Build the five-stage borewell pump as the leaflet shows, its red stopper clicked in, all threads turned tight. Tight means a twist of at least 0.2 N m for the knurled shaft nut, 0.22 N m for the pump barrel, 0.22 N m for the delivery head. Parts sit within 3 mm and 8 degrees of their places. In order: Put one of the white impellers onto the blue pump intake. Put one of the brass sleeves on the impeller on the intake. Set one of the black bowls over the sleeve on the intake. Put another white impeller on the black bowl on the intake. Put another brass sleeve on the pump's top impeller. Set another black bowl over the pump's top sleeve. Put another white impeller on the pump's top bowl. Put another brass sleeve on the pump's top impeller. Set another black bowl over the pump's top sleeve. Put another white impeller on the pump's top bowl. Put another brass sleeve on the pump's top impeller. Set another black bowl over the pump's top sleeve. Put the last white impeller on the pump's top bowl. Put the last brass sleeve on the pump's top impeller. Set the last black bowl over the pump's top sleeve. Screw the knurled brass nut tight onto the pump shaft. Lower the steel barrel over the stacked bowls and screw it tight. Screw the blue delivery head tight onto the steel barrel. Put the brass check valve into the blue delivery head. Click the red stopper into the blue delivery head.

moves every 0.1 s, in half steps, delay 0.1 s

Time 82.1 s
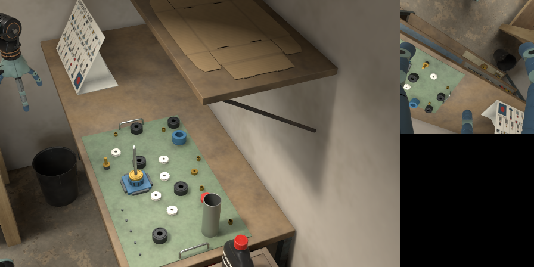C541 R361758591500600500454500589142t500418647i571541647m429541647e314685519

hold
E510506
E534519
E563535
E582546
E578544
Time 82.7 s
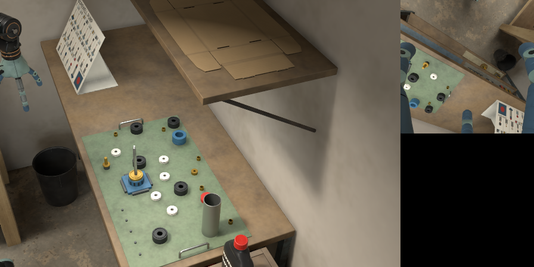C541 R361758591500600500454500589142t500418647i571541647m429541647e314685519

E554531
hold
hold
hold
hold
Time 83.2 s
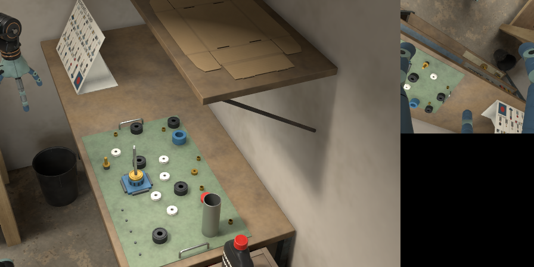C541 R361758591500600500454500589142t500418647i571541647m429541647e314685519

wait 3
B506499499
B516497498
B528494497
B540491495
B550489494
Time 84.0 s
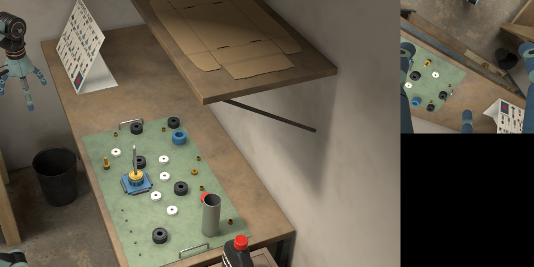C541 R367758592500600500454500589142t500418647i571541647m429541647e320685521

B556487493
B560487493
B561487493
B561487493
B558487493
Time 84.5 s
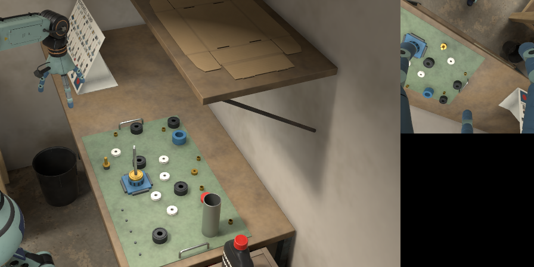C541 R399758598500600500456500590142t500418647i571541647m429541647e351685528

B552488493
B544490494
B534492496
B522495497
B510498499
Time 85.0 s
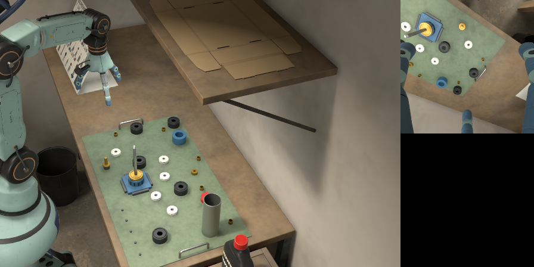C541 R428758603499600500459500591142t500418647i571541647m429541647e377685534

hold
hold
hold
hold
hold
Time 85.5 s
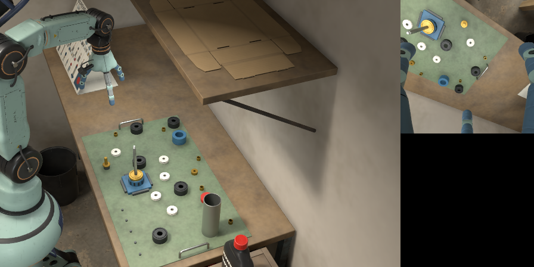C541 R430758603500600500459500591142t500418647i571541647m429541647e380685534

hold
hold
R499510502t500509500i492495500m508495500
R501522503t500512500i490494500m510494500
R502532505t500511500i490495500m510495500
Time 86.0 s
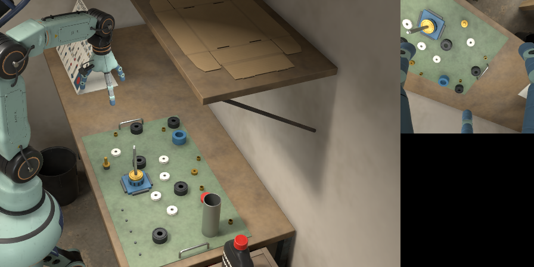C541 R430759604500600500459500591142t500420647i569540647m431540647e380685535

R500540504t500508499i491495499m509495499
R499548506500498500500t500506500i491495500m509495500
R501558507t500505500i491494500m509494500
R501562507t500506500i490494500m510494500
R501560507501498498500t500507500i490494500m510494500
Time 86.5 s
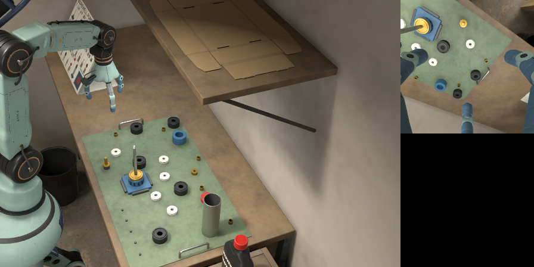C541 R430771605499600500458500591110t500435647i553531647m447531647e382685538

R501562507t500508500i490495500m510495500
R501562507t500508500i490494500m510494500
R501562507t500508500i490494500m510494500
R501560507500498500500t500508500i490494500m510494500
R499562506t500509500i490494500m510494500
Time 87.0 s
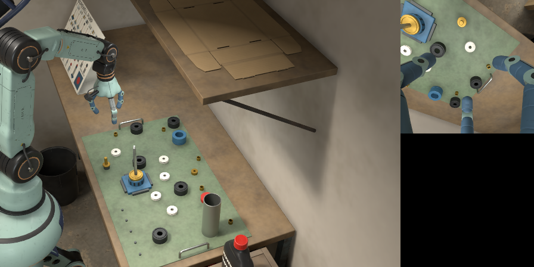C541 R431788607500600500457500590080t500446647i539523647m461522647e387686544

R499562506t500511500i495497500m505497500
R501562507t500512500i496498500m504498500
R501564507t500512500
R501564507500498500500t500508498i486492496m514492496
R501560507t500504500i499499500m501499500
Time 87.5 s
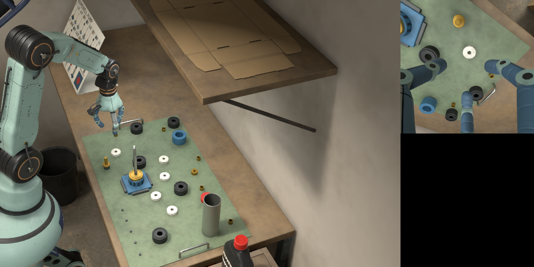C541 R431805609500600500456500590056t500462647i530517647m470517647e393689553

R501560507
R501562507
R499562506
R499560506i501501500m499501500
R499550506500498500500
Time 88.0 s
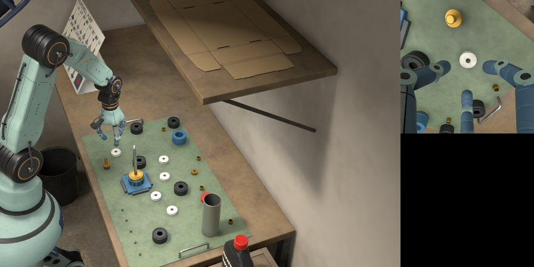C541 R431822611500600499456500590051t500466647i529516647m471516647e401694563

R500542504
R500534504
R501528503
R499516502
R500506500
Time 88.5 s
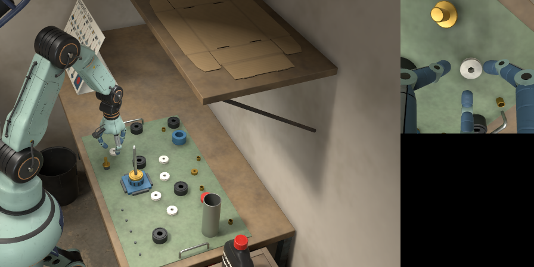C541 R431833613500600499455501589051t500466647i529517647m471517647e406699571

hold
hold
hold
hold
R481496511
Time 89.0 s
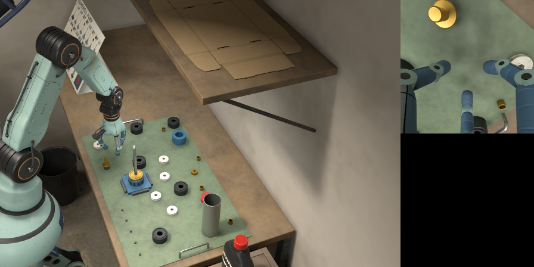C541 R431834613500600499455500589051t500466647i529517647m471517647e407700571

R460492523
R436494536
R424498543502498501500
R433504539
R454506527500500500500
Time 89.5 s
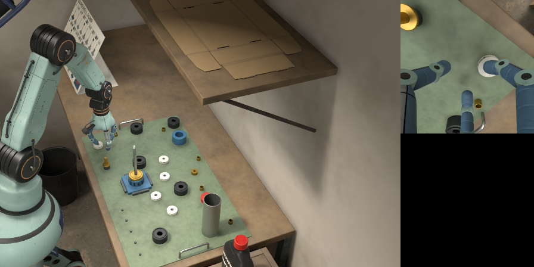C541 R419833620500600500454500589051t500466647i529517647m471517647e401699574

R475504515
hold
hold
hold
R502512496
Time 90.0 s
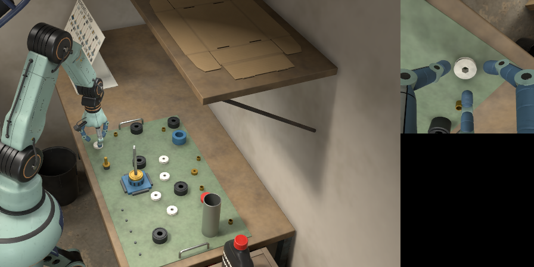C541 R412834623500600500454500589051t500466647i529517647m471517647e399699577

R503522495t500501500i499500500m501500500
R502526496t500504499i495497499m505497499
R501524498t500503500i498499500m502499500
R500514500t500505499i495497499m505497499
Rt500499500i500500501m500500501
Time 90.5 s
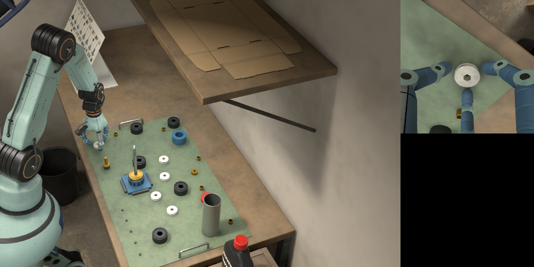C541 R413839622500600500454500589046t500469646i526515646m474515646e401702580

Rt500500501
Rt500504500i496498500m504498500
Rt500504500i495497500m505497500
Rt500506500
Rt500505500i495497500m505497500
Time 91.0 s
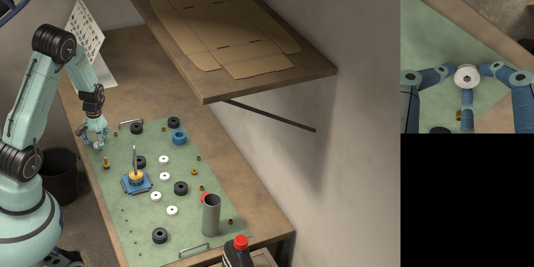C541 R413839622500600500454500589037t500473646i522513647m478513647e401702580

Rt500505500i498499500m501499500
Rt500503498i494497497m506496497
Rt500507497i489494495m511493495
Rt500510495i485491492m516491492
Ri486492493m514492493
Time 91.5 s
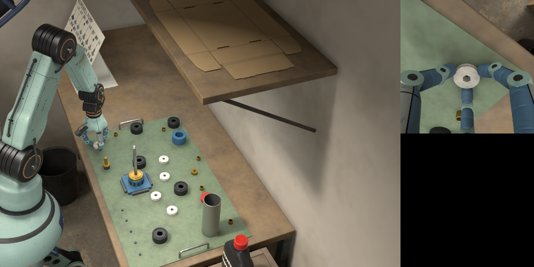C541 R413839622500600500454500589033t500475646i520512646m479512647e401702580

hold
Ri487493494m513492494
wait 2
R501480498
R505456494
R521440479500494500500
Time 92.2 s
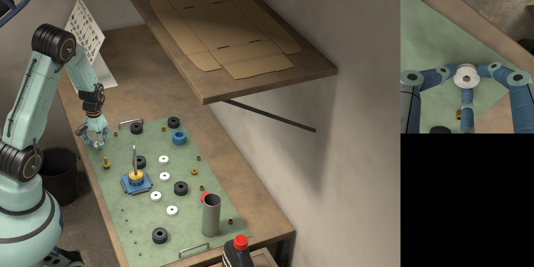C541 R413838622500600500454500589032t500475646i520511646m480512646e400701579

R536432462500488500500
R546430451500486500500
R549430448500484500500
R549432448500484500500
R549432448498484499500
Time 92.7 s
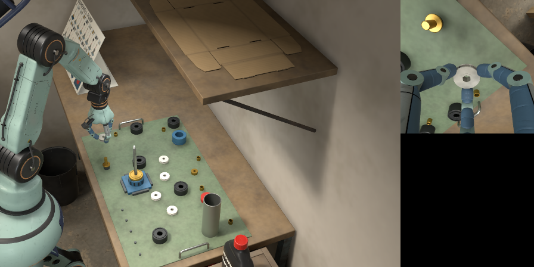C541 R422819612500600501445499584032t500475646i520511646m480512646e397692561

R551430449498484499500
R549430448498484499500
R549430448498486499500
R550432446498486499500
R554438444498486499500
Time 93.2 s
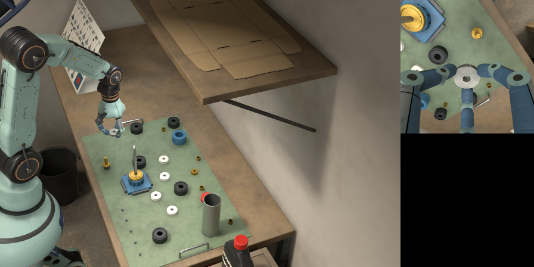C541 R436800598500600501433499575032t500475646i520511646m480512646e389687545

R556446443497486501500
R562460436497484501500
R562476436498484499500
R549494448498486499500
R533504463498490499500
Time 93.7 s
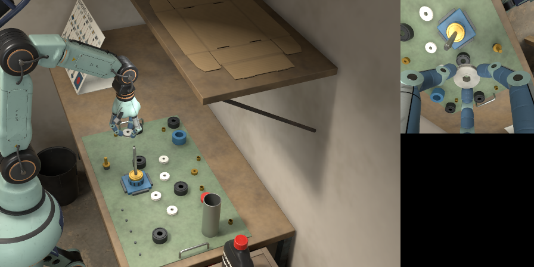C541 R451787582499600501423499564032t500475646i520511646m480512646e386686541

R518506482
hold
hold
hold
R501510489500506500500
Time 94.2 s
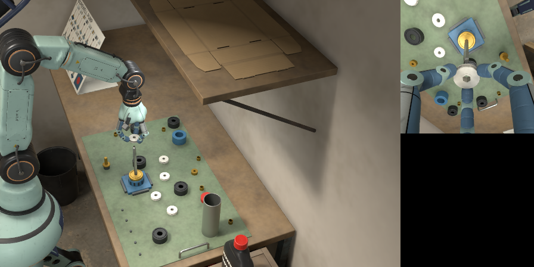C541 R456788577500600500421500561032t500475646i520511646m480512646e388686541

R499520479500512500500
R499522484i486494494m512491494
R499522493
R501524498
R500524500
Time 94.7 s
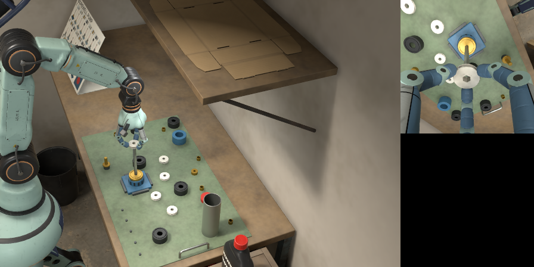C541 R456793574500600500424500565032t500475646i520512646m479511646e389686542

R500534500
R498548499
R500564500
R500574500t500510496m514493494
R500566500
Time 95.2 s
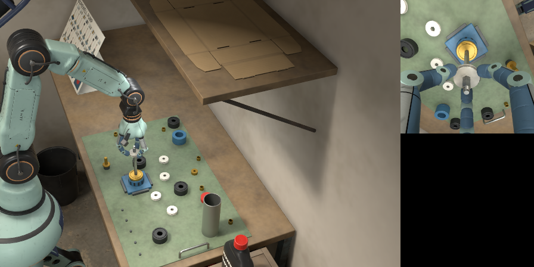C541 R456804574500600500424500565032t500475646i520512646m479511646e395688545

R500552500
R498536499501502498500
R498526499t500508497i490495496m510494496
R500514500500500500500t500503499i497498499m504498499
R500506500t500499500i501501500m499500500
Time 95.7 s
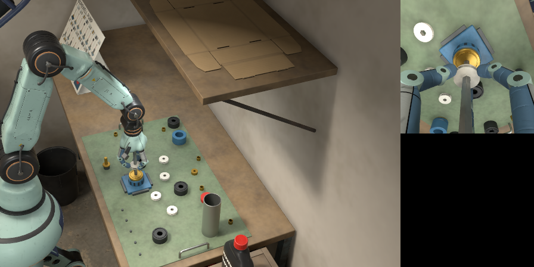C541 R456818574500600500425500566032t500475646i520512646m479512646e403691548

Rt500497500i503502500m497501500
Rt500495500i504502500m496502500
Rt500493500i506503500m494504500
Rt500496500m495503500
hold
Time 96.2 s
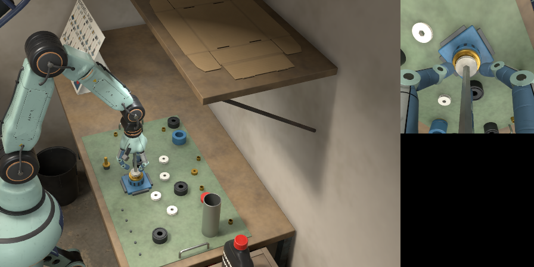C541 R456818574500600500424500565042t500470646i524514646m475514647e404691549

hold
hold
R500474500
R500446500
R500418500
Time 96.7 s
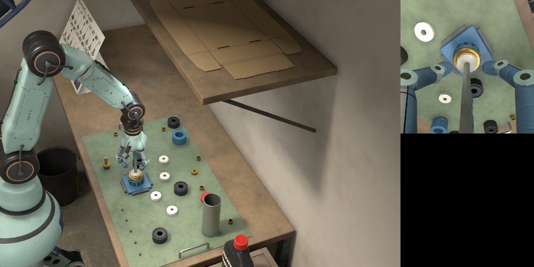C541 R456814574500600500424500565048t500468646i527516647m472516647e402691548

R502400501t500505501i496497500m505497500
R511398505500502500500t500509501
R526414515500504500500t500504500
R555454533499510502500t500505500i496498500m505497500
R580500550499516502500i496498500m504498500
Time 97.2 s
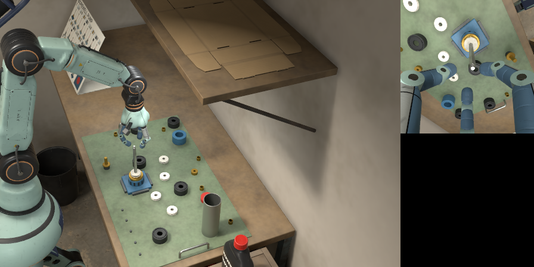C541 R460790576501600500426500567037t500474647i524514647m476513647e390687542

R589536556500516500500t500505499i496498499m504498499
R586554552500514500500t500501500i498499500m502499500
R580566547501514498500
R574572544501514498500
R572574543501514498500
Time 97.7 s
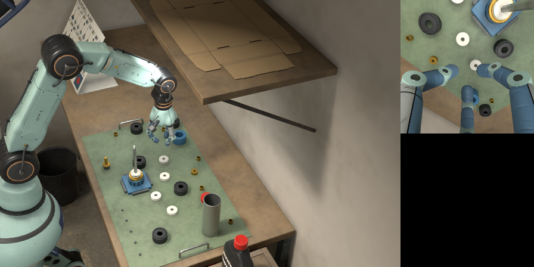C541 R482802590499600500436500577030t500477647i520512646m480511647e413697554

R572576543501516498500
R572576543501516498500
R572578543501514498500
R571576543501512498500
R567574541501512498500
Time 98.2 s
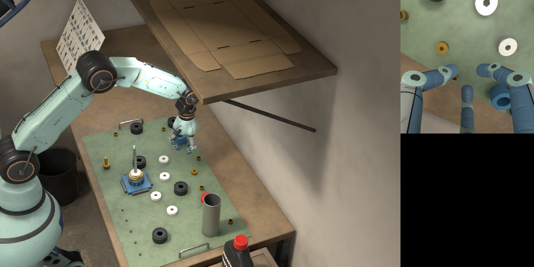C541 R502821602499600499447500585030t500477647i520512647m480511647e434716565

R553562532501510498500
R536546522501510498500
R519526511
hold
hold
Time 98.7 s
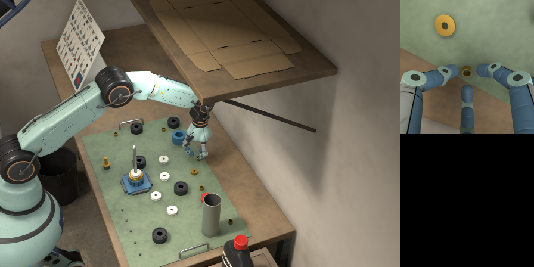C541 R513833608499600500454500589030t500477647i520512647m480511647e444733571

R500500500501500498500
hold
hold
R501510503
R503520504t500503500i497498500m502499500
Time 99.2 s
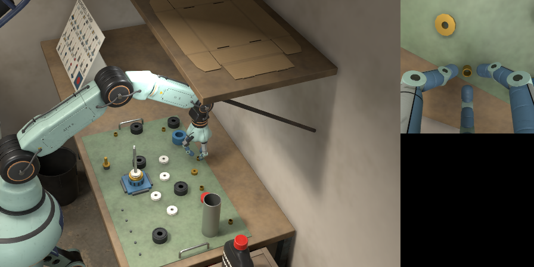C541 R513834608500600500454500589030t500477647i520512647m480511647e444733571

R502526501t500504498i496498498m505497498
R502522501t500503500i497498500m502499500
R500512500t500503499i496498499m504497498
R500504500t500500501i500500501m499500501
hold
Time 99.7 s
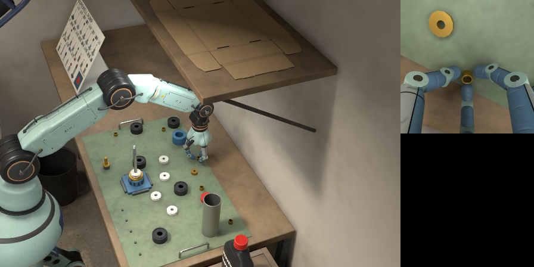C541 R513839609500600500454500589021t500481646i516509646m484509646e446736572

Rt500504501i497498501m503499501
Rm504498500
Rt500505500i496498500m505498500
Rt500506500i495497500m505497500
Rt500506500i495497500m504497500
Rt500502499i498499499m502499499
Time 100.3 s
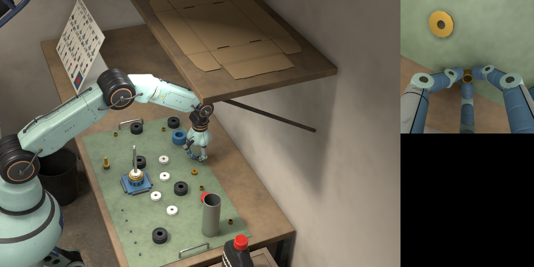C541 R513839609500600500454500589014t500486647i513508647m487508647e446736572

Rt500504497i494497496m506496496
R500502500t500507495i490494493m510494493
R500498500t500509495i488493493m512493493
R498478499i489494494m511494494
R493458497
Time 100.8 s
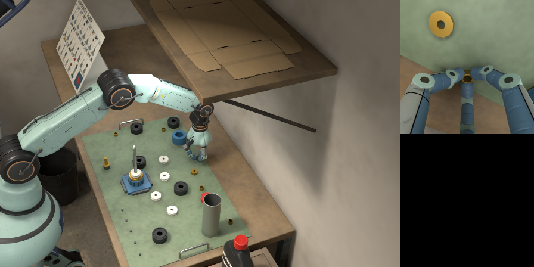C541 R513838609500600500454500589011t500487646i512507646m488507646e446736572

R474440485
R452430470
R440426463
R436430463
R436430463
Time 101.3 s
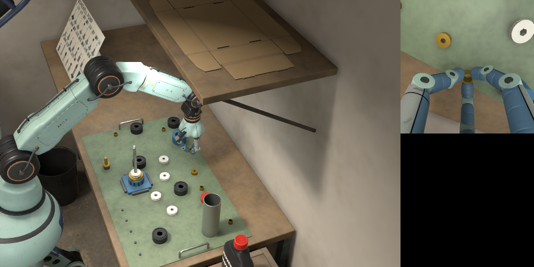C541 R504823603501600500454500589011t500487646i512507646m489507646e437720567

R438430464
R439430462
R437430461
R434430462
R434430462
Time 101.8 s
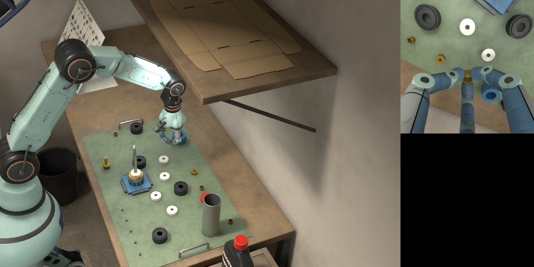C541 R487804593501600500454500589011t500487646i512507646m489507646e419701557

R433436459
R429444457
R422458454
R423476452
R437492461
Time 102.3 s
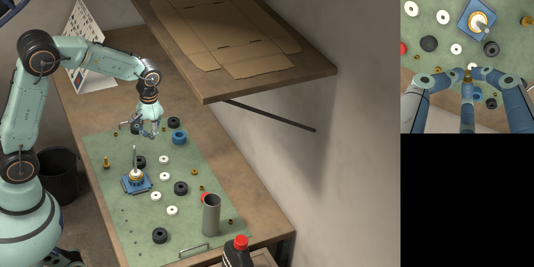C541 R467788581501600500454500589011t500487646i512507646m489507646e397689546

R457504475
R479506488
hold
R500500500
hold
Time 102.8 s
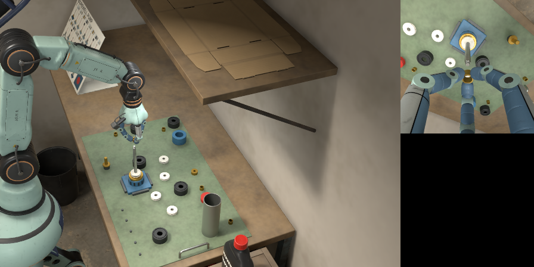C541 R457788575500600500454500589011t500487646i512507646m489507646e388686541

R500502500
R498512495
R494522490
R495524493
R497524496
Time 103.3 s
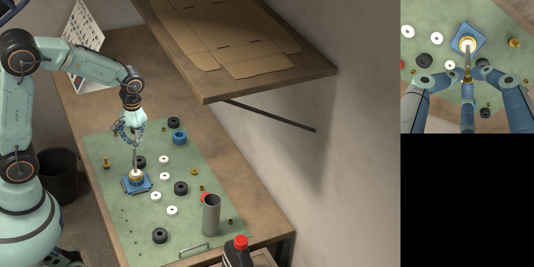C541 R456791574500600500454500589011t500487646i512507646m489507646e388686541

R500522500
R500524500
R500536500
R500550500m510493494
R500564500
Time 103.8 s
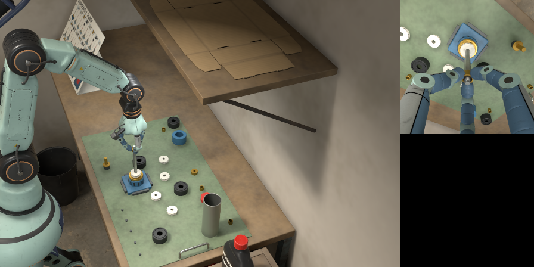C541 R456799574500600500454500589011t500487646i512507646m489507646e392687543

R500572500
R500564500
R500550500
R500536500
R500526500t500506497i492496496m507495496
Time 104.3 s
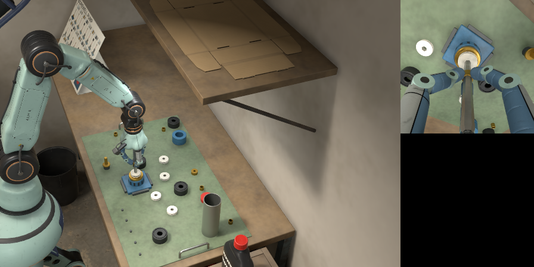C541 R456816574500600500454500589011t500487646i512507646m488507646e402690548

R500514500t500502499i497499499m503498499
Rt500499500i501501500m499501500
Rt500497500i503502500m497502500
Rt500495500i504502500m496502500
Rt500492500i506503500m494503500
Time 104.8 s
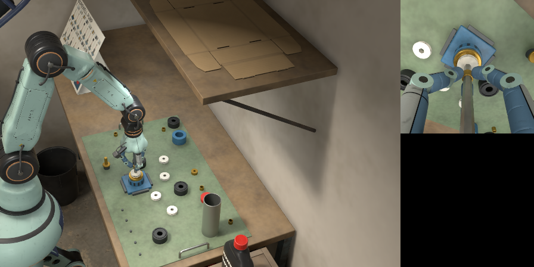C541 R456818574500600500454500589015t500485647i514508647m486508646e404691549

Rt500494500i504502500m496502500
Rt500497500m497502500
hold
hold
R500480500t500494500i505503500m495503500
R500456500t500482500i516509500m485509500
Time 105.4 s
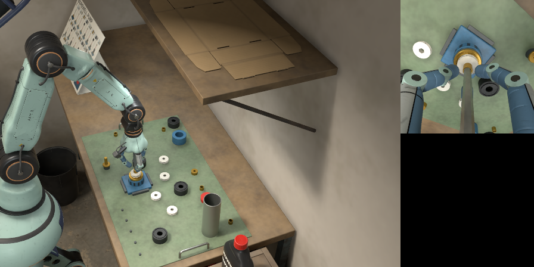C541 R456818574500600500454500589027t500478647i518510647m481511646e404691549

R500432500t500482500i516510500m484509500
R500416500t500487500
R500408500
R499416502
R499468520499496502500
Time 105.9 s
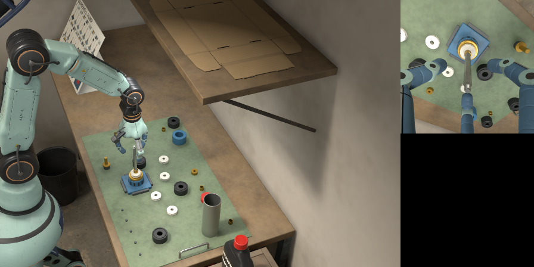C541 R456799574501600500454500589063t500460647i534520647m466520647e392687543

R501524540499490502500
R503562555500488500500
R502578556500488500500
R498584555502488501500
R499582553503488499500
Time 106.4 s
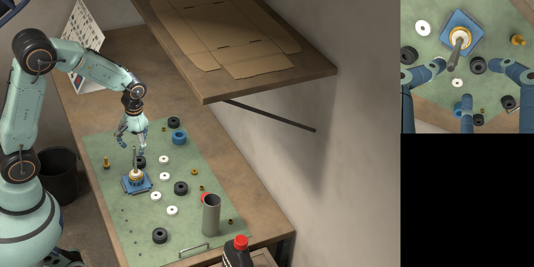C541 R456805584500600499447501585065t500459647i535521647m465520647e399689548

R499582553501488498500
R500578551500490500500
R499562539502490501500
R500542524503492499500
R499520511501496498500
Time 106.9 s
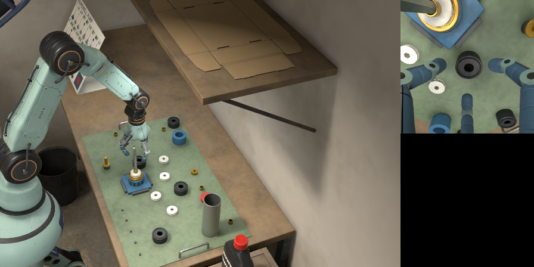C541 R456826597499600499439500579065t500459647i535521647m465520647e412698561

hold
hold
hold
R501516498
R501534498t500501500i500499500
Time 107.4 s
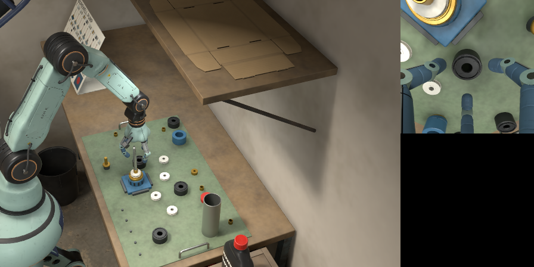C541 R456828599500600500437500578065t500459647i535521647m465520647e414700563

R500540500t500505499i495497499m505497499
R500536500t500503500i498498500m502499500
R500522500t500505499i494496499m507496499
Rt500499500i500500501m500500501
Rt500499500
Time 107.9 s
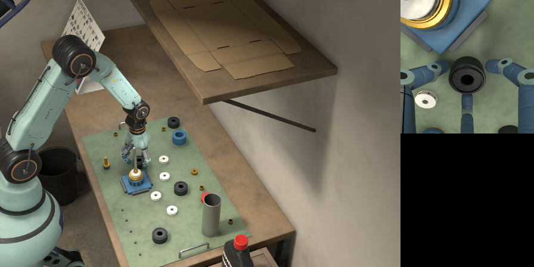C541 R456837599500600500437500578056t500464646i531518646m469518646e418704566

Rt500504501i496498501m503498501
Rt500504501
Rt500505500m505497499
Rt500506500i495497500m505497500
Rt500506500i499499500m501500500
Rt500505498i493496497m507497498
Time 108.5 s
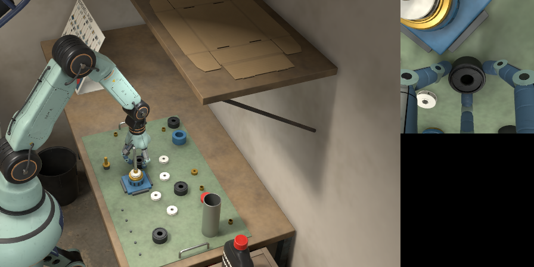C541 R456837599500600500437500578048t500468647i528516647m472516647e418704566

Rt500509496i486492494m513492494
Rt500513495i481488492m519488492
R500496500i482489493m518490493
R499476497
R500450496i483490493
R501422483500504500500m517491494
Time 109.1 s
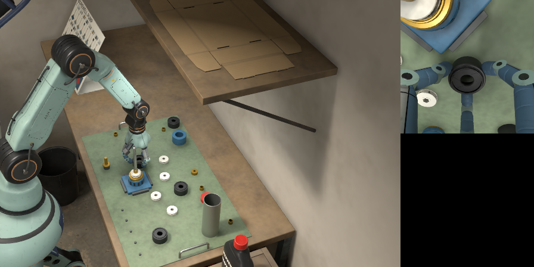C541 R456835598500600500437500578045t500469646i526515647m473515646e417702565

R504402473500510500500
R504396469500512500500
R505394467499512502500
R505396467499512502500
R506394465500510500500
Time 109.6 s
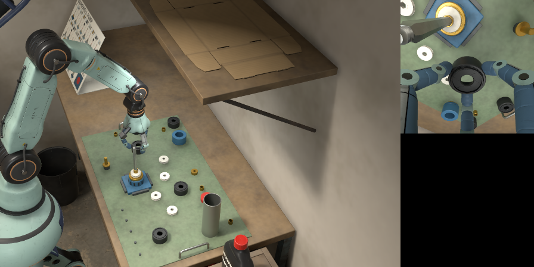C541 R457809591500600500444500583045t500469646i527515647m473515646e403692552

R505396462500510500500
R506404459499512502500
R506440459499510502500
R507478461497508501500
R502496477497506501500
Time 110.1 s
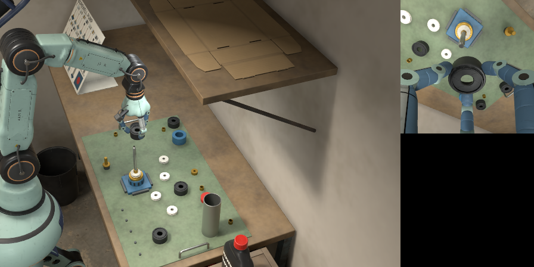C541 R458784581500600501452499588045t500469646i527515647m473515646e390686542

R501500494
hold
hold
R494508488
R486518478
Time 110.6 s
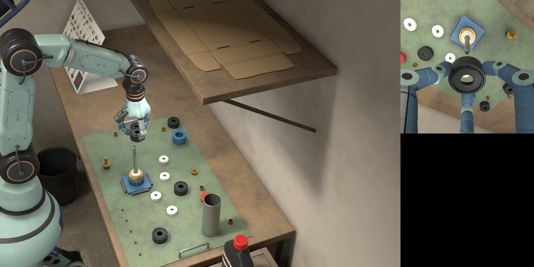C541 R459784578500600500455500589045t500469646i527515647m473515646e389686542

R486524478
R488528483
R493534492
R499542497
R500554500
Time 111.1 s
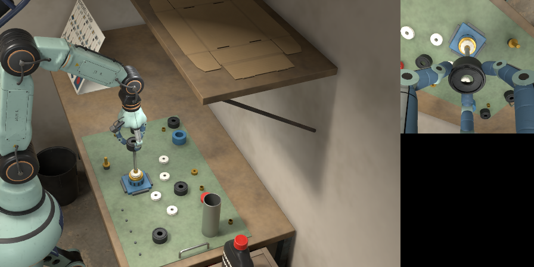C541 R456792573500600500455500589045t500469646i527515647m473515646e388686541

R500566500
R500572500
R500574500
R500566500
R500550500
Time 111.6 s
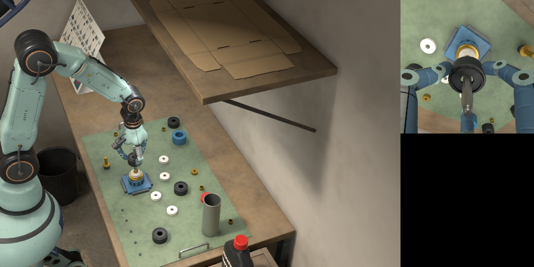C541 R456811573499600500455500589045t500469646i527515647m473515646e398689546

R500534500
R498526499i482491493m516490493
R498514499
R500504500t500510497i486493495m513493495
Rt500503499i496497499m505498499
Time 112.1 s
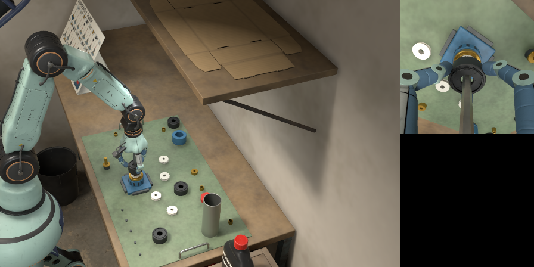C541 R456818573500600500455500589045t500469646i526515647m473515646e404691549

Rt500499500i501500500m499501500
Rt500497500i503501500m498502500
Rt500495500i504502500m496503500
Rt500492500i507504500m493504500
Rt500495500m495503500
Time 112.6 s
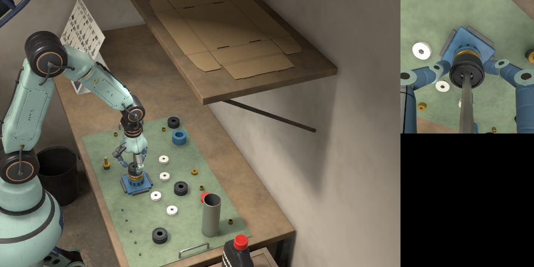C541 R456818573500600500455500589053t500465647i530517647m470517647e404691549

Ri503502500
hold
hold
R500478500
R500452500
R500428500
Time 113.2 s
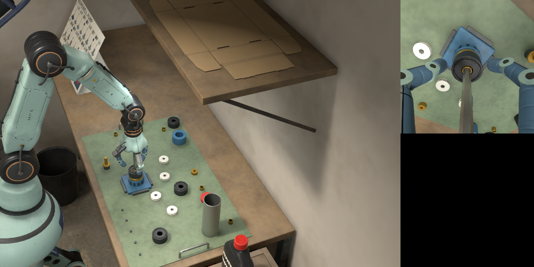C541 R456816573500600500455500589063t500461647i534520647m466520647e403691548

R500412500
R503402499
R504414495500498500500t500505500i495497500m505497500
R518480486500494500500
R533546473499490502500t500505500
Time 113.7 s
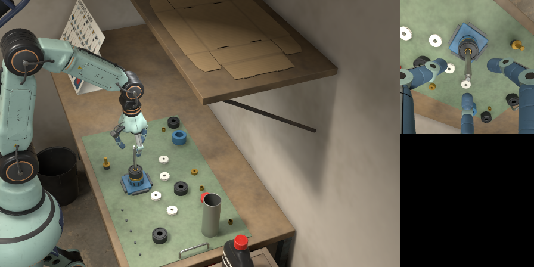C541 R456794573501600500454500589061t500461647i533519647m466519647e389686542

R542580467499488502500t500504499i494497498m505497498
R541586466500488500500t500501500i499500500m501500500
R538588467501488498500
R538588467501488498500
R538588467500490500500
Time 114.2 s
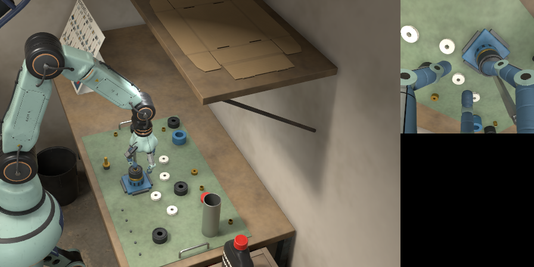C541 R466812565500600500445500583050t500467646i528516646m472517646e406692546

R537584469498490499500i501500500
R527566475499490497500
R517546484499492497500
R509524491
R504506497500498500500
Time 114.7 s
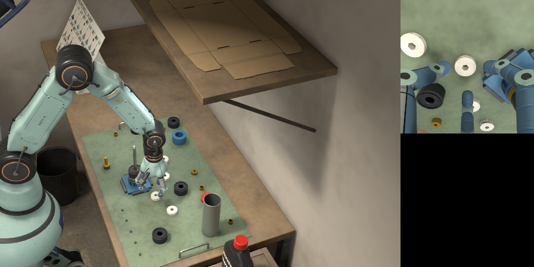C541 R475832558500600500437500578051t500466647i529517647m471517647e423701547

R500500500
hold
hold
hold
R499512502
R501526503i499500500m500499500
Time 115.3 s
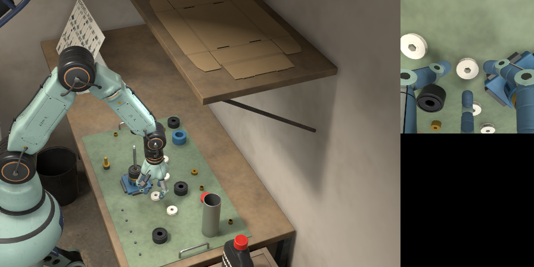C541 R475833558500600500437500577051t500466647i529517647m471517647e424702547

R501532503t500504499i495497498m505497498
R499528502t500503500i497499500m502498500
R500516500t500504499i495497499m505497499
R500506500t500499501i501500501m499501501
Rt500504499i495497499m505497499
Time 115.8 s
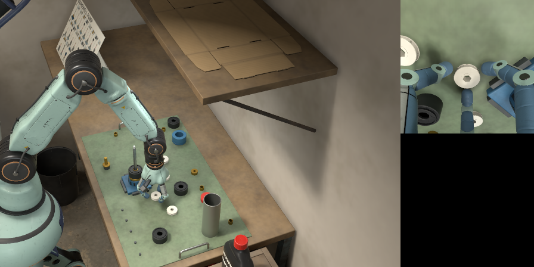C541 R475839558500600500437500577044t500469646i526515646m474515646e428705549

Rt500504501i497498501m503498501
hold
Rt500503501i497498501m503498501
Rt500505500i495497500m504498500
Rt500506500i495497500m505497500
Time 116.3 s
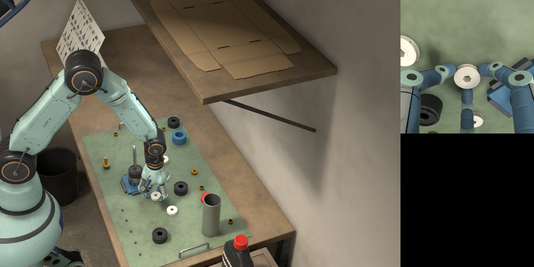C541 R475839558500600500437500577036t500474647i522513647m477513647e428705549

Rt500502499i497499499m502499499
Rt500505497i492496496m507496496
Rt500509495i487493493m513493493
R500496500t500512495i485491492m515491492
R498478499t500511496i486492493m514492494
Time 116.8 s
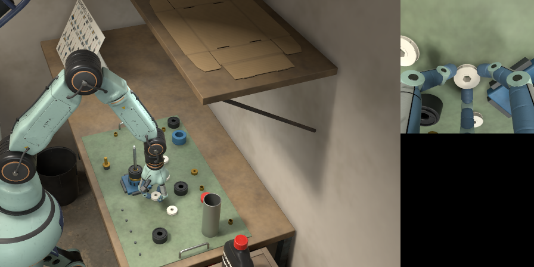C541 R475839558500600500437500577032t500476646i520512647m479512646e428705549

R497456501500502500500
R492432507500508500500
R489414515500516500500
R484404519500520500500
R482402518500520500500
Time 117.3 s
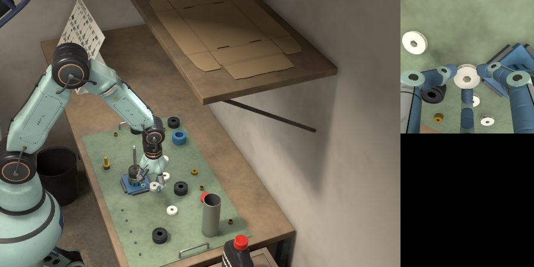C541 R474825560500600500442500581031t500476646i520511646m479512646e418698547

R482404518499520502500
R484404519499520502500
R483404523500520500500
R475408528502520501500
R467428537502520501500
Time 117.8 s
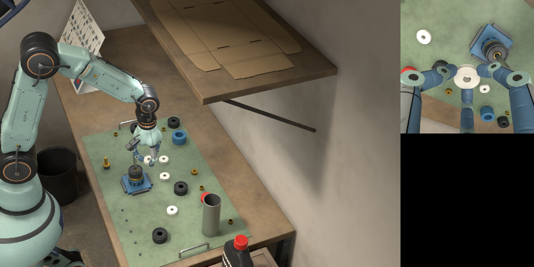C541 R469798565501600500459501591031t500476646i520511646m480512646e399689544

R459448545499522502500
R461476544499520502500
R470498535502512501500
R484506519502506501500
hold
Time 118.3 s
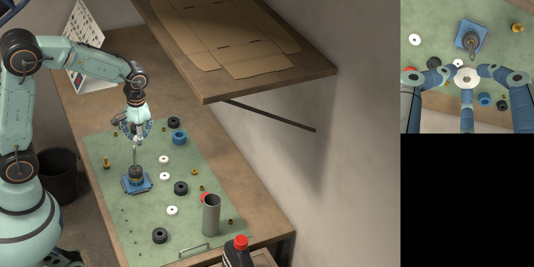C541 R459787575500600500475500597031t500476646i520511646m480512646e389686542

R500500500
hold
R498502499
R490512493500502500500
R485520486
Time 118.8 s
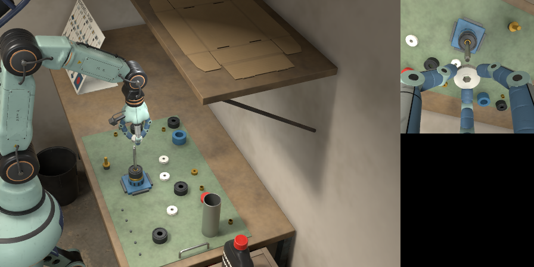C541 R458788576500600500476500597031t500476646i520511646m480512646e389686542

R486524487500502500500
R492524494
R498526499
R500524500
R500534500
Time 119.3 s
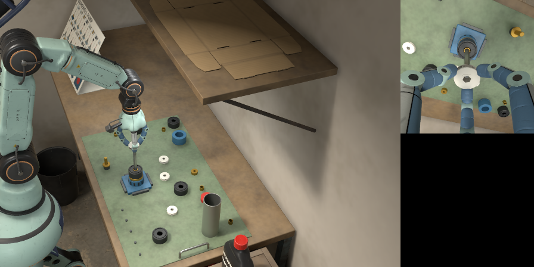C541 R456794574500600500477500597031t500476646i520511646m480512646e389686542

R500546500
R500562500
R500572500
R500568500
R498556499
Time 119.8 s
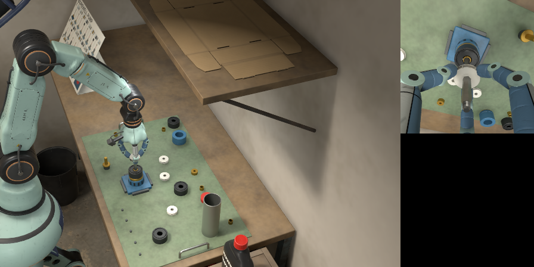C541 R456810574500600500477500597031t500476646i520511646m479512646e397689546

R498540499
R500528500t500508497i489494496m511494496
R500516500t500503499i496498499m504498499
Rt500499500i501500500m499500500
Rt500497500i503501500m497501500
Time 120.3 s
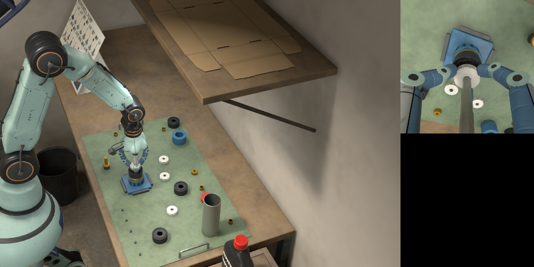C541 R456818574500600500477500597032t500476646i520512647m479512647e404691549

Rt500495500i504502500m496502500
Rt500492500i507504500m494504500
Rt500495500
Ri504502500m497502500
hold
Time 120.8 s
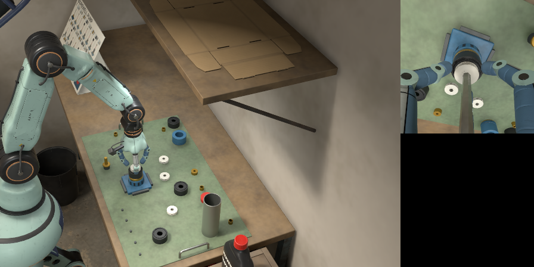C541 R456818574500600500477500597048t500468646i527516647m473516647e404691549

hold
R500476500
R500450500
R500424500
R500408500t500505500i495498500m505497500
R498400504
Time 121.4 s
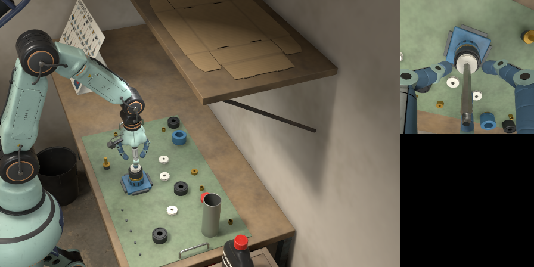C541 R456808574500600500477500597048t500468646i528516647m472516647e397689546

R493406514i495498500m505497500
R480444546500502500500t500504500i495497500m505497500
R468484580t500504500
R463516595499502502500t500503499i496497498m505498498
R463536591t500502501i498499500m501499500
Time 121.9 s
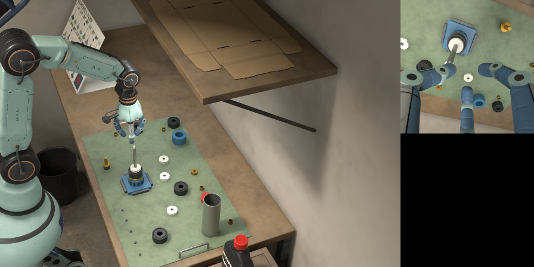C541 R452790583501600500478500598034t500475646i521513647m479512647e388686542

R463550587502502501500t500503499i494497498m506497498
R465558583502504501500t500499500i501501500m499500500
R467562579t500501500i501500500m499501500
R469566578503502499500t500500501
R467568578503502499500
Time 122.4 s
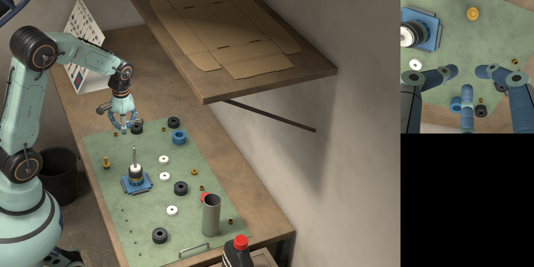C541 R442803606500600499480501598028t500477646i519511646m482511646e396690553

R466566577502502501500
R468566576502502501500
R468566576502502501500
R468566576502502501500
R469562569502502501500
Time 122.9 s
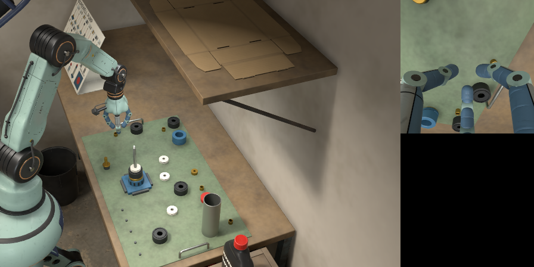C541 R433820627500600499482501598029t500478647i520511646m480512646e403699572

R476552555
R485538535503502499500
R491522518
hold
hold
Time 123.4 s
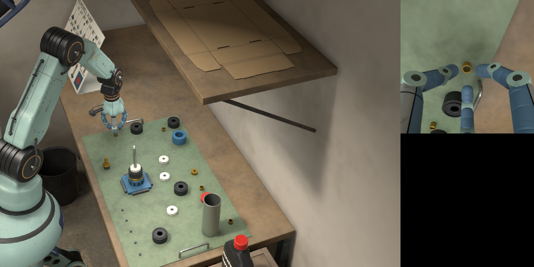C541 R427832640500600500484500599029t500478647i520511646m480512646e405707585

hold
R502512496
R500524496t500503500i498499501m502498501
R499528497t500504499i497498499m503498499
R501526498t500502499i498499500m502498500
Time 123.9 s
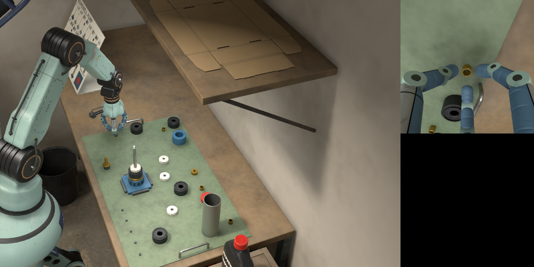C541 R427835640500600500484500599029t500478647i520511646m480511646e406708586

R501518498t500503499i496498499m504498499
R500506500t500499501i500500501m500500501
Rt500499501
Rt500504501i497498501m503498501
Rt500505500i496498500m504498500
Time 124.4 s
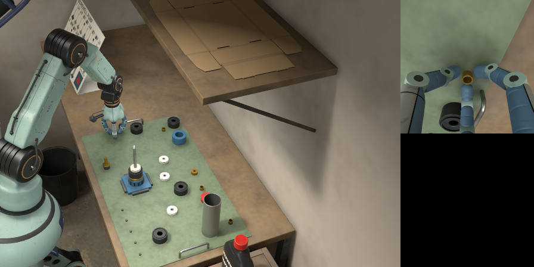C541 R427839639500600500484500599023t500480647i517510647m483510647e407710588

Rt500506500i495497500m505497500
Rt500506500i495497500m505497500
Rt500506500i495497500m505497500
Rt500502498i497499498m503498498
Rt500505496i493496495m507496495
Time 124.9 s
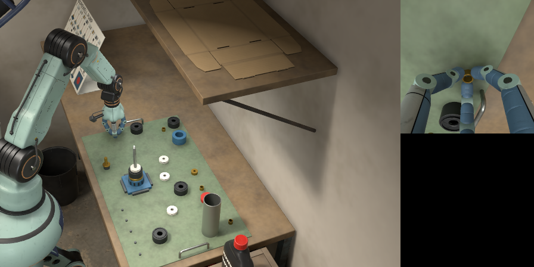C541 R427839639500600500484500599012t500487648i513507648m487507648e407710587

Rt500508495i489494493m511494493
R500496500i489493493m512494493
R501476498
R504454491t500508496
R516438468500496500500
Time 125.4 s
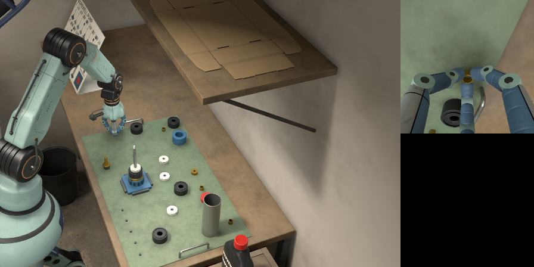C541 R428835639500600500484500599011t500487646i512506646m488507646e406709586

R525432443500490500500m511494494
R532430429500488500500
R534430425497490501500
R535430428497490501500
R535430428498488499500
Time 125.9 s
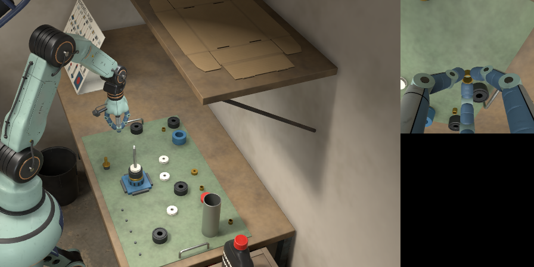C541 R435816622500600500476500597011t500487646i512506646m488507646e403697569

R533432427498488499500
R533430427500490500500
R533432427499490502500
R535434426497490501500
R536438424498490499500
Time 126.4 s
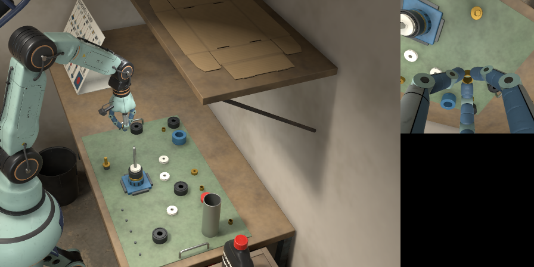C541 R444798602500600501466499594011t500487646i512506646m488507646e395689551

R537446418498490499500
R540460411498490499500
R542478412498490499500
R535494428498490499500
R521506450497492501500
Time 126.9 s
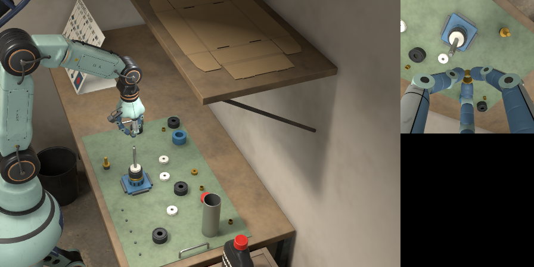C541 R455787580500600501457499590011t500487646i512506646m488507646e387686541

R513506473
hold
R500502500498500499500
hold
R500502500
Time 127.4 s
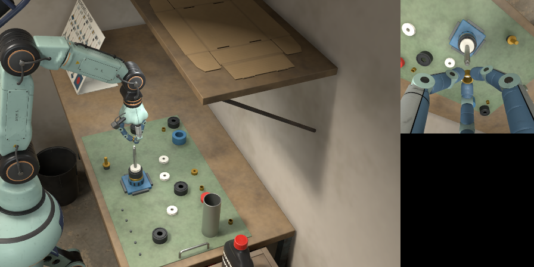C541 R457788575500600500454500589011t500487646i512506646m488507646e388686541

R498512495
R494526488
R495528491
R499526497
R500528500
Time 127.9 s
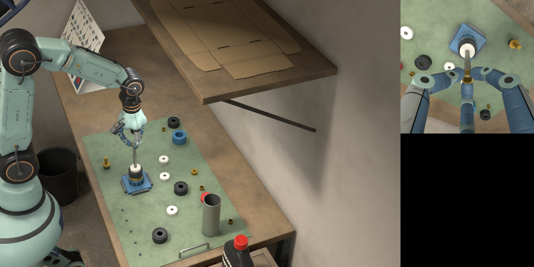C541 R456793573500600500454500589011t500487646i512506646m488507646e389686542

R500534500
R500554500
R500572500
R500576500
R500566500
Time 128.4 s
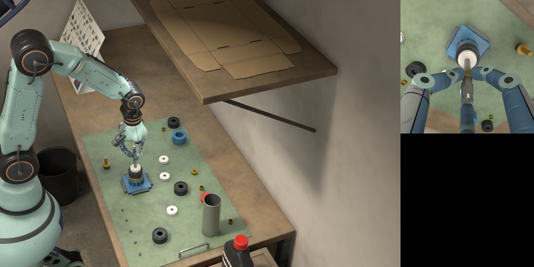C541 R456807573499600500454500589011t500487646i512506646m488507646e396688545

R498550499
R500534500t500506497i492496496m508495496
R500516500t500502499i497499499m503498499
Rt500499500i501500500m499501500
Rt500497500i503501500m497502500
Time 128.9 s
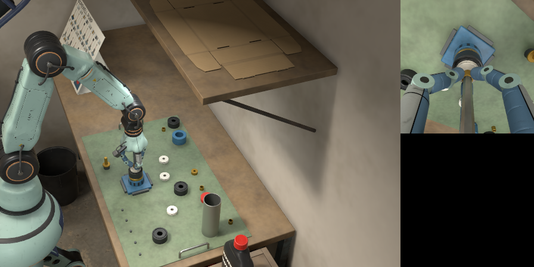C541 R456817573500600500454500589012t500487646i512507646m488507647e403691548

Rt500495500i504502500m496503500
Rt500492500i506504500m494504500
Rt500494500i504503500m496503500
Rt500497500
hold
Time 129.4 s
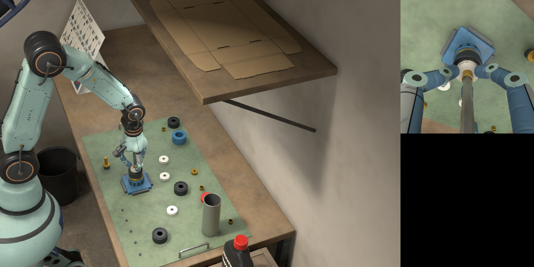C541 R456817573500600500454500589027t500479646i518510646m482511647e403691548

hold
R500478500t500488500i511506500m490506500
R500452500t500481500i517510500m483509500
R500424500
R500406500
R507400499
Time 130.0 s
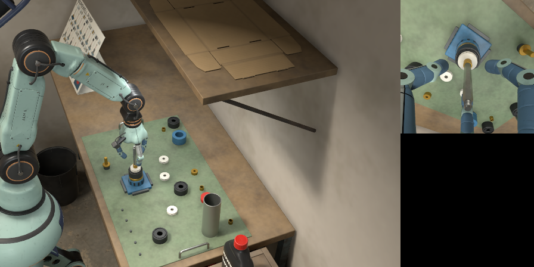C541 R456805573500600500454500589060t500461647i533519646m467519647e397689545

R517406497t500499500
R551446491
R582488486
R594528485
R590554483
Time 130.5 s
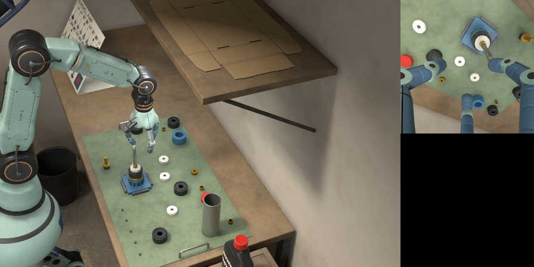C541 R469790571500600500454500589065t500460647i535520646m465520647e395688543

R583568484
R578572484
R571576485
R563584488
R551592491
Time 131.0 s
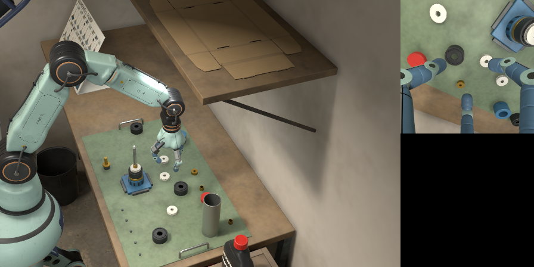C541 R490808567499600500454500589065t500460647i535520646m465520647e418698548

R538592494
R521578497
R507558499
R500530500
hold
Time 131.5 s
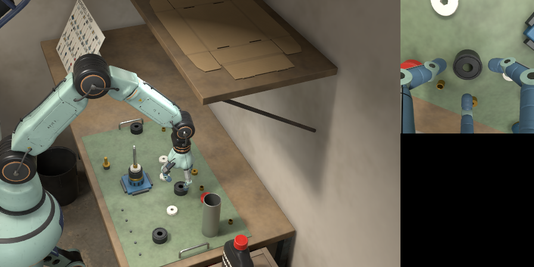C541 R497828566499600500454500589065t500460647i535520646m465520647e433710551

hold
hold
R500516500
R499532502m501500500
R499540502t500504499i495497499m506497499
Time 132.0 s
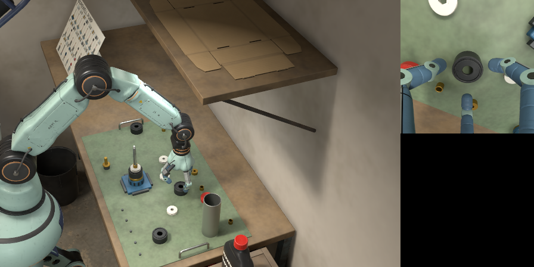C541 R497831566500600500454500589065t500460647i535520646m465520647e434711551

R502536501t500503500i498498500m503499500
R500522500t500505499i494496499m506497499
Rt500499500i500500501m500500501
Rt500499500
Rt500503501i497498501m504498501
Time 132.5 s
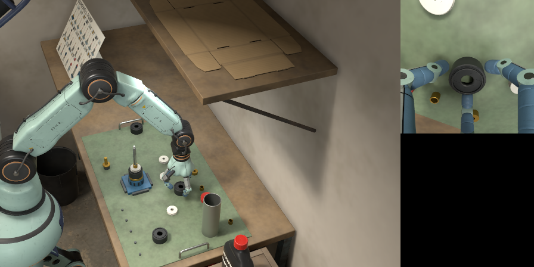C541 R497837567500600500454500589057t500463646i531518646m469518646e437714552

Rt500504501m505497500
Ri495497500
Rt500505500i495497500m505497500
Rt500506500i498499500m505497500
Rt500501499i498499499m502499499
Rt500505498i491495497m508495497
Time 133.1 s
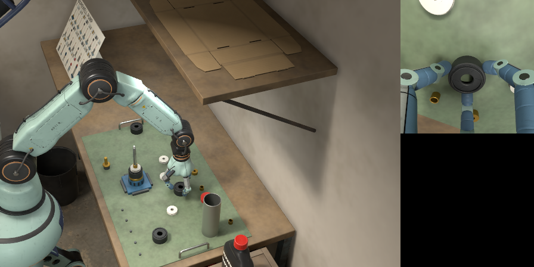C541 R497837567500600500454500589048t500468647i528516647m473516648e437714552

Rt500510496i484491494m514491494
R500496500t500514495i481490492m518490492
R497476501
R492452503i483490493
R476428508
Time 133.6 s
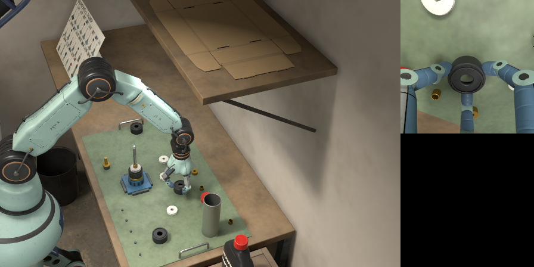C541 R497833567500600500454500589045t500468646i526515646m474514646e436713552

R458412513
R448406517
R444408515
R446408516
R445406518
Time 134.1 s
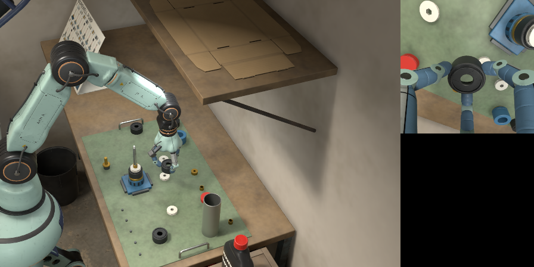C541 R484809570500600500455500589045t500468646i526515646m474514646e419699550

R443410517
R440410518
R435420520
R430434522
R437466521
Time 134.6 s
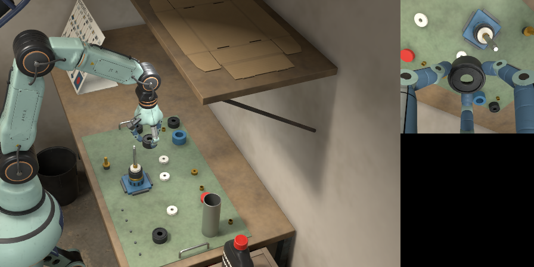C541 R468786575501600500454500589045t500468646i526515646m474514646e397689545

R450492516
R474504508
hold
hold
hold
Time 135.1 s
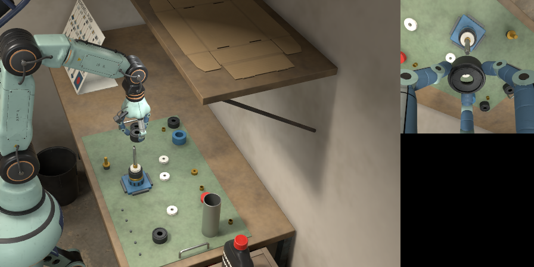C541 R459784578500600500454500589045t500468646i526515646m474514646e389686542

R492512489
R484524479
R485530480
R493534488
R496546494
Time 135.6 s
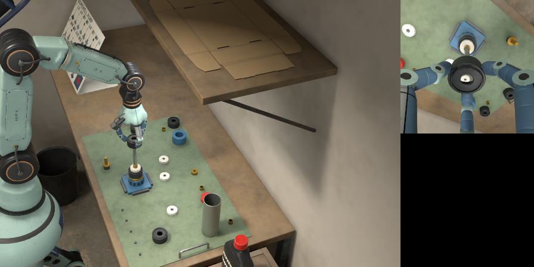C541 R456789574500600500454500589045t500468646i526515646m474514646e388686541

R498560499
R500574500
R500584500
R500578500
R500566500
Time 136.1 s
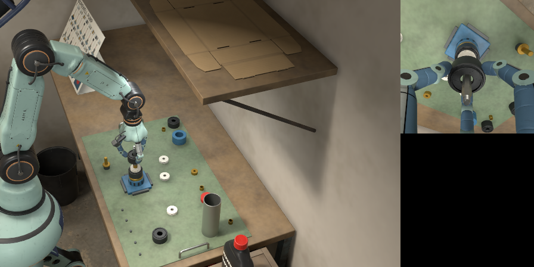C541 R456808574499600500454500589045t500468646i526515646m474514646e396688545

R498550499
R498534499
R498516499
R499506497
R502500501
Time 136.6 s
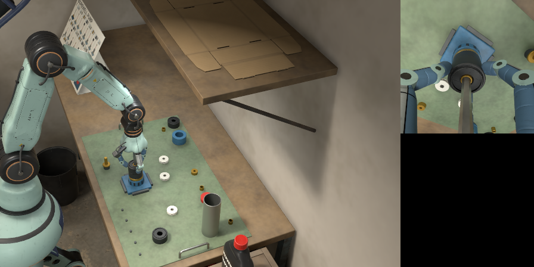C541 R456818574500600500454500589045t500468646i526515646m474514646e404691549

R505500504
R503500504
R498500499t500510497i488492495m513494495
Rt500503499i496497499m505498499
Rt500499500i501501500m499500500
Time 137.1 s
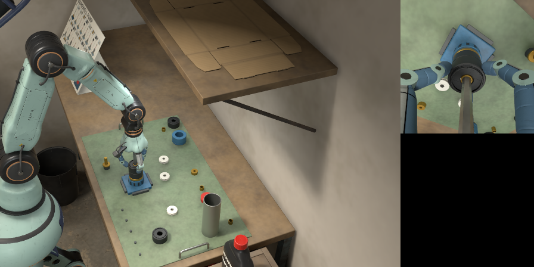C541 R456818574500600500454500589046t500468646i527515646m474515646e404691549

Rt500497500i502502500m497501500
Rt500495500i504503500m495502500
Rt500493500i507504500m492505500
Rt500495500i505503500m494504500
Rt500498500
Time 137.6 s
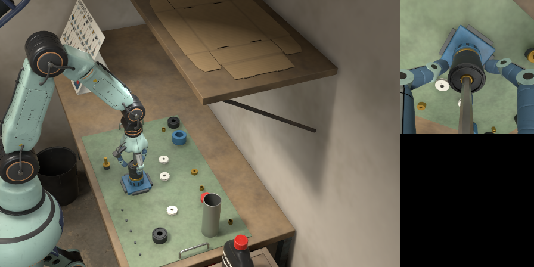C541 R456818574500600500454500589059t500461646i532518647m468518647e404691549

hold
hold
R500478500
R500454500
R500430500
R500410500
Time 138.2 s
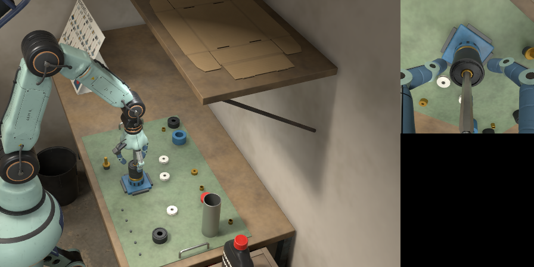C541 R456813574500600500454500589063t500460646i534520647m466520647e401690547

R500402500
R508406502t500504500i495498500m504497500
R539434512500504500500
R567468523500510500500t500504500i495497500m504497500
R572520526499512502500t500501500
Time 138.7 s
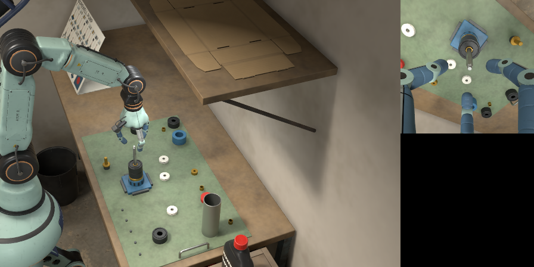C541 R459790575501600500455500590057t500463646i531518647m468518647e390687542

R561564520500512500500t500506499i493495498m508496498
R544586514500510500500t500502500i497498499m504499499
R532594511501510498500t500507498i491495497m509495497
R529598509501510498500t500499501i503502501m497502501
R527600508501508498500
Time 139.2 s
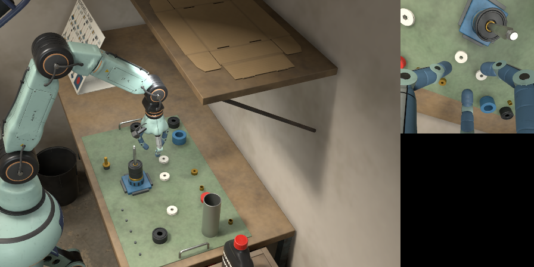C541 R474805580499600500465500594044t500468646i525514645m475515645e409694551

R524598509501508498500
R523590509501508498500i503502501
R517572506500506500500t500499500
R512550503500506500500
R505524503501504498500
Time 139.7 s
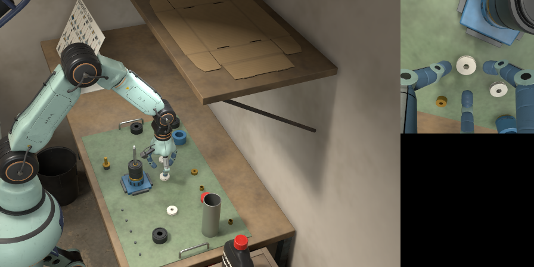C541 R481830582499600500472500596050t500467647i529516647m471517646e426706558

R502508501
hold
hold
R500512500
R499524502i499500500
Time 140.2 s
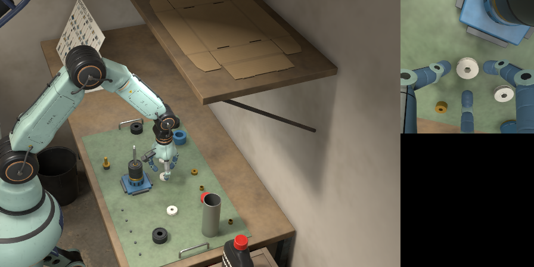C541 R482833583500600500474500596051t500466647i529517647m471517647e428707558

R499530502t500504499i495497499m505497499
R500528500t500503500i498499500m502499500
R500516500t500504499i495497499m505497499
Rt500499500i500499500m499500500
Rt500500501i501500500m500500501
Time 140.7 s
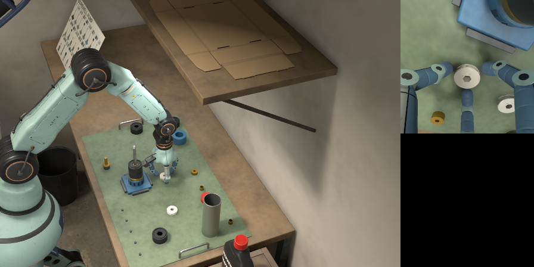C541 R482839583500600500474500596044t500469646i526515646m474515646e431711560

R500500500t500503501i497498501m503498501
Ri496498500
Rt500506500i496498500m505497500
Rt500506500i495497500m505497500
Rt500506500i496498500m505497500
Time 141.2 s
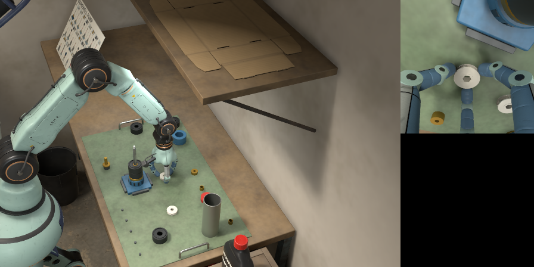C541 R482839583500600500474500596036t500474647i522513647m478513647e431711560

Rt500502499i498499499m502499499
Rt500505497i494496496m508496496
Rt500509495i488493494m513493493
R500498500t500512495i486492493m515491492
R500480500t500511496m514492494
R498460499
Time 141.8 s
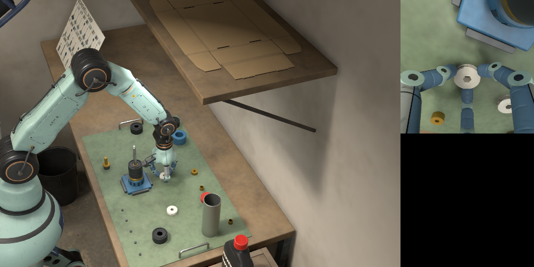C541 R481839583500600500474500596031t500476646i521512646m480512646e431711560

R487436496500496500500
R477420493500492500500
R470412492500490500500
R466410493499488502500
R466412493499490502500
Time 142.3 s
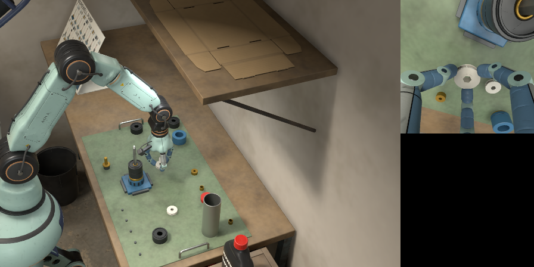C541 R477821582501600500469500595031t500476646i520512646m479512646e419700555

R467410491500490500500
R467412491499490502500
R465410490499490502500
R460416490499490502500
R456426490500488500500
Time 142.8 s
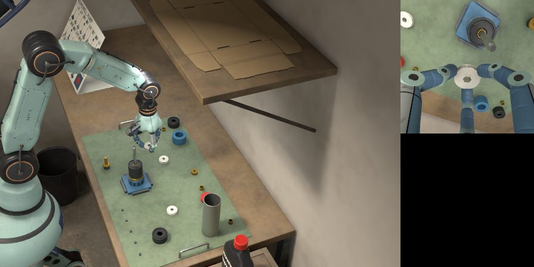C541 R467797579500600500460500592031t500476646i520512646m479512646e400690547

R459458489500490500500
R465490490499492502500
R480502495
hold
hold
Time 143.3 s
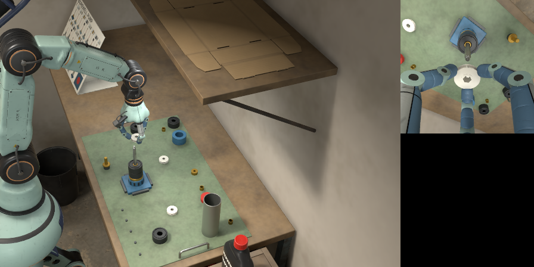C541 R458787576500600500453500588031t500476646i520512646m479512646e389686542

hold
R494512490500494500500
R487524481500490500500
R491528482500492500500
R495526491
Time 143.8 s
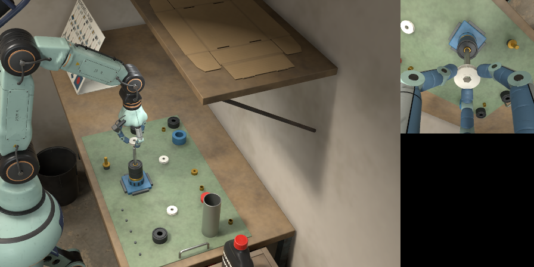C541 R456790574500600500449500586031t500476646i520512646m479512646e388686541

R498526499
R500528500
R500544500
R500560500
R500564500
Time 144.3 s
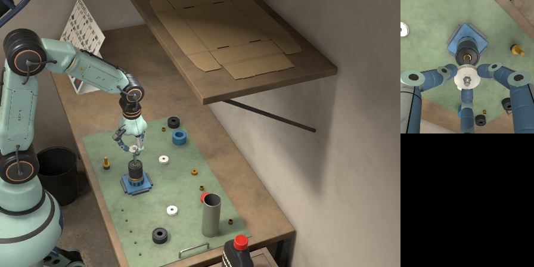C541 R456800574500600500448500585031t500476646i520512646m479512646e392687543

R500562500i488492494m515492493
R498548499
R498534499t500508497i491494496m511494495
R500516500t500503499i497498499m504498499
Rt500499500i501501500m499500500
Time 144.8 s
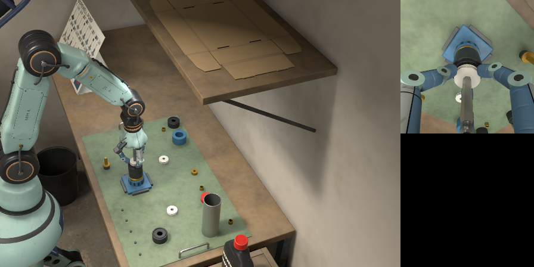C541 R456813574500600500448500586032t500476646i520512646m479512646e400690547

Rt500497500i502502500m497502500
Rt500495500i504503500m496502500
Rt500493500i506504500m493504500
Ri505502500m495503500
Rt500497500
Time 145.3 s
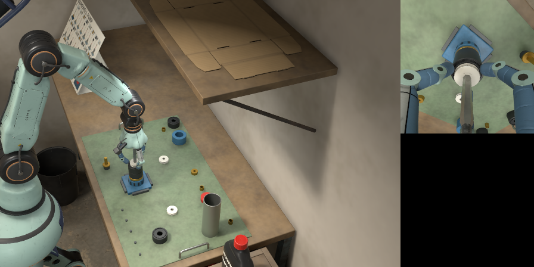C541 R456813574500600500448500586044t500470646i525515646m474515647e401690547

hold
hold
R500478500i501500501
R500452500
R500426500
R503410499t500505500i495498500m505497500
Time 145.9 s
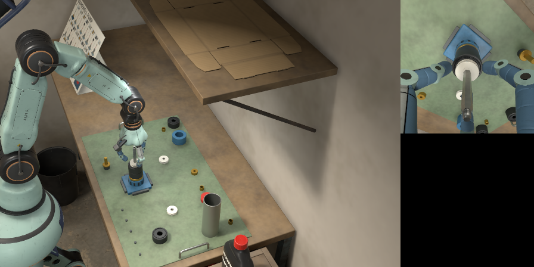C541 R456808574500600500448500586049t500468646i528516647m472516647e397689546

R519410498500496500500
R542428496500492500500i495497500
R571464496499486502500t500505500i495497500m505497500
R593498496499482502500m504498500
R596532493500482500500t500503499i496498498m504498498
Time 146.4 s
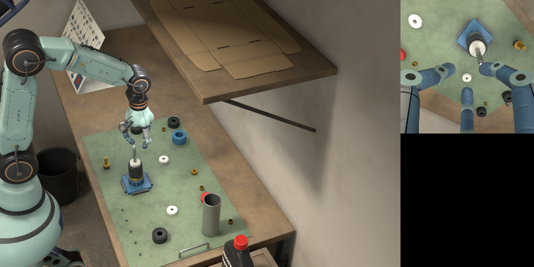C541 R464788573500600500443500582037t500473646i523513647m477513647e393687543

R588556491501482498500t500502500i498499500m502499500
R579568493501484498500t500503499i495497498m505497498
R573574495499484497500t500507498i490494497m509495497
R573576495499484497500t500499500i501500500m499500500
R574576493501484498500t500498501
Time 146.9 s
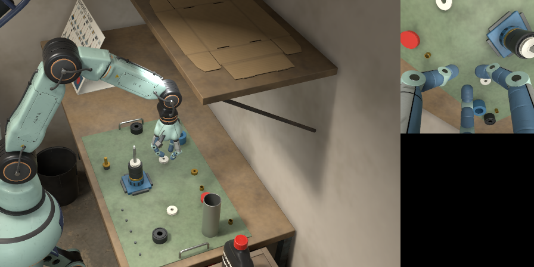C541 R488802571499600500431500572023t500479645i516509645m483510645e416697549

R573576495500484500500m495503502
R573576495499484497500i503502501
R571576494499486497500i501501501m499501501
R566572496501488498500
R553562496501488498500
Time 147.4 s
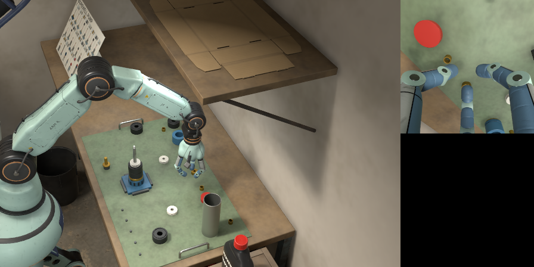C541 R508822570499600500421500561029t500477646i520511646m481511646e437714552

R537546498501488498500
R518522500
hold
R500500500
hold
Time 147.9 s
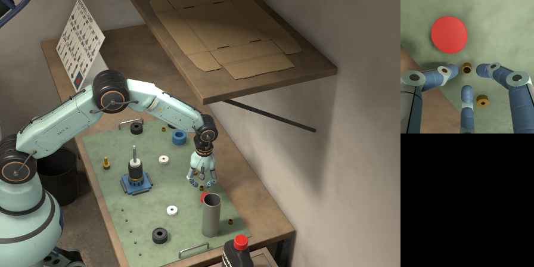C541 R517832570500600500416500555030t500477646i520511647m480512647e445724553

R500502500
R500512500
R500524500t500501500i499500500m501500500
R500530500500498500500t500503499i495497498m505497498
R500528500t500503500i497498500m503498500
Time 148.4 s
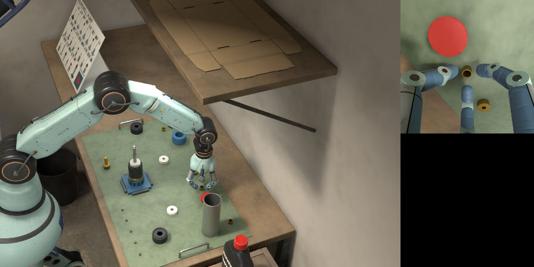C541 R517836570500600500416500555029t500477646i520511647m480512647e446725553

R500516500t500503499i496498498m504498498
R500504500t500501501i500500501m500500501
Rt500502499i497498499m503498499
Rt500503501i498499501m502499501
Rt500504501i497498501m503498501
Rt500503501i497498501m503498501
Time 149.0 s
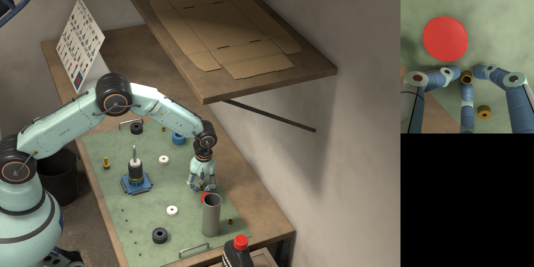C541 R517839570500600500416500554020t500481646i515509646m485509646e448727553

Rt500505500i496498500m504498500
Rt500506500i495497500m505497500
Rt500504500i495497500m501500500
Rt500503498i496497497m504497497
Rt500506496i491495494m509494494
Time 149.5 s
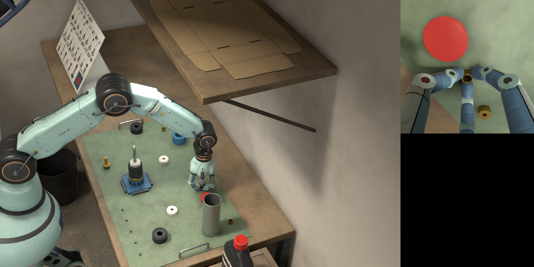C541 R517839570500600500416500554012t500486648i512507648m487508648e447727553

Rt500509494i489493492m513492492
Rm511494494
R499486502t500508496i490494494
R497464501
R479442501500504500500
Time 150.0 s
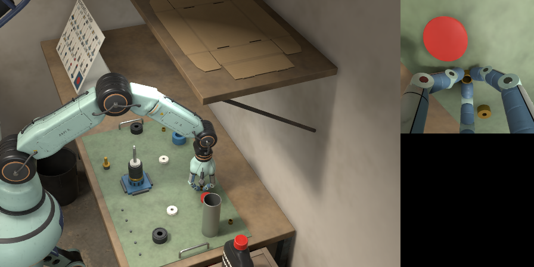C541 R517838570500600500416500554011t500487646i511506646m488507646e447726553

R449428504500512500500
R429422508500516500500
R423420508500516500500
R423420508499516502500
R423420508499516502500
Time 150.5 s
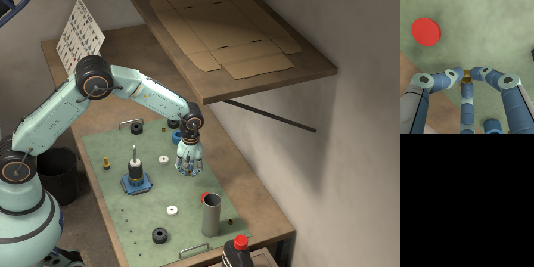C541 R503819571501600500422500562011t500486646i511506646m488507646e433709552

R423420508499516502500
R421420509499516502500
R421422509499516502500
R418424509501514503500
R413438510501514503500
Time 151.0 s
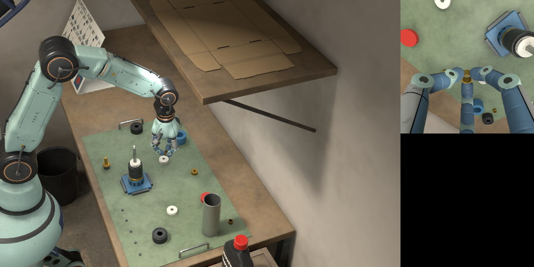C541 R482797573501600500432501573011t500486646i511506646m488507646e409694548

R406456511499518502500
R411474511499516502500
R429492508501512503500
R456504503501508503500
R484504501
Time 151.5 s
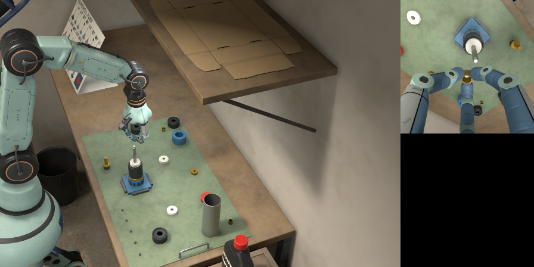C541 R459787575501600500443500582011t500486646i511506646m488507646e389686542

R497502501
hold
hold
R498512495
R494524488
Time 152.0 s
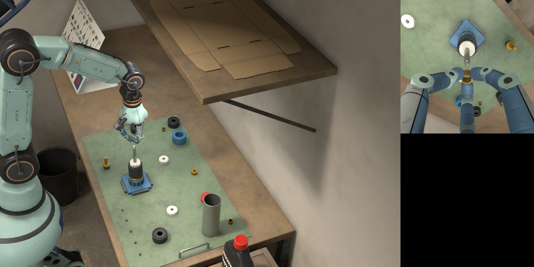C541 R457788575500600500444500583011t500486646i511506646m488507646e388686541

R495526491
R497524496
R500522500
R500524500
R500538500
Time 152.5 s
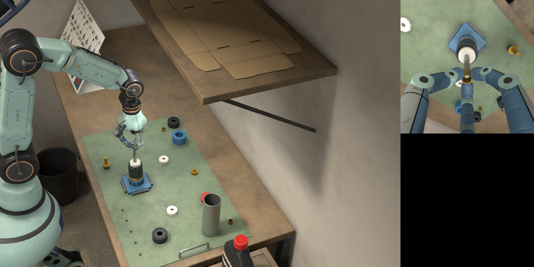C541 R456794574500600500444500583011t500486646i511506646m488507646e390686542

R500552500
R500556500
R500550500
R500538500
R500528500t500506497i492496496m508495496
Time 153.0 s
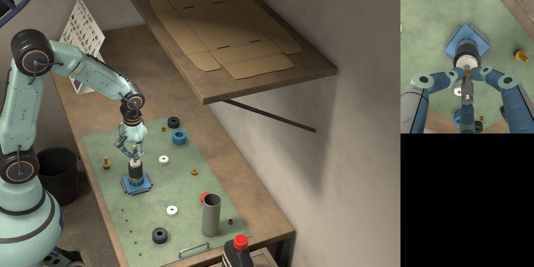C541 R456807574500600500444500583011t500486646i511506646m488507646e397688545

R500514500t500502499i497499499m503498499
Rt500499500i501500500m499501500
Rt500497500i503501500m497502500
Rt500495500i504502500m496503500
Rt500493500i507504500m494503500
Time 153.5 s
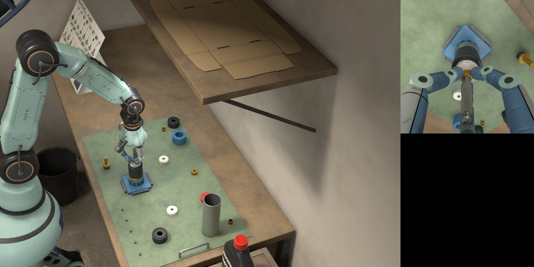C541 R456811574500600500444500583014t500485646i513507647m487508647e399689546

Rt500495500i505503500m496502500
hold
hold
hold
R500476500t500494500i506503500m494503500
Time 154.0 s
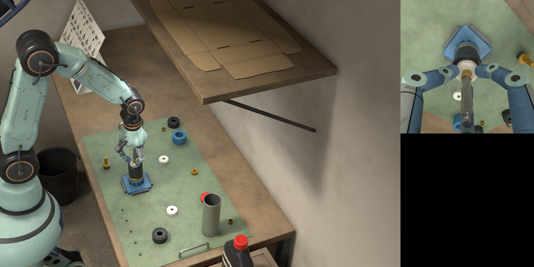C541 R456811574500600500444500583026t500478646i518510646m482510646e399689546

R500446500t500482500i516509500m484509500
R500418500t500482500i516510500m484510500
R501412494
R515448465500502500500
R529500434500504500500i502501500
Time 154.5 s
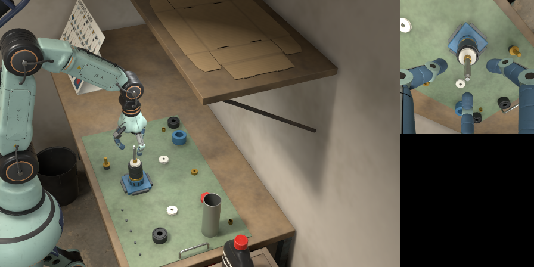C541 R456794572500600500444500583063t500460646i534520647m466520647e390686542

R537536418499504502500m499500500
R538550412497504501500
R538556412498506499500
R537556413498506499500
R538556412498506499500
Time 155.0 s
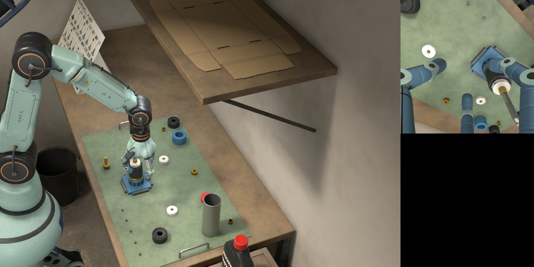C541 R466804550499600501448499585065t500460646i535520647m465520646e397688541

R538556412
R537556409498504499500
R537556409498506499500
R538556412
R536556415498504499500
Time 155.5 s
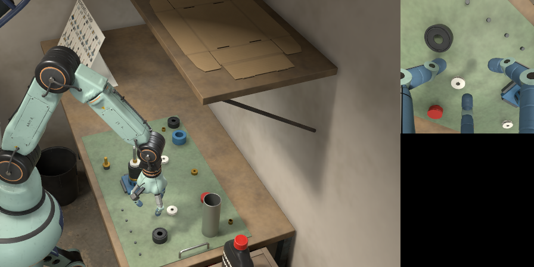C541 R477819526499600501452499588065t500460646i535520647m465520646e415695536

R528548432498504499500
R520536454499504497500
R509518477
R501506494
hold
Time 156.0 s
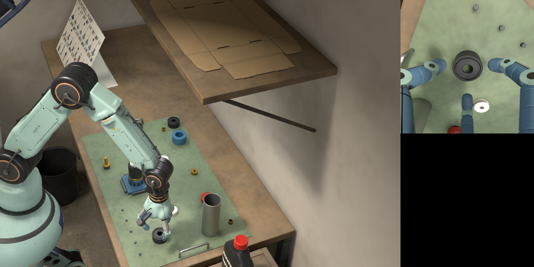C541 R482828512500600501454499589065t500460646i535520647m465520646e426702528

hold
R501516503
R500532504
R500538504t500504499i495497499m505497499
R502534501t500503500i498499500m502499500
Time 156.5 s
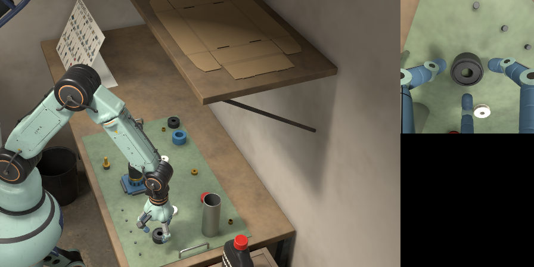C541 R482833513500600500454500589065t500460646i535520647m465520646e428704528

R500522500t500505500i494496499m506496499
Rt500499500i500500501m500500501
Rt500499500
Rt500504501i497498501m503498501
Rt500504501
Rt500504501i495497500m505497500
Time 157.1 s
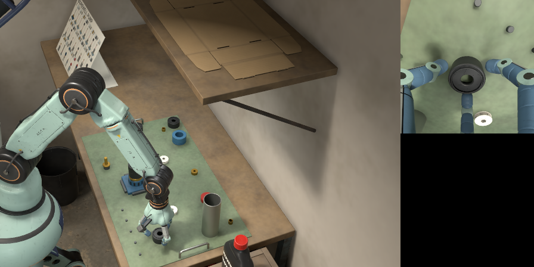C541 R482837513500600500454500589057t500463646i532518647m468518647e431706528

Rt500506500i495497500m505497500
Rt500506500i495497500m505497500
Rt500503499i496498499m504498499
Rt500507497i490494496m510494496
Rt500512495i483490493m517491493
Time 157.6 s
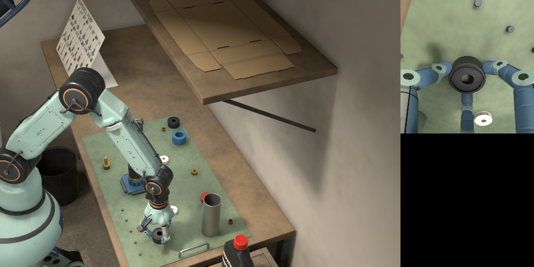C541 R482837513500600500454500589048t500468648i527516648m472516648e431706528

R500496500t500515495i482490492m518490492
R499478502t500514495
R497456507i482490492
R489438532
R479430559
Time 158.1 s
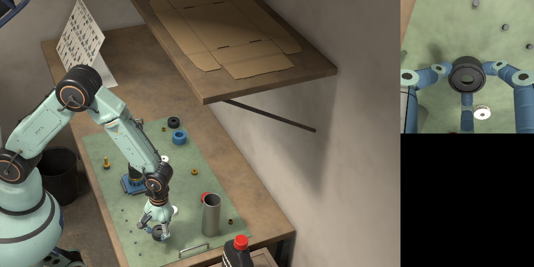C541 R482832514500600500455500589045t500469646i526515647m474515647e428703529

R475428570
R475426575
R475426575
R474426576
R474430574
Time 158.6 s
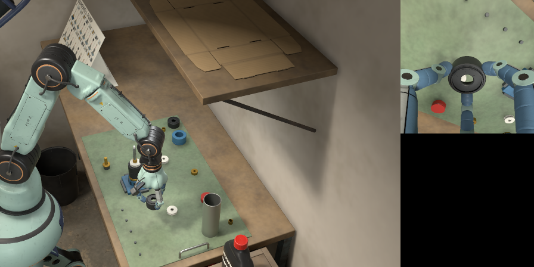C541 R476812532501600500454501589045t500469646i526515647m474515647e410693537

R474428574
R475428575
R474428576
R473434580
R470442586
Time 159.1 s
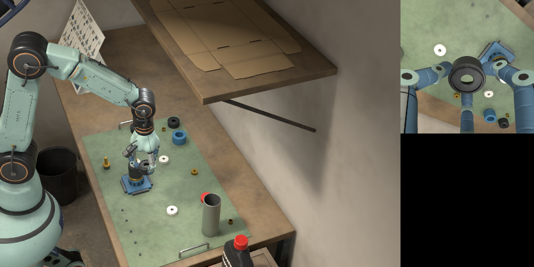C541 R468793552501600500454501589045t500469646i526515647m474515647e394687541

R469458592
R469476592
R475494575
R483506554
R492508527i483489493m518491493
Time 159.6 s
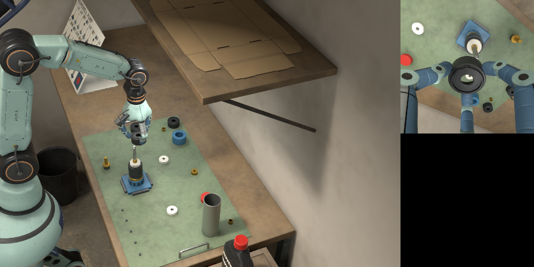C541 R460783574500600499454501589045t500469646i526516647m474515647e388686541

hold
R500500500
hold
R500502500
R494510490
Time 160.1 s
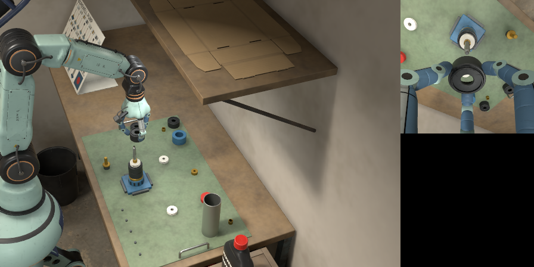C541 R459784578500600500454500589045t500469646i526515647m474515647e389686542

R486518478
R486524478
R489528486
R495536493
R499544497
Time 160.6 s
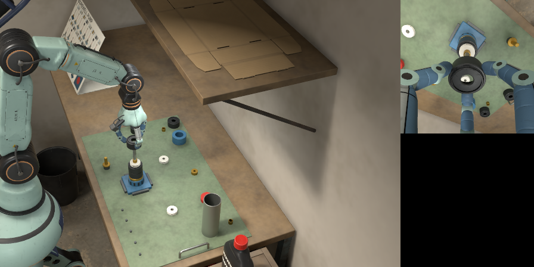C541 R456790574500600500454500589045t500469646i526515647m474515647e387686541

R500558500
R500568500
R500564500
R500554500
R500540500
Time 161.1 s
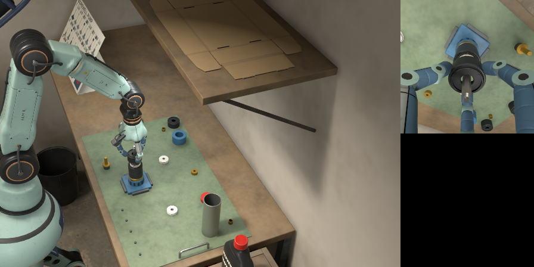C541 R456806574500600500454500589045t500469646i526515647m474515647e395688545

R500528500
R499514497
hold
R501500503
R502500505
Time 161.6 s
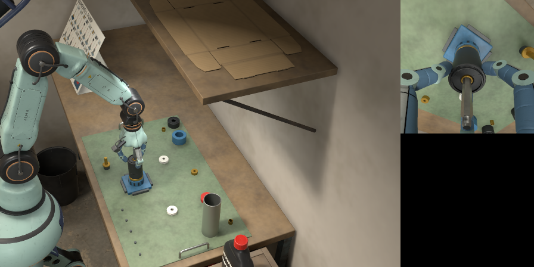C541 R456811573500600500454500589045t500469646i526515647m474515647e399689546

hold
R501500498t500510497i487492495m513493495
R499500497t500503499i495497498m505498498
Rt500499500i501500500m499501500
Rt500497500i503501500m497502500
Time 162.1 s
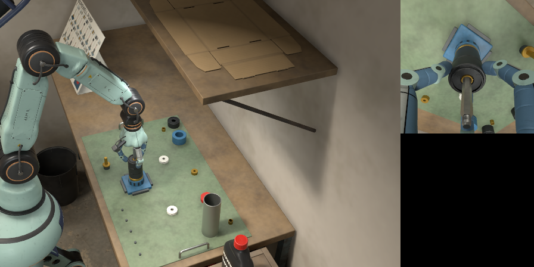C541 R456811574500600500454500589047t500468647i527516647m473516647e399689547

Rt500495500i504502500m496502500
Rt500492500i507504500m493504500
Rt500495500
Ri503502500m496502500
hold
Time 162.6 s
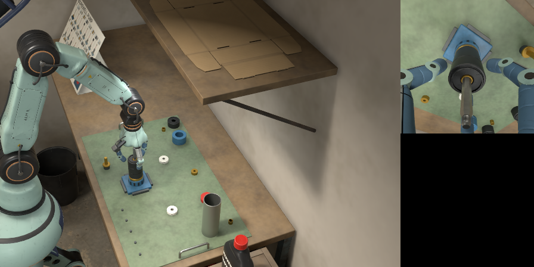C541 R456811574500600500454500589062t500460647i534519647m466520647e399689547

hold
R500478500
R500452500
R500424500
R503414504t500505500i495497500m505497500
R515446520
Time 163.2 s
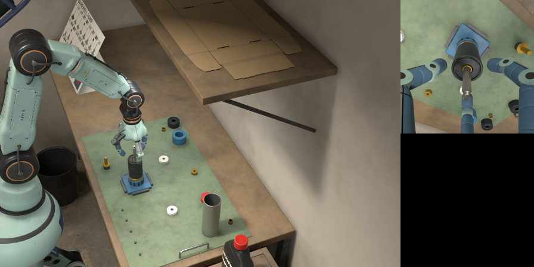C541 R456802574500600500454500589063t500460647i534519647m466520647e393687544

R528494538t500505500
R540536555t500504500i495497499m505497499
R543562558t500501500i499500500m501500500
R544572561
R544572561i501501500
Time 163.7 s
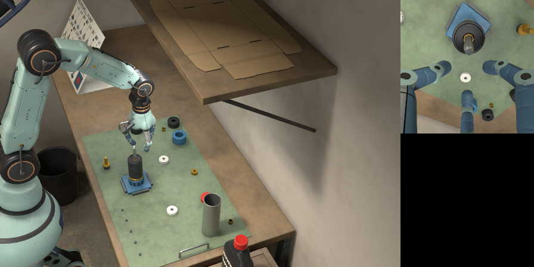C541 R464802584500600500454500589049t500467647i528516647m472516646e402691549

R545574564m499500500
R544574561
R539578557
R537580549
R524566534
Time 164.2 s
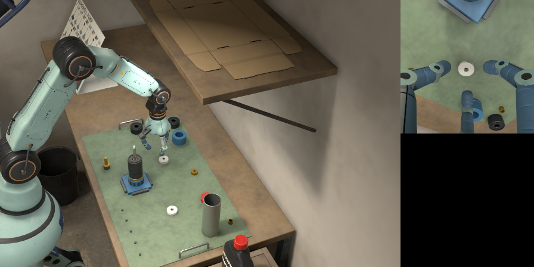C541 R475822601499600499454500589051t500466647i529517647m471517647e421704564

R514550518
R505526507
R502508501
hold
hold
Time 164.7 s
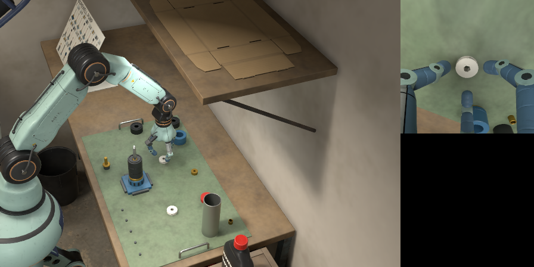C541 R479833606500600500454500589051t500466647i529517647m471517647e427712569

R499512497
R499526497t500501500
R500530500t500504499i495497499m505497499
R500526500t500503500i498499500m503499500
R500516500t500504499i495497499m505497499
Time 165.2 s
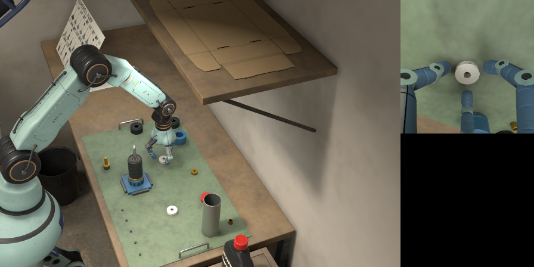C541 R479837606500600500454500589050t500467646i528516646m471516646e429714570

Rt500499500i501500500m500501500
Rt500500501i500500501m499500500
Rt500503501i497498501m503498501
hold
Rt500506500i495497500
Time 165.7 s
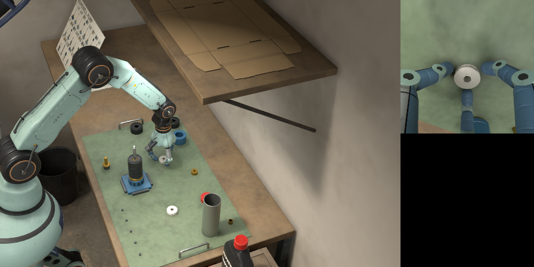C541 R479839606500600500454500589042t500471647i525514647m475514647e430715570

Rt500506500i495497500m505497500
Rt500506500i495497500m505497500
Rt500501500i499500500m502499500
Rt500504498i494497497m506497497
Rt500509496i488493494m511494494
R500498500t500512494i485491492m515491492
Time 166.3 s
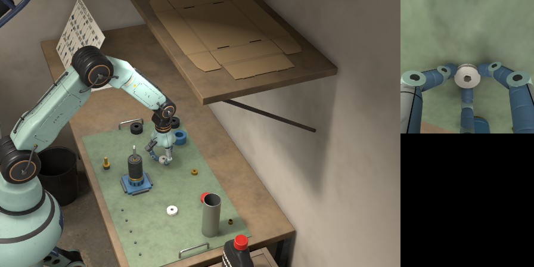C541 R479839606500600500454500589033t500475647i521512647m479512647e430715570

R498478499m514492493
R495454496t500511496
R486430482500496500500i486492494
R475416468500490500500
R470410461500488500500
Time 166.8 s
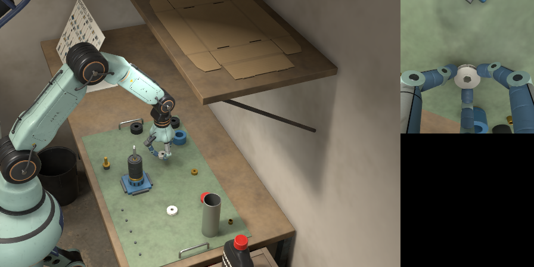C541 R478830604500600500453500588031t500477646i520511646m480512646e425709567

R469410458499488502500
R469410459499488502500
R469410459499490502500
R467410458499490502500
R465412457497490501500
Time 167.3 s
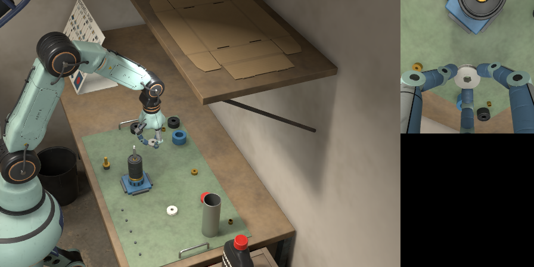C541 R469805593500600501444500583031t500477647i520511646m480512646e408694554

R462420451497488501500
R459432447499488502500
R463464451499490502500
R472492462499492502500
R485504480
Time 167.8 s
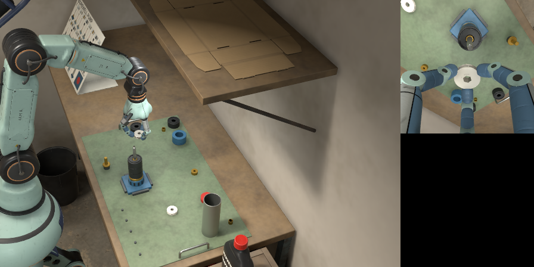C541 R459787579500600500436500577031t500477647i520511646m480512646e390687543

hold
hold
hold
R496510489500502500500
R492520479500504500500t500511495m512492494
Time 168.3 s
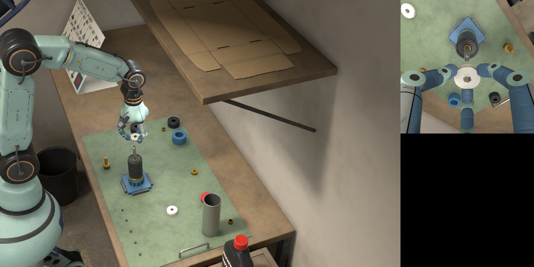C541 R457787577500600500435500576031t500477647i520511646m480512646e389686542

R493524481500504500500
R497524492
R499524497
R501524498
R500528500
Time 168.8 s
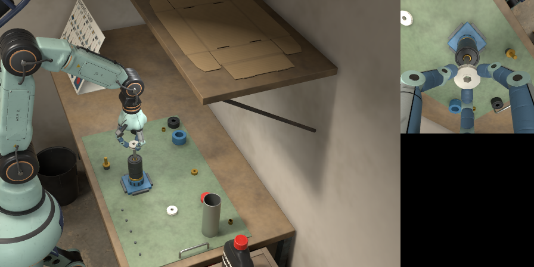C541 R456793574500600500436500577031t500477646i520512646m479512646e389686542

R500534500
R500540500
R500542500
R500536500
R500528500t500508497i489494495m510494496
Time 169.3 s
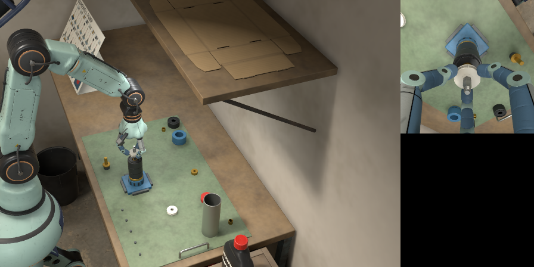C541 R456803573499600500436500577031t500477646i520512646m479512646e395688544

Rt500503499i496498499m503498499
R500504500t500499500i501500500m499501500
Rt500497500i503501500m497502500
Rt500495500i504502500m496502500
Rt500492500i507504500m494504500
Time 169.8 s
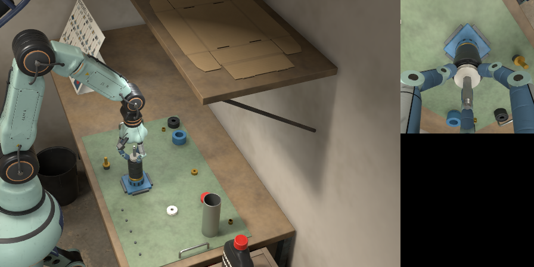C541 R456807573500600500436500577035t500475646i522512647m477513647e397689545

Rt500494500m496503500
Ri504502500
Ri501501500
hold
hold
R500476500
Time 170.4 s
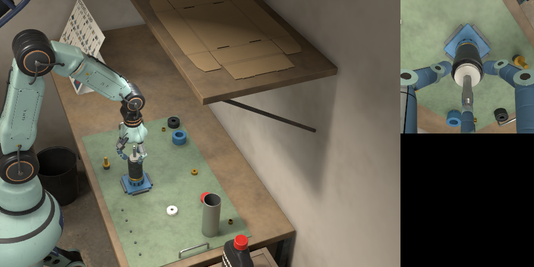C541 R456807573500600500436500577048t500468646i528516647m473516647e397688545

R500450500
R498430499
R504422497500502500500t500506500i494497500m505497500
R515444492500512500500t500512500i489494500m510494500
R528474487500522500500m510494500
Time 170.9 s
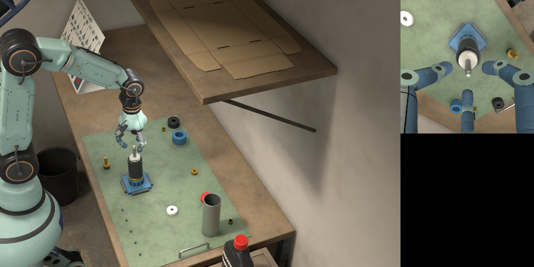C541 R457791573500600500438500578044t500470646i526515647m474515647e389686542

R531492486500530500500t500503499i495497498m504497498
R528500487500534500500t500503500i497498500m503498500
R528508487500534500500t500503499i495497498m504497498
R535510483498534499500t500508497i490494496m509495496
R541514480498536499500t500501500i499499500m501499500
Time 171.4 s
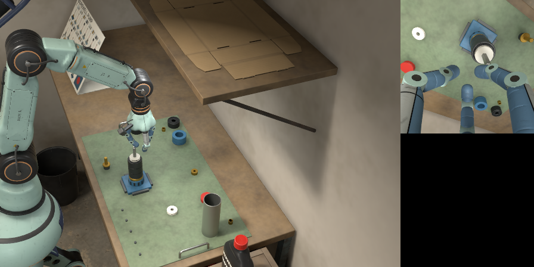C541 R465790569500600500463500593022t500480646i516509646m483510646e393687543

R546518478500536500500t500503499i496497498m504498499
R551522473500534500500t500498502i502501502m498501502
R556524471500536500500t500498502i504502502m497502502
R551522476500534500500i505503502
R546520478499534497500
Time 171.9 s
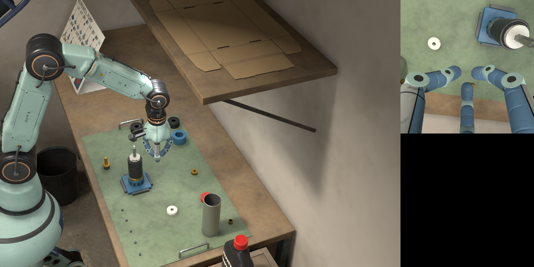C541 R479796563499600500496500600019t500481647i514508646m485509646e404691544

R542520478499536497500
R541520480500534500500
R543520479500536500500
R543520480501536498500
R541520480499536497500
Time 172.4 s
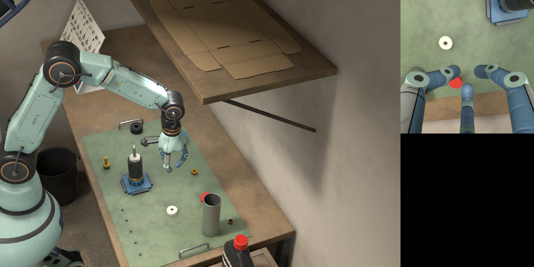C541 R490801557499600500530500595023t500480647i517510646m483510647e416696544

R541520480498534499500
R542520478500536500500
R542518478501536498500
R541520480501536498500
R541520480500534500500
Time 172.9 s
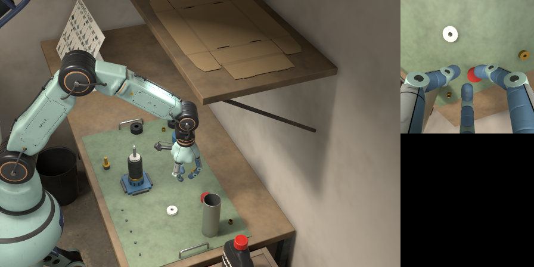C541 R502807551500600500560500580023t500480647i517510646m483510647e426702543

R543520479498534499500
R543520479498536499500
R543520480501536498500
R541518480501536498500
R541518480500536500500
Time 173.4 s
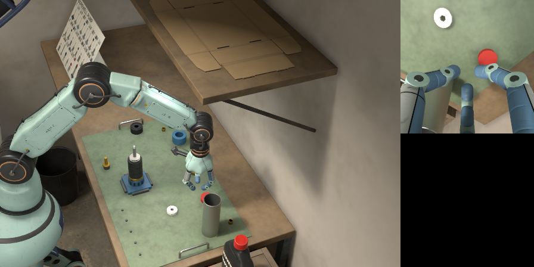C541 R514812546500600500583500555023t500480647i517510646m483510647e436710541

R541520480500536500500
R543522479499536497500
R543520479499534497500
R543520479500534500500
R546522478500532500500
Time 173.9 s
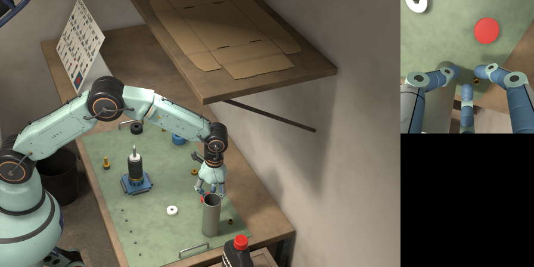C541 R526817540500600500597500524023t500480647i517510646m483510647e445720539

R552526474501532498500
R556528471501536498500
R550526475498536499500
R541522480498536499500
R528516487501534498500
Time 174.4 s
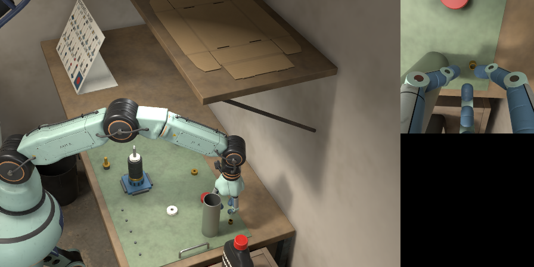C541 R539824533499600500600501492023t500480647i517510646m483510647e455737535

R517512493501530498500
R508506497
R503502499498506499500
hold
hold
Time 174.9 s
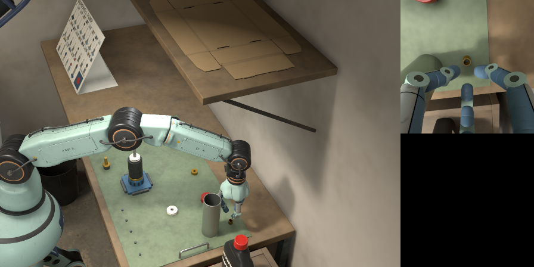C541 R543826532500600500596500474023t500480647i517510646m483510647e458744534

R499512502
R500522504
R500528504
R501526503
R501528503
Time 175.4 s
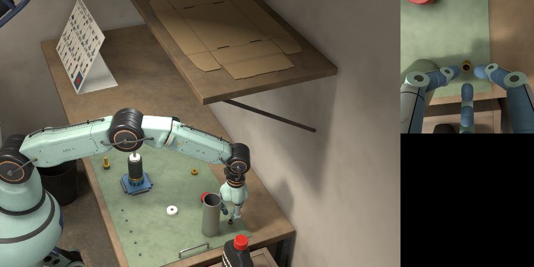C541 R543831533500600499597500474023t500480647i517510646m483510647e459745534

R501530503
R500530500
R500526500
R500516500
hold
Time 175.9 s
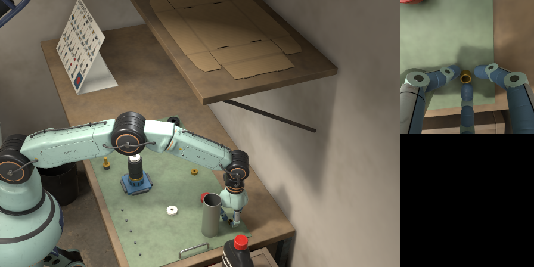C541 R543838533500600499597500474023t500480647i517510646m483510647e460749534

hold
Rt500506499i496498500m504497500
hold
Rt500506500i496498500m504497500
Rt500505500i496498500m505497500
Rt500504500i496498500m505498500
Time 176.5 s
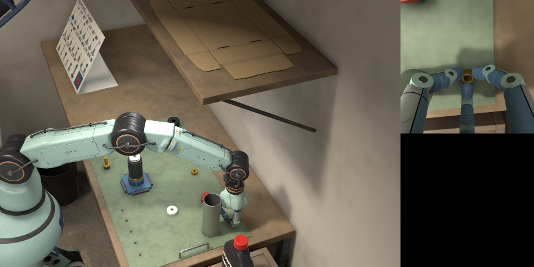C541 R543838533500600499597500474014t500486647i514508647m486508647e460749534

Rt500501499i499499499m502499499
Rt500504498i495497497m505497497
R500502500t500507496i491495494m509494494
Rt500509496i489494494m511493493
hold
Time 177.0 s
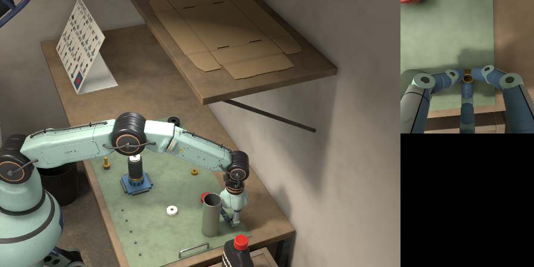C541 R543838533500600499597500474011t500487646i512507646m488507647e460749534

hold
Rt500508496
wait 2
R499478502
R496454505500498500500
R484436524500496500500
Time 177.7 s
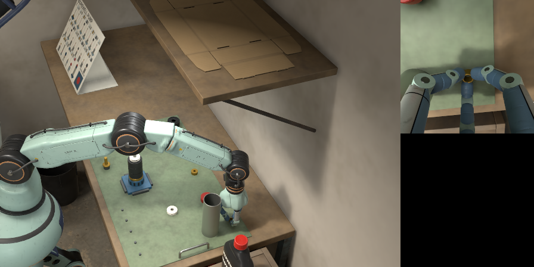C541 R543837533500600500597500474011t500488646i512507646m488507646e460748534

R473422543502492501500
R467420551502490501500
R465418554500490500500
R465420554500490500500
R460420556499490502500
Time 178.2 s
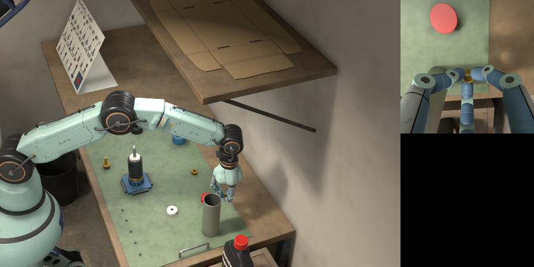C541 R536817543501600500598499481011t500488646i512507646m488507646e452731540

R449426551499490502500
R440434547500488500500
R426444542502488501500
R416454537501490503500
R410464530501490503500
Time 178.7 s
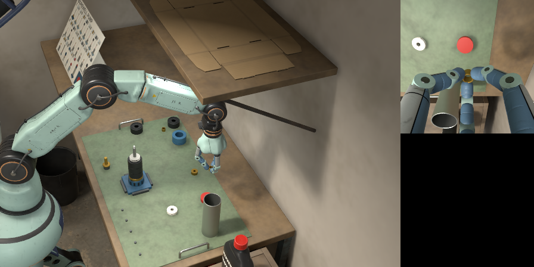C541 R520798557501600500600499491011t500488646i512507646m488507646e437712545

R406472526499490502500
R402476524499490502500
R403478522501490503500
R405478523501490503500
R403476522499490502500
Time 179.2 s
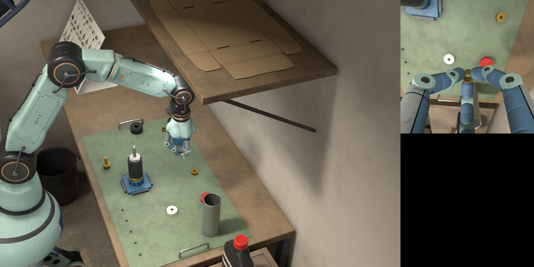C541 R494790564501600500600499501011t500488646i512507646m488507646e416696546

R403476522500490500500
R403478522501490503500
R403484522501490503500
R410494521499492502500
R432510516499494502500
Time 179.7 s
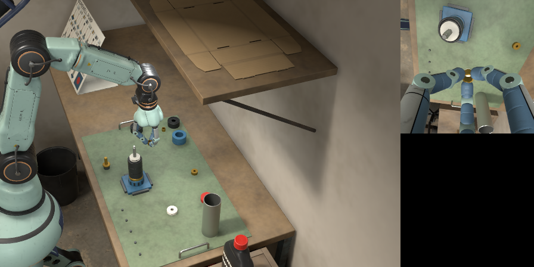C541 R467785570501600500599499510011t500488646i512507646m488507646e393687543

R460524510501496503500
R487518505
R496506503
hold
R500500500
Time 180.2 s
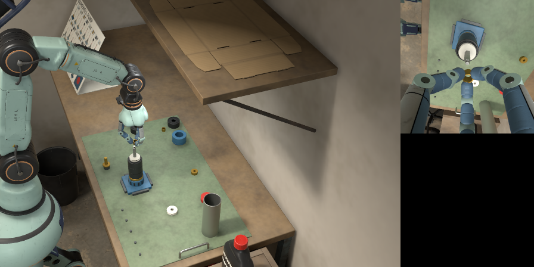C541 R457788572500600500599500514011t500488646i512507646m488507646e387686541

R500502500
R496512505
R491522509
R492524507
R496524503
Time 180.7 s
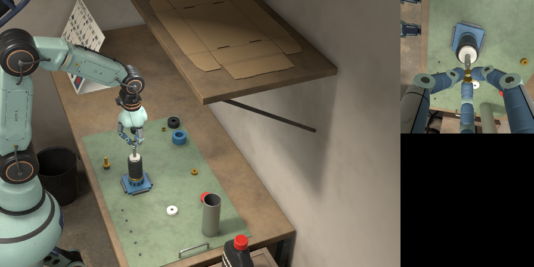C541 R456790573500600500599500514011t500488646i512507646m488507646e388686541

R500524500
R500526500
R500534500
R500538500
R500536500
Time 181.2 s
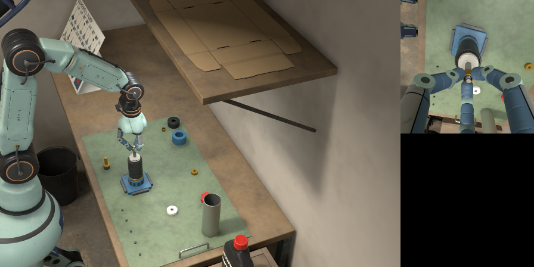C541 R456798573500600500599500514011t500488646i512507646m488507646e391687543

R500528500t500507497i492496496m507495496
R500514500t500502499i497499499m502498499
Rt500499500i501500500m499501500
Rt500497500i503501500m498502500
R500500500t500495500i505502500m496502500
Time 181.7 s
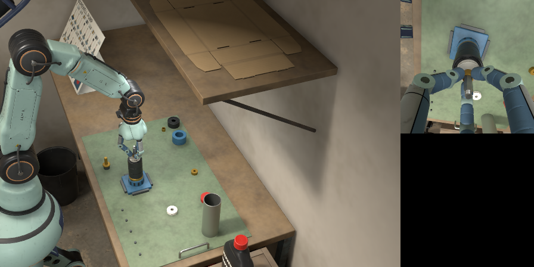C541 R456804573500600500599500514012t500487647i513508646m487507647e395688544

Rt500492500i507504500m494503500
Ri504503500m495502500
Rt500496500i502501500m497502500
Rt500499500
hold
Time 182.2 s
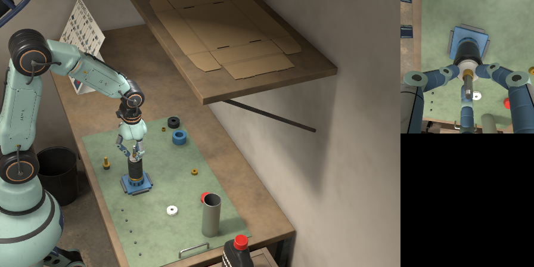C541 R456804573500600500599500514027t500478647i519511646m481511647e395688544

hold
R500478500t500488500i510506500m490506500
R501454503t500481500i516510500m484510500
R505442513500498500500m485509500
R509448531500496500500
R521480559500496500500
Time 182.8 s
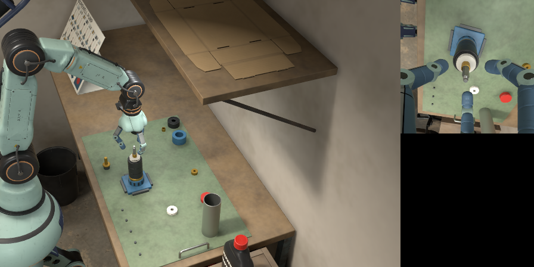C541 R456794576500600500599500514060t500461647i532519646m467519647e391687543

R530522581500494500500
R533540593500492500500
R531542592500494500500
R531542592501494498500
R530540590503492499500
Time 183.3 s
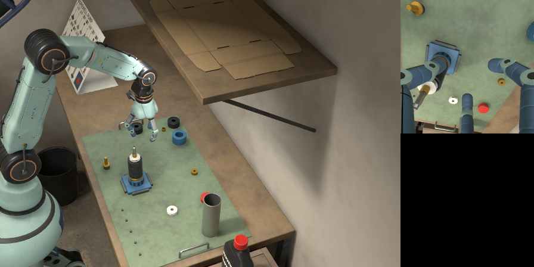C541 R464800598500600499598501520065t500459647i535520646m465520647e403692553

R532540591503492499500
R533540589503494499500
R532540591502494501500
R531542592500492500500
R531542592501492498500
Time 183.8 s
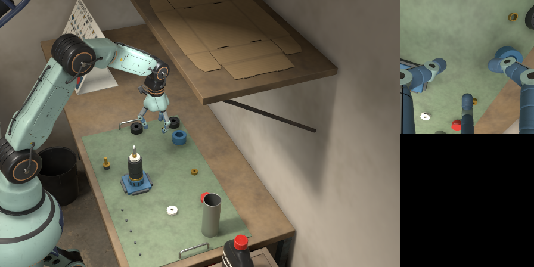C541 R473811623499600499596501527065t500459647i535520646m465520647e417705569

R530540590503494499500
R533540589503494499500
R533542589501494498500
R532542591501494498500
R530540585503494499500
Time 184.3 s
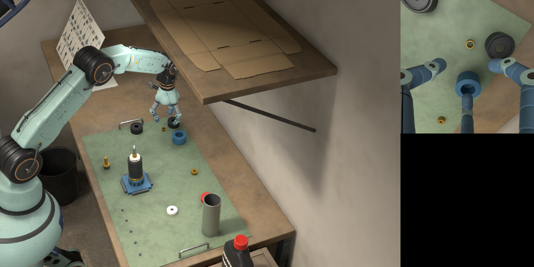C541 R481822648500600499595501532065t500459647i535520646m465520647e427725587

R524534565503496499500
R516526545503496499500
R507514523501496498500
hold
hold
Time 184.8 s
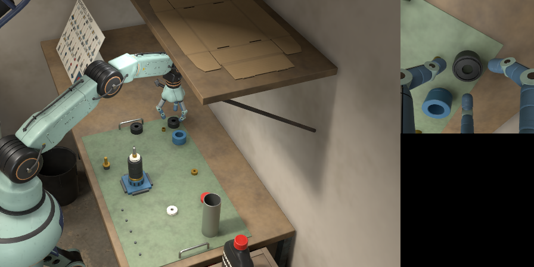C541 R485829661500600499593500536065t500459647i535520646m465520647e431745597

hold
R503516499
R503530499t500501500
R501536498t500505499i495497499m505497499
R499534497t500503500i498498500m502498500
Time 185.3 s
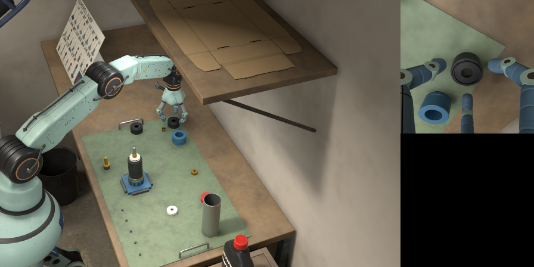C541 R486833661500600500593500536065t500460647i535520646m465520647e432746598

R500520500t500505499i494496499m507496499
R500508500t500500501i500500501m500500501
Rt500499500m499501500
Rt500504500i497498501m504498500
Rt500505500i496498500m504497500
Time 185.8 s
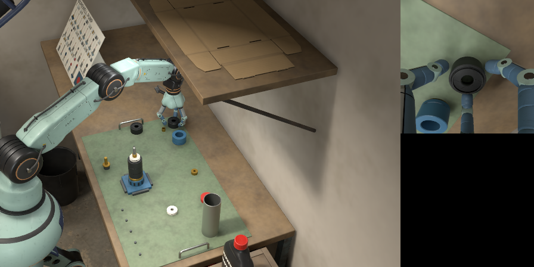C541 R486836661500600500593500536058t500463647i532518647m468518647e432748598

Rm504497500
Rt500505500i496498500m504498500
Rt500499500i496498500m501500500
Rt500503499i496497499m505497499
Rt500508497i490494496m511493496
Rt500514495i484491493m517490493
R500496500t500514495i484491493
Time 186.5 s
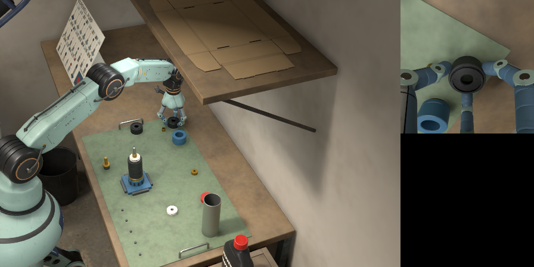C541 R486836661500600500593500536047t500468646i527515646m473515647e432748598

R499476497
R497454488t500513496
R488444456500494500500
R479444423500490500500
R473446407500488500500
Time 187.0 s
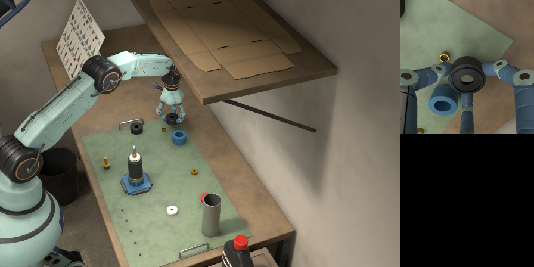C541 R484827654501600500592500539046t500469646i526515646m473515646e431738594

R472448405499488502500
R474448406499488502500
R473450407499488502500
R473450407499488502500
R473448407497488501500
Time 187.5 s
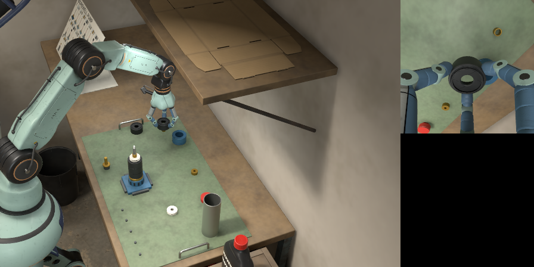C541 R477813628500600501587499549046t500469646i526515646m473515646e422712576

R474448406497486501500
R475448404497486501500
R475448408499488502500
R474448406499488502500
R474448406497488501500
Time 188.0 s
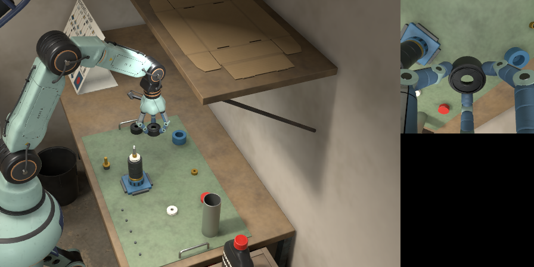C541 R469799603500600501581499559046t500469646i526515646m473515646e410696559

R474448406497488501500m516489493
R475450408497490501500
R475450408499490502500
R480464426499490502500
R487476445497492501500
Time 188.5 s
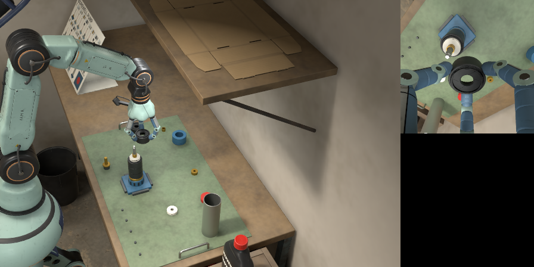C541 R462786578500600501574499567045t500469646i526515646m473515646e393687544

R495488473497494501500
R499496493
hold
hold
R488510503
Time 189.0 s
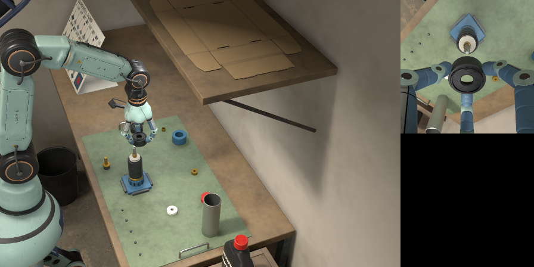C541 R461784572500600500572500570045t500469646i526515646m473515646e389686541

R474520508
R476526508
R484532506
R492540503
R497548501
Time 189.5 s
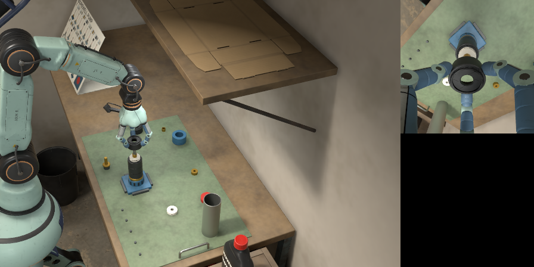C541 R456790574500600500572500570045t500469646i526515646m473515646e388686541

R498554499
R500554500
R500544500
R498530499
R499516497
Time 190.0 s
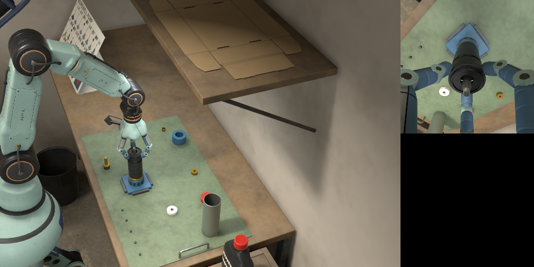C541 R456804574500600500572501570045t500469646i526515646m473515646e395688544

R499506497
R502500501
R502500505
hold
R501500498t500510497i489493496m512492495
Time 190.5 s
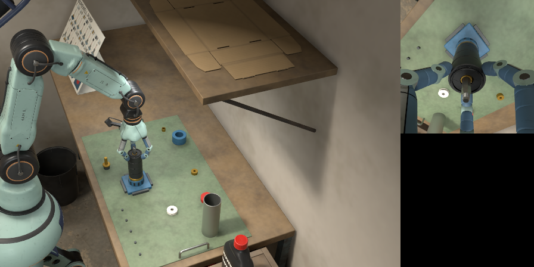C541 R456805574500600500572500570045t500469646i526515646m473515646e396688545

R499500497t500503499i496498499m504497499
Rt500499500i501501500m499501500
Rt500497500i503502500m497502500
Rt500495500i504502500m496502500
Rt500493500i506503500m494504500
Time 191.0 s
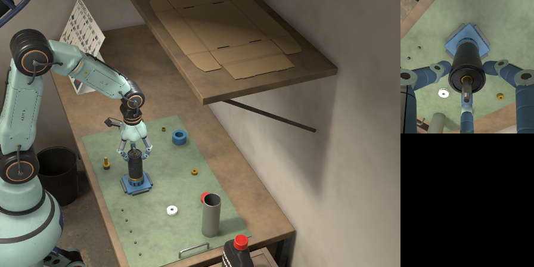C541 R456805574500600500572500570051t500466646i528517646m471516646e396688545

Rt500495500
Rm497502500
hold
hold
R500474500
R503448499t500504500i496498500m504498500
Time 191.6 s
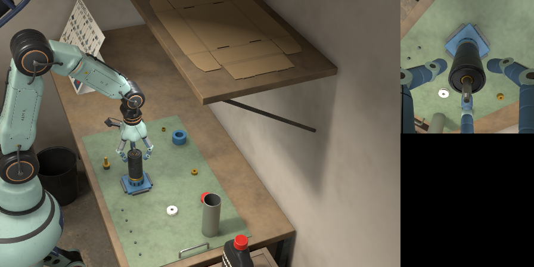C541 R456805574500600500572500570062t500461646i534519646m466519646e396688545

R509426491500498500500
R521422479500494500500t500504500m504498500
R544456459500484500500
R563502443500476500500t500506499i493496498m508496498
R565544443500476500500t500502500i497499500m503499500
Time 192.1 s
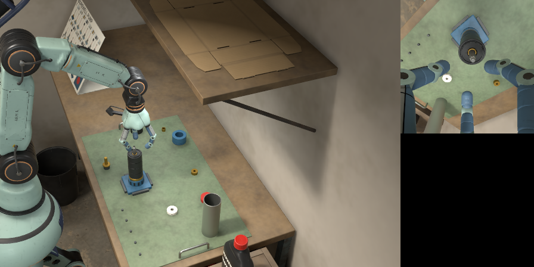C541 R461789569500600500567500574054t500465646i530517646m470517646e390686542

R559570446498478499500t500507499i491495498m509495498
R553584450498478499500t500498501i503501501m497502501
R549588453498478499500
R548588454498478499500
R549592453501478498500
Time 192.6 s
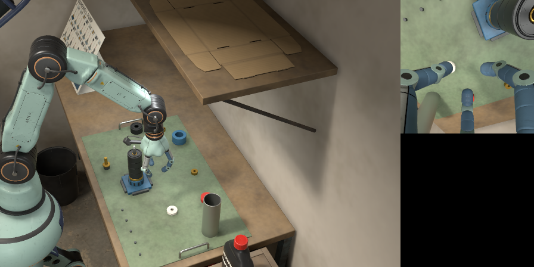C541 R477807555499600500550500587047t500468646i527515646m473516646e409693543

R548592454501480498500
R547584458499484497500
R536572466498484499500
R524552478498486499500
R511526490499490497500
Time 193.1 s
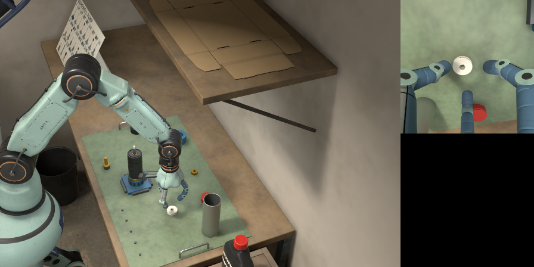C541 R489829543499600500534500594051t500466647i529516646m471517646e429705541

R502510496
hold
R500500500
R500502500
R500512500
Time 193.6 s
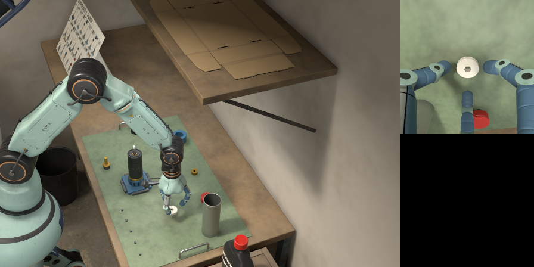C541 R491833542500600500529500596051t500466647i529516646m471517646e432707541

R499524502t500501500
R499530502t500504499i496498499m505497499
R500530500t500503500i497499500m502498500
R500518500t500504499i495498499m505497499
Rt500500501i499500501m500500501
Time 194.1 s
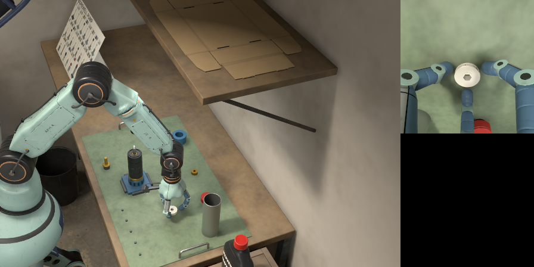C541 R491839542500600500530500596045t500469646i527515646m474515646e435710541

hold
Rt500504501i497498501m503498501
Rt500506500m504497500
Rt500506500i495497500m505497500
Rt500506500i495497500m505497500
Rt500506500i495497500m505497500
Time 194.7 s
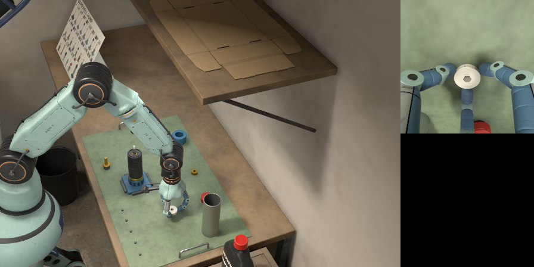C541 R491839542500600500529500596036t500474647i523513647m477513647e436710541

Rt500503498i496498498m504498498
Rt500507497i491495496m509495496
Rt500511495i486492493m514492493
R500496500t500512495i486492493m514491493
R499478502t500511495
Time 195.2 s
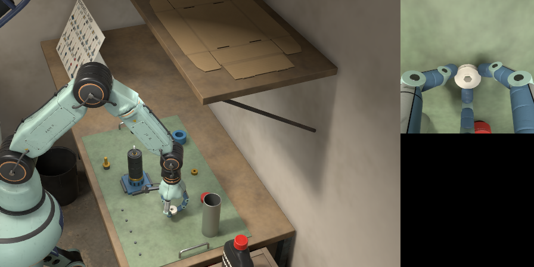C541 R491839542500600500530500596032t500477647i521512647m479512647e436710541

R496456505
R482436518500490500500
R468422534500478500500
R460416543499472502500
R459418545499472502500
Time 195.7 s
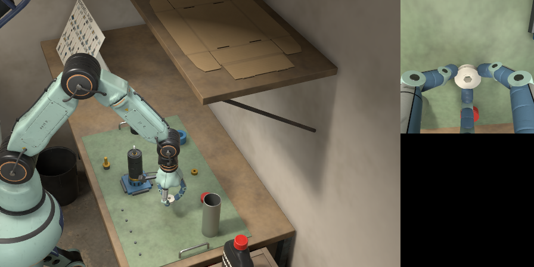C541 R487826546501600500522500598031t500477646i521512646m479512646e426702542

R460420547502472501500
R460418547502472501500
R458418546499474502500
R456420545499476502500
R455424547501476503500
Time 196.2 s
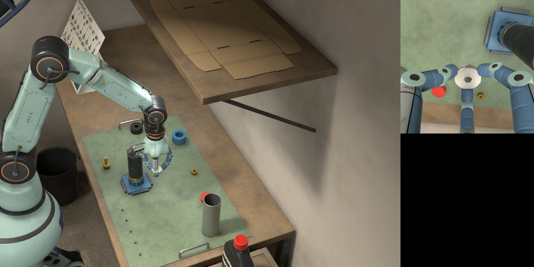C541 R475804558501600500496500600031t500477646i521512646m479512646e406691544

R453428551502474501500
R453444553502472501500
R453462553499472502500
R461486545499478502500
R470502535502486501500
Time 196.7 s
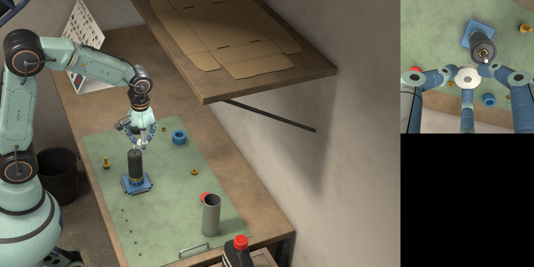C541 R462787572501600499471501596031t500477646i521512646m479512646e391687542

R484506519502492501500
hold
R500500500
hold
R499502497
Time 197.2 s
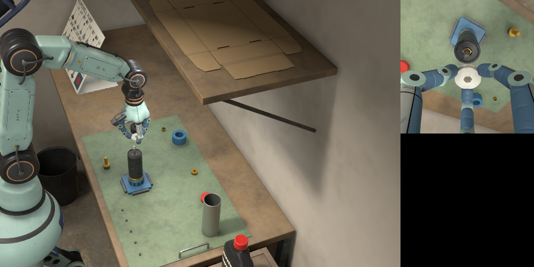C541 R458787577500600500464500593031t500477646i521512646m479512646e389686542

R492510489500506500500
R487518481500510500500
R490522484500510500500
R495522491
R497524496
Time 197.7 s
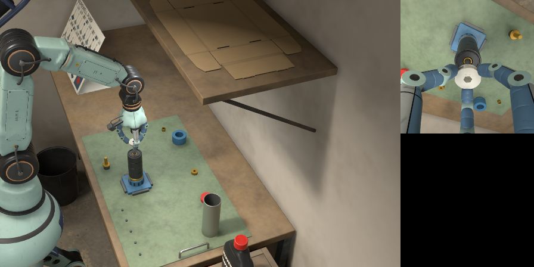C541 R456791573500600500470500595031t500477646i521512646m479512646e388686541

R498522499
R500524500t500510496i486493494
R500524500
R500526500
R500524500t500508497i489495496m510493495
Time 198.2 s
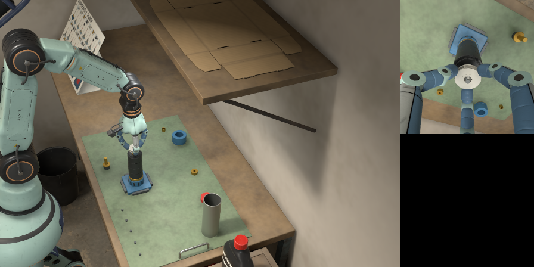C541 R456798573500600500470500595031t500477646i521512646m479512646e391687543

R500514500t500503499i496498499m504498499
Rt500499500i501500500m499501500
Rt500497500i503501500m497502500
Rt500495500i504502500m496502500
Rt500492500i507504500m494503500
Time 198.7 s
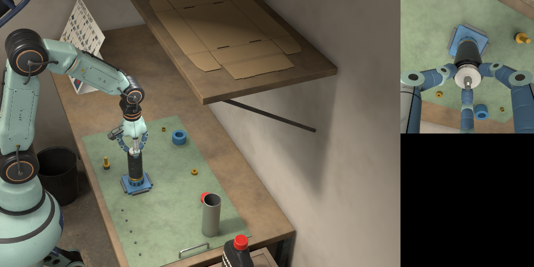C541 R456800573500600500470500595036t500475647i523513647m477513647e393687543

Ri505503500
Rt500496500i503501500m497502500
Rt500499500
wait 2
R500478500
R501458503t500505500i495498500m505497500
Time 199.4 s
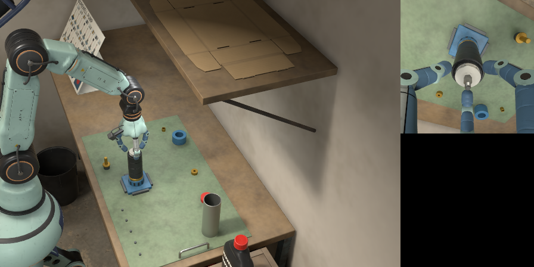C541 R456800573500600500470500595049t500468647i528516647m472516647e393687543

R506452525500498500500
R514464553500496500500t500505500i495498500
R521498577500496500500t500505500i495497500m505497500
R524528589500496500500t500501500i499499500m501499500
R524546589502494501500t500504499i495497498m506497498
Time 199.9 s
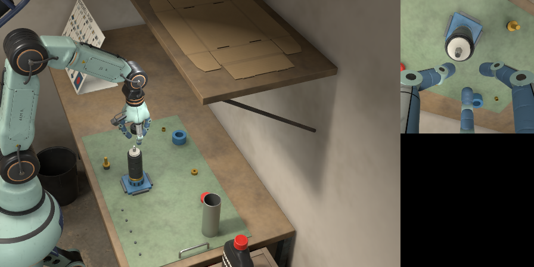C541 R459792583500600500468501595037t500473647i523514647m477513647e394688545

R522552588502494501500t500501500i499499500m501499500
R521554586503496499500t500505499i494497498m506497498
R522554588501494498500t500508497i491495496m509495496
R523552586501494498500t500499500i501500500m499500500
R522554588503494499500t500498501i503501502m497502502
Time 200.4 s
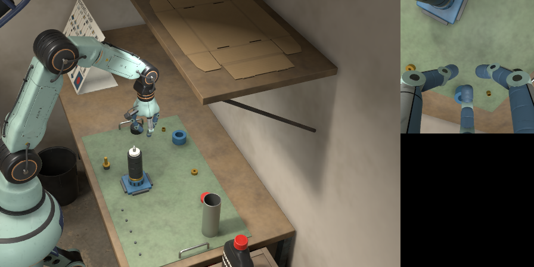C541 R465805607500600499463501593024t500479645i517510645m483510645e409697560

R523552586503494499500i505503503
R523552586502494501500
R522554588
R522554588501496498500
R523554586501494498500
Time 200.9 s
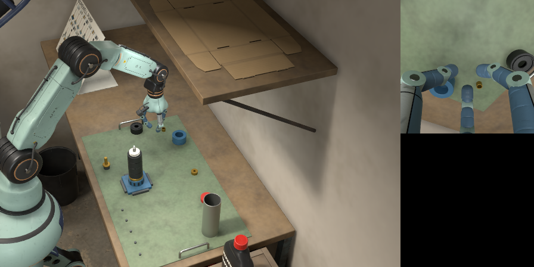C541 R471819631499600499459500591029t500477646i520511647m481511647e421712578

R521550581
R518544564503496499500
R512532544503496499500
R506516520
R502504505
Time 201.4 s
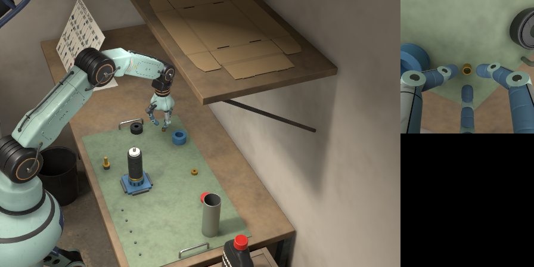C541 R475832651499600499455500589030t500477646i520511647m481511647e427730592

hold
hold
R502512496
R501524494t500501500m501499500
R500530496t500503499i495497498m505497498
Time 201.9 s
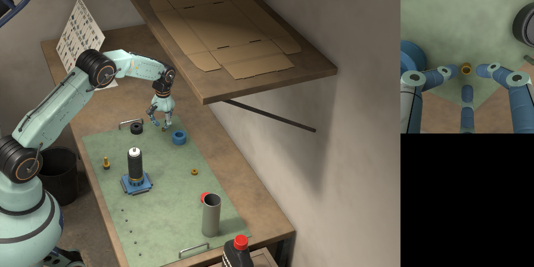C541 R476834651500600500455500589030t500477646i520511647m481511647e427731592

R499526497t500503500i498498500m502499500
R500516500t500503499i496498498m504497498
Rt500501501i500500501m499500501
Rt500502499i497498499m504498499
Rt500503501i498499501m502499501
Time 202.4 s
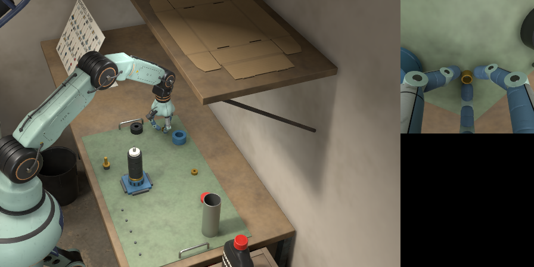C541 R476839651500600500455500589022t500480646i517510646m484509646e428733593

Rt500504500i497498500m504498500
Ri497499501m503498501
Rt500505500i497498500m504498500
Ri496498500m504498500
Rt500500501i496498500m501500500
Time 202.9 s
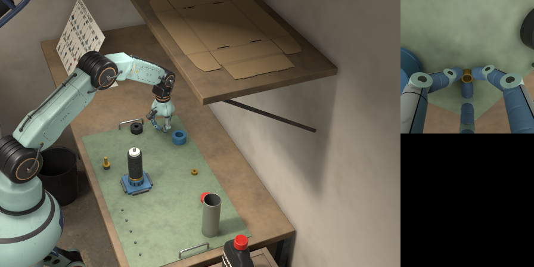C541 R476838651500600500455500589013t500485647i513508647m488507647e428733593

Rt500502499i496498498m504497498
Rt500505497i492496496m508495495
R501496498t500509495i490494494m512493493
R500476496i490494494
R497456488
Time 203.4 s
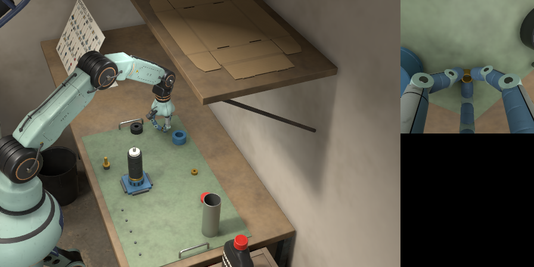C541 R476838650500600500455500589011t500486646i512507646m489506646e428733593

R489444459
R481442429
R478440412
R478442407
R477444409
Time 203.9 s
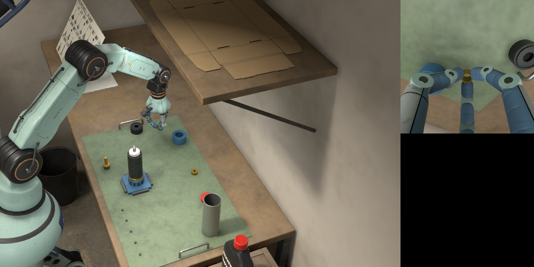C541 R472823634500600501455500589011t500486646i512507646m489506646e423716582

R476446411
R475444408
R476442406
R478442407
R479446410
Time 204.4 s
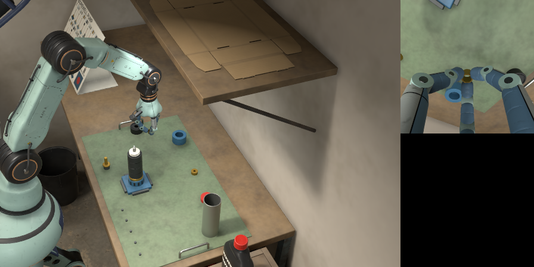C541 R465807609500600501455499589011t500486646i512507646m489506646e412699563

R477444409
R477444409
R477446409
R479450414
R481460429
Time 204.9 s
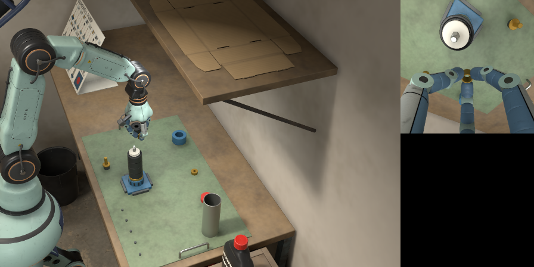C541 R459793584500600501455499589011t500486646i512507646m489506646e396689547

R487474447
R495486473
R499496493
hold
hold
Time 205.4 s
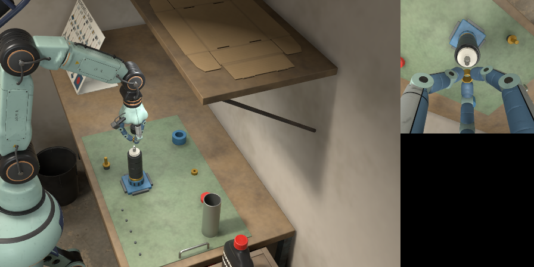C541 R457788575500600500455500589011t500486646i512507646m489506646e388686541

R498510495
R495520491
R496524494
R497524496
R500520500m510493494
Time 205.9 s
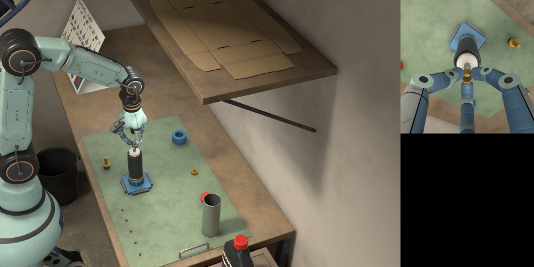C541 R456792574500600500455500589011t500486646i512507646m489506646e389686542

R500520500
R500520500
R500520500t500506497i493496496m508495496
R500512500t500502499i498499499m503498499
Rt500499500i501501500m499501500
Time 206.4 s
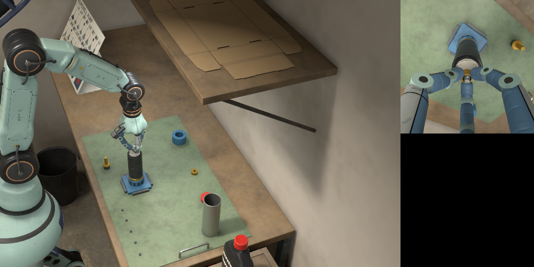C541 R456797574500600500455500589011t500486646i512507646m489506646e391687543

Rt500497500i503502500m497502500
Rt500495500i504502500m496503500
R500500500t500493500i506503500m493504500
Rt500496500i504502500m495503500
hold
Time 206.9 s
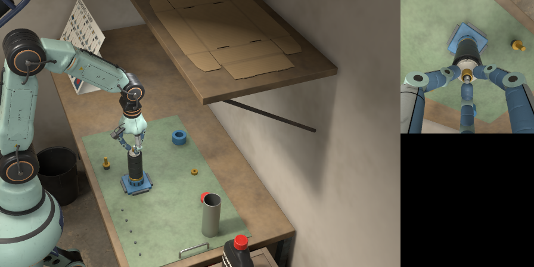C541 R456798574500600500455500589023t500480646i517509646m483509647e391687543

hold
hold
R500478500t500488500i511506500m490506500
R499456506t500480500i518510500m483510500
R496460540
R494478577i510506500
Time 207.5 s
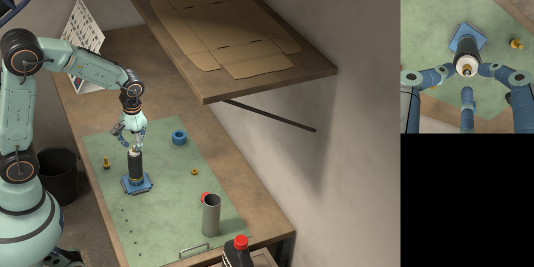C541 R456793574500600500455500589044t500469647i525514646m475515647e389686542

R495504595
R492524600
R491540598
R492550591
R491556589
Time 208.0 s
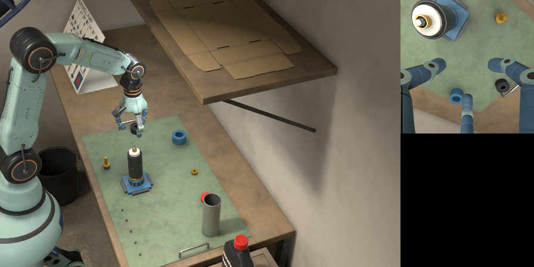C541 R454795598500600499455501589066t500459646i535520646m464520647e397689550

R491560589
R493562588
R493564588
R493562585
R493560585
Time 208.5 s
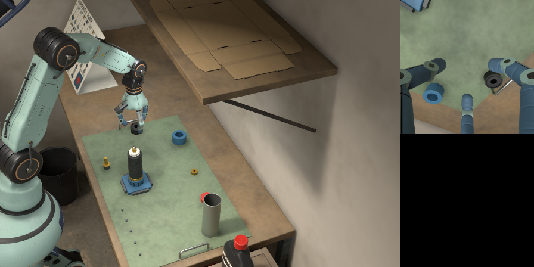C541 R452810622500600499455501589066t500459646i535520646m464520647e408699568

R493560583
R492560581
R495550562
R496538540
R498520519
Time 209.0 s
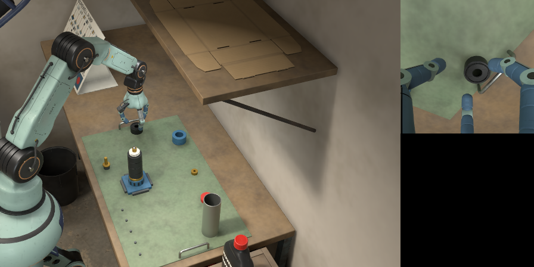C541 R450826644500600499455501589066t500459646i535520646m464520647e413712585

R499506506
hold
hold
R502516496
R503532495m501500500
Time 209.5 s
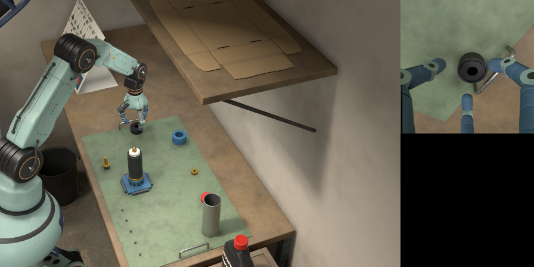C541 R449829646500600500455500589066t500459646i535520646m464520647e414714587

R502538496t500504499i495497499m506497499
R500532500t500503500i498499500m503498500
R500520500t500505500i494497499m506496499
Rt500509498i488493497m511493497
Rt500500501i500500501m499501500
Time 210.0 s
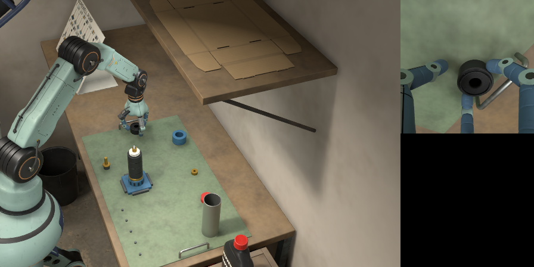C541 R449836646500600500455500589058t500463646i532518646m468518646e416718590

Rt500503501m499502501
Rt500502502
Rt500505500
Rt500506500
Rt500506500
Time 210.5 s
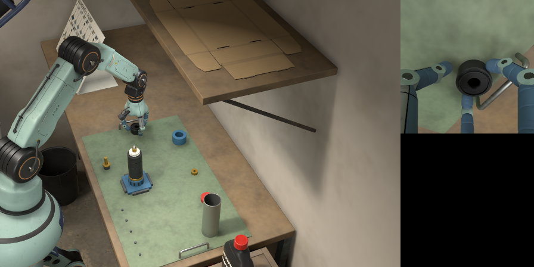C541 R450836646500600500455500589055t500469647i533518647m467519647e416718590

Rt500505500
Rt500506500
Rt500506500
Rt500505500
Rt500506500
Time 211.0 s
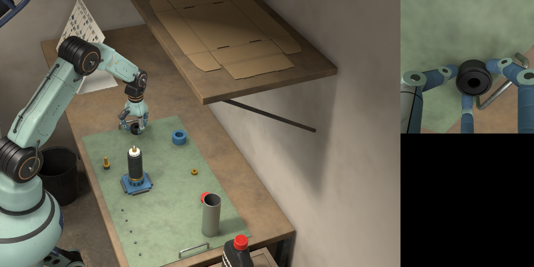C541 R449836646500600500455500589049t500478647i533518647m467519647e416718590

Rt500506500
Rt500503499i496498499m504498499
Rt500505497i489494497m511494497
Rt500509494i483490494m517490494
R500496500t500511494i482490494m517490494
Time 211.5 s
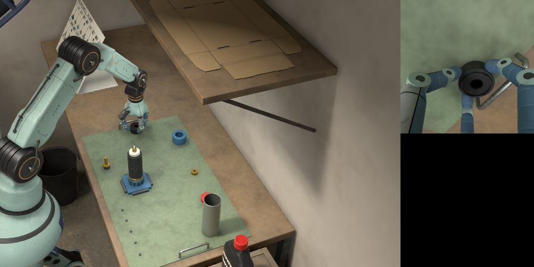C541 R449836646500600500455500589043t500483646i531517647m469518647e416718590

R501476498t500510495i483492494
R502454492
R506438465t500509496
R508430437
R509426425
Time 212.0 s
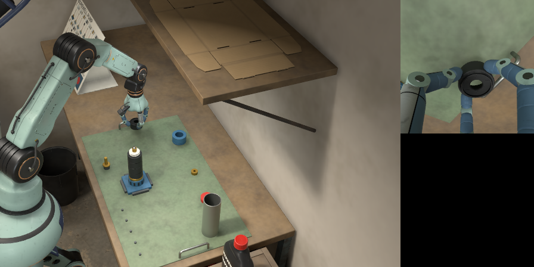C541 R450826640500600500455500589041t500484645i530517646m469517646e414712585

R510428423
R511426421
R511426421
R511428421
R512428419m517493495
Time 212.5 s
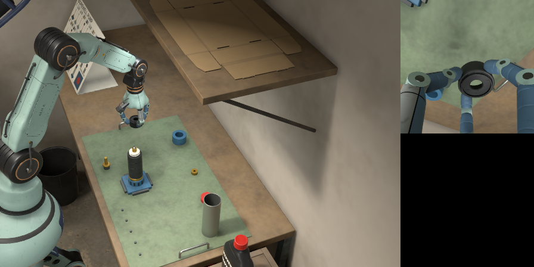C541 R453806619500600501455499589041t500484645i530517646m469517646e407698566

R514428420
R513430422
R512434419
R513444413
R514460407
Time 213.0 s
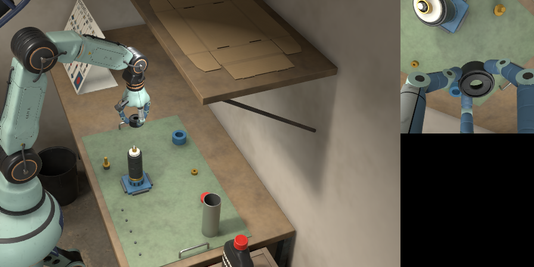C541 R456787597500600501455499589041t500484645i530517646m469517646e396689549

R513476404
R511492421
R509504444
R507506472
R503502490
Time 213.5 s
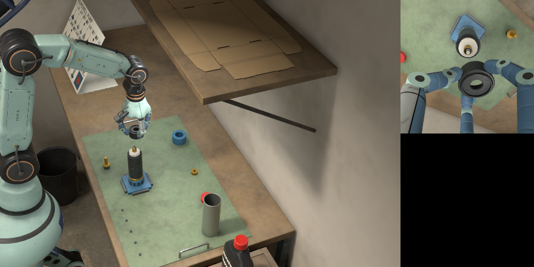C541 R459784577500600501455499589041t500484645i530517646m469517646e389686542

hold
hold
R496508489
R493516477
R491520472t500508496m518492494
R491522473
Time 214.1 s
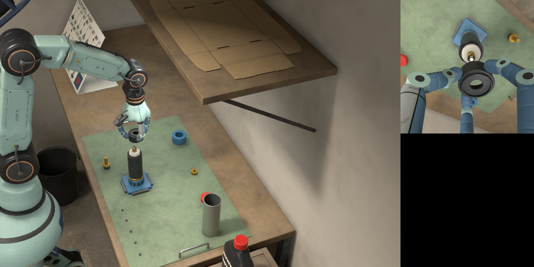C541 R459786574500600500455500589041t500484645i530517646m469517646e388686541

R494526484
R498530495
R501534498
R500534500
R500530500
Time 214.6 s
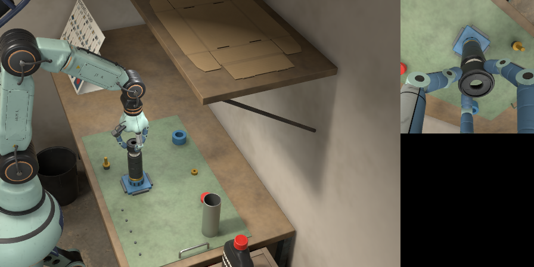C541 R458793570500600500455500589041t500484645i530516646m469517646e389686542

R498526499
R497514501
hold
R502504501
R505504498
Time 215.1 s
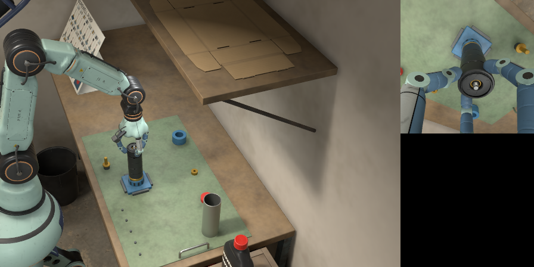C541 R457798570500600500455500589041t500484645i530516646m469516646e392687542

R503504499
R500502500
hold
hold
Rt500507497m516493495
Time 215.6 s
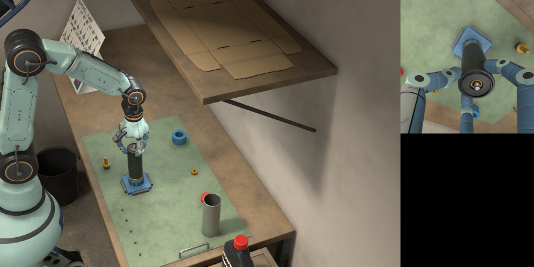C541 R458798570500600500455500589041t500484645i531516646m470517646e392687543

Rt500497502i491497499m509497499
Rt500479507i506505504m494505504
R498502499t500452506i524516504m476516504
Rt500446502i538524500m462523500
Rt500462497i534520497m466519497
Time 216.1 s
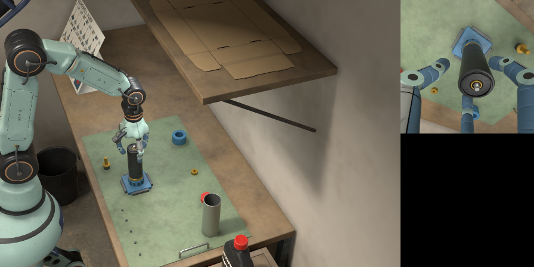C541 R458799570500600500455500589082t500452653i543524650m457525650e392687543

Rt500477494i521512496m479512496
Rt500488495
Rt500492497
Rt500497499
Rt500498500
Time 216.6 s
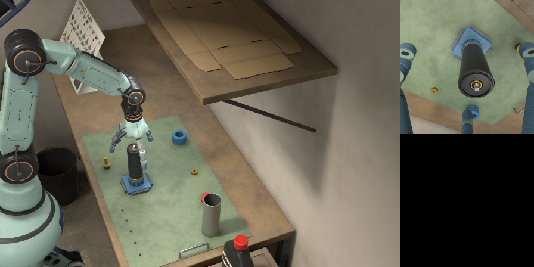C541 R458799570500600500455500589142t500418646i571541647m429541647e392687543

Rt500500501
R500496500t500509500i493496500m507496500
R500482500t500513500i490494500m510494500
R504470502500498500500i491495499m509494499
R513468506500496500500t500508499i491495499m509495499
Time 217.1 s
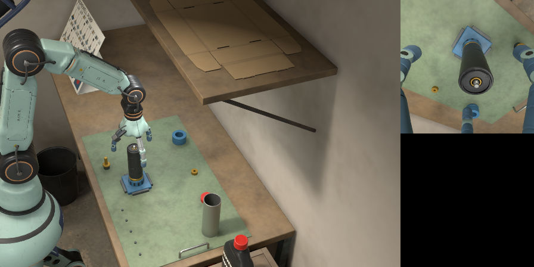C541 R458796570500600500454500589129t500428647i563536647m437537647e391687542

R524472509500492500500t500506500i491495500m509494500
R536478513500486500500t500506500i490494500m511494500
R545484517500484500500t500506500i490494500m511494500
R552494521500482500500t500507500i490494500m510494500
R560502522500478500500t500507500i490494500m510494500
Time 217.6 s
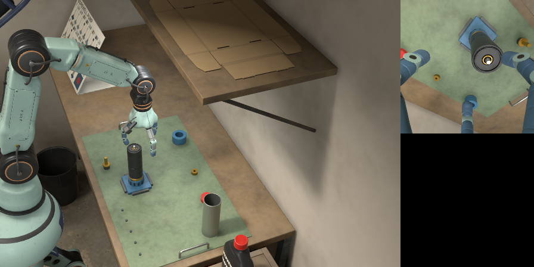C541 R466790574500600500445500583101t500437647i550528647m451528647e394688544

R560510522500476500500t500508500i490494500m511494499
R556516522500476500500t500508500i490494496m510494495
R552522521501476498500t500509500i489494492m510494491
R549528519501478498500t500509500i489494487m511493487
R547536518501478498500t500511496i490495489m510494490
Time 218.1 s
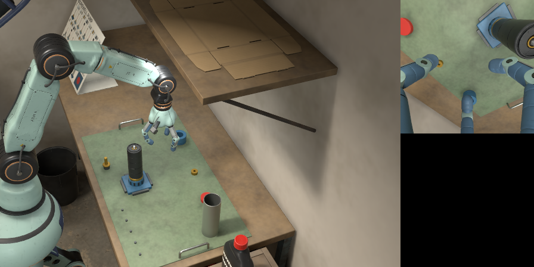C541 R482793580500600500428500569069t500450647i533519642m467519640e409694549

R545544517501476498500t500512492i496498494m504498494
R543550516500478500500t500512489i497498498m503499499
R540554515500478500500t500512489i497498499m502499500
R538558514501478498500t500508496i497498498m503499499
R536558513501478498500t500496504i498499500m501499500
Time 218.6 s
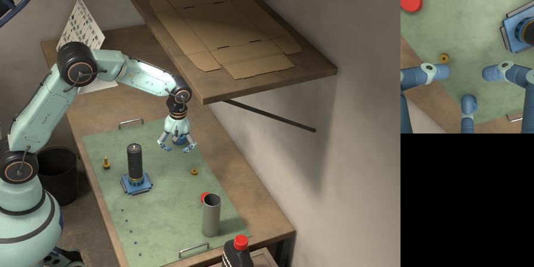C541 R494807584499600500414499552044t500468635i525515633m475515633e423703555

R536558513501478498500t500497502
R537558515501480498500t500501496
R535558515500482500500t500506494
R532556513500482500500
R529552509501482498500t500501499i496498498m504498498
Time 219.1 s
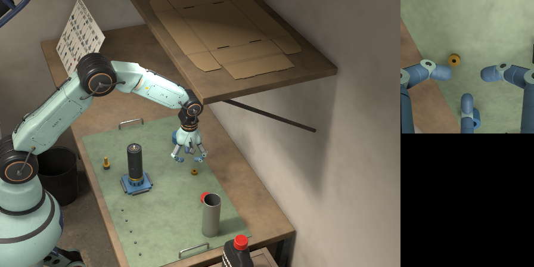C541 R504823588499600500406499534042t500470633i524514633m475514633e435714560

R525546508501484498500t500501500i500500499m501500500
R519536507501484498500t500501500i501500500
R514526507501484498500m498501501
R507512503
hold
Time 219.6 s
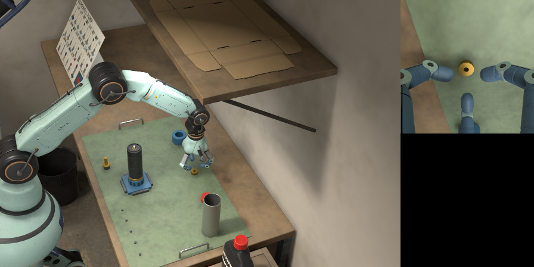C541 R509833590500600500402500520040t500472632i524514633m476514633e442723562

R500500500
hold
R500504500
R500514500
R500524500
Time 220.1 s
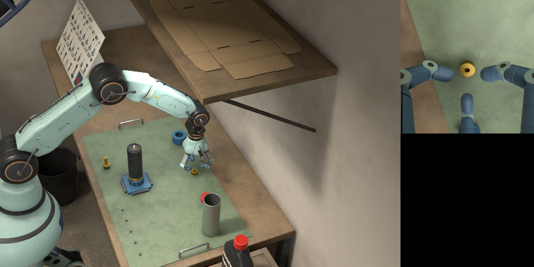C541 R509833590500600501402500520040t500472632i524514633m476514633e442724562

R500530500
R500532500t500501500i499500499m501499499
R500532500t500504499i495498498m505497498
R500524500t500501500i499500500m501500500
R500512500t500503499i495497498m505498498
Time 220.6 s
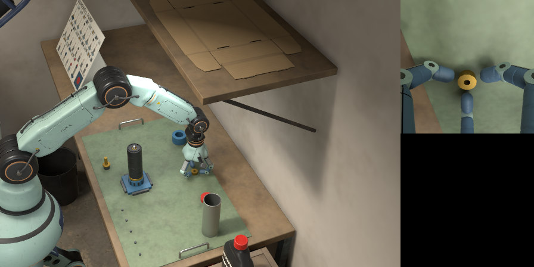C541 R509841590500600500402500520036t500474632i522513632m478513632e445728563

Rt500499500i500500501m500500501
Rt500503499i496497498m505497498
Rt500504501i497498501m503498501
Ri497498501
Rt500504501i497499501m503498501
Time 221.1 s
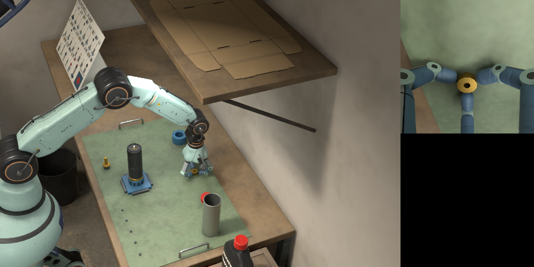C541 R509842590500600501402500520028t500477632i519510631m482511631e445729563

Rt500504501i496498501m503498501
Rt500504500m504498500
Rt500499500i499499500m499500500
Rt500501498i497498497m503498497
Rt500505496i493496494m508496494
Rt500508495i490494493m511494493
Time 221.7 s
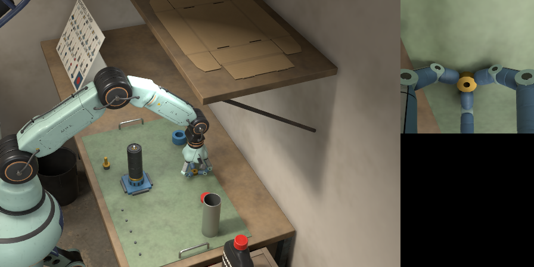C541 R509842590500600501402500520022t500480632i516509632m484509632e445729563

hold
R500494500
R498472499
R488448497500498500500i490496494
R462430491500494500500
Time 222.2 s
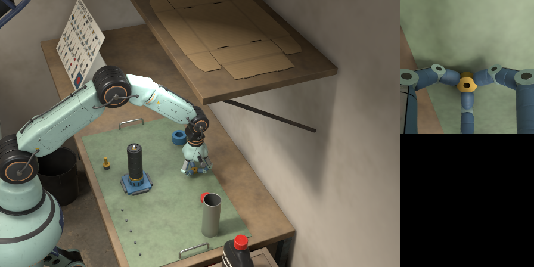C541 R509838590500600501402500520020t500481631i515508631m485509631e444727563

R440424487499490502500
R431420482499488502500
R429422482499488502500
R429420482499488502500
R428420483499488502500
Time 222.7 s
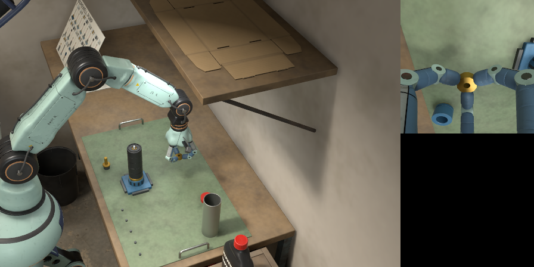C541 R492817586500600500400500510020t500481631i515508631m485509631e429708558

R428422483499488502500
R429422482499488502500
R425424480499490502500
R419432479499488502500
R413448478499486502500
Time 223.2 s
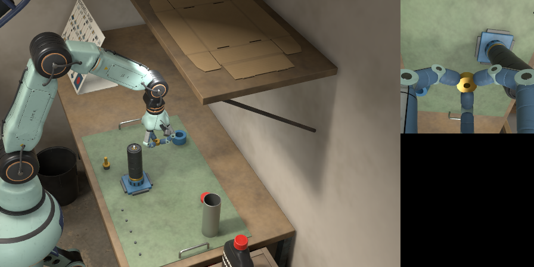C541 R472797581501600500400501499020t500481631i515508631m485509631e407693550

R415468479499488502500
R430488484499490502500
R451500487499494502500
R478504494
hold
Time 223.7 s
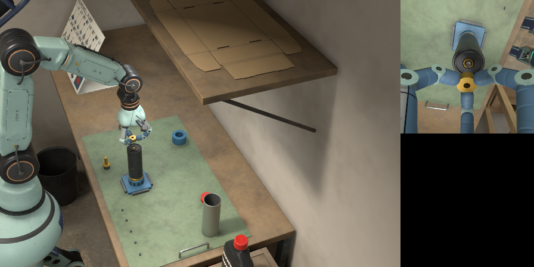C541 R454791576501600500400501490020t500481631i515508631m485509631e388686541

hold
R500500500
R502502496
R507510490500498500500
R511518485
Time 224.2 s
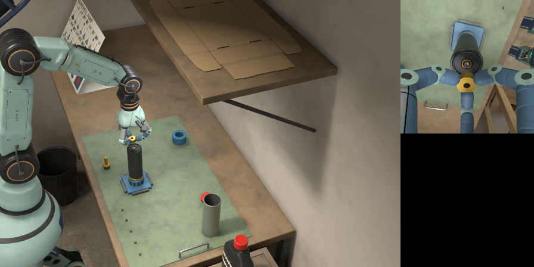C541 R454792575500600500400500490020t500481631i515508631m485509631e388686541

R508518488
R503516495
R501514498
R501510498
hold
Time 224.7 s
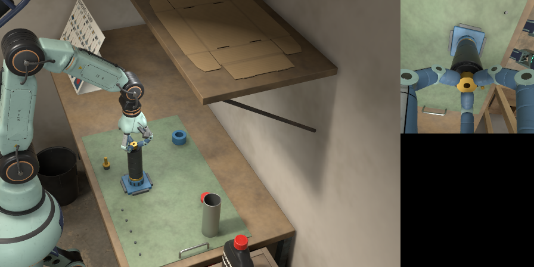C541 R456797573500600500401500489020t500481631i515508631m485509631e391687542

R500500500
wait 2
R500500500500546500500i489495493m511493493
R500500500500592500500t500507497
R500500500501604498500
R501500498501606498500i488495492m511493492
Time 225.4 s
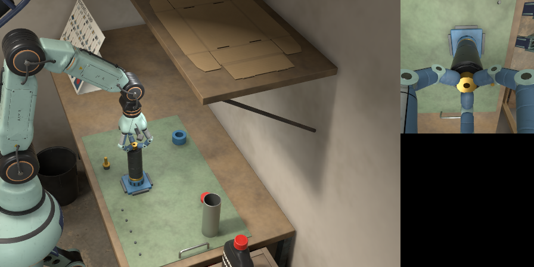C541 R456797573500600500403500523020t500481632i515508631m485509632e391687543

R501500498500608500500
R501500498500608500500
R501500498500608500500
R501500498500608500500
R503500499500606500500
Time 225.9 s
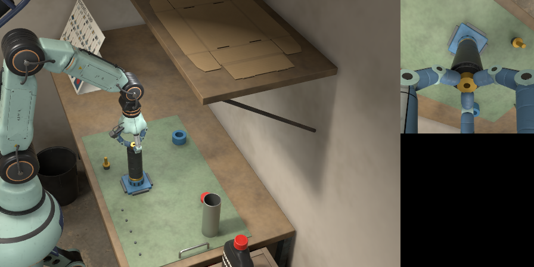C541 R456797574500600500469500595020t500482632i515509631m484509632e391687542

R501500498500606500500
R501500498500608500500
R501500498500606500500
R501500498501608498500
R501500498501606498500
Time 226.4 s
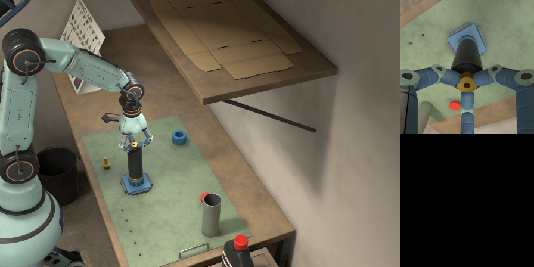C541 R456797574500600500564500577020t500482632i515509631m485509632e391687543

R501500498500608500500
R501500498500608500500
R501500498500606500500
R501500498501606498500
R501500498501608498500
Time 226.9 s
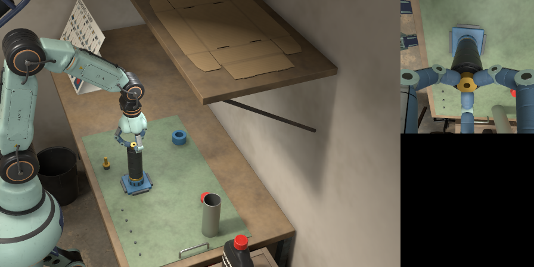C541 R456797574500600500599500487020t500482632i515509631m485509632e391687543

R499500497500608500500
R501500498500608500500
R501500498500608500500
R501500498501610498500
R501500498501608498500
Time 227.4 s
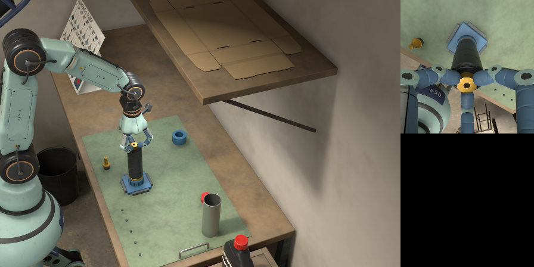C541 R456797574500600500541500409020t500481632i515508631m485509632e391687543

R501500498500608500500
R500500500500608500500
R500500500500608500500
R500500500501602498500t500505497i491497494m509494494
R500500500500566500500t500502499i497499498m503498498
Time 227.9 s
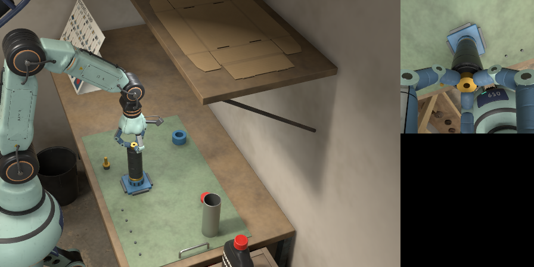C541 R456797573500600500444500417020t500481632i515508631m484509632e391687543

R500500500500522500500t500499500i501500500m499500500
R503500499500462500500t500497500i503502500m497501500
R501500498500414500500t500495500i504503500m496502500
R500500500500392500500t500494500i505503500m496503500
R500500500500390500500t500496500m496504500
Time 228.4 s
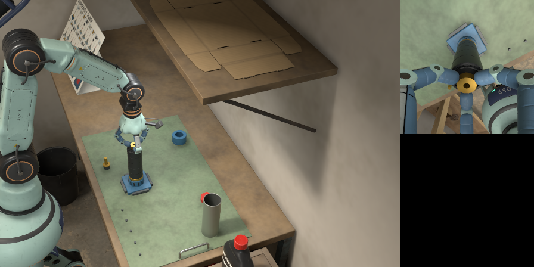C541 R456797573500600500446500416026t500478632i517510631m481510632e391687543

R500500500500390500500i503502501m498502501
R500500500500390500500
R500500500500388500500
R500500500500390500500
R500502500500388500500
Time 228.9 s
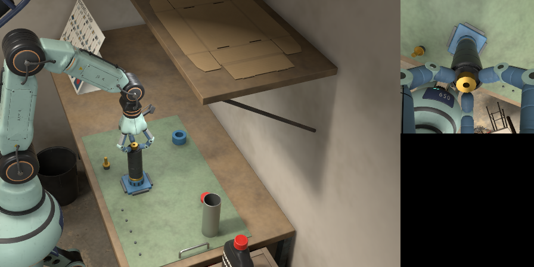C541 R456797573500600500545500411035t500474632i522513632m478513633e391687543

R500502500498390499500
R500500500498390499500
R500498500499388502500
R500500500499388502500
R500502500500390500500
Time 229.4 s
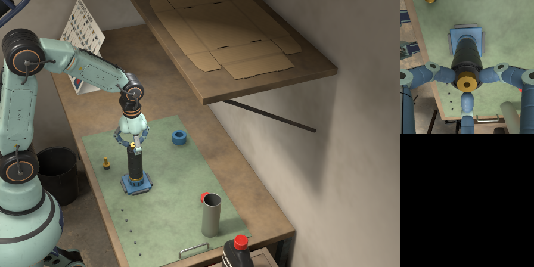C541 R456797573500600500600500494035t500474632i522513632m478513633e391687543

R500500500500388500500
R500500500499390502500
R500500500499392502500
R500500500500392500500
R500500500500388500500
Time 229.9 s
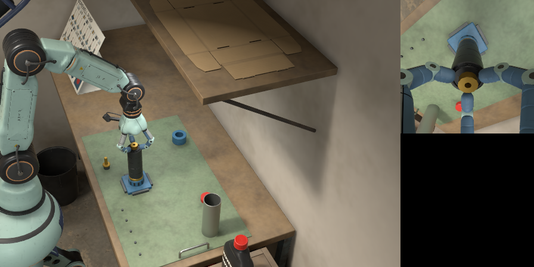C541 R456797573500600500555500583035t500474632i522513632m478513633e391687543

R500500500500388500500
R500500500500388500500
R500500500500388500500
R500500500500390500500
R500500500500390500500
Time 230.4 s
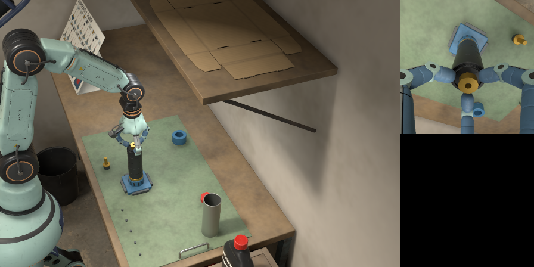C541 R456797573500600500456500590035t500474632i522513632m478513633e391687543

R500500500500388500500
R500500500500390500500t500506500i496497500m505497499
R500500500500388500500m505497499
R500500500500396500500m504497500
R500500500500438500500t500503500i496498500m504498500
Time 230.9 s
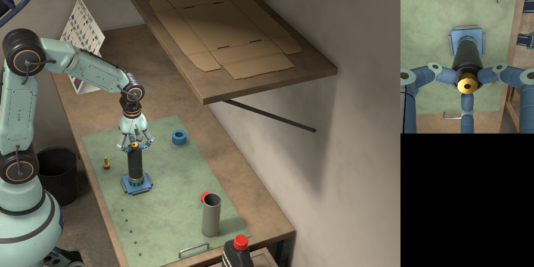C541 R456797573500600500400500506028t500478632i519511633m481511632e391687543

R500500500500480500500t500503500i496498500m500501500
Ri496498500
Rt500501500i500501500
R500500500500508500500t500501498i496498497m506497497
R500500500500546500500t500503497i493496495m509494495
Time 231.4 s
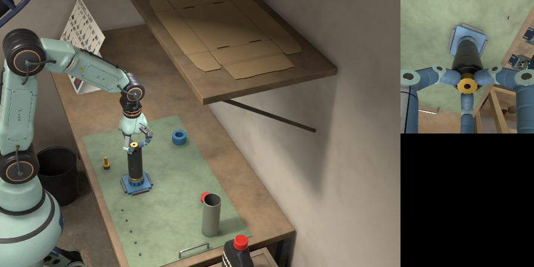C541 R456797573500600500402500478023t500482633i516509633m481511633e391687543

R500500500500586500500t500502498i494496496m507495496
R500500500500606500500t500503498i493497496m507495496
R501500498500610500500t500504498i492497496m508495496
R501500498500610500500t500505497i491496494m509494495
R500500500498610499500t500506497i490495494m510494494
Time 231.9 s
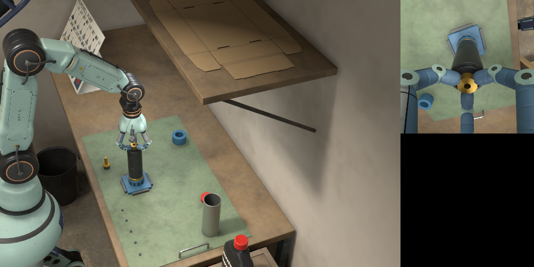C541 R456797573500600500414500551020t500482631i516508632m484509632e391687543

R500500500500610500500i488494493m511493493
R501500498500608500500t500507496i488494492
R501500498500612500500
R501500498500610500500m511492493
R501500498500610500500i487495492
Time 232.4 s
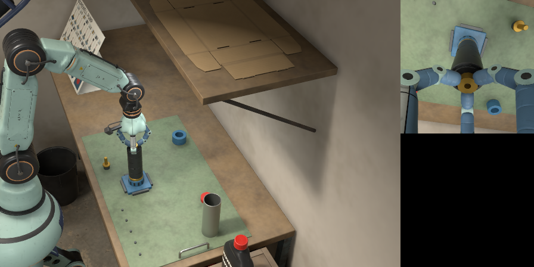C541 R456797573500600500500500600020t500482631i516508632m484509632e391687543

R501500498500610500500
R501500498501608498500
R503500499501612498500
R503500499500610500500
R503500499500610500500
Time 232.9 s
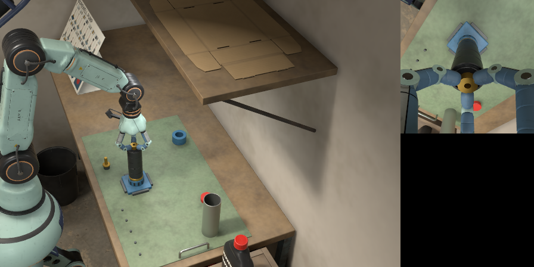C541 R456798573500600500586500551020t500482631i516508632m484509632e391687543

R501500498500608500500
R501500498501608498500
R501500498501608498500
R501500498500610500500
R501500498500610500500
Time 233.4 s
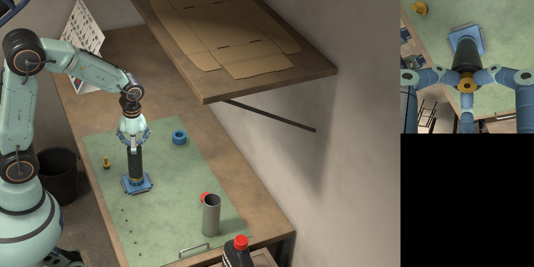C541 R456798574500600500587500452020t500482632i516508632m484509632e391687543

R501500498501608498500m510492492
R501500498501610498500
R501500498500612500500
R501500498500608500500
R501500498500608500500
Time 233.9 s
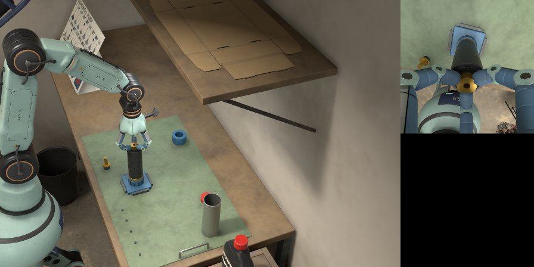C541 R456798573500600500502500400020t500481632i515508632m484508632e391687543

R500500500500610500500
R500500500500604500500t500506497i491496495m509495495
R500500500501566498500t500502499i497499498m503498498
R503500499500520500500t500499500i501500500m499500500
R503500499500462500500t500496500i503502500m497501500
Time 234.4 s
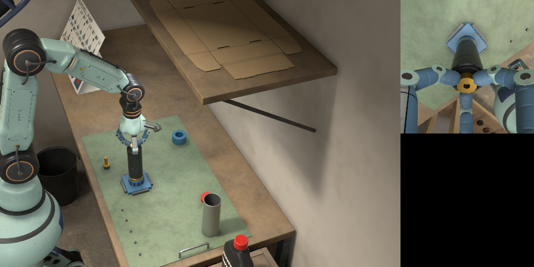C541 R456798573500600500423500436020t500482632i515508632m483508632e391687543

R500500500500414500500t500495500i504502500m496502500
R500500500500394500500t500494500i506504500m496504500
R500500500500390500500t500497501i505503500m497504500
R500500500500390500500i503502500m499503500
R500500500500388500500m500501500
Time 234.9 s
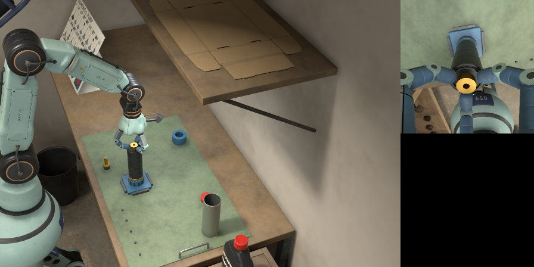C541 R456798573500600500484500401033t500475632i521512632m478511633e391687543

R500500500500390500500
R500500500500392500500
R500500500500390500500
R500500500500388500500
R500500500500390500500
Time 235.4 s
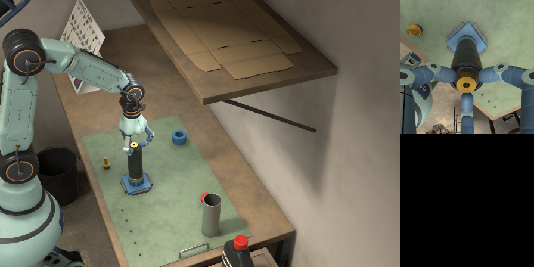C541 R456798573500600500577500437034t500475633i522512632m478513633e391687543

R500500500500390500500
R500500500500390500500
R500500500497392501500
R500500500497388501500
R500500500500390500500
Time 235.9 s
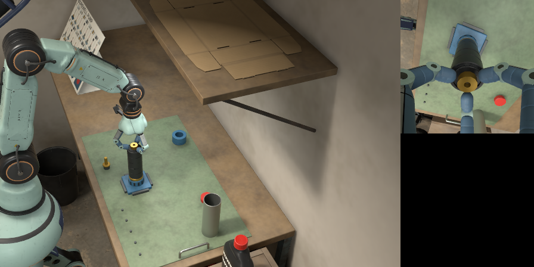C541 R456798573500600500594500535034t500475633i522512632m478513633e391687543

R500498500500390500500
R500498500500390500500
R500500500499392502500
R500500500499388502500
R500500500500390500500
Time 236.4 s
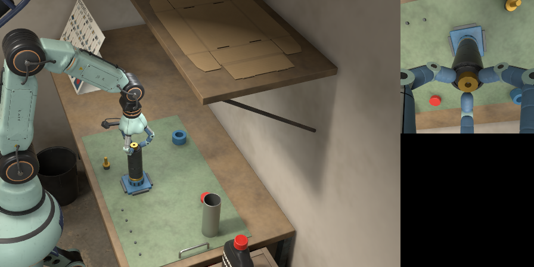C541 R456797573500600500517500599034t500475633i522512632m478513633e391687543

R500500500500390500500
R500500500500388500500
R500500500500390500500
R500500500500388500500
R500500500500388500500t500505500i496498500m504498500
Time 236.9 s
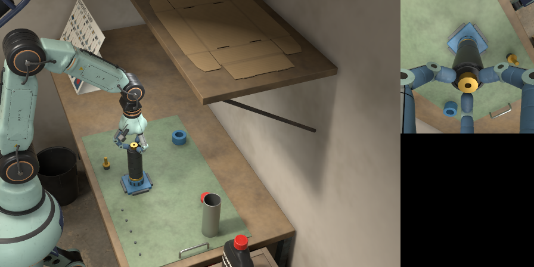C541 R456797573500600500424500565034t500475633i522512632m478513633e391687543

R500500500500390500500
R500500500500398500500t500505500m504498500
R500500500500438500500t500503500i496498500m504498500
R500500500500478500500t500503500i496498500m504498500
Rt500503500i496498500m504497500
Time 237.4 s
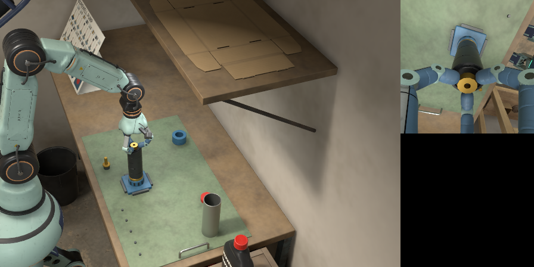C541 R456797573500600500402500480025t500481633i518510632m482510633e391687543

Rt500499500i500499500m501500500
R500500500500508500500t500502498i495497497m505497497
R500500500500548500500t500506495i491495493m510495492
R500500500500588500500t500509494i487493491m513492490
R502500501500606500500i488494492
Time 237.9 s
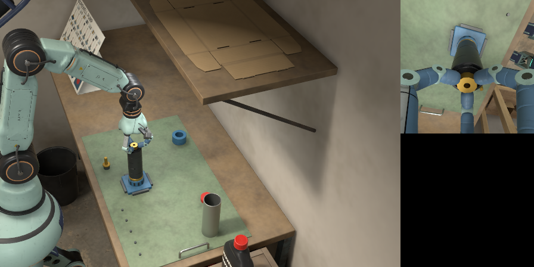C541 R456797573500600500400500494021t500482632i516509632m484510633e391687543

R503498499500610500500m512492492
R503498499500612500500t500507496
R502498501500612500500
R503498499500612500500
R503498499500610500500
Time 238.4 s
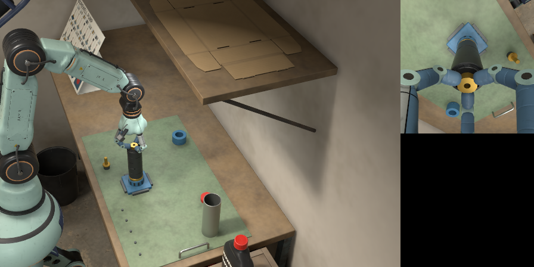C541 R456798573500600500442500581020t500483632i516508632m484510632e391687543

R503498499500608500500
R503500499500610500500
R503500499500612500500
R503498499500608500500
R501498498500612500500i487496492m510491492
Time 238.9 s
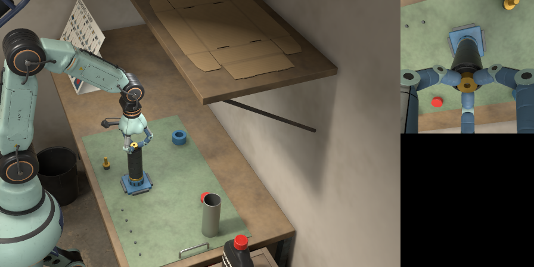C541 R456798574500600500540500591020t500483632i516508632m485510632e391687543

R501500498500612500500
R501500498500610500500
R501498498500610500500
R502498496500608500500
R502500496501608498500
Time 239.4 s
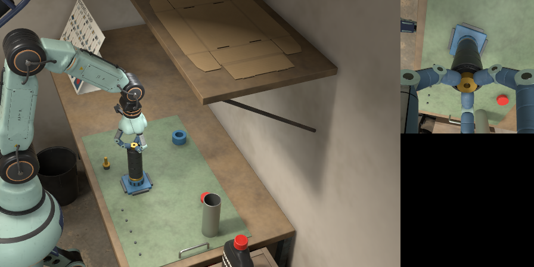C541 R456798574500600500599500511020t500482632i516508632m485509632e391687543

R501500498501610498500
R501498498500610500500
R501498498500608500500
R501500498500610500500
R501500498501612498500
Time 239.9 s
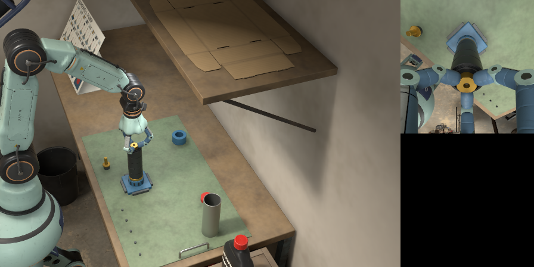C541 R456798574500600500561500421020t500482632i515509632m484509632e392687543

R501498498501608498500
R500498500500610500500
R500500500500612500500
R500500500500612500500
R500498500500602500500t500506497i492496495m509494494
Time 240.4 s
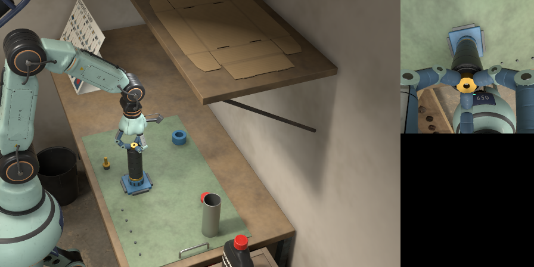C541 R456798573500600500461500408020t500482632i515509632m484509632e392687543

R500498500498568499500t500502499i497498498m503498498
R500498500498522499500t500499500i501500500m499500500
R500500500500462500500t500496500i503502500m497502500
R500500500500414500500t500495500i504503500m496502500
R500500500500392500500t500494500i505503500m495504500
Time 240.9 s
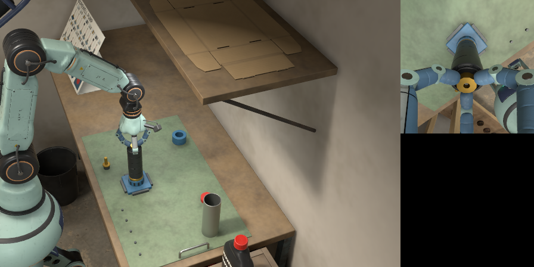C541 R456798573500600500430500429023t500480632i516510632m482509633e391687543

R500500500500390500500m497503500
R500500500500388500500t500498500
R500500500500390500500
R500500500500388500500
R500500500499388502500
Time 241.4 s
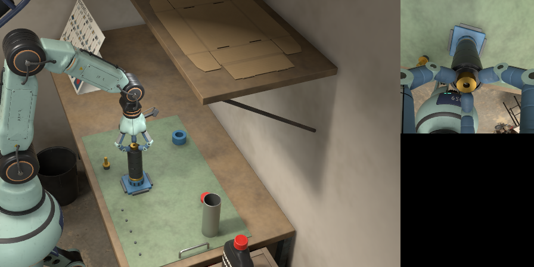C541 R456798573500600500525500403034t500475632i521512632m478513633e391687543

R500500500499390502500
R500500500500388500500
R500500500500390500500
R500498500500390500500
R500500500500390500500
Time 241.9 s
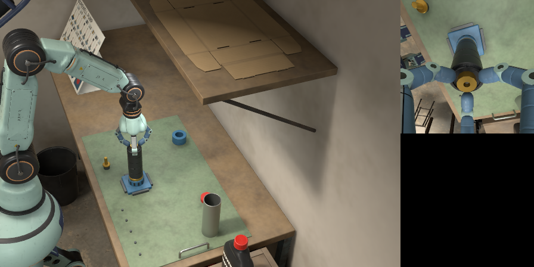C541 R456798573500600500596500474034t500475632i521513632m478513633e391687543

R500500500499388502500
R500500500499390502500
R500500500500392500500
R500500500500390500500
R500500500500388500500
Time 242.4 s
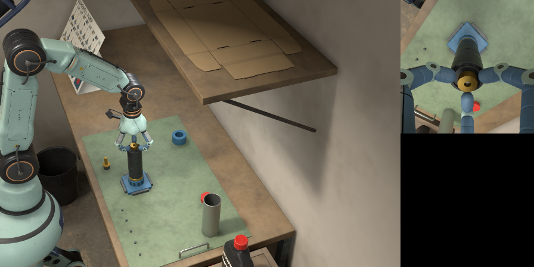C541 R456797573500600500572500569034t500475632i521513632m478513633e391687543

R500500500500390500500
R500500500500390500500
R500500500500390500500
R500500500500388500500
R500498500498388499500
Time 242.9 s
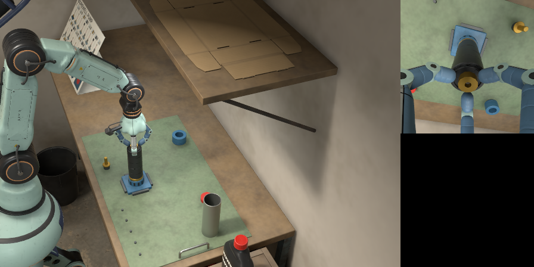C541 R456797573500600500477500597034t500475632i521513632m478513633e391687543

R500498500498388499500
R500500500500392500500
R500500500499390502500t500506500i496498500m504497500
R500500500499390502500
R500500500500398500500i496498500m504497500
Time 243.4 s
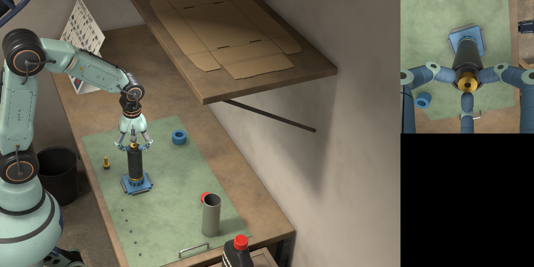C541 R456797573500600500404500527033t500476632i521512632m478512633e391687543

R500500500500438500500t500503500i496497500m505498500
R500500500500478500500t500503500i496497500m505498500
Rt500498500m501500500
Rt500500499i498499499m503499498
R500500500500508500500t500503497i494497496m507496495
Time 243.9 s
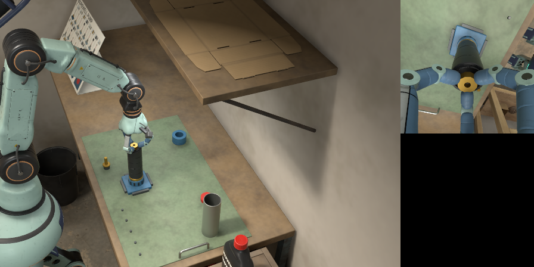C541 R456797573500600500402500479022t500481633i516509633m483510634e391687543

R500500500500546500500t500505497i493496495m508496495
R500500500501586498500t500504498i494497496m507496496
R501500498501604498500t500504498i493497496m508495495
R500500500500610500500t500505498i491497495
R502500501500610500500t500505497i490496494m510494493
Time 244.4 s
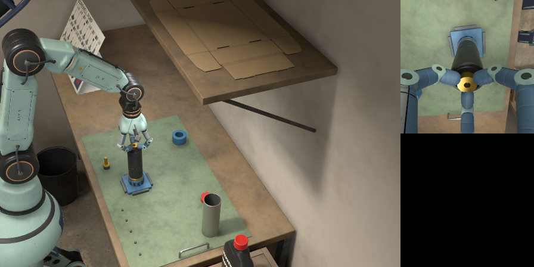C541 R456797573500600500405500532020t500482631i516508632m484510632e391687543

R503500499500610500500t500506497i489495493m511493493
R502500501500612500500t500507496i488495492m512492491
R503500499500610500500
R503500499500608500500i487495492m512492492
R503500499501610498500
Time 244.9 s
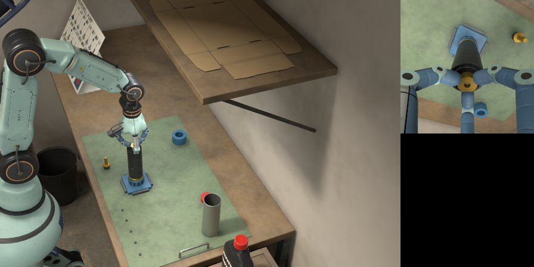C541 R456797573500600500479500598020t500482631i516508632m485510632e391687543

R503500499501610498500
R503500499500610500500
R503500499500610500500
R503500499500610500500
R503500499501610498500
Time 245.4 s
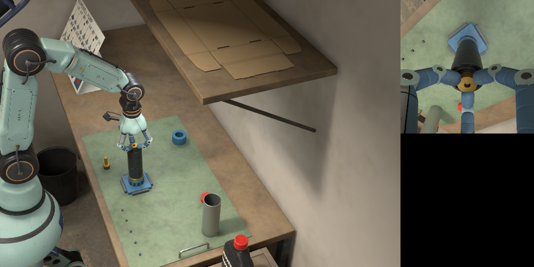C541 R456797574500600500574500568020t500482631i516508632m485510632e391687543

R504500497501610498500
R502500496500610500500i486497492
R501500498500610500500
R501500498500610500500
R502500496501608498500
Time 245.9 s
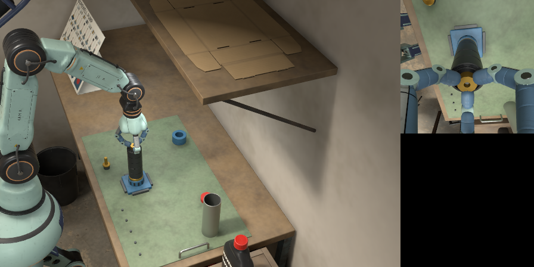C541 R456798574500600500595500470020t500482631i516508632m485509632e391687543

R502500496501608498500
R501500498500608500500
R501500498500610500500
R501500498500612500500
R501500498500608500500
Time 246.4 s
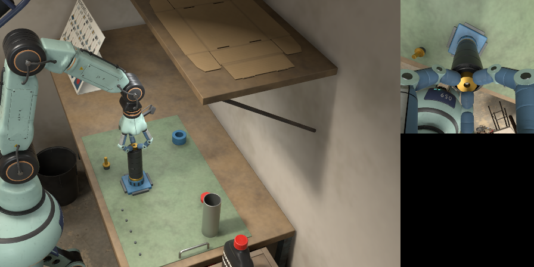C541 R456798574500600500523500403020t500482631i516508632m485509632e391687543

R501500498500610500500
R501500498500612500500
R501500498500604500500t500505497i490497494m509494494
R500500500500568500500t500502499i496499498m503498498
R500500500500522500500t500499500i501500500m499500500
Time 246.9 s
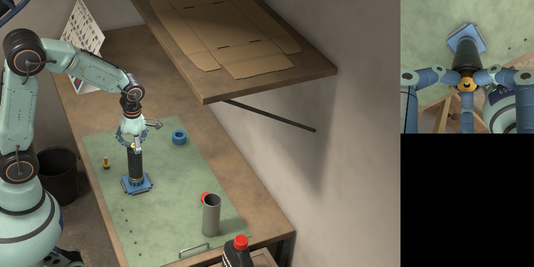C541 R456798573500600500430500428020t500482631i515508632m484509633e392687543

R500500500500460500500t500496500i503502500m498501500
R500500500498414499500t500495500i505503500m496502500
R500500500500394500500t500494500i506504500m495504499
R500500500500388500500t500496501
R501500498500388500500t500498501m498502500
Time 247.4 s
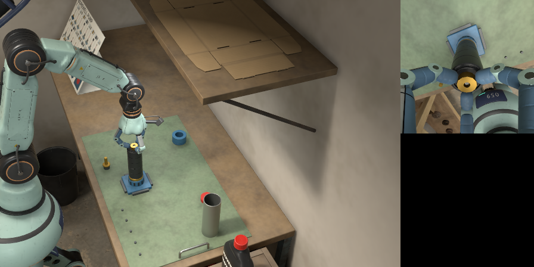C541 R456798573500600500464500407029t500477632i519510632m480511633e391687543

R500500500500390500500i501501500
R500500500500390500500
R500500500500390500500
R500500500499392502500
R500500500499392502500
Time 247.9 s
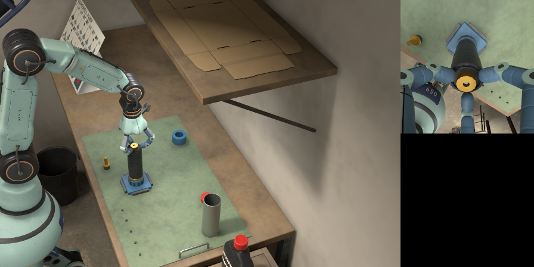C541 R456798573500600500564500423035t500475633i522512632m478513633e391687543

R500500500500390500500
R500500500500388500500
R500500500500388500500
R500500500500390500500
R500500500500392500500
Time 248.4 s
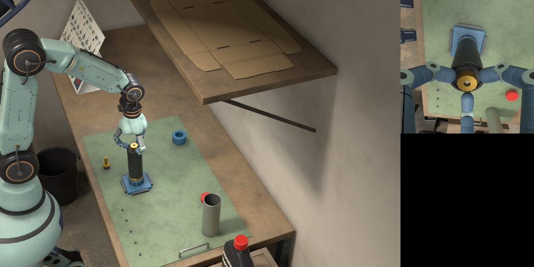C541 R456798573500600500599500517035t500475633i522512632m478513633e391687543

R500500500499390502500
R500500500499392502500
R500500500500390500500
R500500500500390500500
R500500500500388500500
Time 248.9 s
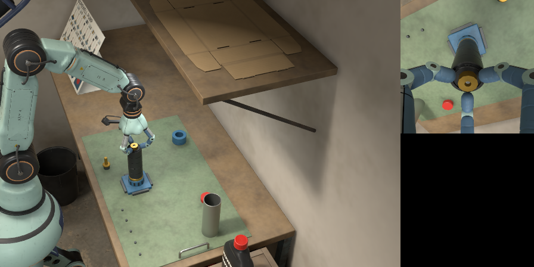C541 R456798573500600500537500593035t500475633i522512632m478513633e391687543

R500500500500388500500
R500500500500390500500
R500500500500392500500
R500500500500388500500
R500500500500388500500
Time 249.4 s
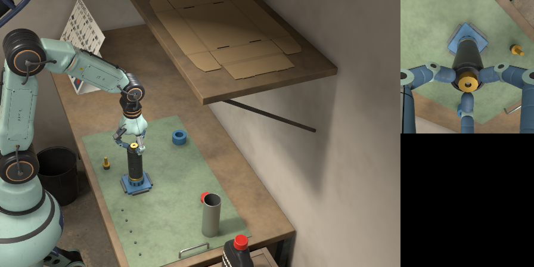C541 R456798573500600500438500579035t500475633i522512632m478513633e391687543

R500500500500390500500t500506500i496498500m504497500
R500500500500388500500
R500498500500398500500i496498500m504497500
R500498500500436500500t500503500i496498500m505498500
R500500500t500503500i496498500m505498500
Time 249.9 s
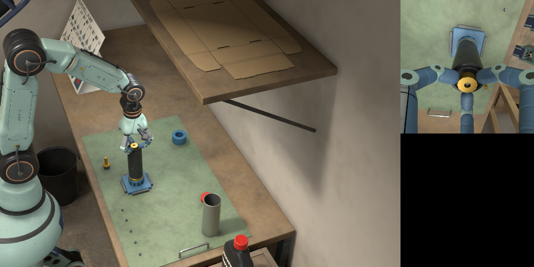C541 R456797573500600500401500487026t500480633i519511632m481510633e391687543

Rt500503500m500501500
Rt500499500
R501500498500506500500t500503497i494497496m508496495
R500502500500540500500t500509493i487492490m517491489
R500500500500578500500t500515489i481489483m523487481
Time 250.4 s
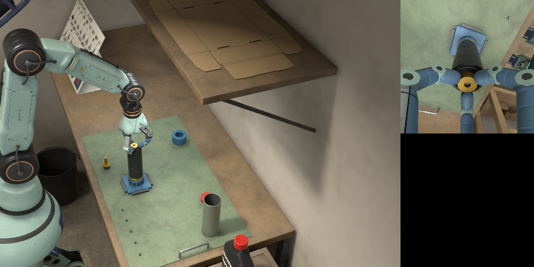C541 R456797573500600500402500480022t500481633i516509632m482510633e391687543

R500500500500596500500t500515490i480489484m522487482
R501498498500600500500t500517488i477488481m524486479
R501498498500598500500t500519486i475487477m526484475
R500500500498598499500t500520484i473486474m528483472
R500500500498596499500
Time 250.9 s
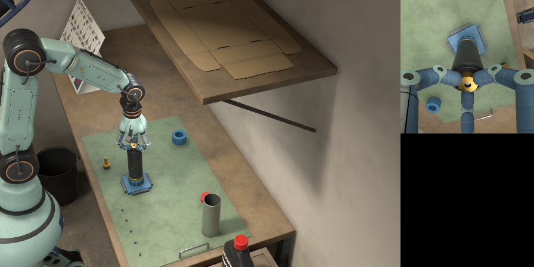C541 R456798573500600500420499560020t500483632i515508632m484510632e392687543

R500500500501600498500
R502500501501598498500t500520484
R502500501500596500500
R502500501500596500500
R503500499500596500500
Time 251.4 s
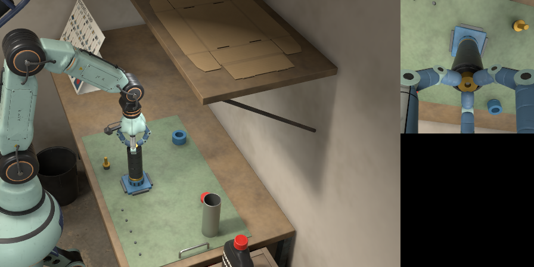C541 R456798573500600500499500600019t500483632i516508632m484510632e391687543

R503500499500598500500
R503500499500592500500
R503500499501558498500
R503500499501520498500
hold
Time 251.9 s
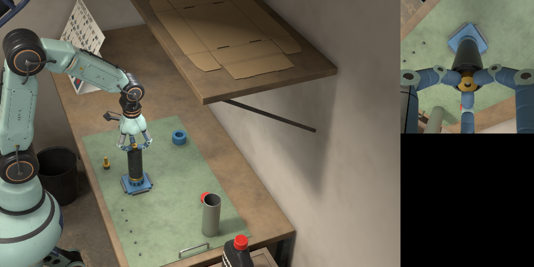C541 R456798573500600500571500571019t500483632i516508632m485510633e391687543

hold
R503500499500544500500i472487473m527482471
R503500499500588500500
R503500499500604500500
R503500499500598500500
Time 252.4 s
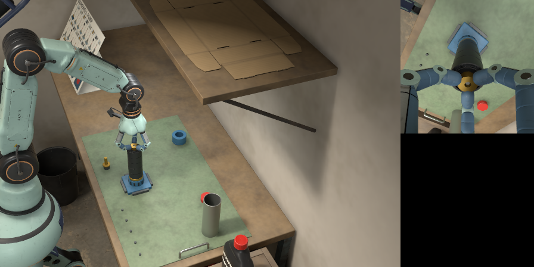C541 R456798573500600500591500543019t500483632i516508632m485510633e391687543

R503500499501562498500
hold
hold
R504500497500500500500
R504500497500506500500
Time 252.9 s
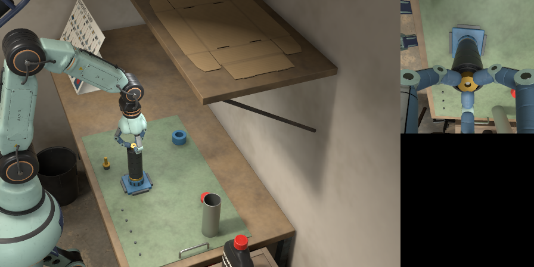C541 R456798574500600500600500497019t500483632i516508632m485510633e391687543

R503500499500536500500
R503500499500568500500i471487473m526481471
R503498499500584500500
R503498499500586500500
R504500497501586498500
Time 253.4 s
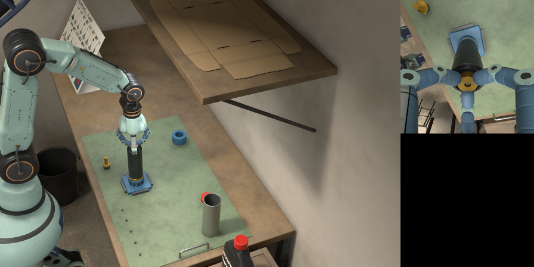C541 R456798574500600500590500456019t500483632i516508632m485510633e392687543

R502500496501582498500
R501498498500552500500
hold
Ri470489472m525480472
R503500499
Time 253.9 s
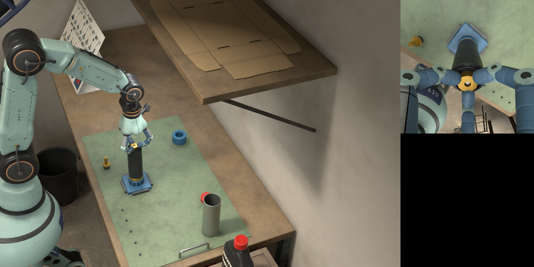C541 R456798574500600501554501416020t500482632i517507632m486510633e391687543

Rt500516488i475491480m520484479
Rt500506497i490497495m508493495
Rt500499500i501500500m499500500
Rt500497500i503502500m497502500
Rt500495500i505503500m496503500
Rt500493500i506506500m493504499
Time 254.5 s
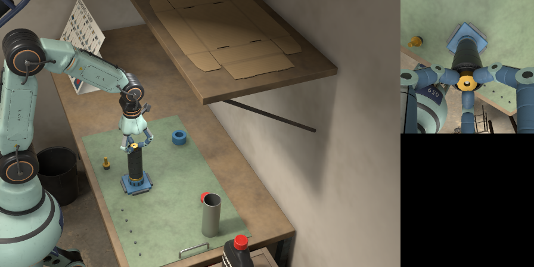C541 R456798573500600500553500415024t500479633i518507632m484511633e391687543

Rt500493500i504505501m494502500
Rt500497500i501503501m496501500
hold
Rt500501500
R500498500t500501500
R500488500i500501500
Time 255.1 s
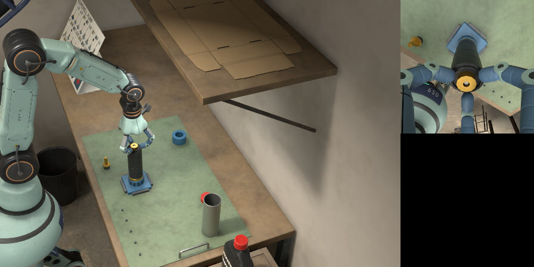C541 R456798573500600500553500415035t500474632i522512633m478513633e391687543

R500478500
R500474500
R500478500
R500486500
hold
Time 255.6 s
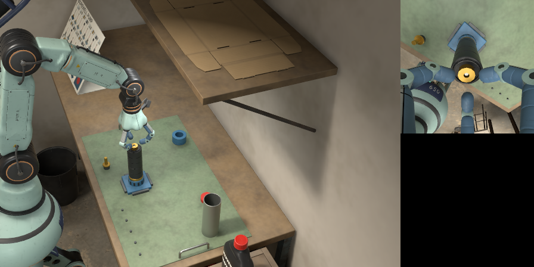C541 R456792573500600500554500416035t500474632i522513633m478513633e389686542

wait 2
Rt500498502i502501502m498501502
Rt500487510i512507510m488507510
Rt500471515i530517516m470517516
Rt500452512i540523512m460523512
Rt500460505i537521504m463521504
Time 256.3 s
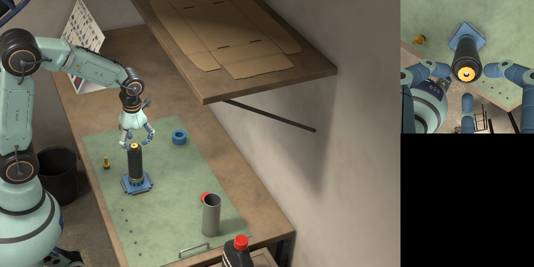C541 R456792573500600500554500416061t500462642i533519643m467520643e389686542

Rt500472499i524513498m476513498
Rt500488498
Rm496502499
hold
hold
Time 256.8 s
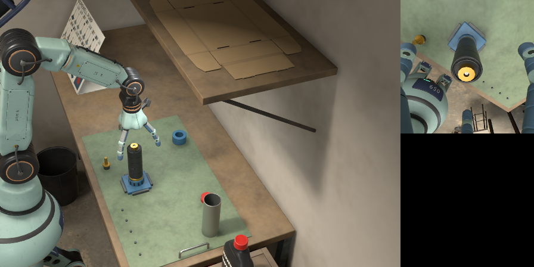C541 R456792573500600500554500416142t500418647i571540647m429541647e389686542

R509484491500494500500t500513500i490495500m511494500
R522470482500486500500t500512500
R546472464500478500500t500511499i490495499m510495499
R567484448498474499500t500506499i491495499m509495499
R580492439498470499500t500506500i491495500m510494500
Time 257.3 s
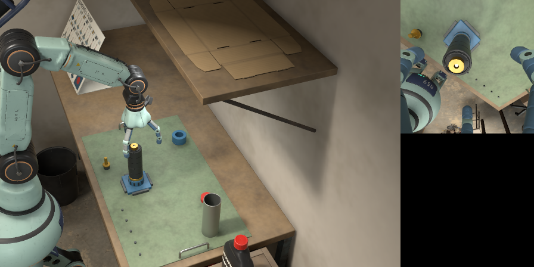C541 R461787569500600501561501421124t500430647i561535647m440535647e389686541

R583498438500470500500t500505500i490494500m511493500
R581504437500472500500t500506500i489494500m511493500
R580510439498474499500t500507500i490494500m511494500
R581514437498472499500t500508500i490494500m510494500
R581516437498472499500t500508500i496497500m505498500
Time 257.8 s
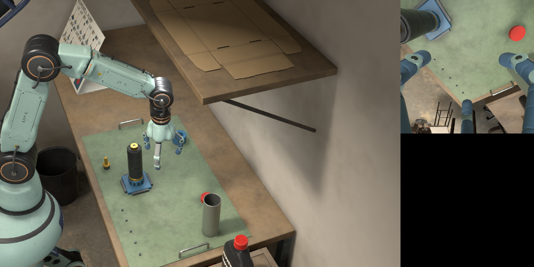C541 R484787553499600501580501440095t500439647i547527647m455526646e405691542

R579516438498474499500t500508500i496497500m504498500
R579516438499472497500t500509500i496498500
R580516439499472497500t500509500
R580518439498474499500t500503499i493496499m507496499
R580518439498478499500t500515497i478487494m522487494
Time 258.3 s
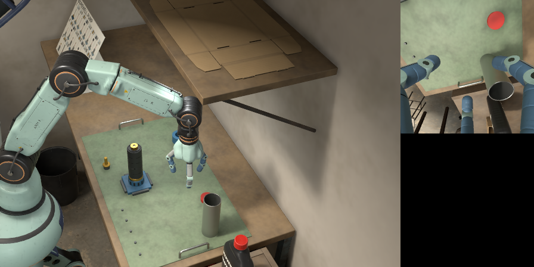C541 R506791536500600500593500463076t500452647i539523647m461523646e424701537

R574518442501480498500t500506499i493496499m507496499
R557518454501480498500t500500501i505503501m494503501
R539514470498480499500
R520506485498488499500
Rt500499500
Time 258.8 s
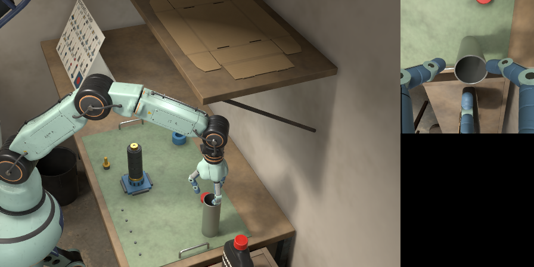C541 R523796522499600500599501483066t500457647i534520646m466520646e440714531

hold
hold
R500518504
R501538507
R500546504
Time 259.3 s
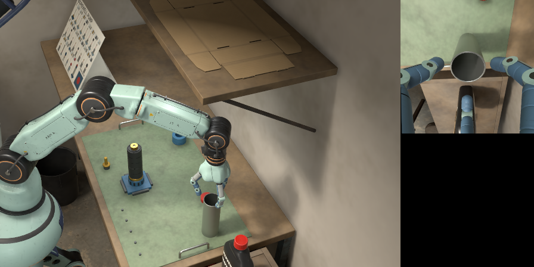C541 R524797522500600500599500485072t500456647i538522646m462522646e441715531

R499546502
R500546500t500507499i492495499m508495499
R500540500t500503500i498499500m502499500
R500526500t500510499i488493498m512493498
Rt500499501i502501501m499501501
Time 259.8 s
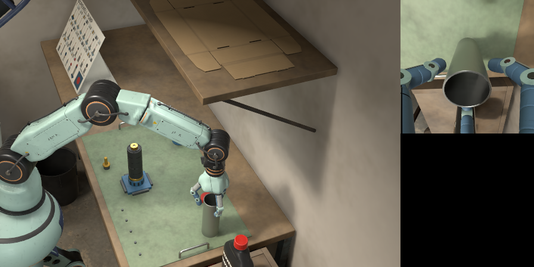C541 R524810523500600500599500484063t500460646i534519646m466519646e443718531

hold
Rt500504501i501501501m498501501
Rt500505500i499500500
Rt500506500i499500500
Rt500502500i499499500m501499500
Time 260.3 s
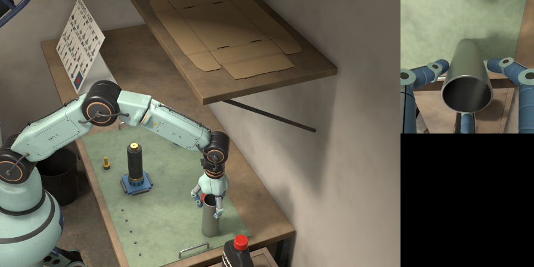C541 R524811523500600500599500484059t500465647i533519647m466519647e444719531

Rt500511497i488493497m512493497
Rt500519493i476486491m524487491
Rt500525490i470483486m530483486
Ri472484486
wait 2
R497476501
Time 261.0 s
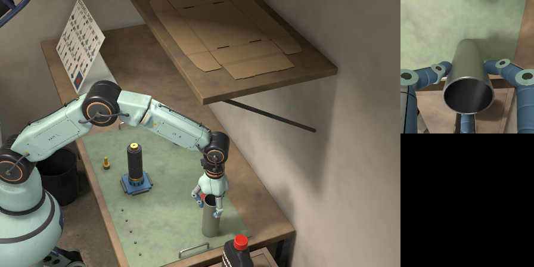C541 R524811523500600500599500484051t500468646i529517646m469518646e444719531

R491454505
R468438516
R441432530
R427432536
R424436539
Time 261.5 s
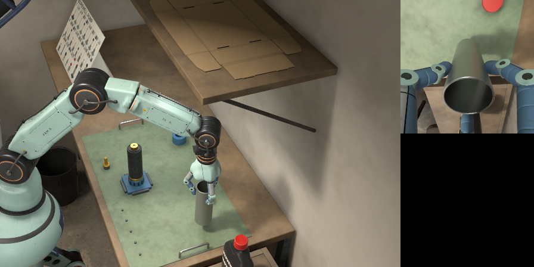C541 R515797527500600500599500485051t500469646i529517646m469518646e436710533

R425438537
R425436537
R425438537
R424436539
R426438538
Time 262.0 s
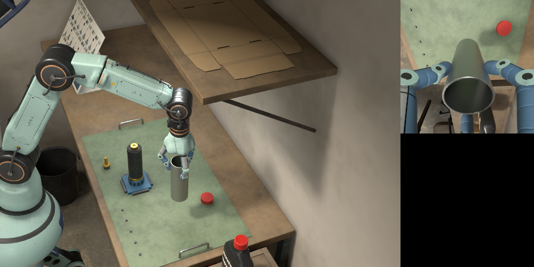C541 R495781537500600500599500484051t500469646i529517646m469518646e414695538

R426438538
R424436539
R424436539
R426442542
R429448550m528482487
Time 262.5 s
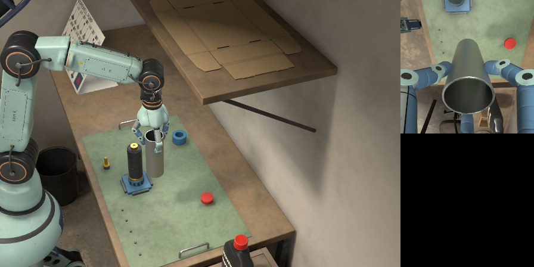C541 R474765548500600500599500485051t500469646i529517646m469518646e392687540

R436462565
R447476574
R464492565
R480502550
R492504527
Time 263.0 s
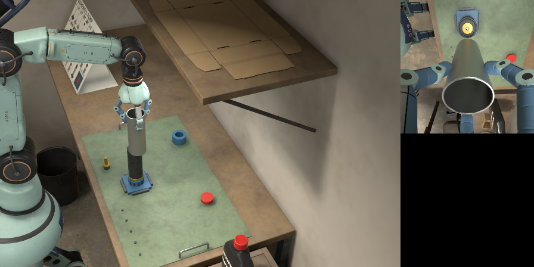C541 R460759564500600499599500485051t500468646i529517646m469517646e379685538

hold
R500498500
hold
R499498502
R495502515
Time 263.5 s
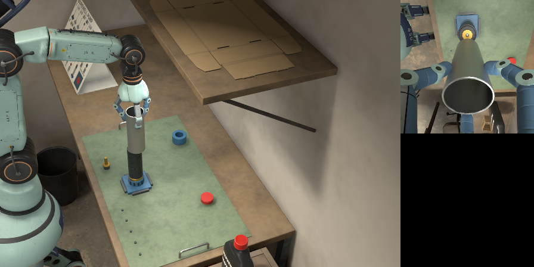C541 R459759566500600500599500485051t500468646i529517646m469517646e379685537

R488506530
R485508535500498500500
R484510532501494498500
R491518520501484498500
R497524507500472500500
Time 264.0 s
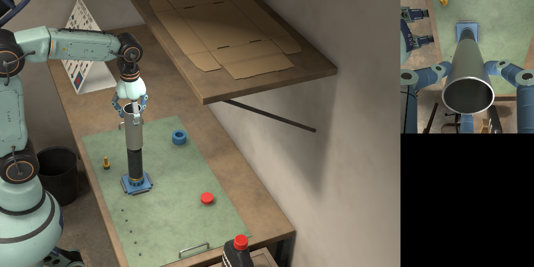C541 R456762574500600500599500488051t500468646i529517646m469517646e379685537

R500522500499466502500
R500520500502466501500
R500524500502468501500
R500530500500468500500
R499538502500468500500t500522491i474483487m529483486
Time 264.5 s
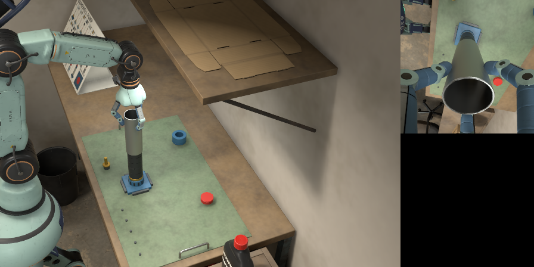C541 R456770574500600500598500519051t500468646i529517646m469517646e381685538

R499544502500468500500
R500544500500468500500
R500538500501472498500
R500522500501484498500
hold
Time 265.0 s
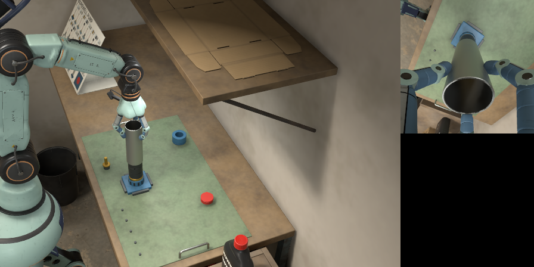C541 R456781574500600500589500545051t500468646i529517646m469517646e384685539

hold
R499514502500488500500
R499534502500476500500
R502544501502470501500
R502546501502468501500
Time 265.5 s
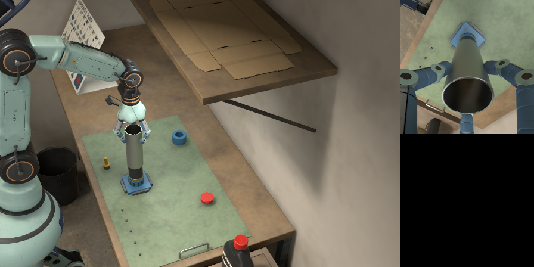C541 R456786574500600500583500556051t500468646i529517646m469517646e386686540

R499542502500470500500
R499538502500476500500
R501530503501486498500
R501522503
R501518503
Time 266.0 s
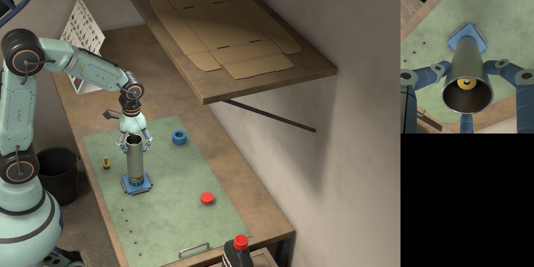C541 R456797574500600500569500572051t500467646i529516646m469516646e391687542

R501516503
hold
hold
Ri475486488m529485487
hold
R501500503500508500500t499522492i477486489m527486488
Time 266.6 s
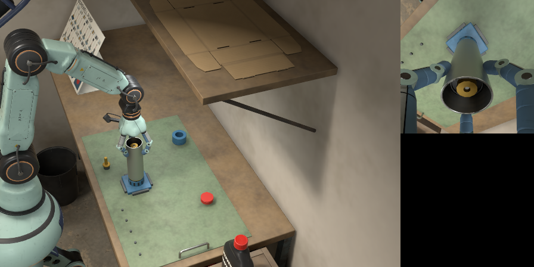C541 R456800574500600500569500572051t500467646i529516646m469516646e392687543

R501500503500546500500t499519493i480488491m524488490
R501498503500586500500t499518494i482490493m521489492
R501498503502604501500t499516494i483491493m520489492
R501500503502610501500t499513496i487493495m516491494
R500500500500610500500t499513496i488493496m515491495
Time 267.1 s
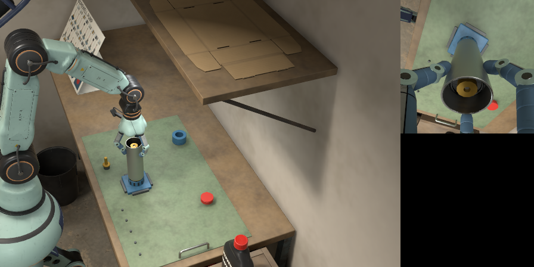C541 R456800574500600500596500528051t500467646i529516646m469517646e392687543

R500498500500608500500t499513496
R500500500500608500500t499513496
R500500500500608500500
R500498500500608500500
R500500500501608498500
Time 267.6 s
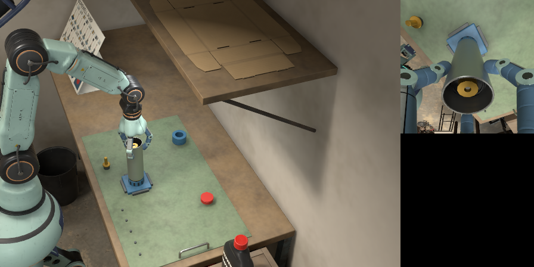C541 R456800574500600500574500433052t500467646i530516646m469517646e393687543

R500500500501608498500
R500498500500608500500
R500500500500608500500
R498500499500606500500
R498498499500608500500
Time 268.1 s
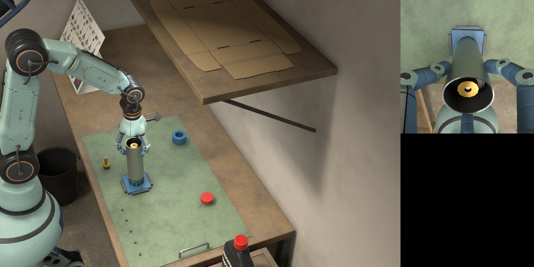C541 R456800574500600500482500402052t500467646i530516646m470517646e393687543

R498502499500602500500t500510497i489495497m511492496
R498502499500566500500t500503499i496499499m504497499
R498500499500522500500t500499500i501501500m499501500
R500500500500462500500t500497500i502502500m497502500
R500500500500414500500t500496500i504503500m495503500
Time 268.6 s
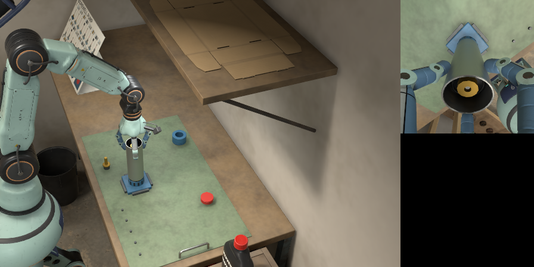C541 R456800574500600500423500436054t500466646i532516646m469518646e393687543

R500500500500392500500t500493500i505504500m494503500
R500500500500388500500t500495500i503503500m497502500
R500500500500388500500
R500500500500390500500
R500500500500390500500
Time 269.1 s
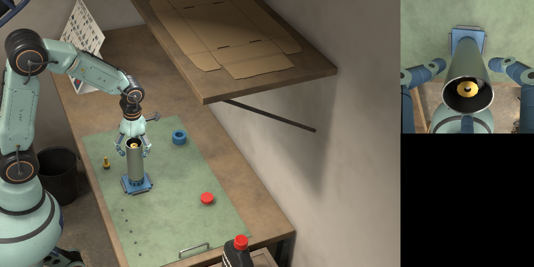C541 R456800574500600500507500400066t500459647i536520646m464521646e393687543

R500500500500390500500
R500500500500390500500
R500500500499390502500
R500500500499392502500
R500500500500388500500
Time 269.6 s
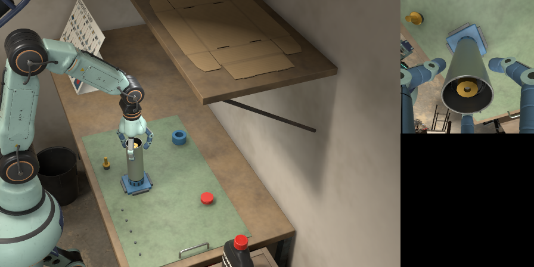C541 R456800574500600500589500455067t500459647i536520646m464521646e393687543

R500500500500390500500
R500500500500390500500
R500500500500390500500
R500500500500390500500
R500500500500390500500
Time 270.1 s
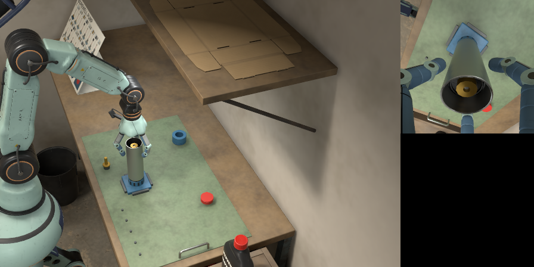C541 R456800574500600500584500555067t500459647i536520646m464521646e392687543

R500500500500390500500
R500500500498390499500
R500500500498388499500
R500500500499390502500
R500500500499388502500
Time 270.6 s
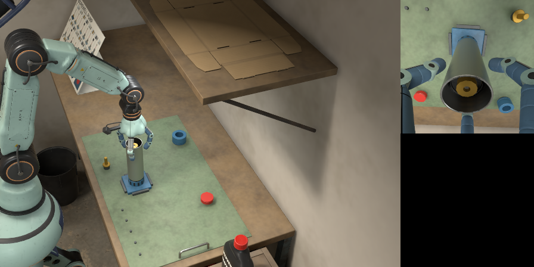C541 R456800574501600500495500600067t500459647i536520646m464521646e392687543

R500500500500388500500
R500500500500390500500
R500500500500390500500
R500500500500390500500t500505500i496498500m504498500
R500500500500390500500
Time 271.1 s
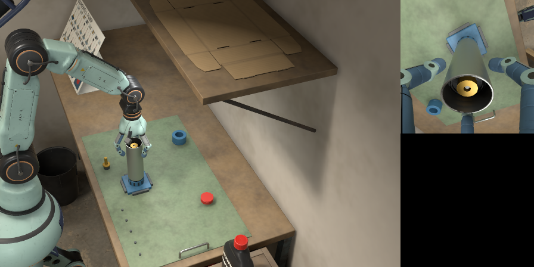C541 R456800574500600500411500545067t500459647i536520646m464521646e393687543

R500500500500398500500t500505500i496498500
R500500500500438500500t500505500i496498500m503498500
Rt500505500i496498500m503498500
Rt500501500i496498500m503498500
R500500500500500500500t500499500i501500500m503498501
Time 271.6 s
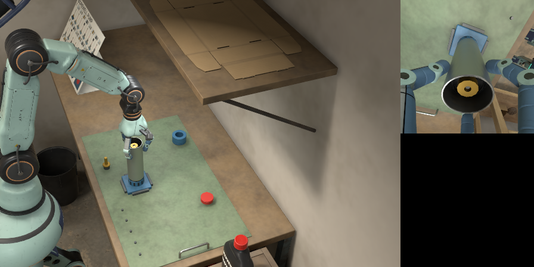C541 R456800574500600500403500477056t500465647i531518646m469518646e393687543

Rt500504499i496497499m503498500
Rt500510497i490494497m509495497
R500502500500508500500t500515495i483490494m515491494
R500502500500546500500t500515495i483490494m516491494
R498500499500588500500t500514496
R498500499500608500500m514491495
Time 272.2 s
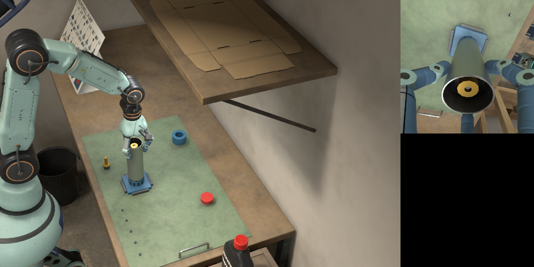C541 R456800574500600500400500491052t500467646i530518646m471517646e393687543

R498500499500608500500
R498500499500610500500
R499500502500610500500
R499500502500610500500
R500500500500610500500
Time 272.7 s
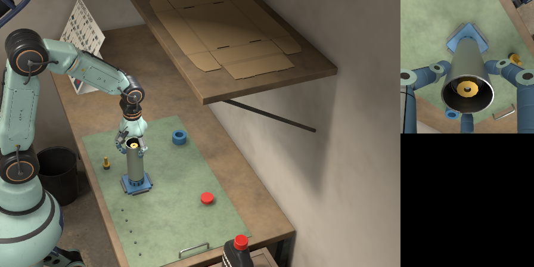C541 R456800574500600500441500581052t500466646i530517646m471517646e393687543

R499500502500608500500
R499500502500612500500
R499500502501612498500
R499500502501608498500
R500500500500610500500
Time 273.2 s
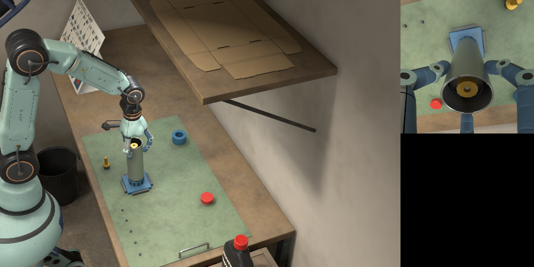C541 R456800574500600500540500592052t500466646i530517646m470516646e393687543

R500500500500610500500
R499500502500608500500
R499500502501612498500
R502500501501610498500
R502500501500610500500i485489495m516492495
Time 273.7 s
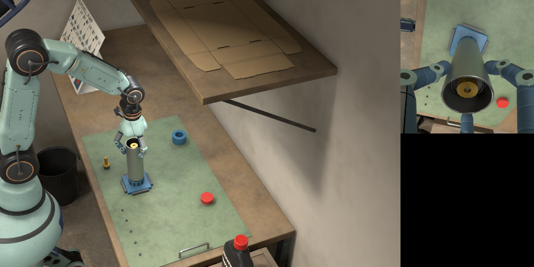C541 R456800574500600500599500512052t500466646i529518646m470517646e393687543

R502500501500612500500
R500500500501610498500
R500500500501612498500
R502500501500610500500
R502500501500612500500
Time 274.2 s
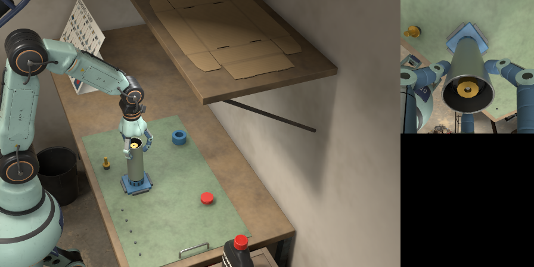C541 R456800574500600500561500421052t500466646i530517646m471517646e393687543

R502500501500608500500
R500500500500610500500
R500500500500610500500i483491494m515490494
R500500500500610500500
R501500498500602500500t500510497i487493496m511493496
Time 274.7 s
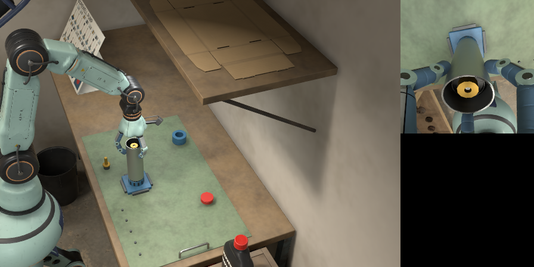C541 R456800574500600500462500408052t500466646i530517646m471517646e393687543

R501500498498568499500t500504499i496497499m504498499
R500500500498522499500t500499500i501500500m500501500
R500500500500462500500t500497500i503501500m498502500
R501500498500414500500t500495500i505502500m496503500
R500500500500392500500t500494500i505502500m495504500
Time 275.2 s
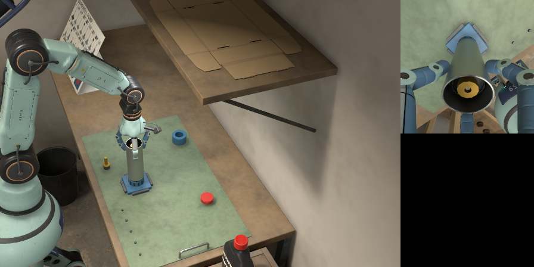C541 R456800574500600500431500428056t500464647i531518647m469518646e393687544

R500500500500390500500m496502500
R500500500500388500500t500498500i501501500
R500500500499390502500
R500500500499390502500
R500500500500390500500
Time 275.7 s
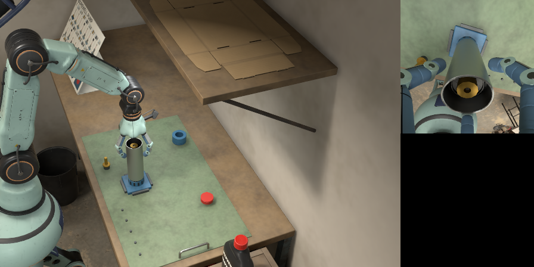C541 R456800574500600500527500404066t500459647i536520647m465521646e393687544

R500500500500390500500
R500500500500390500500
R500500500500392500500
R500500500499390502500
R500500500499390502500
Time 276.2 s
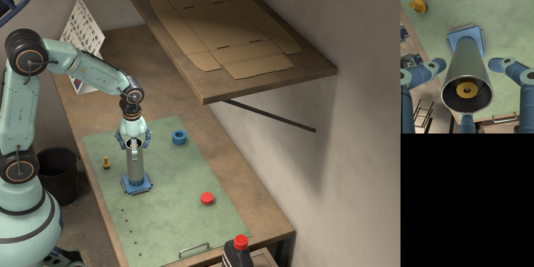C541 R456800574500600500597500474066t500459646i536520647m464521646e393687543

R500500500500390500500
R500500500500392500500
R500500500500390500500
R500500500499390502500
R500500500499392502500
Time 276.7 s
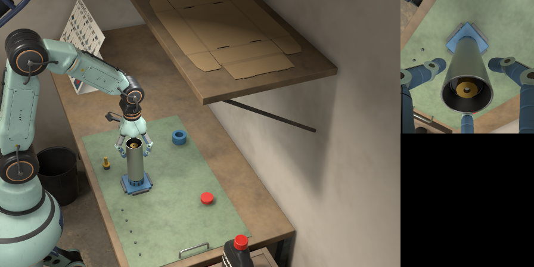C541 R456800574500600500571500571066t500459646i536520647m464521646e393687543

R500500500500390500500
R500500500500390500500
R500500500500390500500
R500500500500388500500
R500500500500390500500
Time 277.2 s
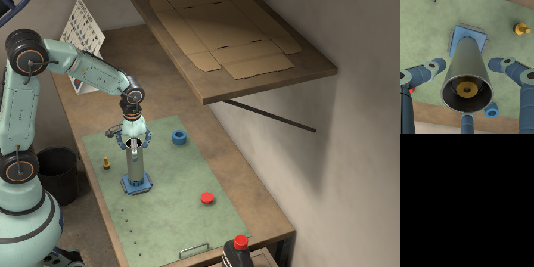C541 R456800574500600500475500597066t500459646i536520647m464521646e393687544

R500500500500388500500
R500500500500390500500
R500500500500392500500t500505500i496498500m504498500
R500500500500390500500
R500500500500396500500t500505500i496498500m504498500
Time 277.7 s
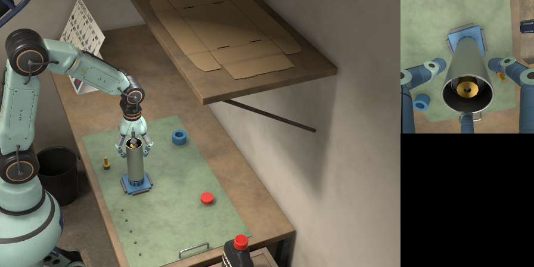C541 R456800574500600500404500528065t500460647i535520647m465520646e393687543

R500500500500434500500t500505500i495498500m504498500
Rt500505500i495497500m504498500
R500500500500496500500t500501500i499499500m504498500
Rt500503499i496497499m503498499
Rt500508497i490493496m510494497
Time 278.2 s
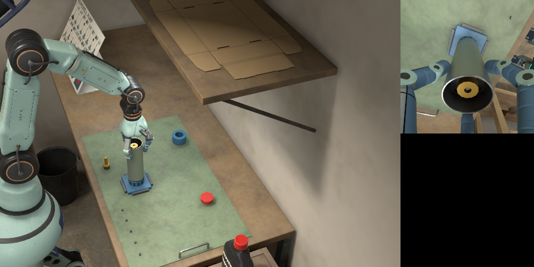C541 R456800574500600500402500478055t500465647i531518647m469518647e393687544

R500500500500508500500t500514496i483490494m516491495
R500500500500546500500i483489493m517491494
R500500500500588500500t500513496i483490494m516491494
R498500499500608500500
R498500499500610500500
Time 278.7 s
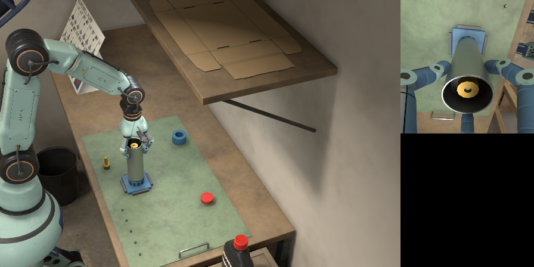C541 R456800574500600500401500512052t500466646i530517646m471518646e393687544

R500500500500610500500
R500500500500610500500
R498500499500610500500
R498500499500612500500
R500500500500608500500
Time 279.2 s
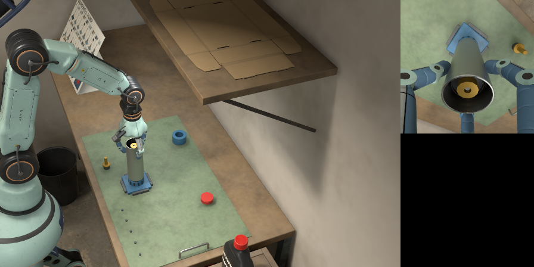C541 R456800574500600500461500592052t500466646i530517646m471517646e393687543

R500500500500610500500
R500500500500608500500
R499500502500610500500
R499500502500610500500
R500500500500610500500
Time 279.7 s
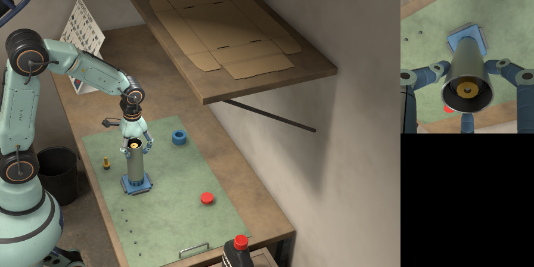C541 R456801574500600500558500581052t500466646i530517646m471517646e393687544

R500500500501610498500
R500500500501612498500
R500500500500612500500
R502500501500610500500
R502500501500610500500i482492494m514490495
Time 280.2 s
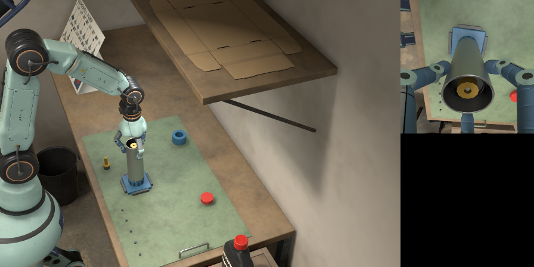C541 R456801573500600500600500490052t500466646i530517646m471517646e393687544

R500500500500610500500
R500500500501610498500
R500500500501612498500
R500500500500610500500
R500500500500608500500
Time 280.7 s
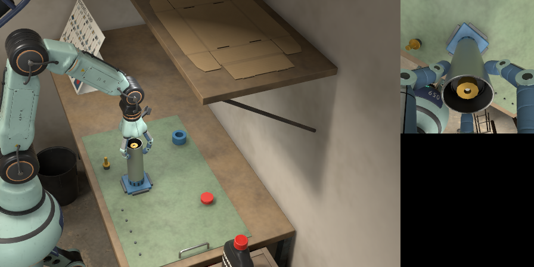C541 R456801574500600500542500409052t500466646i529518646m470516646e393687543

R500500500500608500500
R500500500500610500500i484490494m516492494
R500500500500610500500
R500500500500606500500t500510497i488493496m512494496
R501500498500566500500t500503499i495498499m504497499
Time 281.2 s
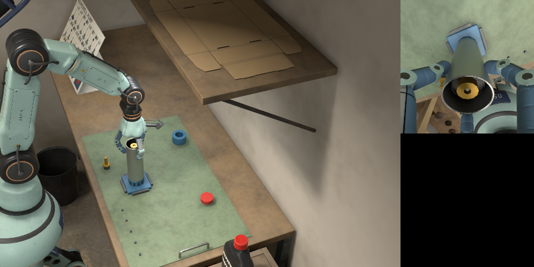C541 R456801574500600500443500418052t500466646i530517646m471517646e393687544

R501500498498518499500t500499500i500501500m499500500
R500500500498462499500t500497500i502502500m497501500
R500500500500414500500t500495500i504503500m496502500
R500500500500392500500t500494500i506502500m495503500
R500500500500390500500m497503500
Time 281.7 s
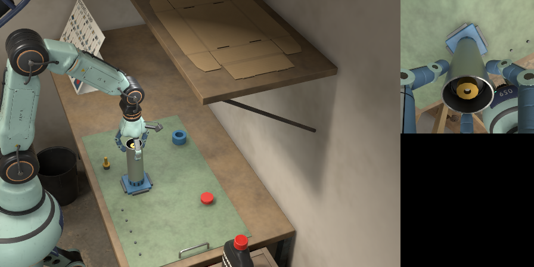C541 R456801574500600500446500416058t500463646i532519647m467518646e393687544

R500500500499392502500t500498500i502501500
R500500500499388502500i501500500
R500500500500388500500
R500500500500388500500
R500500500500388500500
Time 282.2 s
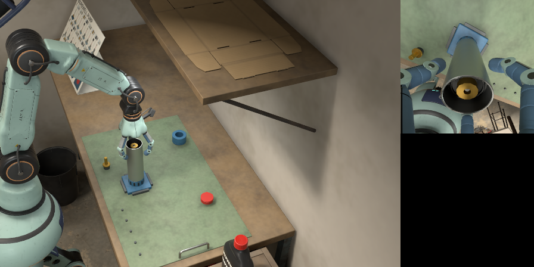C541 R456801574500600500545500411066t500459646i536521647m465521646e393687544

R500500500500390500500
R500500500499388502500
R500500500499390502500
R500500500500392500500
R500500500500392500500
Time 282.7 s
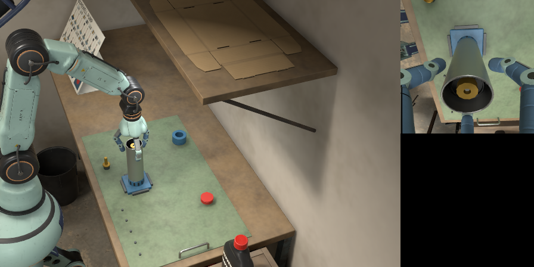C541 R456801574500600500600500495066t500459646i536520647m465521646e393687544

R500500500500388500500
R500500500499390502500
R500500500499392502500
R500500500500388500500
R500500500500390500500
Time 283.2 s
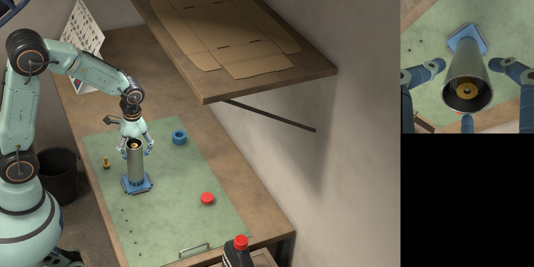C541 R456801574500600500556500583066t500459646i536520647m465521646e393687544

R500500500500390500500
R500500500500388500500
R500500500500390500500
R500500500500390500500
R500500500500388500500
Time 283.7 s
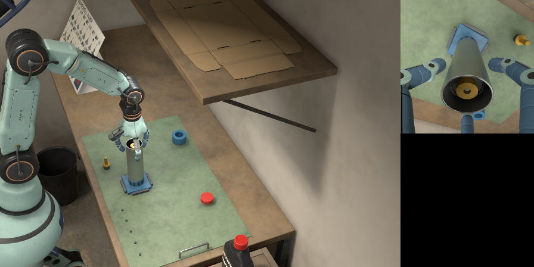C541 R456801574500600500457500590066t500459646i536520647m465521646e393687544

R500500500498388499500
R500500500498390499500t500505500i496498500m504498500
R500500500500390500500
R500500500500398500500i496498500m504498500
R500500500500438500500t500505500i496498500m504497500
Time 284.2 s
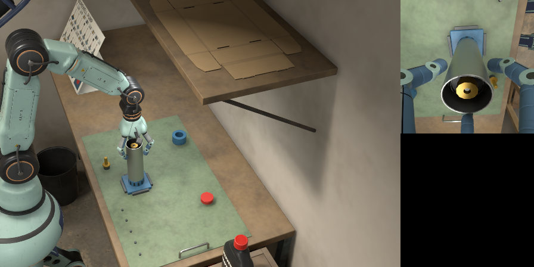C541 R456801574500600500400500507061t500462646i534519647m467520646e393687544

R500500500500476500500t500505500i496498500
Rt500501500i496497500m504497500
Rt500502499i497498499m503498499
R500500500500508500500t500508498i491494497m510495497
R500500500500546500500t500513496i485491494m516491494
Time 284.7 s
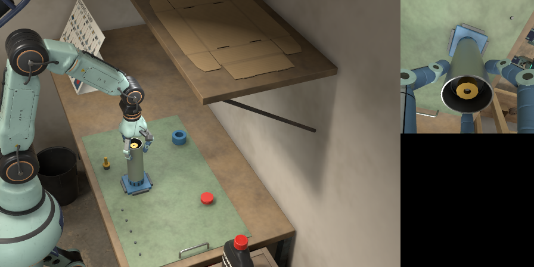C541 R456801574500600500402500478055t500464647i531518647m469518647e393687544

R500500500500586500500t500514496i483490494m517490494
R500500500500604500500i483491494m515490494
R500500500500606500500
R500500500500606500500
R500500500500608500500
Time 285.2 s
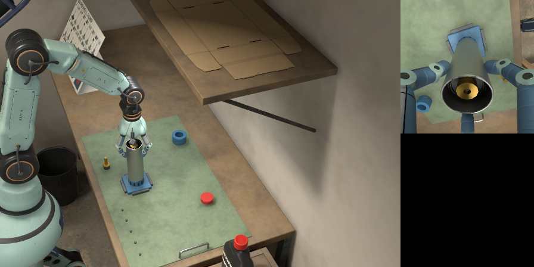C541 R456801574500600500413500549052t500466646i530517646m471518646e393687544

R500500500500608500500
R500500500500610500500
R500500500500608500500
R500500500500608500500
R500500500501608498500
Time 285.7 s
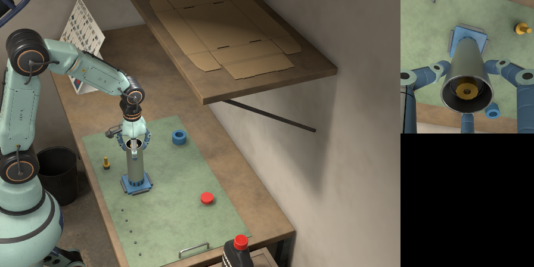C541 R456801574500600500496500600052t500466646i530517646m471518646e393687544

R500500500501606498500
R500500500500608500500m514489495
R501500498500608500500
R500500500501606498500
R500500500501608498500
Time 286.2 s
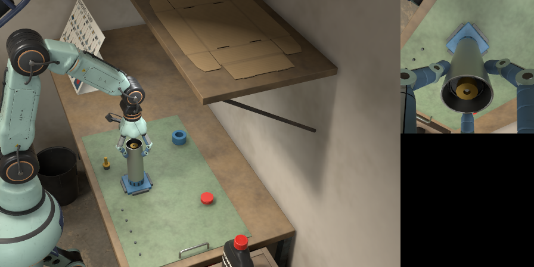C541 R456801574500600500583500556052t500466646i530517646m471517646e393687544

R500500500500606500500
R500500500500606500500
R500500500501606498500
R501500498501608498500
R500500500500606500500
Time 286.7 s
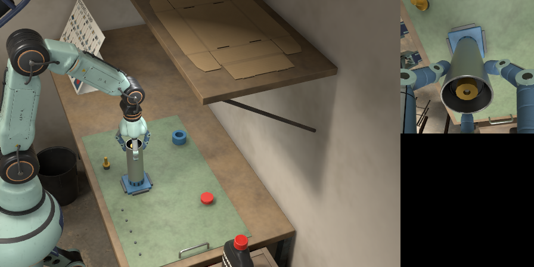C541 R456801574500600500591500459052t500466646i530517646m471517646e393687544

R500500500500602500500i483494494m513488494
R500500500500564500500i481496494m512486494
Ri480499495m510482495
R500500500500506500500i480501495m508479494
Ri480502495m507477494
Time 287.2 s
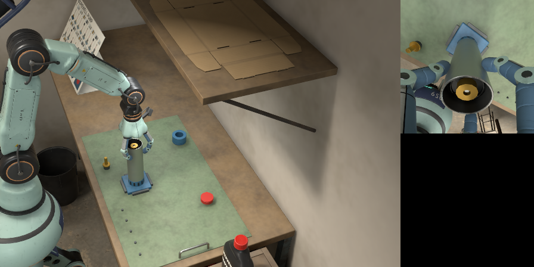C541 R456801574499600500547500412052t500466646i531512646m475523646e394687544

hold
Rt500510497i487498497m508484496
Rt500503499i495500499m505498499
Rt500499500i501500500m501503500
Rt500497500i502502500m499504500
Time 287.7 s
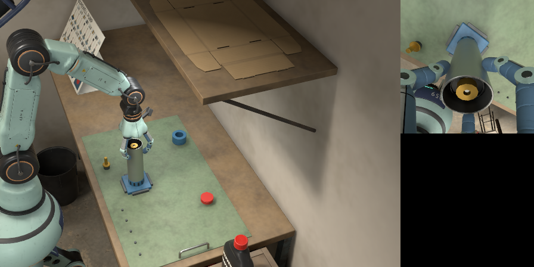C541 R456801574500600500547500412053t500465646i532512646m472520646e394687544

Rt500495500i504503500m498505500
Rt500493500i505507500m494503500
Rt500495500i503507500m493500500
Rm494498500
R500496500t500497500i501504500m495498500
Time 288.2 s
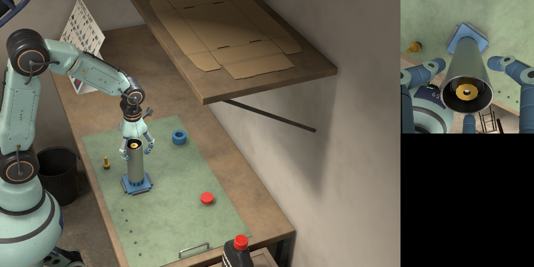C541 R456801574500600500546500411067t500458646i537519646m466524646e394687544

R500476500t500498500
R500454500
R504428506500496500500
R509414513500492500500
R515430525500484500500
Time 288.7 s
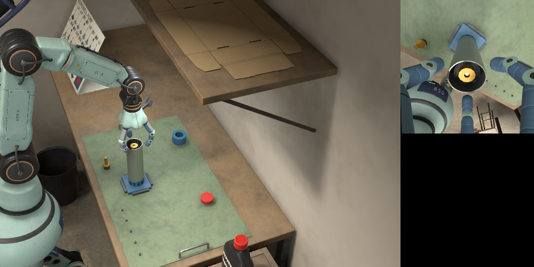C541 R457789574500600500548500412071t500456646i538522646m462522646e389686542

R523456540500474500500
R536488559500470500500
R543514572500470500500
R549534579500470500500
R548544581500470500500
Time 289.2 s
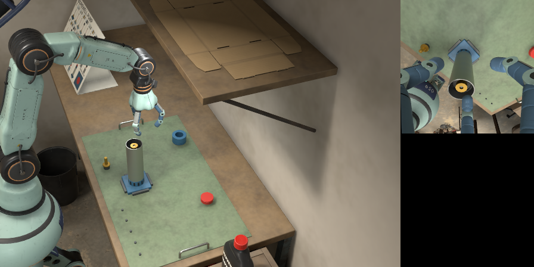C541 R465783589500600500568500426071t500456646i538522646m462522646e395688546

R548550581500470500500
R547550578503470499500
R549550579503468499500
R547548578501468498500
R549552579501468498500
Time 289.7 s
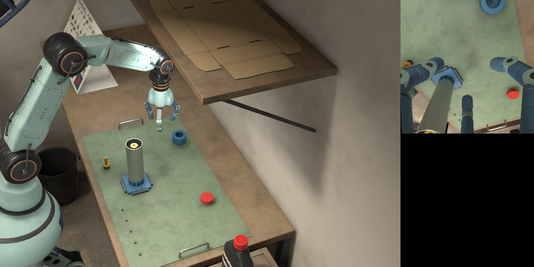C541 R478796611499600499586500449071t500456646i538522646m462522646e414699561

R547552578503468499500
R545556573503468499500
R540564566501470498500
R532576553501478498500
R524582538501486498500
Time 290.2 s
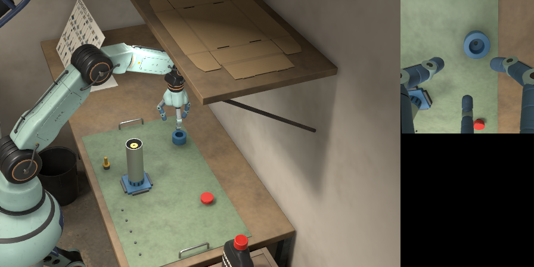C541 R490812631500600499597500476071t500456646i538522646m462522646e428717577

R515570520
R506554510
R501528503
hold
hold
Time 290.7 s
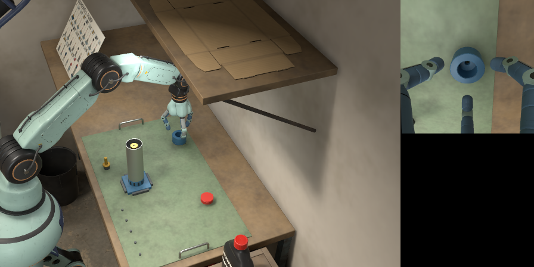C541 R493826635500600500598500480071t500456646i538522646m462522646e434728583

hold
R500518500
R500534500
R501540498t500504500i495497500m505497500
R503534499t500503500i498499500m502499500
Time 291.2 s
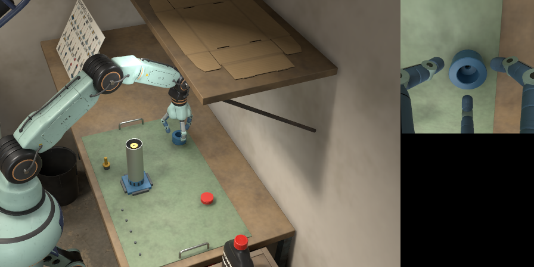C541 R493831635500600500598500480071t500456646i538522646m462522646e434730584

R500522500t500505499i494496499m506496499
Rt500501500i500500501m499500500
Rt500499500m499500500
Rt500504501i497498501m503498501
hold
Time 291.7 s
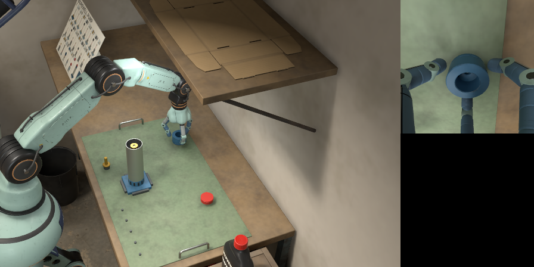C541 R493835635500600500598500480065t500460646i535520647m465520646e435732584

Ri495497499
Rt500505500i495497500m505498500
Rt500505500i495497500m505497500
Rt500502500i499500500m501500500
Rt500505499i493497498m507496498
Rt500510497i487493495m513492495
R500496500t500514495i482490493m519489493
R499478497m518490493
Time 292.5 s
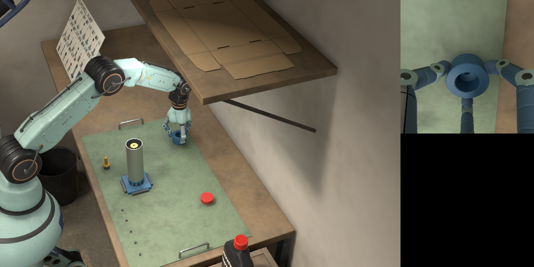C541 R493835635500600500598500480052t500467647i530517647m470517647e435732584

R497454492500496500500
R486438473500484500500
R474430452500472500500
R469428439500466500500
R469428434499466502500
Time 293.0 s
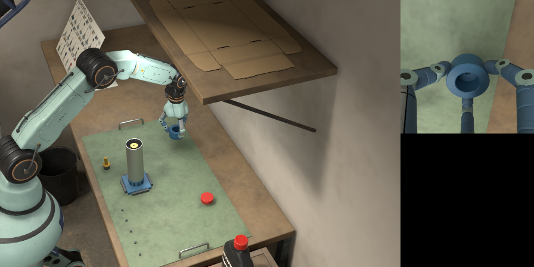C541 R489821628501600500600499495051t500467646i529517646m471517647e431722579

R468432436499466502500
R468434438499466502500
R467432435499464502500
R467432435499464502500
R468432436498466499500
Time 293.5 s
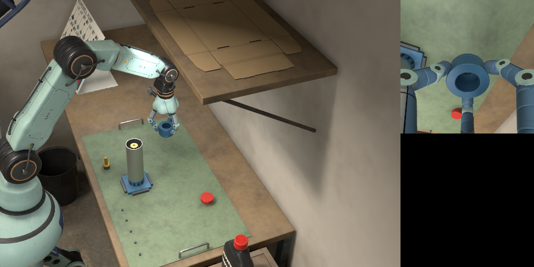C541 R480803610500600501596500528051t500467646i529517646m471517647e419704565

R468432436498466499500
R466432433499466502500
R465436430499468502500
R464444427499468502500
R465456430497468501500
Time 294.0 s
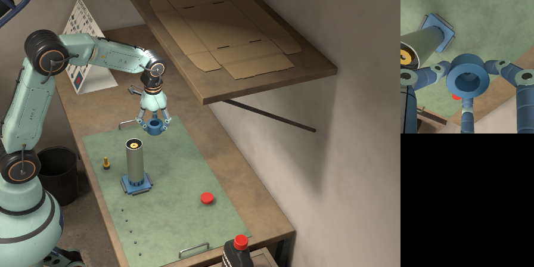C541 R471786591501600501583499556051t500467646i529517646m471517647e404692551

R467474435497468501500
R468488438499470502500
R473498445499476502500
R479502457498480499500
R487502476498488499500
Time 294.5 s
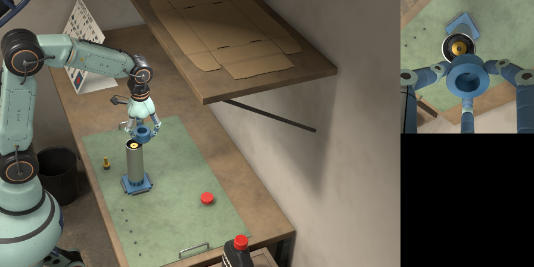C541 R463782575500600501565500576051t500467646i529517646m471517647e390687542

hold
hold
hold
R488502501
R474506503
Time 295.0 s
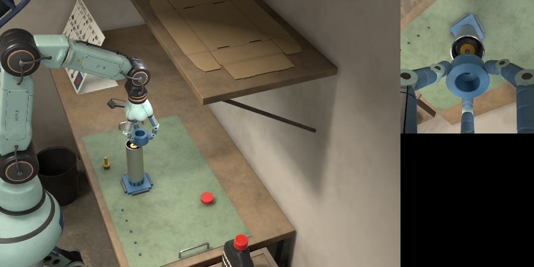C541 R461782573500600500562500579051t500467646i529517646m471517647e388686541

R471508504
R480510504
R490510502
R496510500
Ri482492493m516489493
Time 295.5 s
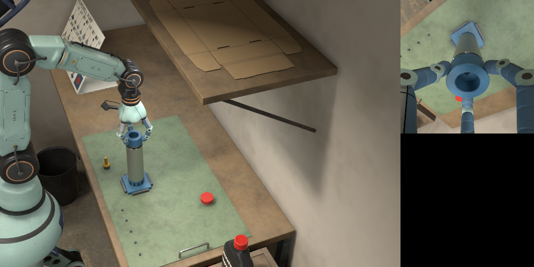C541 R456785574500600500562500579051t500467646i530517646m471517647e385685540

R500502500
hold
hold
R500500500500542500500
R500500500500582500500
R500502500500596500500
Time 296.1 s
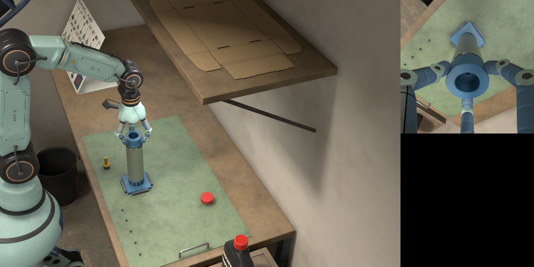C541 R456786574500600500577500564051t500467646i529517646m471517646e386685540

R500500500500598500500
R500500500500600500500
R500500500500598500500
R500500500501598498500
R500500500501598498500
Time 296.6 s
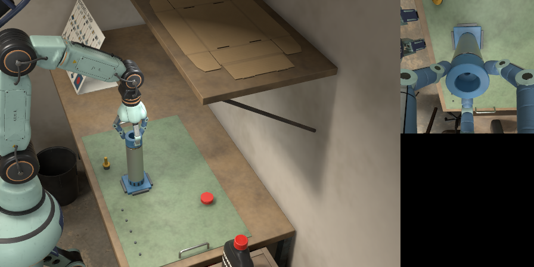C541 R456786574500600500597500476051t500467646i529517646m471517646e386686540

R500500500500596500500
R500500500500600500500
R500500500500598500500
R500500500501598498500
R500500500501600498500
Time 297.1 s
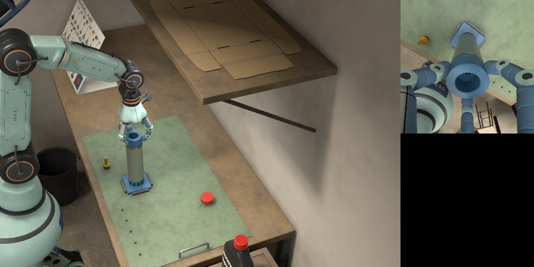C541 R456786574500600500539500408051t500467646i529517646m471517646e386686540

R498500499500596500500
R498500499500598500500
R500500500500598500500
R500500500500600500500
R498502499500594500500t500510497i486494496m512492496
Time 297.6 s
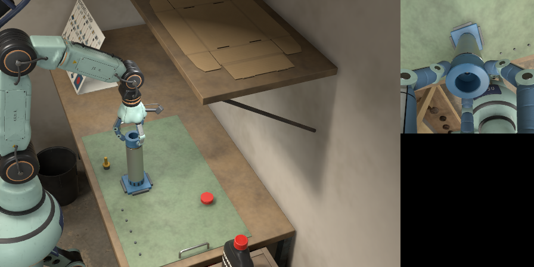C541 R456786574500600500450500414051t500467646i529517646m471517646e386686540

R497502501500560500500t500503499i495498499m504497499
R497500501498518499500t500499500i501501500m499501500
R500502500498462499500t500497500i502502500m497502500
R500502500500414500500t500496500i504503500m496503500
R500500500500392500500t500494500i505503500m495504500
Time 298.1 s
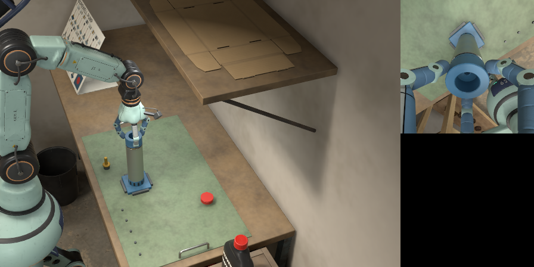C541 R456786574500600500438500421057t500464646i531518646m469518646e386686540

R500500500500390500500m496502500
R500500500500390500500
R500500500499392502500t500499500
R500500500499390502500
R500500500500390500500
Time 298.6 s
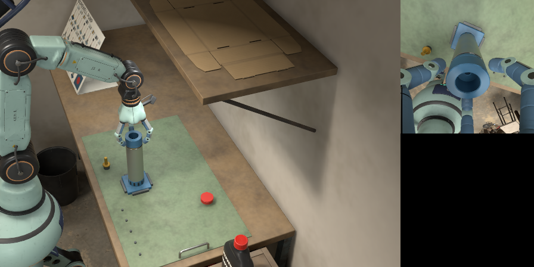C541 R456786574500600500537500407066t500459646i536521646m465520646e386686540

R500500500500390500500
R500500500500388500500
R500500500499390502500
R500500500499392502500
R500500500500390500500
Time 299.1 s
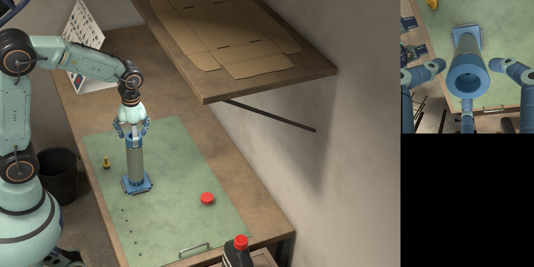C541 R456786574500600500599500485066t500459646i536521646m464520646e386686540

R500500500500390500500
R500500500499390502500
R500500500499390502500
R502500501500390500500
R500500500500388500500
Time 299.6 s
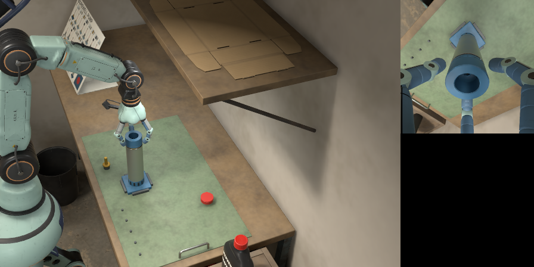C541 R456786574500600500563500578066t500459646i536521646m464520646e386686540

R500500500500392500500
R500500500500388500500
R500500500499390502500
R500500500499388502500
R500500500500392500500
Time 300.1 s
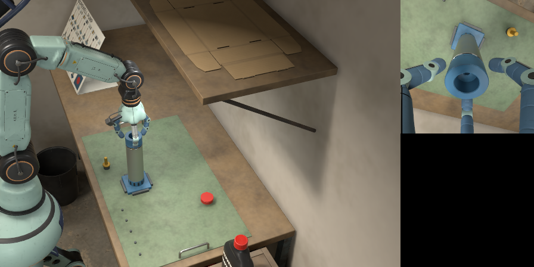C541 R456786574500600500465500594066t500459646i536521646m464520646e386686540

R500500500500390500500
R500500500500390500500
R500500500500390500500t500505500i496498500m504498500
R500500500500392500500
R500500500500396500500i496498500
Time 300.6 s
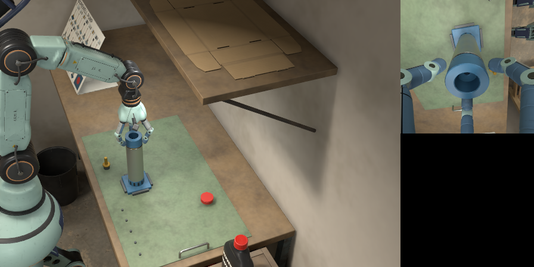C541 R456786574500600500401500516063t500461646i534520646m466520646e386686540

R500500500500436500500t500505500i496498500m504498500
Rt500505500i496498500m504498500
Rt500505500i496498500m504498500
Rt500499500i501500500m504498500
R498500499500508500500t500505499i495496499m505497499
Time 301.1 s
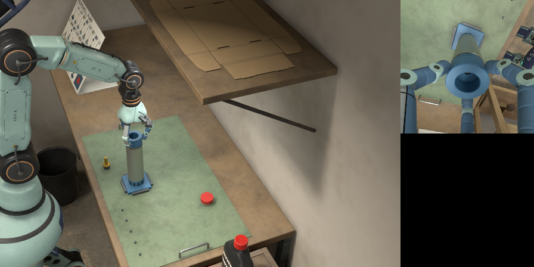C541 R456786574500600500402500478054t500466647i530518647m470518647e386686540

R498500499500546500500t500510497i488493496m511493496
R500500500500588500500t500516495i482490494m516490494
R500500500500606500500
R500500500500610500500i484492494
R500500500500610500500
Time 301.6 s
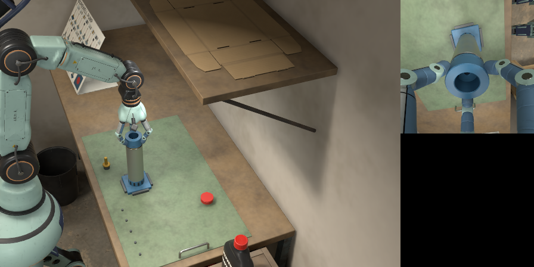C541 R456786574500600500409500541051t500466646i529517646m472517646e386686540

R500500500500610500500
R500500500500610500500
R498500499500610500500
R498500499500612500500
R500500500500612500500
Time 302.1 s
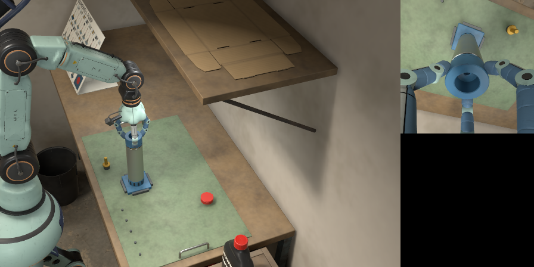C541 R456786574500600500490500599051t500466646i529517646m471517646e386686540

R500500500500608500500
R498500499500608500500
R498500499500608500500
R500500500500608500500
R500500500500612500500
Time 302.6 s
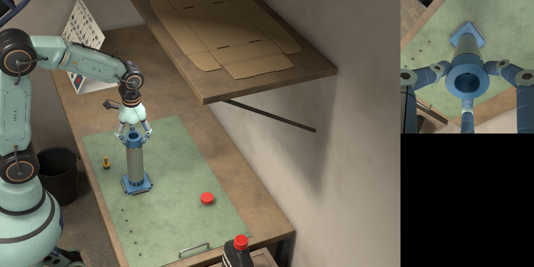C541 R456786574500600500580500560051t500467646i529517646m471517646e386686540

R500500500500612500500t500513496i485490495m515489494
R500500500500612500500
R500500500500610500500
R499500502501610498500
R499500502499610497500
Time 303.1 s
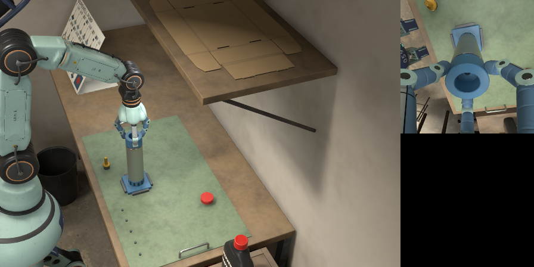C541 R456786574500600500592500462051t500467646i529517646m472517646e386686540

R500500500500612500500
R500500500500610500500
R500500500500608500500
R500500500500610500500
R500500500500612500500
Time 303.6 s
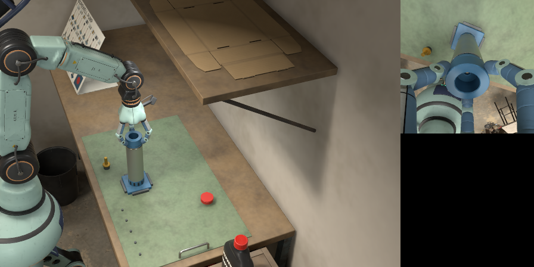C541 R456786574500600500514500401051t500467646i529517646m472517646e386686540

R500500500500608500500
R500500500500610500500
R500500500500602500500t500510497i488493496m511491496
R500500500500568500500t500503499i496498499m504497499
R500500500500522500500t500499500i501501500m499501500
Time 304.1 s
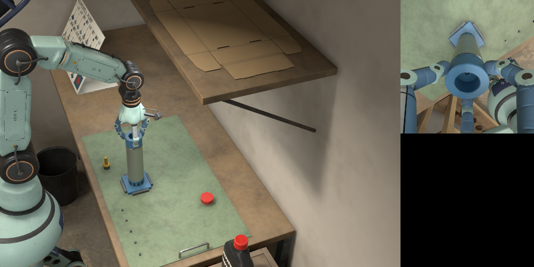C541 R456786574500600500426500433051t500466646i529517646m471517646e386686540

R500500500500462500500t500497500i503502500m497502500
R500500500500414500500t500495500i504502500m496503500
R500500500500394500500t500494500i506503500m494504500
R500500500500390500500i504502500m495503500
R500500500500390500500t500498500m497501500
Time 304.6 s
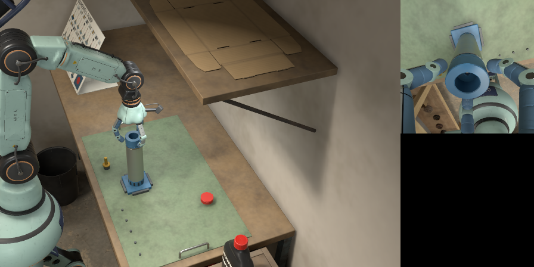C541 R456786574500600500474500403063t500460647i534520646m466520646e386686540

R500500500500388500500
R500500500500390500500
R500500500500390500500
R500500500500390500500
R500500500500388500500
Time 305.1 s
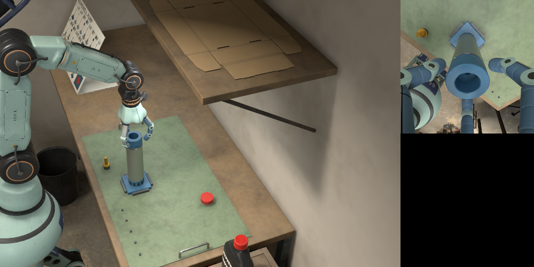C541 R456786574500600500571500430066t500459647i536521646m464521646e386686540

R500500500499390502500
R501500498499390502500
R500500500500392500500
R500500500500390500500
R500500500500390500500
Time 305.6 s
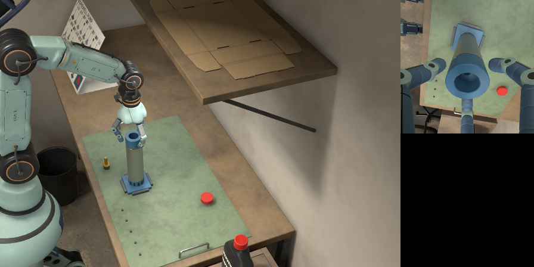C541 R456786574500600500596500526066t500459647i536521646m464521646e386686540

R500500500500392500500
R500500500500390500500
R500500500499388502500
R500500500499390502500
R500500500500388500500
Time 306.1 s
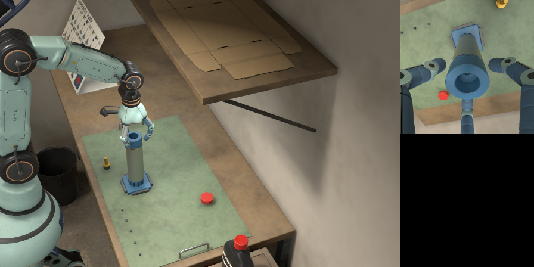C541 R456786574500600500526500596066t500459647i536521646m464521646e386686540

R500500500500390500500
R500500500500392500500
R500500500500390500500
R500500500500390500500
R500500500500388500500
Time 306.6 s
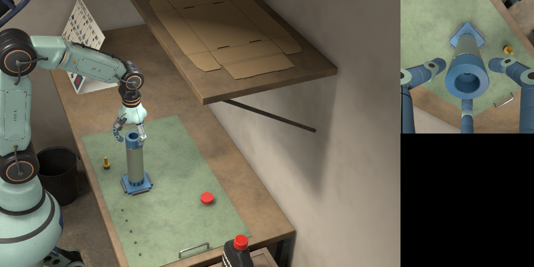C541 R456786574500600500430500571066t500459647i536521646m464521646e386686540

R500500500500390500500t500505500i496498500m504498500
R500500500500390500500
R500500500500398500500t500505500i496498500m504498500
R500500500500436500500t500505500i496498500m504498500
Rt500505500i496498500m504498500
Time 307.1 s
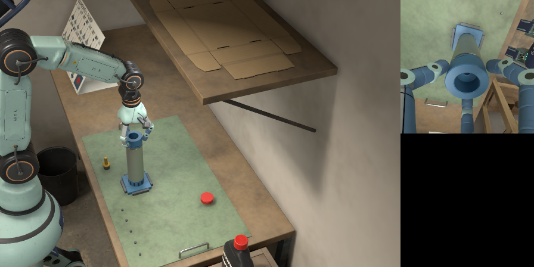C541 R456786574500600500402500482058t500464647i532519646m468519646e386686540

R500500500500496500500t500501500i496497500m504498500
Rt500499500i496497500m500499500
Rt500505499i495497499m506496499
R500500500500508500500t500512497i489494496m512493496
R500500500500546500500t500516495i484491494m518490494
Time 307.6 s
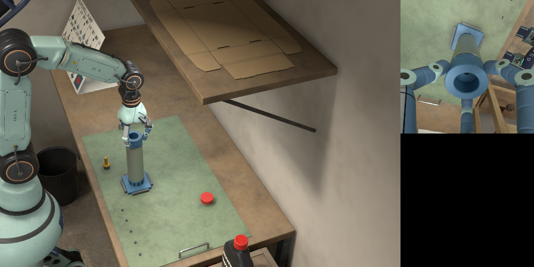C541 R456786573500600500402500478053t500465647i529517647m470517647e386686540

R500500500501588498500m516490494
R500500500501608498500
R500500500500608500500i484491494
R500500500500610500500
R500500500500610500500
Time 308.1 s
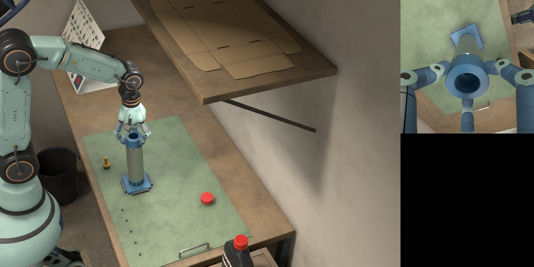C541 R456787574500600500419500559051t500467646i529517646m471517646e386686540

R500500500500610500500
R500500500500610500500
R500500500500610500500
R500500500500610500500
R500500500500610500500
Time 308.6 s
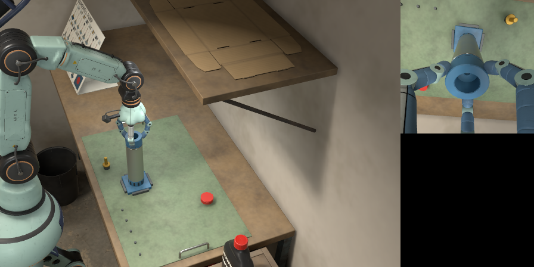C541 R456787574500600500511500599051t500467646i529517646m471517646e386686540

R500500500500608500500
R500500500500608500500
R500500500500610500500
R500500500500610500500m515488494
R501500498500608500500
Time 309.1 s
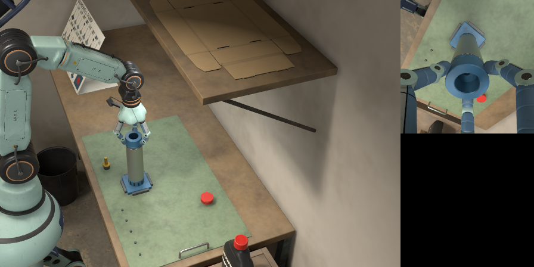C541 R456787574500600500591500542051t500467646i529517646m471517646e386686540

R501500498500612500500
R500500500500610500500
R500500500500610500500
R500500500500608500500
R500500500498610499500
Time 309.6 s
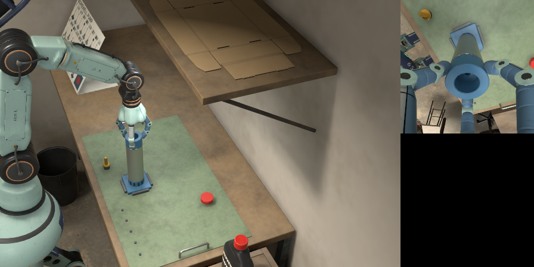C541 R456787574500600500582500443051t500467646i529517646m471517646e386686540

R500500500498610499500
R500500500501610498500
R500500500501612498500
R500500500500610500500
R500500500500612500500
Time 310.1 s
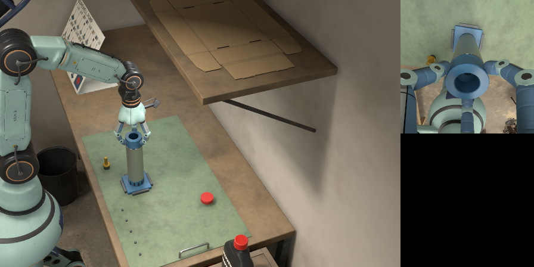C541 R456787574500600500493500400051t500467646i529517646m471517646e386686540

R500500500500610500500
R500500500500604500500t500510497i488494496m511491496
R500500500500568500500t500503499i496498499m504497499
R500500500500520500500t500499500i501500500m499501500
R500500500500462500500t500497500i503501500m497502500
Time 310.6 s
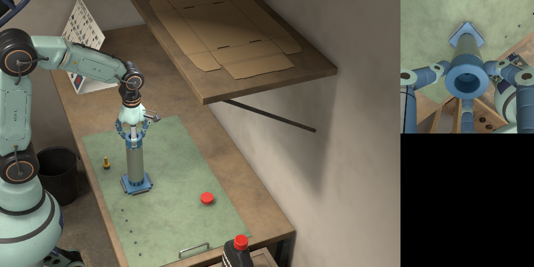C541 R456787574500600500422500437052t500466646i529517646m471517647e386686541

R500500500500414500500t500495500i504502500m496502500
R500500500500392500500t500493500i506503500m495503500
R500500500500390500500i505503500
R500500500500388500500t500498500i503502500
R500500500500388500500
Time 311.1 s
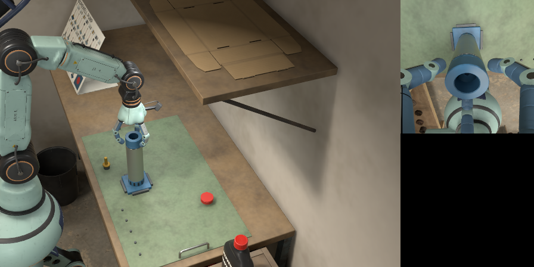C541 R456787574500600500495500400066t500459647i535520646m465520647e386686541

R500500500500392500500
R500500500500390500500
R500500500500388500500
R500500500499388502500
R500500500499390502500
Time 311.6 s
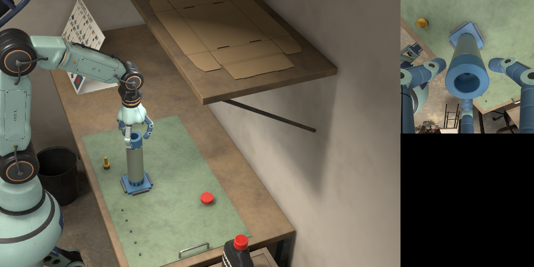C541 R456787574500600500584500446066t500459647i536521646m464521647e386686540

R500500500500392500500
R500500500500390500500
R500500500500392500500
R500500500500390500500
R500500500499388502500
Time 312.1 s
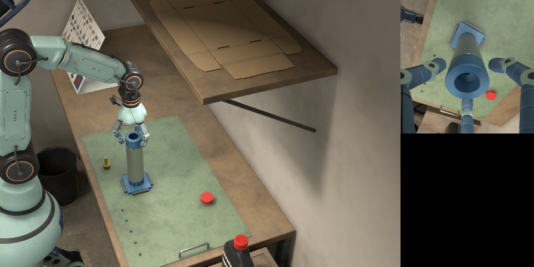C541 R456787574500600500590500544066t500459647i536521646m464521647e386686540

R500500500499388502500
R500500500500388500500
R500500500500392500500
R500500500500390500500
R500500500500388500500
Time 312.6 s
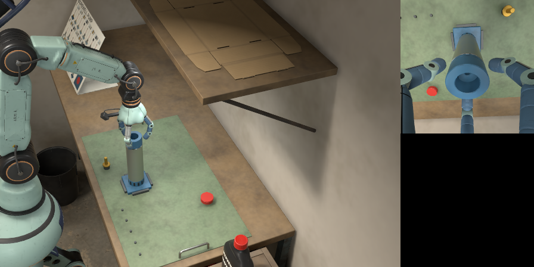C541 R456787574500600500506500600066t500459647i536521646m464521647e386686540

R500500500500390500500
R500500500500390500500
R500500500500390500500
R500500500498390499500
R500500500498392499500t500505500i496497500m504497500
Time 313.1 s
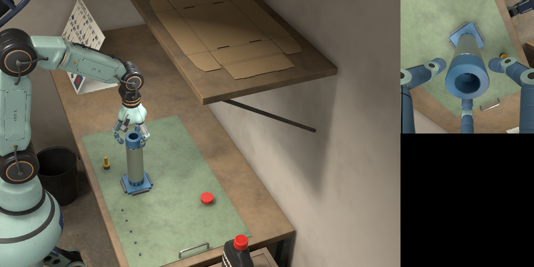C541 R456787574500600500417500556066t500459647i536521646m464521647e386686540

R500500500500390500500
R500500500500396500500t500505500m504498500
R500500500500436500500t500505500i496498500m505498500
R500500500500478500500t500505500i496498500m505498500
Rt500505500i496498500m504497500
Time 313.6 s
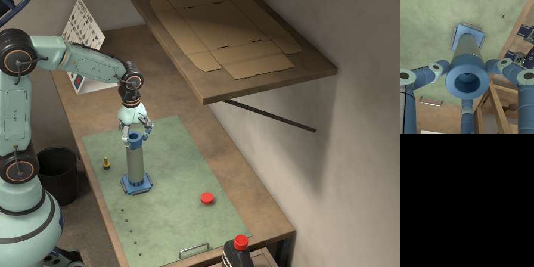C541 R456787574500600500402500479055t500465647i531518646m469518647e386686540

Rt500501500i499500500m501499500
R498500499500508500500t500506498i493496498m507496498
R498500499500544500500t500511496i487492495m514492495
R500500500500582500500t500515495i483490494m518489493
R500500500500600500500
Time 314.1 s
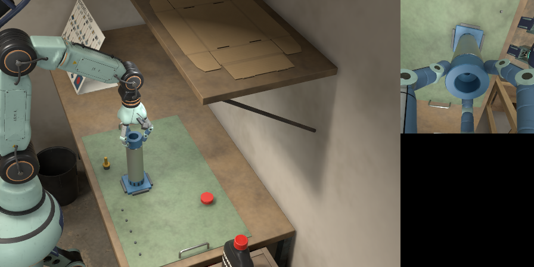C541 R456787574500600500400500501051t500467647i529516646m471517647e386686540

R500500500500606500500
R500500500500606500500
R500500500500604500500
R500500500500606500500
R500500500500604500500
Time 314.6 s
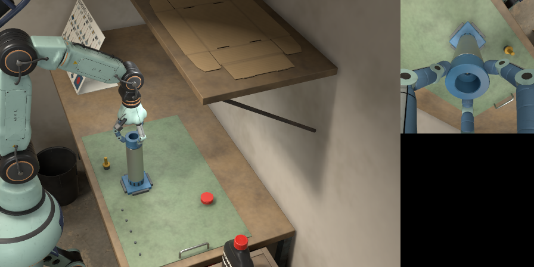C541 R456787574500600500446500584051t500467646i529516646m471517646e386686541

R500500500500606500500
R500500500501606498500
R500500500501606498500
R500500500500606500500
R500500500500606500500
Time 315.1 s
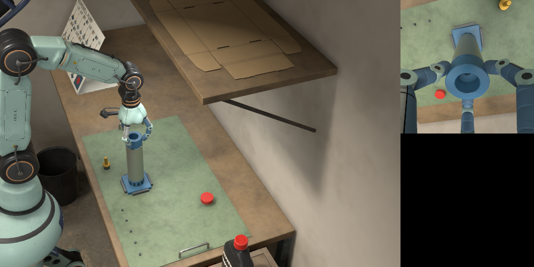C541 R456787574500600500540500592051t500467646i529516646m472517646e386686540

R500500500500604500500i483492495m515489494
R500500500501604498500
R500500500501604498500
R501500498500604500500
R501500498500606500500
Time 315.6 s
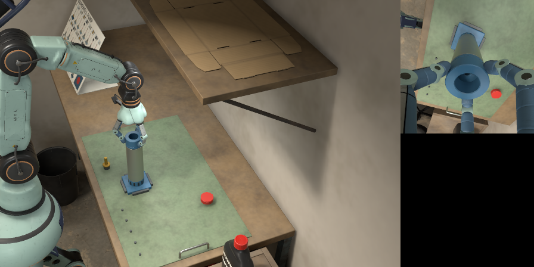C541 R456787574500600500599500516051t500467646i529517646m471517646e386686540

R500500500500604500500
R500500500500604500500
R501500498500606500500
R501500498501596498500
R500500500498562499500i481495494m513487494
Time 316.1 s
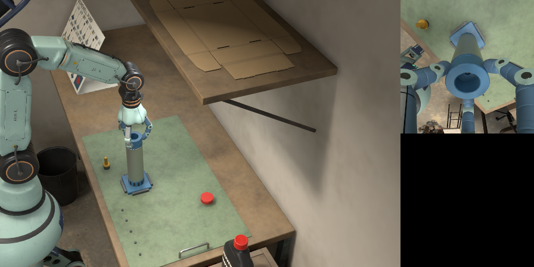C541 R456787573500600500569500428051t500467646i531514646m473518646e387686541

R502500501500524500500
Ri478498493m510483494
Ri478499494m509482494
Rt500510497i486496496m510490496
Rt500503499i494500499m503495499
Rt500499500i501500500m499501500
Rt500497500i503502500m497501500
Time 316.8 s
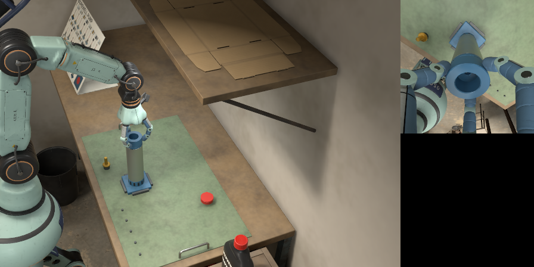C541 R456787573500600500556500417052t500466646i532512646m474521646e386686540

Rt500496500i504503500m496502500
Rt500492500i505507500m491502500
Ri503506500m492500500
Rt500496500i501505500m494499500
R500498500
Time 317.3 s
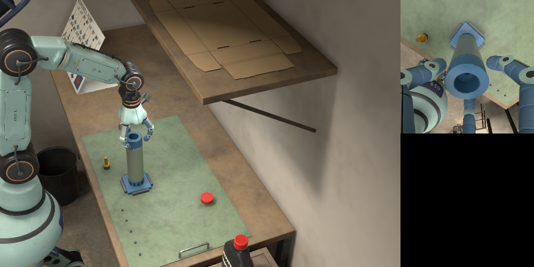C541 R456787574500600500555500416066t500458647i537518647m467523647e386686540

R500480500t500501500m499499500
R495460502t500506500i494498500m505496500
R474456517500492500500t500512500i489495500m510493500
R451464534498482499500t500512500i489495500
R438486541498476499500t500512500i489494500m510494500
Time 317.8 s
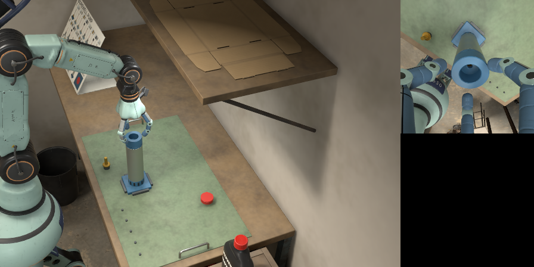C541 R454780575500600501557500418059t500462647i533519647m468519647e382685539

R435510542499470502500t500512500i489494500m510494500
R442542539501470503500t500504499i496497499m505497499
R448566535502470501500t500504500i496498500m503498500
R455582529502472501500t500503499i496498499m504498499
R461588526502474501500t500509497i490494496m509495496
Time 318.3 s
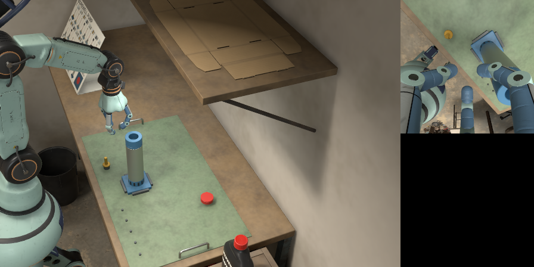C541 R438786585501600500576499435032t500476646i521512646m479512646e379684536

R465588523501478503500t500501499i498499499m502499499
R467590522500478500500t500505498i494496497m507496497
R471590519500476500500t500498501i501500501m499501501
R473588516502476501500t500504499i494497498m506497498
R482568509502484501500t500508497i490494495m510494495
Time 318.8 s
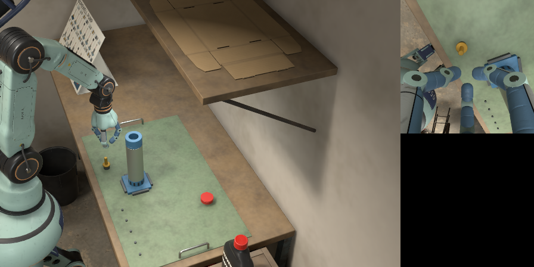C541 R428811592500600499589499454017t500482644i514508644m486508644e389687546

R491546505502492501500t500499501i501501501m499500501
R496524503t500495503i507504504m493504504
R500508500i510506505
hold
hold
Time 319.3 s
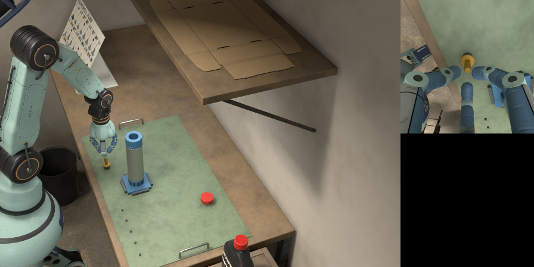C541 R426822593500600500592500462021t500480646i515509646m484509646e395689553

R500514500
R501526498t500501500
R501530498t500504498i495497498m505497498
R500526500t500503500i498499500m502499500
R500516500t500503499i496498499m504498499
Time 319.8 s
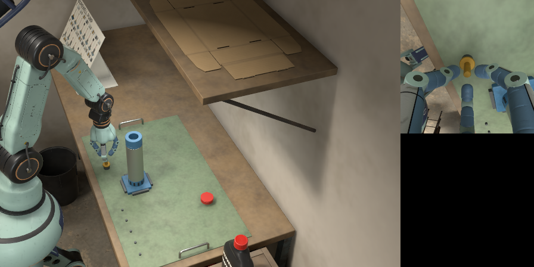C541 R426827593500600500592500462024t500481646i517510646m483510646e398691556

Rt500505498i494497497m506496497
Rt500501500i499499500m502499500
Rt500503501i498499501m502499501
hold
Rt500503501i498499501m502499501
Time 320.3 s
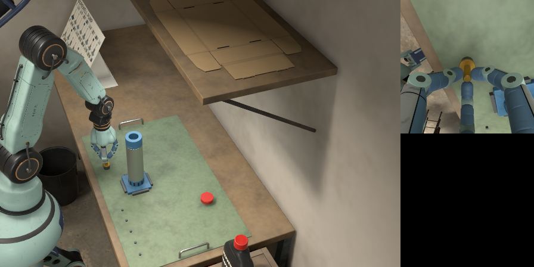C541 R426829593500600500592500461014t500485646i513507645m487507645e400692557

Rt500504500i497498500m504498500
Rt500505500i496498500m504498500
Rt500501500i496498500m500499500
Rt500502498i497498498m503498498
Rt500505497i494496496m508495496
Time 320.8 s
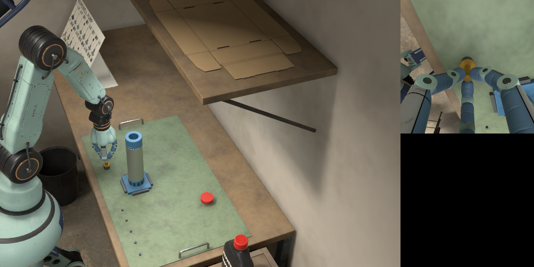C541 R426829593500600500592500461009t500488647i510506647m489507647e400692557

R500498500t500507496i493496495m509495495
R500478500i494496496
R504454497
R513426491500494500500
R523410484500486500500
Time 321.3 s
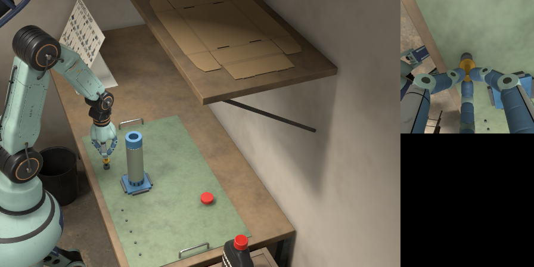C541 R426822592500600500593500462007t500489646i510506646m490506646e396690554

R527404480500484500500t500507497i492496496m508495495
R530402479498486499500i491495495m509494494
R530402479498486499500t500508496i490495494m510494494
R529400481498484499500
R532402480500484500500
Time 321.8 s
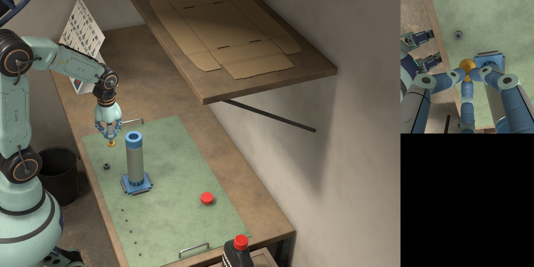C541 R434795587500600500597500476007t500489646i510506646m490506646e383685538

R534406476499486502500
R541412471497484501500
R552422465498482499500
R565450456498484499500
R573476449498486499500
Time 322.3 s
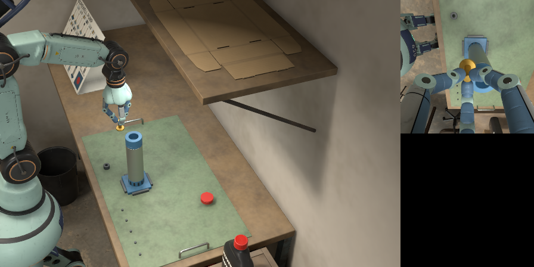C541 R445771579500600501600500491007t500489646i510506646m490506646e375684534

R564494455498486499500
R544504468498490499500
R523506484500494500500
R506502496500498500500
R500500500498500499500
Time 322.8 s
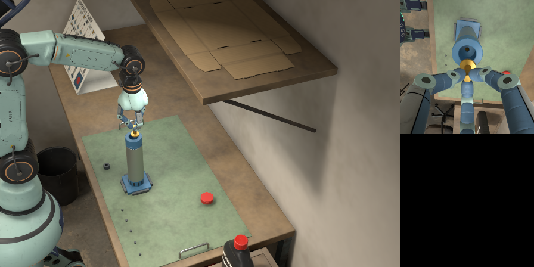C541 R458770570500600501600500501007t500489646i510506646m490506646e381685538

hold
R499502502
R493508510
R490514517
R490518515
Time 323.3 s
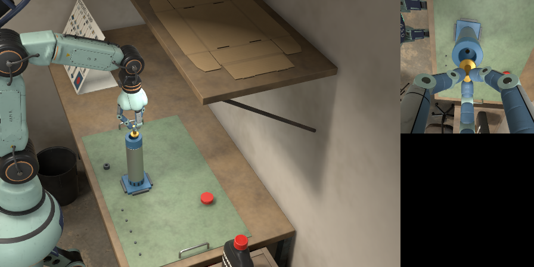C541 R457771572500600500600500500007t500489646i510506646m490506646e381685538

R494520508
R497524501
R500526500t500507497i493495496m509494495
R500526500t500506497i494496497m507495496
R500524500
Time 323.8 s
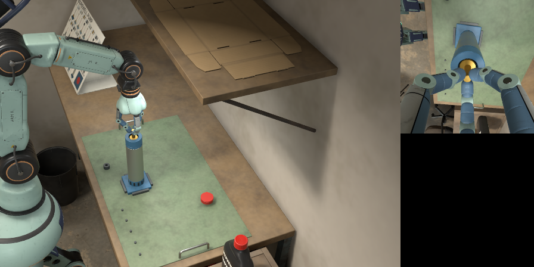C541 R456778573500600500600500500007t500489646i510506646m490506646e383685539

R500518500
R500516500
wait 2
Rt500505498i495497497m506496497
Rt500502499i498499499m502499499
Rt500499500i501501500m499501500
Rt500497500i503502500m497502500
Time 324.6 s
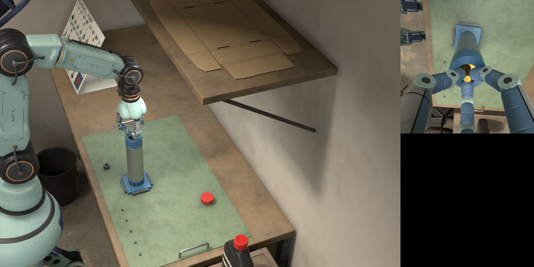C541 R456781573500600500600500500008t500488646i511506646m490506646e384685539

Rt500495500i504502500m496502500
R500502500t500494500i505503500m495503500
Rt500494500m496502500
Rt500493501
Ri502501501m497501501
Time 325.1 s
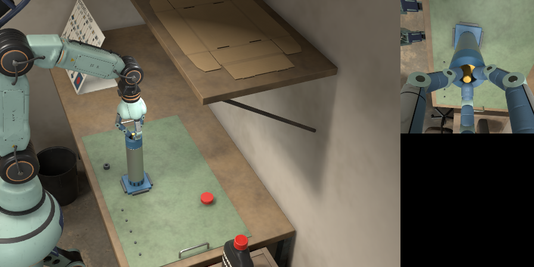C541 R456782573500600500600500500018t500483645i515509646m486509646e384685540

Rt500495502m497501501
Rt500500501i498499499m501499499
Rt500505498i494497497m506496497
Rt500508497i490494495m511494495
R500498500i492495496m509495496
R503480499t500498500i501500500m499501500
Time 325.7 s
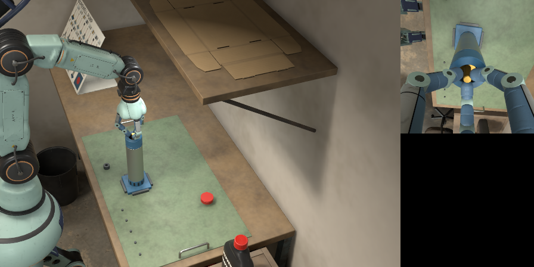C541 R456782573500600500600500500009t500486644i511506643m490505643e384685540

R511462496500498500500t500485503i513508503m486508503
R541460489500492500500t500477502i521513503m478513503
R574472480500484500500t500480502i520512503m480512503
R589500476500478500500m487508501
R592526475500476500500
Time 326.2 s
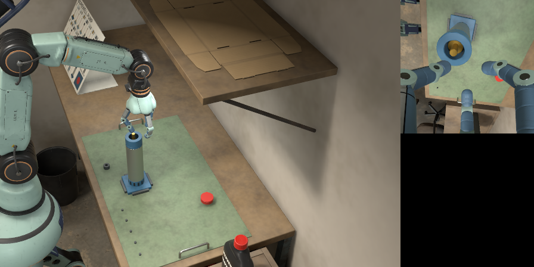C541 R467774570500600500600500509053t500464647i529517647m471517647e388686541

R585548476500480500500
R577564477498482499500
R569570480499482497500
R569574480501480498500
R569572480501480498500
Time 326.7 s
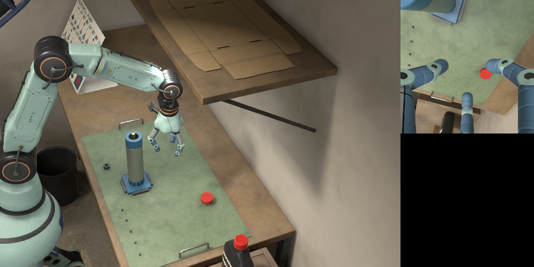C541 R488789565499600500596501528060t500462647i533519647m467519647e409693545

R569574480499480497500
R567574481499482497500
R567576481500482500500
R566574483501482498500
R567574481499482497500
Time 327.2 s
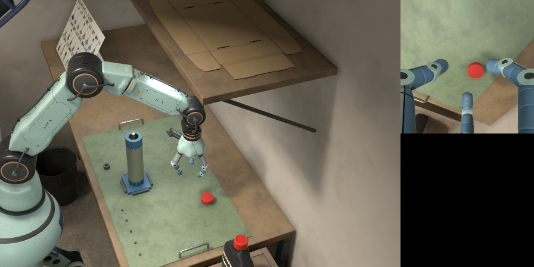C541 R507809559499600500590501544060t500462647i533519647m467519647e430706547

R561576483499482497500
R553576487501484498500
R536564490501488498500
R518550495
R505526498
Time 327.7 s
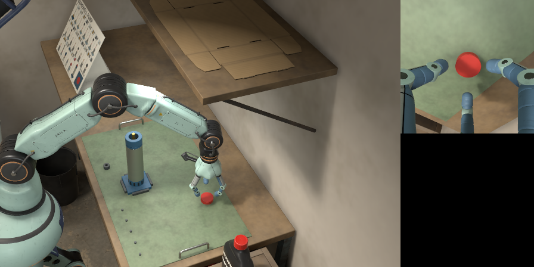C541 R521828556500600500582500557060t500462647i533519647m467519647e446723546

hold
hold
hold
hold
R499512502
R498526504t500501500i499500500m501500500
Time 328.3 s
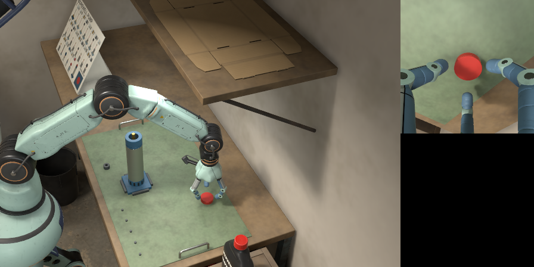C541 R521830555500600500582500557060t500462647i533519647m467519647e447724546

R500532504t500505499i494497499m505497499
R499528502t500503500i498499500m503498500
R500518500t500506498i493496498m506496498
Rt500499500i501500500m500500501
Rt500499500m499501500
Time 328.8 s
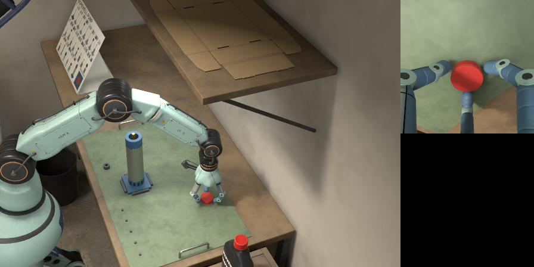C541 R521836556500600500582500557052t500466646i529517646m471517646e449727547

Rt500503501i497498501m503498501
Rt500504500i496498500
Rt500504500i496498500
Rt500505500i496498500m504498500
Ri496498500m505497500
Rt500499500i496498500m501500500
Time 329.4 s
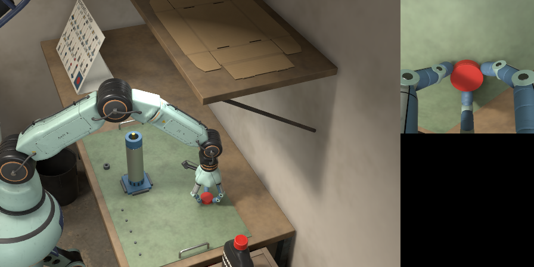C541 R521837556500600500582500557042t500471647i525515647m475515647e449727547

Rt500504499i494496498m506496498
Rt500509497i488493495m512493495
R500496500t500514495i484491492m518490492
R497476501
R490452502500498500500
R470430508500494500500
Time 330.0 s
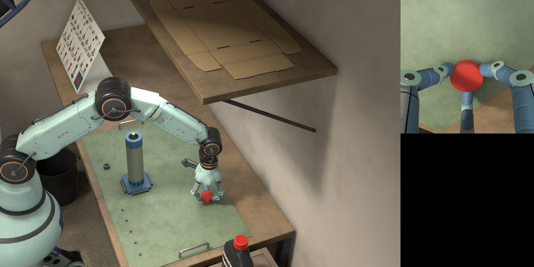C541 R521833556500600500582500557039t500472646i523513646m476514647e448726546

R448418515499488502500
R435412520499486502500
R432414521500486500500
R432414521500486500500
R432414521499486502500
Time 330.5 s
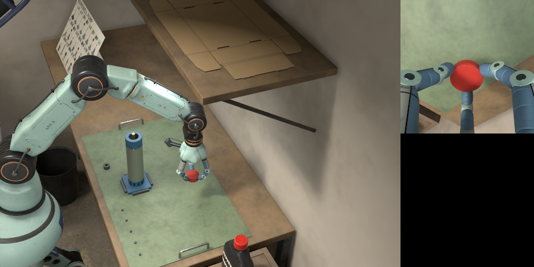C541 R506811560501600500575499566039t500472646i523513646m476514647e433709547

R432414521501486503500
R435414520501486503500
R433412519499486502500
R432414521499486502500
R430420522499488502500
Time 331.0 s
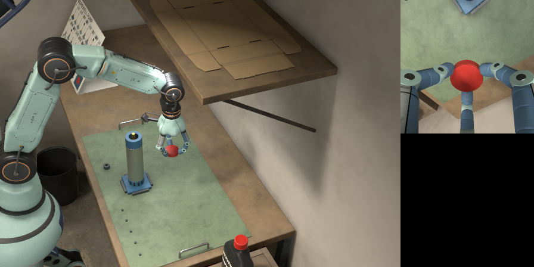C541 R487787566501600500566499575039t500472646i523513646m476514647e411694546

R424424524501488503500
R416444527501486503500
R409462528499484502500
R423484523499488502500
R445500518501492503500
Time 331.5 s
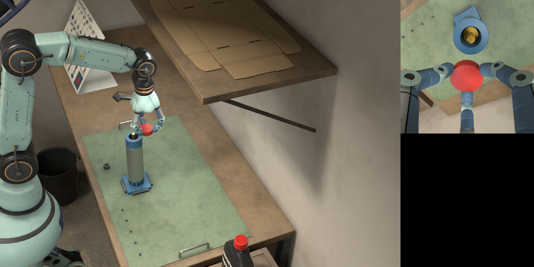C541 R465772572501600500556500583039t500472646i523513646m476514647e390686541

R473506509
hold
hold
hold
R488506503
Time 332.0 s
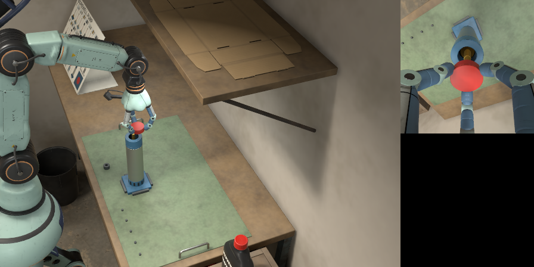C541 R460773574500600500554500584039t500472646i523513646m476514647e385685540

R477514502
R478520500
R487522500m516490492
R497522501
R500520500500492500500
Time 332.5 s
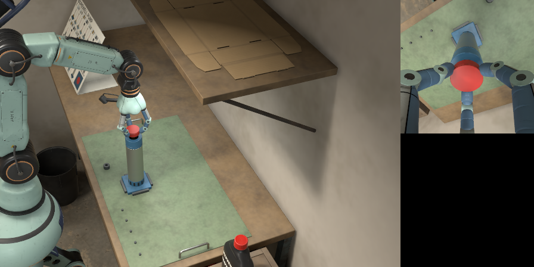C541 R456777574500600500554500584039t500472646i523513646m476513646e383685539

R500510500500454500500
R498504499500416500500
R500506500500396500500i486491494
R501506498500400500500
R500504500500438500500
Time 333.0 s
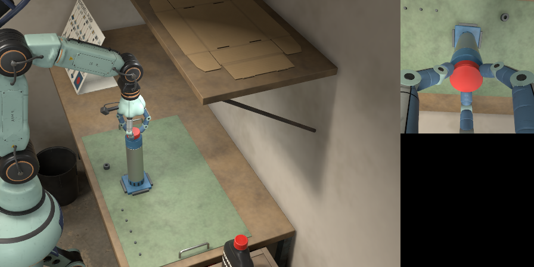C541 R456780574500600500495500600039t500472646i522514646m475513646e383685539

hold
hold
R500500500
Rt500516494i483489492m520489491
Rt500525489i473483484m530483482
R500502500t500528486i469481480m534481478
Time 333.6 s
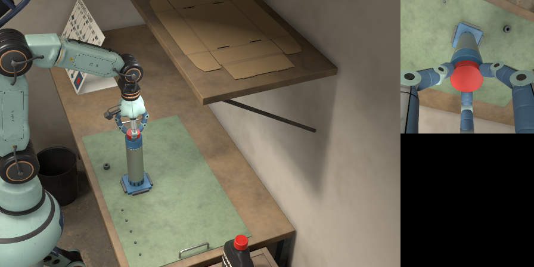C541 R456780574500600500477500597039t500472646i523513646m476513646e384685539

R500506500
R500510500
R498514499i468481479m533480478
R497518501
R499522502
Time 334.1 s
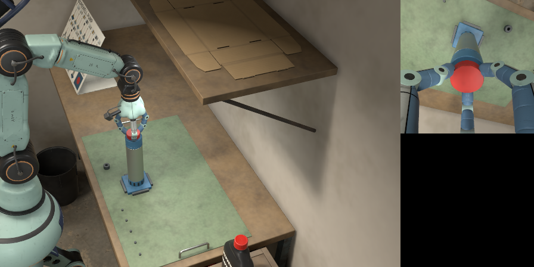C541 R456781574501600500477500597037t500473645i523513645m477514646e384685539

R499524502
R497524501
hold
hold
R500516500
R500508500
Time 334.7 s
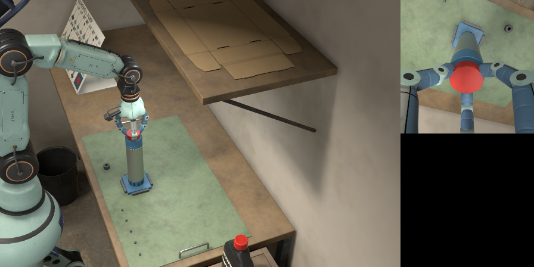C541 R456781574501600500477500597037t500473645i523513645m477513645e384685539

R497500501
R497494501
R498494499
hold
hold
R497498501t500514495i482490492m518489492
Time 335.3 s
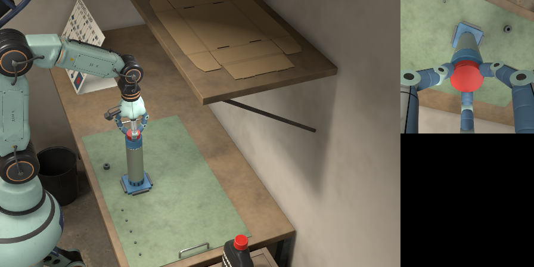C541 R456781574500600500477500597038t500472646i523513646m476513646e384685539

R497500501t500501500i499500500m501500500
Rt500498500i502501500m498501500
R500496500t500500499i501500500m500500499
R500478500t500499500i502501500m499501500
R496454498t500497500i503502500m498502500
R486432493t500482500i515509500m485509500
R475422488t500478501i520512501m480512501
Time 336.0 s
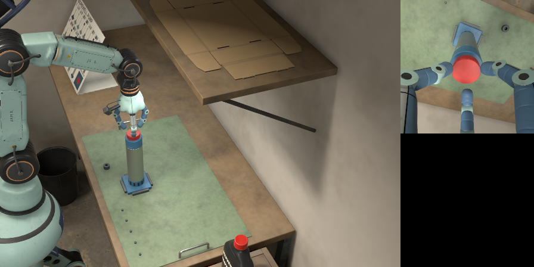C541 R455774574500600500477500597046t500468646i527515646m474515646e382685538

R459416483m483510500
R450420479
R456436481
R469456485
R484476492
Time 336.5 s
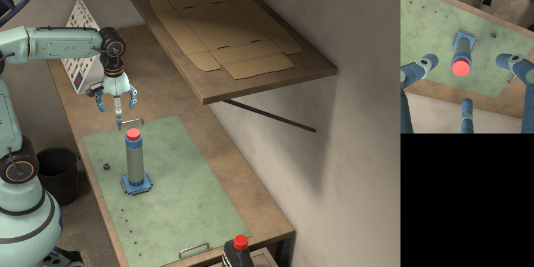C541 R444754569501600501477500597089t500448647i545526647m455526646e368684532

hold
hold
hold
hold
hold
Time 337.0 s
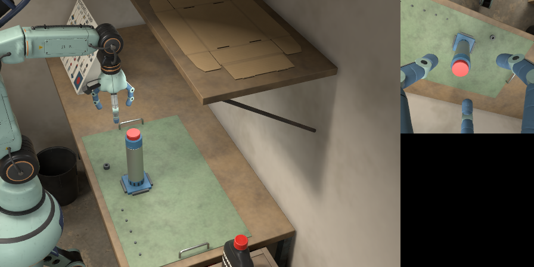C541 R443752568500600500477500597089t500448647i545526647m455526646e366684531

hold
hold
hold
hold
hold
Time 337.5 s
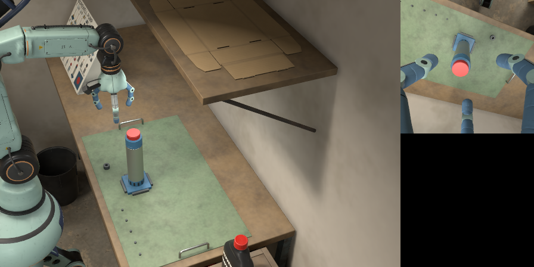C541 R443752568500600500477500597089t500448647i545526647m455526646e366684531

done
